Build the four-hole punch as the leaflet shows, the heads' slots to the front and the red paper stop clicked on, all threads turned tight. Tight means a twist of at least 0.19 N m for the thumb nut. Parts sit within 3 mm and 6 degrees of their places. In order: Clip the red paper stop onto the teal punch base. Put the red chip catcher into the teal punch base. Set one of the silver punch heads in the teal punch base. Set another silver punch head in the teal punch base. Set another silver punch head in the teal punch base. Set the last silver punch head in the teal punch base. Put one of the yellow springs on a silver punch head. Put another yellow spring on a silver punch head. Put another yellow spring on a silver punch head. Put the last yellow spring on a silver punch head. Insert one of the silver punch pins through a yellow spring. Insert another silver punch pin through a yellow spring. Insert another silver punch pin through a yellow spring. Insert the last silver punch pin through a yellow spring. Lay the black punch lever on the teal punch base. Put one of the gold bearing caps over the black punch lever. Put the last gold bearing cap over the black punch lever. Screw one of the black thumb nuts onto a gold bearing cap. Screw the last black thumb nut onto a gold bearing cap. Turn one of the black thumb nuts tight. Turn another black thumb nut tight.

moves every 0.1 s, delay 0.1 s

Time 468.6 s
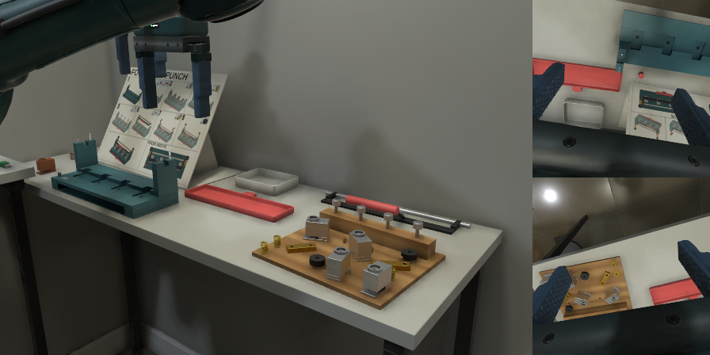C517 R466527418500600499426500567110e490486348 L439520486501600500426501567110e367484502

hold
B502500504
B507501516
B513503532
B520505547
B525506558
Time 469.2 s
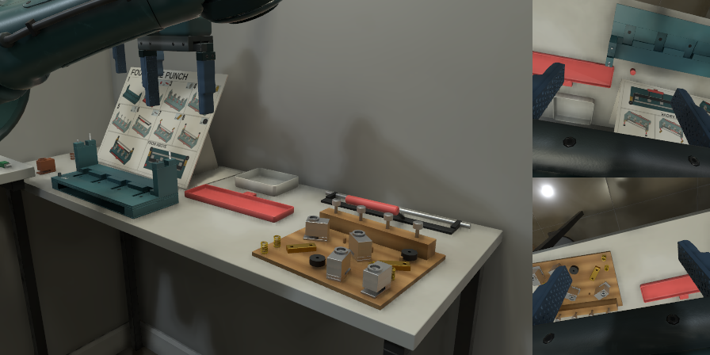C517 R466527427500600500422500562110e493486356 L435520493501600500422501562110e364484505

B529507568
B530507573
B531507574
B530507572
B527507565
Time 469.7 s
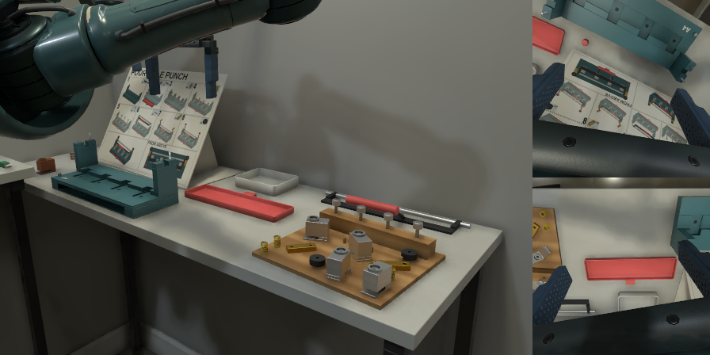C517 R460527465500600499409500541110e504486401 L413520521501600500409501541110e342484514

B523506555
B518504542
B512502528
hold
hold
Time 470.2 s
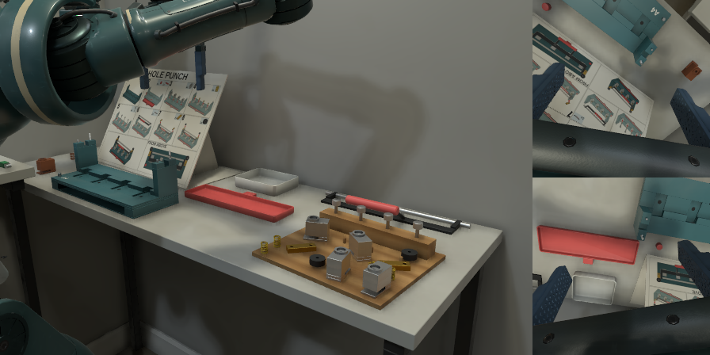C517 R451527489500600499403501526110e505486436 L396521537501600500403501526110e325484518

hold
R497515509500502500460 L488501513 B501500501
R493532520500504500460 L475504527
R490543526500506500460 L466506536
R490545527500506500460 L464505537
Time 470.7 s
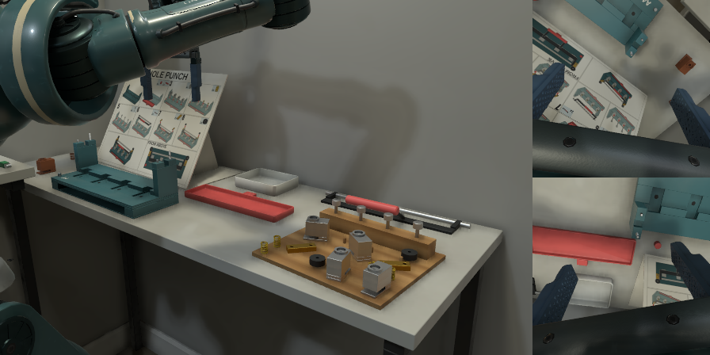C517 R450536494500600499404501529092e504487441 L390521543501600500403501526110e322485519

R490545526501506500460e490509527 L465504537
R490546527501506500460 L464505539500500501500
R490546528501506500460 L463505539
R490546528501506500465 L463505538
R490546527501506500500 L464506537
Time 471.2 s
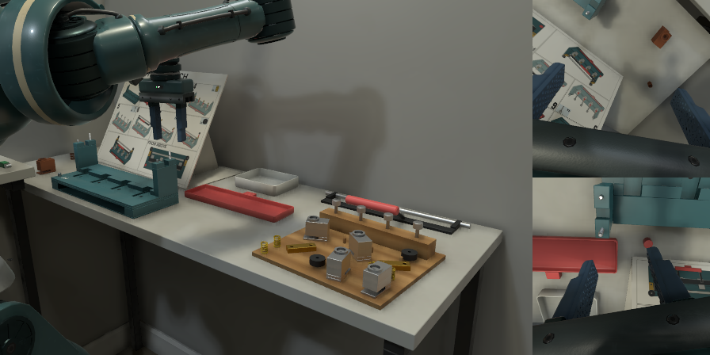C517 R444559508500600500408501540047e499494455 L371523563501600500403500526110e313488519

R491546526501506500500 L464507537
R493545522501505500500 L468509534500500500500
R494541516501504500500e487516517 L473511529
R497525508e492509510 L484508517500500501500e505502501
R499508503 L494503507
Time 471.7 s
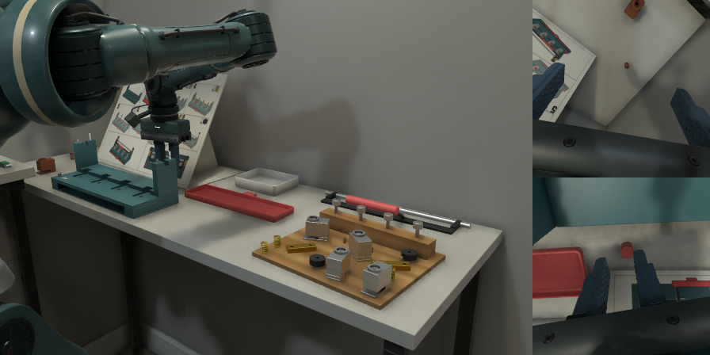C517 R440582519501600500412500548026e492504467 L354528580500600500403500526110e313491520

hold
hold
R500507502499501499500
R499513503
R499517502
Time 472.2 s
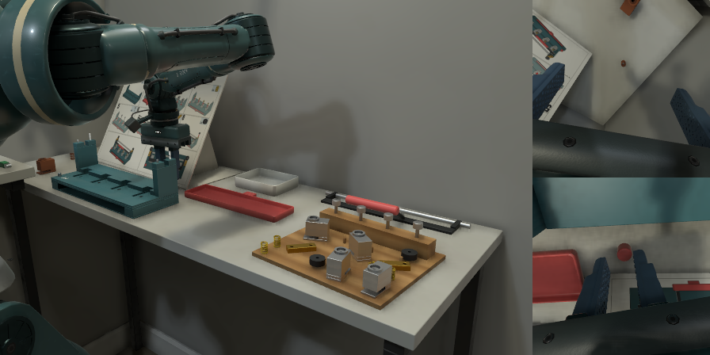C517 R439584519501600500413501548026e491505469 L354528581500600500403500526110e314491520

R499515501
R500511500500500500500
R500506500
hold
hold
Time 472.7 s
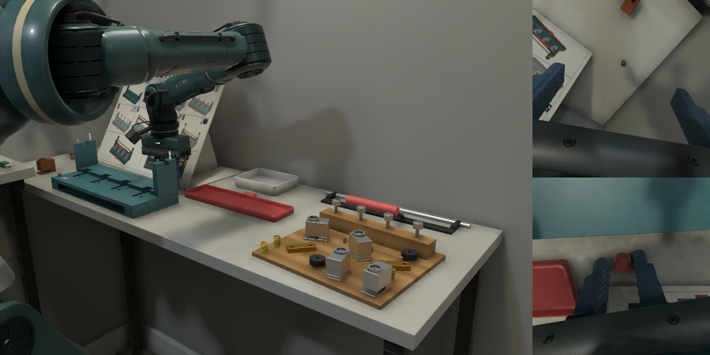C517 R439590520501600500413501549026e489509470 L354528581500600500403500526110e314491520

R500500500500500500483
hold
hold
hold
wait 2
R495482501
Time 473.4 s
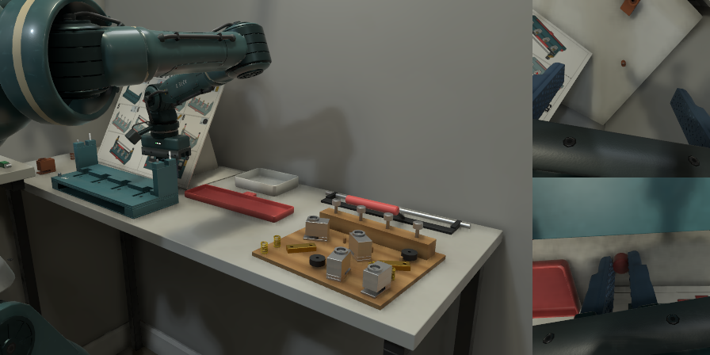C517 R439590520501600500413501549016e489509470 L354528581500600500403500526110e314491520

R488465502
R473460504
R459469505
R449480508
R446489508e463494527 L499500500
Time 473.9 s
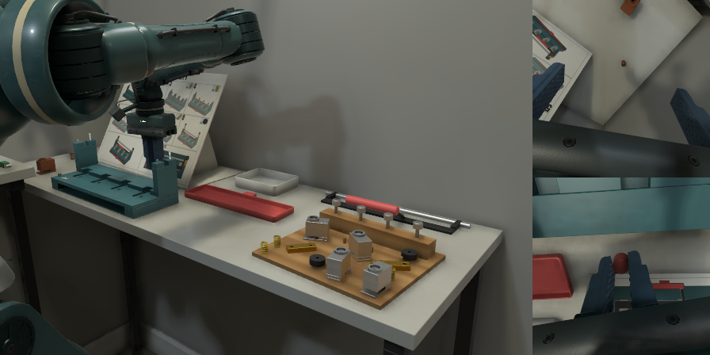C517 R429576521501600500413501549016e485503474 L354528581500600500403500526110e314491520

R445496508e458497527
R445499509
R444500508
R443500508
R444501508
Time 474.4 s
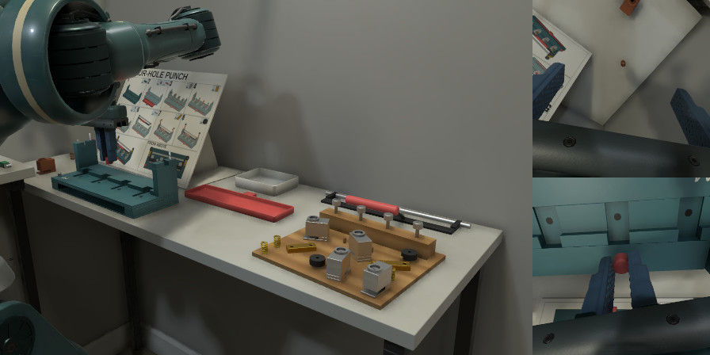C517 R400573525502600499413502549016e463502487 L353528581500600500403500526110e314491520

R445502508
R449505508
R457508506
R474510504
R491508502
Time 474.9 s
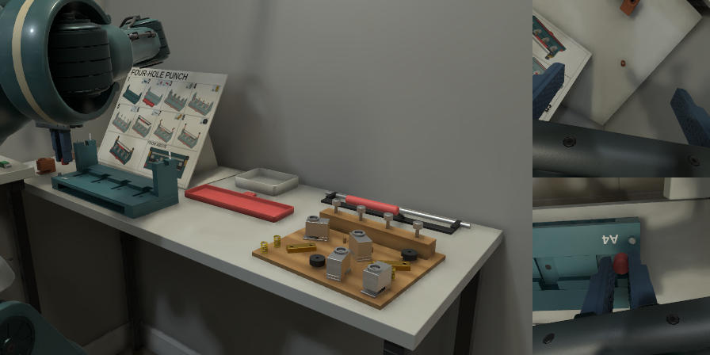C517 R373575528502600499413502549016e437506493 L353528581500600500403500526110e314491520

R500505501
hold
hold
hold
R501501499500500501500
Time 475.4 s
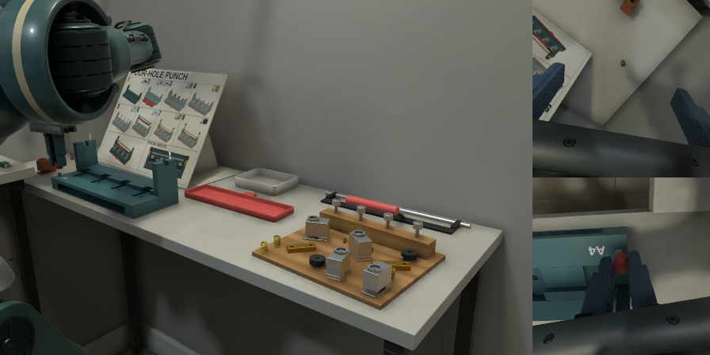C517 R370578529501600499413502549016e435508493 L353528581500600500403500526110e314491520

R501503498
R501504498500500501500
R501504499500500501500
R501505499
R500505499
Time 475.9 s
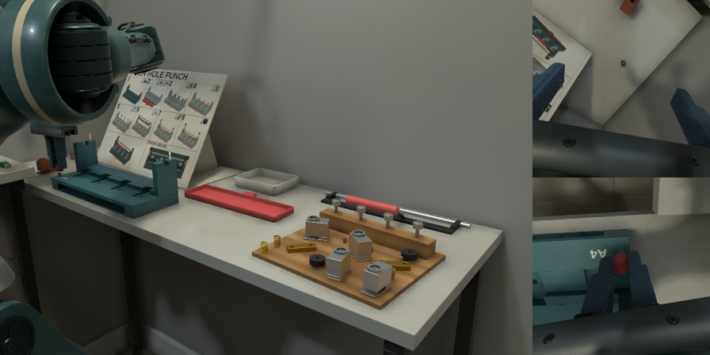C517 R371579528500600499413500549016e436509493 L353528581500600500403500526110e314491520

R500505499
R500504500
R500506500
R500508500499500500500
R500510499
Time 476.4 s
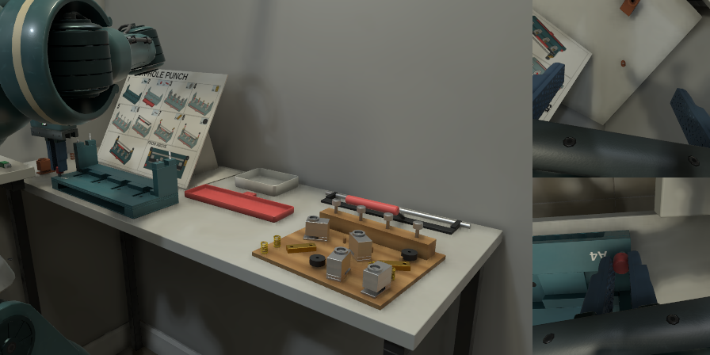C517 R371580528500600500413500549016e436509493 L354528581500600500403500526110e314491520

R499510499
R501507500
R501506500
R501507500
hold
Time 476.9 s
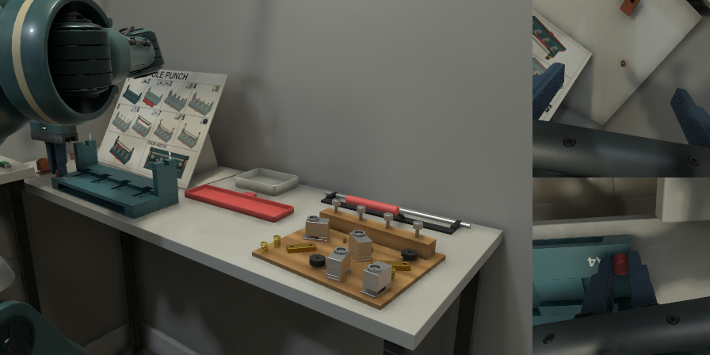C517 R370583528499600499413500549016e436511493 L353528581500600500403500526110e314491520

hold
hold
R502503501
R502500501
hold
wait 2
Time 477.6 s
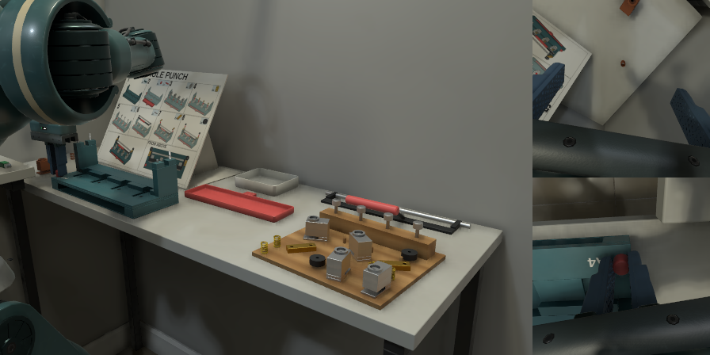C517 R370583528499600499412500548016e436511493 L353528581500600500403500526110e314491520

R501499501500500500510
R502499501500500500508
hold
R500500500
R501489500500501499500
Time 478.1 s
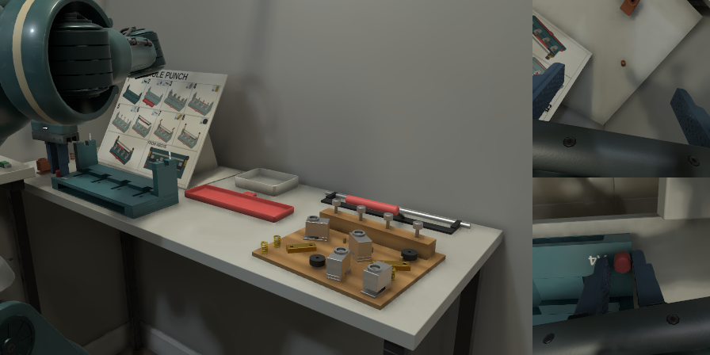C517 R371583528499600499412500548024e436511493 L353528581500600500403500526110e314491520

R504470499500504500500
R517461497500514500500
R536467493500529500500e538472494
R552479490500542499513
R560491488499548499500
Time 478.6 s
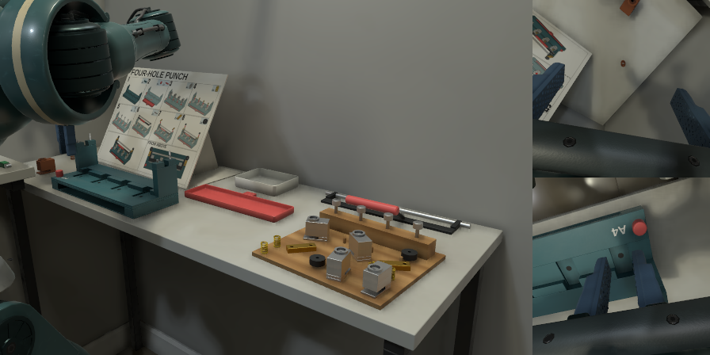C517 R381569526499600500430500571024e445502492 L353528581500600500403500526110e314491520

R562498487499550500500
R563500488500551500500
R562501488500551499500
R562501488499551499500
R562500488499550499500e542492468
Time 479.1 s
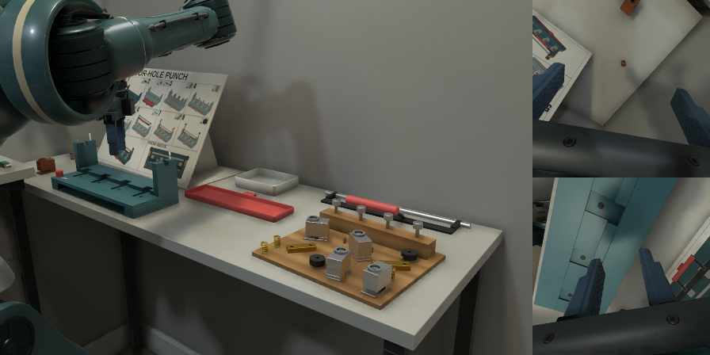C517 R414568520500600500513500599037e473496481 L353528581500600500403500526110e314491520

R562500488500550499500
R562500487500551499500
R561500487500550499500
R562500488500550499500
R562500488500550499500e526501461
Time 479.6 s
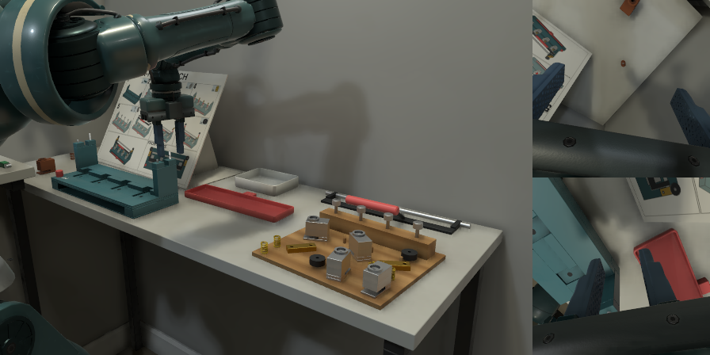C517 R446567514501600500586500551037e494494463 L353528581500600500403500526110e314491520

R562500488501550499500e522499461
R562500488501551499500
R560506488501549499500
R557516489500546500500
R544530491500535500500
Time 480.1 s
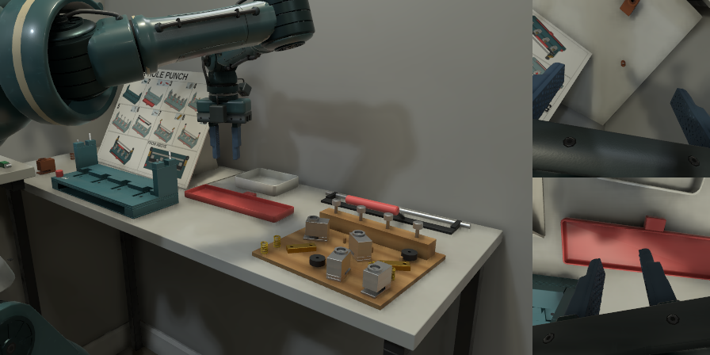C517 R478569508501600500593499464037e506496442 L353528581500600500403500526110e314491520

R528542494500522499500
R512539497500510499500
R503520500500503499500
hold
hold
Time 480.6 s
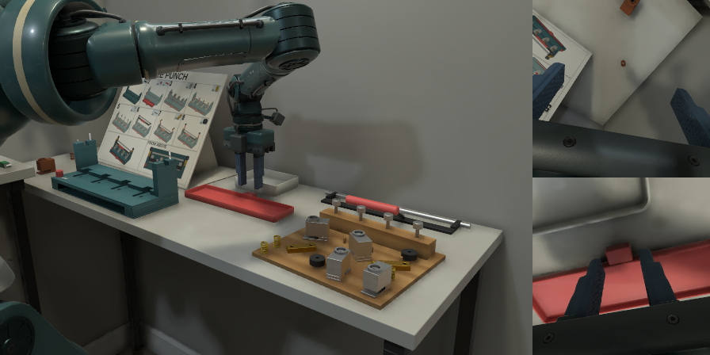C517 R488584507502600500579498438037e508503439 L353528581500600500403500526110e314491520

R500500500
R500504501
R499510502
R499514503500499501500e498500506
R500515502e498501506
R500511501
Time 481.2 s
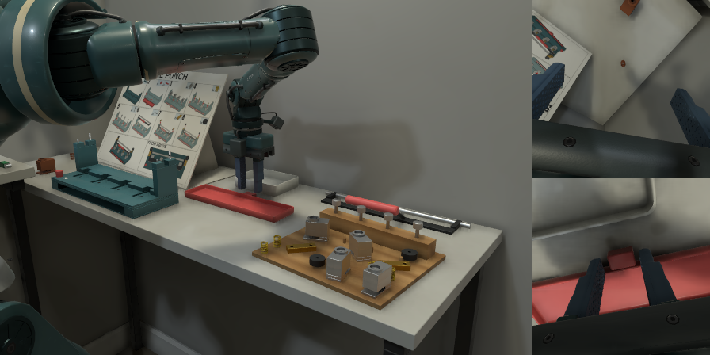C517 R488587507501600500579499439037e507503441 L353528581500600500403500526110e314491520

R500508500
R500504500
hold
hold
R500500500500500500482
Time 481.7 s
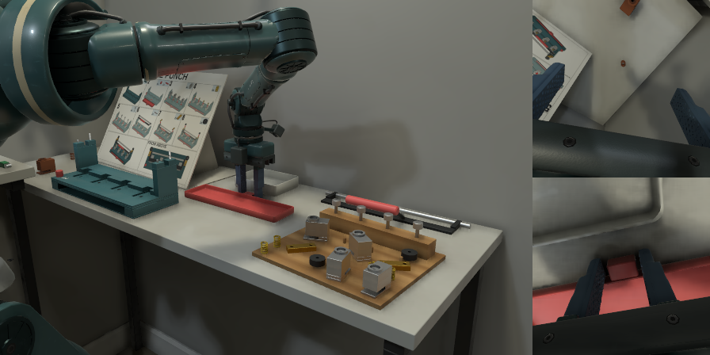C517 R488591508501600500579499439037e507504442 L353528581500600500403500526110e314491520

hold
hold
hold
hold
hold
R500479500
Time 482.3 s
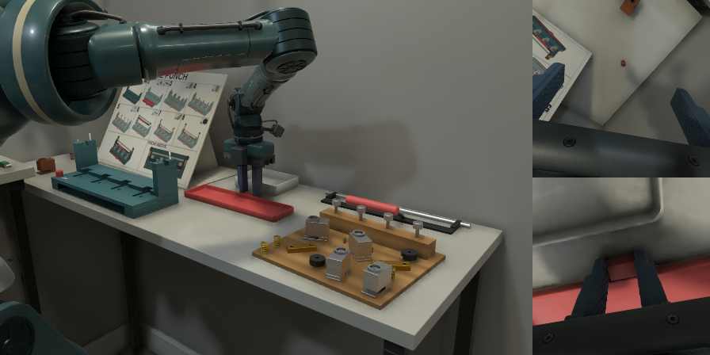C517 R488591508501600500579499439027e507504442 L353528581500600500403500526110e314491520

R499458500500499500500
R496444500501497500500
R492441499500495500500
R487441498499489500500
R478445496499482500500e497480498
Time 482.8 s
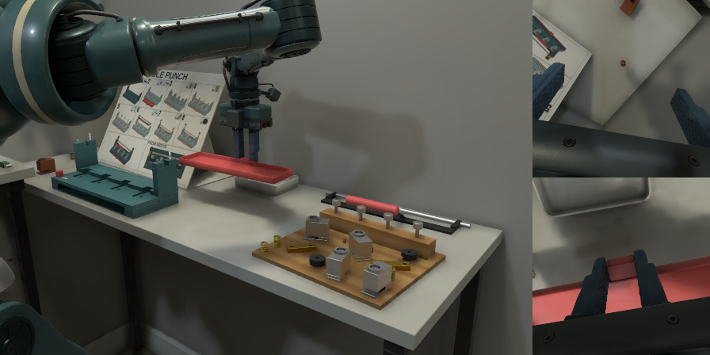C517 R486567507501600501583499444027e508498437 L353528581500600500403500526110e314491520

R463461492499469500500e496483502
R449478489499457500500e495487508
R442493486499451501500e493492515
R440497487499450501500
R439500486499450501500
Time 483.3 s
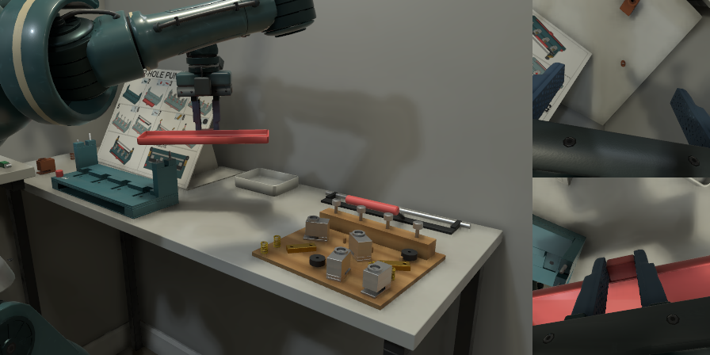C517 R463553502502600500600498509027e506491439 L353528581500600500403500526110e314491520

R438500486499449501500
R438500486499448501500
R439500486499448501500e476490537
R440500486499449501500
R439500486499449501500
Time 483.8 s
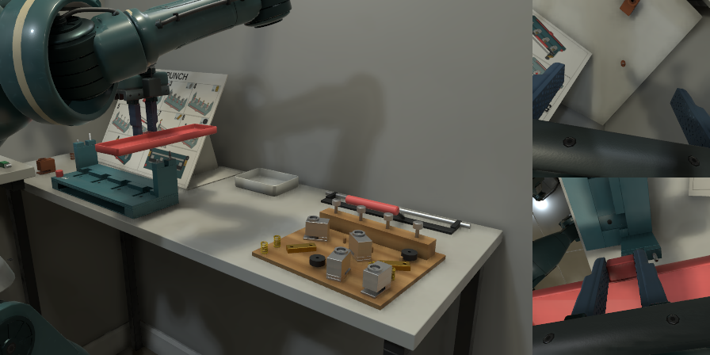C517 R432553494501600499552500586027e497487455 L353528581500600500403500526110e314491520

R439500487499449501500
R439500487500449501500e457497540
R439500486500449501500e452498538
R441503486499450501500e450502535
R448517488499456501500
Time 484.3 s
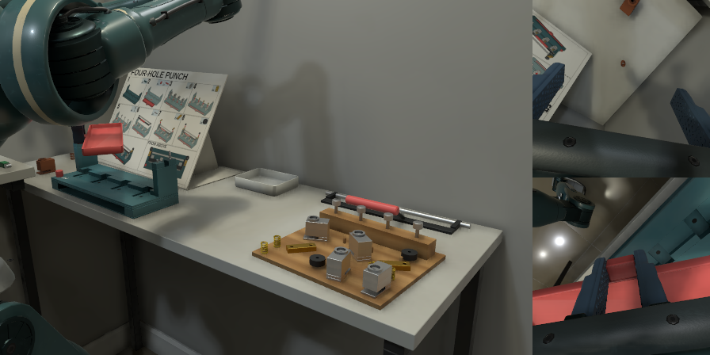C517 R400553486501600499462501593027e476485476 L353528581500600500403500526110e314491520

R459534491500465501500
R472550494500476501500
R484558497500485501500
R493559498500493500500
R497556499501497500500
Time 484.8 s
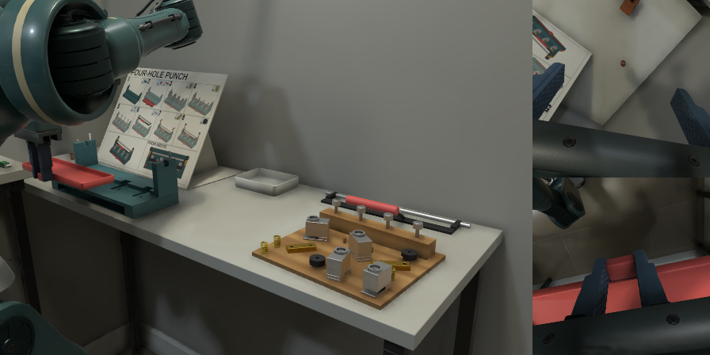C517 R383575482500600498423502563027e456497489 L353528581500600500403500526110e314491520

R499537500
R500519500
R501505500500500500500
hold
hold
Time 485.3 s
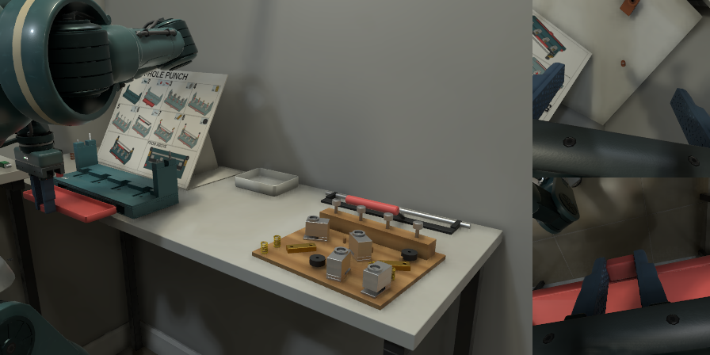C517 R383589482500600499422501562027e453507491 L353528581500600500403500526110e314491520

hold
R500500500
R501502499501500501500
R502503500
R503502502
R504500504
R504500504
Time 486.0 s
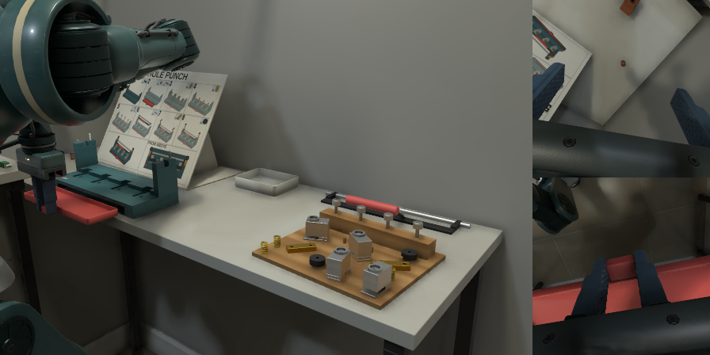C517 R384590482499600499422500562027e454507490 L353528581500600500403500526110e314491520

R503500504
R503500504
R503499504
R504499504e503496499
R504500504e503497499
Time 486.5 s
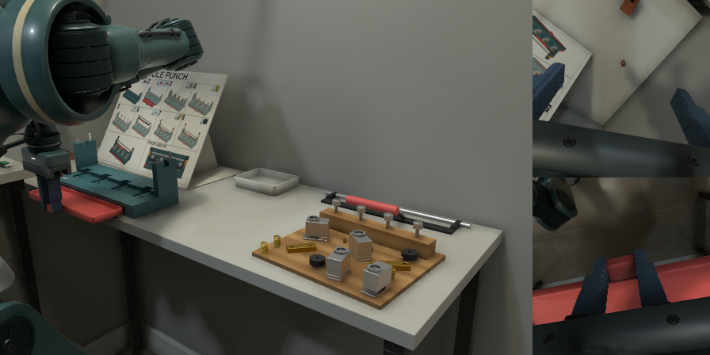C517 R385590484500600499422500562027e456507490 L353528581500600500403500526110e314491520

R503500504e503498499
R502500503e501499500
hold
R501500501
hold
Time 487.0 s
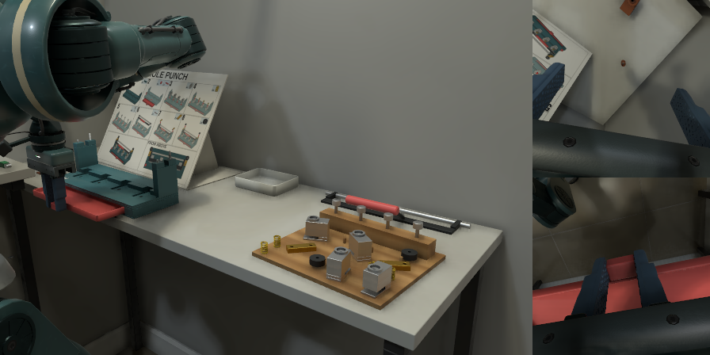C517 R387589486499600499422500563027e457506490 L354528581500600500403500526110e313490520

hold
R505499507
R511499514
R515500518
R515500517
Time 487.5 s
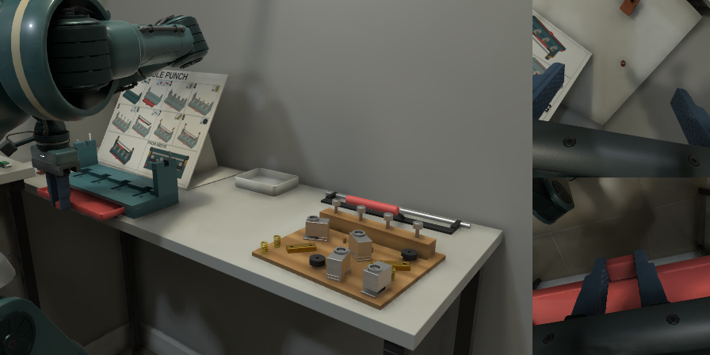C517 R389589489499600499422500562027e459505489 L353528581500600500403500526110e313490520

R514500517
R514500516
R511500514
R508499509
R504499505
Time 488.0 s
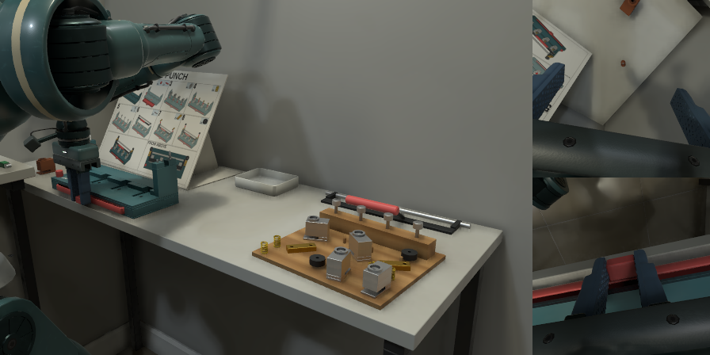C517 R396590497499600499422500562027e465505487 L353528581500600500403500526110e313490520

hold
hold
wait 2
R500500500500500500510
R500500500500500500508
hold
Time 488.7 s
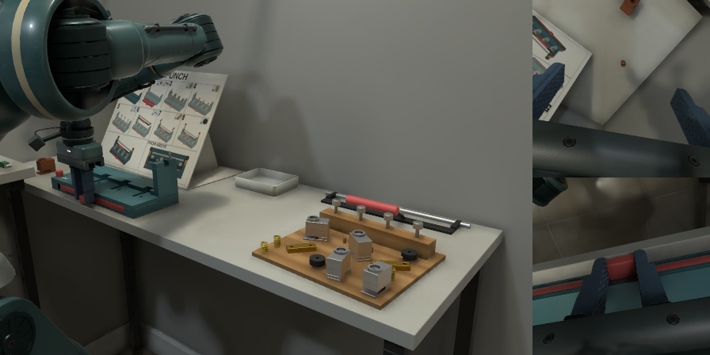C517 R397589498499600499422500563032e466505486 L353528581500600500403500526110e313490520

hold
R500490500
R500472500
R502455499500501500500
R504448498500502500497
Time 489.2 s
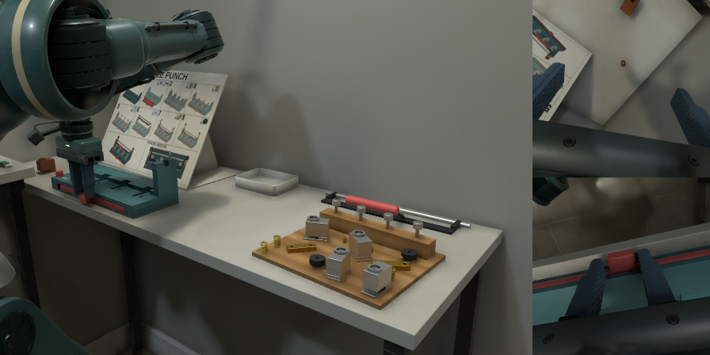C517 R397584498499600499422500563035e466502486 L353528581500600500403500526110e313490520

R510447496500503500500
R517448493500505500500
R527459488500508499500
R539475483500511499500e536483469
R548490480499513500500e542492462
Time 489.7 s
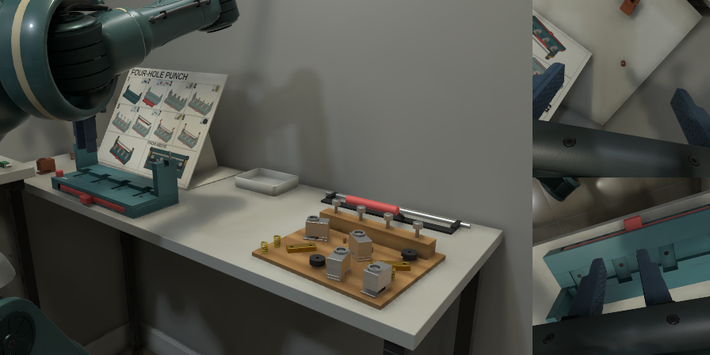C517 R404559495500600500427500568032e476488478 L353528581500600500403500526110e313490520

R551498478499514500500
R552500477499514500500
R552500477500514499500
R551500478500514499500
R552501479500514499500
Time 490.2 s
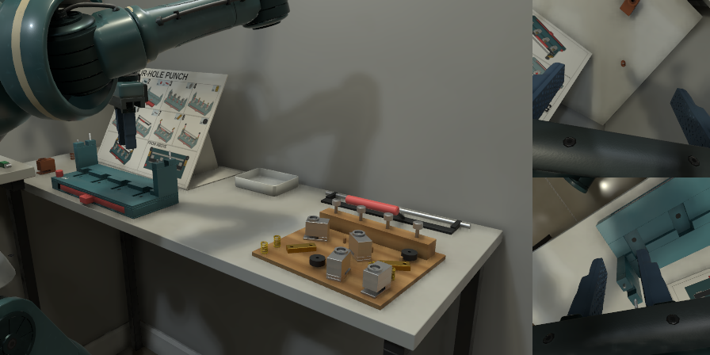C517 R430556484499600500446500584032e499488454 L353528581500600500403500526110e313490520

R553501478499515499500e526516435
R552500478499514499500e520517433
R551500478500514499500e512522434
R552500478500514499500
R553501478500515499500
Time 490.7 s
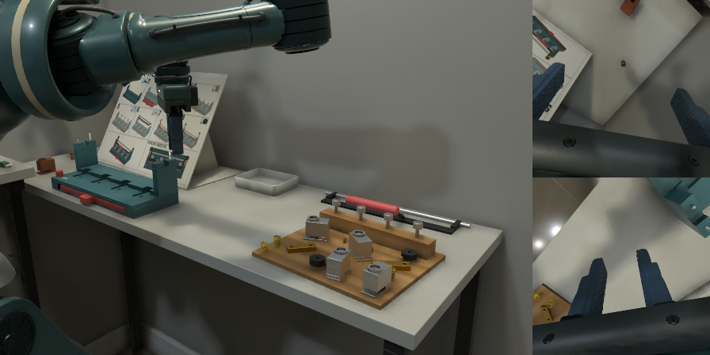C517 R457556473500600500469500595032e511498420 L353528581500600500403500526110e313490520

R553500479500514499500
R553500478499514499500
R553500478499514499500
R554501478499515499500e486522462
R554501478500515498500e485522470
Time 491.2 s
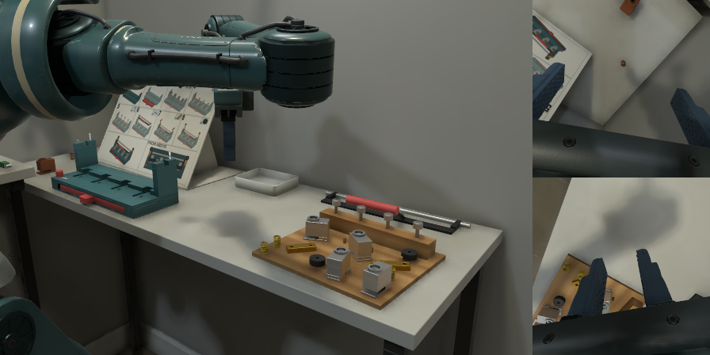C517 R484556462500600500494500600032e508511391 L353528581500600500403500526110e313490520

R553501479500514498500
R552502479500514499500
R548513480499513499500
R540528483499510499500e492507487
R528541488500507499500e493507490
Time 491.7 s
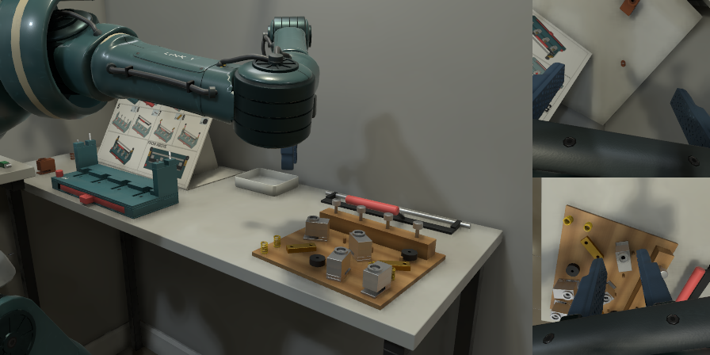C517 R511558451500600500520500598032e501519378 L353528581500600500403500526110e313490520

R516547494500504499500e496503494
R507538498e499498498
R502520499e500498500
Re499501499
hold
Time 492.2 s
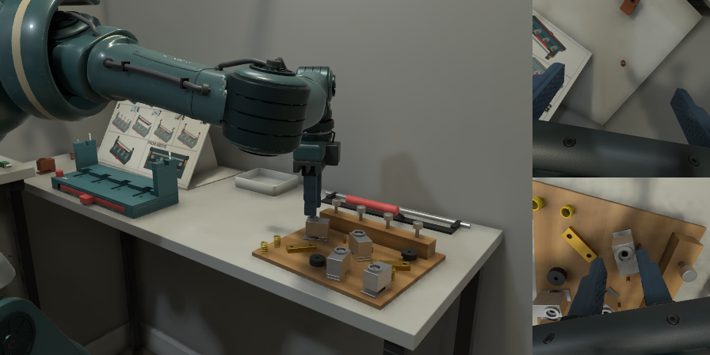C517 R519576448501600500527500596032e499520375 L353528581500600500403500526110e313490520

hold
hold
R501506502e502506502 Le502504500
R502512504500500501500
R501515503
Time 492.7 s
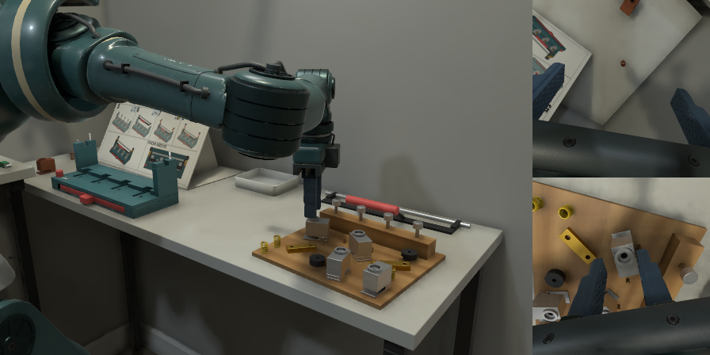C517 R519578448501600500527500596032e499521375 L353528581500600500403500526110e313490520

R500513501
R500510500
R500506501
hold
hold
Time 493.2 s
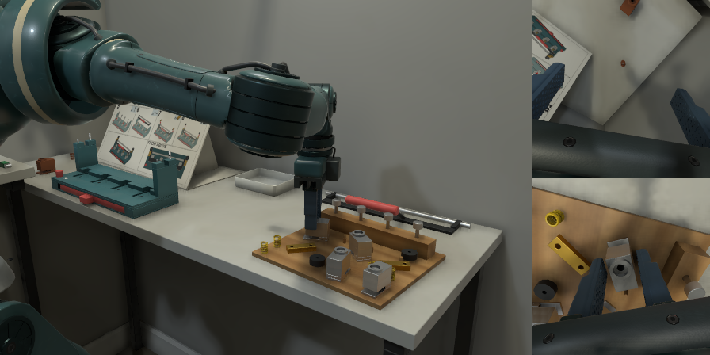C517 R519583449500600500527500596032e500521376 L353528581500600500403500526110e314491520

R500500500500500500483
hold
hold
hold
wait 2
R499480500
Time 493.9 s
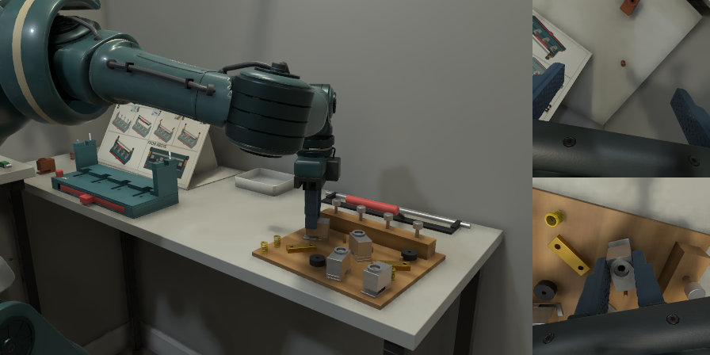C517 R519583449500600500527500596024e500521376 L353528581500600500403500526110e314491520

R497459502e499503499
R492446506500498500500e502502503
R485445510500496500500e506498509
R475451516500494500500e510493516
R466460521500492500500e513488522
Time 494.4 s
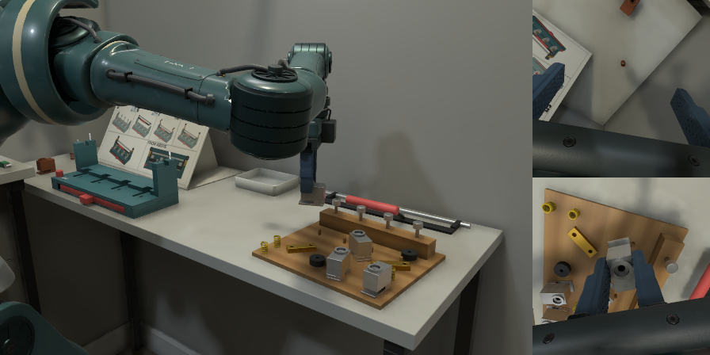C517 R516564451500600500524500597023e501521378 L353528581500600500403500526110e314491520

R458472526500490500500e514486524
R453484528500488500500e514484529
R451492530500488501500
R450497530500488501500 L500501500
R450499531500488501500
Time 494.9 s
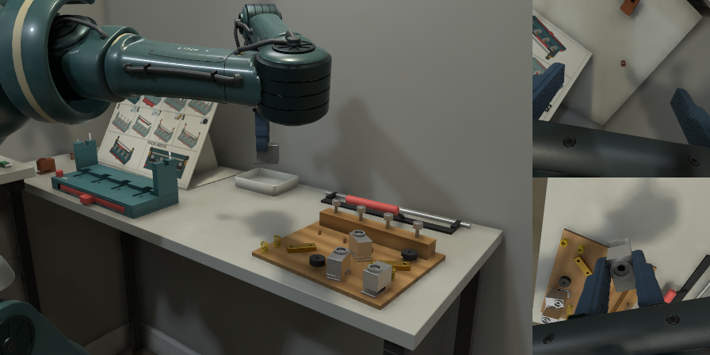C517 R494551464501600500506500600023e508513391 L353528581500600500403500526110e314491520

R449500531500487500500
R450500531500488500500
R450500530501488501500
R449500531501487501500
R449500531500487501500
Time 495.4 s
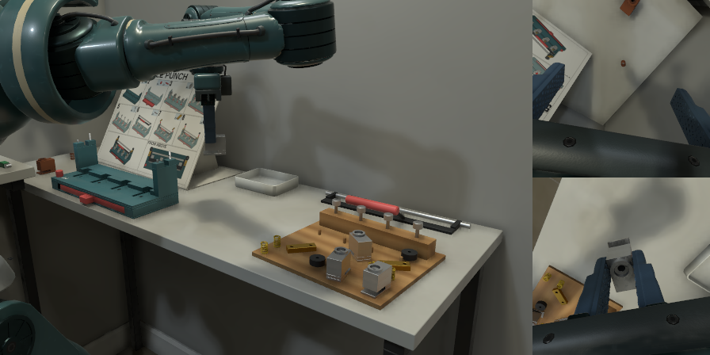C517 R468551479501600499484501599023e511499417 L354528581500600500403500526110e314491520

R450499531500488501500e482477561
R450499531500488501500e477480559
R450499531501488500500e473485557
R449500531501488500500e468489556
R450500532501488501500e465491551
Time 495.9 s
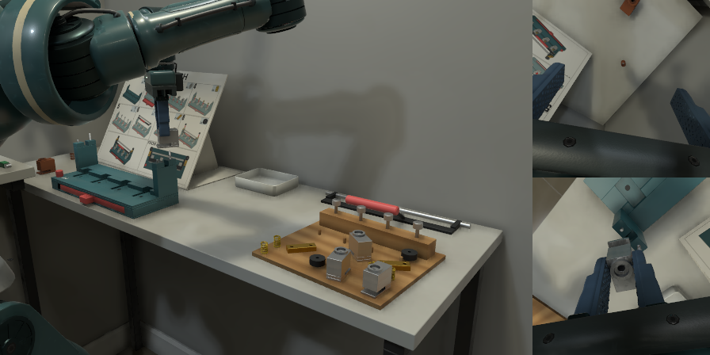C517 R442551494501600499462502593023e501489449 L354528581500600500403500526110e314491520

R450500532500487501500e461494548
R450499532500488501500e459497544
R450500531500488500500e457499540
R450500531501488500500e454501537
R450501531501487500500e453504533
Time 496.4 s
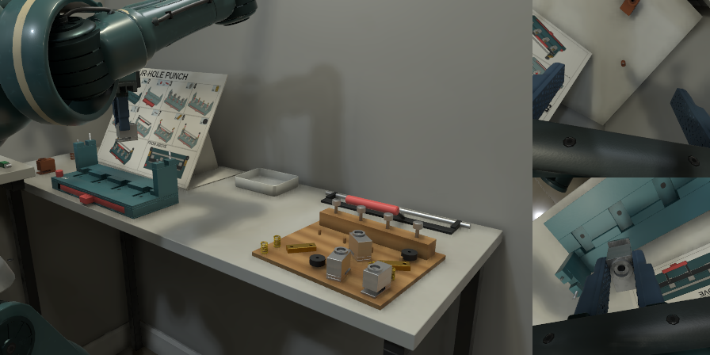C517 R416551509501600498443502582023e481486473 L354528581500600500403500526110e314491520

R451504532501487501500e452507529
R452510531500488501500
R455520529501489501500
R461531525501491500500
R474541517501493500500
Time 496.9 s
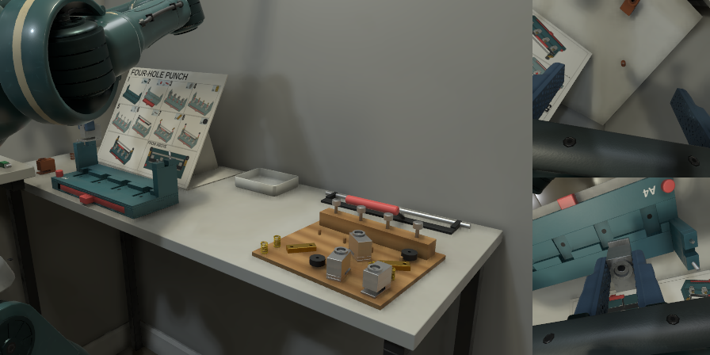C517 R390556524501600498427502568023e455491488 L353528581500600500403500526110e314491520

R485545511
R495534506501498500500
R499517502
R501505501
R501501500
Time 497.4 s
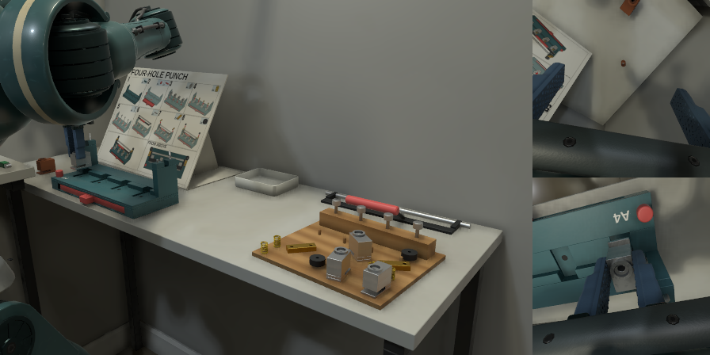C517 R382573529501600499422501563023e445502492 L354528581500600500403500526110e314491520

hold
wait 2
R500500501
R501502502500500501500
R501503501
R501504500
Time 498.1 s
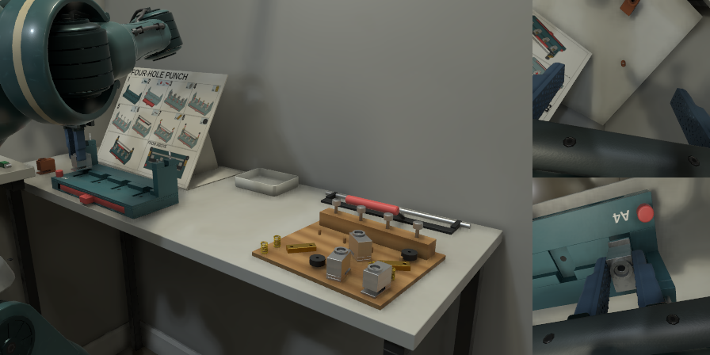C517 R382574529500600499422501563023e446502492 L353528581500600500403500526110e314491520

R500504500
R500504500
R500504500
R500504500
R501504500
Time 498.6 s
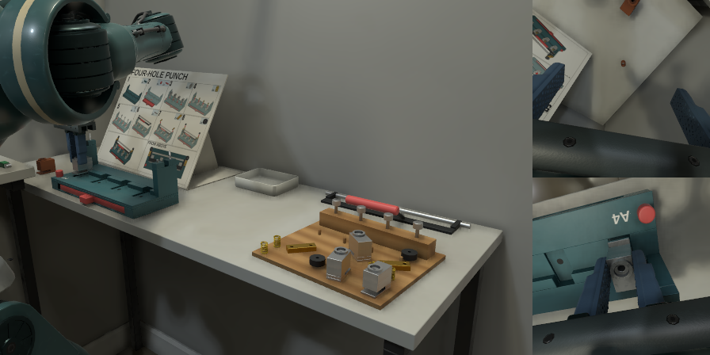C517 R383576530500600499422501563023e446504492 L353528581500600500403500526110e314491520

R501504500
R501504500
R500504500
hold
hold
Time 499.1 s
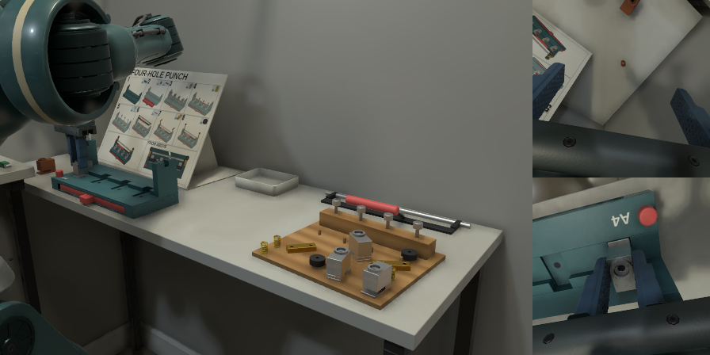C517 R383579530500600499422500563024e446505492 L353528581500600500403500526110e314491520

R500499500
hold
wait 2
R500500500500500500510
R500500500500500500507
hold
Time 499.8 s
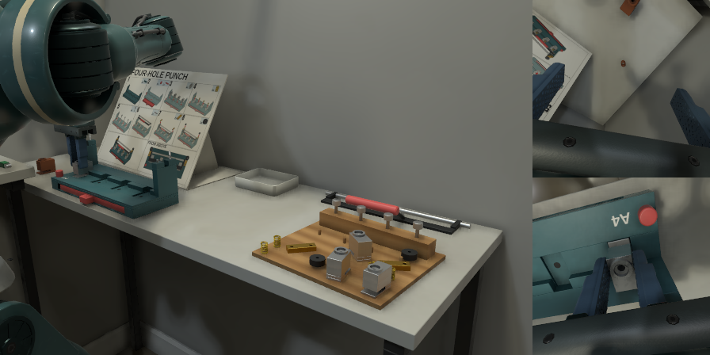C517 R383579530500600499422501563030e445505492 L353528581500600500403500526110e314491520

hold
R501493499
R503475498500501500500
R510461492500503500500
R524458482500507500500
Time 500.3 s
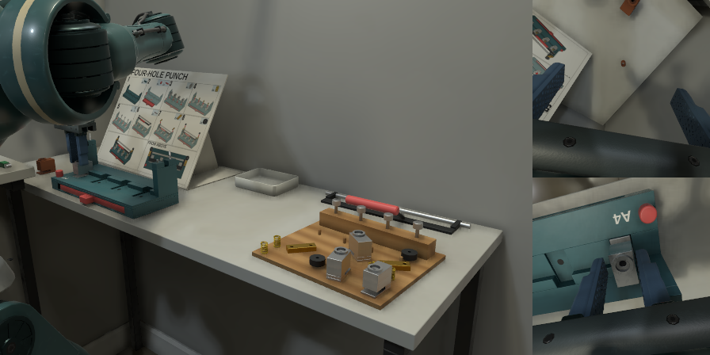C517 R383575529500600499422501563030e447503492 L353528581500600500403500526110e314491520

R538468471500511500518
R546480466500513500500
R549490462499514500500
R550496461499515500500e551489469
R551499461499515500500e549490464
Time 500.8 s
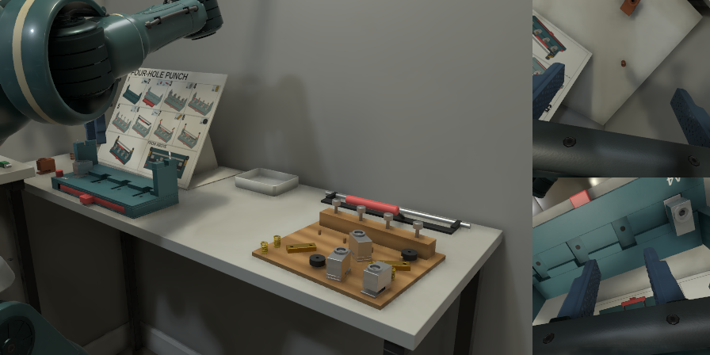C517 R402560515500600500435500576048e469492482 L354528581500600500403500526110e314491520

R551501461499515500500e549495459
R551501461499515499500
R551501462500515499500
R551501461500514500500
R552501460499515500500
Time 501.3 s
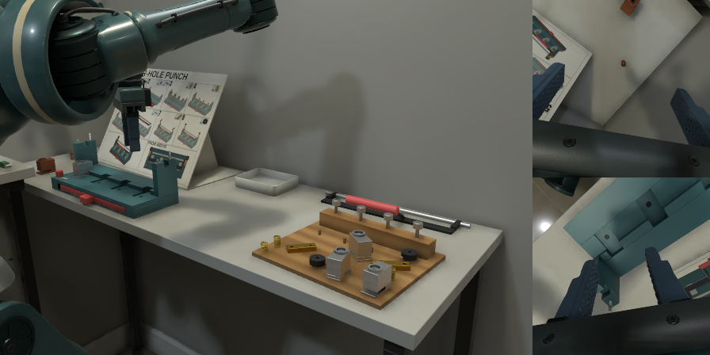C517 R429560496500600500458500591048e494490461 L353528581500600500403500526110e314491520

R551501461499515499500
R551501461499515499500e526516428
R550500461499515500500e520521421
R550500461500514500500
R550501460499514499500
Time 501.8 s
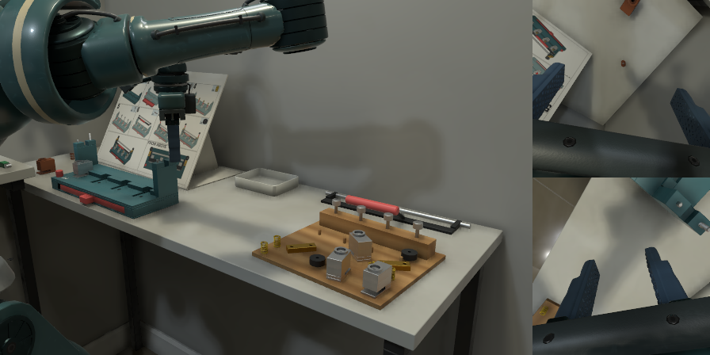C517 R456560476500600500484500599048e511498424 L353528581500600500403500526110e314491520

R550501459499515499500
R550501459499515499500
R551501458499515499500e474538432
R550501458499515499500
R550501457499516499500e467516448
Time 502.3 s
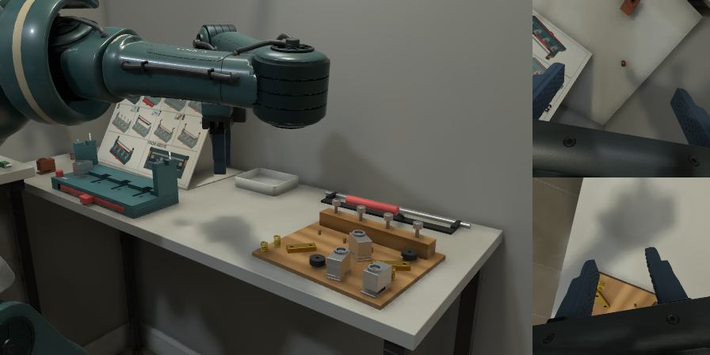C517 R481560455500600500510500600048e505517384 L353528581500600500403500526110e314491520

R550500456499516499500e467495451
R550500455499515499500e469481457
R549500455499515499500e472485466
R549499455499515499500e476484474
R548500455499515499500e480489481
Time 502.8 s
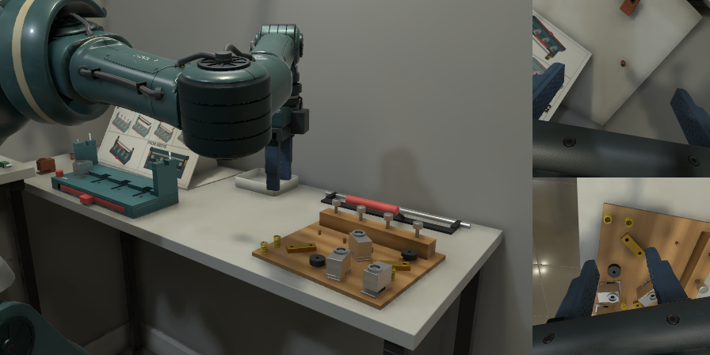C517 R506560433500600500536500593048e489517361 L353528581500600500403500526110e314491520

R547502455499515499500e484496486
R546507455500515499500e489501492
R544516457500515500500e493502495
R539526462499513500500e497503498
R528538473499509499500e499506500
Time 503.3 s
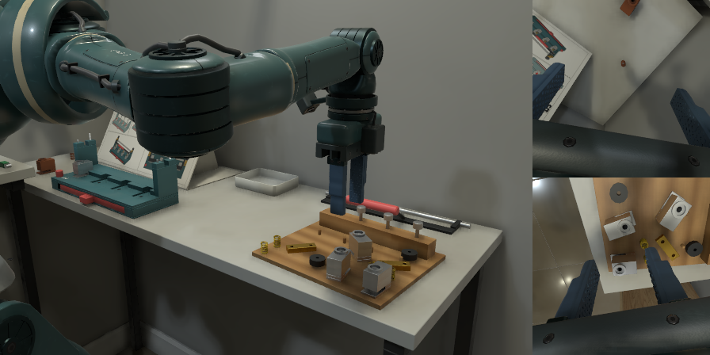C517 R531563411500600501560499580048e481515354 L353528581500600500403500526110e314491520

R517539484499505499500
R507524493
hold
hold
hold
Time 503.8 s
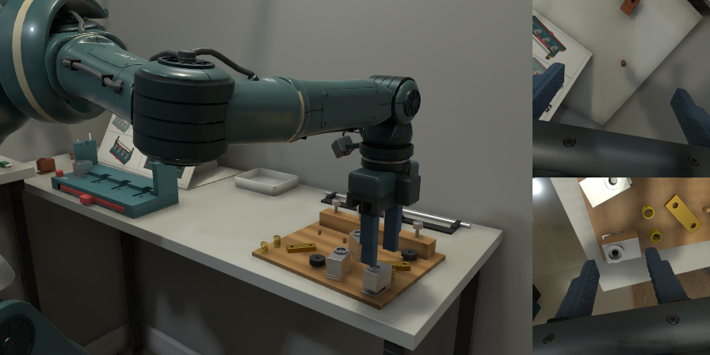C517 R539576403500600500567500574048e481517354 L354528581500600500403500526110e314491520

R500507501501500500500
R500514502
R500517502501500500500
R500515501
R500511500
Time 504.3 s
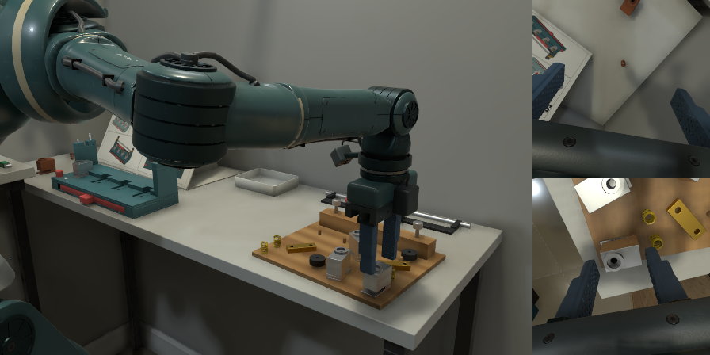C517 R539581404500600501567499574048e481518354 L354528581500600500403500526110e314491520

R500506500
hold
hold
R500500500500500500482
hold
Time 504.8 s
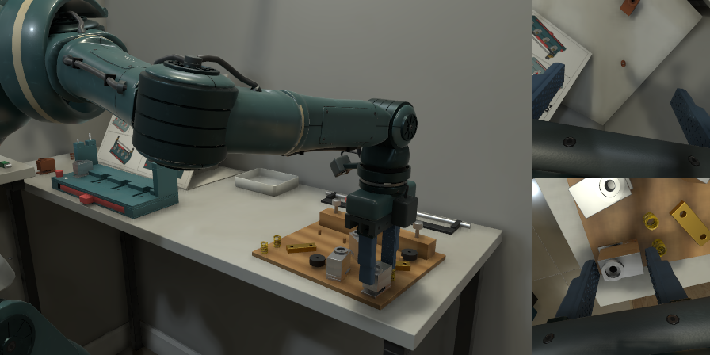C517 R539584404500600501567499574048e481518354 L353528581500600500403500526110e314491520

hold
hold
hold
hold
R499479501e498499498
R496457504e497496497
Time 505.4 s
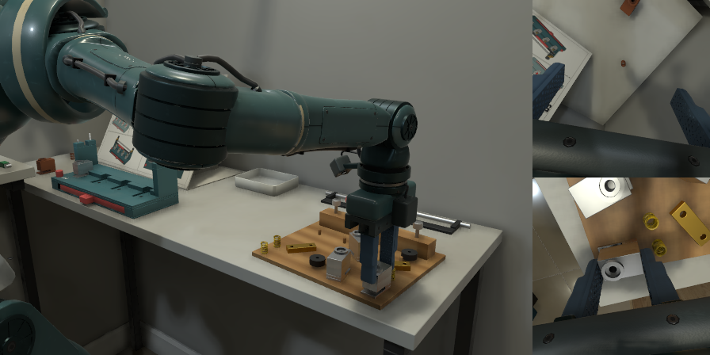C517 R539583404500600501567499574040e481518354 L354528581500600500403500526110e314491520

R489444511e499491498
R481446518e501488499
R471456528e503492501
R463467536e506489504
R458481541e507485504
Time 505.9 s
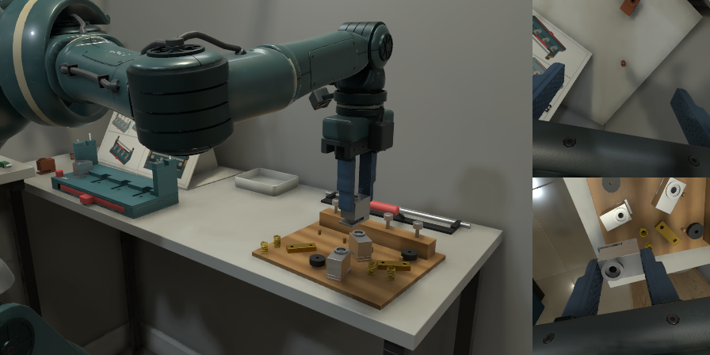C517 R529558413501600501567499574040e481514354 L354528581500600500403500526110e314491520

R455491544500499500500e512488509
R454498545e517496514
R453499546501499501500e522498520
R453500544e525498525
R453500544e529498532
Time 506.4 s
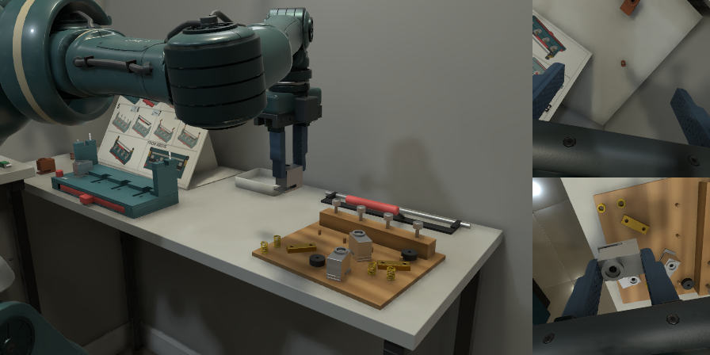C517 R505555435501600501566499575040e488510360 L354528581500600500403500526110e314491520

R452500545500499501500e534498542
R452500545e535497551
R452500544e533498559
R453500543
R452499543500499500500
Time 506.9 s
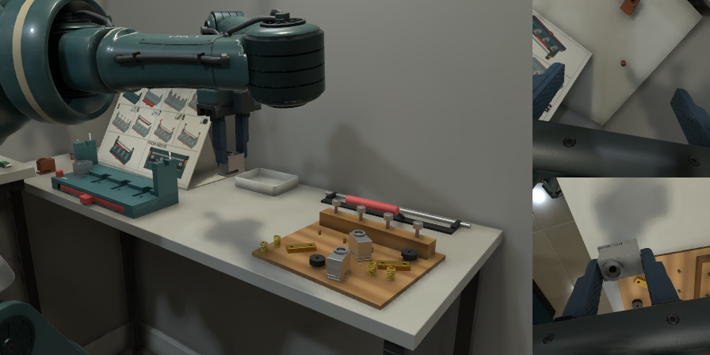C517 R480555457500600500565500576040e505508383 L354528581500600500403500526110e314491520

R452499543
R450499543501499501500
R451500542e499495580 Le500501500
R451500541e490493578
R451499541500499500500e482494577
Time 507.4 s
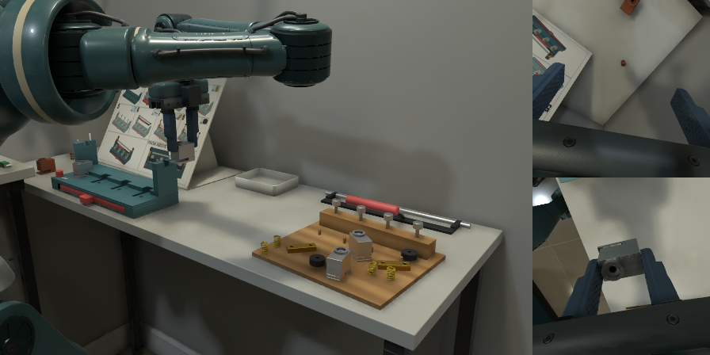C517 R455555478500600500564500577040e511508424 L354528581500600500403500526110e314491520

R449499541e474496574
R449499540e468497568
R449499539e465497560
R449500539e460498555
R449502539500499500500e456499550
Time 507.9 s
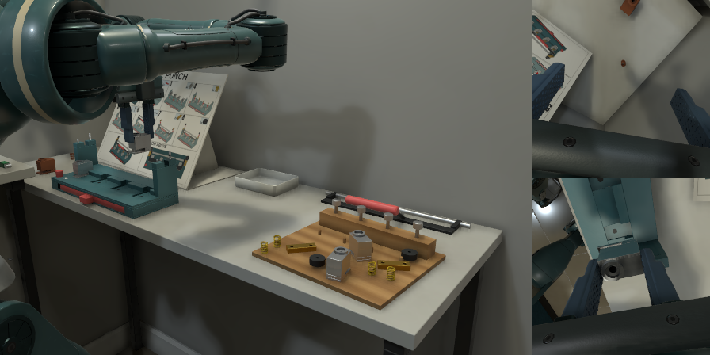C517 R428555498500600499563500577040e497505461 L354528581500600500403500526110e314491520

R451506538e453501544
R452514537e454504537
R457523533
R468536525
R481542516501499500500
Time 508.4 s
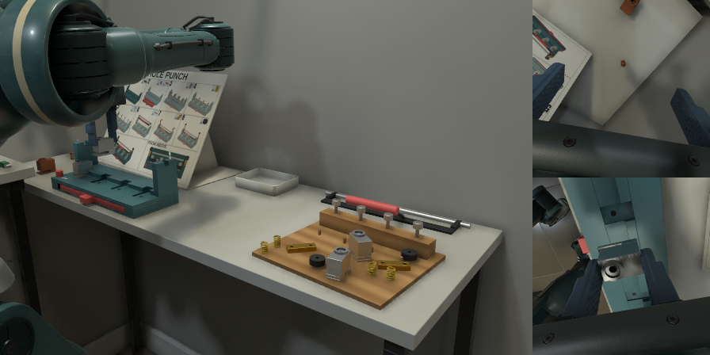C517 R403562515501600498563501578040e473507483 L353528581500600500403500526110e314491520

R493534508
R499518504
hold
R501501500
hold
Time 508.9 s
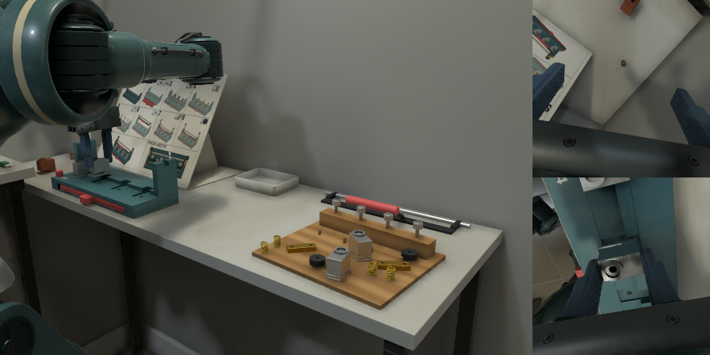C517 R399574518501600499562500578040e467514486 L354528581500600500403500526110e314491520

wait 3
R501500501500500501500
hold
R501502501
R500503501
R500504500
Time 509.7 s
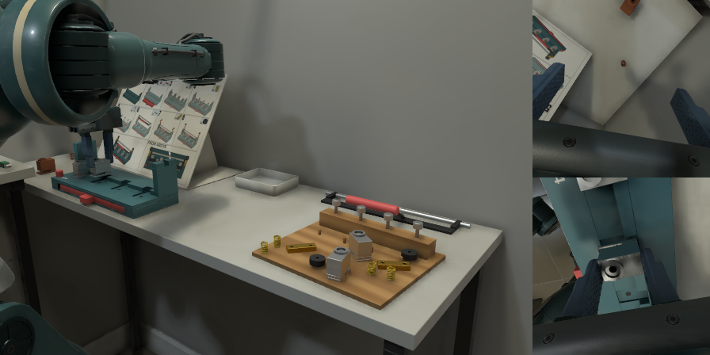C517 R400575519500600499562501578040e468515485 L354528581500600500403500526110e314491520

R500504500
R501504500
R501504501
R501504501
R501504500
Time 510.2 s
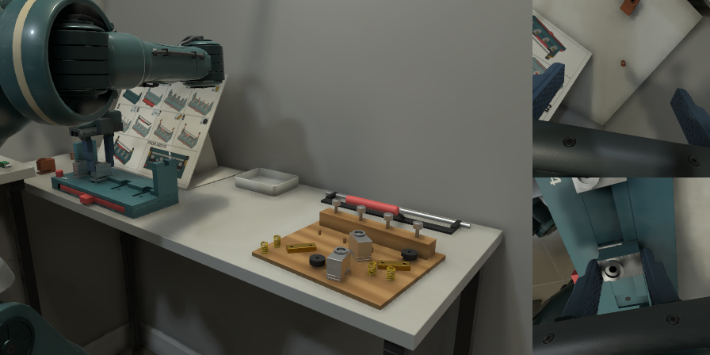C517 R400577519499600499562501578040e468516485 L353528581500600500403500526110e314491520

R501504500
R501504500
hold
R501501500
hold
R500499500500500500500
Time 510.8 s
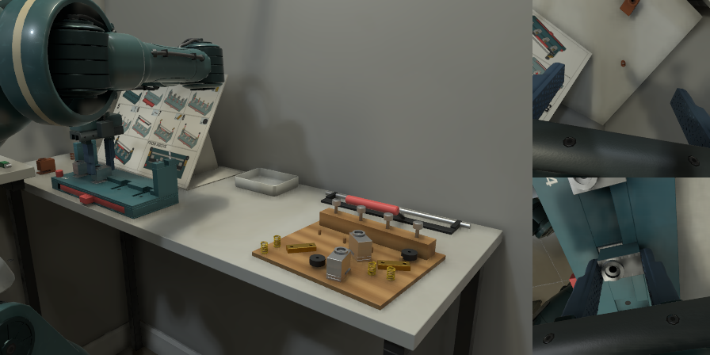C517 R400579519499600499562501578040e468517485 L353528581500600500403500526110e314491520

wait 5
R501500500500500500510
R501500500500500500507
hold
hold
R500498500
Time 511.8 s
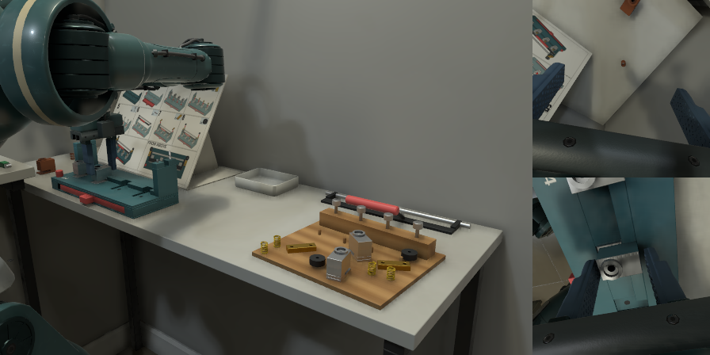C517 R400579519499600499562501578047e468517485 L354528581500600500403500526110e314491520

R501483499
R503465498500500500486
R513456492500502500500
R524457484500504500500
R535467477500505500500
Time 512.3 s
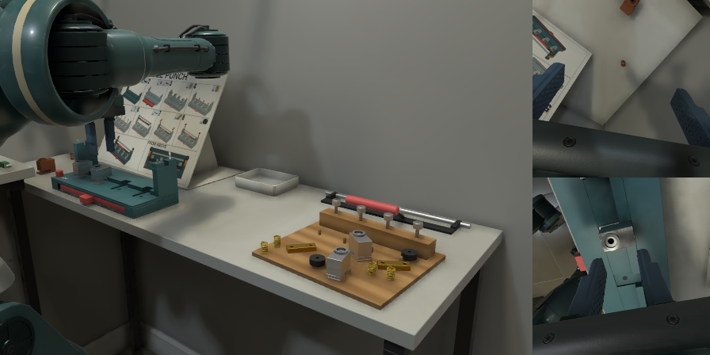C517 R404565517499600499564501577033e471511484 L353528581500600500403500526110e314491520

R542479472500506500500
R546489470499507500500
R548495469499507500500
R548498469499507499500
R547500468500507499500
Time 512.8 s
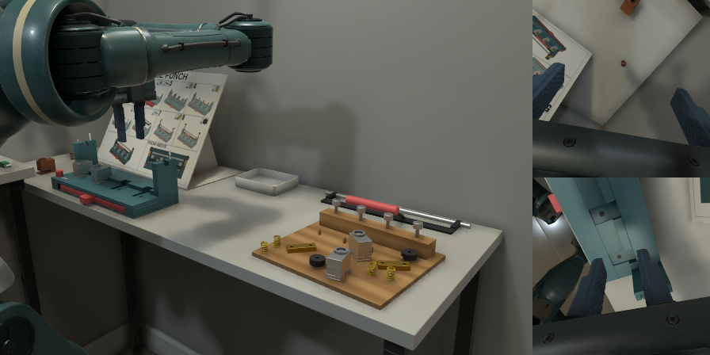C517 R427556503499600500572501570033e491506468 L354528581500600500403500526110e314491520

R547501468500507500500
R548501469499507500500
R549500469499507500500
R547500469500506499500
R548500468500506499500
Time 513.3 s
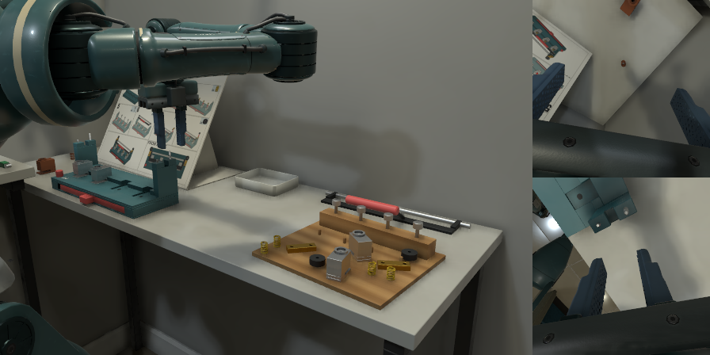C517 R452556487499600500580501560033e508508440 L354528581500600500403500526110e314491520

R548500469499507499500
R548500469499507500500
R548500469500507500500
R548500468500507499500
R548500469500507499500
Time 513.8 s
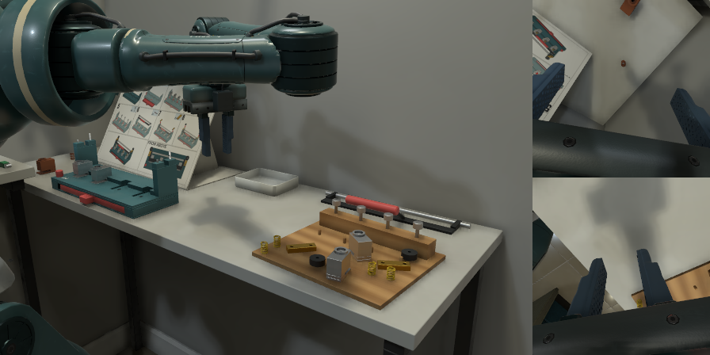C517 R477556471499600500587501550033e511509406 L354528581500600500403500526110e314491520

R549500469500507499500e486502450
R548500469500507499500e485503456
R548500469500507500500e484503462
R548500468499507500500e484502468
R547500469499507499500e484503475
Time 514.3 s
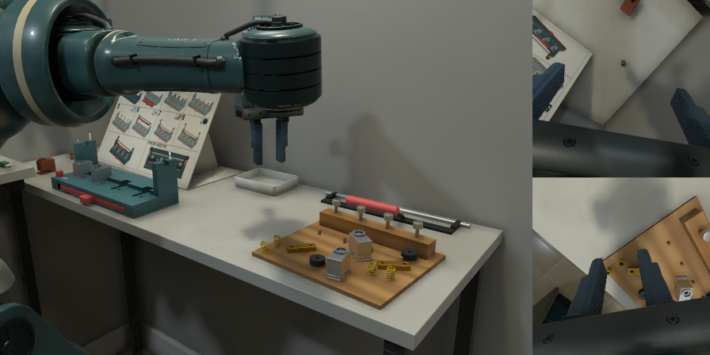C517 R502556455499600501592500538033e504509381 L354528581500600500403500526110e314491520

R547501469500507499500e486502479
R548504469500507499500e488501482
R547509469500506499500e491499488
R542519472500506500500e493499491
R538529475500505500500e495501495
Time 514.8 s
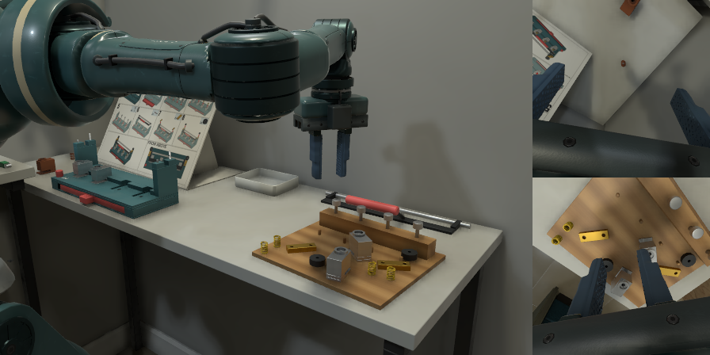C517 R527559439500600501596500527033e497510370 L353528581500600500403500526110e314491520

R528540482500504499500e498501499
R516543489e500500501
R507530495499501499500e501501502
R502512499e501500501
hold
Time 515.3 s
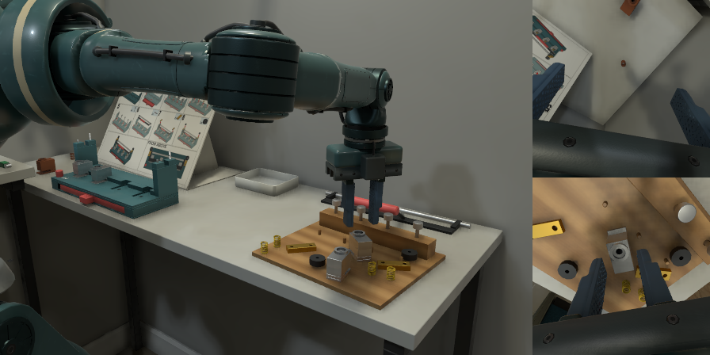C517 R537576432500600500598500522033e496511369 L354528581500600500403500526110e314491520

hold
hold
hold
R499507500500500501500
R498513501500500502500
R498516501
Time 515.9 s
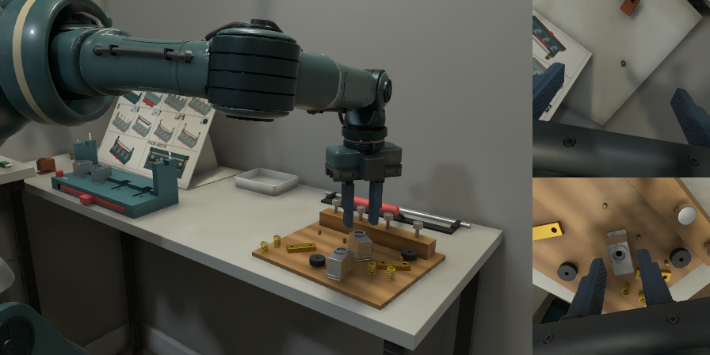C517 R537577432500600501598500522033e497510369 L353528581500600500403500526110e314491520

R499515500
R500510500
R500506500
hold
hold
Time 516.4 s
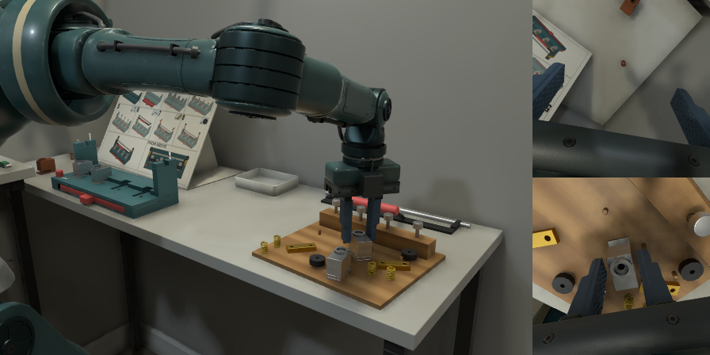C517 R537583433499600500598501522033e498510371 L354528581500600500403500526110e314491520

R500500500
R500500500500500500482
hold
hold
hold
hold
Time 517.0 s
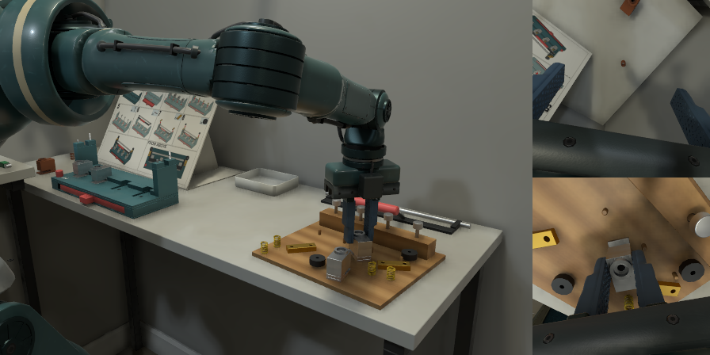C517 R537584433499600500598501522024e498510371 L354528581500600500403500526110e314491520

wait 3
R498478501e496501494
R495457503500498500500e495502493
R488444509501493500500e496501494
R478445515500488500500e500498499
R466455521500482500500e503498504
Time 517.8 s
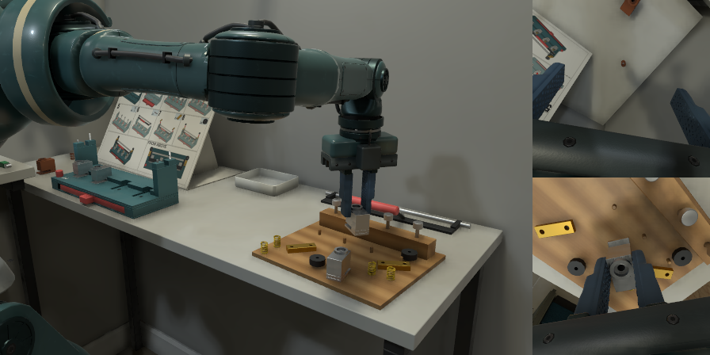C517 R534569434499600501597501526023e496511368 L354528581500600500403500526110e314491520

R455467527500476500500e506500508
R449481532500473500500e509501512
R446491534500472500500e513499520
R445497534500471501500e515499524
R444500534500470501500e517500531
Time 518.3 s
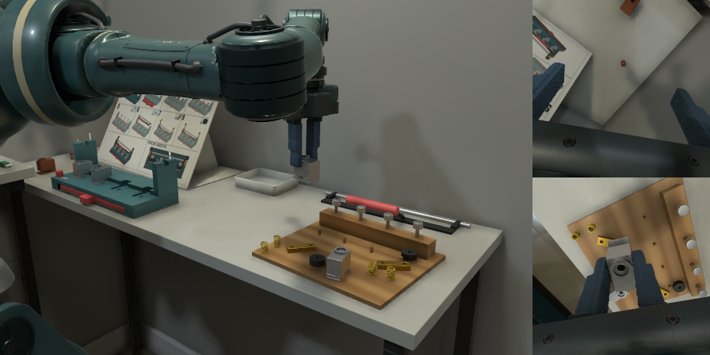C517 R511554448500600500578500563023e500510373 L354528581500600500403500526110e314491520

R444500534500470501500
R445500534500471500500
R444500535500471500500
R444500534500471501500
R444499534500471501500
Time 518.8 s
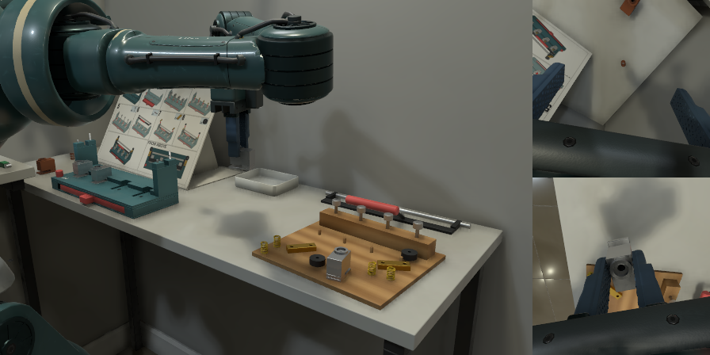C517 R483554465500600499535500594023e509509395 L354528581500600500403500526110e314491520

R445499534500471501500
R445500534500471501500e497494575
R445500533500471501500
R445499533500471500500
R445500533500471500500
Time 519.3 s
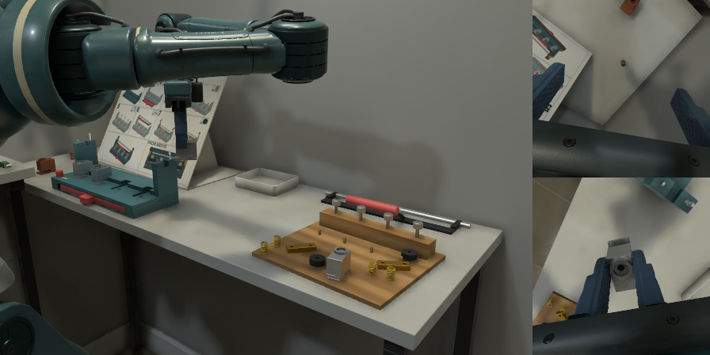C517 R453554482500600498483501598023e510507432 L354528581500600500403500526110e314491520

R445502534501471501500
R446505534501471501500e464499560
R448513533500472501500e461504554
R453523530500475500500e462509545
R466537522500482500500
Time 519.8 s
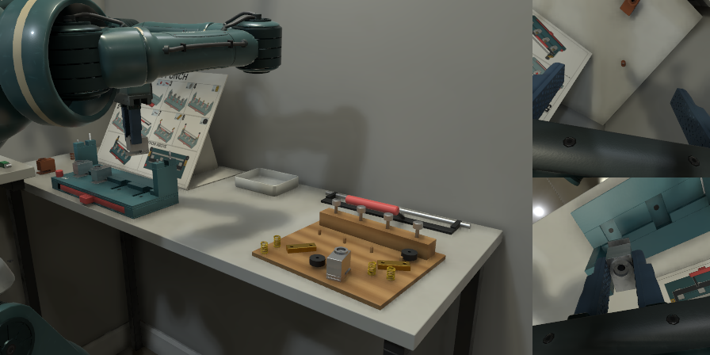C517 R425557498500600498435502576023e493507466 L354528581500600500403500526110e314491520

R479543514501488501500
R491534506
R499518502
R502506501
hold
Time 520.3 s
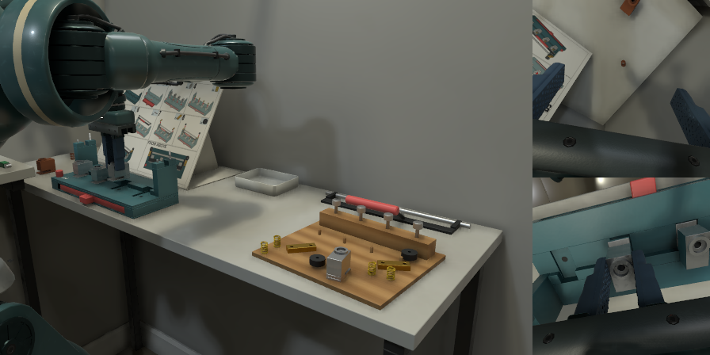C517 R414573504499600498422501562023e483515475 L354528581500600500403500526110e314491520

hold
hold
R500499500500500499500
R500500501501500498500
R500501501503499497500
R500503501
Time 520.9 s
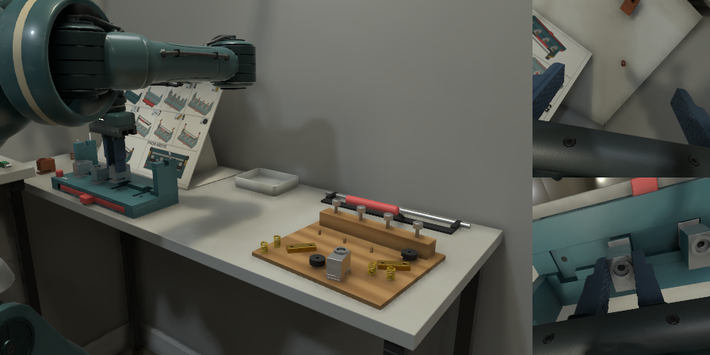C517 R414574505501600499422501563023e483515475 L354528581500600500403500526110e314491520

R500504500501500499500
R500504500
R500504500
R500504500
R501504500
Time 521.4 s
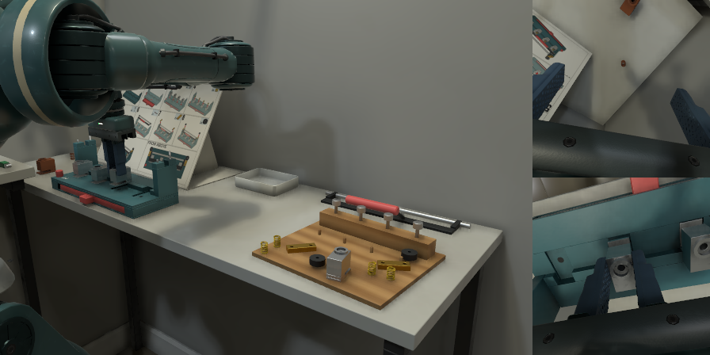C517 R414576505503600501422502562023e483516476 L354528581500600500403500526110e314491520

R501504501
R501504501
R500504500
R500503500
R500502500
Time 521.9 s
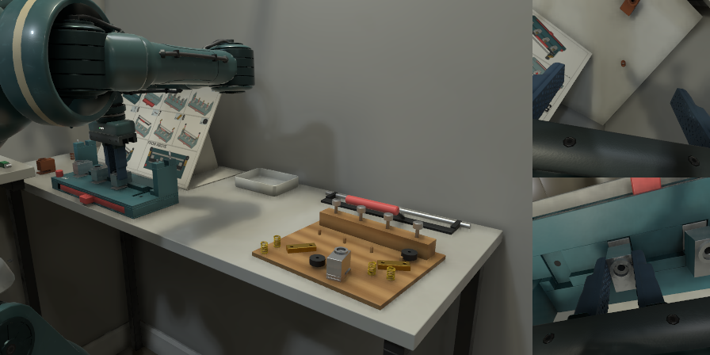C517 R414578505502600501422501562023e483517476 L353528581500600500403500526110e314491520

hold
R500499500
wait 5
R500500500500500500510
R500500500500500500507
hold
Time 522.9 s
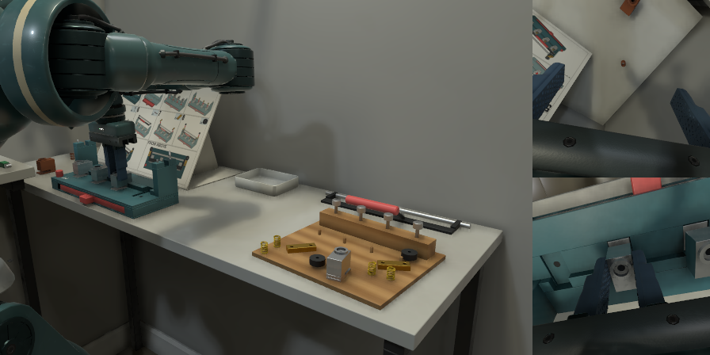C517 R414579505502600501422501562029e483517476 L353528581500600500403500526110e314491520

hold
hold
R502486499500501500500
R504467497500503500500
R515457489500511500503
R529461479500521500500
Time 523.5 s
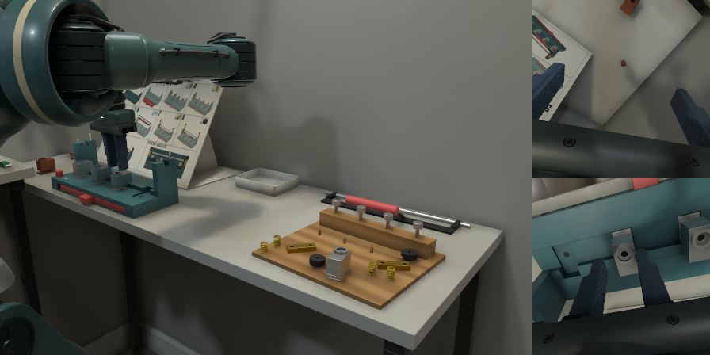C517 R416570504502600501424501565031e484514475 L353528581500600500403500526110e314491520

R542472471501529500500
R548484466501533501500
R549493464500535501500
R551497464500536501500
R551500463500536500500
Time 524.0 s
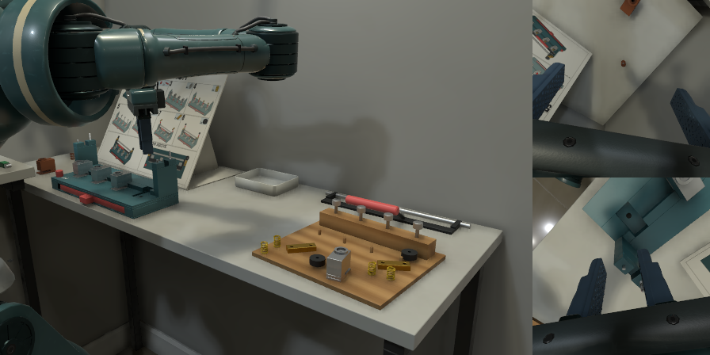C517 R438559489502600501469499595033e502509454 L354528581500600500403500526110e314491520

R551501463500536500500
R551500463500536500500
R550500463500536501500
R551500462500537501500
R550500462500537500500
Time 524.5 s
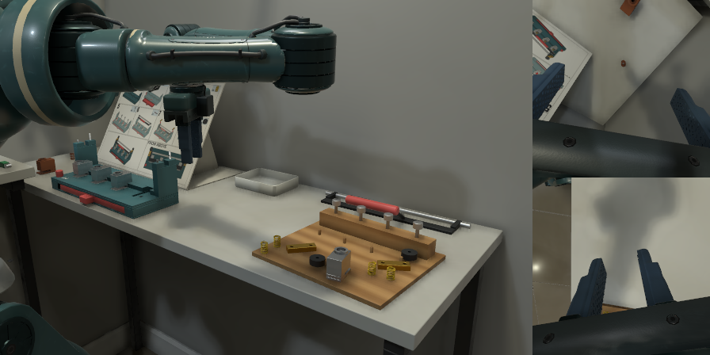C517 R465559470501600501534499594033e512509414 L354528581500600500403500526110e314491520

R550500462500537500500
R550500461500537500500e476502434
R550500461500537500500e473504441
R549500460500537500500e471503449
R547500459500538500500e469501458
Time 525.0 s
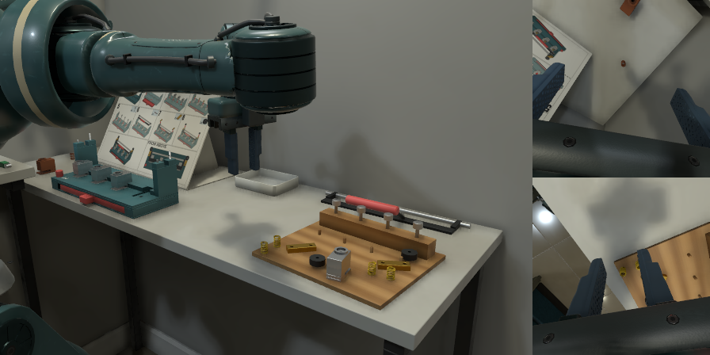C517 R491559450500600501585499552033e502510377 L354528581500600500403500526110e314492520

R546500458500538500500e471502464
R546502457500538500500e472502469
R545504456499538500500e476499475
R542511458499537500500e481500484
R540520460500535500500e486500489
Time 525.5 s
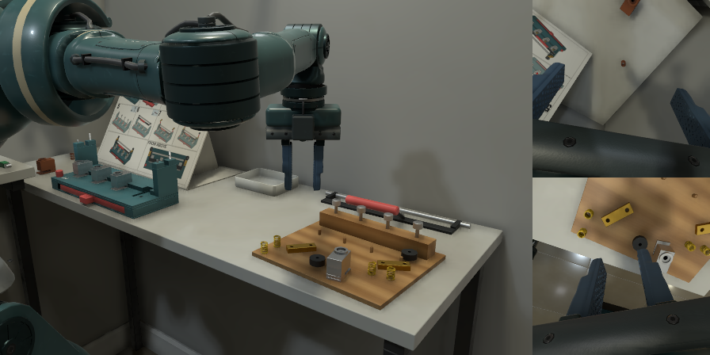C517 R515561428500600501599500486033e487510358 L354528581500600500403500526110e314491520

R532532469500527500500e490504493
R521542479500518500500e496504497
R510534490500509500500e500504500 Le501501501
R504515496
R501502500500500499500
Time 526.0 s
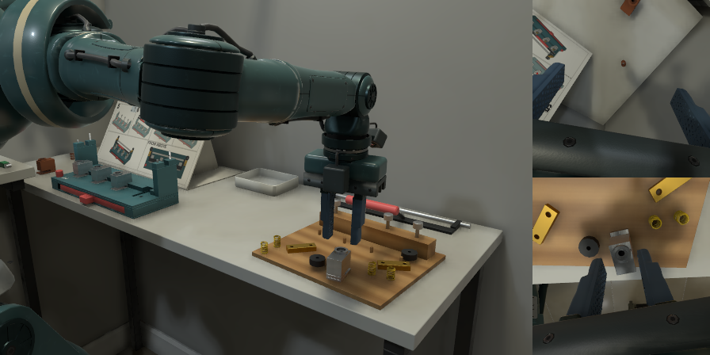C517 R527576416499600501587502451033e483512355 L354528581500600500403500526110e314492520

hold
R499500501
R499505501
R499511500
R499515500
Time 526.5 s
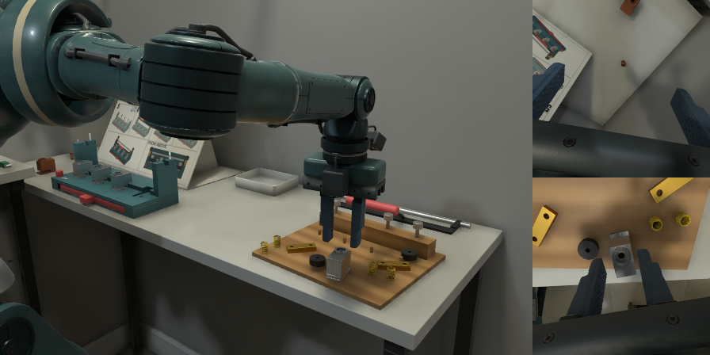C517 R527578417500600501587501451033e483512355 L353528581500600500403500526110e314492520

R499515500
R500511500
R500507500
R500504500
hold
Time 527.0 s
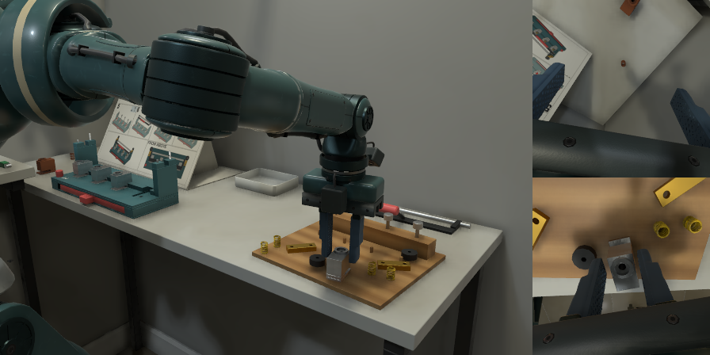C517 R527584416500600501587501451033e484512356 L354528581500600500403500526110e314492520

hold
R500499500501500500481
hold
hold
hold
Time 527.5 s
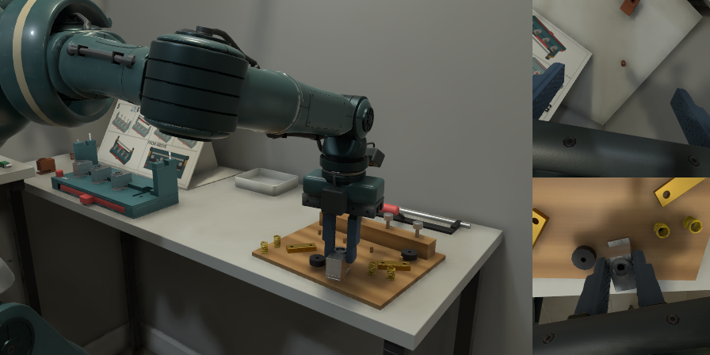C517 R527584416500600502587501451024e484512355 L354528581500600500403500526110e314492520

hold
hold
R500478501e497499497
R499455501500499500500e495497496
R498439502499498500500e497494497
R496436504500496500500e500492499
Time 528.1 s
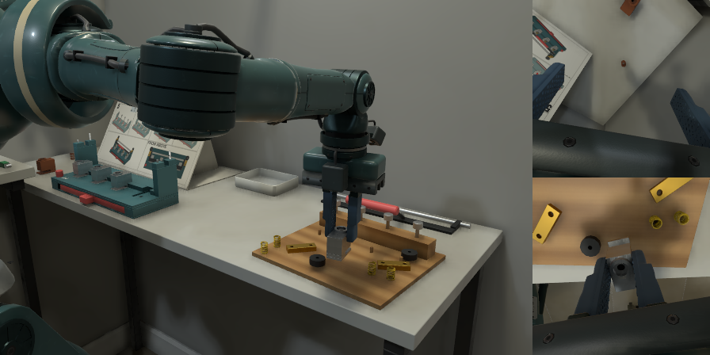C517 R527572417500600502588501452023e482512355 L354528581500600500403500526110e314492520

R492436506500493500500e504493502
R487439510500489500500e504481504 Le500500500
R477451519499479499500e505471506
R466466529499470499500e506470508
R456481537499461500500e511480512
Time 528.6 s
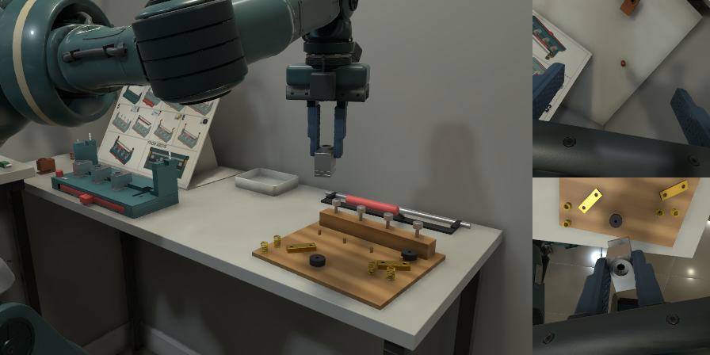C517 R519543423501600501597500475023e483503356 L354528581500600500403500526110e314492520

R452493540500457500500e517495516
R450500541500456500500e524505522
R450501541500456500500e530509531
R449500542500455500500e535509542
R450500541500456500500e537512553
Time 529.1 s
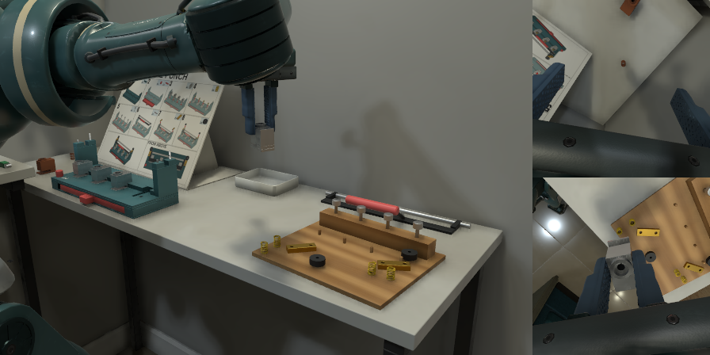C517 R493540443501600501587499550023e494500366 L354528581500600500403500526110e314492520

R450500541499456500500
R449500542499455500500
R448500542500455501500
R448500541500455501500
R449500541500455500500e503513594
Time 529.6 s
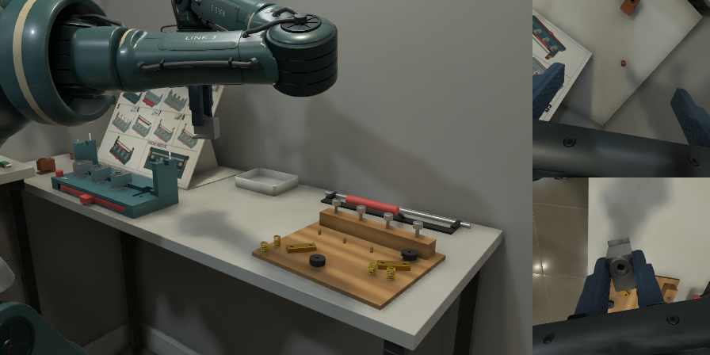C517 R467540463501600500524499597023e511508402 L354528581500600500403500526110e314492520

R449500541500456500500e492500588
R448499541500455500500e484487578 Le500501500
R450501540499456500500e479480568
R455513536500460500500e476487556
R461528532500466500500
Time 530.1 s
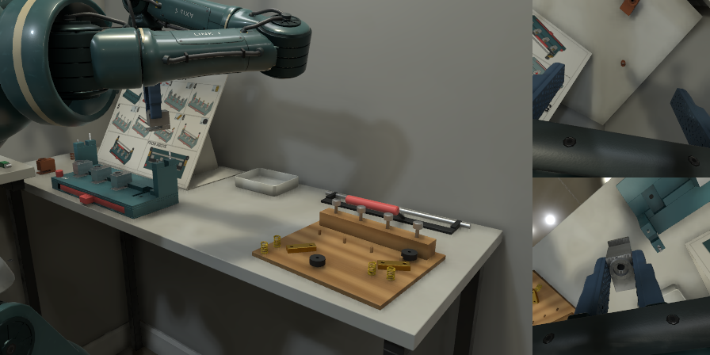C517 R441541484502600499447501585023e506506446 L353528581500600500403500526110e314492520

R473545523500475501500
R484556514500485501500
R493561506500493501500
R497558502500497500500
R500539500
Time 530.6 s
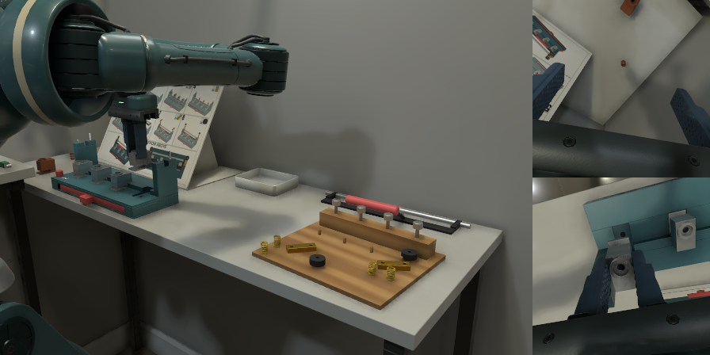C517 R430566492501600499422501563023e497516460 L354528581500600500403500526110e314492520

R501519500
R501506500
hold
hold
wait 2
R501499501500500501500
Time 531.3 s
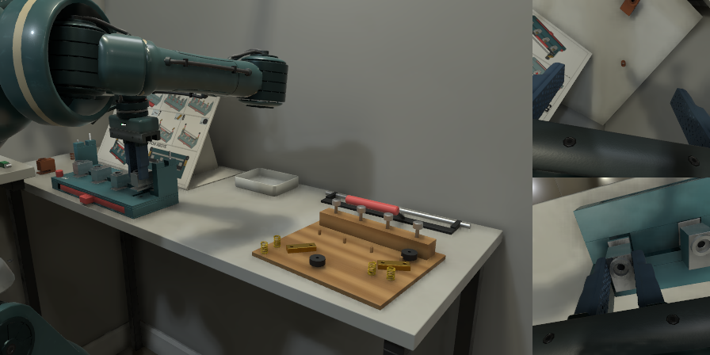C517 R430574492501600499422501563023e497521459 L354528581500600500403500526110e314492520

R501500502499500501500
R500502501
R500504500
R500504500
R501504500
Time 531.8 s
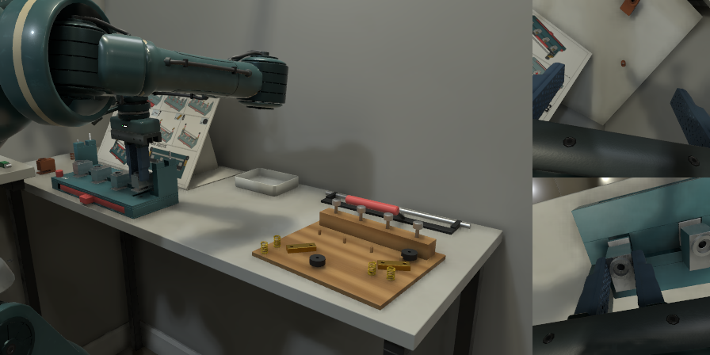C517 R430576493500600498422501563023e497522459 L353528581500600500403500526110e314492520

R501504501
R501504501
R500504500
R500504500
R500504500
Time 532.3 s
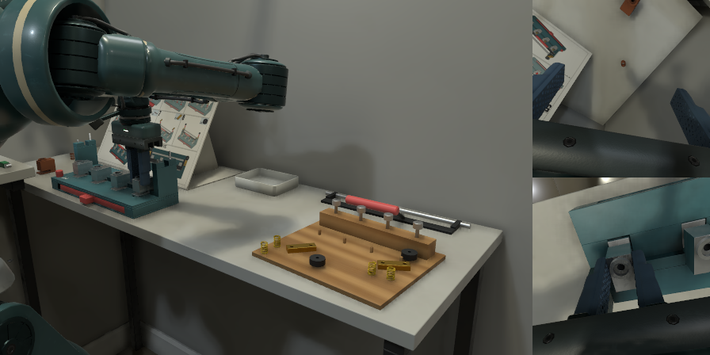C517 R430578493500600498422501563023e497523459 L354528581500600500403500526110e314492520

R500503500
hold
hold
R500501500500500500510
R500501500500500500507
hold
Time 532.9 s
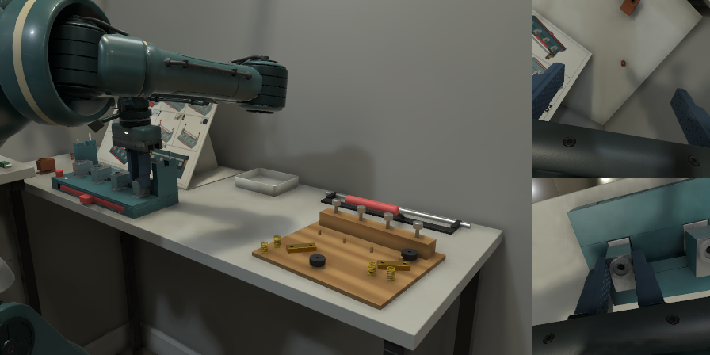C517 R430579493500600498422501563026e497524458 L354528581500600500403500526110e314492520

hold
R500490500
R500472500
R502457498500501500491
R506449496500503500500e506474497
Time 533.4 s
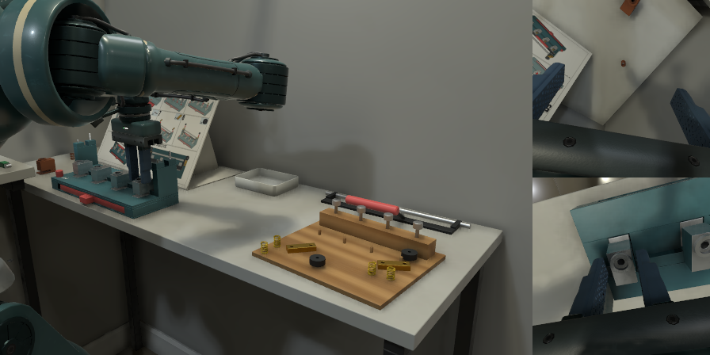C517 R430574493500600498422501563030e497522459 L354528581500600500403500526110e314492520

R513451491500506500500e510473489
R522458484500509500500
R532471476500512500500
R540486470500514500500
R544496467500516500500
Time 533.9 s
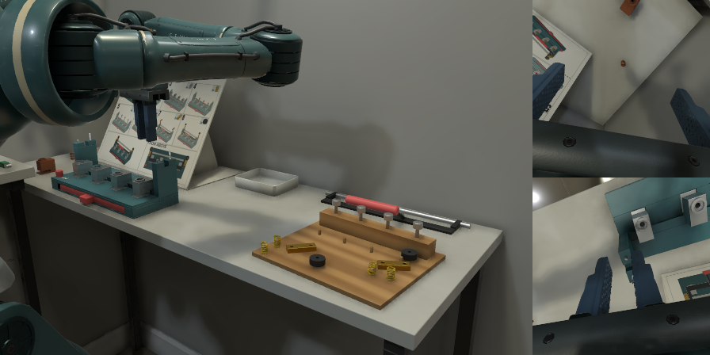C517 R439552486500600499430500572021e504510449 L353528581500600500403500526110e314492520

R544500467500517500500
R544500467500517499500
R544500467500516499500
R545500467500516499500
R545500466500517500500
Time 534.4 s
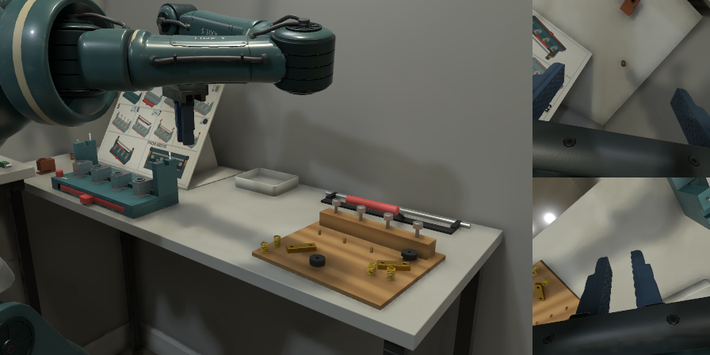C517 R462551470500600500454500589021e512509414 L353528581500600500403500526110e314492520

R545500466500517500500
R544500467500516499500e480499439
R545500467500517499500e476501446
R544501467500517500500e474499454
R541509469500515500500e475497462
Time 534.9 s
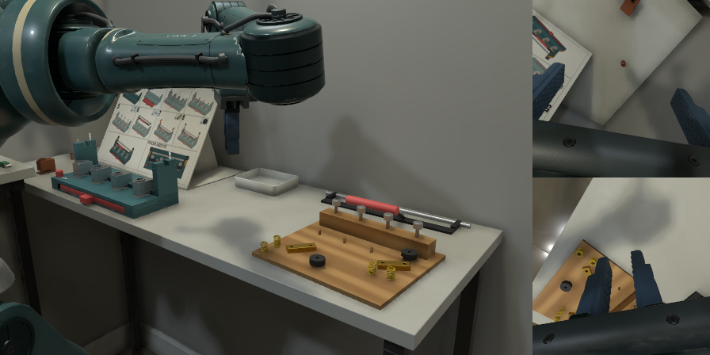C517 R486551453500600501483499599021e503508379 L353528581500600500403500526110e314492520

R535524474500512499500
R526538481500509499500
R517548487500506499500
R509552493500504499500
R504552497e504501504
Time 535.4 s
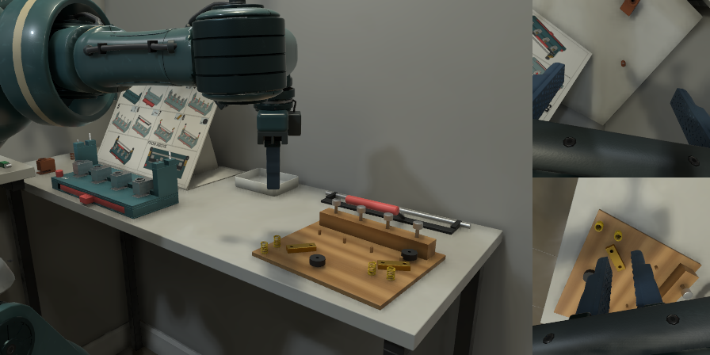C517 R502565441500600501503499600021e493505365 L353528581500600500403500526110e314492520

R502539498e505502506
R500519499500500500500
hold
hold
hold
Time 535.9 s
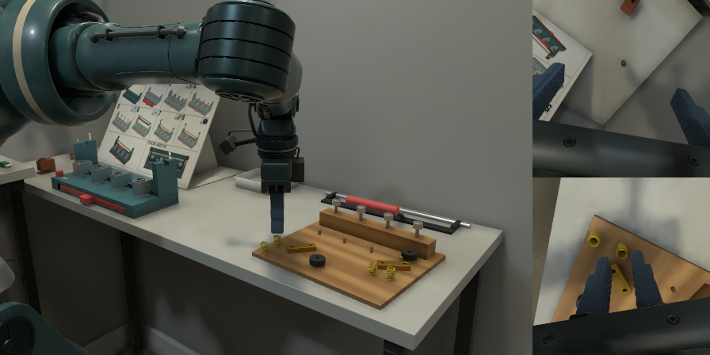C517 R503582440500600501505499600021e495505367 L353528581500600500403500526110e314492520

hold
R500509501
R500518502499500500500
R500516502
R499508501
hold
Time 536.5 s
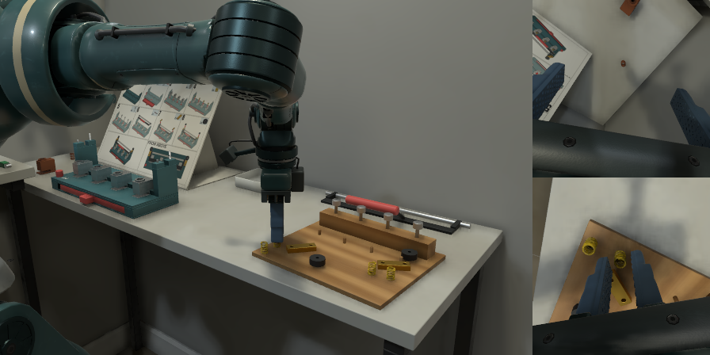C517 R503587440500600500505500600021e497505370 L354528581500600500403500526110e314492520

hold
hold
R501500500500500500485
hold
R500500500
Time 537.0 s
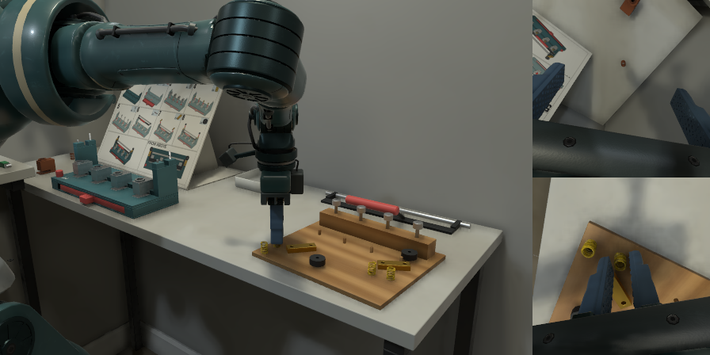C517 R503587440500600500505500600014e497505370 L353528581500600500403500526110e314492520

hold
hold
hold
R499481500
R497461502e492501489
R492450506e494504492
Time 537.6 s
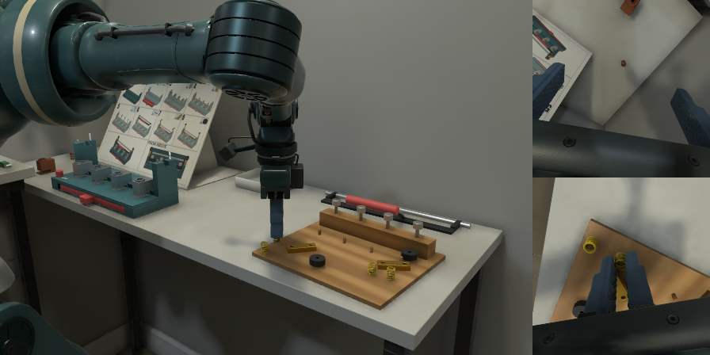C517 R503582440500600500505500600011e496505369 L354528581500600500403500526110e314492520

R486450512e501505501
R476455519
R468463525499500501500
R461474530
R457485533
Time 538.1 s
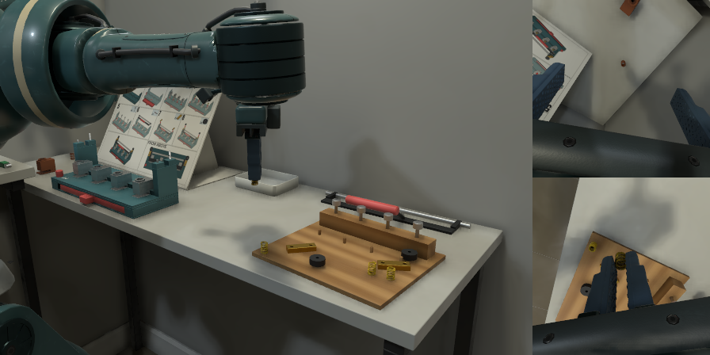C517 R491559449500600500505500600011e498507372 L353528581500600500403500526110e314492520

R454494535
R454498535
R455500535501500501500
R454500535e513504569
R455500535e506502572
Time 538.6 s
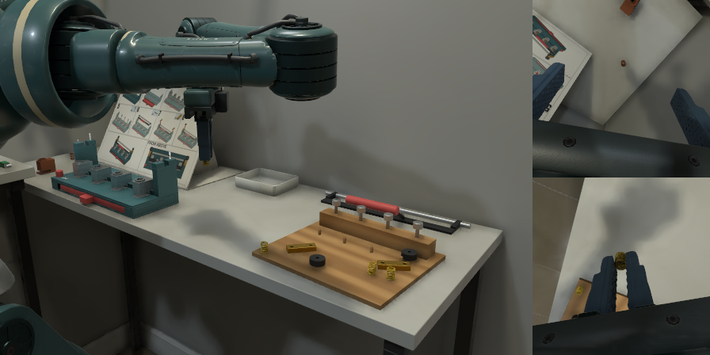C517 R468557466500600500505500600011e511509402 L354528581500600500403500526110e314492520

R454500535e498500575
R455501535
R455500535
R454500535
R454500534
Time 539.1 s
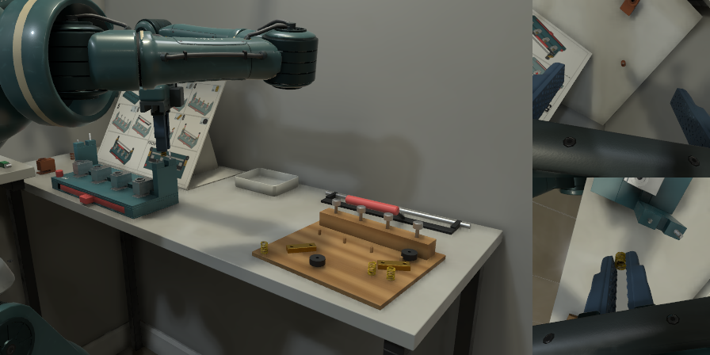C517 R444557484500600499505501600011e508510440 L354528581500600500403500526110e314492520

R454501534
R455501535501500501500
R456500535e465497544
R455500535
R455500535
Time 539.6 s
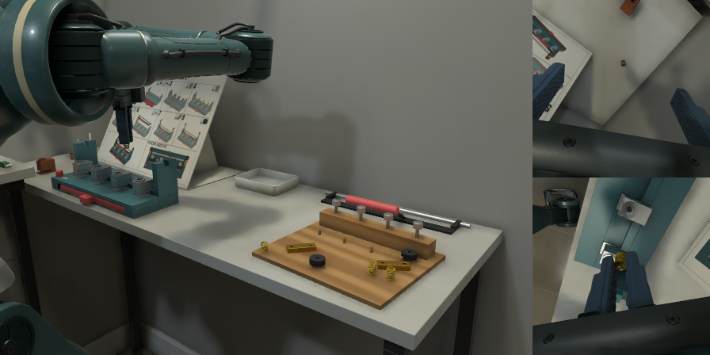C517 R420557502500600500505500600011e491511468 L354528581500600500403500526110e314492520

R455501535
R455501535
R456502534
R457507534
R458513534
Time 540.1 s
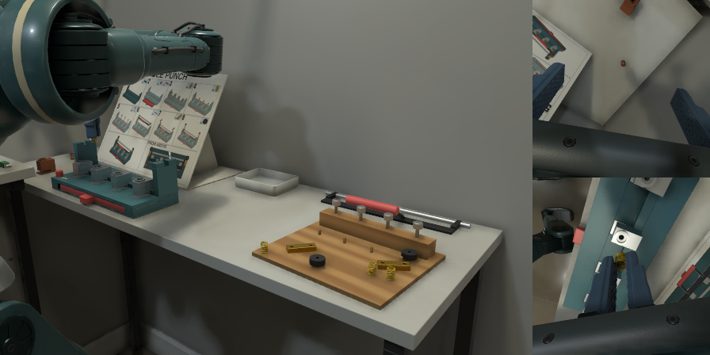C517 R396558519500600499505501600011e467510486 L354528581500600500403500526110e314492520

R467524527
R477531519
R489526511
R497516504
R500506501
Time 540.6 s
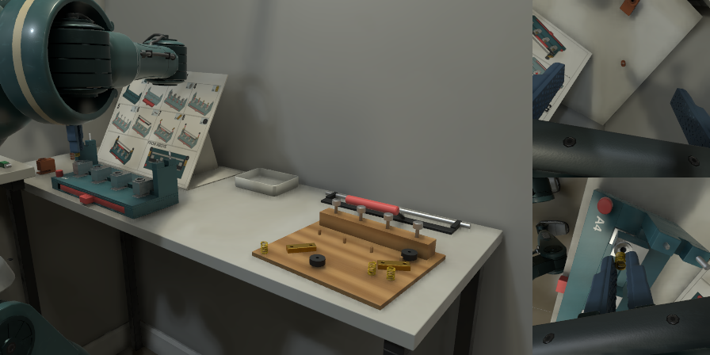C517 R383569529499600500505500600011e449515491 L353528581500600500403500526110e314492520

hold
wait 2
R501500500
R501500501
R500502501
R500503501
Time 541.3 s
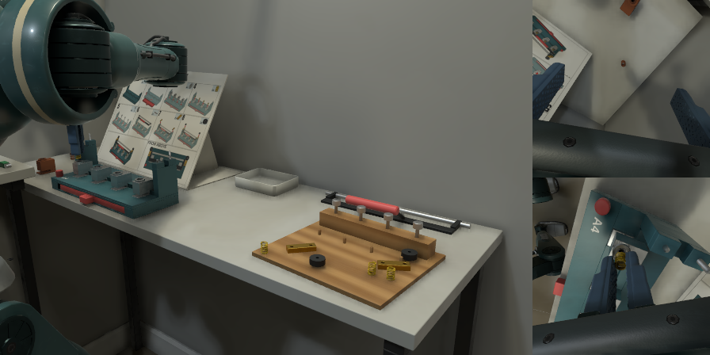C517 R383570530499600500505500600011e449516491 L354528581500600500403500526110e314492520

R500504500
R500504500
R500504500
R500504500
hold
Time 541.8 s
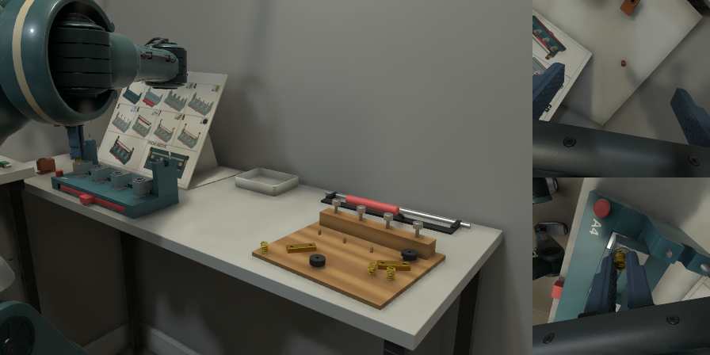C517 R383572530499600500505500600011e449517491 L354528581500600500403500526110e314492520

hold
hold
R500500500500500499510
R500500500500500499509
hold
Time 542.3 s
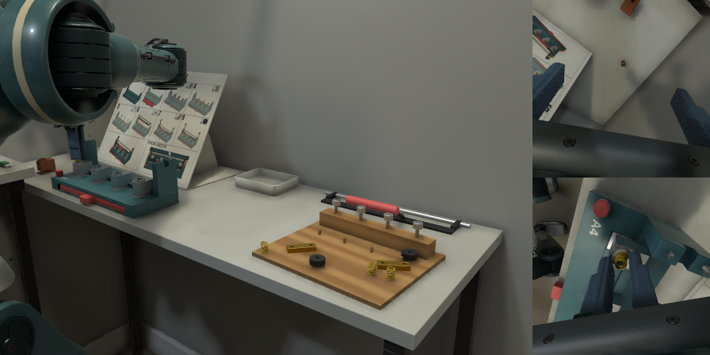C517 R383573530500600500505500600021e448517491 L354528581500600500403500526110e314492520

hold
R504491498
R510475493
R521468484
R534475474
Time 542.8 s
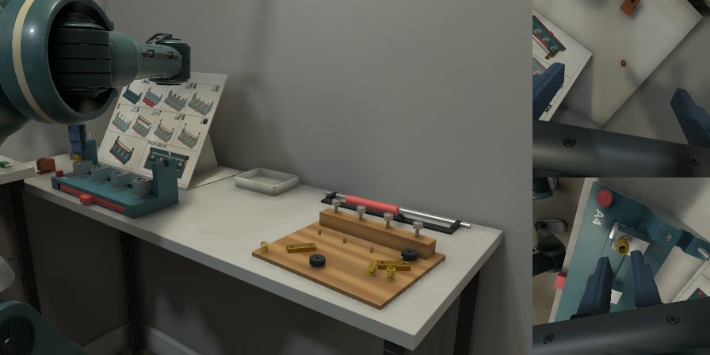C517 R386566528500600500505500600020e451515491 L353528581500600500403500526110e314492520

R544487467
R547494465
R547497464
R547499463
R547500463
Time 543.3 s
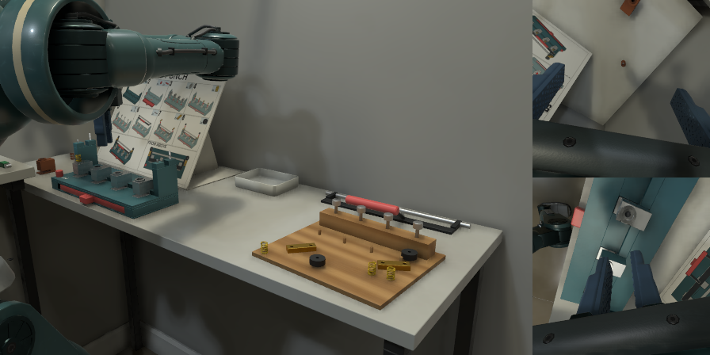C517 R409561511500600501505499600020e475512481 L353528581500600500403500526110e314492520

R548501464
R548501464
R548501463
R548501464
R548501464500500500500
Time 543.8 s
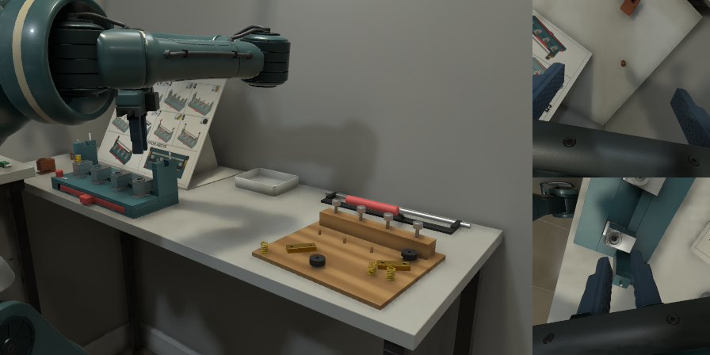C517 R434561493500600501505499600020e498512459 L354528581500600500403500526110e314492520

R548500464
R547500464
R547500464
R547500464
R548500464
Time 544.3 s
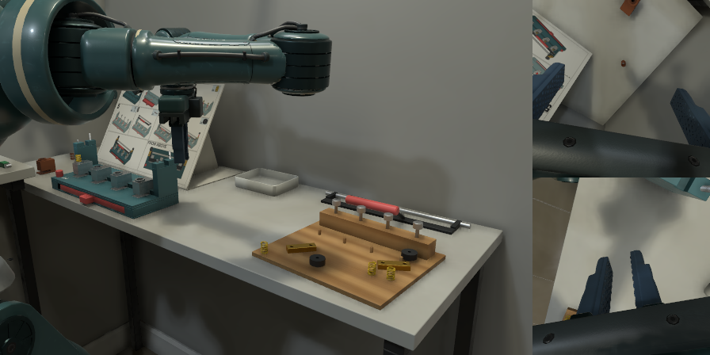C517 R459561474499600501505499600020e511511424 L354528581500600500403500526110e314492520

R548500465
R549500464e485494430
R548500465e479496437
R548500464e475497441
R548500464e474498451
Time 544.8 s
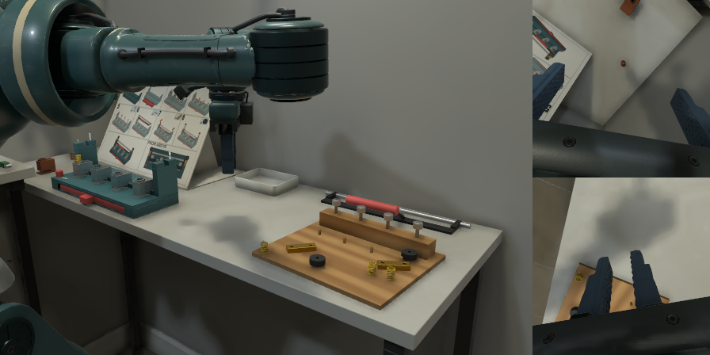C517 R484561456499600501505499600020e506508386 L353528581500600500403500526110e314492520

R547500464
R548500464
R548500464499499499500
R548500464e482499480
R547500465e486501485
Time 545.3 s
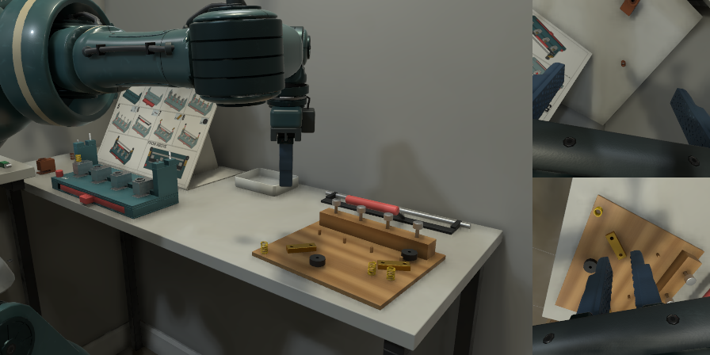C517 R509561438499600501505499600020e493506365 L353528581500600500403500526110e314492520

R548500464e489501489
R547502464500500499500e492500492
R547507465e495500495
R545515467e501501501
R540527469e504502504
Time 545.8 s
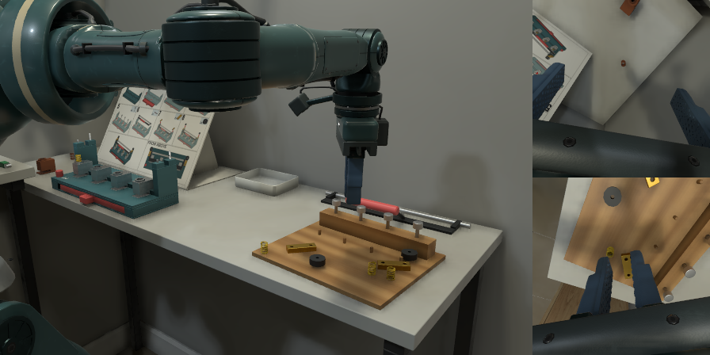C517 R534563420499600502505498600020e488506359 L353528581500600500403500526110e314492520

R532537476e506505505 Le500498499
R520545485e507508506
R510539494
R503521498
hold
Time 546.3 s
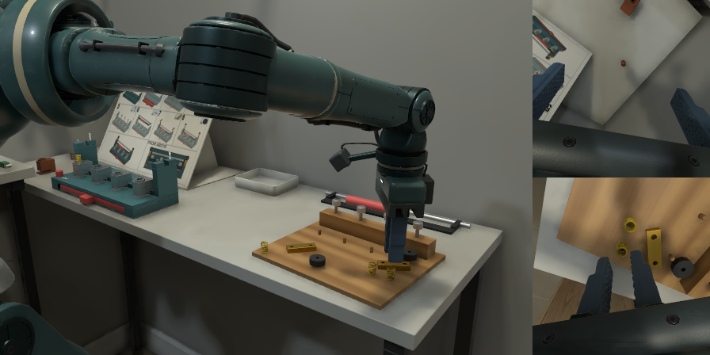C517 R546581411499600502505498600020e490509362 L354528581500600500403500526110e314491520

hold
R500500501
R500506501499500500500
R499515502
R499518502499500501500
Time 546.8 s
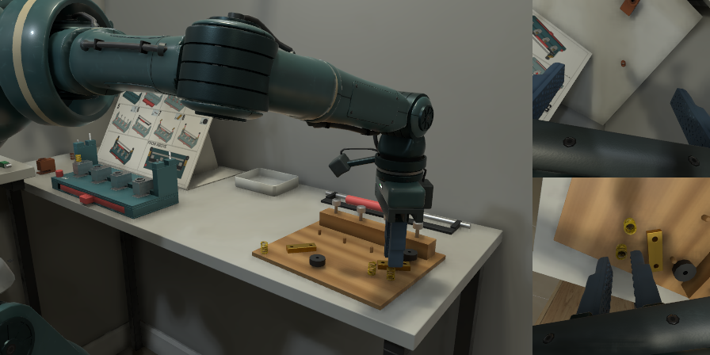C517 R546583411500600501505499600020e491509362 L353528581500600500403500526110e314491520

R499512501
R500505500
hold
hold
R500500500500500500487
hold
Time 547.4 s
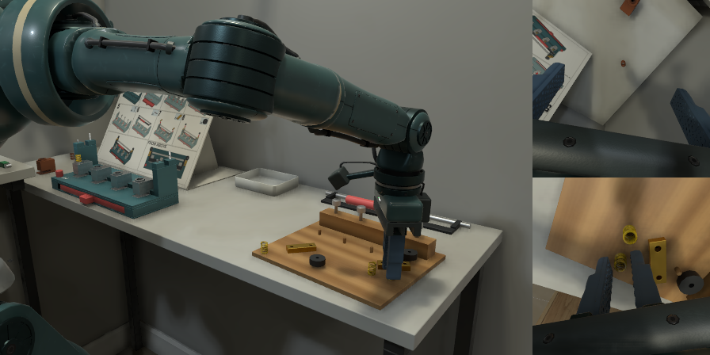C517 R546588412499600501505499600020e492509364 L353528581500600500403500526110e314491520

hold
hold
hold
hold
R499480501
R497459503e492496492
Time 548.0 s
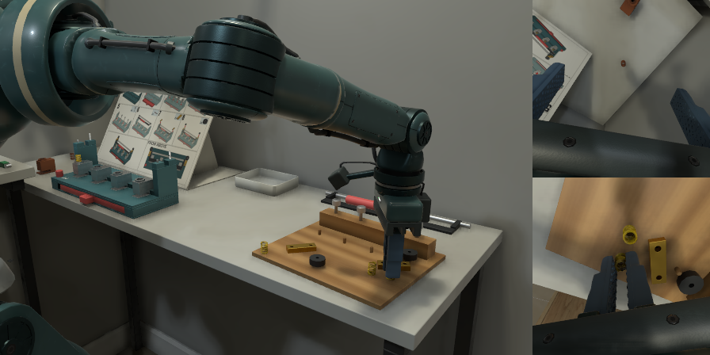C517 R546587412499600500505500600011e492509364 L354528581500600500403500526110e314491520

R491448507e491495491 Le500500500
R483449512e493494493 Le500500500
R474456520e494495494
R465464527
R458477532
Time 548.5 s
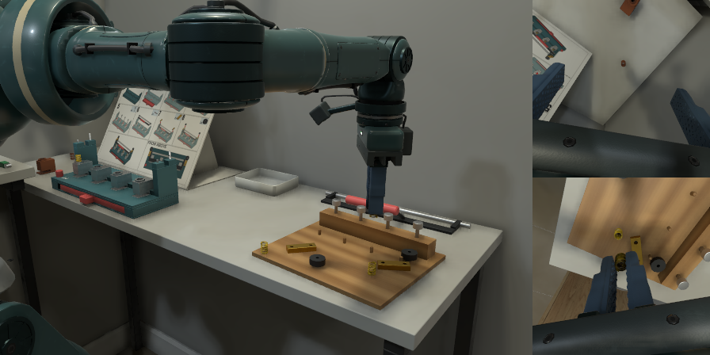C517 R537562418500600501505499600011e488507360 L354528581500600500403500526110e314491520

R454488534
R453495536e506500506
R453499536e510505509
R452500536
R452500537
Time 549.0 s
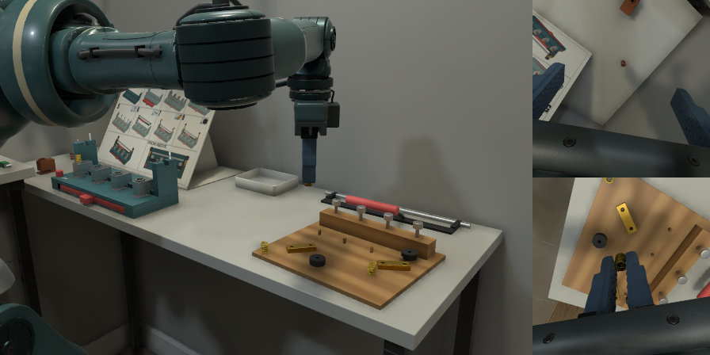C517 R513558435500600500505500600011e491506362 L354528581500600500403500526110e314492520

R452501536
R452500536
R453500535
R453501535
R453501535
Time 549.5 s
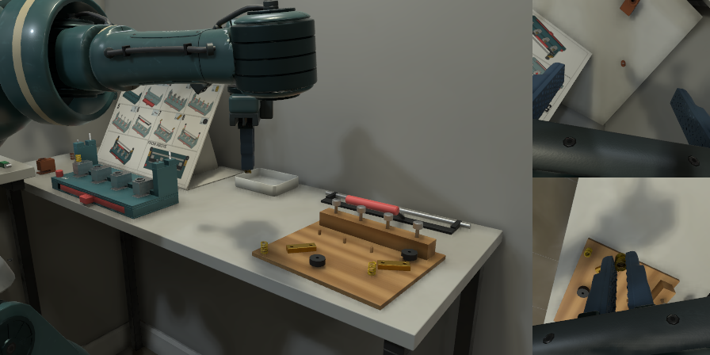C517 R488558453500600499505501600011e502506377 L353528581500600500403500526110e314491520

R452500536
R453500536
R452500536
R453500535e504506575
R452500535
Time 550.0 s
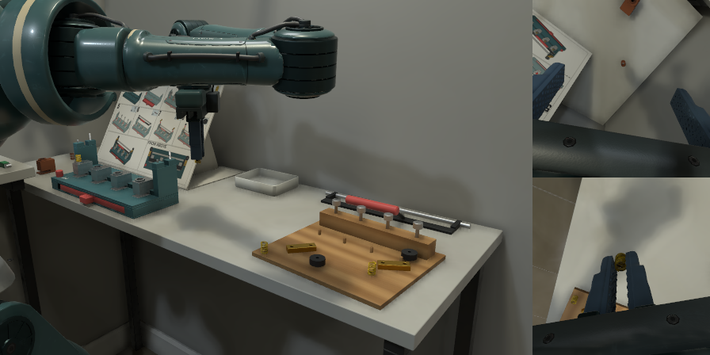C517 R463558471500600499505501600011e512510410 L354528581500600500403500526110e314491520

R452500536
R452500535
R452500535
R453500535e472500560
R452501536e466497557
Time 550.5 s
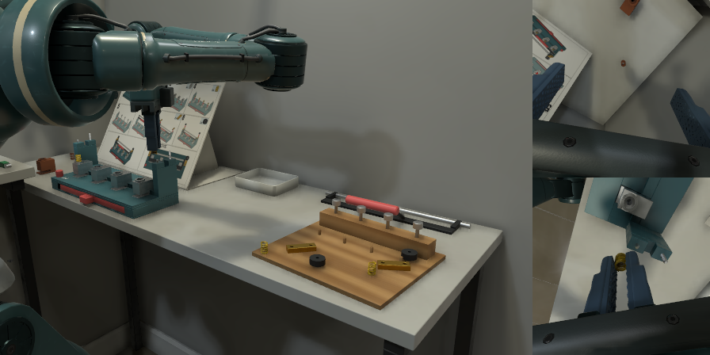C517 R438558489500600499505501600011e504512448 L354528581500600500403500526110e314491520

R453500535
R453501535
R454503535
R453507535
R456513533500500500500
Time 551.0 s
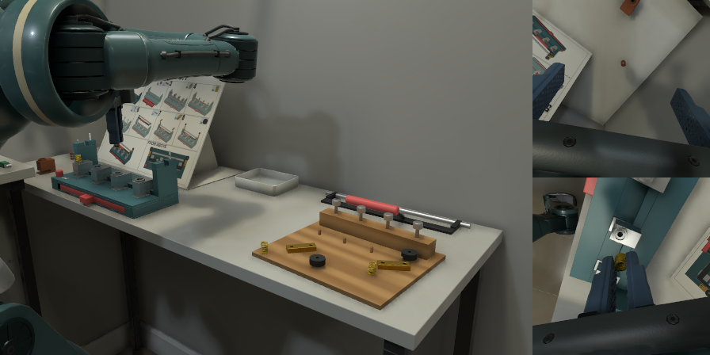C517 R413558507500600499505501600011e484512475 L354528581500600500403500526110e314491520

R464524527
R474532521
R487527511
R496516504
hold
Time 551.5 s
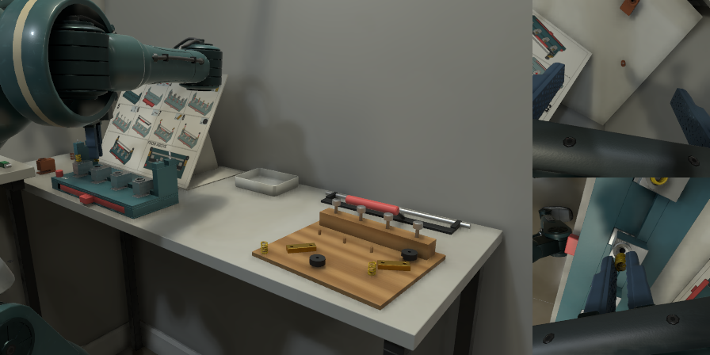C517 R398570517500600498505502600011e467517485 L353528581500600500403500526110e314491520

R501502500
hold
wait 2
R500500500501500499500
R500501500
R500502500
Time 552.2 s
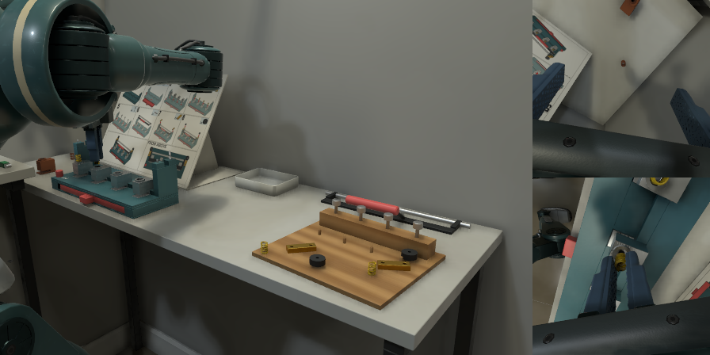C517 R399571517500600499505501600011e467518485 L354528581500600500403500526110e314491520

R501504500
R501504500
R500504500
R500504500
R500504500
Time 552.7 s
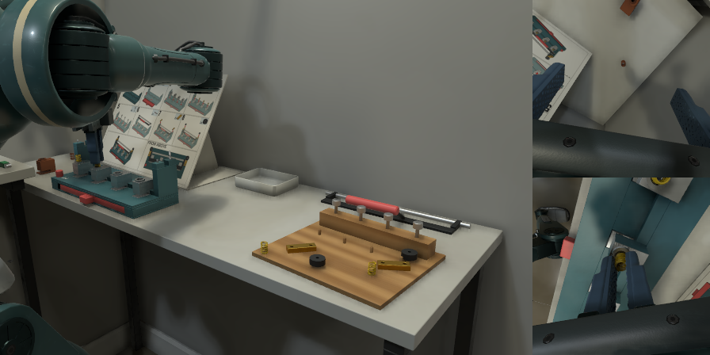C517 R399573517501600500505500600011e467518485 L354528581500600500403500526110e314491520

R500503500
hold
R500500500
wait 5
R500500500500500500510
R500500500500500500508
hold
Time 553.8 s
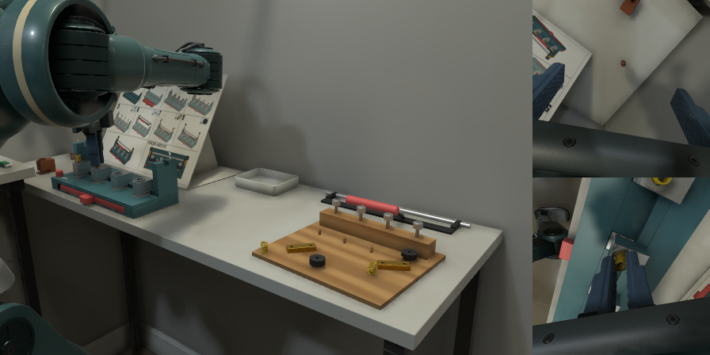C517 R399574517501600500505500600012e467519485 L353528581500600500403500526110e314491520

hold
R501493499
R505477496
R515465491500499500500
R529467482500497500503
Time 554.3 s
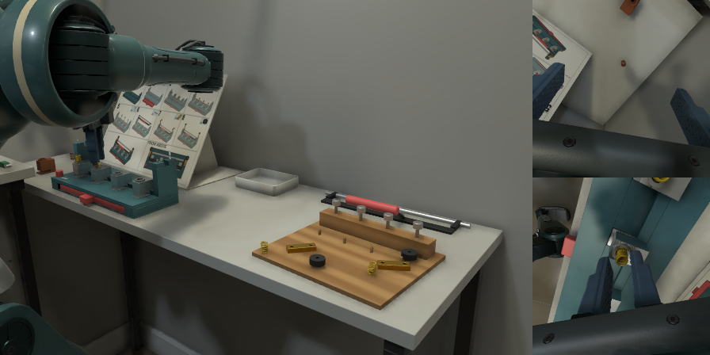C517 R400570517501600500505500600019e468517485 L353528581500600500403500526110e314491520

R541477474500496500500
R546487471500496500500
R548493469499496500500
R548497469499496500500
R548500468499496500500
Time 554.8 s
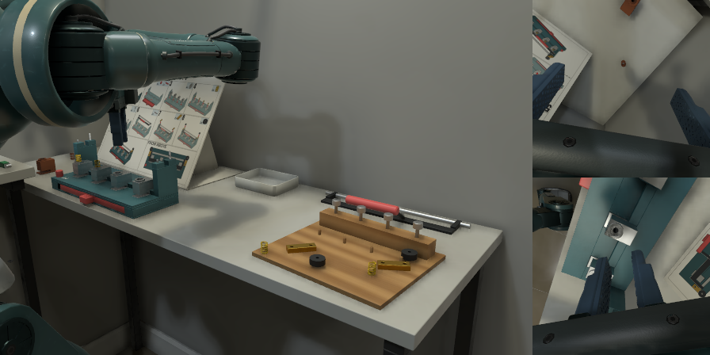C517 R420559505501600500499500600022e487512472 L354528581500600500403500526110e314492520

R548501468500495499500
R548501468500495499500
R548500467499496500500
R547500466499496500500
R546500465499496500500
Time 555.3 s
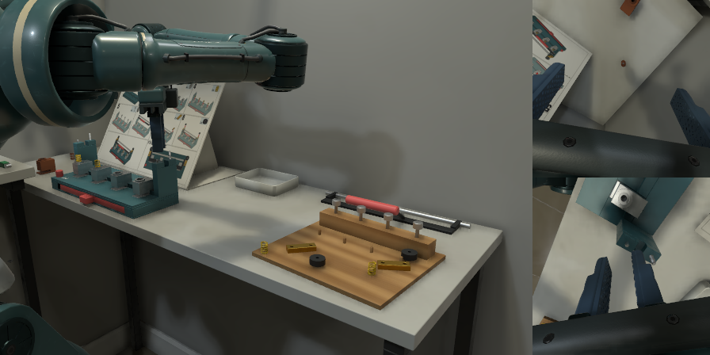C517 R445559488501600500491500600022e506512445 L353528581500600500403500526110e314492520

R544500464499495499500
R544500463499495499500
R543500462500496500500
R542500460499496500500
R540500458499496499500
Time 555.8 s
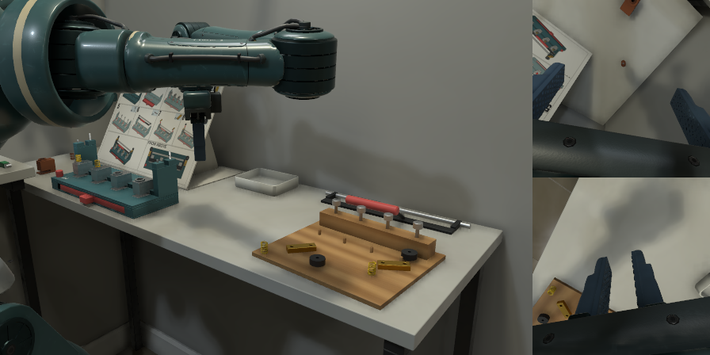C517 R468559470500600500483500599022e512510408 L354528581500600500403500526110e314492520

R537500456499495499500e478493431
R535503454500495500500e470496434
R533508454500496500500
R531517457499496500500
R527530462499496500500
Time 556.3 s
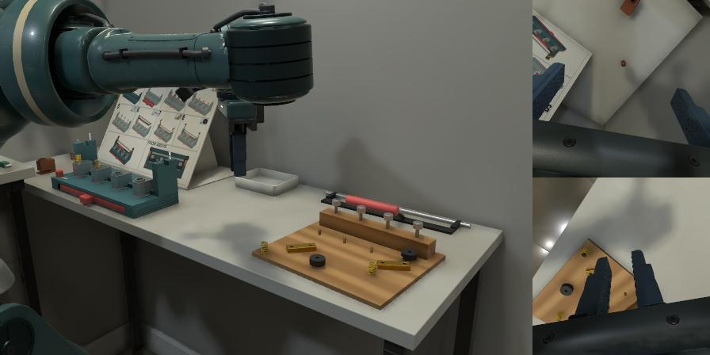C517 R488560447500600500475500597022e499507372 L354528581500600500403500526110e314491520

R521540471499497499500e480494477
R513547481499498499500e492497490
R506542490e501499501
R502524496
hold
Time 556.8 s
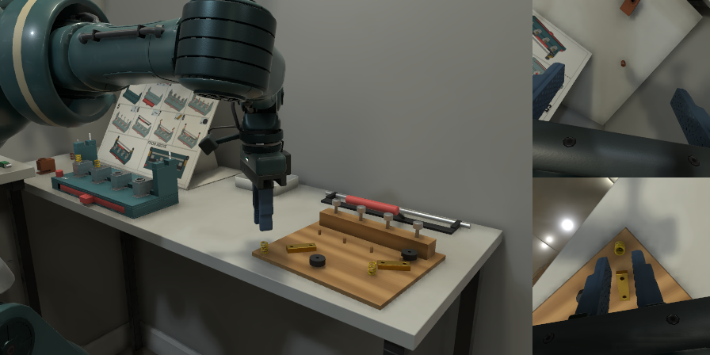C517 R497580434500600499471501596022e491504362 L353528581500600500403500526110e314492520

hold
hold
hold
R500509500501500500500
R501517500502500501500
R501516500
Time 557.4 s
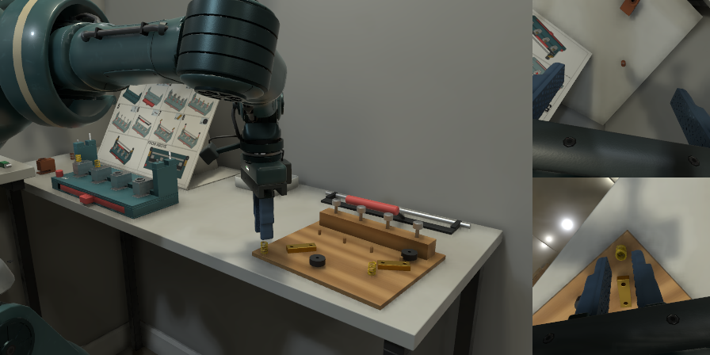C517 R497583434501600499471501596022e491504363 L353528581500600500403500526110e314492520

R500508500
hold
hold
R500500500500500500484
hold
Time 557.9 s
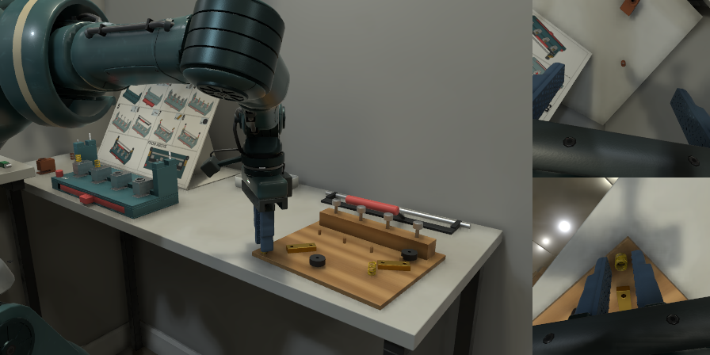C517 R497587434500600501471499596022e492504364 L353528581500600500403500526110e314492520

hold
hold
hold
hold
R500481501
R498462503e491501490
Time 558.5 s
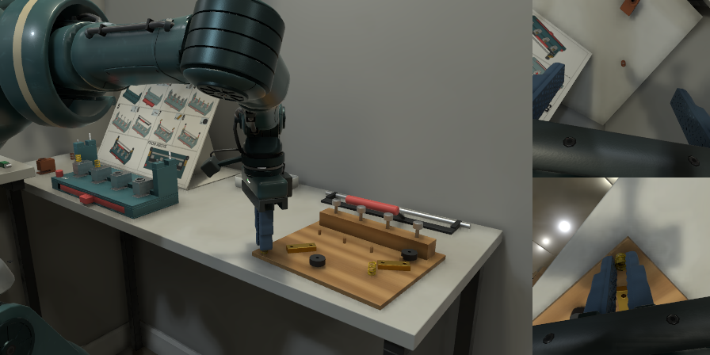C517 R497587434500600500471499596011e492504364 L354528581500600500403500526110e314492520

R494451508e494505493
R489451514
R483456523
R476464532
R470476539
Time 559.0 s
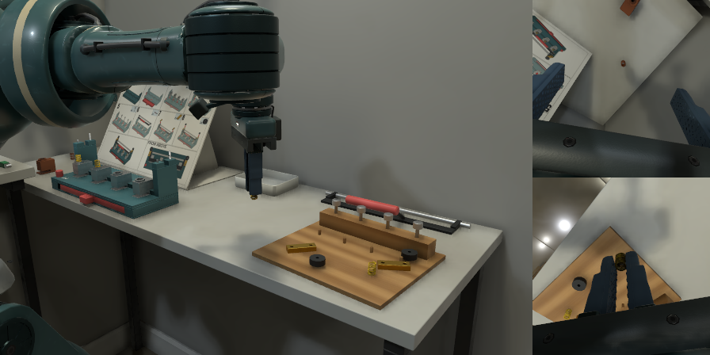C517 R492563441500600501471499596011e492505364 L353528581500600500403500526110e314492520

R467485542
R465493544
R465498544
R464500542
R463500541
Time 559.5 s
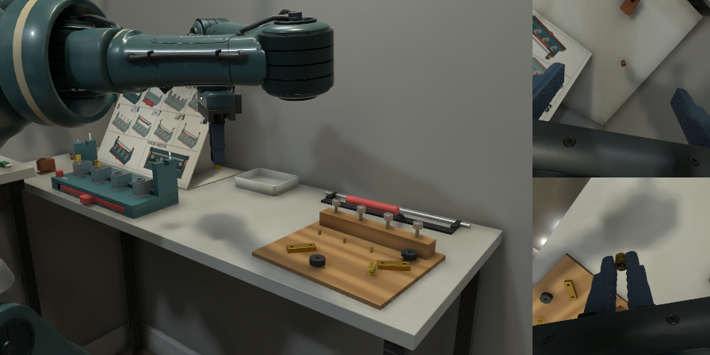C517 R474557463500600500471500596011e508508393 L354528581500600500403500526110e314492520

R461500541e507506572
R460501540e500503572
R459501537
R458500535
R455499533
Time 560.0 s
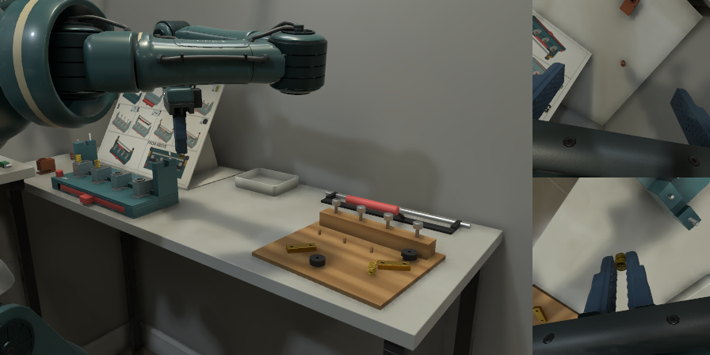C517 R453558483501600500471500596011e511511430 L353528581500600500403500526110e314492520

R453500531
R452501529
R451503527
R451507525
R454514523
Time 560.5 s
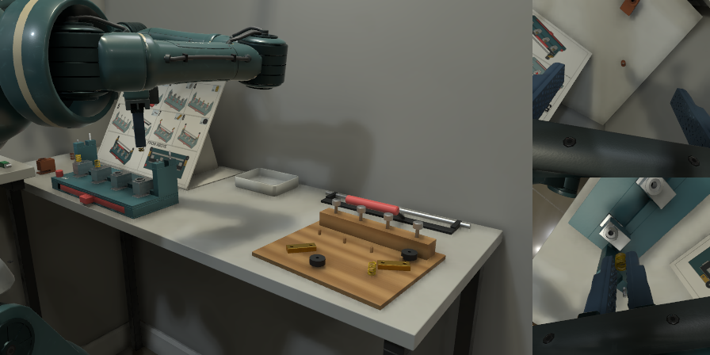C517 R428558498501600500471500596011e497513461 L354528581500600500403500526110e314492520

R463524518e471509529
R475532513
R487527507
R496515502
R500505500
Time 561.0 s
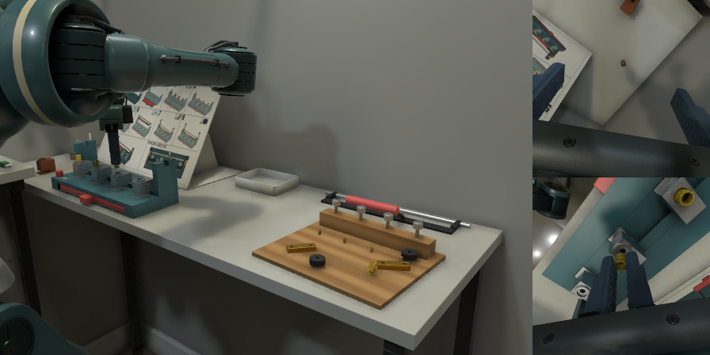C517 R414570505500600500471500596011e483518475 L354528581500600500403500526110e314491520

hold
hold
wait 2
R500500501499500501500
R500502502
R501503501
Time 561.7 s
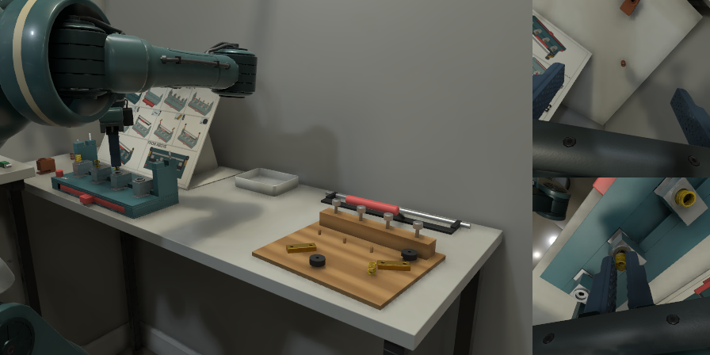C517 R414571505500600499471500596011e484519475 L353528581500600500403500526110e314491520

R500504500
R500504500
R500504500
R500504500
hold
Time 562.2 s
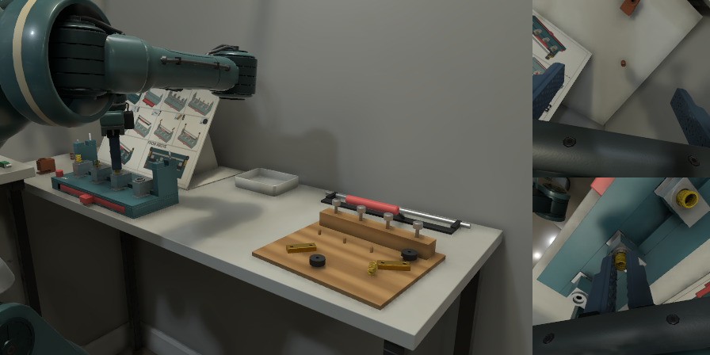C517 R414573505499600499471500596011e484520474 L353528581500600500403500526110e314491520

hold
hold
R500500500500500500510
R500500500500500500508
hold
hold
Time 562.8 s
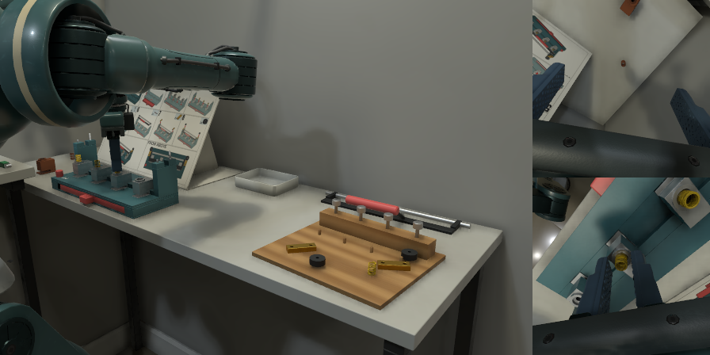C517 R414573505499600499471501596021e484520474 L354528581500600500403500526110e314491520

R503492498
R509476494
R519469486
R531475477
R541486470
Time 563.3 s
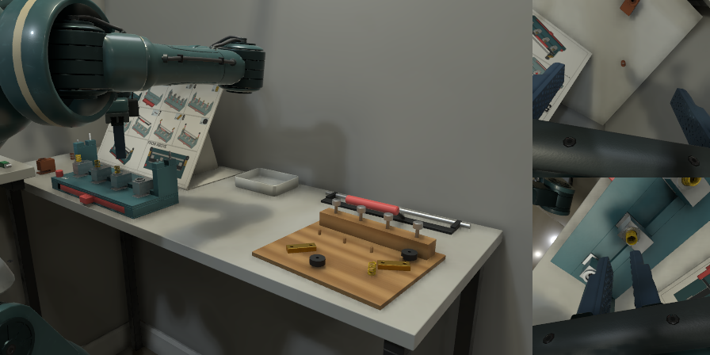C517 R420564501500600500471500596019e487516472 L353528581500600500403500526110e314491520

R545493467
R545497466499500500503
R544499467
R545500467
R546500467500500500500
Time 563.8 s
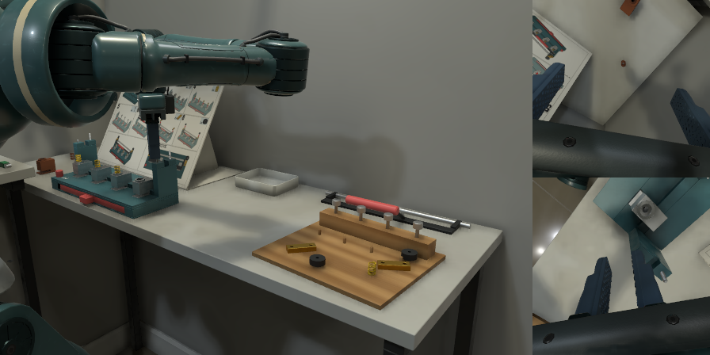C517 R443561485499600499471500596022e505514447 L353528581500600500403500526110e314491520

R546500466
R545500466
R545500467
R545500467
R545500467500500499500
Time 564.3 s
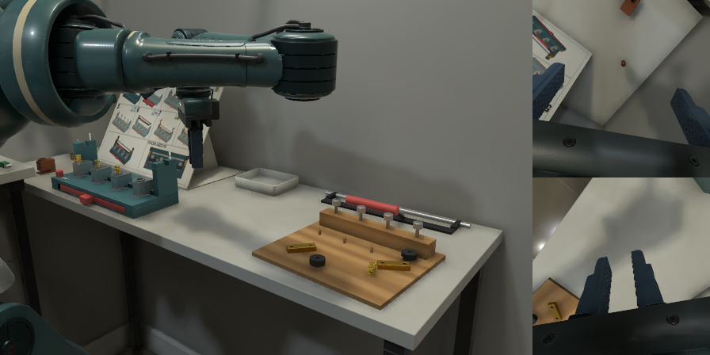C517 R467561468498600500471500596022e512511409 L354528581500600500403500526110e314491520

R546499466e482492436
R545499467
R545500467
R545500467
R545500466
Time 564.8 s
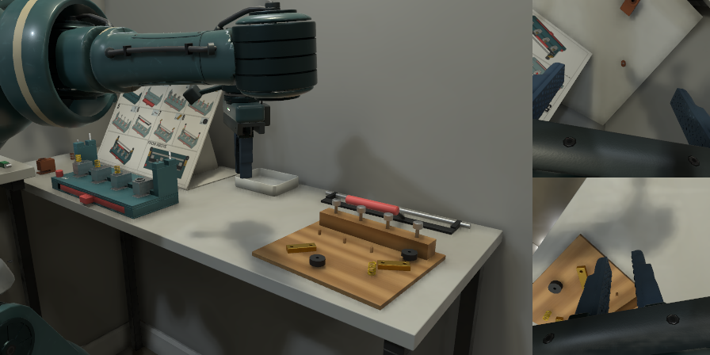C517 R491561450499600500471499596022e502506377 L354528581500600500403500526110e314492520

R545500467e478498471
R546500466e480499476
R545500467e484501482
R545501467
R545504467
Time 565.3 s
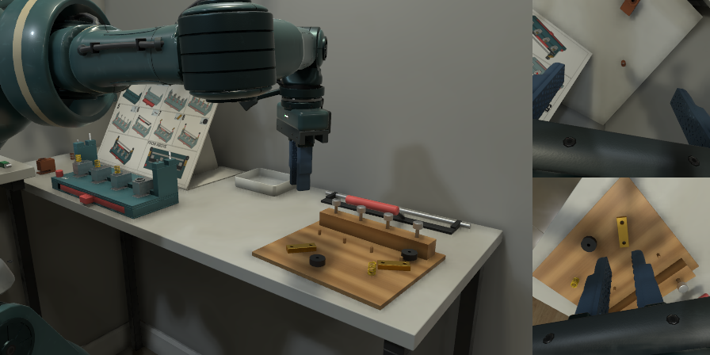C517 R514561434498600501471499596022e491505362 L354528581500600500403500526110e314491520

R544508467
R541516469e497501497
R537526472e501504501
R529536479e504508503
R519543486
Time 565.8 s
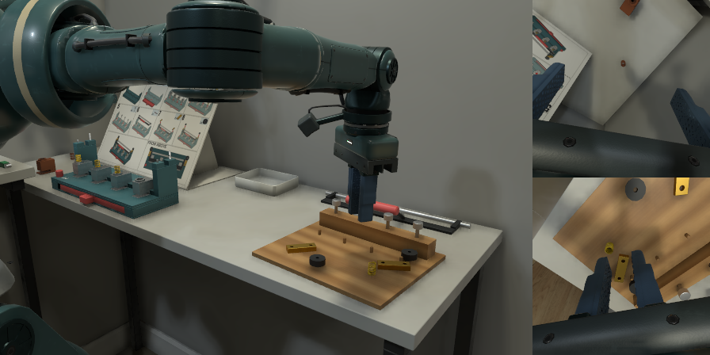C517 R536570418498600501471499596022e488505360 L353528581500600500403500526110e314492520

R509536494
R503519498
hold
R500500500
hold
R499505500
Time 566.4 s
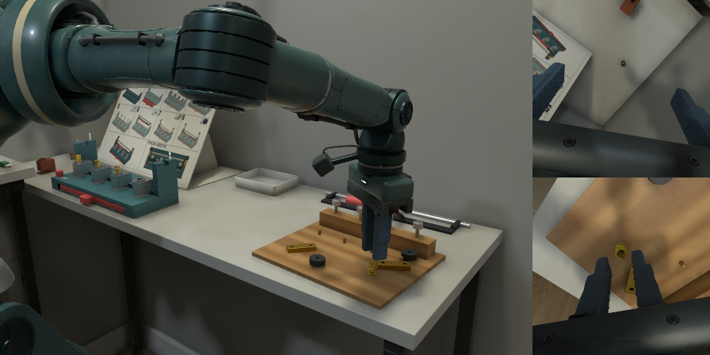C517 R540582416499600501471499596022e490507362 L353528581500600500403500526110e314491520

R498514500500500499500
R498517500
R499512500
R500505500
hold
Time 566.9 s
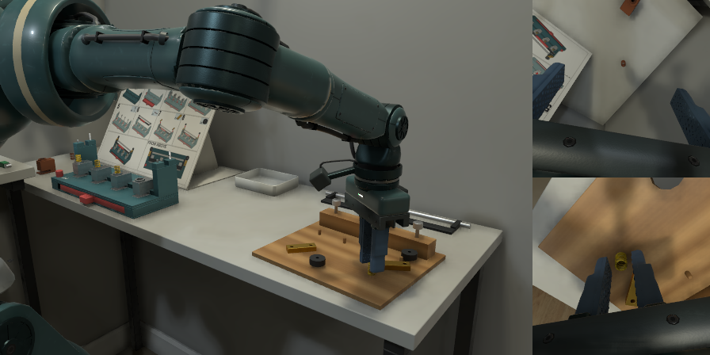C517 R539587416500600501471499596022e491507362 L354528581500600500403500526110e314491520

hold
R500500500500500500484
hold
hold
hold
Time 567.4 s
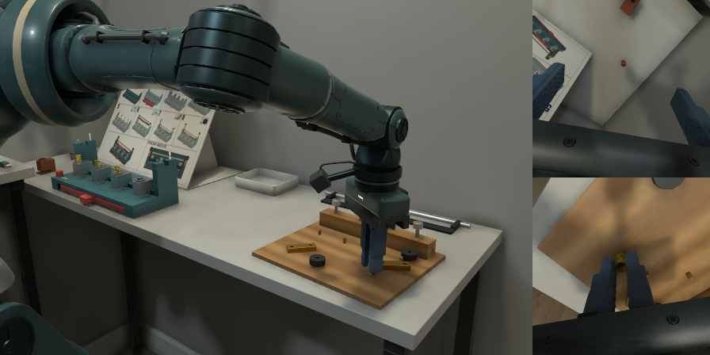C517 R539587415500600501471499596012e491507362 L354528581500600500403500526110e314491520

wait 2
R500481501e496500496
R499460502e493498493
R496447504e492493493
R491447506e494492495
R482452513e496495497
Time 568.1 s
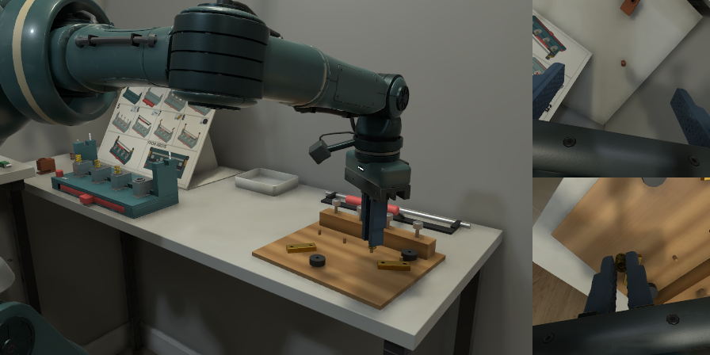C517 R538574416500600501471499596011e489505360 L353528581500600500403500526110e314491520

R473459520e497496497
R463476527e500497500
R457491532e504499504
R454500535e508502507
R454501535
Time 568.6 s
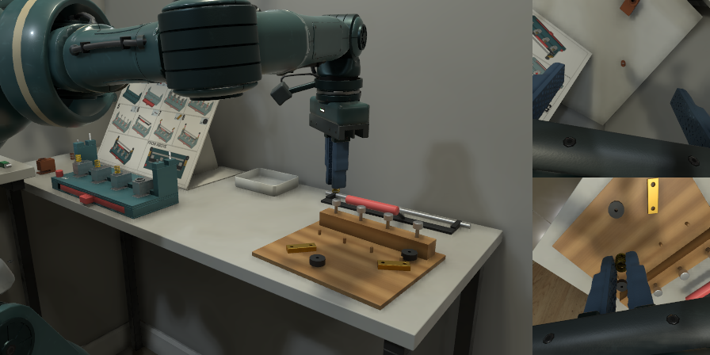C517 R523557427500600500471500596011e488504359 L353528581500600500403500526110e314492520

R454501534
R453501534
R453500535
R454500534e524505531
R454500534e526507540
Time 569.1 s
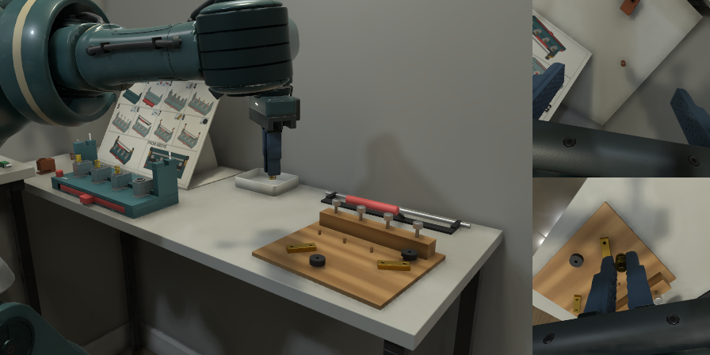C517 R498557444500600500471500596011e496504369 L353528581500600500403500526110e314491520

R454500534e527510547
R453500534
R453500534
R453500534
R453500534
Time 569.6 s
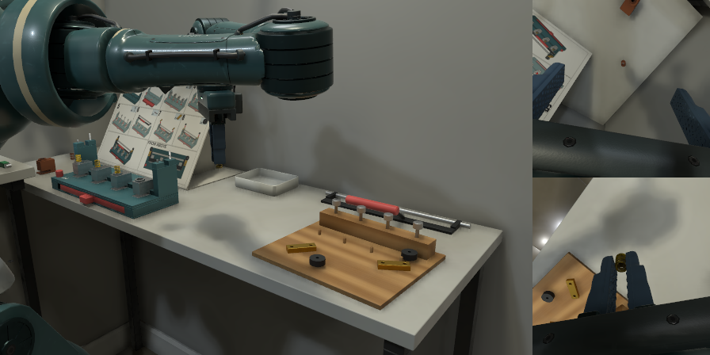C517 R474557461501600500470501596011e509508395 L354528581500600500403500526110e314491520

R454501534
R453501534
R453500534e488506575
R453500534e481503571
R454504534e476504565
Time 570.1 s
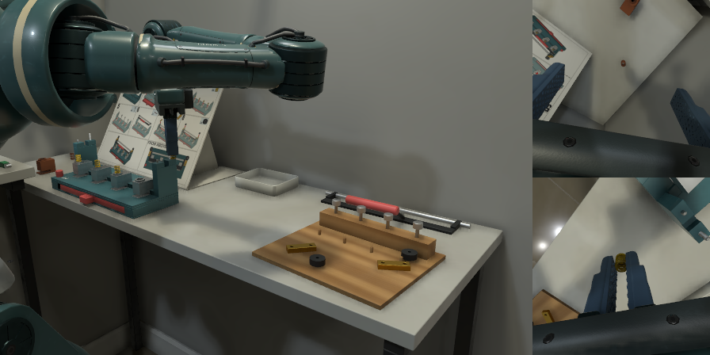C517 R450557478501600499471501596011e509513434 L354528581500600500403500526110e314492520

R456511532e474509556
R468525523e478514537
R480534514e486517519
R491529506
R498516502
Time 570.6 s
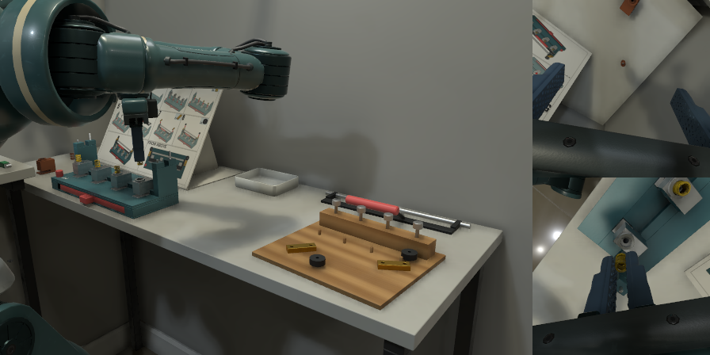C517 R430566492501600499471501596011e498519459 L353528581500600500403500526110e314491520

R500506500
hold
hold
hold
R501501501
hold
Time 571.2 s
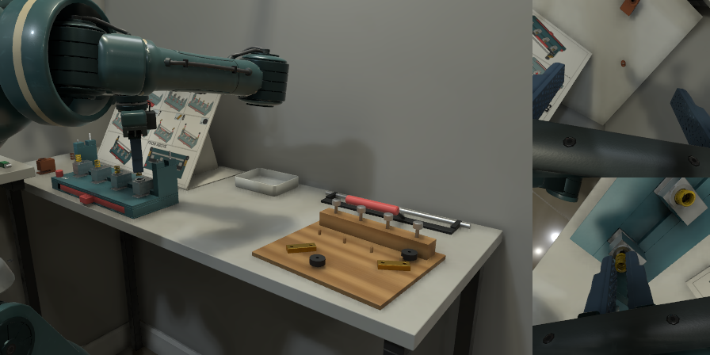C517 R430570492500600500471500596011e497521459 L353528581500600500403500526110e314491520

R500502501499500500500
R500503501
R500504500
R500505500
R500504500
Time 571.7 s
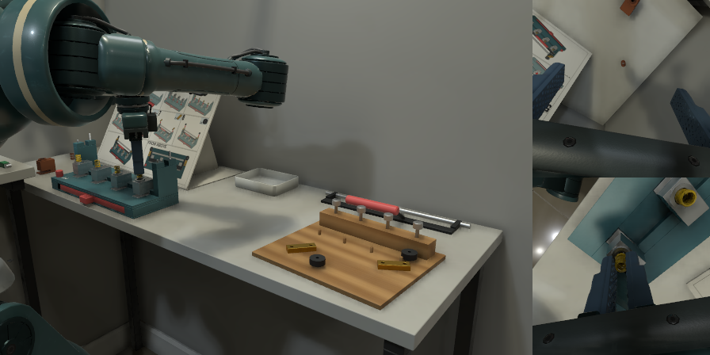C517 R430572493500600499471501596011e497521459 L353528581500600500403500526110e314491520

R500504500
R500503500
hold
hold
R500500500500500500510
R500500500500500500508
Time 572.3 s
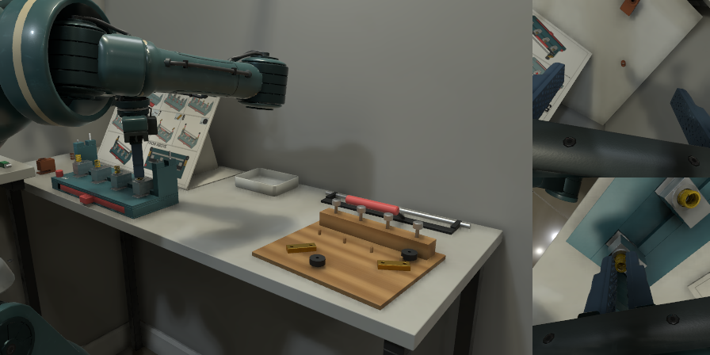C517 R430573493500600499471501596011e497522459 L353528581500600500403500526110e314491520

hold
hold
R501497500
R503482499
R507466498
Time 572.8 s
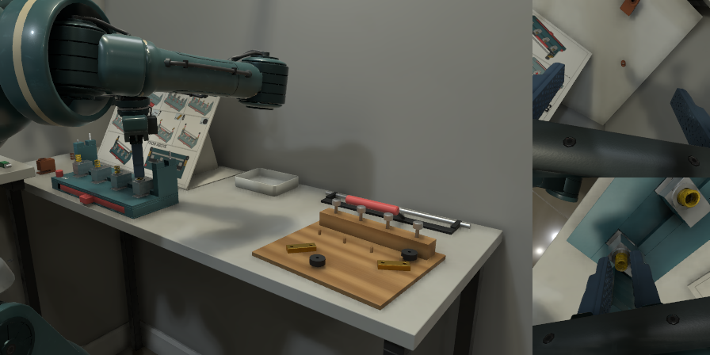C517 R430572493500600499471501596019e497522459 L354528581500600500403500526110e314491520

R521463493
R537472488500500500505
R548485485
R552494484
R553499483500500500500
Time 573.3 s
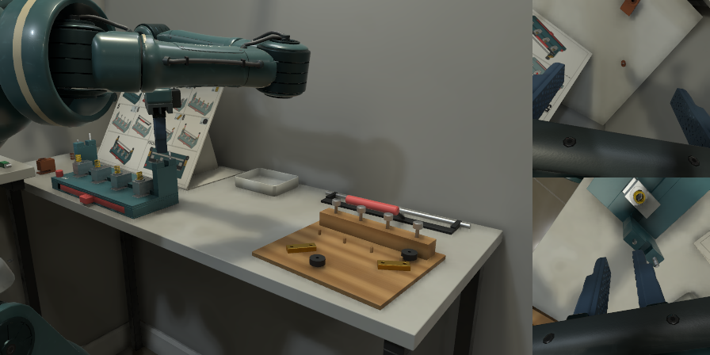C517 R446559488500600499471501596024e505515446 L354528581500600500403500526110e314491520

R554500483
R553501483
R554500483
R554500483
R553500483
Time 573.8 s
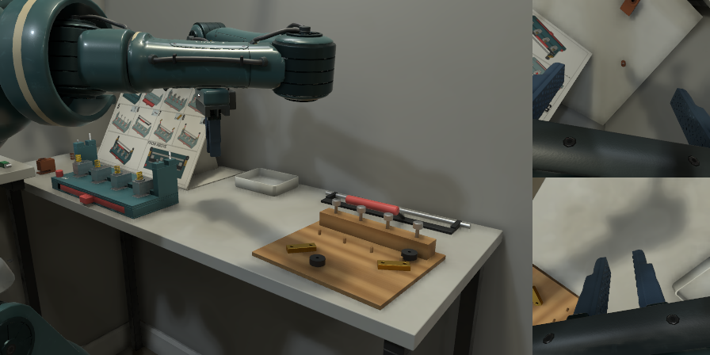C517 R475559479499600500471500596024e512512416 L353528581500600500403500526110e314491520

R553500483
R553500483
R554500483
R554500483500500499500
R553500483e495498481
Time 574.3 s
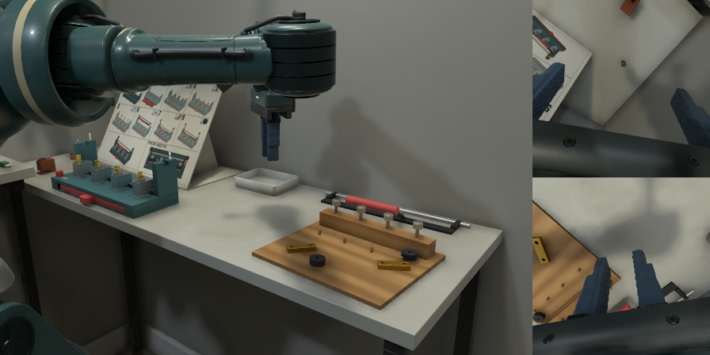C517 R502559471499600500471500596024e510508397 L353528581500600500403500526110e314491520

R553502483e496499485
R550509484e498501490
R546517485
R532530489
R519538493
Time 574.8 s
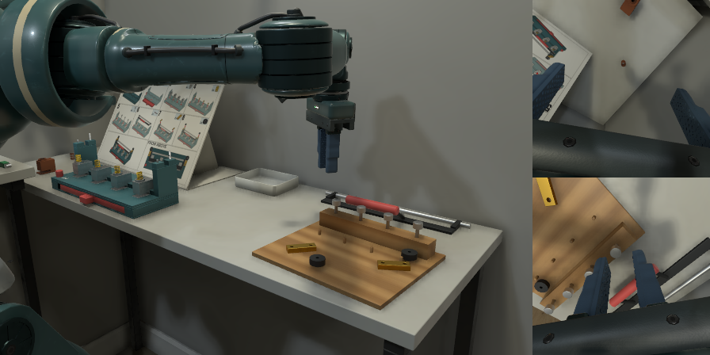C517 R528564463499600500471499596024e508508390 L354528581500600500403500526110e314491520

R507528498
hold
hold
hold
R500500500
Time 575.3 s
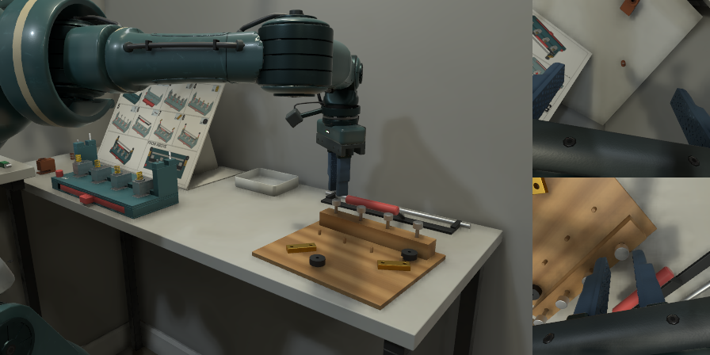C517 R531573462500600500471500596024e508508391 L353528581500600500403500526110e314492520

R500501500
R499509500
R498517500
R498516500500500501500
R499508501
hold
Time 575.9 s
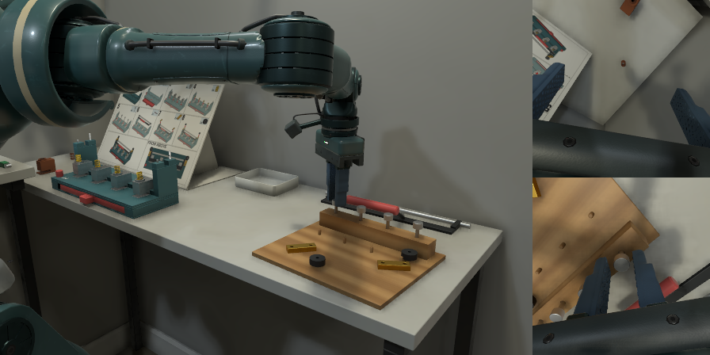C517 R531578462499600500471499596024e508508391 L354528581500600500403500526110e314492520

R500501500
R500500500500500500484
hold
R500500500
hold
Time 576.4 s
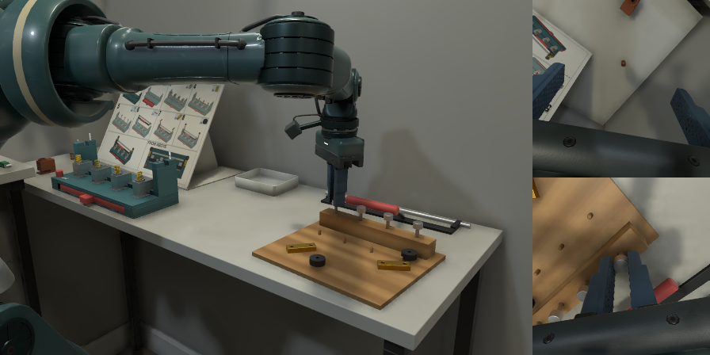C517 R531578463499600500471499596015e508508392 L354528581500600500403500526110e314492520

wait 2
R500480500
R498461501
R489451506
R477453512
R465464520
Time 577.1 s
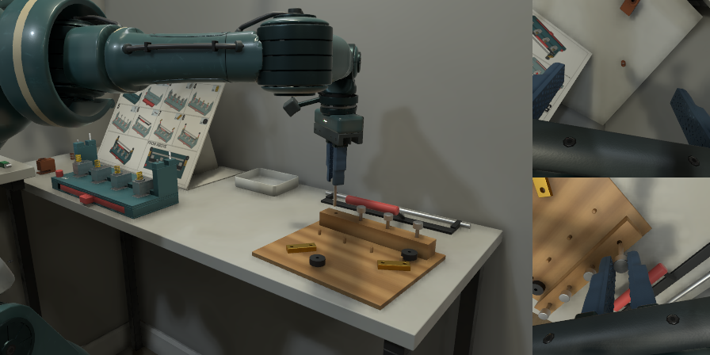C517 R529566463499600501471499596015e508507390 L353528581500600500403500526110e314492520

R456476525500500500500
R451488528
R449494529
R448498529
R448500528
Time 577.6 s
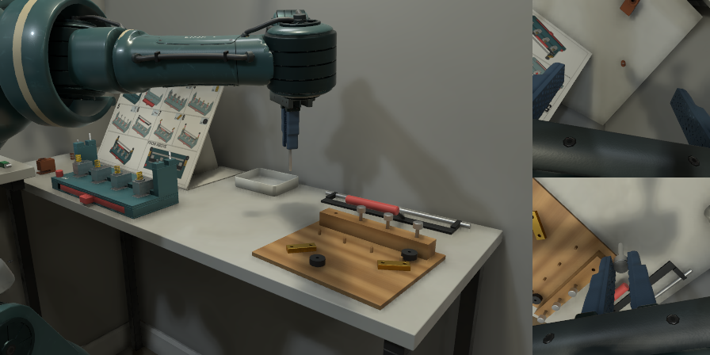C517 R507554475500600500471499596014e510509400 L353528581500600500403500526110e314492520

R447501528e504504540 Le500499500
R449501528e502502543
R449499528
R448500527
R448500527
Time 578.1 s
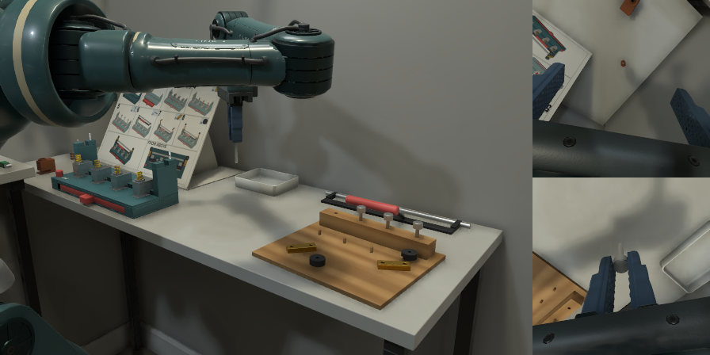C517 R479553489500600500471500596014e512511422 L354528581500600500403500526110e314491520

R447500527
R448500527
R447500526e478500553
R447500525e475498550
R446500525
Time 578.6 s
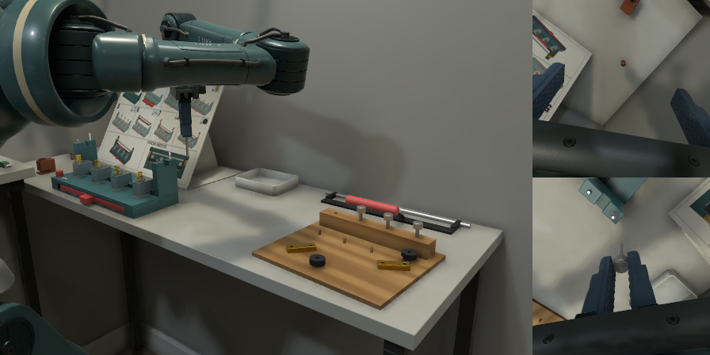C517 R452554503500600500471501596014e504513450 L354528581500600500403500526110e314491520

R446500524
R447500523
R446500522
R446500522
R446500521
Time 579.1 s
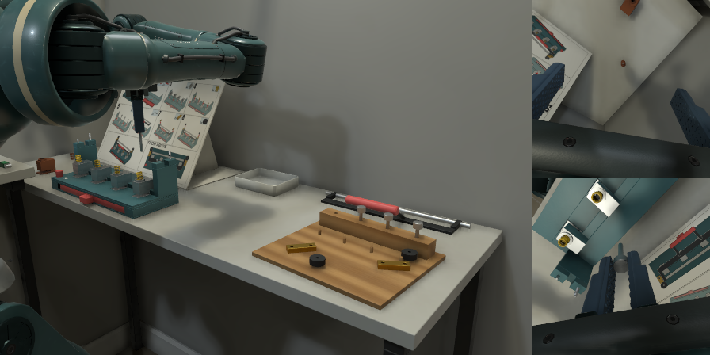C517 R423554515500600500471501596014e485513474 L353528581500600500403500526110e314491520

R446500521
R446501520
R445502520
R449505519
R457507517
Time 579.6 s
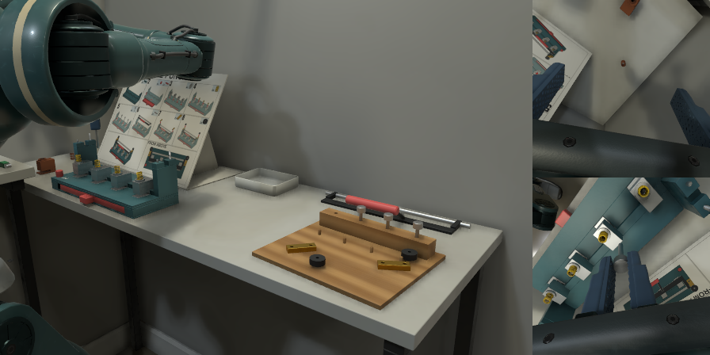C517 R395554525500600499471501596014e460512489 L354528581500600500403500526110e314491520

R475509510
R491508504
R500505501500500500500
hold
hold
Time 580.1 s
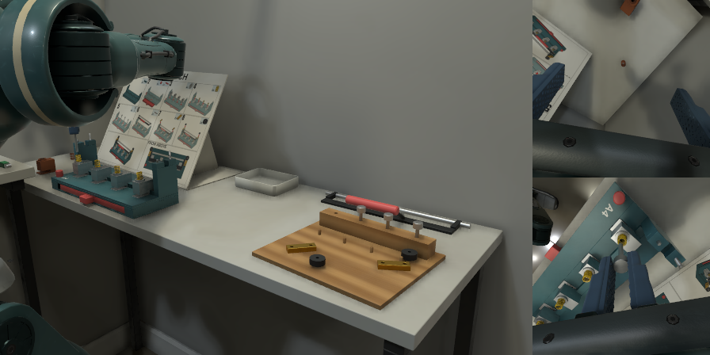C517 R383558529500600500471500596014e448512492 L354528581500600500403500526110e314491520

hold
hold
R501501500501500501500
R500502501
R500503501501500501500
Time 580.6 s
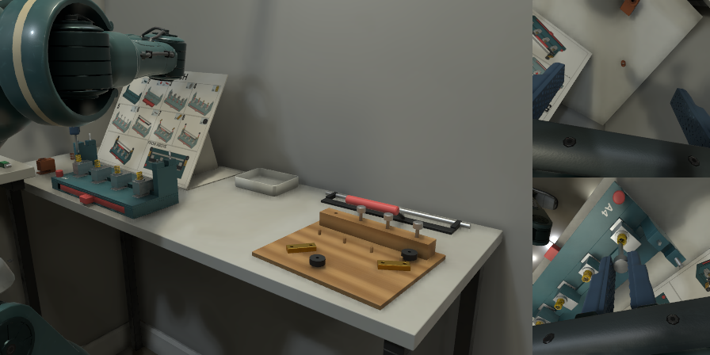C517 R383558529500600500471500596014e448512492 L353528581500600500403500526110e314491520

R500504500
R500505500
R500506500
R500506500
R500506500
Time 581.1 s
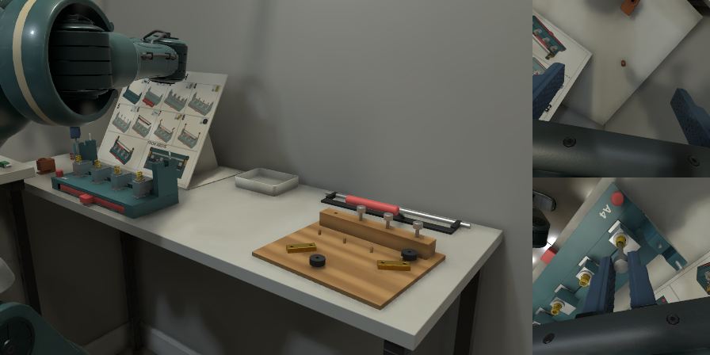C517 R383560530499600501471499596014e449514492 L353528581500600500403500526110e314491520

R500505500
R500505500
R500505500
R500506500
R500506500
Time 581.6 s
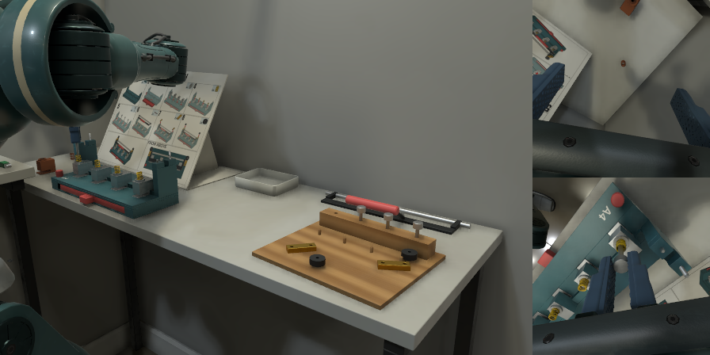C517 R383563530499600501471499596014e449515491 L353528581500600500403500526110e314491520

R500506500
R500505500
R500505500
R500505500
R500506500
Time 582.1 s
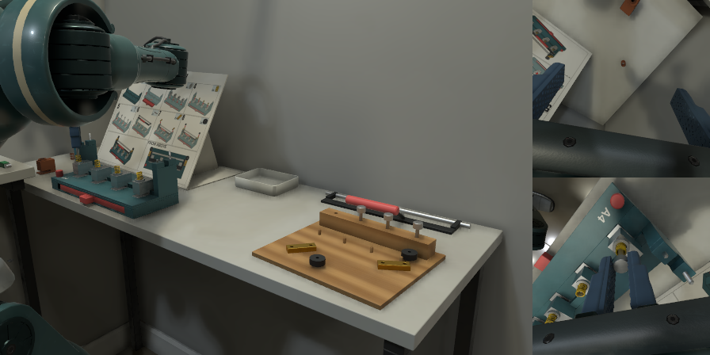C517 R383566530499600501471499596014e449517491 L354528581500600500403500526110e314491520

R500506500
R500505500
R500505500
R500505500
R500506500
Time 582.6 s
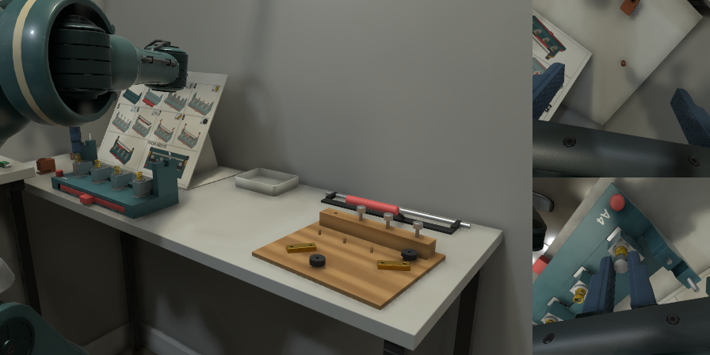C517 R383569530499600501471499596014e449518491 L354528581500600500403500526110e314491520

R500505500
R500503500
hold
hold
R500500500500500500510
R500500500500500500508
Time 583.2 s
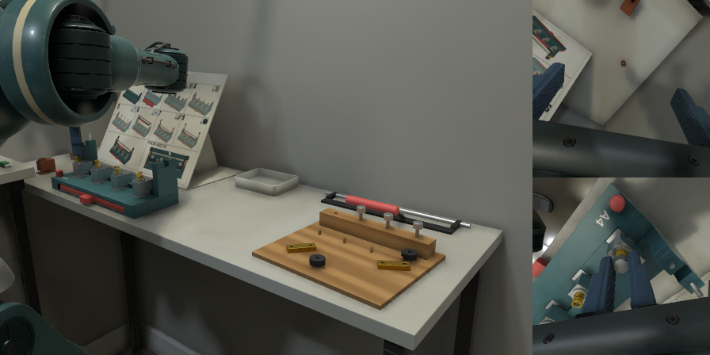C517 R383571530499600501471499596014e449519491 L354528581500600500403500526110e314491520

hold
hold
R503490499
R507473496
R519464490
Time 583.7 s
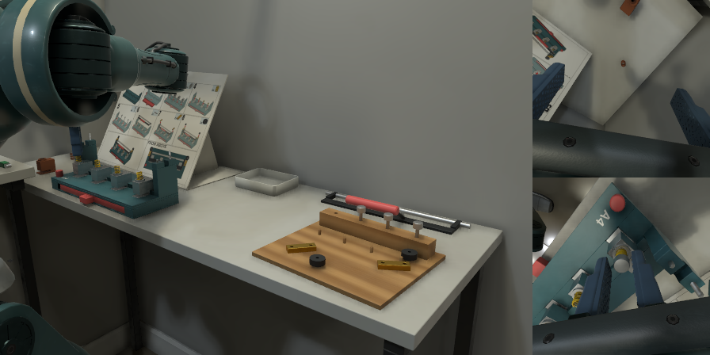C517 R383569529499600501471499596022e449518491 L353528581500600500403500526110e314491520

R534469483500500500503
R546480478
R551489475499500500500
R552495473
R552499473
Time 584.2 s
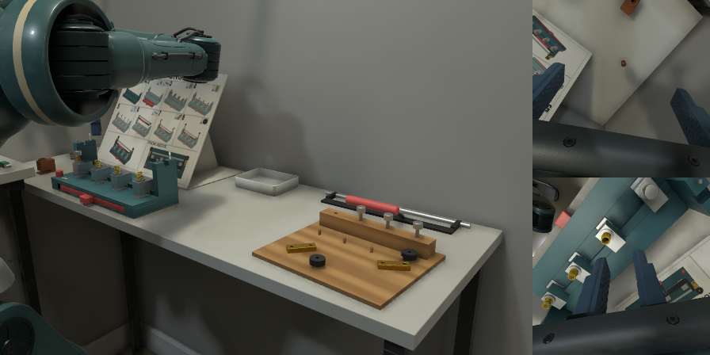C517 R401556521499600501471498596025e468513485 L354528581500600500403500526110e314491520

R553500473
R553501473
R553501473
R553501473
R553500473
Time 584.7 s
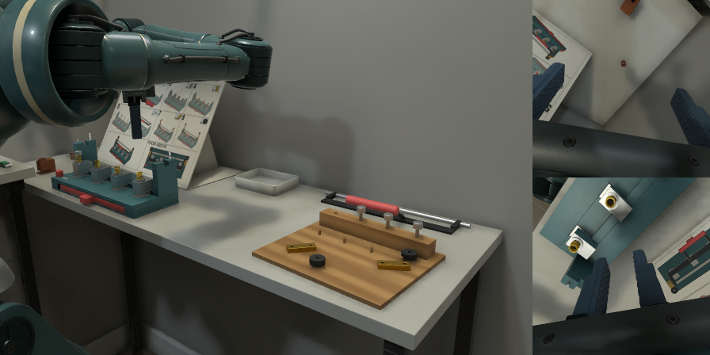C517 R429556508499600501470499596025e492514467 L353528581500600500403500526110e314491520

R552500473
R553500474
R552500474
R552501474
R553500474
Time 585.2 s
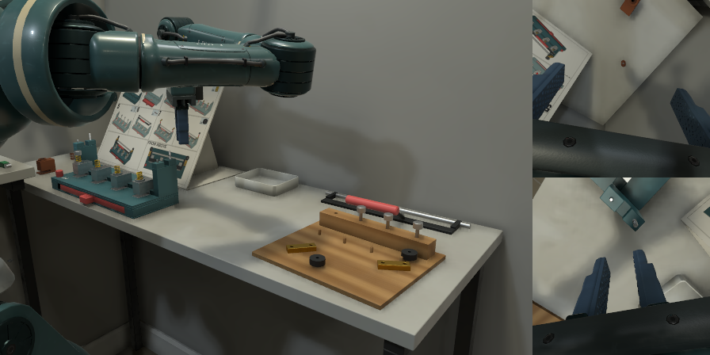C517 R456556494499600501470499596025e508513439 L354528581500600500403500526110e314491520

R553500474
R552500474
R552500474
R552500473499500499500
R553500473
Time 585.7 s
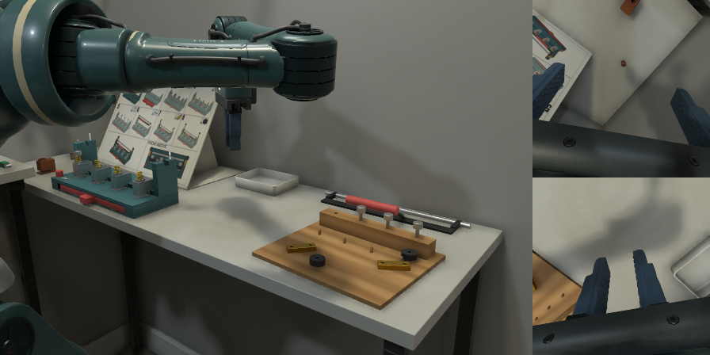C517 R484556481498600501470498596025e512511410 L353528581500600500403500526110e314491520

R553500474
R553500474
R552500474e493496474
R552501473e493498478
R552504473e494499483
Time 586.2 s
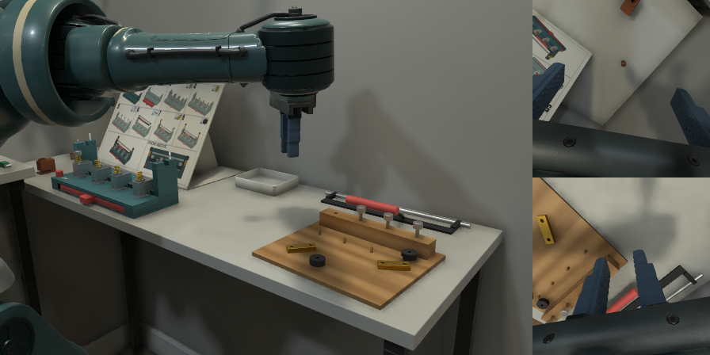C517 R512556467498600501471499596025e508507392 L353528581500600500403500526110e314491520

R550510474e495499487
R549518475
R540528480
R528539486499500499500
R515535492
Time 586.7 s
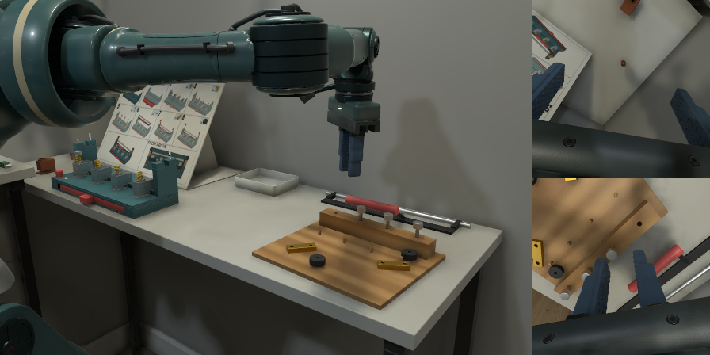C517 R537563455498600501471498596025e506506386 L354528581500600500403500526110e314491520

R506519497
R501504500
hold
hold
hold
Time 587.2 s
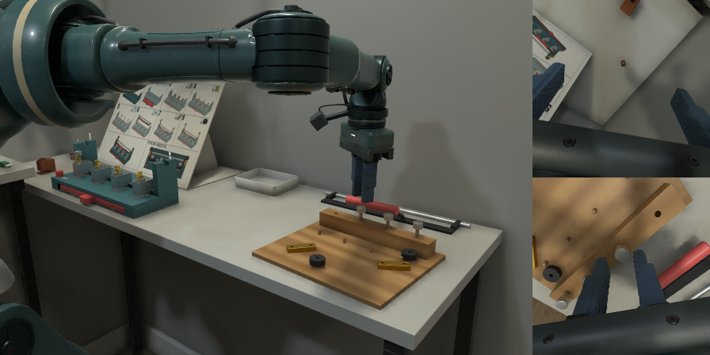C517 R541573453499600500471499596025e506506387 L353528581500600500403500526110e314491520

R499510501
R499518501
R500517500
R500509500
R500503500501500500500
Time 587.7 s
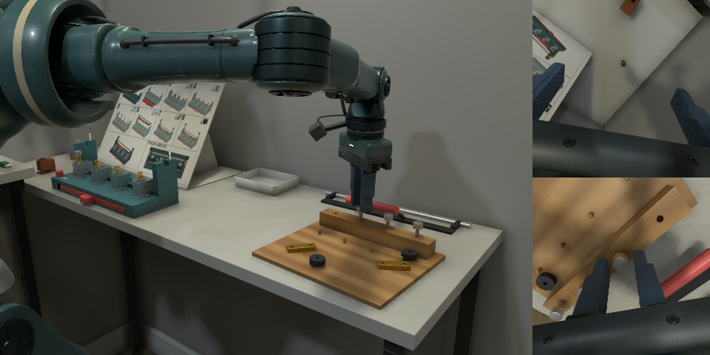C517 R541578453499600500471499596025e507507388 L354528581500600500403500526110e314491520

hold
hold
R500500500500500500483
hold
hold
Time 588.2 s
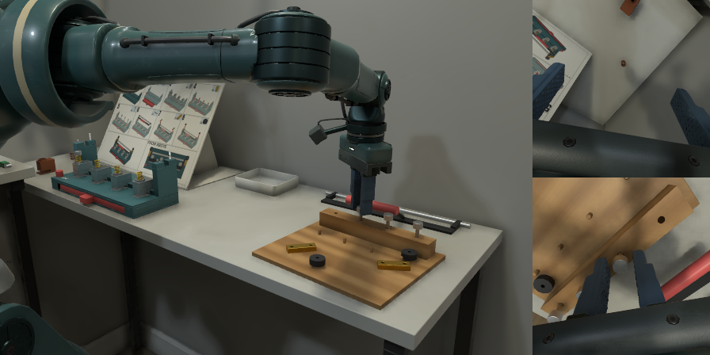C517 R541579453499600501471499596020e507507388 L354528581500600500403500526110e314491520

hold
hold
hold
R500481500
R499461501
R495449502
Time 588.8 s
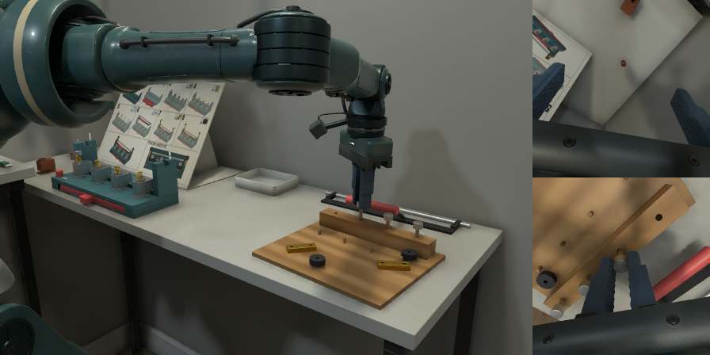C517 R541574453499600501471499596015e507506387 L354528581500600500403500526110e314491520

R490447505
R480452510
R470457515e503504505
R460469519e504506508
R455479522
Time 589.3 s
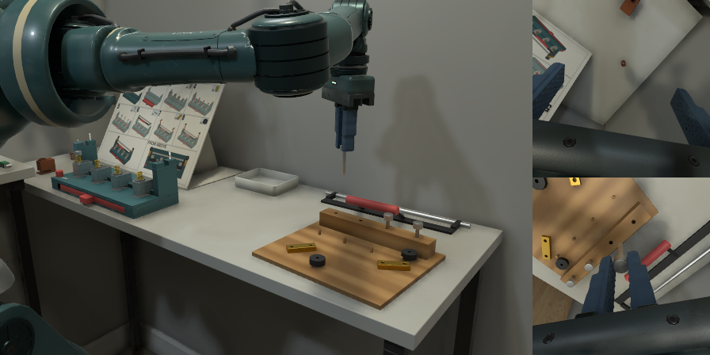C517 R531549458499600501471499596015e506506386 L353528581500600500403500526110e314491520

R450490524
R448496525
R449499524
R449500524
R448500524
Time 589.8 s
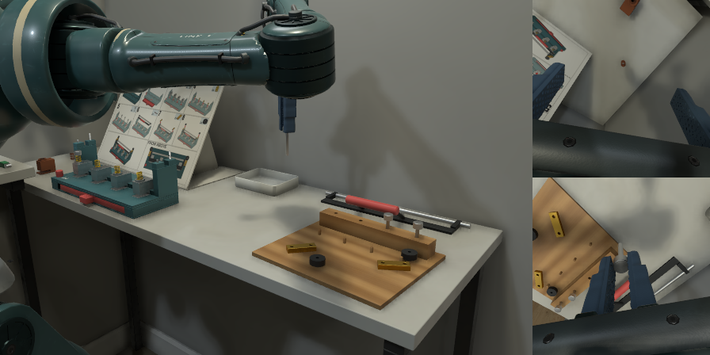C517 R505545469500600500470500596015e509508394 L354528581500600500403500526110e314491520

R449501524
R448500524
R448500525
R449500524
R449500524e497501551
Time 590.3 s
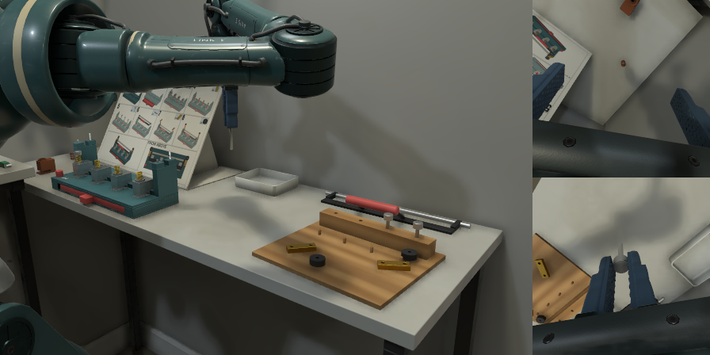C517 R478545481500600500470500595015e512510414 L353528581500600500403500526110e314491520

R448500524e493499553 Le499498499
R449500524e489499554
R449500524
R449499525e480494553 Le501499500
R449500524e476487550
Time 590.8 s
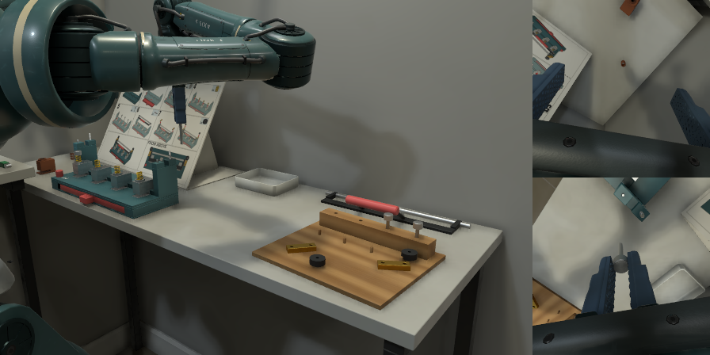C517 R451545493500600500470500596015e507510443 L354528581500600500403500526110e314491520

R449500524
R449500524
R449500524
R449501524
R450503523
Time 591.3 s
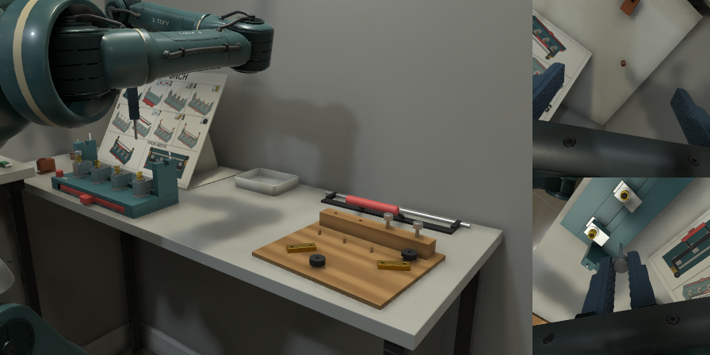C517 R424545506500600500470500596015e491506468 L354528581500600500403500526110e314491520

R450507523
R452513523
R462524518
R473532513
R486526507501500500500
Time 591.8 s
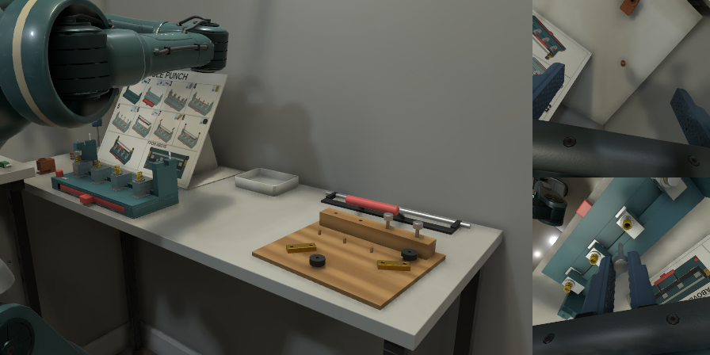C517 R400552516500600500470501596015e470508484 L353528581500600500403500526110e314491520

R495514502
R500505500
R501502500
hold
hold
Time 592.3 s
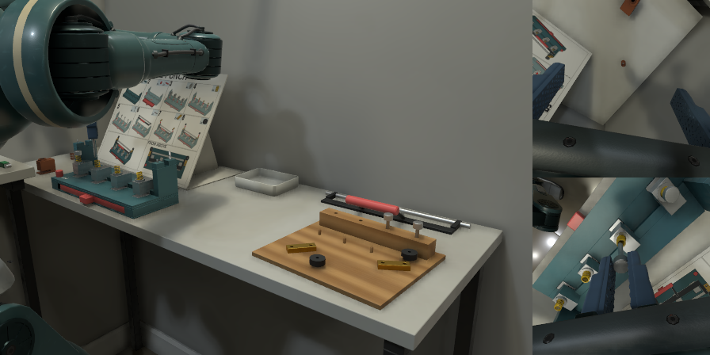C517 R398558517500600500471500596015e467511486 L354528581500600500403500526110e314491520

hold
R501500500
R502501501500500501500
R501503501
R500505501
R500506500
R500505500
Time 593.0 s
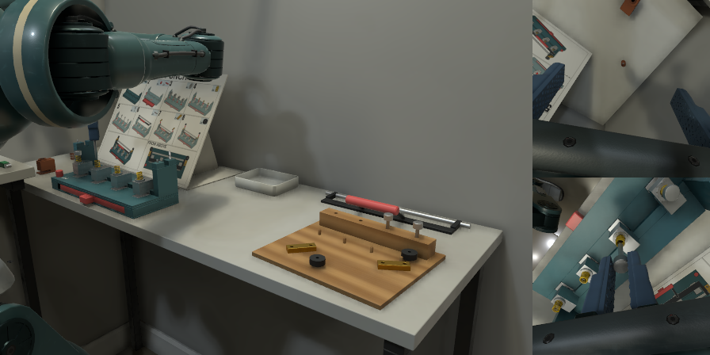C517 R399559518499600500471500596015e467512486 L354528581500600500403500526110e314491520

R500505500
R500505500
R500506500
R500506500
R500506500
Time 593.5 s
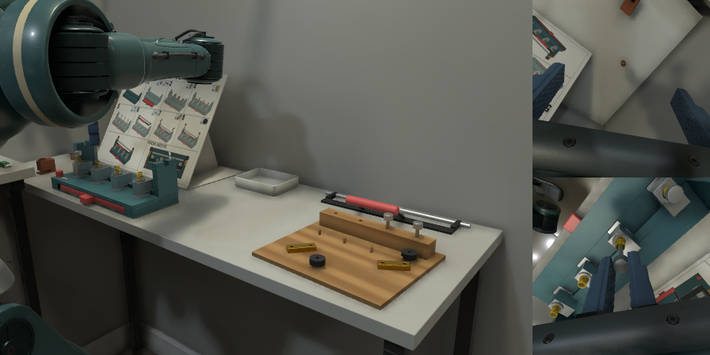C517 R399562518499600500471500596015e467514485 L353528581500600500403500526110e314491520

R500505500
R500505500
R500505500
R500506500
R500505500
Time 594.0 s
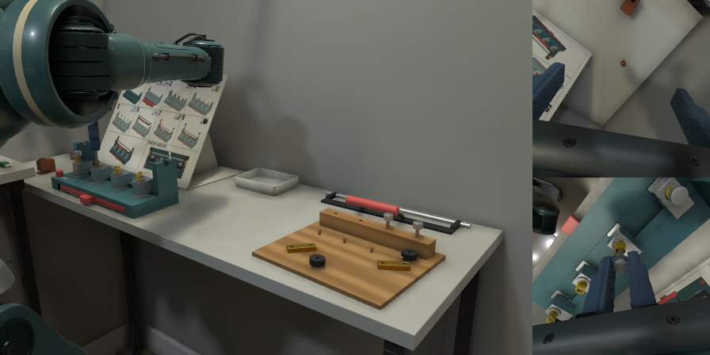C517 R399565518499600500471500596015e467515485 L353528581500600500403500526110e314491520

R500505500
R500505500
R500506500
R500506500
R500506500
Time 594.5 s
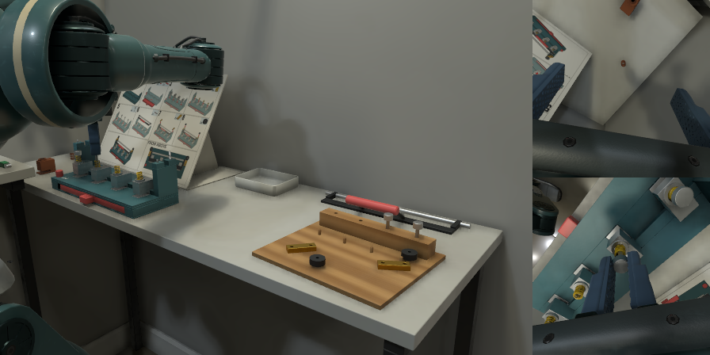C517 R399568518499600500471500596015e467516485 L353528581500600500403500526110e314491520

R500505500
R500505500
R500505500
hold
hold
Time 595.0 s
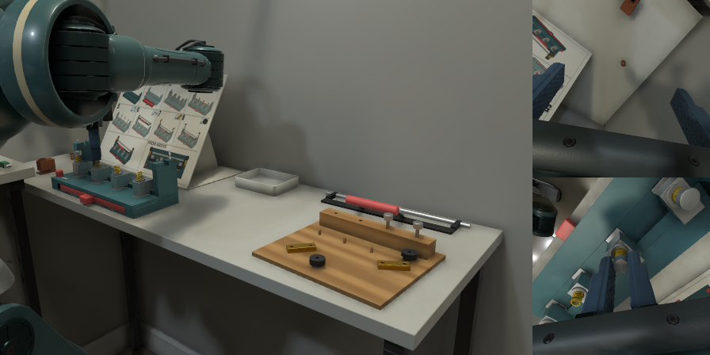C517 R399571518499600500471500596015e467518485 L353528581500600500403500526110e314491520

hold
R500500500500500500510
R500500500500500500508
hold
hold
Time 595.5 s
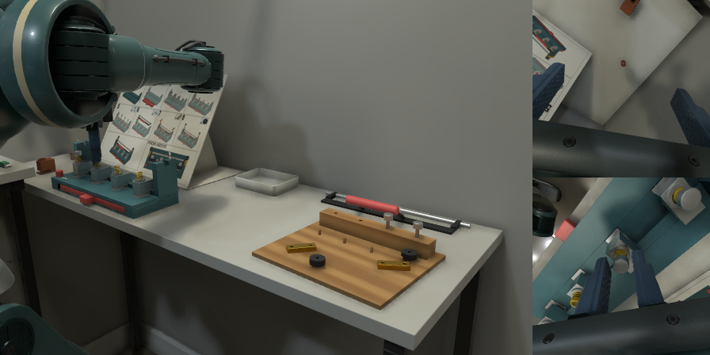C517 R399571518499600500471500596023e467518485 L353528581500600500403500526110e314491520

R503491499
R507473497
R518464491
R532469483500500500503
R544480478
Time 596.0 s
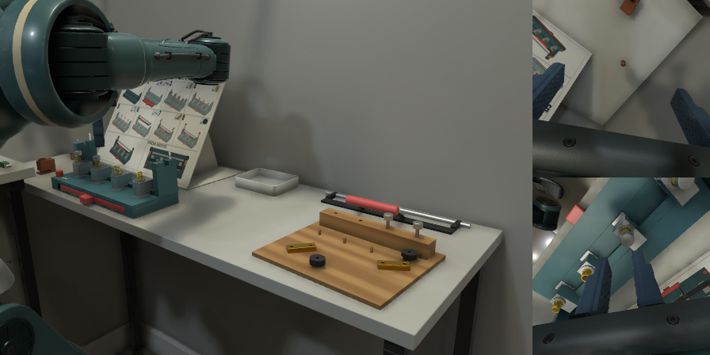C517 R404560515499600501470499596023e471514484 L353528581500600500403500526110e314491520

R549488476
R550494475
R551498474
R550501474e538497455
R550501474
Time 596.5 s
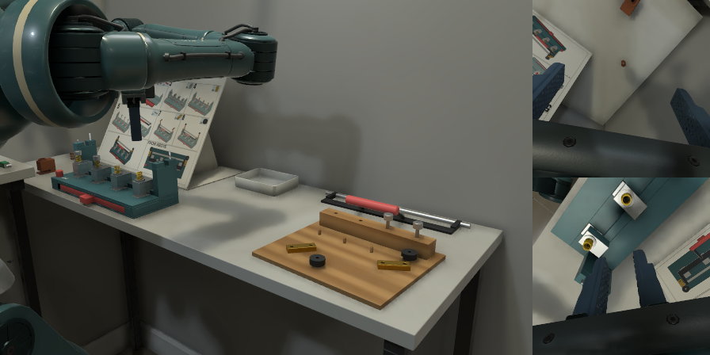C517 R429556503499600501470499596026e493512466 L354528581500600500403500526110e314491520

R551500474
R551500475
R550500475
R551500475
R551500474
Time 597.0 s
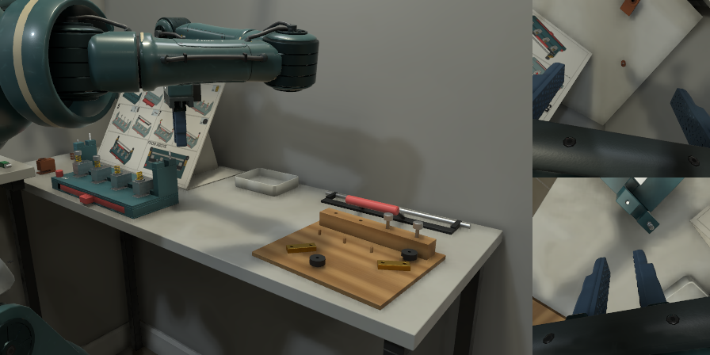C517 R456556490499600501470499596026e508511439 L353528581500600500403500526110e314491519

R551500474
R551500475
R550500475
R550500475
R551500475
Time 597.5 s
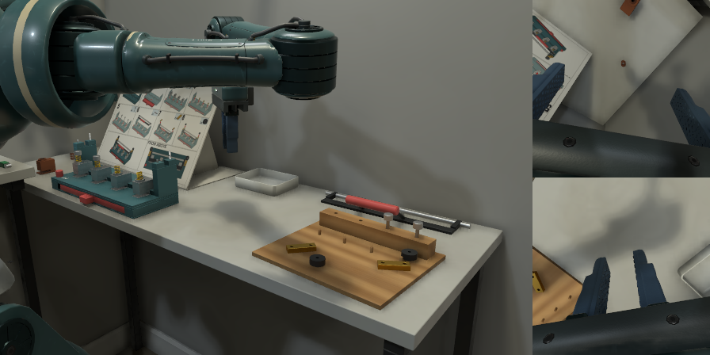C517 R483556477499600501470499596026e512510409 L353528581500600500403500526110e314491520

R551500475
R551500474
R551500474
R551500475
R551501475e493500482
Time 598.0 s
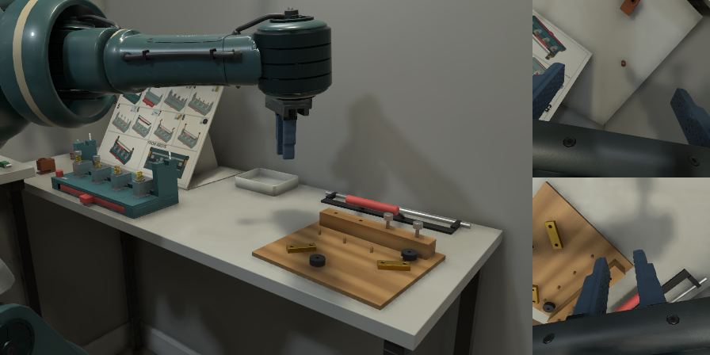C517 R509556464498600501471498596026e507508389 L353528581500600500403500526110e314491520

R551500474e495502486
R550501474 Le500502501
R549504475
R549511475
R546518477499500499500
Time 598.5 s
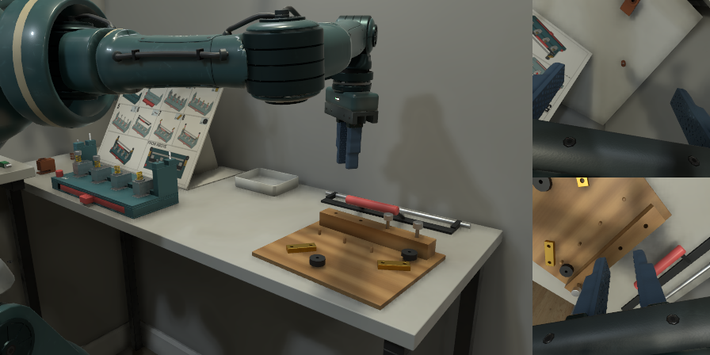C517 R536557451498600502471498596026e505508382 L354528581500600500403500526110e314491520

R539528480
R526538487
R514534493
R505518497
R501504500
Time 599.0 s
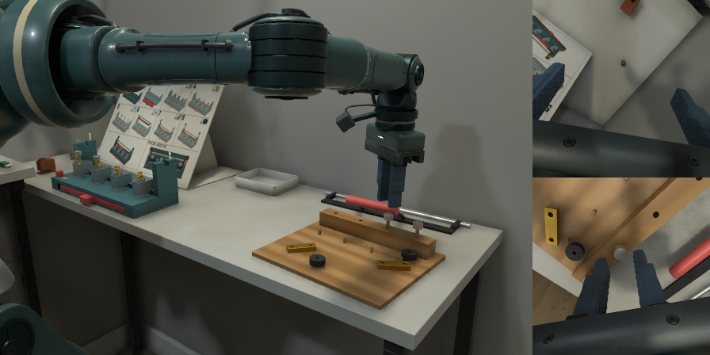C517 R551572444498600501471499596026e505507384 L354528581500600500403500526110e314491520

hold
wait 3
R499500501
hold
R500500501
hold
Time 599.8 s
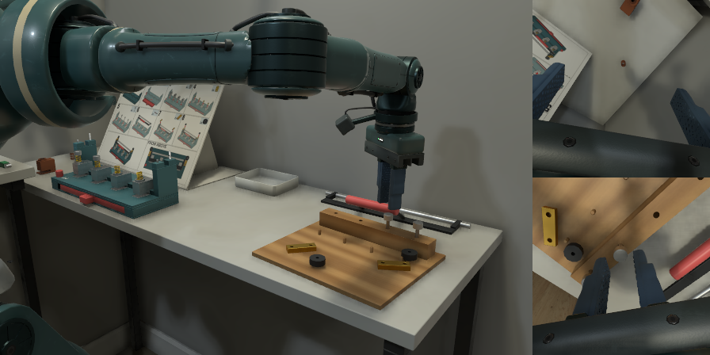C517 R551573444499600501471499596026e505507384 L354528581500600500403500526110e314491520

hold
R500509500
R500518499
R500517499500500501500
R500509500
hold
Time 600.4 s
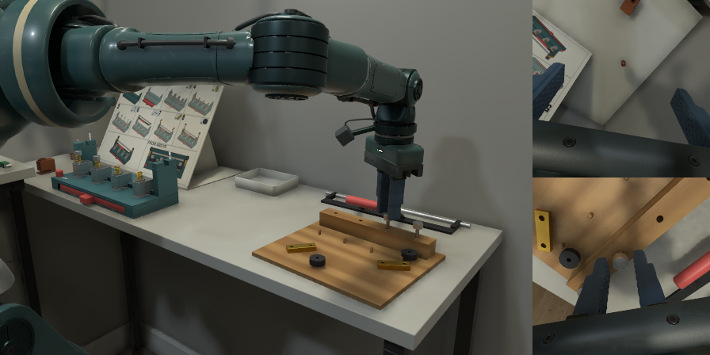C517 R551578444498600501471499596026e506507385 L354528581500600500403500526110e314491520

hold
hold
R500500500500500500483
hold
hold
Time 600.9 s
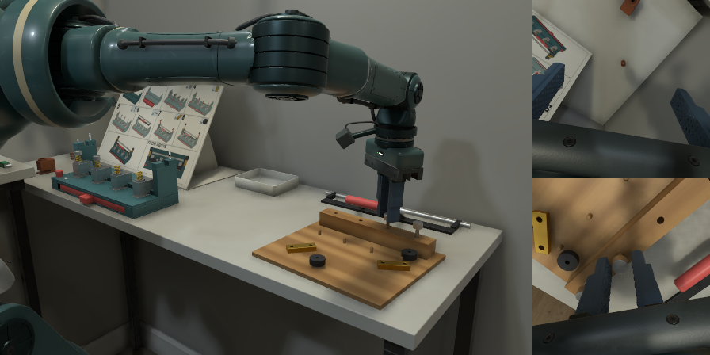C517 R551579444498600501471499596018e506508386 L354528581500600500403500526110e314491520

hold
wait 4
R500481500
R499461501
R494449503
R487448506e499502496
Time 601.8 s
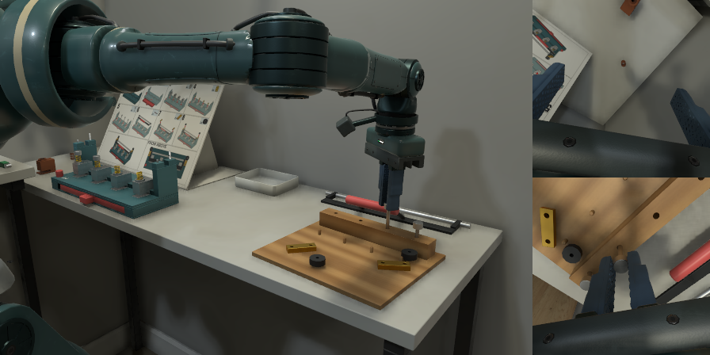C517 R551571444498600501471498596015e505507384 L354528581500600500403500526110e314491520

R476454512
R466463516
R456475520
R451484523
R450494524
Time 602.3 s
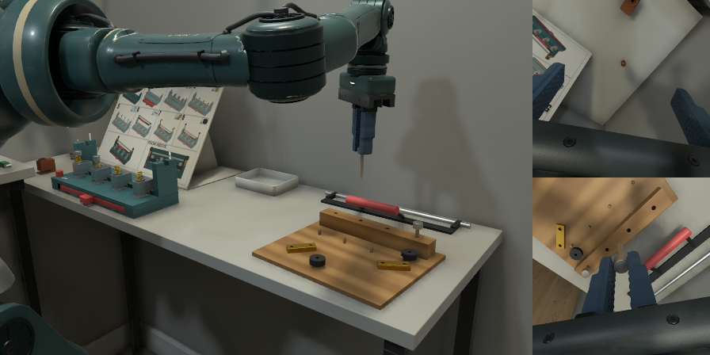C517 R537549450499600501470499596015e505507383 L353528581500600500403500526110e314491520

R449498525
R448500525
R447500525
R447501524
R448501524
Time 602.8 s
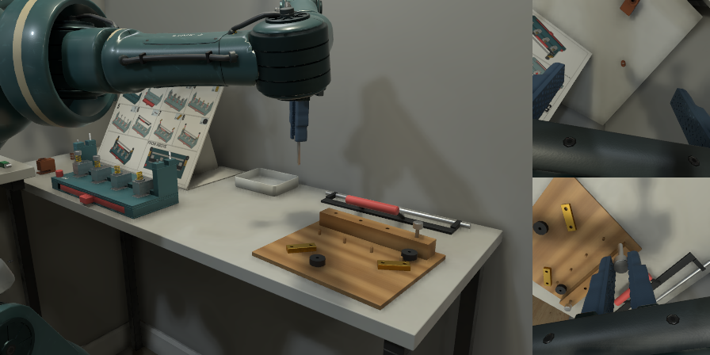C517 R510547462499600500470500596015e507507388 L354528581500600500403500526110e314491520

R449500524
R448500525
R448500525
R447500525e505501548 Le500499500
R448500524e502499551
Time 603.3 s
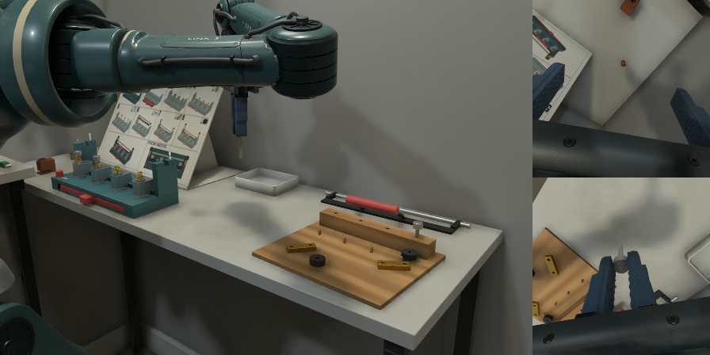C517 R482547475499600500470500595015e511509406 L354528581500600500403500526110e314491520

R449499524e498499554
R448500524e493500558
R449500524e489498557
R448500524
R448500524
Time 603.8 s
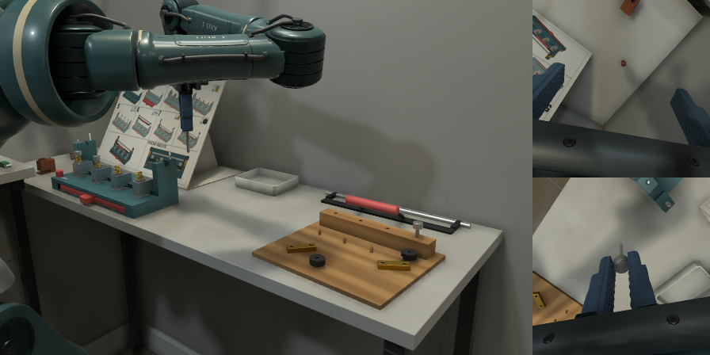C517 R455547487499600500470500595015e509509436 L354528581500600500403500526110e314491520

R448501524
R449502524500500500500
R449504524
R450508523e465499543
R458517519e469503533
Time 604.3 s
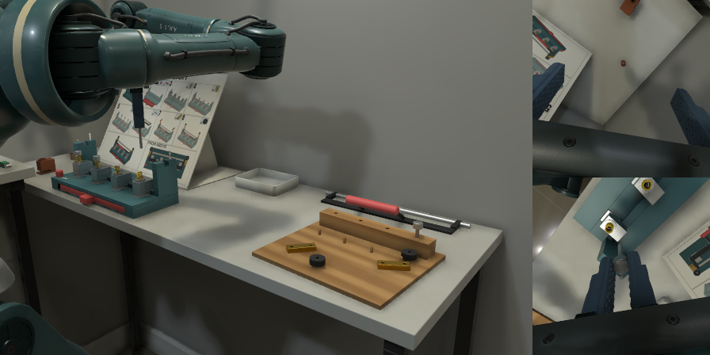C517 R428548499500600499471501596015e494508465 L354528581500600500403500526110e314491520

R468524515
R482522508
R494514503
R500505500
R501501500
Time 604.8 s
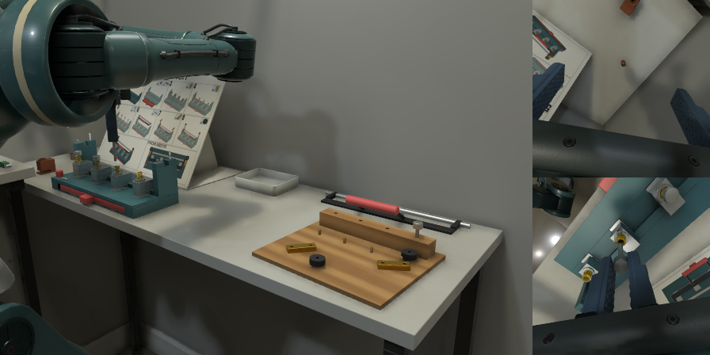C517 R414557505500600499471501596015e483511476 L353528581500600500403500526110e314491520

hold
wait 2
R501501501501500501500
R501502501
R500504500501500500500
R500505500
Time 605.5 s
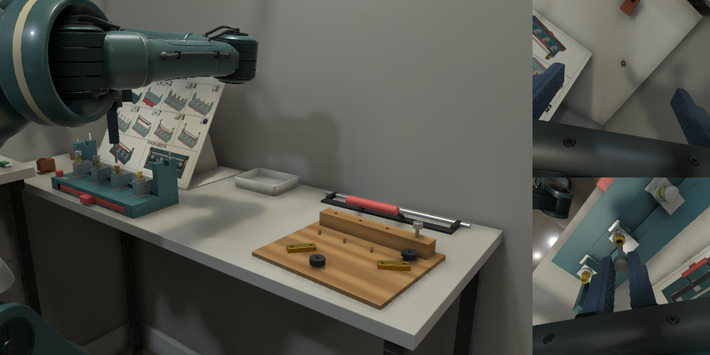C517 R414558505498600500471499596015e484512475 L354528581500600500403500526110e314491520

R500506500
R500506500
R500506500
R500505500
R500505500
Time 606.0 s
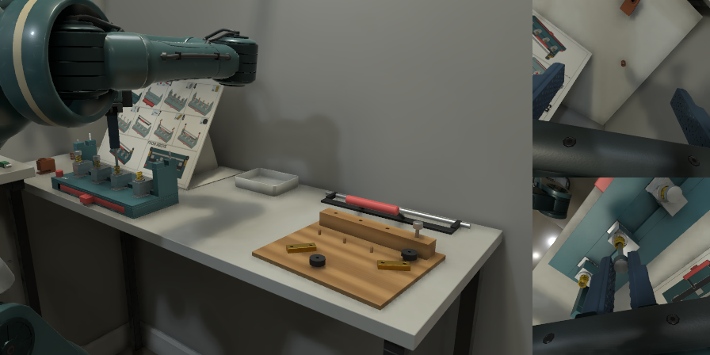C517 R414561505499600501471499596015e484513475 L354528581500600500403500526110e314491520

R500505500
R500505500
R500505500
R500506500
R500506500
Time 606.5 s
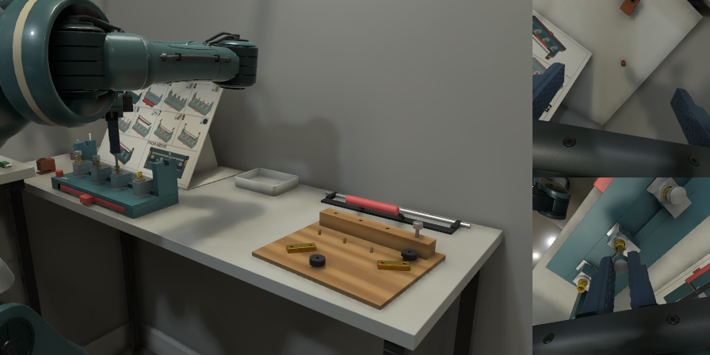C517 R414563505499600501471499596015e484515475 L353528581500600500403500526110e314491520

R500505500
R500505500
R500506500
R500506500
R500505500
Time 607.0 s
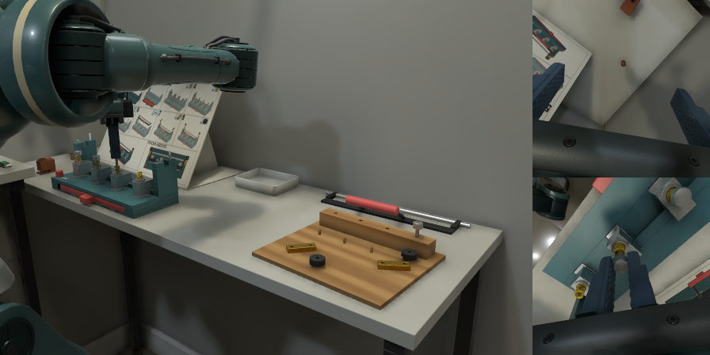C517 R414567505499600501471499596015e484516475 L354528581500600500403500526110e314491520

R500505500
R500505500
R500505500
R500506500
R500505500
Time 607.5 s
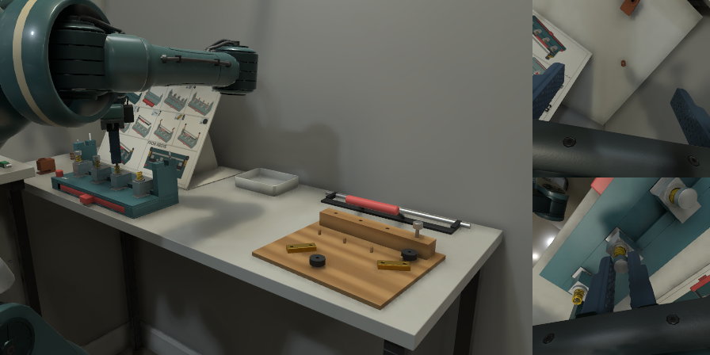C517 R414569505499600501471499596015e484518474 L354528581500600500403500526110e314491520

hold
hold
hold
R500500500500500500510
R500500500500500500508
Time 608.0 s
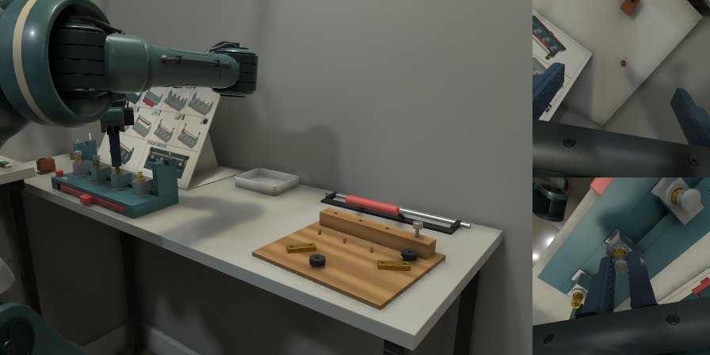C517 R414571505499600501471499596015e484518474 L354528581500600500403500526110e314491520

hold
hold
R502490499
R507472496
R519466490500501500500
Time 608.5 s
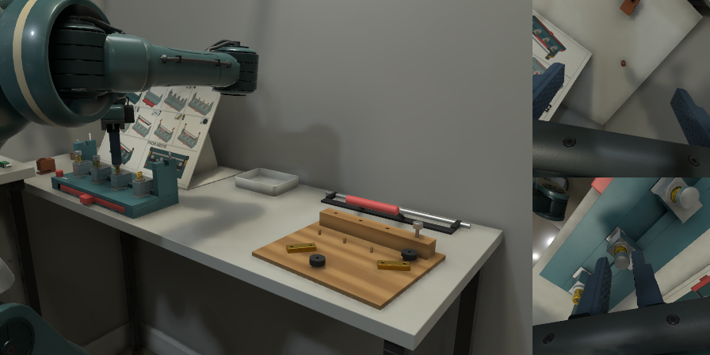C517 R415568505499600501471499596023e484518474 L354528581500600500403500526110e314491520

R535474483
R547488477500502500503
R553496474500502500500
R552499474499502500500
R552500474499502500500
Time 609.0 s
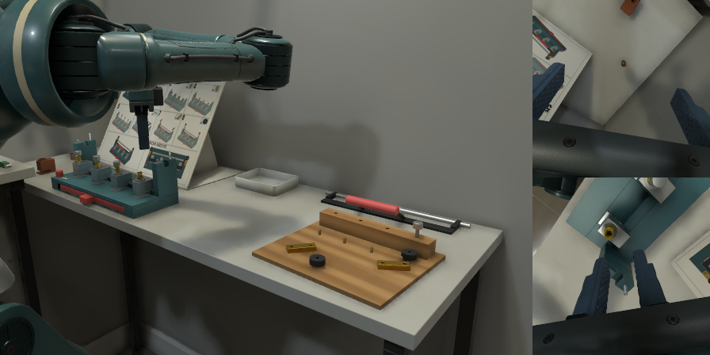C517 R436559495499600501473498596026e499513458 L354528581500600500403500526110e314491520

R552500474
R553501473500502500500
R552500474
R553500474500502499500
R552500474499502499500
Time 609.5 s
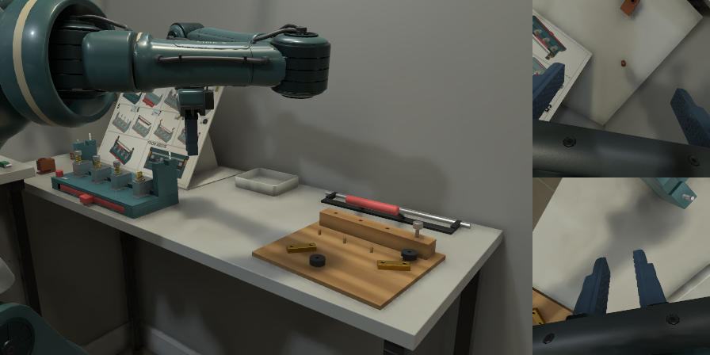C517 R463558482498600502476498597026e511512426 L354528581500600500403500526110e314491520

R552500474499502499500
R553500474
R553500474500502500500
R553500474500502500500
R553500474500502499500e490497465
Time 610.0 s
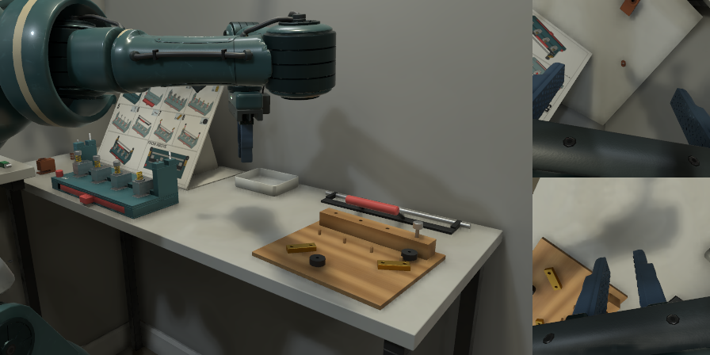C517 R491559469498600501480498598026e510509397 L353528581500600500403500526110e314491520

R552500474499502499500
R552500474
R553500473499502500500
R552500474
R552500474500502499500e495500490
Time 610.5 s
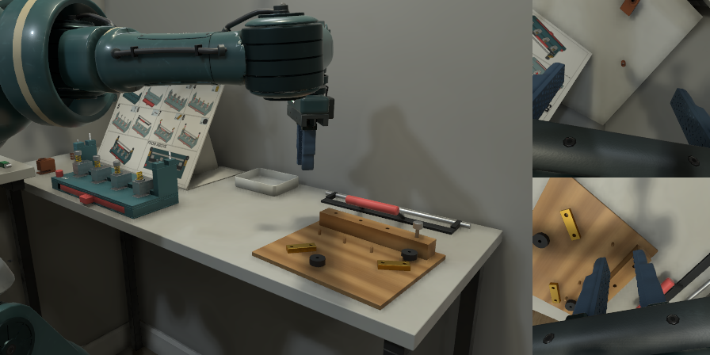C517 R518559456498600501483499599026e504507382 L353528581500600500403500526110e314491520

R552500474500502499500e497502494
R552500474e500501500
R552500474499502499500e502499504
R552504474e504501507
R550510475500502499500
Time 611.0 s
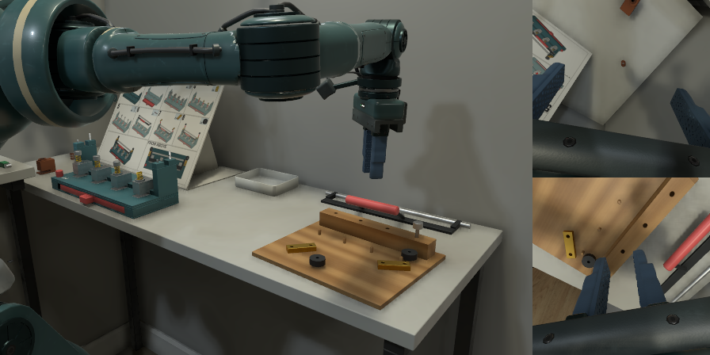C517 R546559442498600501486499599026e503507379 L353528581500600500403500526110e314491520

R541522480
R527536487
R513535495499500499500
R505519498
hold
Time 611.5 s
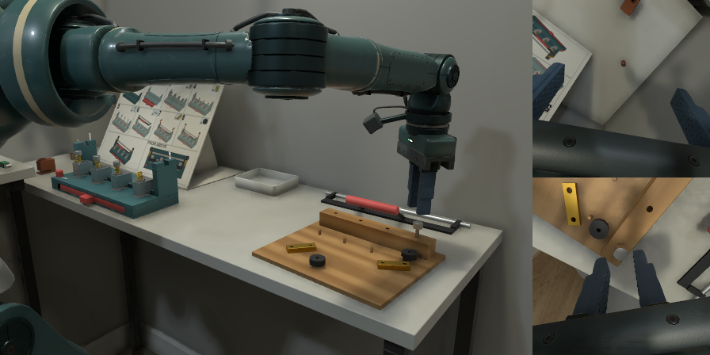C517 R561572435498600501488499599026e505507384 L354528581500600500403500526110e314491520

hold
hold
R500511501
R500520501
R500517500
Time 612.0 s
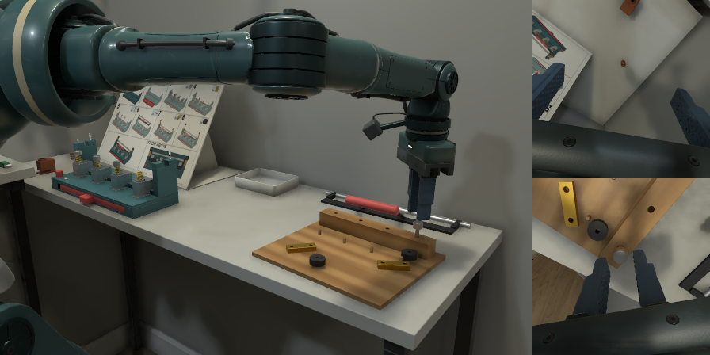C517 R561575435499600501488499599026e506507385 L353528581500600500403500526110e314491520

R500508500
R500502500501500500500
R500501500
hold
R500500500500500500483
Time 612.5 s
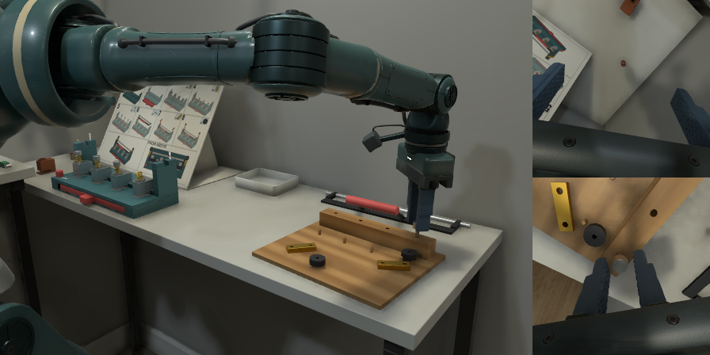C517 R561579435499600502488498599026e506508386 L354528581500600500403500526110e314491520

hold
hold
hold
hold
hold
R499480500
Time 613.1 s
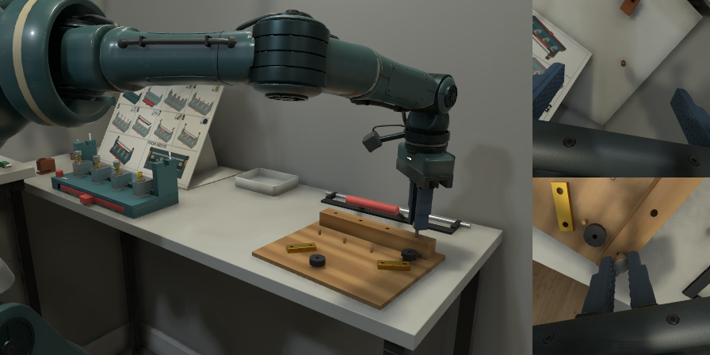C517 R561578435499600502488498599014e506508386 L354528581500600500403500526110e314491520

R498460501
R493447504e497501492
R486448508
R474453513
R463463517
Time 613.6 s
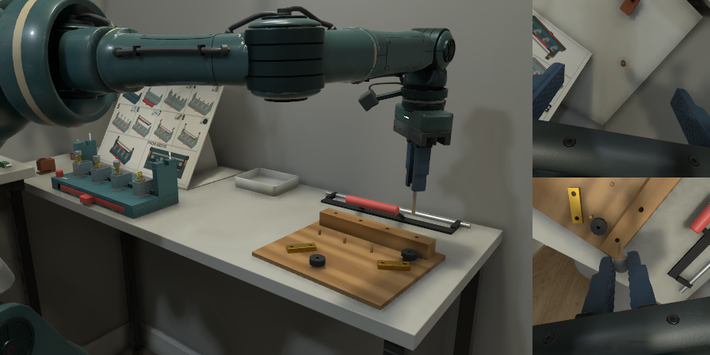C517 R558559437499600502488498599014e505507383 L353528581500600500403500526110e314491520

R454475521
R449486524
R447494525
R446499525e501503501
R445501526
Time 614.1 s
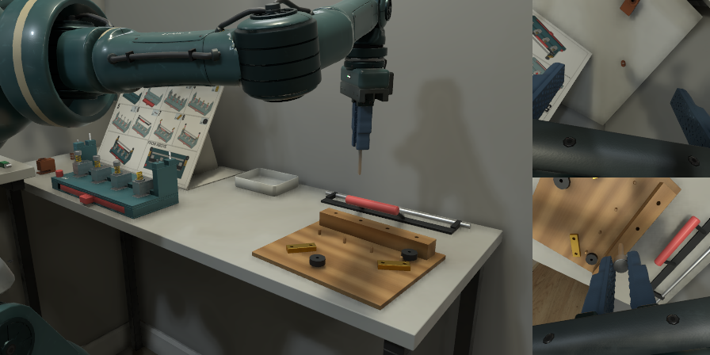C517 R535547447500600501488499599014e503506379 L353528581500600500403500526110e314491520

R445501526
R445501526
R445501525
R445501526
R445501526
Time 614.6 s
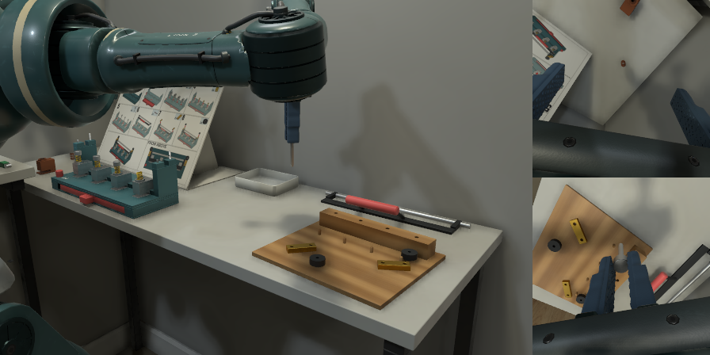C517 R507547459500600501488499599014e505507384 L353528581500600500403500526110e314491520

R445501526
R446500525
R445500525
R446500525
R446500524e502501559 Le500501500
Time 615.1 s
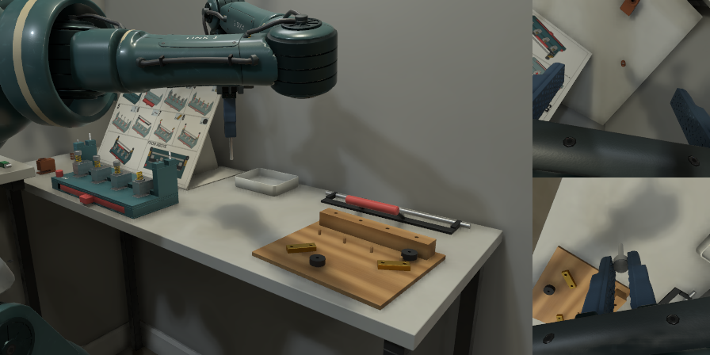C517 R478547472500600500487500599014e511509405 L354528581500600500403500526110e314491520

R446500524e497498562
R447500525e491499565
R446502525e484499566
R447505524499500501500
R448508524
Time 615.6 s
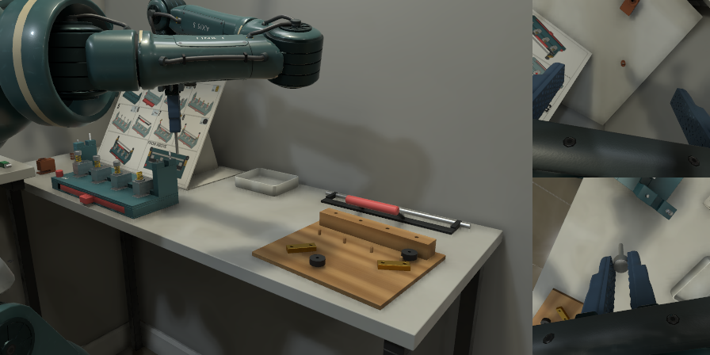C517 R450547484500600500487500599014e508509438 L353528581500600500403500526110e314491520

R456517520
R466525516
R481522509
R493513503
R500505500
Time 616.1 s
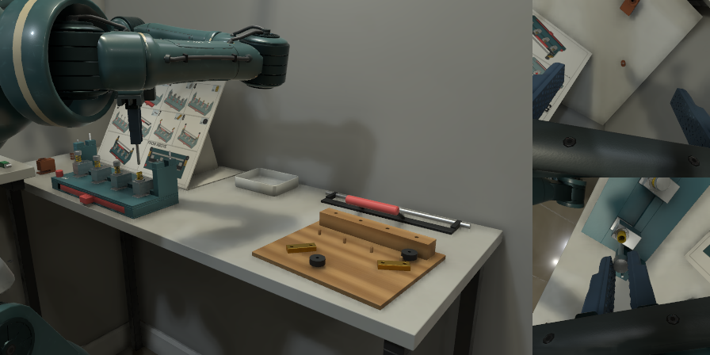C517 R430556493500600499487501599014e497513461 L353528581500600500403500526110e314491520

hold
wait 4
R500500499
hold
hold
hold
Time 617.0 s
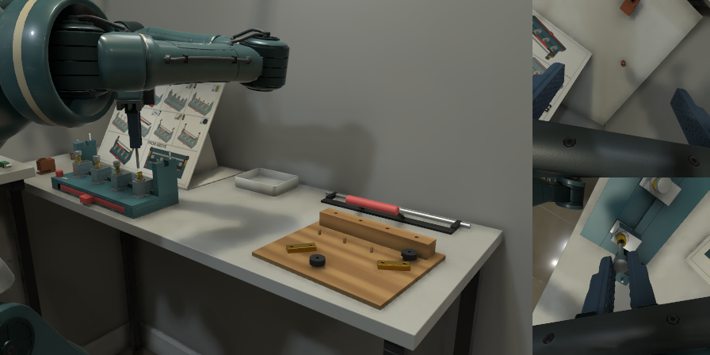C517 R430557493499600499487501599014e498514460 L354528581500600500403500526110e314491520

hold
R501501500501500500500
R501503501
R501504500
R500505500
R500505500
R500506500
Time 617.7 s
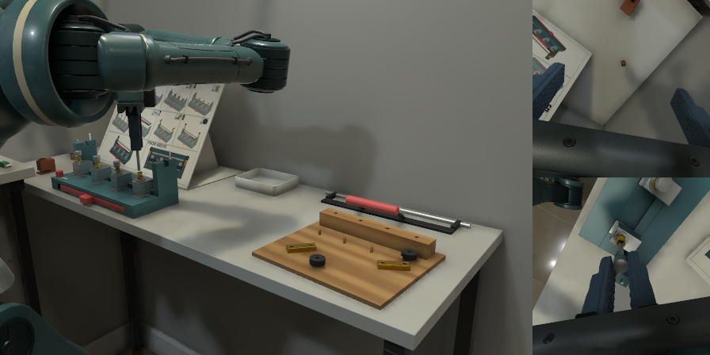C517 R430559493499600500487500599014e498514460 L354528581500600500403500526110e314491520

R500505500
R500505500
R500505500
R500506500
R500506500
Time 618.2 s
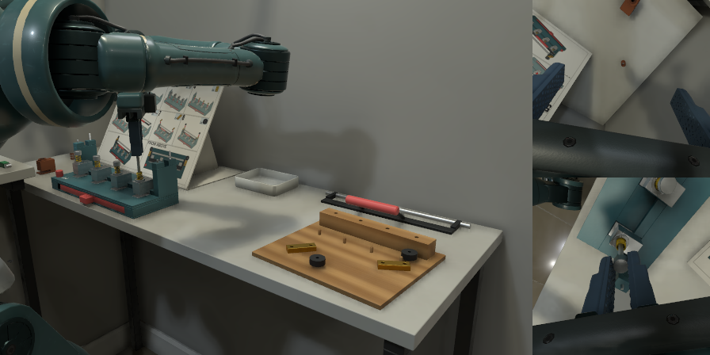C517 R430562493499600500487500599014e498516459 L353528581500600500403500526110e314491520

R500505500
R500505500
R501505500
R501506500
R500505500
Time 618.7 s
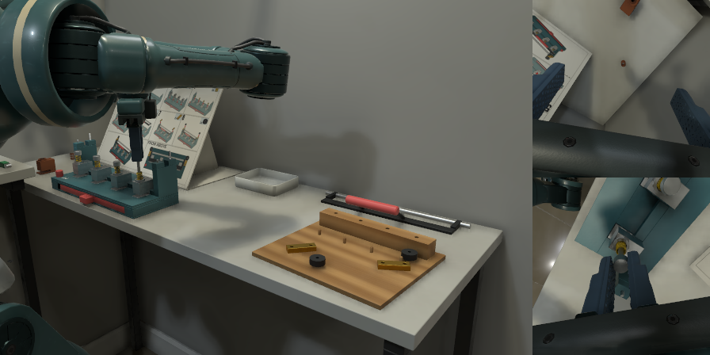C517 R430565493499600500487500599014e498517459 L353528581500600500403500526110e314491520

R500505500
R500505500
R500506500
R500506500
R500505500
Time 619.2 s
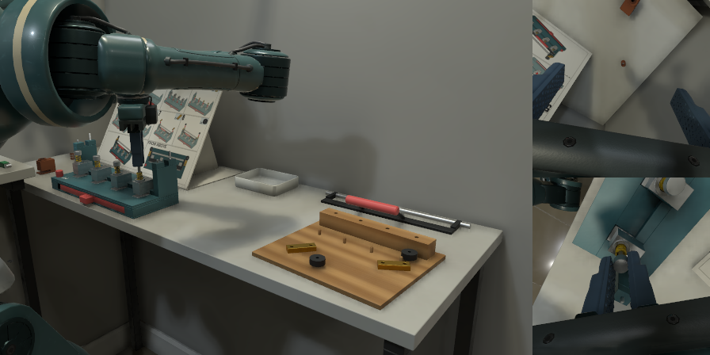C517 R430568493499600500487500599014e498519459 L354528581500600500403500526110e314491520

R500505500
R500505500
R500504500
R500502500
R500501500
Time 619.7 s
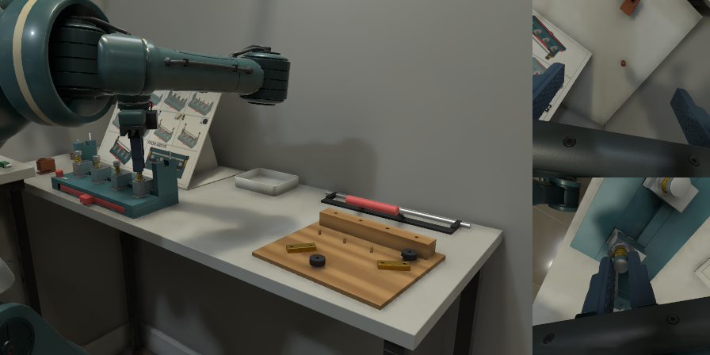C517 R430570493499600500487500599014e498520458 L354528581500600500403500526110e314491520

hold
hold
R500500500500500500510
R500500500500500500508
hold
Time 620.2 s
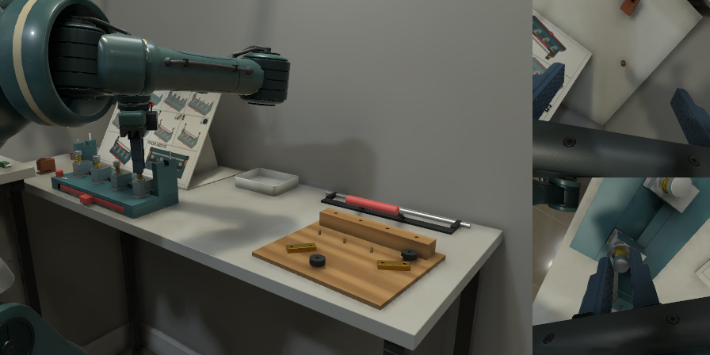C517 R430571493499600500487500599022e498520458 L354528581500600500403500526110e314491520

hold
R503490499
R508473499500502501500
R521464498500504500500
R537469497500507500500e518481470
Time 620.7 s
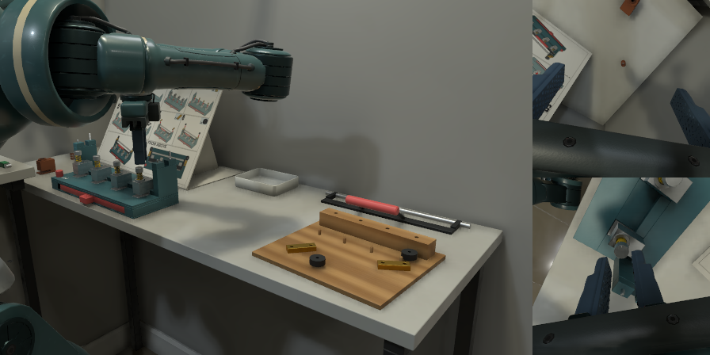C517 R432564493498600500489500599022e499518457 L353528581500600500403500526110e314491520

R550479495500509500506
R556488494500510500500
R557495494500510500500
R557499494500510500500
R557500494500510499500
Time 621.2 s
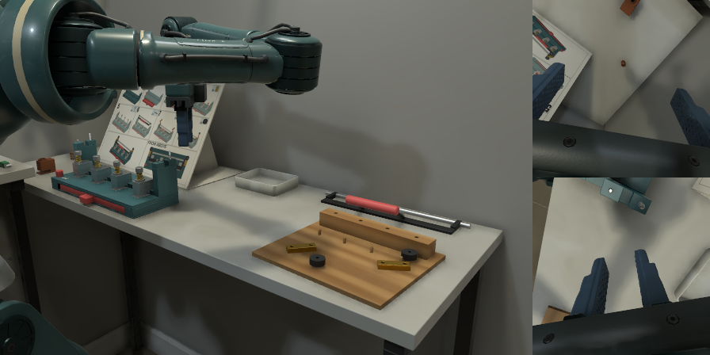C517 R459556490498600501505499600028e509512436 L353528581500600500403500526110e314491520

R558500493499511499500
R557500494499511499500
R557500494500510500500
R558500494500510500500
R557500494500510499500
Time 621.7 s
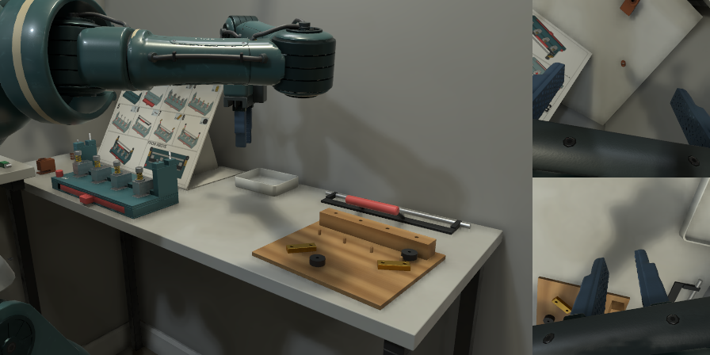C517 R489555487498600501524500597028e512511417 L353528581500600500403500526110e314491520

R558500494500511499500
R558500494500511499500
R558500494500510499500
R557500494500510499500
R557501493500510500500
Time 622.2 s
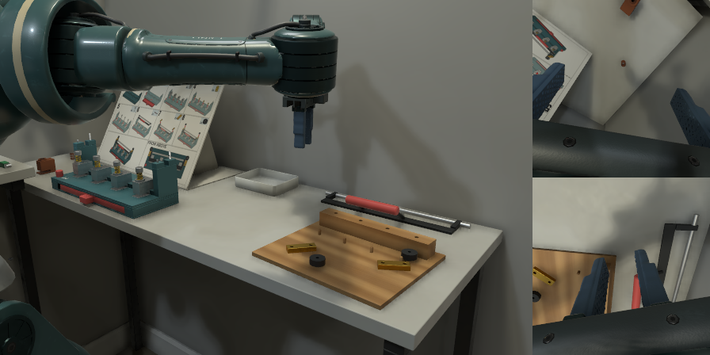C517 R519555485498600501542500591028e512510410 L354528581500600500403500526110e314491520

R557503493500511500500
R555510494499510499500
R553518495499509499500
R546530496500508499500
R537541497500507499500
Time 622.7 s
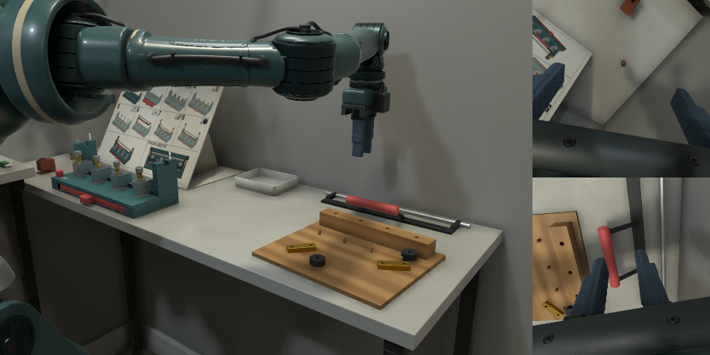C517 R548561482498600500558501582028e512511415 L353528581500600500403500526110e314491520

R526548498500505499500
R515551499e499512514
R507542500e499508509
R502521501
R500504501
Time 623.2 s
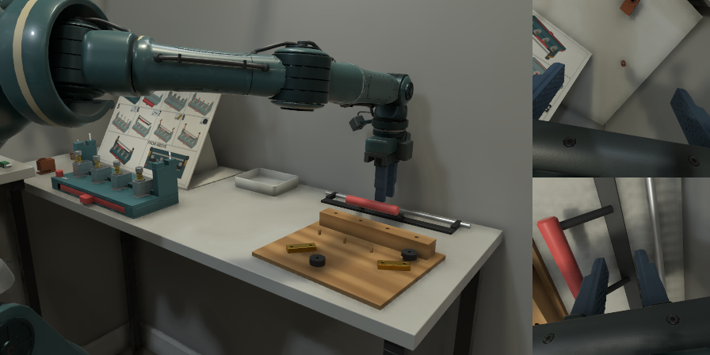C517 R558583481498600500562501578028e511517423 L354528581500600500403500526110e314491520

hold
hold
hold
R500507501
R499514501
R499518501
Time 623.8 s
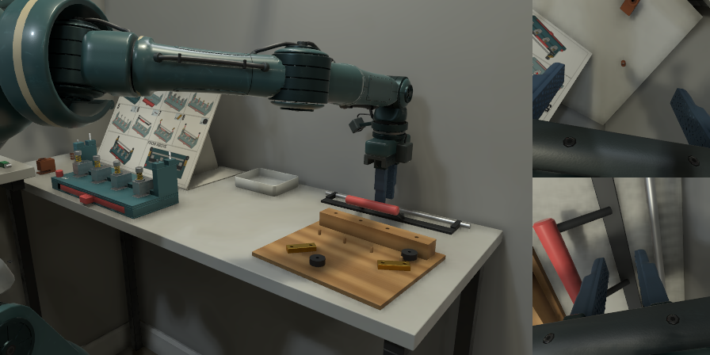C517 R558584481498600501562500578028e511517423 L353528581500600500403500526110e314491520

R499516500
R500512500
R500507500500501499500
R500503500
hold
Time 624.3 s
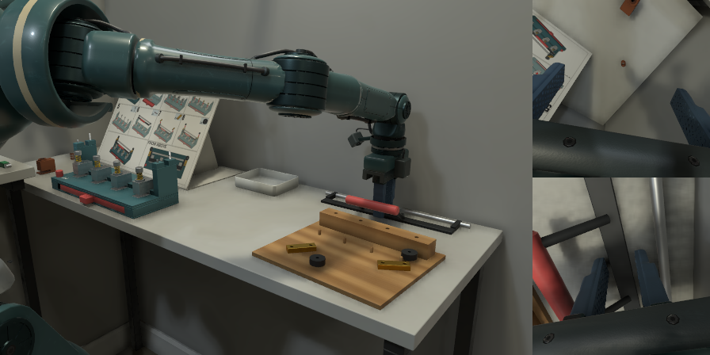C517 R557592482499600501563500578028e511520425 L354528581500600500403500526110e314491520

hold
R500500500500500500482
hold
hold
hold
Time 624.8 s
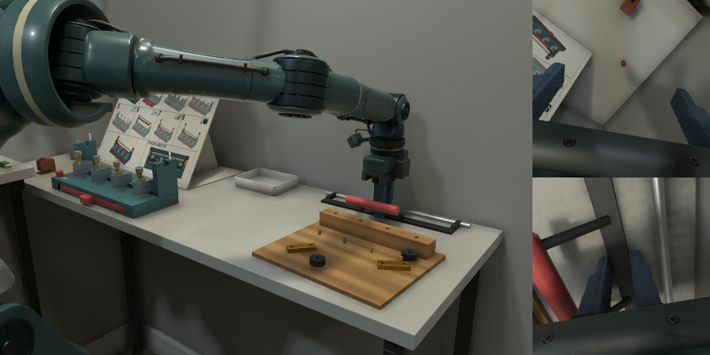C517 R557592481499600501563500578020e511520424 L353528581500600500403500526110e314491520

hold
hold
R500479500
R498457501
R495442501
R491439502
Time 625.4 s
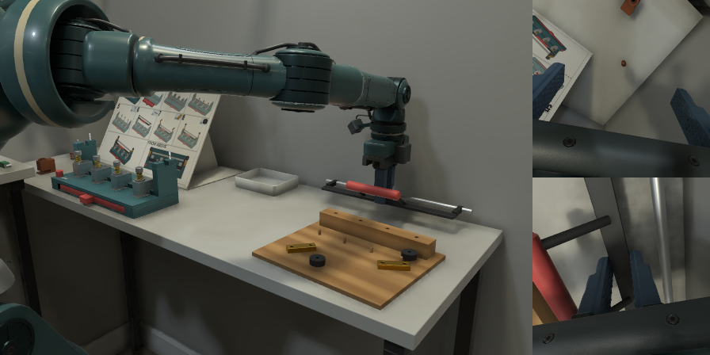C517 R557581482499600500563500578020e511517422 L354528581500600500403500526110e314491520

R485441502
R478443504
R469450505
R460457506500500501500
R451471507
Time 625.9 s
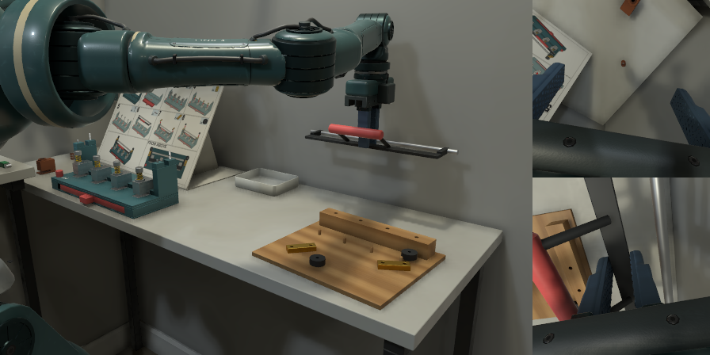C517 R546553483500600500563500578020e512510416 L354528581500600500403500526110e314491520

R445482508
R441491508
R440496508
R439499509
R439500509
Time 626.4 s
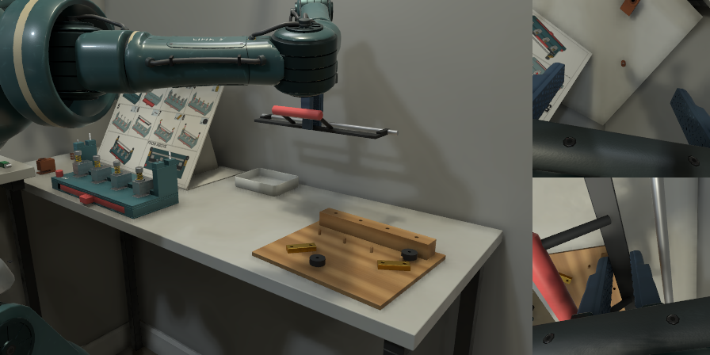C517 R517547486500600500563500578020e512509412 L354528581500600500403500526110e314491520

R440499509e501498510
R440499509e500497515 Le499498499
R439499510
R440499510
R439499511
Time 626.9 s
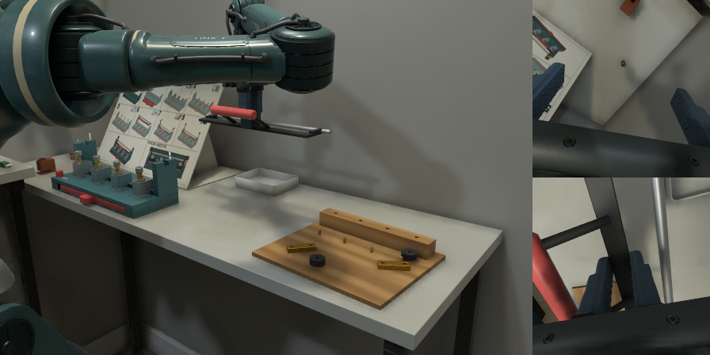C517 R487547490500600500563501578020e512509419 L354528581500600500403500526110e314491520

R440499511
R440499512
R441499512e488496545 Le500499500
R441499514e484494548
R442498515 Le500503501
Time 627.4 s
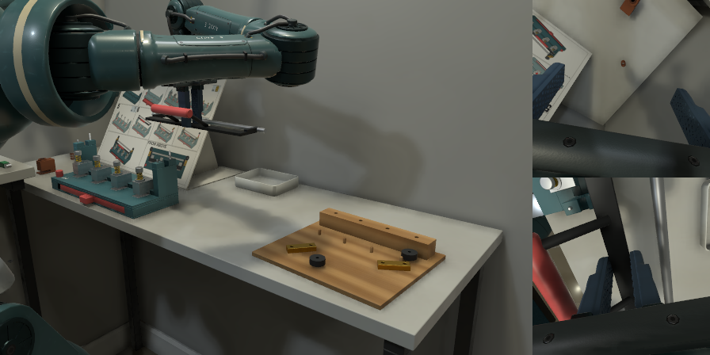C517 R456547495500600499563501578020e508509439 L354528581499600500403499526110e314491520

R442498517
R444499518
R444500519
R444502520
R446509520
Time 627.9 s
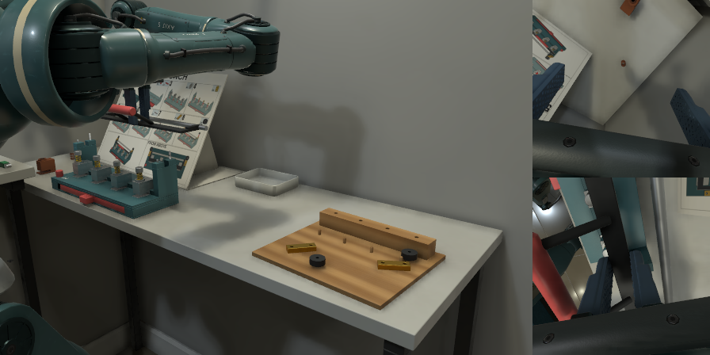C517 R427547504500600499563501578020e494507465 L354528581500600500403500526110e314491520

R450517519
R462529514500499500500
R475536510
R489529505
R497515502
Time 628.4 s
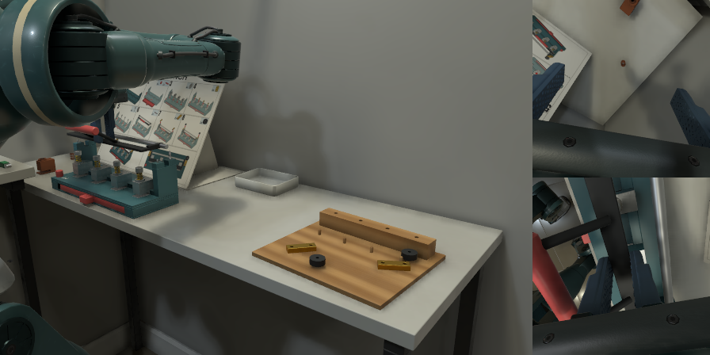C517 R406561511500600498562501578020e476512481 L354528581500600500403500526110e314491520

R501504500
hold
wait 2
R500499500
R500501501501500499500
R500503501
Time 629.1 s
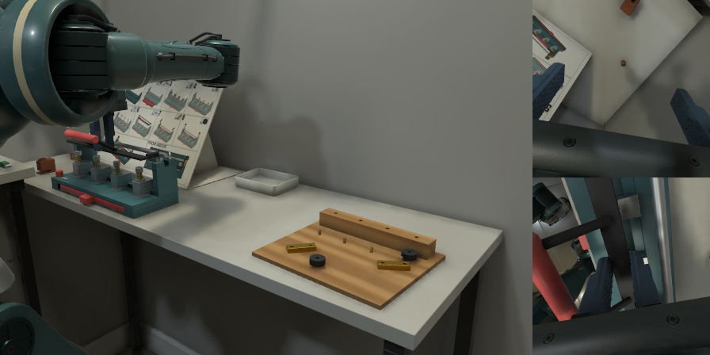C517 R406563511500600499562501578020e475515481 L354528581500600500403500526110e314491520

R500504500
R500503500
R500503500
R500503500
R500504500
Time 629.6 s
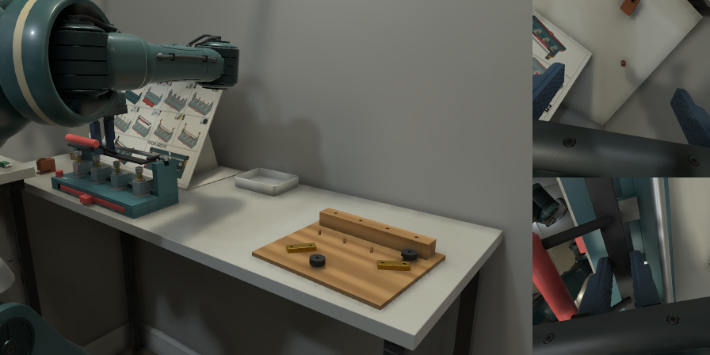C517 R406566511501600500562500578020e475516481 L354528581500600500403500526110e314491520

R500503500501500500500
R501503500
R501502500
hold
R500499500
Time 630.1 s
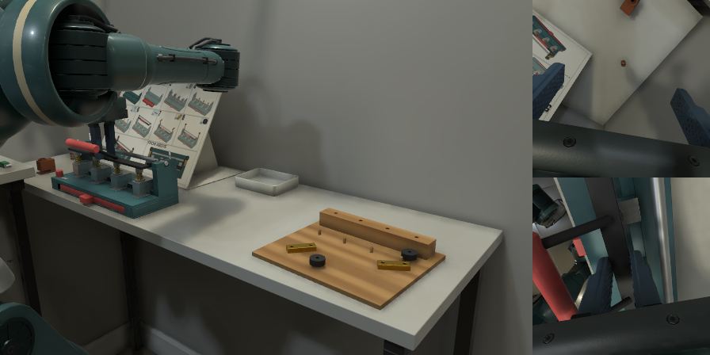C517 R406568511500600500562500578020e475517481 L353528581500600500403500526110e314491520

hold
hold
R500501500500500500510
R500501500500500500507
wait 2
R502491498
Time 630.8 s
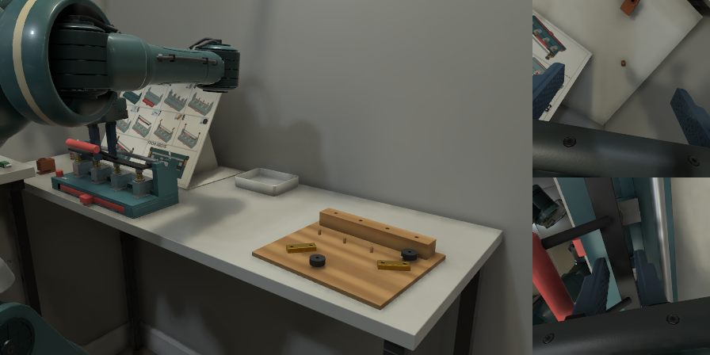C517 R406568511500600500562500578027e475517481 L354528581500600500403500526110e314491520

R506474496500499500500
R516467489500496500500
R529475479500493500500
R539487471499491500500
R544494468499490500500
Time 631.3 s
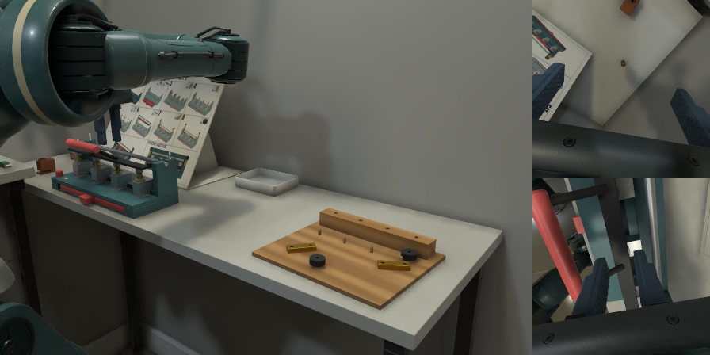C517 R413558507500600501558499581027e482512477 L353528581500600500403500526110e314491520

R545498468500490500500
R545501468500490500500
R545501467499490500500e535497447
R545500467499490500500
R544500468500490499500
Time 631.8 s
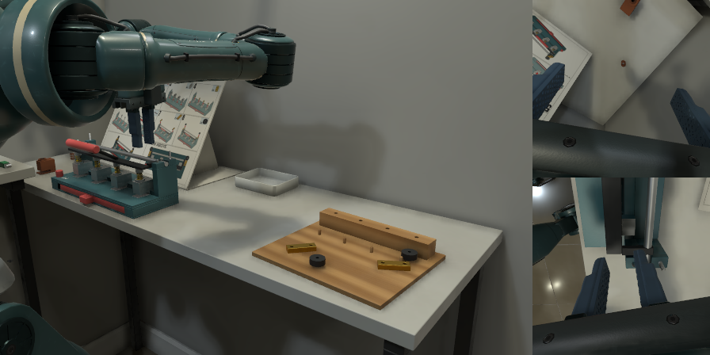C517 R436557490500600501543500590027e502512453 L354528581500600500403500526110e314491520

R544500468500490499500
R545500468499489500500
R545500468499489500500
R545500468500490500500
R545500468500490499500
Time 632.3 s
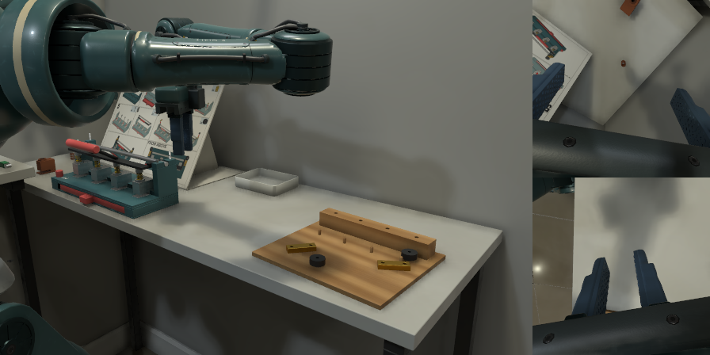C517 R460557474499600501525500597027e512510419 L354528581500600500403500526110e314491520

R545499468500490499500
R545500467499489499500
R546500467499489500500e481497443
R545500468499490500500
R546500468500490500500
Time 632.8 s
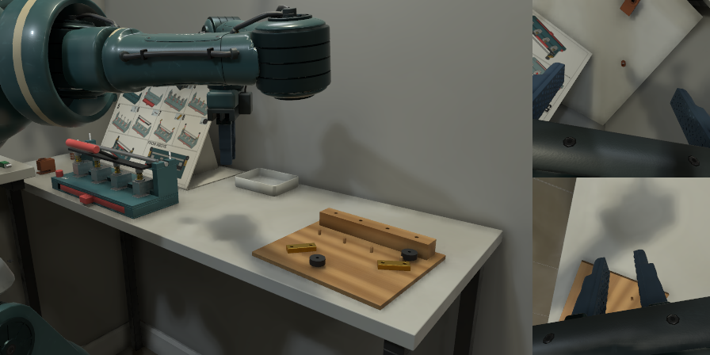C517 R483557458499600500507500600027e506507385 L353528581500600500403500526110e314491520

R545500467500489499500
R544505468500490499500
R540515471499490499500
R532529477499492499500e489500487
R522542484500494500500e494501493
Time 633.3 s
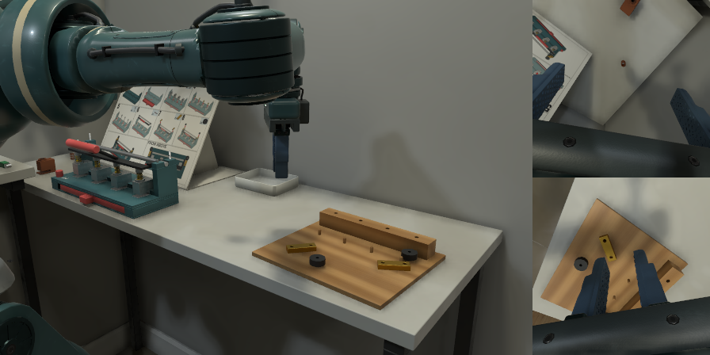C517 R506559442499600501489499599027e495505367 L353528581500600500403500526110e314491520

R513549491500497500500
R506551495
R502540498500499499500
R500520500
R500504500
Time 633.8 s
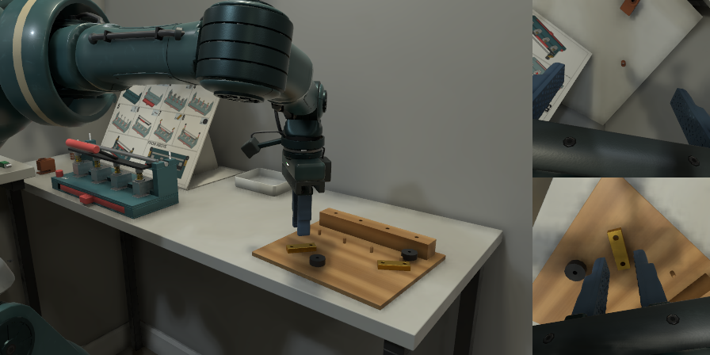C517 R513583437499600500483500599027e495505367 L354528581500600500403500526110e314491520

hold
hold
R500507500501500499500e499504498
R499514499
R499513499501501499500
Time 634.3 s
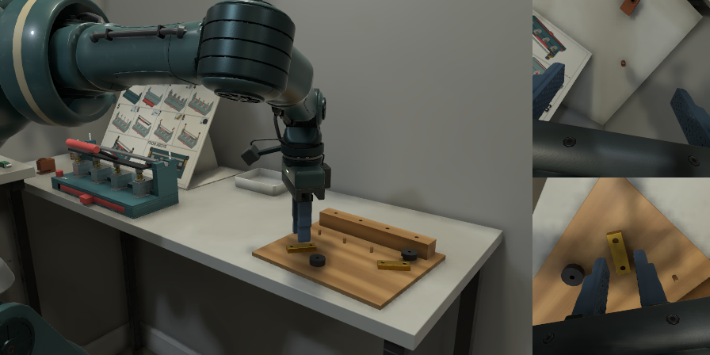C517 R513585437500600501483499599027e495505367 L353528581500600500403500526110e314491520

R500507499
R500503500
R500501500
hold
R500500500500500500482
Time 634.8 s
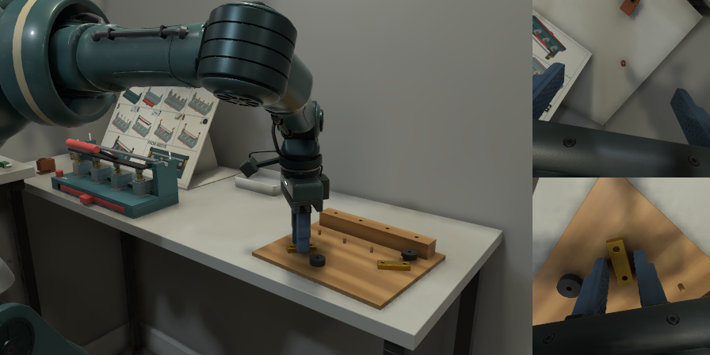C517 R513589437501600502484498599027e495506367 L353528581500600500403500526110e314491520

hold
R500500500
hold
hold
hold
R499479501
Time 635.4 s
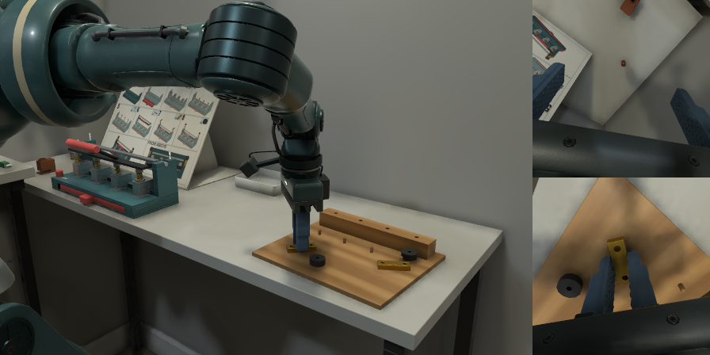C517 R513589437501600502484498599015e495506367 L354528581500600500403500526110e314491520

R498458502500499500500
R494446506e493500492
R488446510500498500500e497503496
R480450517500497500500e504504504
R472457524500496501500e513503516
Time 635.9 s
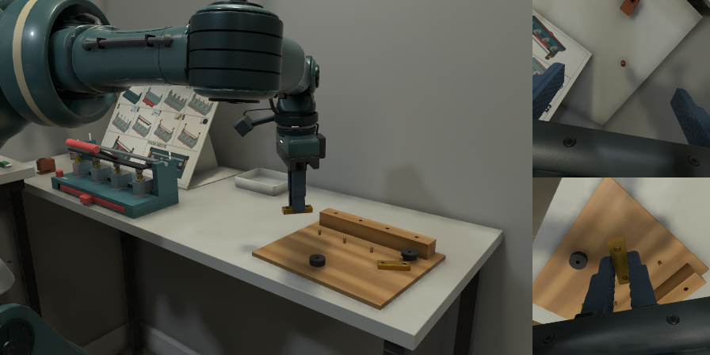C517 R510569439501600502482498598015e493506364 L353528581500600500403500526110e314492520

R465468531499494501500e521504526
R459478535499493500500e525502534
R456489537500493500500e526503543
R454496538500493501500
R455500538500493501500
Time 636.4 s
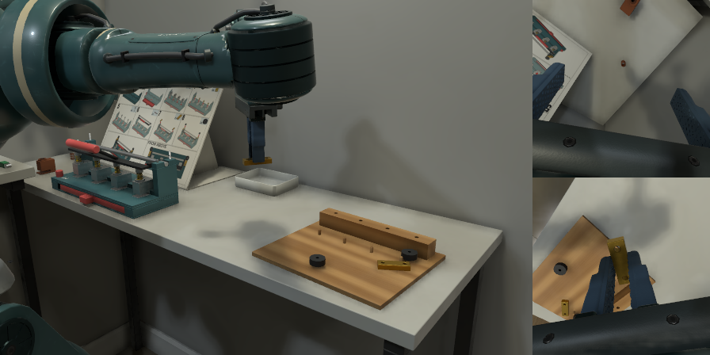C517 R492554454501600501472499596015e503507379 L353528581500600500403500526110e314492520

R455501538500493500500
R454500539500492500500
R455500538500492501500
R455500538500493501500e502503572
R455500538500493501500e495501571
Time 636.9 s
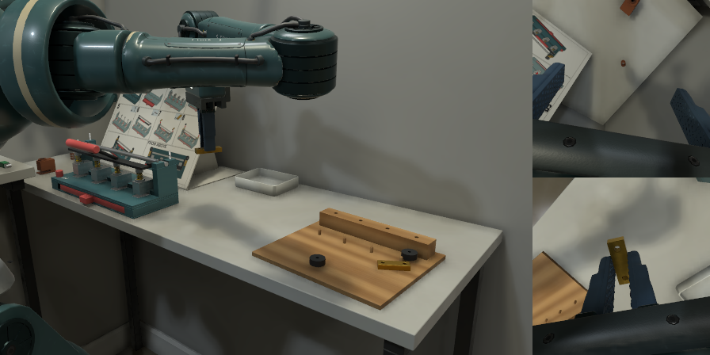C517 R468554473501600501459500591015e512510413 L354528581500600500403500526110e314492520

R455500538500493500500e488500570
R455500538500493500500
R455500538500492500500
R455501537500492501500
R455500537500493501500
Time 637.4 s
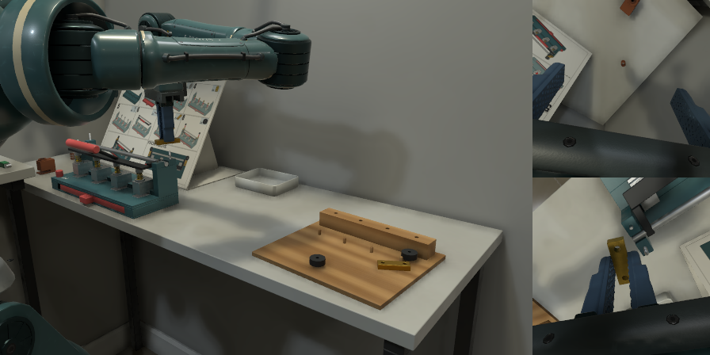C517 R444554493501600500448501585015e504511449 L353528581500600500403500526110e314491520

R455500538501493500500
R455500538501492500500
R455500538500492501500e459495541
R455500539500493501500
R456499538501493500500
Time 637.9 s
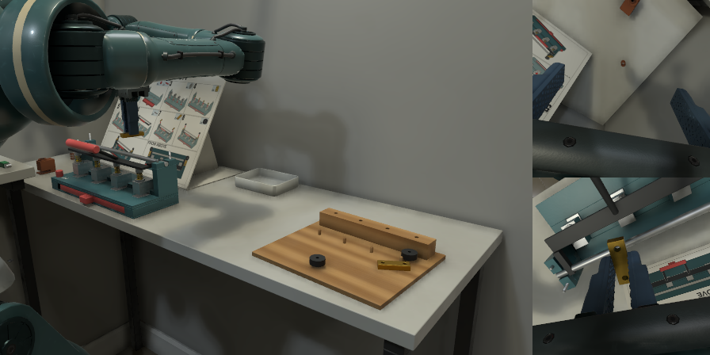C517 R420554512500600499437501578015e485511474 L353528581500600500403500526110e314491520

R456499538501492500500
R455500538500492500500
R455501539500493500500
R456502538501493501500
R460505535501493501500
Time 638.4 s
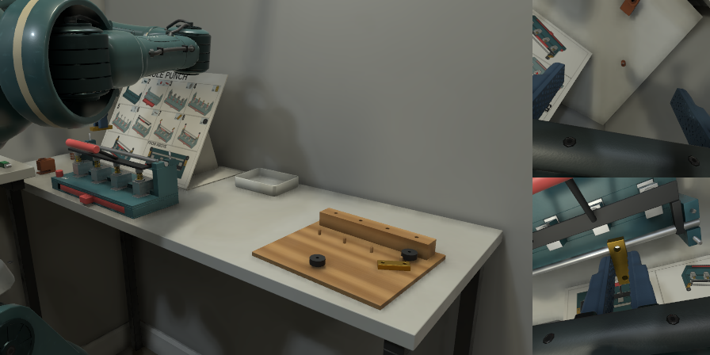C517 R396554531501600498428502569015e458509489 L354528581500600500403500526110e314492520

R466508531501494500500
R480509519501496500500
R493507508
R501505502
hold
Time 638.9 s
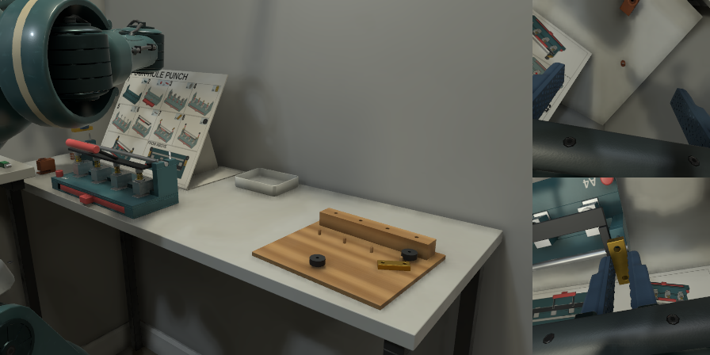C517 R382558543500600499422501563015e438509493 L353528581500600500403500526110e314492520

hold
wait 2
R501500500
R501501500501500499500
R500503500
R500504500
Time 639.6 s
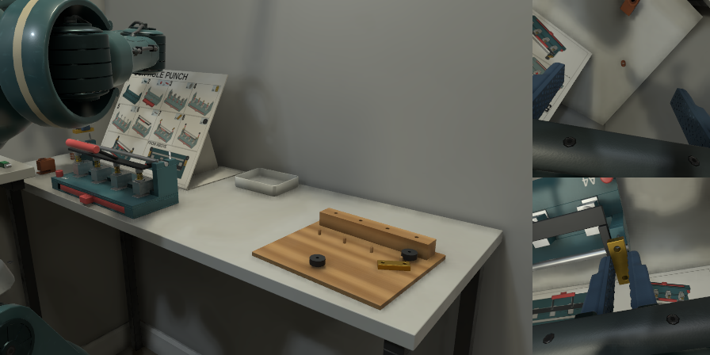C517 R382558543500600499422501563015e438509493 L353528581500600500403500526110e314492520

R500505500
R500505500
R500506500
R500506500
R500506500
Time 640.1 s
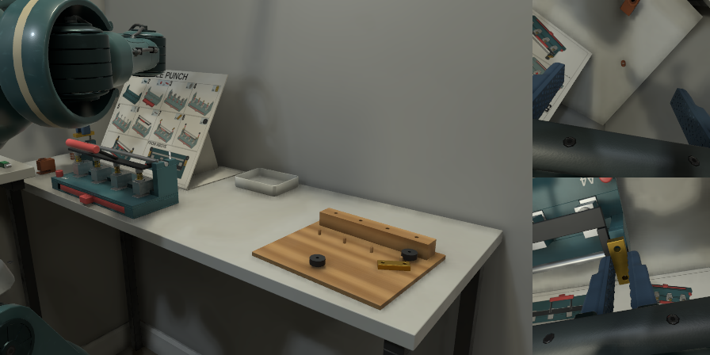C517 R382561543501600500422501563015e438511493 L353528581500600500403500526110e314492520

R500505499
R500505499
R500505500
R501504500
hold
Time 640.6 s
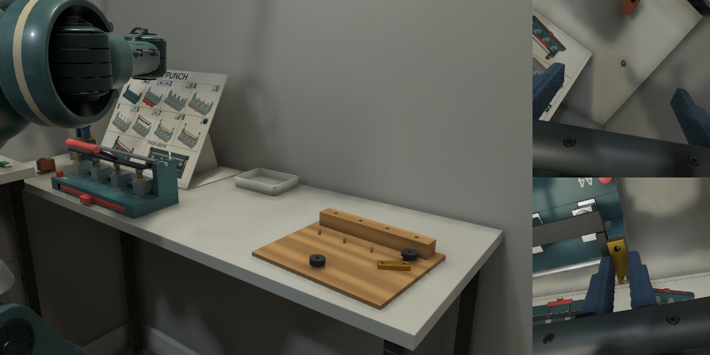C517 R382564543501600500422501563015e438512493 L353528581500600500403500526110e314492520

hold
R500501500500500500510
R500501500500500500508
hold
hold
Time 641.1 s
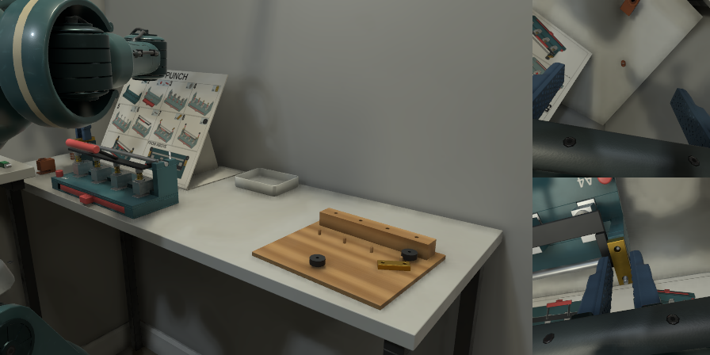C517 R382564543500600500422500563023e439512493 L354528581500600500403500526110e314492520

R503490498
R509472494500501500500
R521466485500504500500
R535476472500507500503
R547490464500509500500
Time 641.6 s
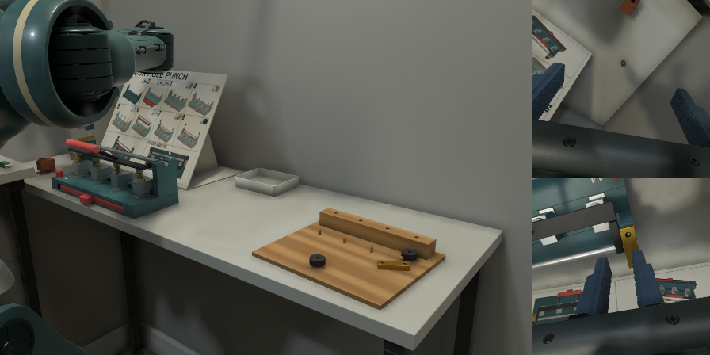C517 R386556540501600500423500564023e444508492 L353528581500600500403500526110e314492520

R551497461500509501500
R551500461499509500500
R552500460499509500500
R551500460499509500500
R551501460499509500500
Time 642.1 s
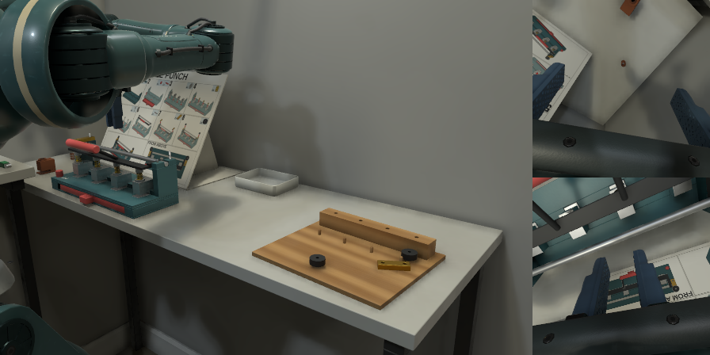C517 R412553521501600501434500576026e475509481 L353528581500600500403500526110e314492520

R551501460499510500500
R552501460499510500500
R552500460499509500500
R551500461500509500500
R551501461500509500500
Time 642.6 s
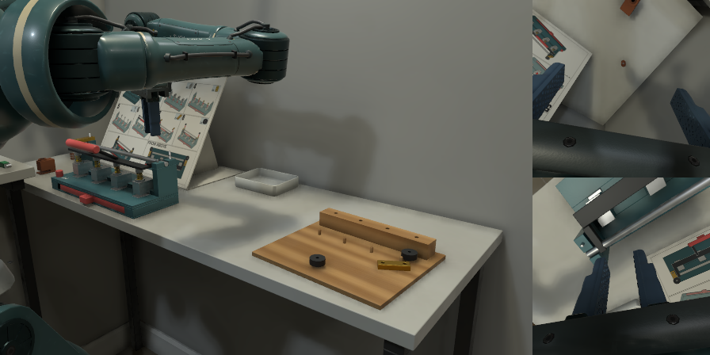C517 R439553501500600501448499585026e500510457 L354528581500600500403500526110e314492520

R551501460499509500500
R551500460499509500500
R551500461499509500500
R551500461499509500500
R551500461499509500500
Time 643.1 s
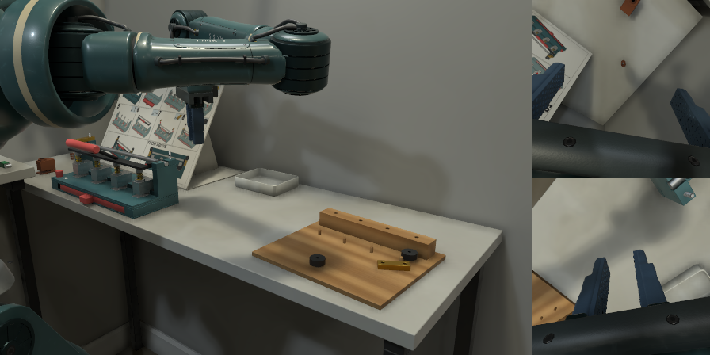C517 R466553481500600501463499593026e512511422 L354528581500600500403500526110e314492520

R551500461500509500500
R552500461500510500500
R552500461500510499500
R552500461499509499500e481497451
R551500461499509500500
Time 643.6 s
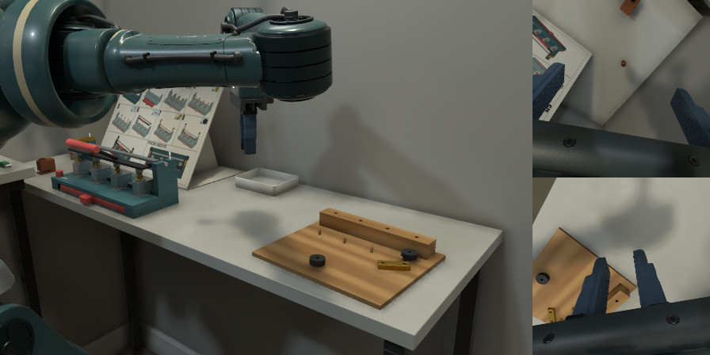C517 R492553462499600502479498598026e506507387 L354528581500600500403500526110e314492520

R551500462500509500500
R550500461500509499500
R551499461499509499500
R552499461499509500500e489500485
R551500461500509500500e492503490
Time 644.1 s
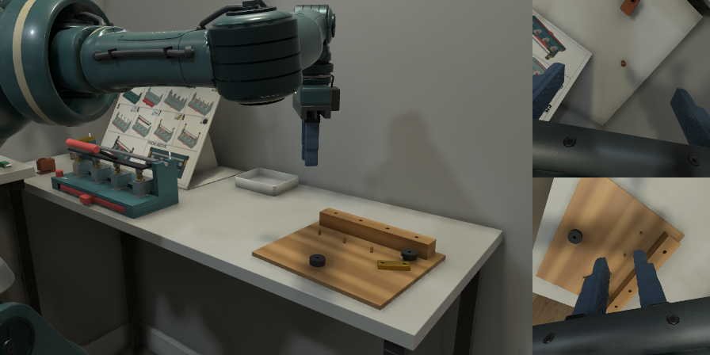C517 R519553442499600501495499600026e497506369 L353528581500600500403500526110e314491520

R548506462500509500500
R545516465499508499500
R537532472499507499500
R525548482
R514558490500502500500e504507504
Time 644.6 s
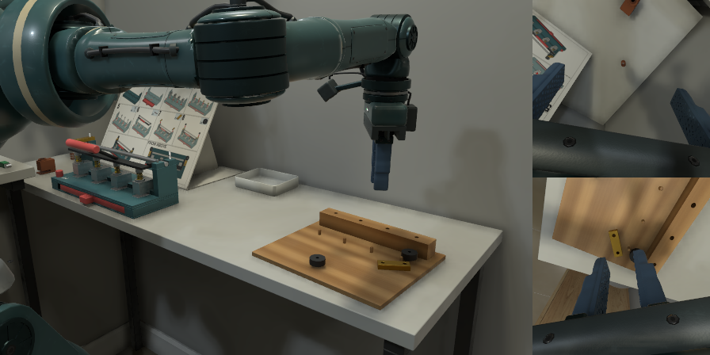C517 R543560424499600501510499599026e494506366 L353528581500600500403500526110e314491520

R506559496e505507506
R502546499500501499500e505505506
R500523500
hold
hold
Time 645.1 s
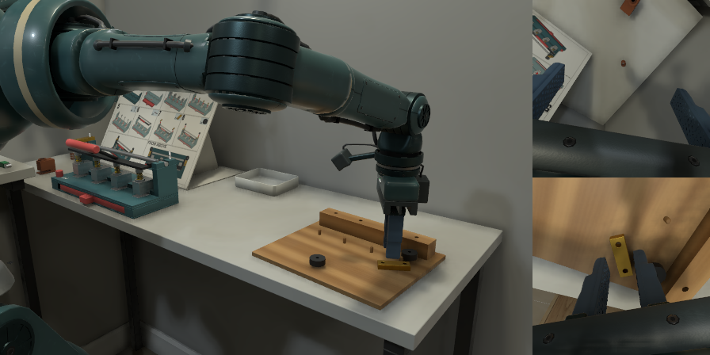C517 R548584421499600501512499599026e496508369 L354528581500600500403500526110e314492520

R500500500
R500506500
R500515500
R500517500
R500511500
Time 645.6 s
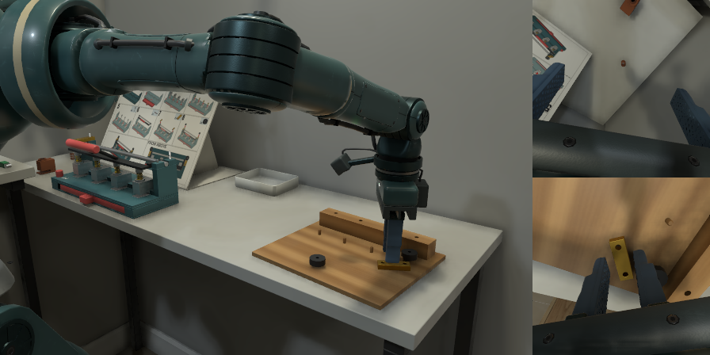C517 R547586421500600501513499599026e497508369 L353528581500600500403500526110e314492520

R500504500
R500501500
hold
R500500501500500500482
hold
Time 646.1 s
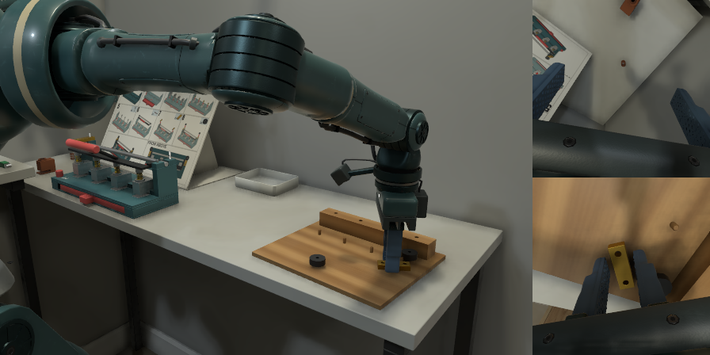C517 R548589421500600501513499599026e497508370 L354528581500600500403500526110e314492520

R500500500
hold
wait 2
R499480501
R498459502e493497491
R494447505499498500500e492498490
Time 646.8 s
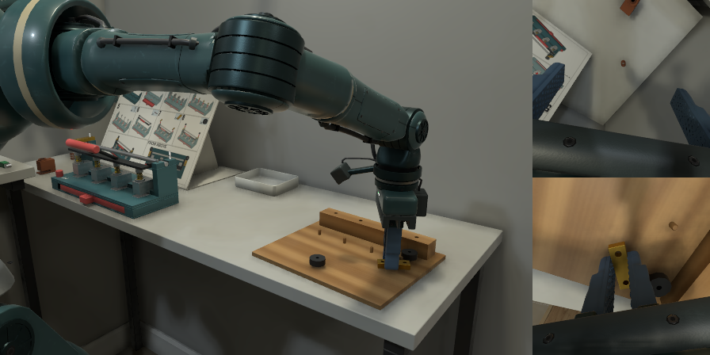C517 R547587421500600501513499599015e497508369 L354528581500600500403500526110e314492520

R489447508499496500500
R481450515500494500500
R473456520500493501500
R465467526500491501500e500500500
R459478530500489500500e503501504
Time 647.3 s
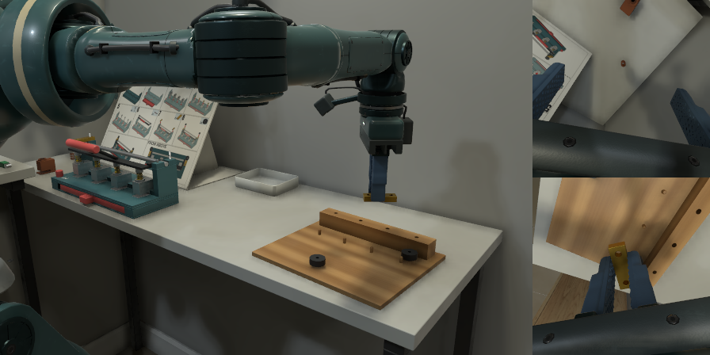C517 R540560427500600501505499600015e494506366 L353528581500600500403500526110e314491520

R456488532500487500500e505502506
R453495534500486501500e508501510
R453499535500486501500e511501514
R453500535500487501500e514502519
R453500534500487501500e516502524
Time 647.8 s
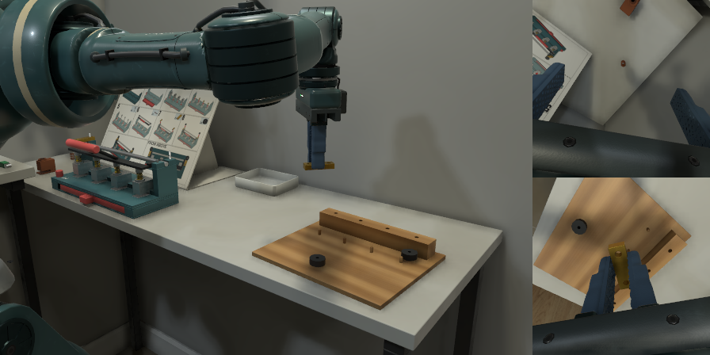C517 R516554443500600500482500598015e497506370 L353528581500600500403500526110e314492520

R453501534500487501500e518503528
R453501534501487500500
R453500534501487500500
R453500534500487501500
R453500534500486501500
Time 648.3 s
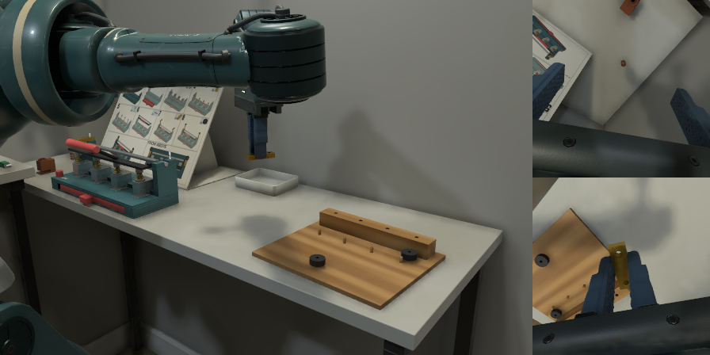C517 R492554460500600500460500591015e506508386 L353528581500600500403500526110e314491520

R453500534500486501500
R454500534500487501500
R453500534500487501500
R454500534501487500500
R453501534501487500500e492502567
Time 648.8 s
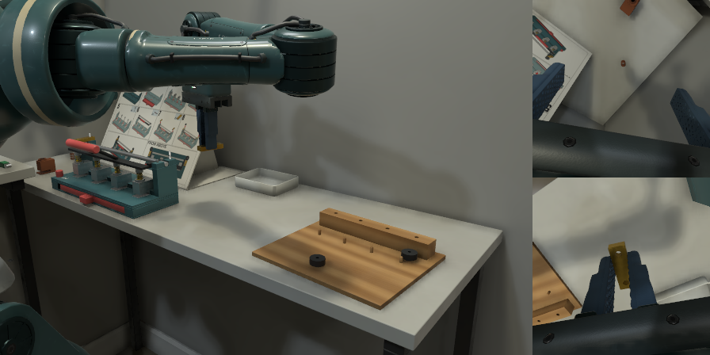C517 R467554477499600499439500579015e512510417 L354528581500600500403500526110e314491520

R454502533500487500500
R458505531500488501500
R463508526501489501500
R477509516
R492508505500498500500
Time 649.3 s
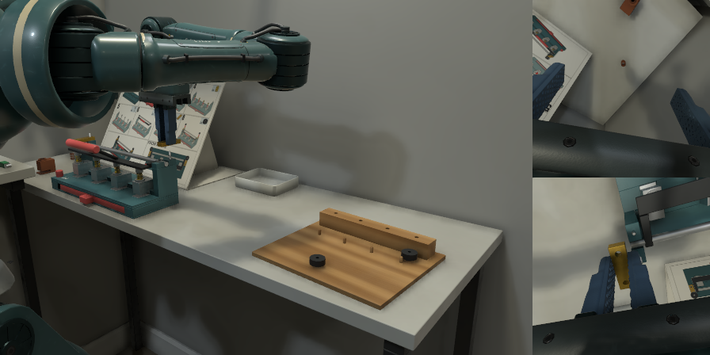C517 R445556493499600499423500563015e505512448 L353528581500600500403500526110e314492520

R500505500
hold
hold
hold
R500501500502500500500
R500502500503500499500
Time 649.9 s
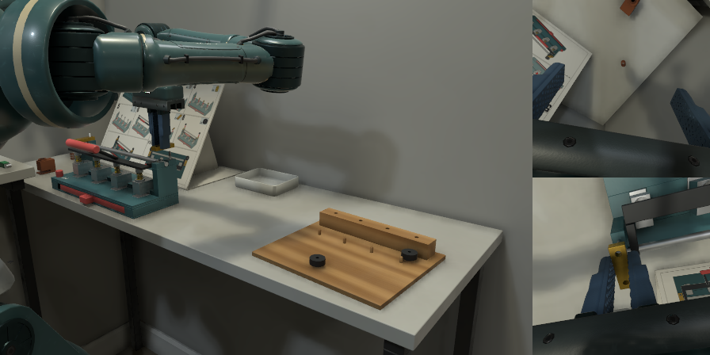C517 R442558494499600499421500562015e503513450 L353528581500600500403500526110e314492520

R500502499503500499500
R499502499503500499500
R500504500
R500505500
R500506500
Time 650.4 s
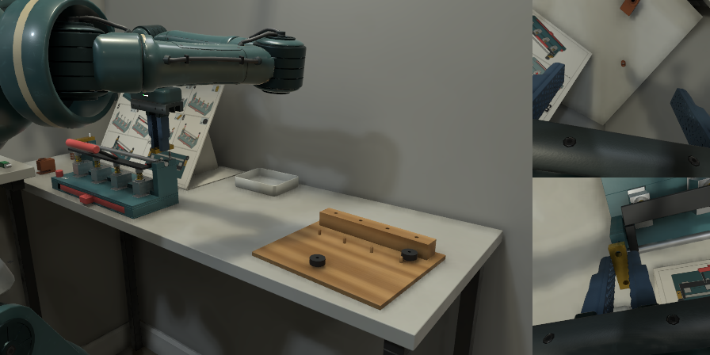C517 R442560494501600505421498562015e504514449 L353528581500600500403500526110e314492520

R500506500
R500506500
R500505499
R500505499
R500506499
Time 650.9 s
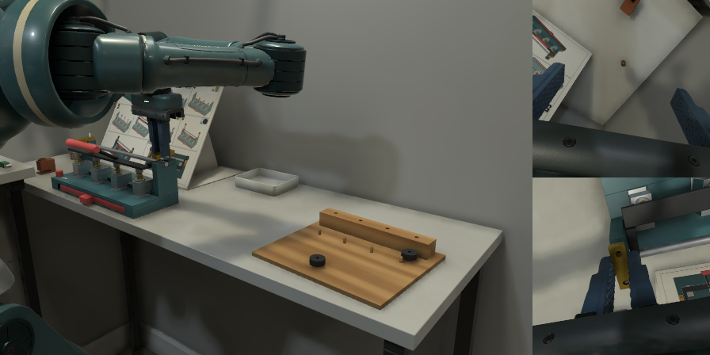C517 R442563494501600505421498562015e504515449 L354528581500600500403500526110e314492520

R500507499
R499506499
hold
R500500500
hold
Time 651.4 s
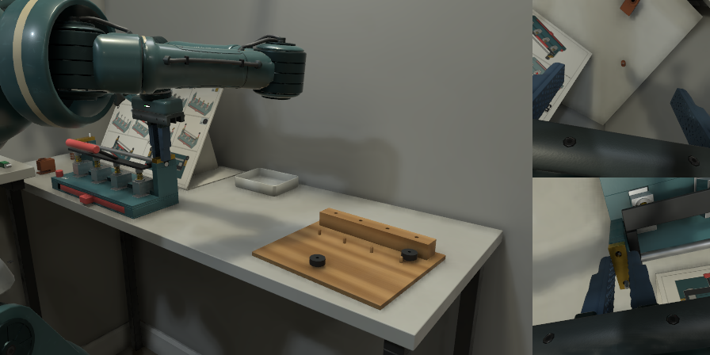C517 R442565494501600505422498562015e504516449 L354528581500600500403500526110e314492520

hold
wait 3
R500500499500500500510
R500500499500500500508
hold
hold
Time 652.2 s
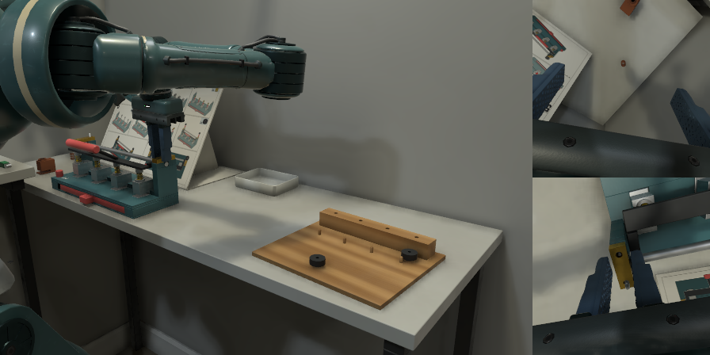C517 R442565494501600504421498562023e504516449 L353528581500600500403500526110e314492520

R502497498
R510488490500501500500
R520482481500503500500
R531488470499505500500
R537495465500505500511
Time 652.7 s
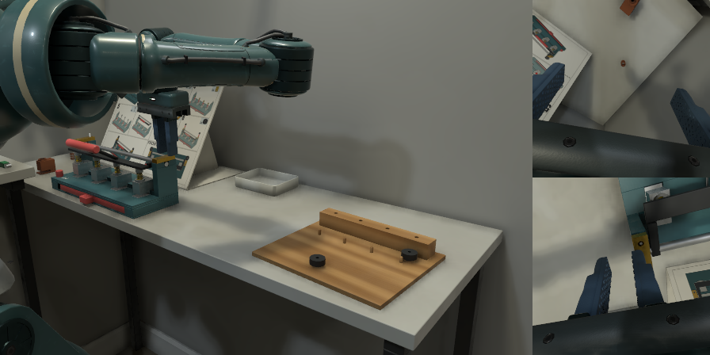C517 R448560489501600504423498564023e507514443 L353528581500600500403500526110e314492520

R540499462500505500500
R540499461499505500500
R540500461499505500500
R541500462499505500500
R540500462499506500500
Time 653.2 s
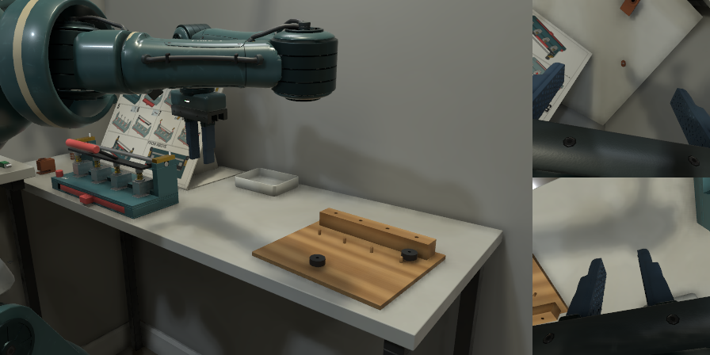C517 R469559469501600504429497571034e512511408 L354528581500600500403500526110e314492520

R541500461499506500500
R540500462499505500500e476494440
R541500461499505499500
R540500462500506499500
R540500461499506500500
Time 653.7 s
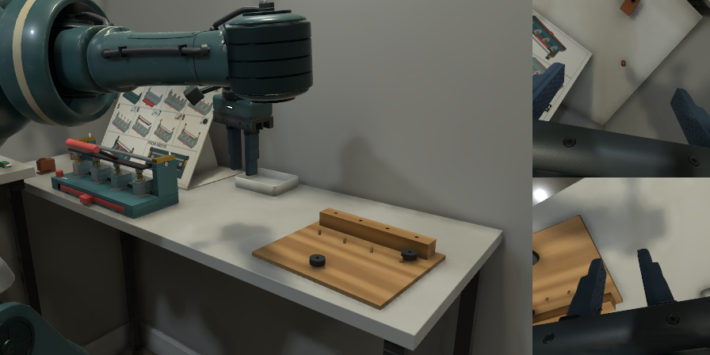C517 R491559449501600503437498577034e501506375 L354528581500600500403500526110e314491520

R540500462499505500500
R541501461499505500500e474498472
R540505462499505499500e478500479
R536514466499505499500e484500486
R527530474499504500500e491501492
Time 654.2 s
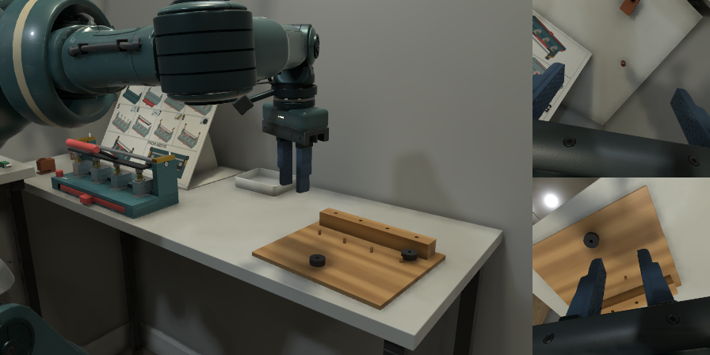C517 R511561430501600503445498583034e486504358 L353528581500600500403500526110e314492520

R519542482
R510549490
R504544495500501499500
R501525498
R500508500
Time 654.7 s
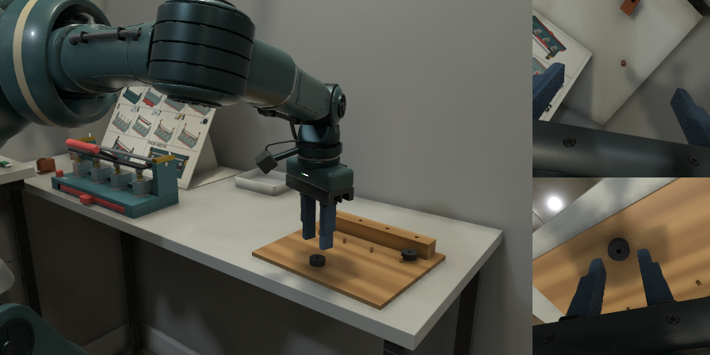C517 R519582423500600502448499585034e485505357 L354528581500600500403500526110e314492520

hold
hold
hold
R500511499499500500500e502505501
R501521498498500501500
R501519499
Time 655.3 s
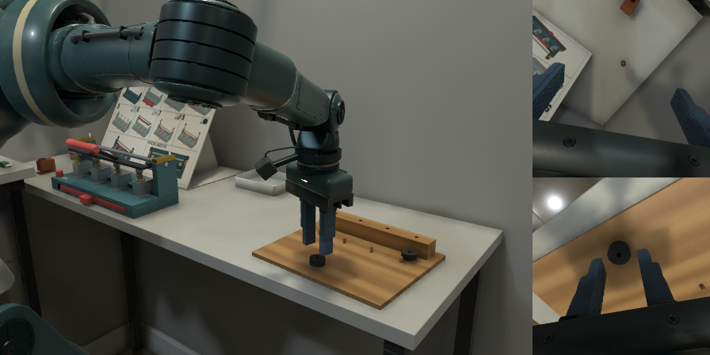C517 R519584423501600502448499585034e486505358 L353528581500600500403500526110e314492520

R500510499
hold
hold
R500500500500500500482
hold
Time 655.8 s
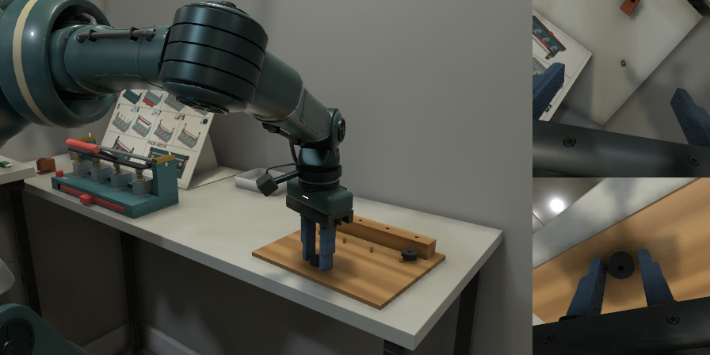C517 R519589423500600500448500585034e488506359 L353528581500600500403500526110e314492520

hold
hold
hold
hold
R500479501
R498458503e491495492
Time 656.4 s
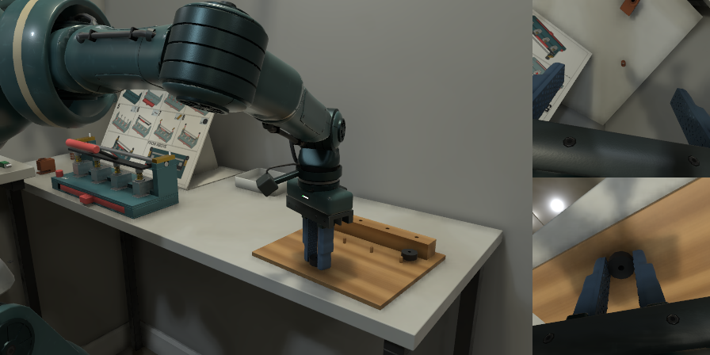C517 R519589423500600500448500585025e488506359 L354528581500600500403500526110e314492520

R494445507e491497492
R489445511e496498497
R481449519e502499501
R473456526
R466468533
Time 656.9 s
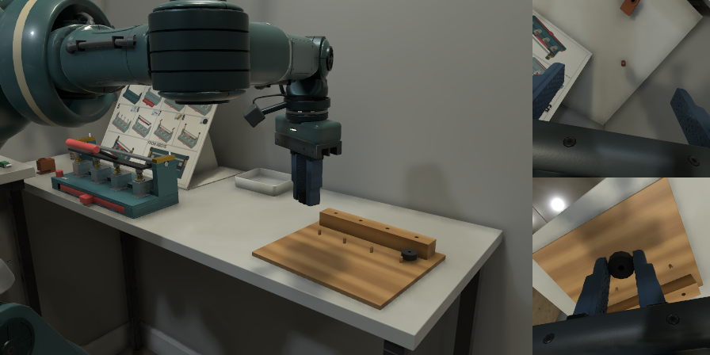C517 R513562428501600500448500585025e485504357 L353528581500600500403500526110e314491520

R461479538
R458490541
R457496541501500501500
R456500542e531507544
R456500542e532510553
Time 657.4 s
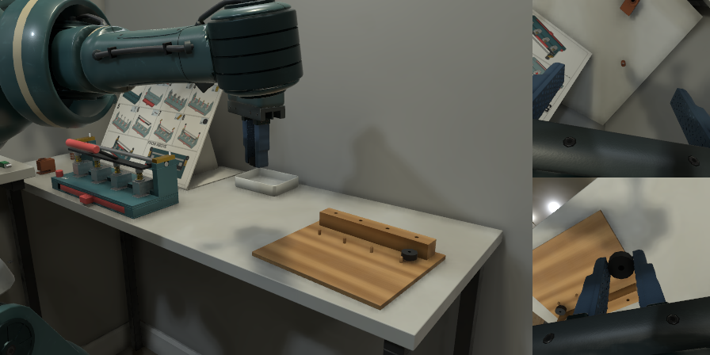C517 R492554448500600500448500585025e497504370 L354528581500600500403500526110e314492520

R457500541
R457500541
R457501540
R456500541
R457500541
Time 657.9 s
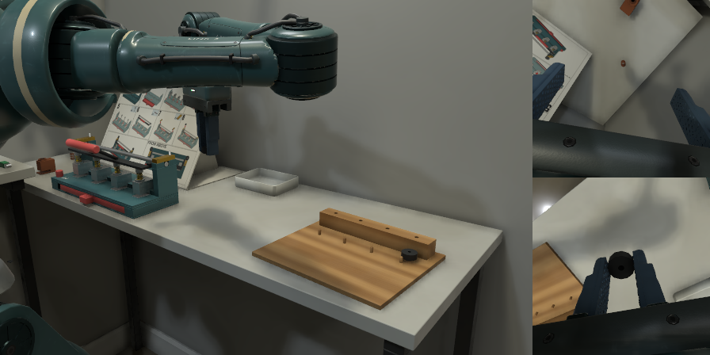C517 R469554469500600500447500585025e511509403 L354528581500600500403500526110e314492520

R457501541
R457501541500500501500e487505573
R456500541
R457499541
R457500540
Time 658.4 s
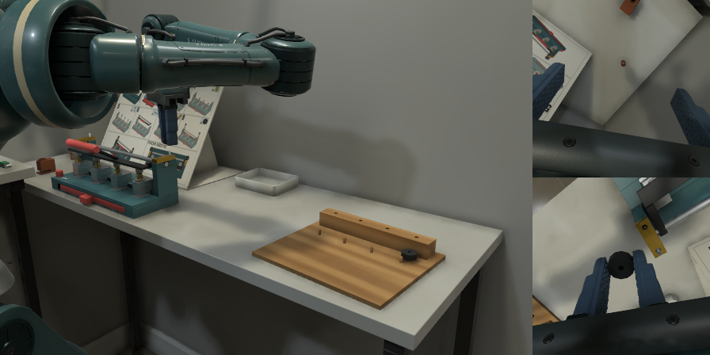C517 R446555490500600499448501585025e507513442 L354528581500600500403500526110e314492520

R457500540
R457501541
R457501541
R457500541
R458500541
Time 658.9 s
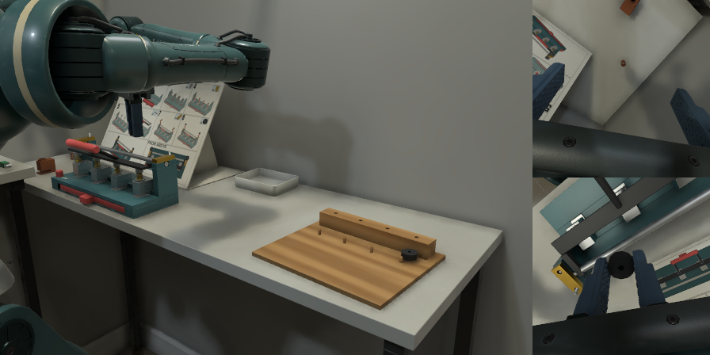C517 R423555510500600499448501585025e489514470 L354528581500600500403500526110e314492520

R458500541
R458500542
R458500541
R458501542
R459502541
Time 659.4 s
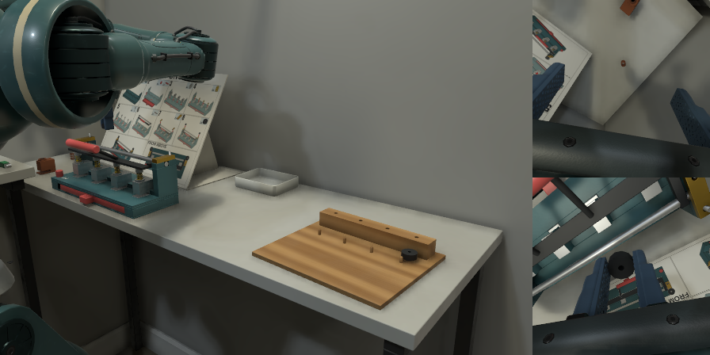C517 R400555531500600499448501585025e464512487 L353528581500600500403500526110e314492520

R461505539
R466508533
R481509521
R494508508
R501505502
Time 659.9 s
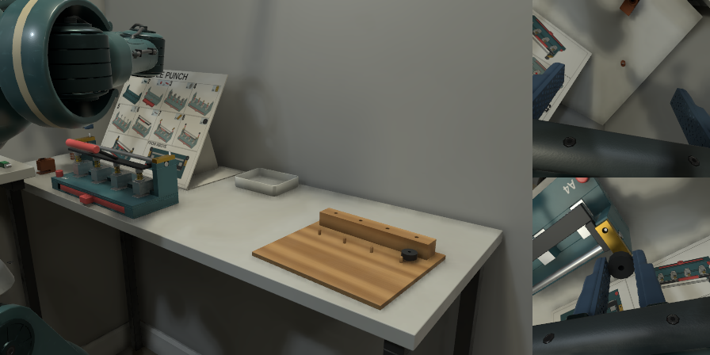C517 R384558546500600499448501585025e438511493 L353528581500600500403500526110e314492520

hold
hold
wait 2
R501501500500500499500
R501502501
R501503501500500499500
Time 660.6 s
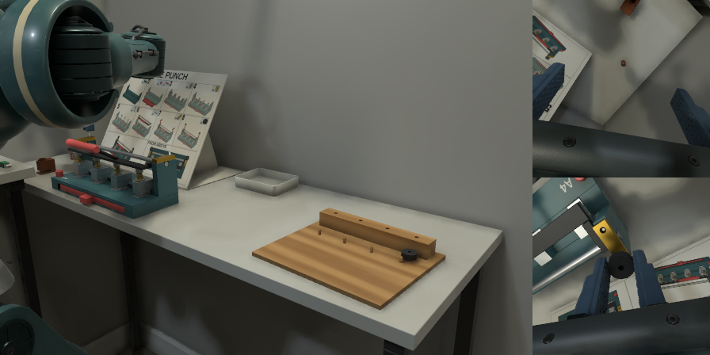C517 R384559546500600500448500585025e438511493 L354528581500600500403500526110e314492520

R501504500
R500505500
R500505500
R500505500
R500505500
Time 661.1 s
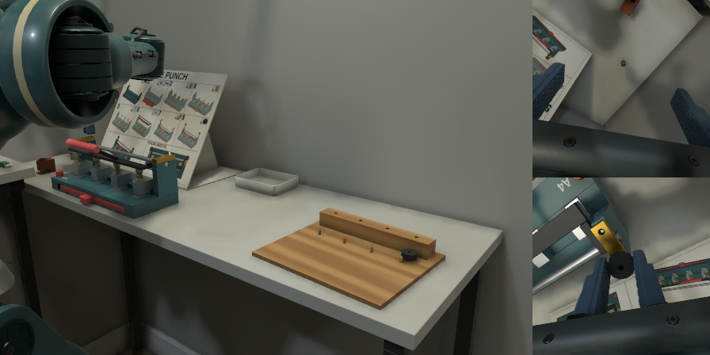C517 R385561546501600500448501585025e437512493 L353528581500600500403500526110e314492520

R500503500
R500502500
hold
hold
R500500500
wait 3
R500500500500500500510
R500500500500500500507
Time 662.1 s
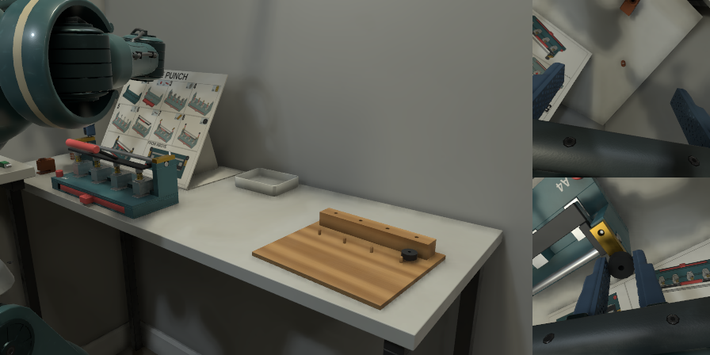C517 R385562546501600500448501585025e437513493 L353528581500600500403500526110e314492520

hold
hold
R500493500
R502475499500501500500
R508461494500504500500
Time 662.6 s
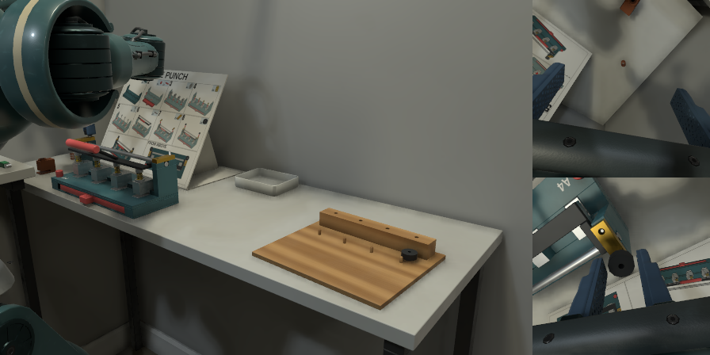C517 R385560546501600500448501585032e437512493 L354528581500600500403500526110e314492520

R520458485500511500503
R534467477500517500500
R544481470500522501500e558490487
R548494466500525500500e563493480
R551500463499527500500
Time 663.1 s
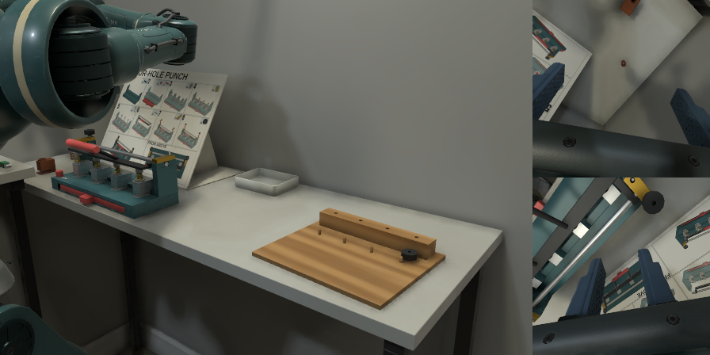C517 R400544536500600501472499596035e454504490 L354528581500600500403500526110e314492520

R550501464499527500500
R551501463499527501500
R550501464499527500500
R550501464499527500500
R551501464500527500500
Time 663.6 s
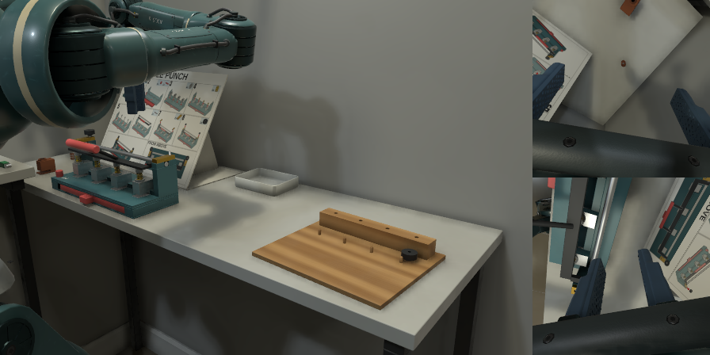C517 R426544518501600500520500598035e483505475 L354528581500600500403500526110e314492520

R551501463500526500500
R551501463499526500500
R550501464499526500500
R550501465499527500500
R550500464499527500500
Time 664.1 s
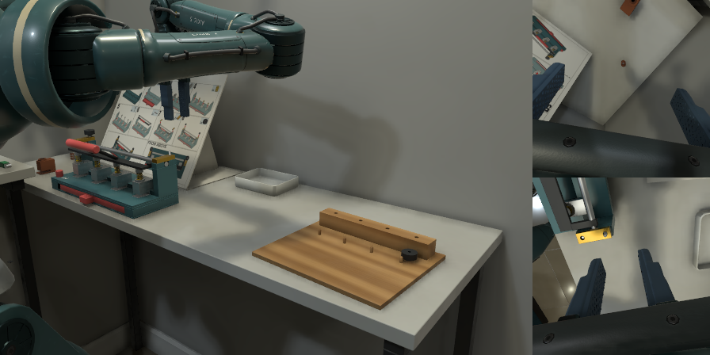C517 R453544500501600501562499578035e504507450 L353528581500600500403500526110e314492520

R551500464500526500500
R550500465500526500500
R550500465500526500500
R550500464500526500500
R551500464500526500500
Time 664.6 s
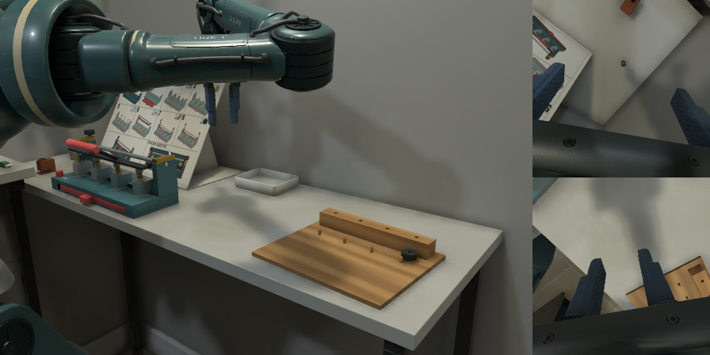C517 R479544481500600501591500540035e512508419 L353528581500600500403500526110e314492520

R550500465499526500500
R550500465499526500500
R551500464500526500500
R551500464500526499500e488501462
R551500464500526499500e489503470
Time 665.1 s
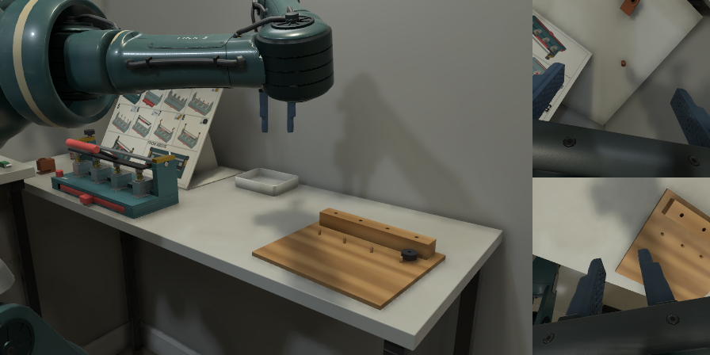C517 R506544463499600501600501494035e508508391 L353528581500600500403500526110e314492520

R550500464500526500500
R550500464500526500500
R550500464499526500500
R551499465499526500500
R550501465500526499500
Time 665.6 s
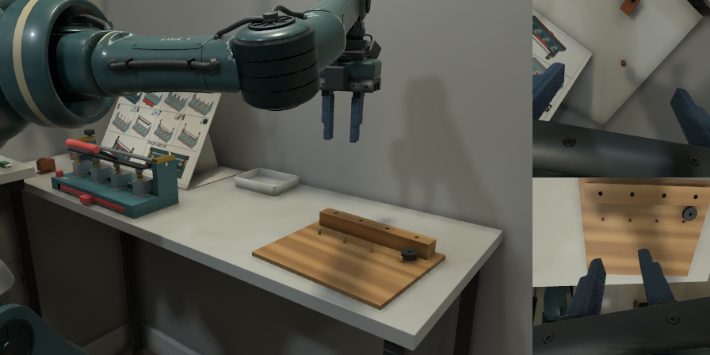C517 R532544445499600501586501449035e503508378 L353528581500600500403500526110e314492520

R548507465500525499500e499501497
R543517469500523499500e500503499
R533535477500517500500
R522551485499511500500
R513559491499506499500
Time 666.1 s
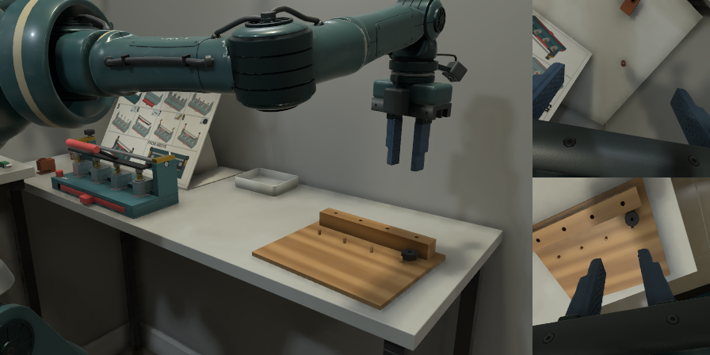C517 R554554430499600501560502420035e501508376 L354528581500600500403500526110e314492520

R507560496500503499500
R503558498e503504504
R501549499e504504506
R500526500e503503504
R500508500
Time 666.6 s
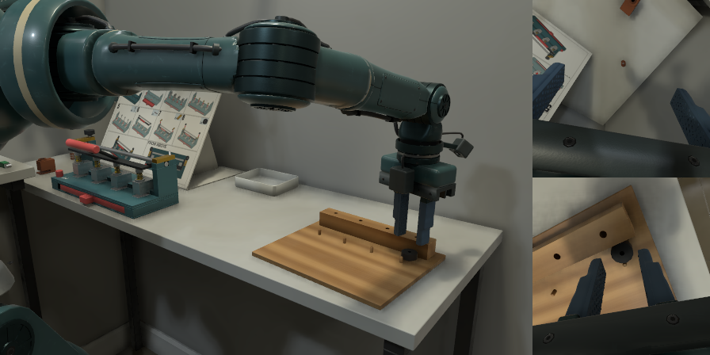C517 R557583428499600501556501417035e502509378 L354528581500600500403500526110e314492520

hold
hold
hold
R500510499500501500500
R499519499500502500500
R499518499
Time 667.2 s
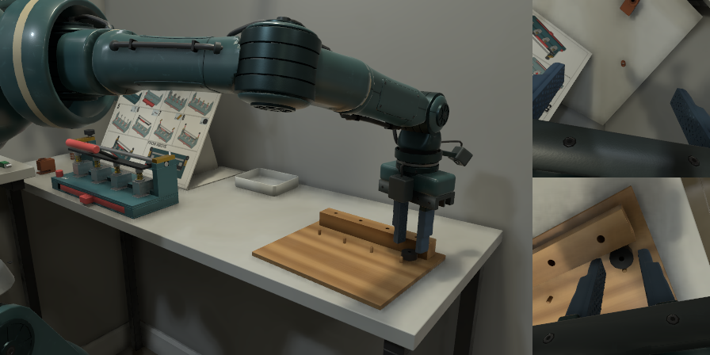C517 R557586428500600501556501417035e503509379 L353528581500600500403500526110e314492520

R500509500
hold
hold
R500500500500500500481
hold
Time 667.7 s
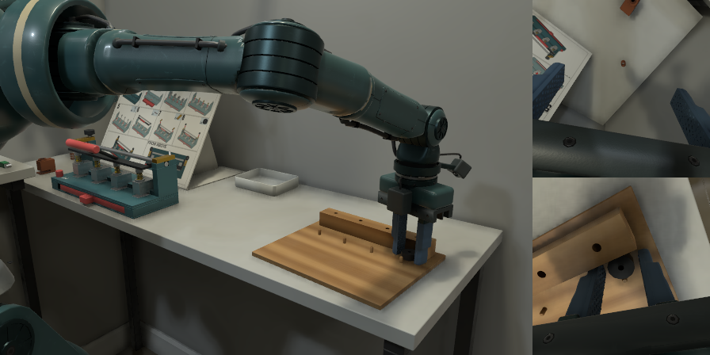C517 R557589428500600501555501416035e503510380 L353528581500600500403500526110e314492520

hold
hold
hold
hold
R499478501500499500500 L504503496500483500460
R497456503500496500500 L508506492500466500460
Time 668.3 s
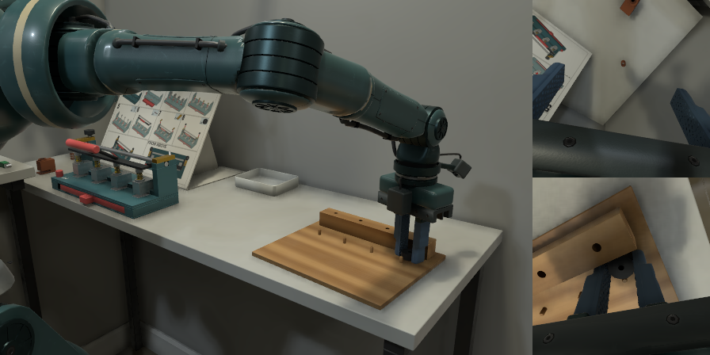C517 R557589428499600501555501417024e503510380 L354528581500600500403500524110e314492520

R491443506500490500500e494499488 L510509488501454500460
R483443511500481501500e494501490 L511509488501449501460
R473448519500468500500e495501492 L512510487501447501460
R463458525500457500500 L513510487501447500460
R457472529500449500500 L512510487501447500462
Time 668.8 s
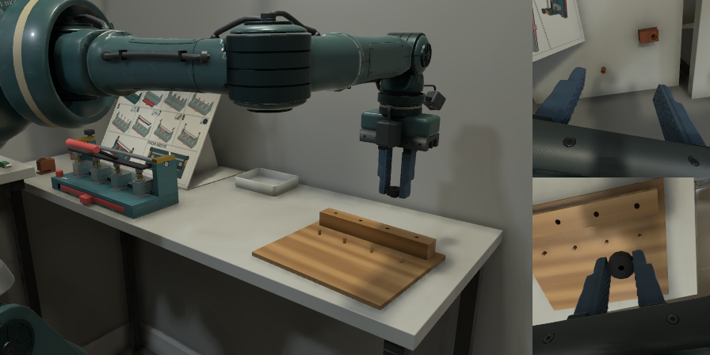C517 R548561434500600501581501441024e500509375 L360533575499600501418500442066e311493520

R453484531500445500500 L512509487500446500500
R452494532500444500500e504503505 L513509487500446500500
R452499532500444500500 L513510487501447500500
R452500532500443500500 L513510487501447500500
R452500531500444500500 L512510487500447500500
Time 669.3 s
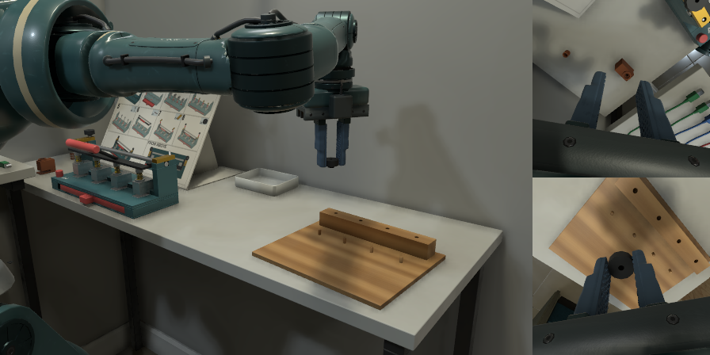C517 R524555449501600501593499536024e501509376 L366538568500600501500501400033e310495520

R452500531500445500500 L512509488500447500500e500498499
R452501532500444500500 L513509487501446500500
R452500532501443500500 L513509487501446500500
R452500532501443499500 L512510487501446500500
R452500532500444499500 L512510487500447500500
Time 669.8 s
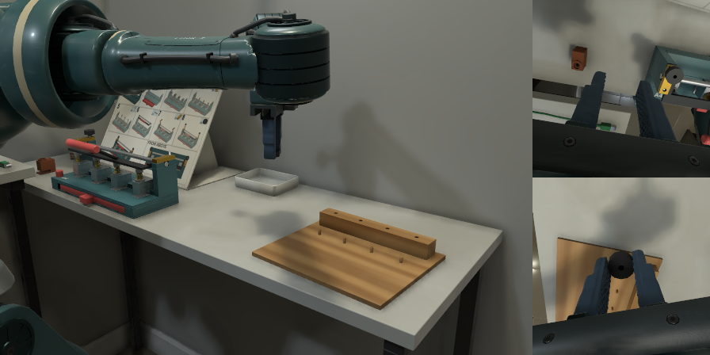C517 R498555465500600502519498598024e507509387 L373543561500600501582500443033e310495520

R453500532500444499500 L512510487500447500500
R453500531500444499500 L512510487500447500500
R453500530500444499500e506500553 L513510487501447500500e505497500
R452500531500444499500e502498557 L513510487501446500500e506496500
R453500531501445499500e497498558 L512511488501447500500e506496500
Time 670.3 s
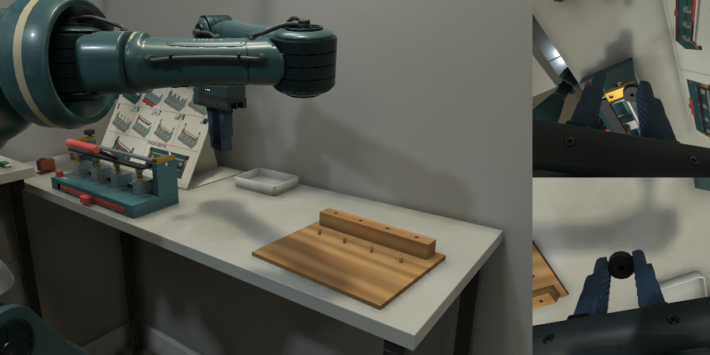C517 R473555481501600502426499567024e512510412 L379548554500600501594500534033e312495520

R453502531500444499500e492500560 L512511487500447500500e507499501
R453503531500444498500 L512512487500447500500e507500501
R457505529500448498500 L512514488500450500500
R463508525501456499500 L510513490500457500500
R478509514501474500500 L506508493500474499500
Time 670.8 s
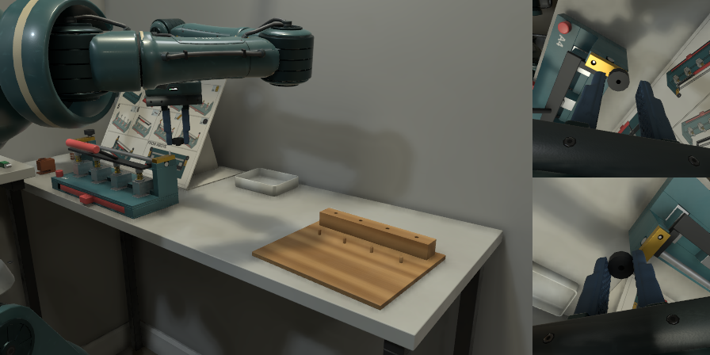C517 R449557496501600503403502477024e507510443 L385555548500600500530500595033e315494520

R492508505501490500500 L502503497500490500500
R499505500
L500500500500500500500
hold
hold
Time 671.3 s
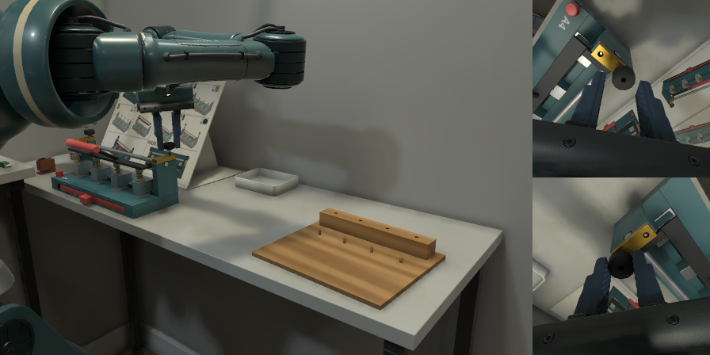C517 R446560499500600504408502462024e504511449 L386556547500600500515500599033e316494521

hold
R501500500498501500500 L500502501
R500500501496501500500 L500504501500500499500
R500502501 L500506502
R500503500 L500506501
R500504500 L500506501
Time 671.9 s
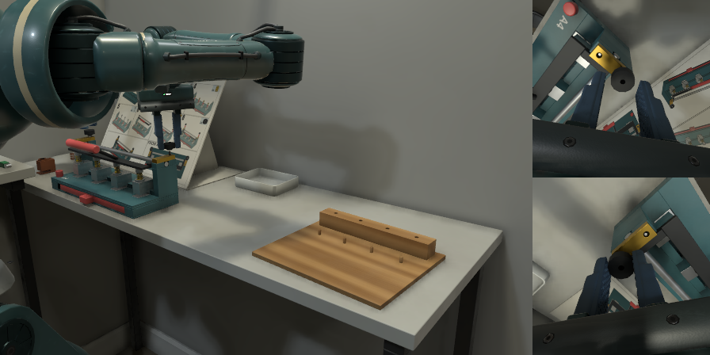C517 R446560499500600500407500463024e504511450 L386558547501600500515500599033e316495521

R500504500 L500505500
R500505500 L500505500
R500504500 L500505500
R500503500 L500506500
L500506500
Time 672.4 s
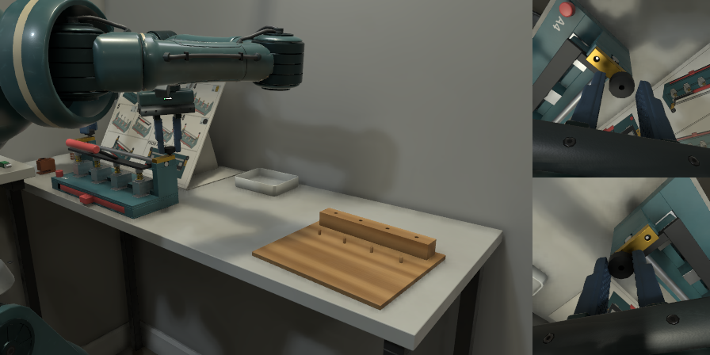C517 R446562499500600500407500463024e504512450 L386561547501600500515500599033e316497521

hold
R500502500500500499490
hold
hold
hold
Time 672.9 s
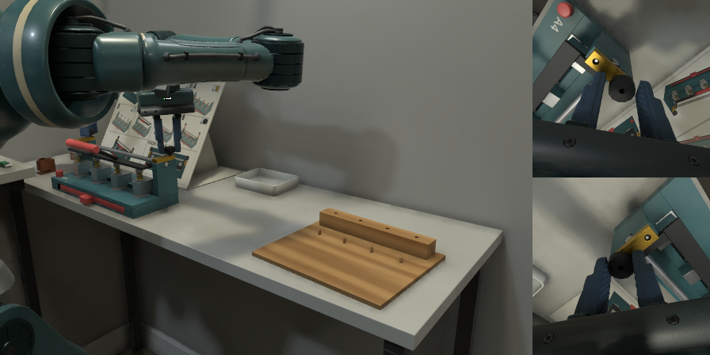C517 R446562499501600500407501463024e503512450 L386562547501600500515499599033e316497521

hold
L500501501500500500483
R500501500500503500500 L500501501500503500500
R500501500500521500500 L500501500500521500500
R500501500500541500500 L500500500501542500500
R500501500500551500500e500497501 L500500500501553500500
R500501500501554500500 L500500499500556500500e498503500
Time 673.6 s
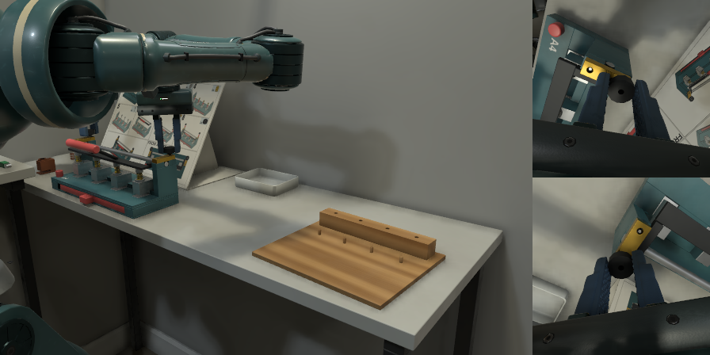C517 R446562499501600500400501500023e503513451 L386562547501600501552499586025e316498521

R500501500501555500500 L500500499500556500500
R500501500501555500500 L500500499500556500500
R500501500501554500500 L500500499500555500500
R500501500501554500500 L500500499500556500500
R500501500501554500500 L499500499500555500500
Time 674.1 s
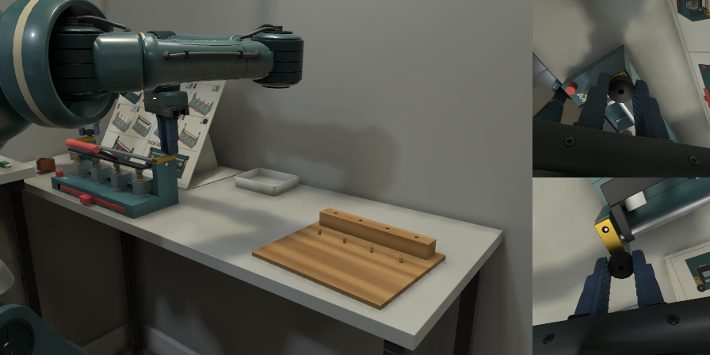C517 R446562499501600500444501583023e503511451 L387562548501600501600499503025e316500521

R500501500501555500500 L499500499500556500500
R500501500501554500500 L499500499500555500500
R500501500501555500500 L499500499500556501500
R500501500501554500500 L499500499500555501500e500501500
R500501500501554500500 L499500499500556500500
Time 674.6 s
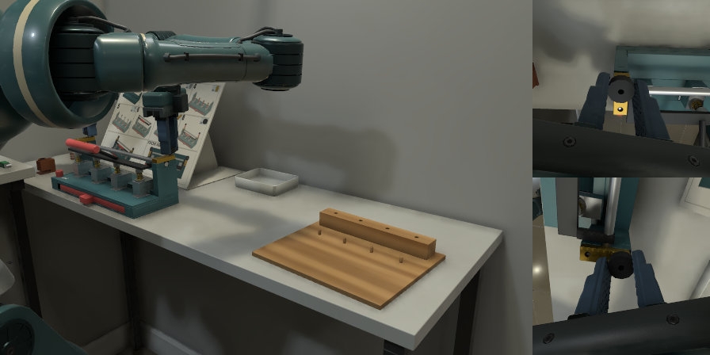C517 R446562499501600499537500593023e503513451 L387562547501600501557500418025e315503522

R500501500502554500500e501499498 L499500499500556500500
R500501500502555500500 L498500500501556500500
R500501500501554500500 L498500500501555500500
R500501500501554500500e500498500 L498500500501555501500
R500501500501554500500 L499500500501555501500
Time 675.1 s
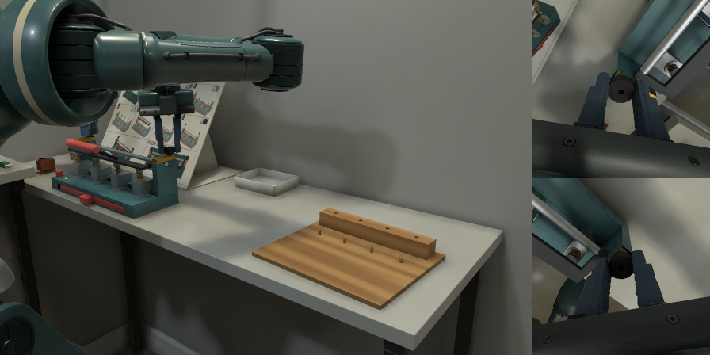C517 R446562499500600499598500522023e503513450 L387562547502600501461501408025e315503522

R500501500501554500500 L499500500501555501500
R500501500500554499500 L499500500500555501500
R500501500500554500500 L499500500500555500500e500498500
R500501500501554500500 L499500500500555500500
R500501500501554499500 L499500501500555501500
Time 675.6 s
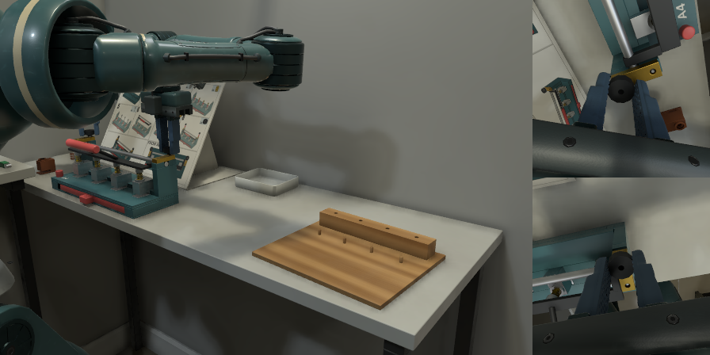C517 R446562499500600500573500432023e504513450 L387562547502600501402502481025e315505522

R500501500500555500500e500499500 L499500501501556500500
R500501500500555500500 L499500501501556500500
R500501500501554500500 L499500501501555500500
R500501500501550500500 L500500500500552501500
R500501500500532500500 L500500500500533501500
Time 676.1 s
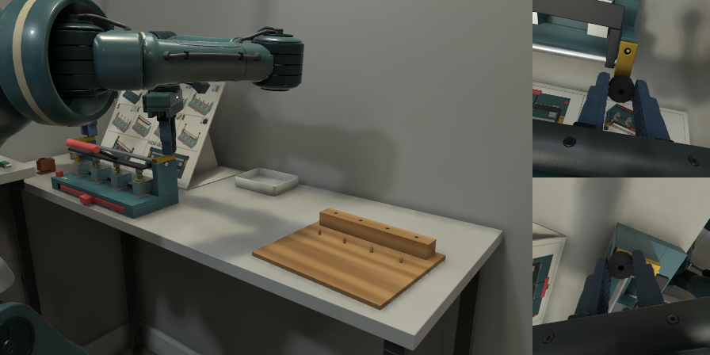C517 R446562499501600500485500401023e503513450 L386562547502600500431501572025e315505522

R500501500500513500500 L500500500501514500500
hold
hold
R500501500500500500510 L500500500500500501510
R500501500500497500508 L500500500500496501506
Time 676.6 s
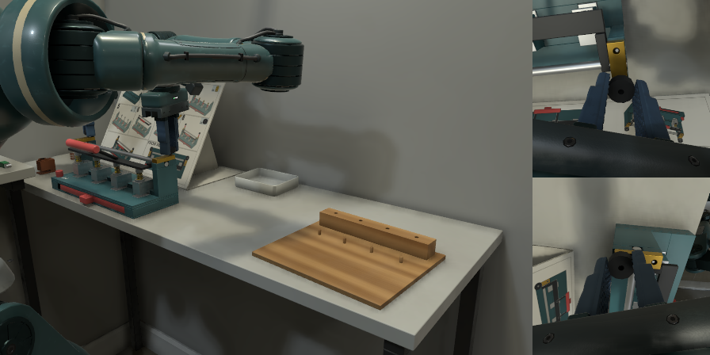C517 R446562499501600500465500406023e503513451 L386562547502600501447500585025e315506522

R500500500500477500500e501497499 L500500500500477500500
R500499500500456500500 L500500500500456500500
R500499500500445500500 L500500500500446500500
R500500500499443500500 L500500500500444500500
R500500500499443500500 L500500500500443499500
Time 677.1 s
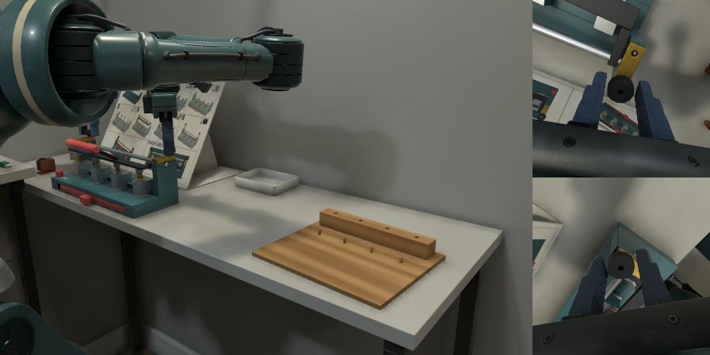C517 R446562499501600500526500403031e503513450 L386562547501600501408501539031e315505522

R500500500500443500500e500496500 L500500500500442499500
R500500500500443500500 L500500500500443500500e502496500
R500500500500443500500 L500499500499443500500
R500500500499442500500 L500499500500442500500
R500500500499442500500 L500500500500442500500
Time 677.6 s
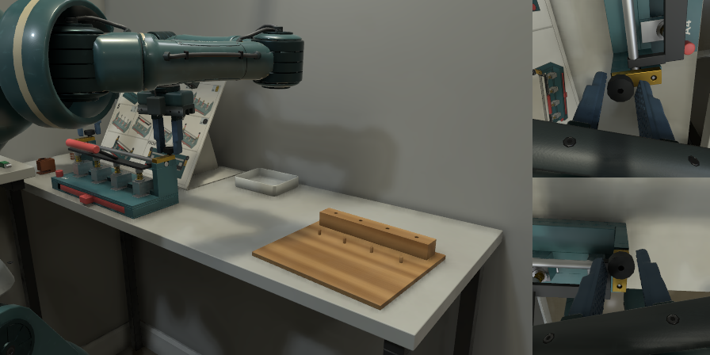C517 R446562499501600500596499472031e503512450 L386562547501600501419501441031e315504522

R500500500500442500500 L500500500500442500500
R500500500500443500500 L500500500500443500500e501497500
R500500500499444500500 L500500500500444500500
R500500500499443500500 L500500500500443499500
R500500500500443500500 L500501500500443499500
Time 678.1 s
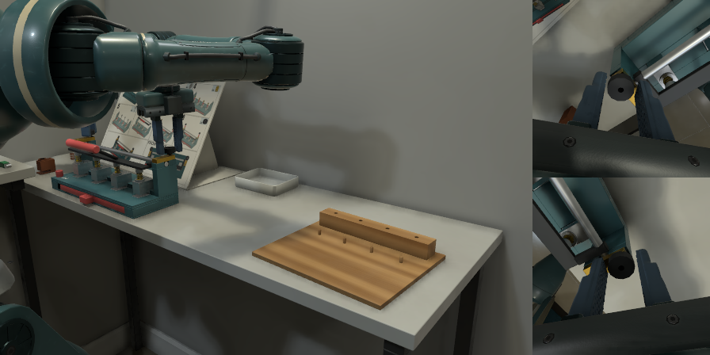C517 R446562499501600499574500568031e503512451 L386562547501600501508501400031e315503522

R500500500500442500500 L500500500500442500500e502495500
R500500500499443500500 L500500500499443500500
R500500500499443500500 L500500500500443500500
R500500500500443500500e500496500 L499500501500443500500
R500500500500442500500 L500500500500442500500e500494499
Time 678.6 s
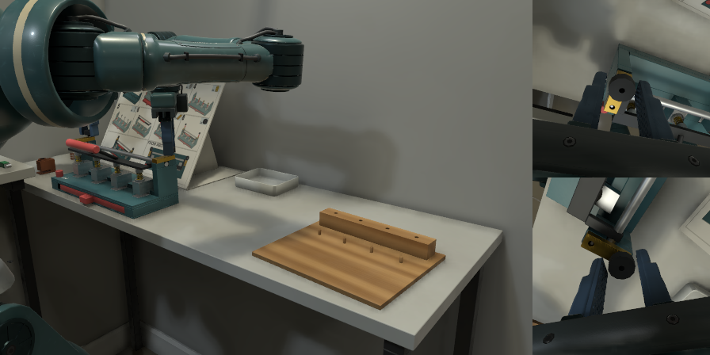C517 R446562499501600500480501598031e503513451 L386562547501600501590499456031e315502522

R500500500499442500500 L500500500500442500500
R500500500499443500500 L501499500500443500500
R500501500499444500500 L500501500500444500500
R500500500500443500500 L500500500500443500500
R500500500500442500500 L500500500500443499500
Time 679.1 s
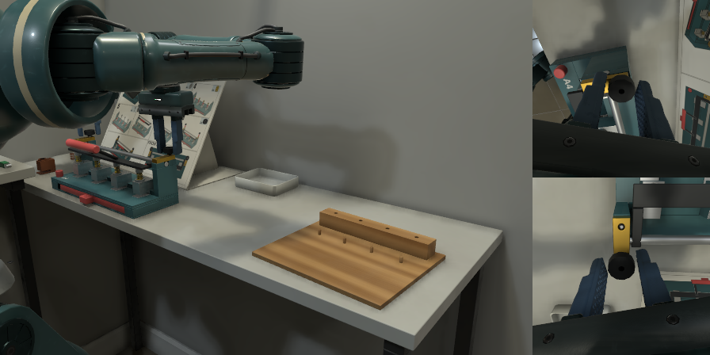C517 R446562499501600500406501533031e503512450 L386562547501600501584499554031e316499521

R500500500500443500500 L500500500500443499500
R500500500499443499500 L500500500499443500500
R500500500499447499485 L500500500499446500485e502493499
R500500500500465500500 L500500500500465500500
R500500500500490500500 L500499500500490500500
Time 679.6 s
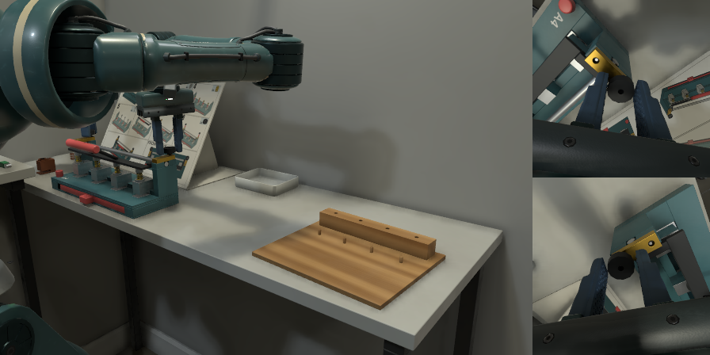C517 R446562499501600500420501440026e503513451 L386562547501600501501499600025e316498521

R500500500500520500500 L500500500500521500500
R500500500500544500500 L500500500500544500500
R500500500501555500500e501498499 L500500500500555500500
R500500500501558500500 L500500500500558500490
R500500500501558500500 L500500499500558500500
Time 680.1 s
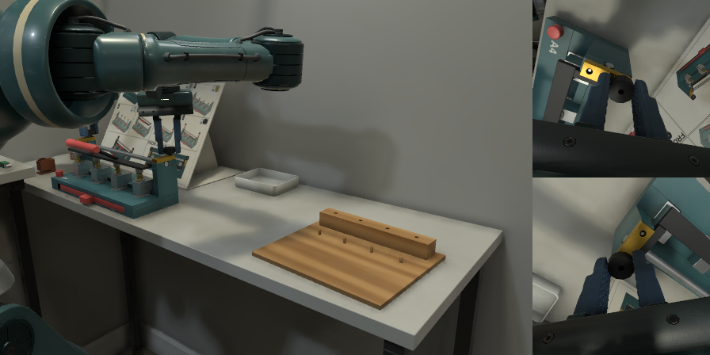C517 R446562499501600500400501492025e503513451 L386562547501600501555499583023e316498521

R500500500501557500500 L500500499500557500500
R500500500501557500500e500498500 L500500499500558500500
R500500500501558500500 L500500499500558500500
R500500500501558500500 L500500499501557500500
R500500500501557500500 L499499499501557500500
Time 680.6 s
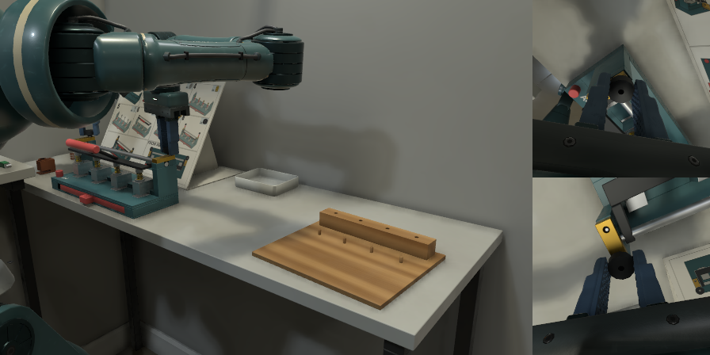C517 R446562499501600500442501581024e503512451 L387562548501600500600499496023e316501522

R500500500501558500500 L499499499500558500500
R500500500501558500500e501498499 L499499499500558500500
R500500500501558500500 L499499499500558500500
R500500500501558500500 L499499499500558501500e501500500
R500500500501557500500 L499499499501557501500
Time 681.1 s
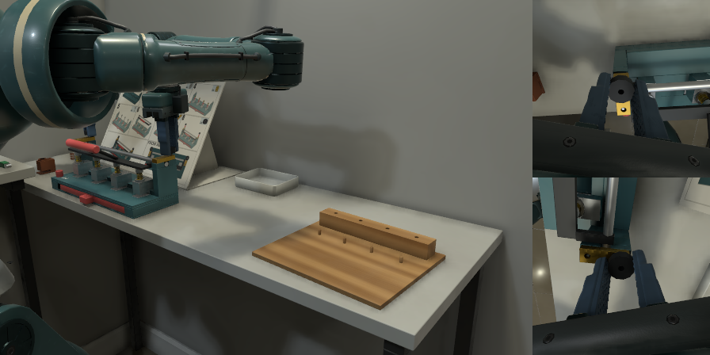C517 R446562499501600499540500592024e503512451 L387562547502600500547500412023e315503522

R500500500501557500500 L498499499501558500500
R500500500501557500500 L498499500500558500500
R500500500501557499500e501498499 L498499500500557500500
R500499500501557499500 L498499500501557500500
R500499500501557499500 L498499500501557500500
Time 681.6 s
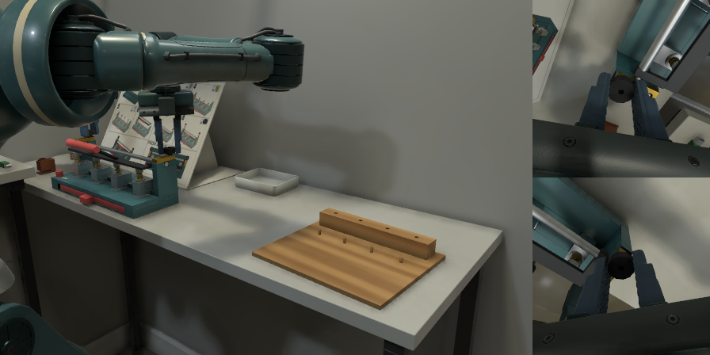C517 R446562499500600499599500513024e503513450 L387562547502600500449501414023e315504522

R500499500501558499500 L499499500501558501500
R500499500501558500500e500498500 L499499501501557500500
R500499500501557500500 L499499501501557500500
R500499500500557500500 L499499501501557500500
R500499500500557500500 L499499501501558500500
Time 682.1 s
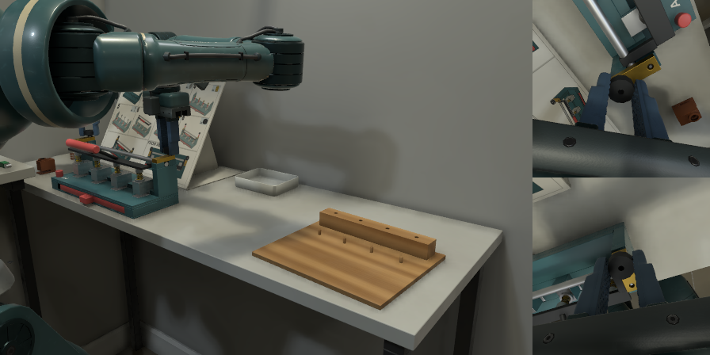C517 R446563499501600500562500422024e504512450 L387563547501600500400501500023e315505522

R500499500500557500500 L499499501501558500500e500498500
R500499500501558500500e500497500 L499499501501558500500
R500499500501554500500 L500499501501553500500
R500499500500534500500 L500499501501534500500
R500499500500514500500
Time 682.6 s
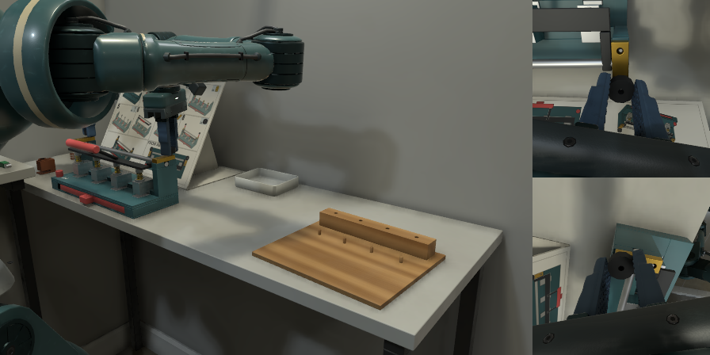C517 R446563499501600500470500405024e504512450 L386563547501600500444501583023e315506522

hold
L500499500
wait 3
L500498500
hold
hold
R500499500500500500510 L500498500501501500510
R500499500500496500507 L500498500501497500508
R500499500500477500500 L500498500500478500500
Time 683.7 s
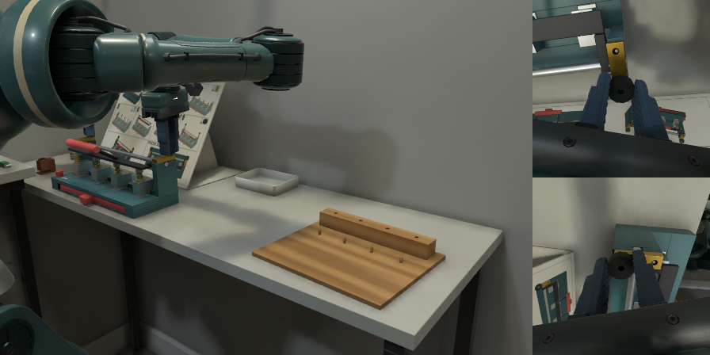C517 R446562499501600500464500407028e504512450 L386563547501600500449500586024e315506522

R500500500500456500500 L500501500500457500500
R500500500499445500500 L500501500500445500500
R500500500499444500500 L500501500500443500500
R500500500500443500500e500497500 L500500500500442500500e501496500
R500500500500443500500 L500500500500443500500
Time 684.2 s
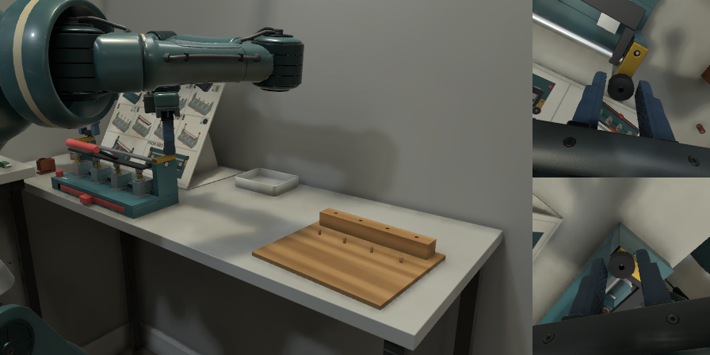C517 R446562499501600499535499406031e503513451 L386562547501600501405501531031e315506522

R500500500500443500500 L500500500500443499500
R500500500499443500500 L500500500500443499500
R500500500499442499500 L500500500499443500500
R500500500500442500500 L500500500499443500500e502495500
R500500500500442500500 L500500500500442500500
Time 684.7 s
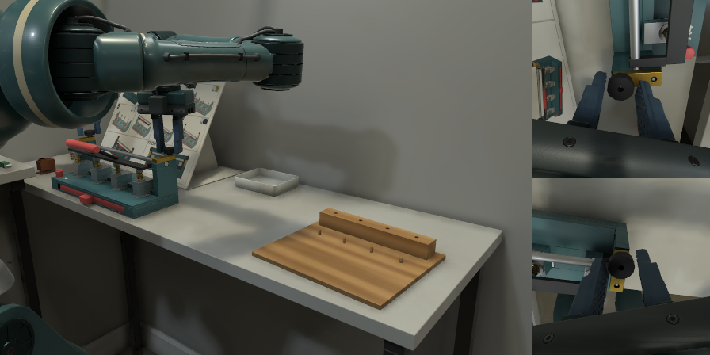C517 R446562499501600499598499481031e503513451 L386562547501600501424501435031e315504522

R500500500500443500500 L500499500500442500500
R499500500499443500500e500496501 L500500499500443500500
R500500500499442500500 L500500500500442500500
R500500500500443500500 L500500500500443500500
R500500499500443500500 L500499500500443500500
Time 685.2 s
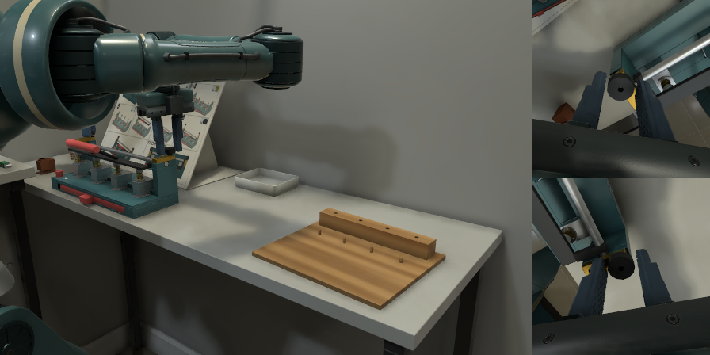C517 R446562499501600500566500575031e503512451 L386562547501600501517500401031e315503522

R500500500499443500500 L500500500500443500500e501495500
R500500500499443500500 L500500500500443500500
R500500500499443500500 L500500500500443500500
R500500500500443500500 L500501500500443500500
R500500500500442500500 L500500500500442500500
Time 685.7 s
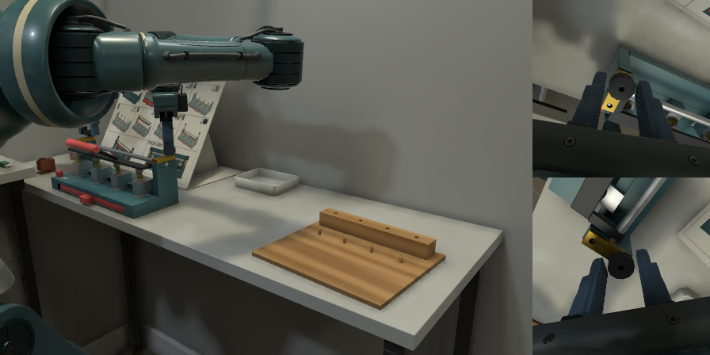C517 R446562499501600500471501596031e503512451 L386562547501600501593499463031e315501522

R500500500499443500500 L500500500500443500500e500494499
R500500500499443500500 L500500500500443500500
R500500500500443500500 L500500500500443500500
R500500500500442500500e500496500 L500500500500442500500
R500500500500443500500 L500500500500443500500
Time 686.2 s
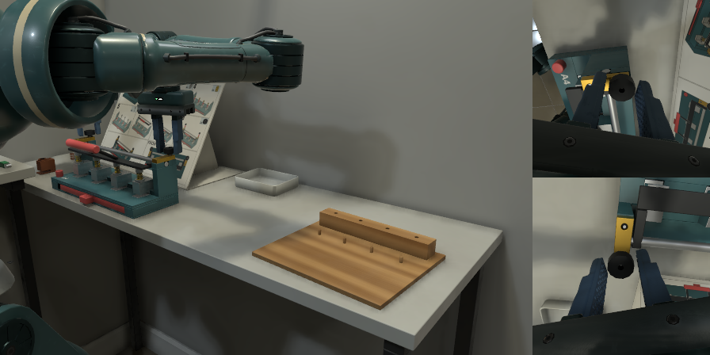C517 R446562499501600500403501524031e503513450 L386562547501600501579499561031e316499521

R500500500499443499500 L500500500500443499500
R500500500499447499485 L500499500500447499485e500493499
R500500500500466500500 L500499500500466500500
R500500500500489500500 L500500500500489500500
R500500500500520500500 L500501500500520500500
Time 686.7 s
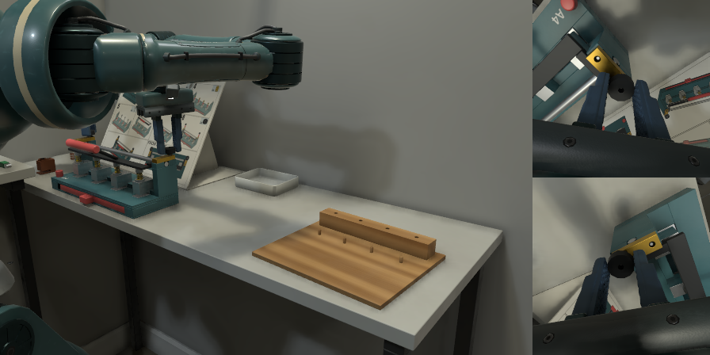C517 R446562499501600500421501439026e503512451 L386562547501600501501499600025e316497521

R500500500500544500500 L500501500500544500500
R500500500501555500500 L500501500500555501500
R500500500501557500500 L500501499500557501500
R500500500501557500500e501497499 L500501499500557500500
R500500500501558500500 L500501499500558500500
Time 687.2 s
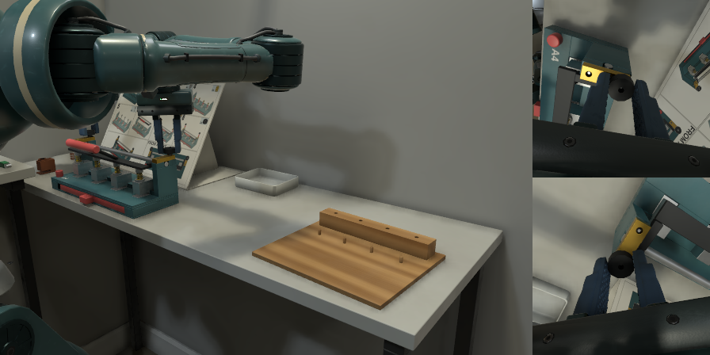C517 R446562499501600500400501503025e503513451 L386562547501600501565499576024e316499521

R500500500501557500500 L500501499500557500500
R500500500501557500500 L500500499500558500500
R500500500501557500500 L499500499500558500500
R500500500501557500500 L499500500500557500490
R499500500501557500500e501497499 L499500500500557500500e499500500
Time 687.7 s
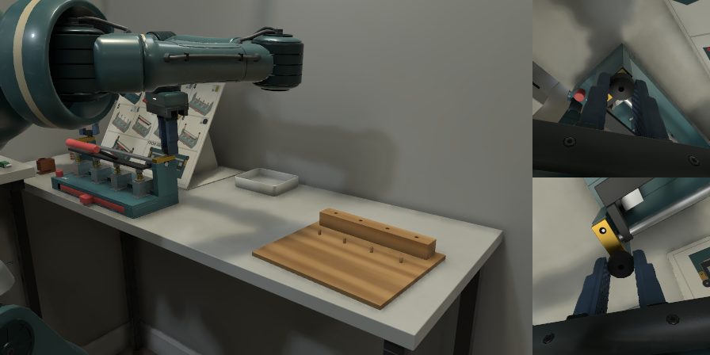C517 R446562499501600499451501587025e503513451 L387562547501600501599499483024e315501522

R499500500501558500500 L500500500500557500500
R499500500501558500500 L500500500500558500500
R499500500502558500500 L500500500501558500500
R499500500502558500500 L500500500501558500500
R499499501502558500500e501498499 L500500500500558500500
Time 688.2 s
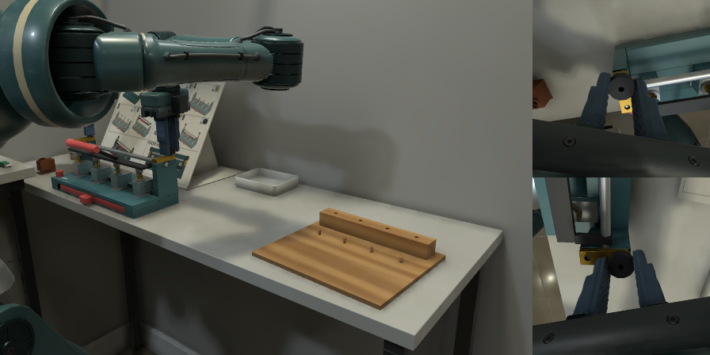C517 R446562499501600499549500587025e503512451 L386562547501600501537500407023e315502522

R500499501501557500500 L500500500500558500500
R500499501501557500500 L500500500501557500500
R500499501501557500500 L500500500501557500500
R500499501501558500500 L500500499501558500500
R500499501502558499500e500499500 L500500499501558500500
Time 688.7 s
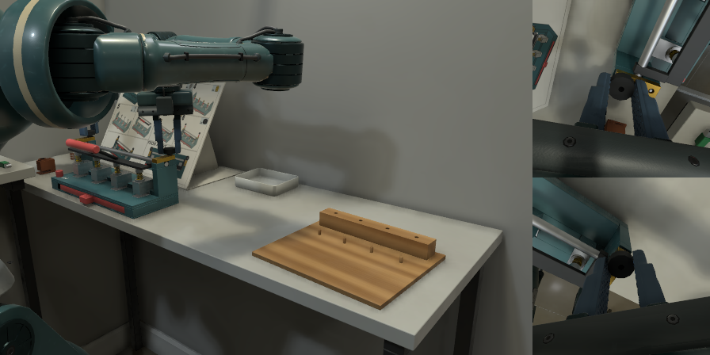C517 R446562499501600499600499503025e503513451 L386562547501600500439501420023e315504522

R500499501502558499500 L500500499500558500500
R500499501501558500500 L500500499500558500500
R500499501501558500500e500497501 L499500499500557500500
R500499501501558500500 L499500499500558500500e500500500
R500499500501558500500 L499500499500558500500
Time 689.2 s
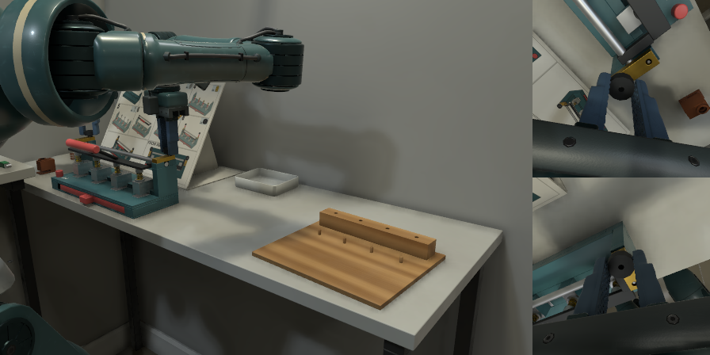C517 R446562499501600499554499416025e503512451 L387562547501600501401501511023e315506522

R501499500501558500500 L499500499500558500500
R501499500501553500500 L499500499501553500500
R501499500501534500500 L499500499501534500500
R500499500500514500500 L499500499500514500500
hold
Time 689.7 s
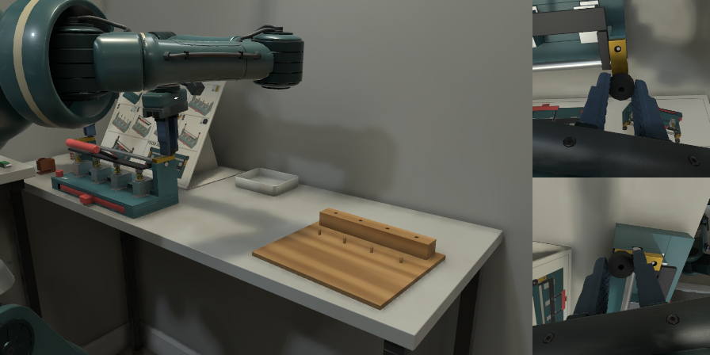C517 R446562499500600500467500406025e504512450 L387562547502600501447500585023e315506522

hold
R500499500500500499510 L499500499500500501510
R500499500500497499506 L499500499500497501508
R500500500500477500500 L500500500500477500500
R501500500500456500500 L500500501500456500500
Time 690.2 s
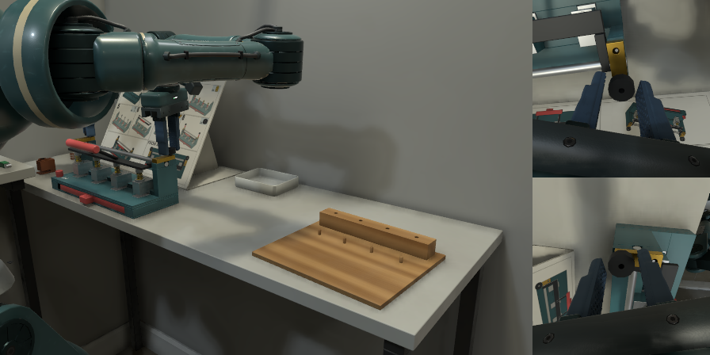C517 R446562499501600500466500406031e503512451 L386562547501600501448500586031e315506522

R500500500499445500500 L500500500500445500500
R500500499499443500500 L500500500500443500500e501496500
R500501500499443500500 L500500500500443499500
R500501500500443500500 L500500500500443499500
R500500500500443500500 L500500500499443499500
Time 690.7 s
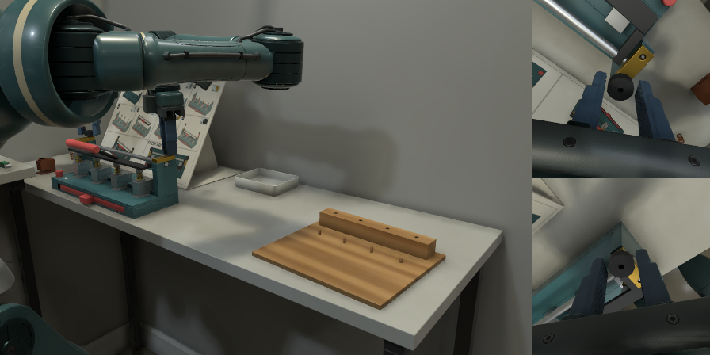C517 R446562499501600500553499415031e503512450 L386562547501600501401501512031e315505522

R500499500500443500500 L500500500499443500500
R500500500499443500500 L500500500500442500500e502495500
R500500500499442500500e500496501 L500500500500442500500
R500500500500443500500 L500499500500443500500
R500499500500442500500 L500499500500443500500
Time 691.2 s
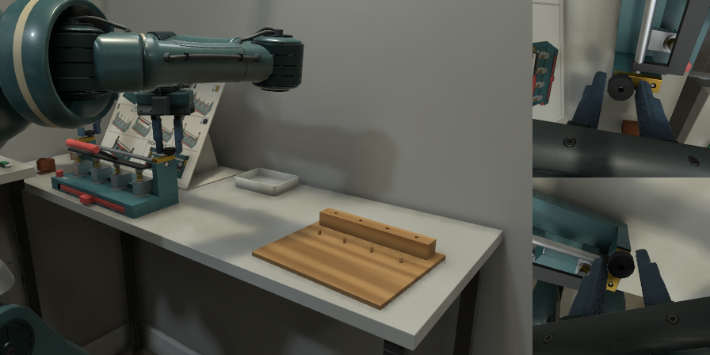C517 R446562499501600499600499502031e503512451 L387562547501600501439501421031e315504522

R500500500499443500500 L500499500500443499500e499495500
R500501500499443500500 L500501500500443499500
R500500500500443500500 L499501500500443500500
R500500500500443500500 L500501500499443500500
R500500500499443500500 L500499500500443500500
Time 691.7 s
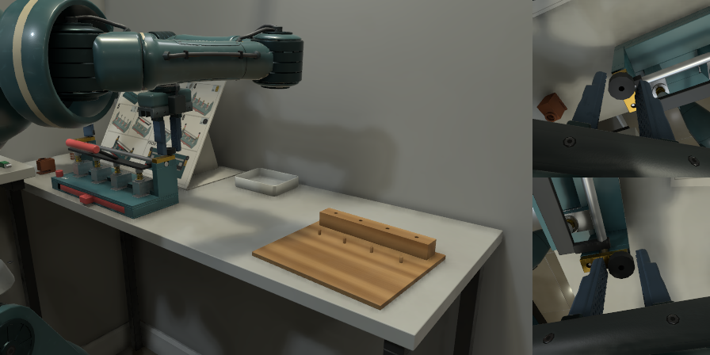C517 R446562499501600500550500587031e503512450 L386562547501600501536500407031e315503522

R500500500499442500500 L500500500500442500500e500493499
R500500500500442500500 L500500500500442500500
R500500500500442500500 L500499500500442500500
R500500500499443500500 L500500500500443500500
R500500500499443500500e500499500 L500500500500443500500
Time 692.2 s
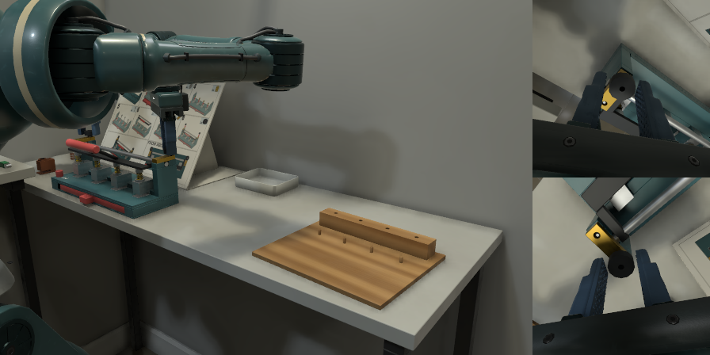C517 R446562499501600500451500587031e504513450 L386562547501600501599499483031e315500521

R500500500500443500500 L500500500500443500500
R500500500500442500500 L500500500500442500500
R500500500499443500500 L500501500500443499500
R500500500499443499500 L500500500500443499500
R500500500500443500500e500497500 L500500500499443500500
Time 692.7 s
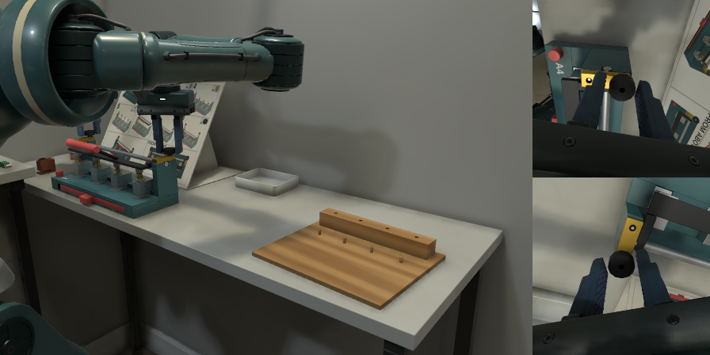C517 R446562499501600500400501504031e503513450 L386562547501600501566498575031e315499521

R500500500500447500485 L500500500499447500485
R500500500500465500500 L500500500500465500500
R500500500500490500500 L500499500500490500500
R500500500500520500500 L500499500500520500500
R500500500500544500500 L500499500500544500500
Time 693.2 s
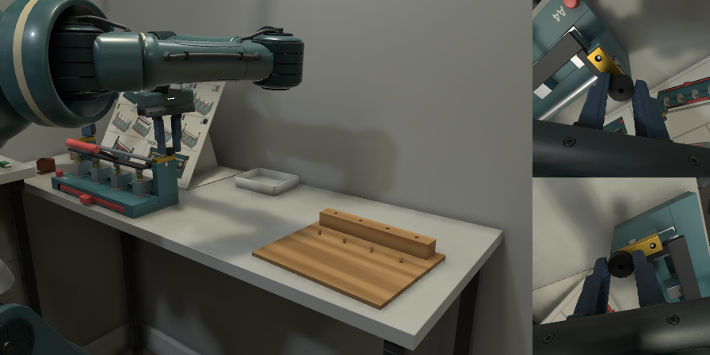C517 R446562499500600500422500438025e504512450 L386562547501600501501499600025e316498521

R500500500500555500500 L500499500500555500500e500501500
R500500500501557500500 L500499499500557500500
R500500500501557500500e500497500 L500499499501557500500
R500500500501557500500 L500499499501557500500
R500500500501557500500 L500499499500557500500
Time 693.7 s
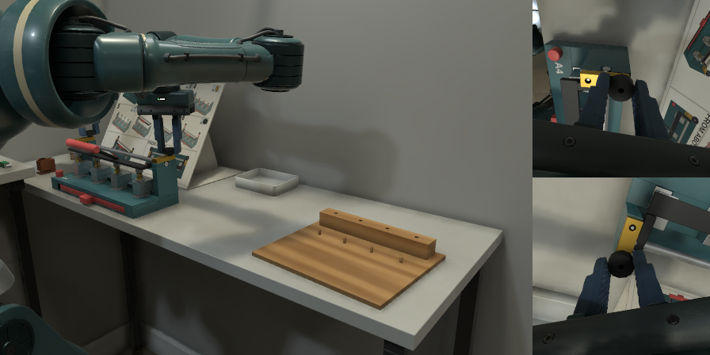C517 R446562499501600500403501523025e503512450 L386562547501600501579499561025e316499521

R500500500501557500500 L500499499500557500500
R500500500501558500500 L500499499500558500500
R500500500501558500500e500498500 L499499499500558500500
R500500500501557500500 L499499499500557500500
R500500500501557500500 L499499499500557501500
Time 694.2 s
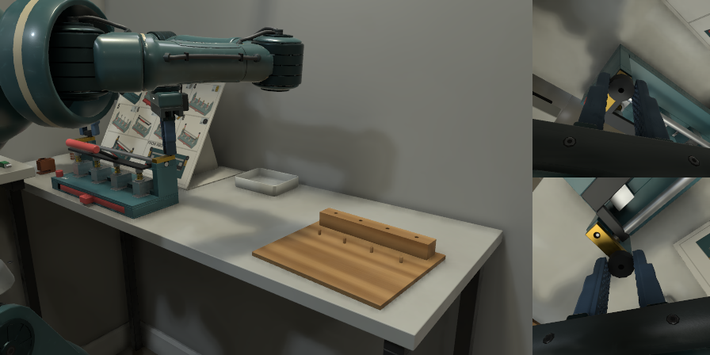C517 R446562499501600499470501595025e503512451 L387562547502600501593499463024e315502522

R500500500501558500500 L499499500501558501500
R500500500501557500500 L500499500500557500490
R500500500502558500500e500499499 L500499500500558500500
R500500500502558500500 L500499500500557500500
R500500500501558499500 L500499500500558500500
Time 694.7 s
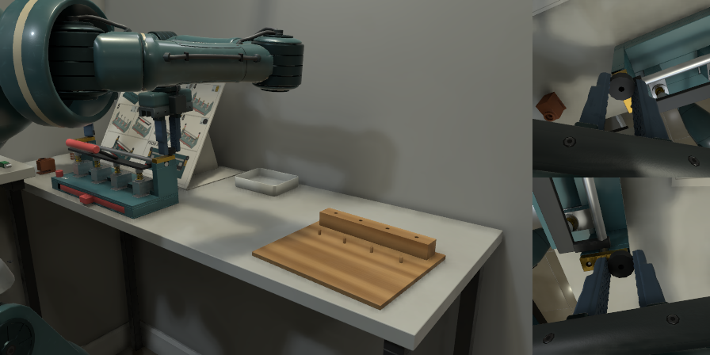C517 R446562499500600499566500575025e503513450 L386562547501600501517500401023e315503522

R500500500500558499500e500499501 L500499500500558500500
R500500500501557500500 L500499500500558500500
R500499501501557500500 L500499499501557500500
R500499501501557500500 L500499499501557500500
R500499500501558500500e500498500 L500499499500557500500
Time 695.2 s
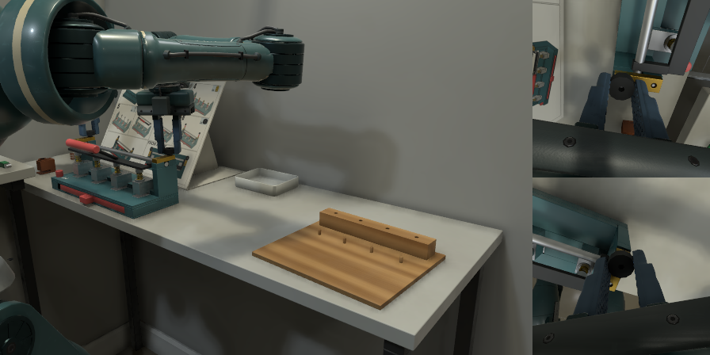C517 R446562499501600500598499482025e503513450 L386562547501600501424501435023e315504522

R500499500501557500500 L500499499500557500500
R500499500501558500500 L500499499500558500500
R500499500501557500500 L499499499500557500500
R500499500501557500500e500496501 L499499499500557500500
R500499500501557500500 L499499499500558500500e500500500
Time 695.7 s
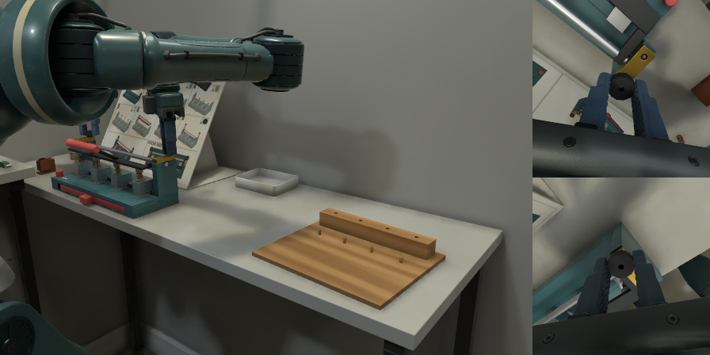C517 R446562499501600500535500406025e503513450 L387562548501600501405501531023e315506522

R500499500501554500500e500498500 L499499499500554500500
R500499500501534500500 L499499499500534500500
R500499500500514500500
L499499499500502500500
hold
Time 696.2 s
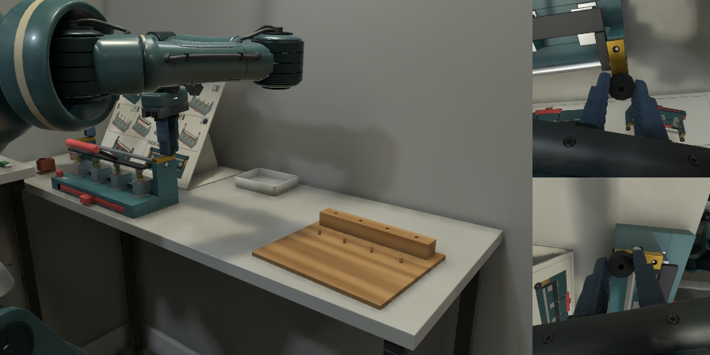C517 R446562499501600500465500406025e503512450 L387562547502600500449500586023e315507522

L500500500
hold
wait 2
R500499500500500500510 L499499499500500500510
R500499500500497500506 L499499499500497500508
R500500500500478500500 L499499500500480500500
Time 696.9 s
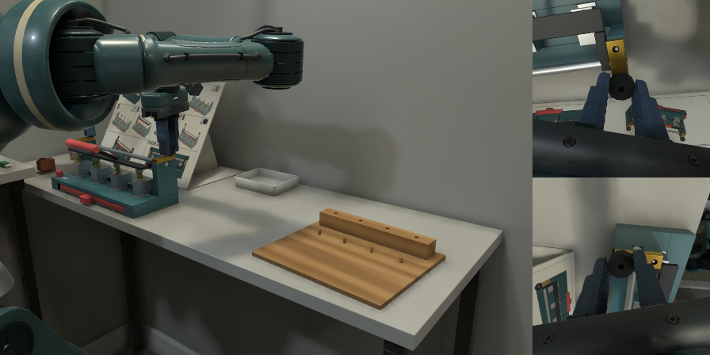C517 R446562499501600500465500406030e503512450 L387562547502600501449500586028e315507522

R500501500500456500500 L500500500500461500500
R500501500499445500500 L500500500500450500500
R500500500499443499500 L500500500500447500500
R500500500500443500500 L500500500500448500500
R500500500500442500500e500497500 L500500500500448500500
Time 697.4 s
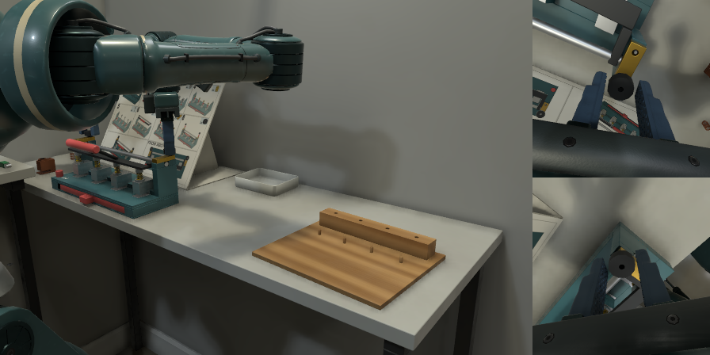C517 R446562499501600500534499406031e503513451 L386562547501600501407501538031e315506522

R500500500499442500500 L500500500500448500500e501497500
R500499500499443500500 L500500500499448500500
R500500500500443500500 L500500500499448499500
R501500500500443500500 L500501500500448499500
R500500500500442500500 L500500500500448500500
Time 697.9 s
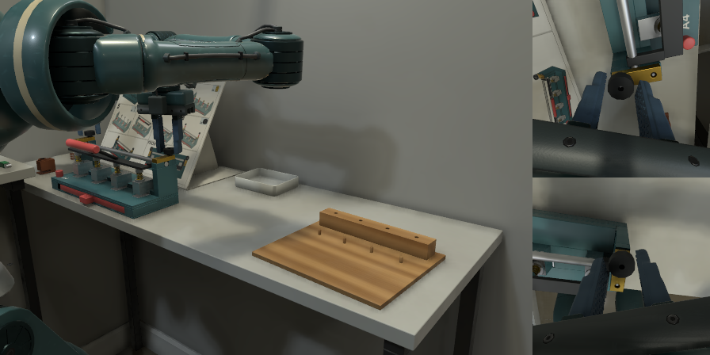C517 R446562499501600500598499481031e503512451 L386562547501600500415501448031e315506522

R500500500499443500500 L500500500500448500500
R500500499499443500500 L500500500500448500500e501496500
R500500500500443500500 L500500500500448500500
R500500500500443500500 L500499500500448500500
R500500500500443500500 L500500500500448500500
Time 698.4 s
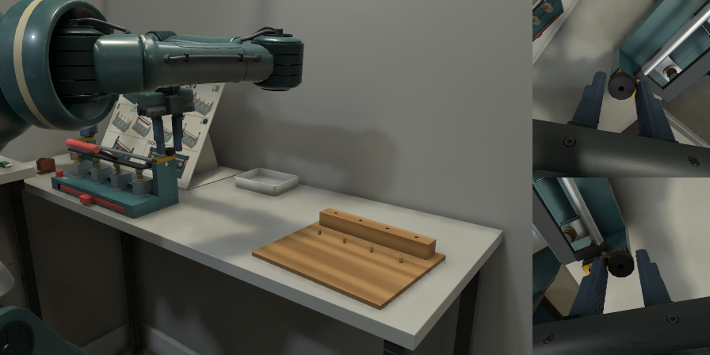C517 R446562499501600500567500574031e503513450 L386562547501600501491501400031e315504522

R499500500499443500500e500497501 L500500500500448500500
R500500500499443500500 L500500500500449500500e499495499
R500500500499443500500 L500500500500448500500
R500500500500442500500 L500499500500447499500
R500500500500442500500 L500500500500448499500
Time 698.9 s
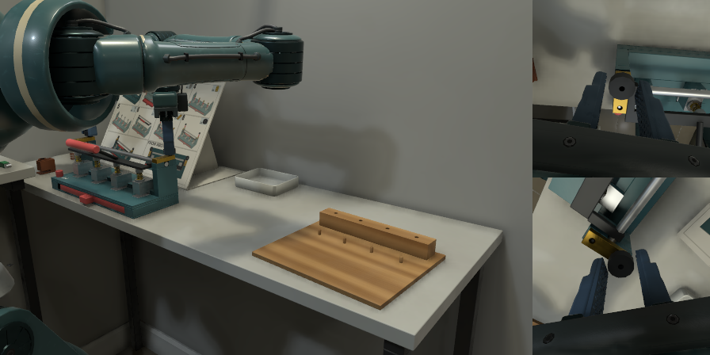C517 R446562499501600500471501596031e503512451 L386562547501600501575500434031e315503522

R500500500500443500500 L500500500500449500500
R500500500499443500500 L500500500499448500500
R500500500499443499500 L500500500499448500500e500494499
R500500500500443500500 L500500500500448500500
R500500500500442500500 L500500500500448500500
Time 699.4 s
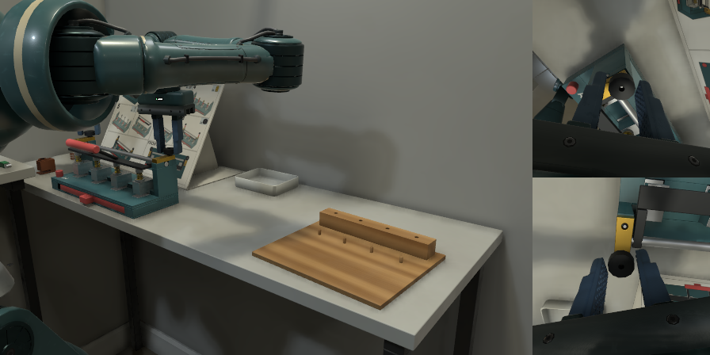C517 R446562499501600500403501525031e503513451 L386562547502600500598498521031e315502521

R500500500499442500500e500496501 L500500500500448500500
R500500500499446499485 L500500500500451500485
R500499500500465500500 L500500500500468500500
R500499500500486500500 L500499500500487500500
R500500500
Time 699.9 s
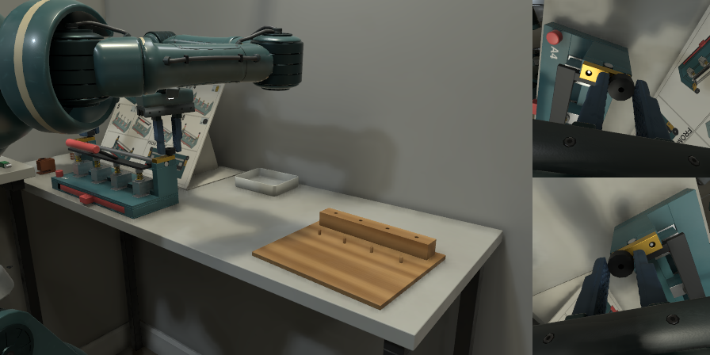C517 R446562499501600500421501438024e503512451 L386562547501600501551498586025e315500521

R500500500500500500500
hold
R500500500500500500490
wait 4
R500501500
hold
hold
R500501500500522500500 L500500500500520500500
R500501500501544500500 L500500500500542500500
R500501500501555500500 L500500499500552500500
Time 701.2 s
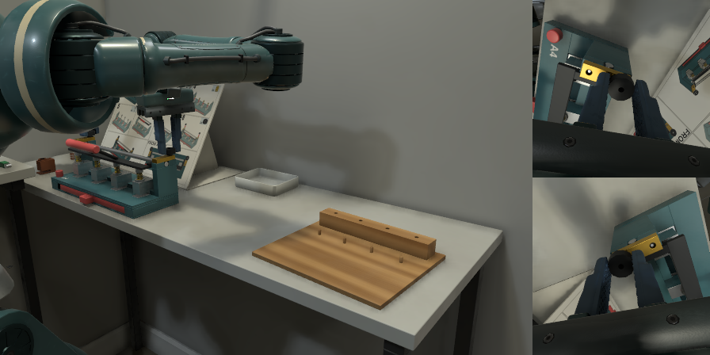C517 R446562499501600500416501445023e503513451 L386562547501600501558498582025e315501521

R500501500501556500500 L500500499500552500500
R500501500501556500500 L499499499500552500500e501500501
R500501500501556500500 L499499499500553501500
R500501500501555500500 L499499499500553501500
R500501500501555500500 L499499499500553500500
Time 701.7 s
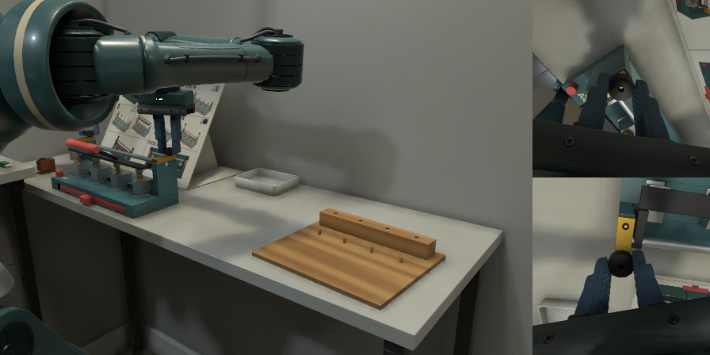C517 R446562499501600500409501541023e503513451 L387562547502600501600498501025e315502522

R500501500501556500500e500497500 L499499499500553500500
R500501500501556500500 L499499499500553500500
R500501500501556500500 L499499499500553501500
R500501500501554500500 L499499499500551501500
R500501500501544500500 L499499500500542500500
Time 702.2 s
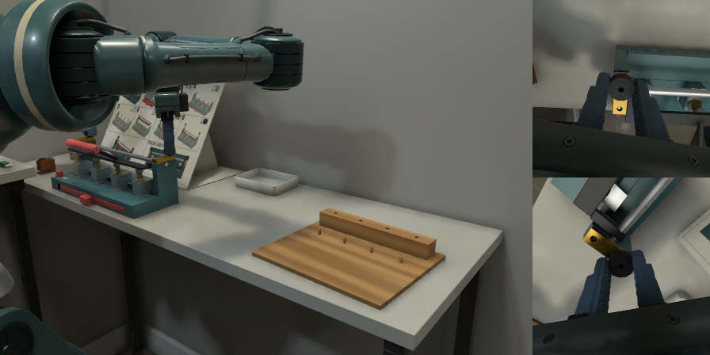C517 R446562499501600499485501599023e503512451 L387562547502600501559499420025e315504522

R500501500501533499500 L499499500500532500500
R500501500501528499500 L499499500501528500500
R500501500501526500500 L499499500501526500500
R500501500501520500500 L499499500500519501500
R500500500500498500500 L500500500500498500500
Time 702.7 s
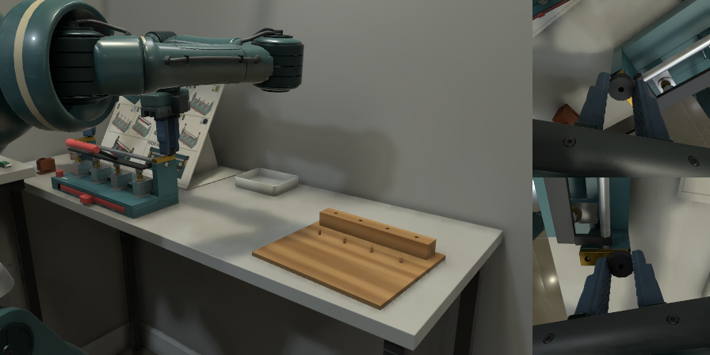C517 R446562499501600499546500589023e503513451 L387562547502600501502501400025e315505522

hold
hold
hold
hold
L500500500500509500500
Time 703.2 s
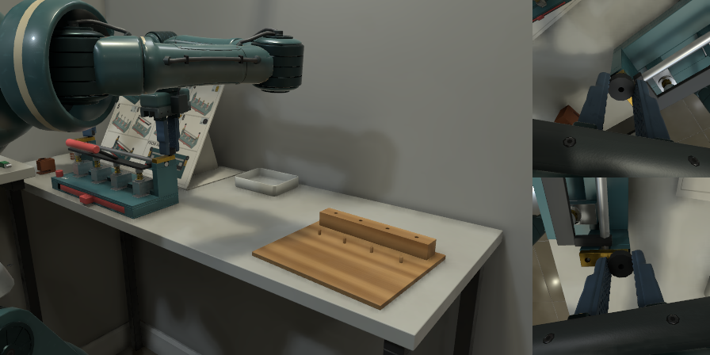C517 R446562499501600499544500590023e503513451 L387562547502600501504501400025e315505522

L500500500500518500500
L500500500500522500500
L500500500500521500500
R500500500500500500500 L500500500500492500500
hold
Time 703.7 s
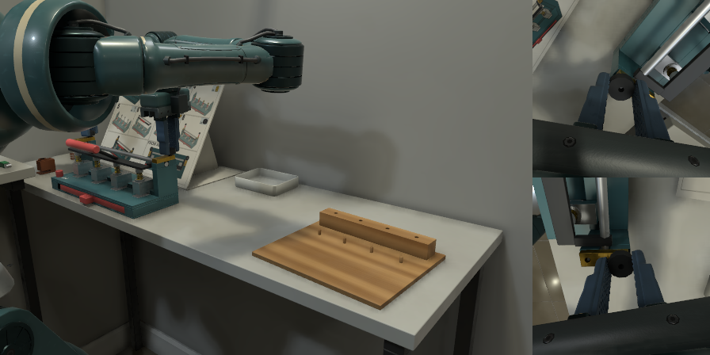C517 R446562499501600499544500590023e503513451 L387562547502600500477501403025e315506522

hold
hold
L500500500500500500490
R500500500500505500500 L500500500500505500500
R500500500500514500500 L500500500500514500500
R500500500500521500500 L500500500500521500500
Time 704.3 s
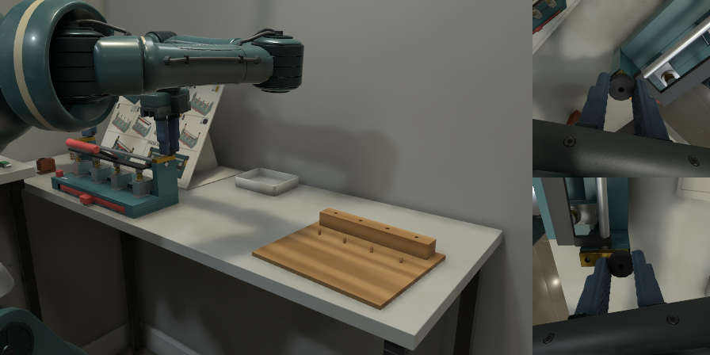C517 R446562499501600499546500589023e503513451 L387562547502600500489501401024e315506522

R500500500500523500500 L500500500500524500500
R500500500500519500500 L500500500500519500500
L500500500500510500500
hold
hold
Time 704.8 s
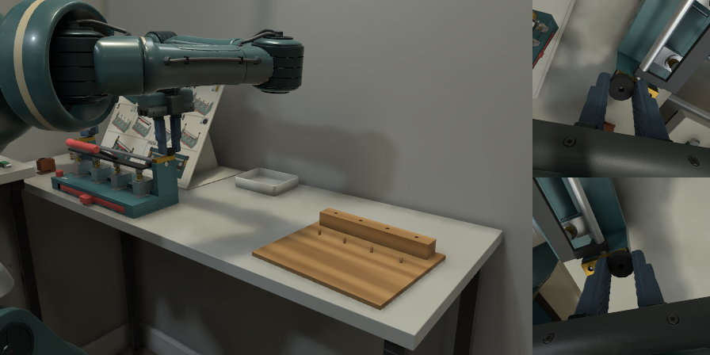C517 R446562499500600499570500571023e503514451 L387562547502600500460501408024e315506522

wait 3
L500501500
hold
hold
R500500500500505500500 L500501500501505500500
R500500500500509500500 L500501500501509500500
R500500500500512500500 L500501500500512500500
R500500500500512500500 L500501500500512500500
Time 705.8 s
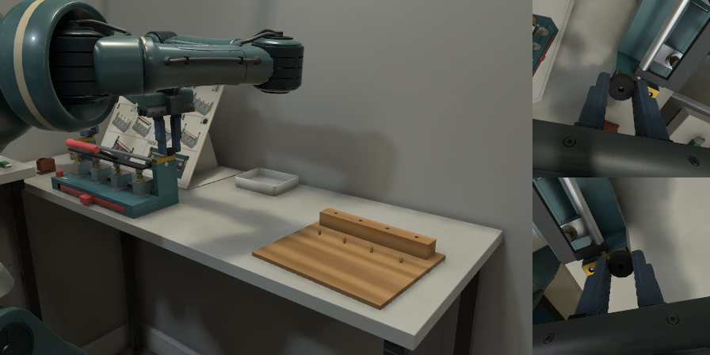C517 R446562499500600499574500567023e503514451 L387562547502600501455502411025e315506522

L500501500500508500500
hold
R500500500500502500500
hold
hold
L500501500500507500500
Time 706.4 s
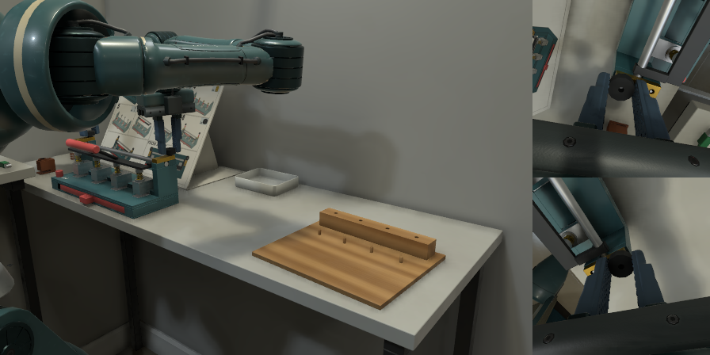C517 R446562499500600499581500559023e503514451 L387562547502600501446501416025e315506522

L500501500500511500500
L500501500500509500500
hold
hold
R500500500500501500511 L500501500500501500510
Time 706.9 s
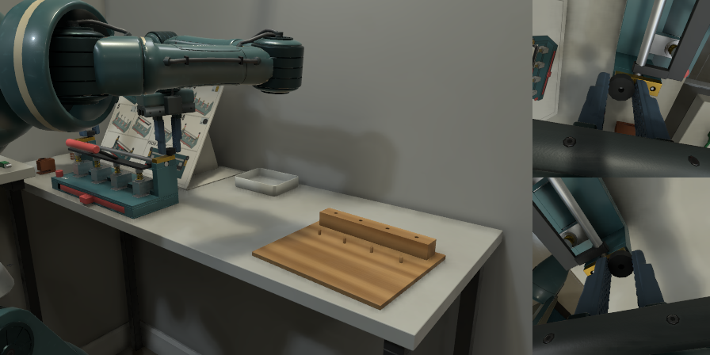C517 R446562499500600499581500559023e503514451 L387562547502600500438502422025e315507522

L500501500500501500509
hold
hold
R500497500 L500496500
R498483498 L500481496
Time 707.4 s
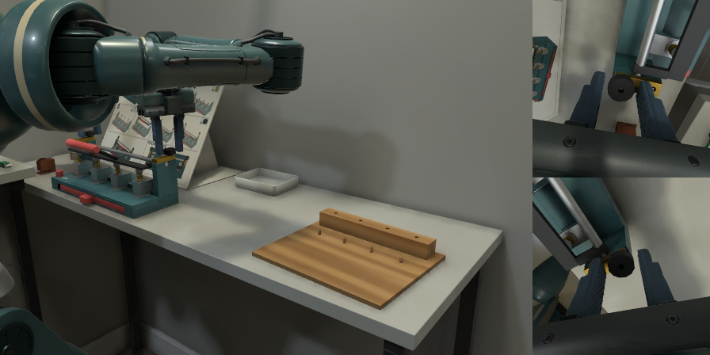C517 R446562499500600499581500558034e503514451 L387563547502600500437501422034e315507522

R495467494500500500526 L499465490500500500526
R487461484 L497460476
R479464475e497479504 L496466463
R473468469e495480507 L495473457e487482495
R471472465e493481509 L495479460500500500500
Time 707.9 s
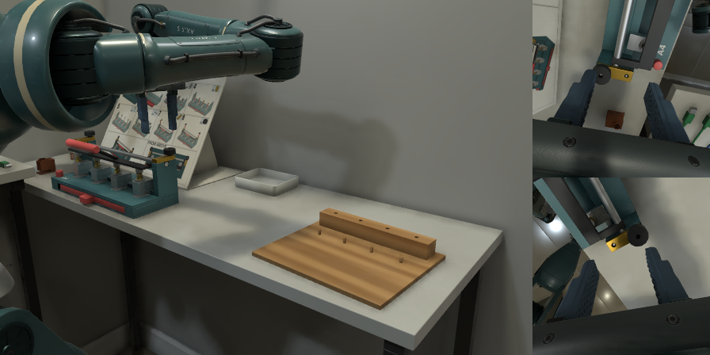C517 R441548492500600499581500558054e503507452 L386548538502600500437502423055e312500521

R470474463 L497488474
R470475464
R472477467
R475480471
R484488482
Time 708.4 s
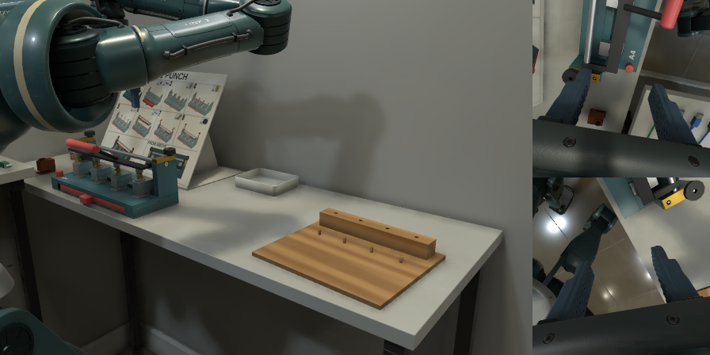C517 R426534474501600500581499558060e498496458 L384542527502600501437502422060e309495519

hold
hold
hold
R500500500
hold
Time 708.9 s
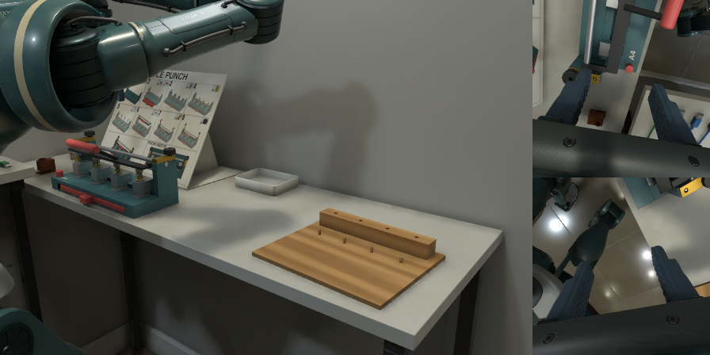C517 R423531469501600499581499558060e495493460 L385542527502600500437501423060e309496519

hold
hold
hold
hold
hold
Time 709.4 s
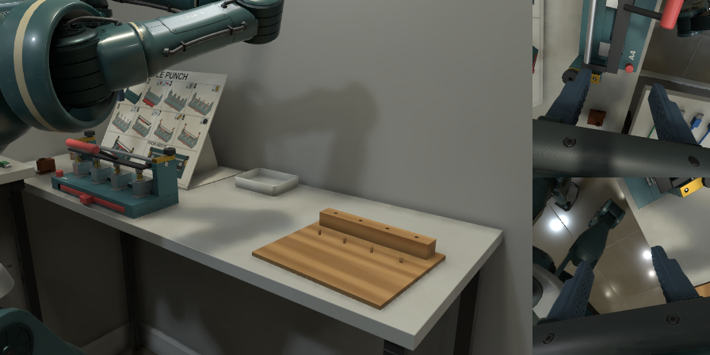C517 R423531469501600499581500558060e495493460 L384542527502600500437501423060e309496519

hold
hold
hold
hold
hold
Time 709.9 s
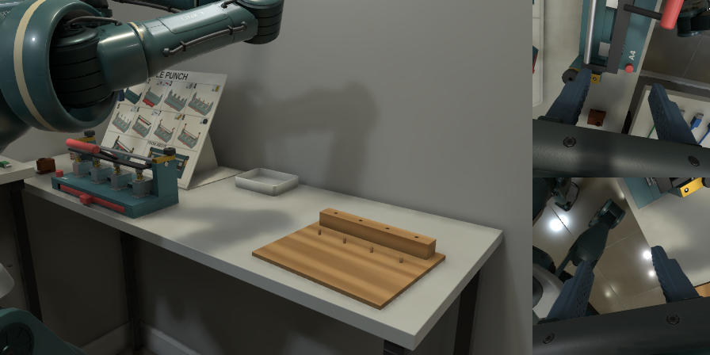C517 R423531469501600499581500558060e495493460 L384542527502600500437501423060e309496519

done
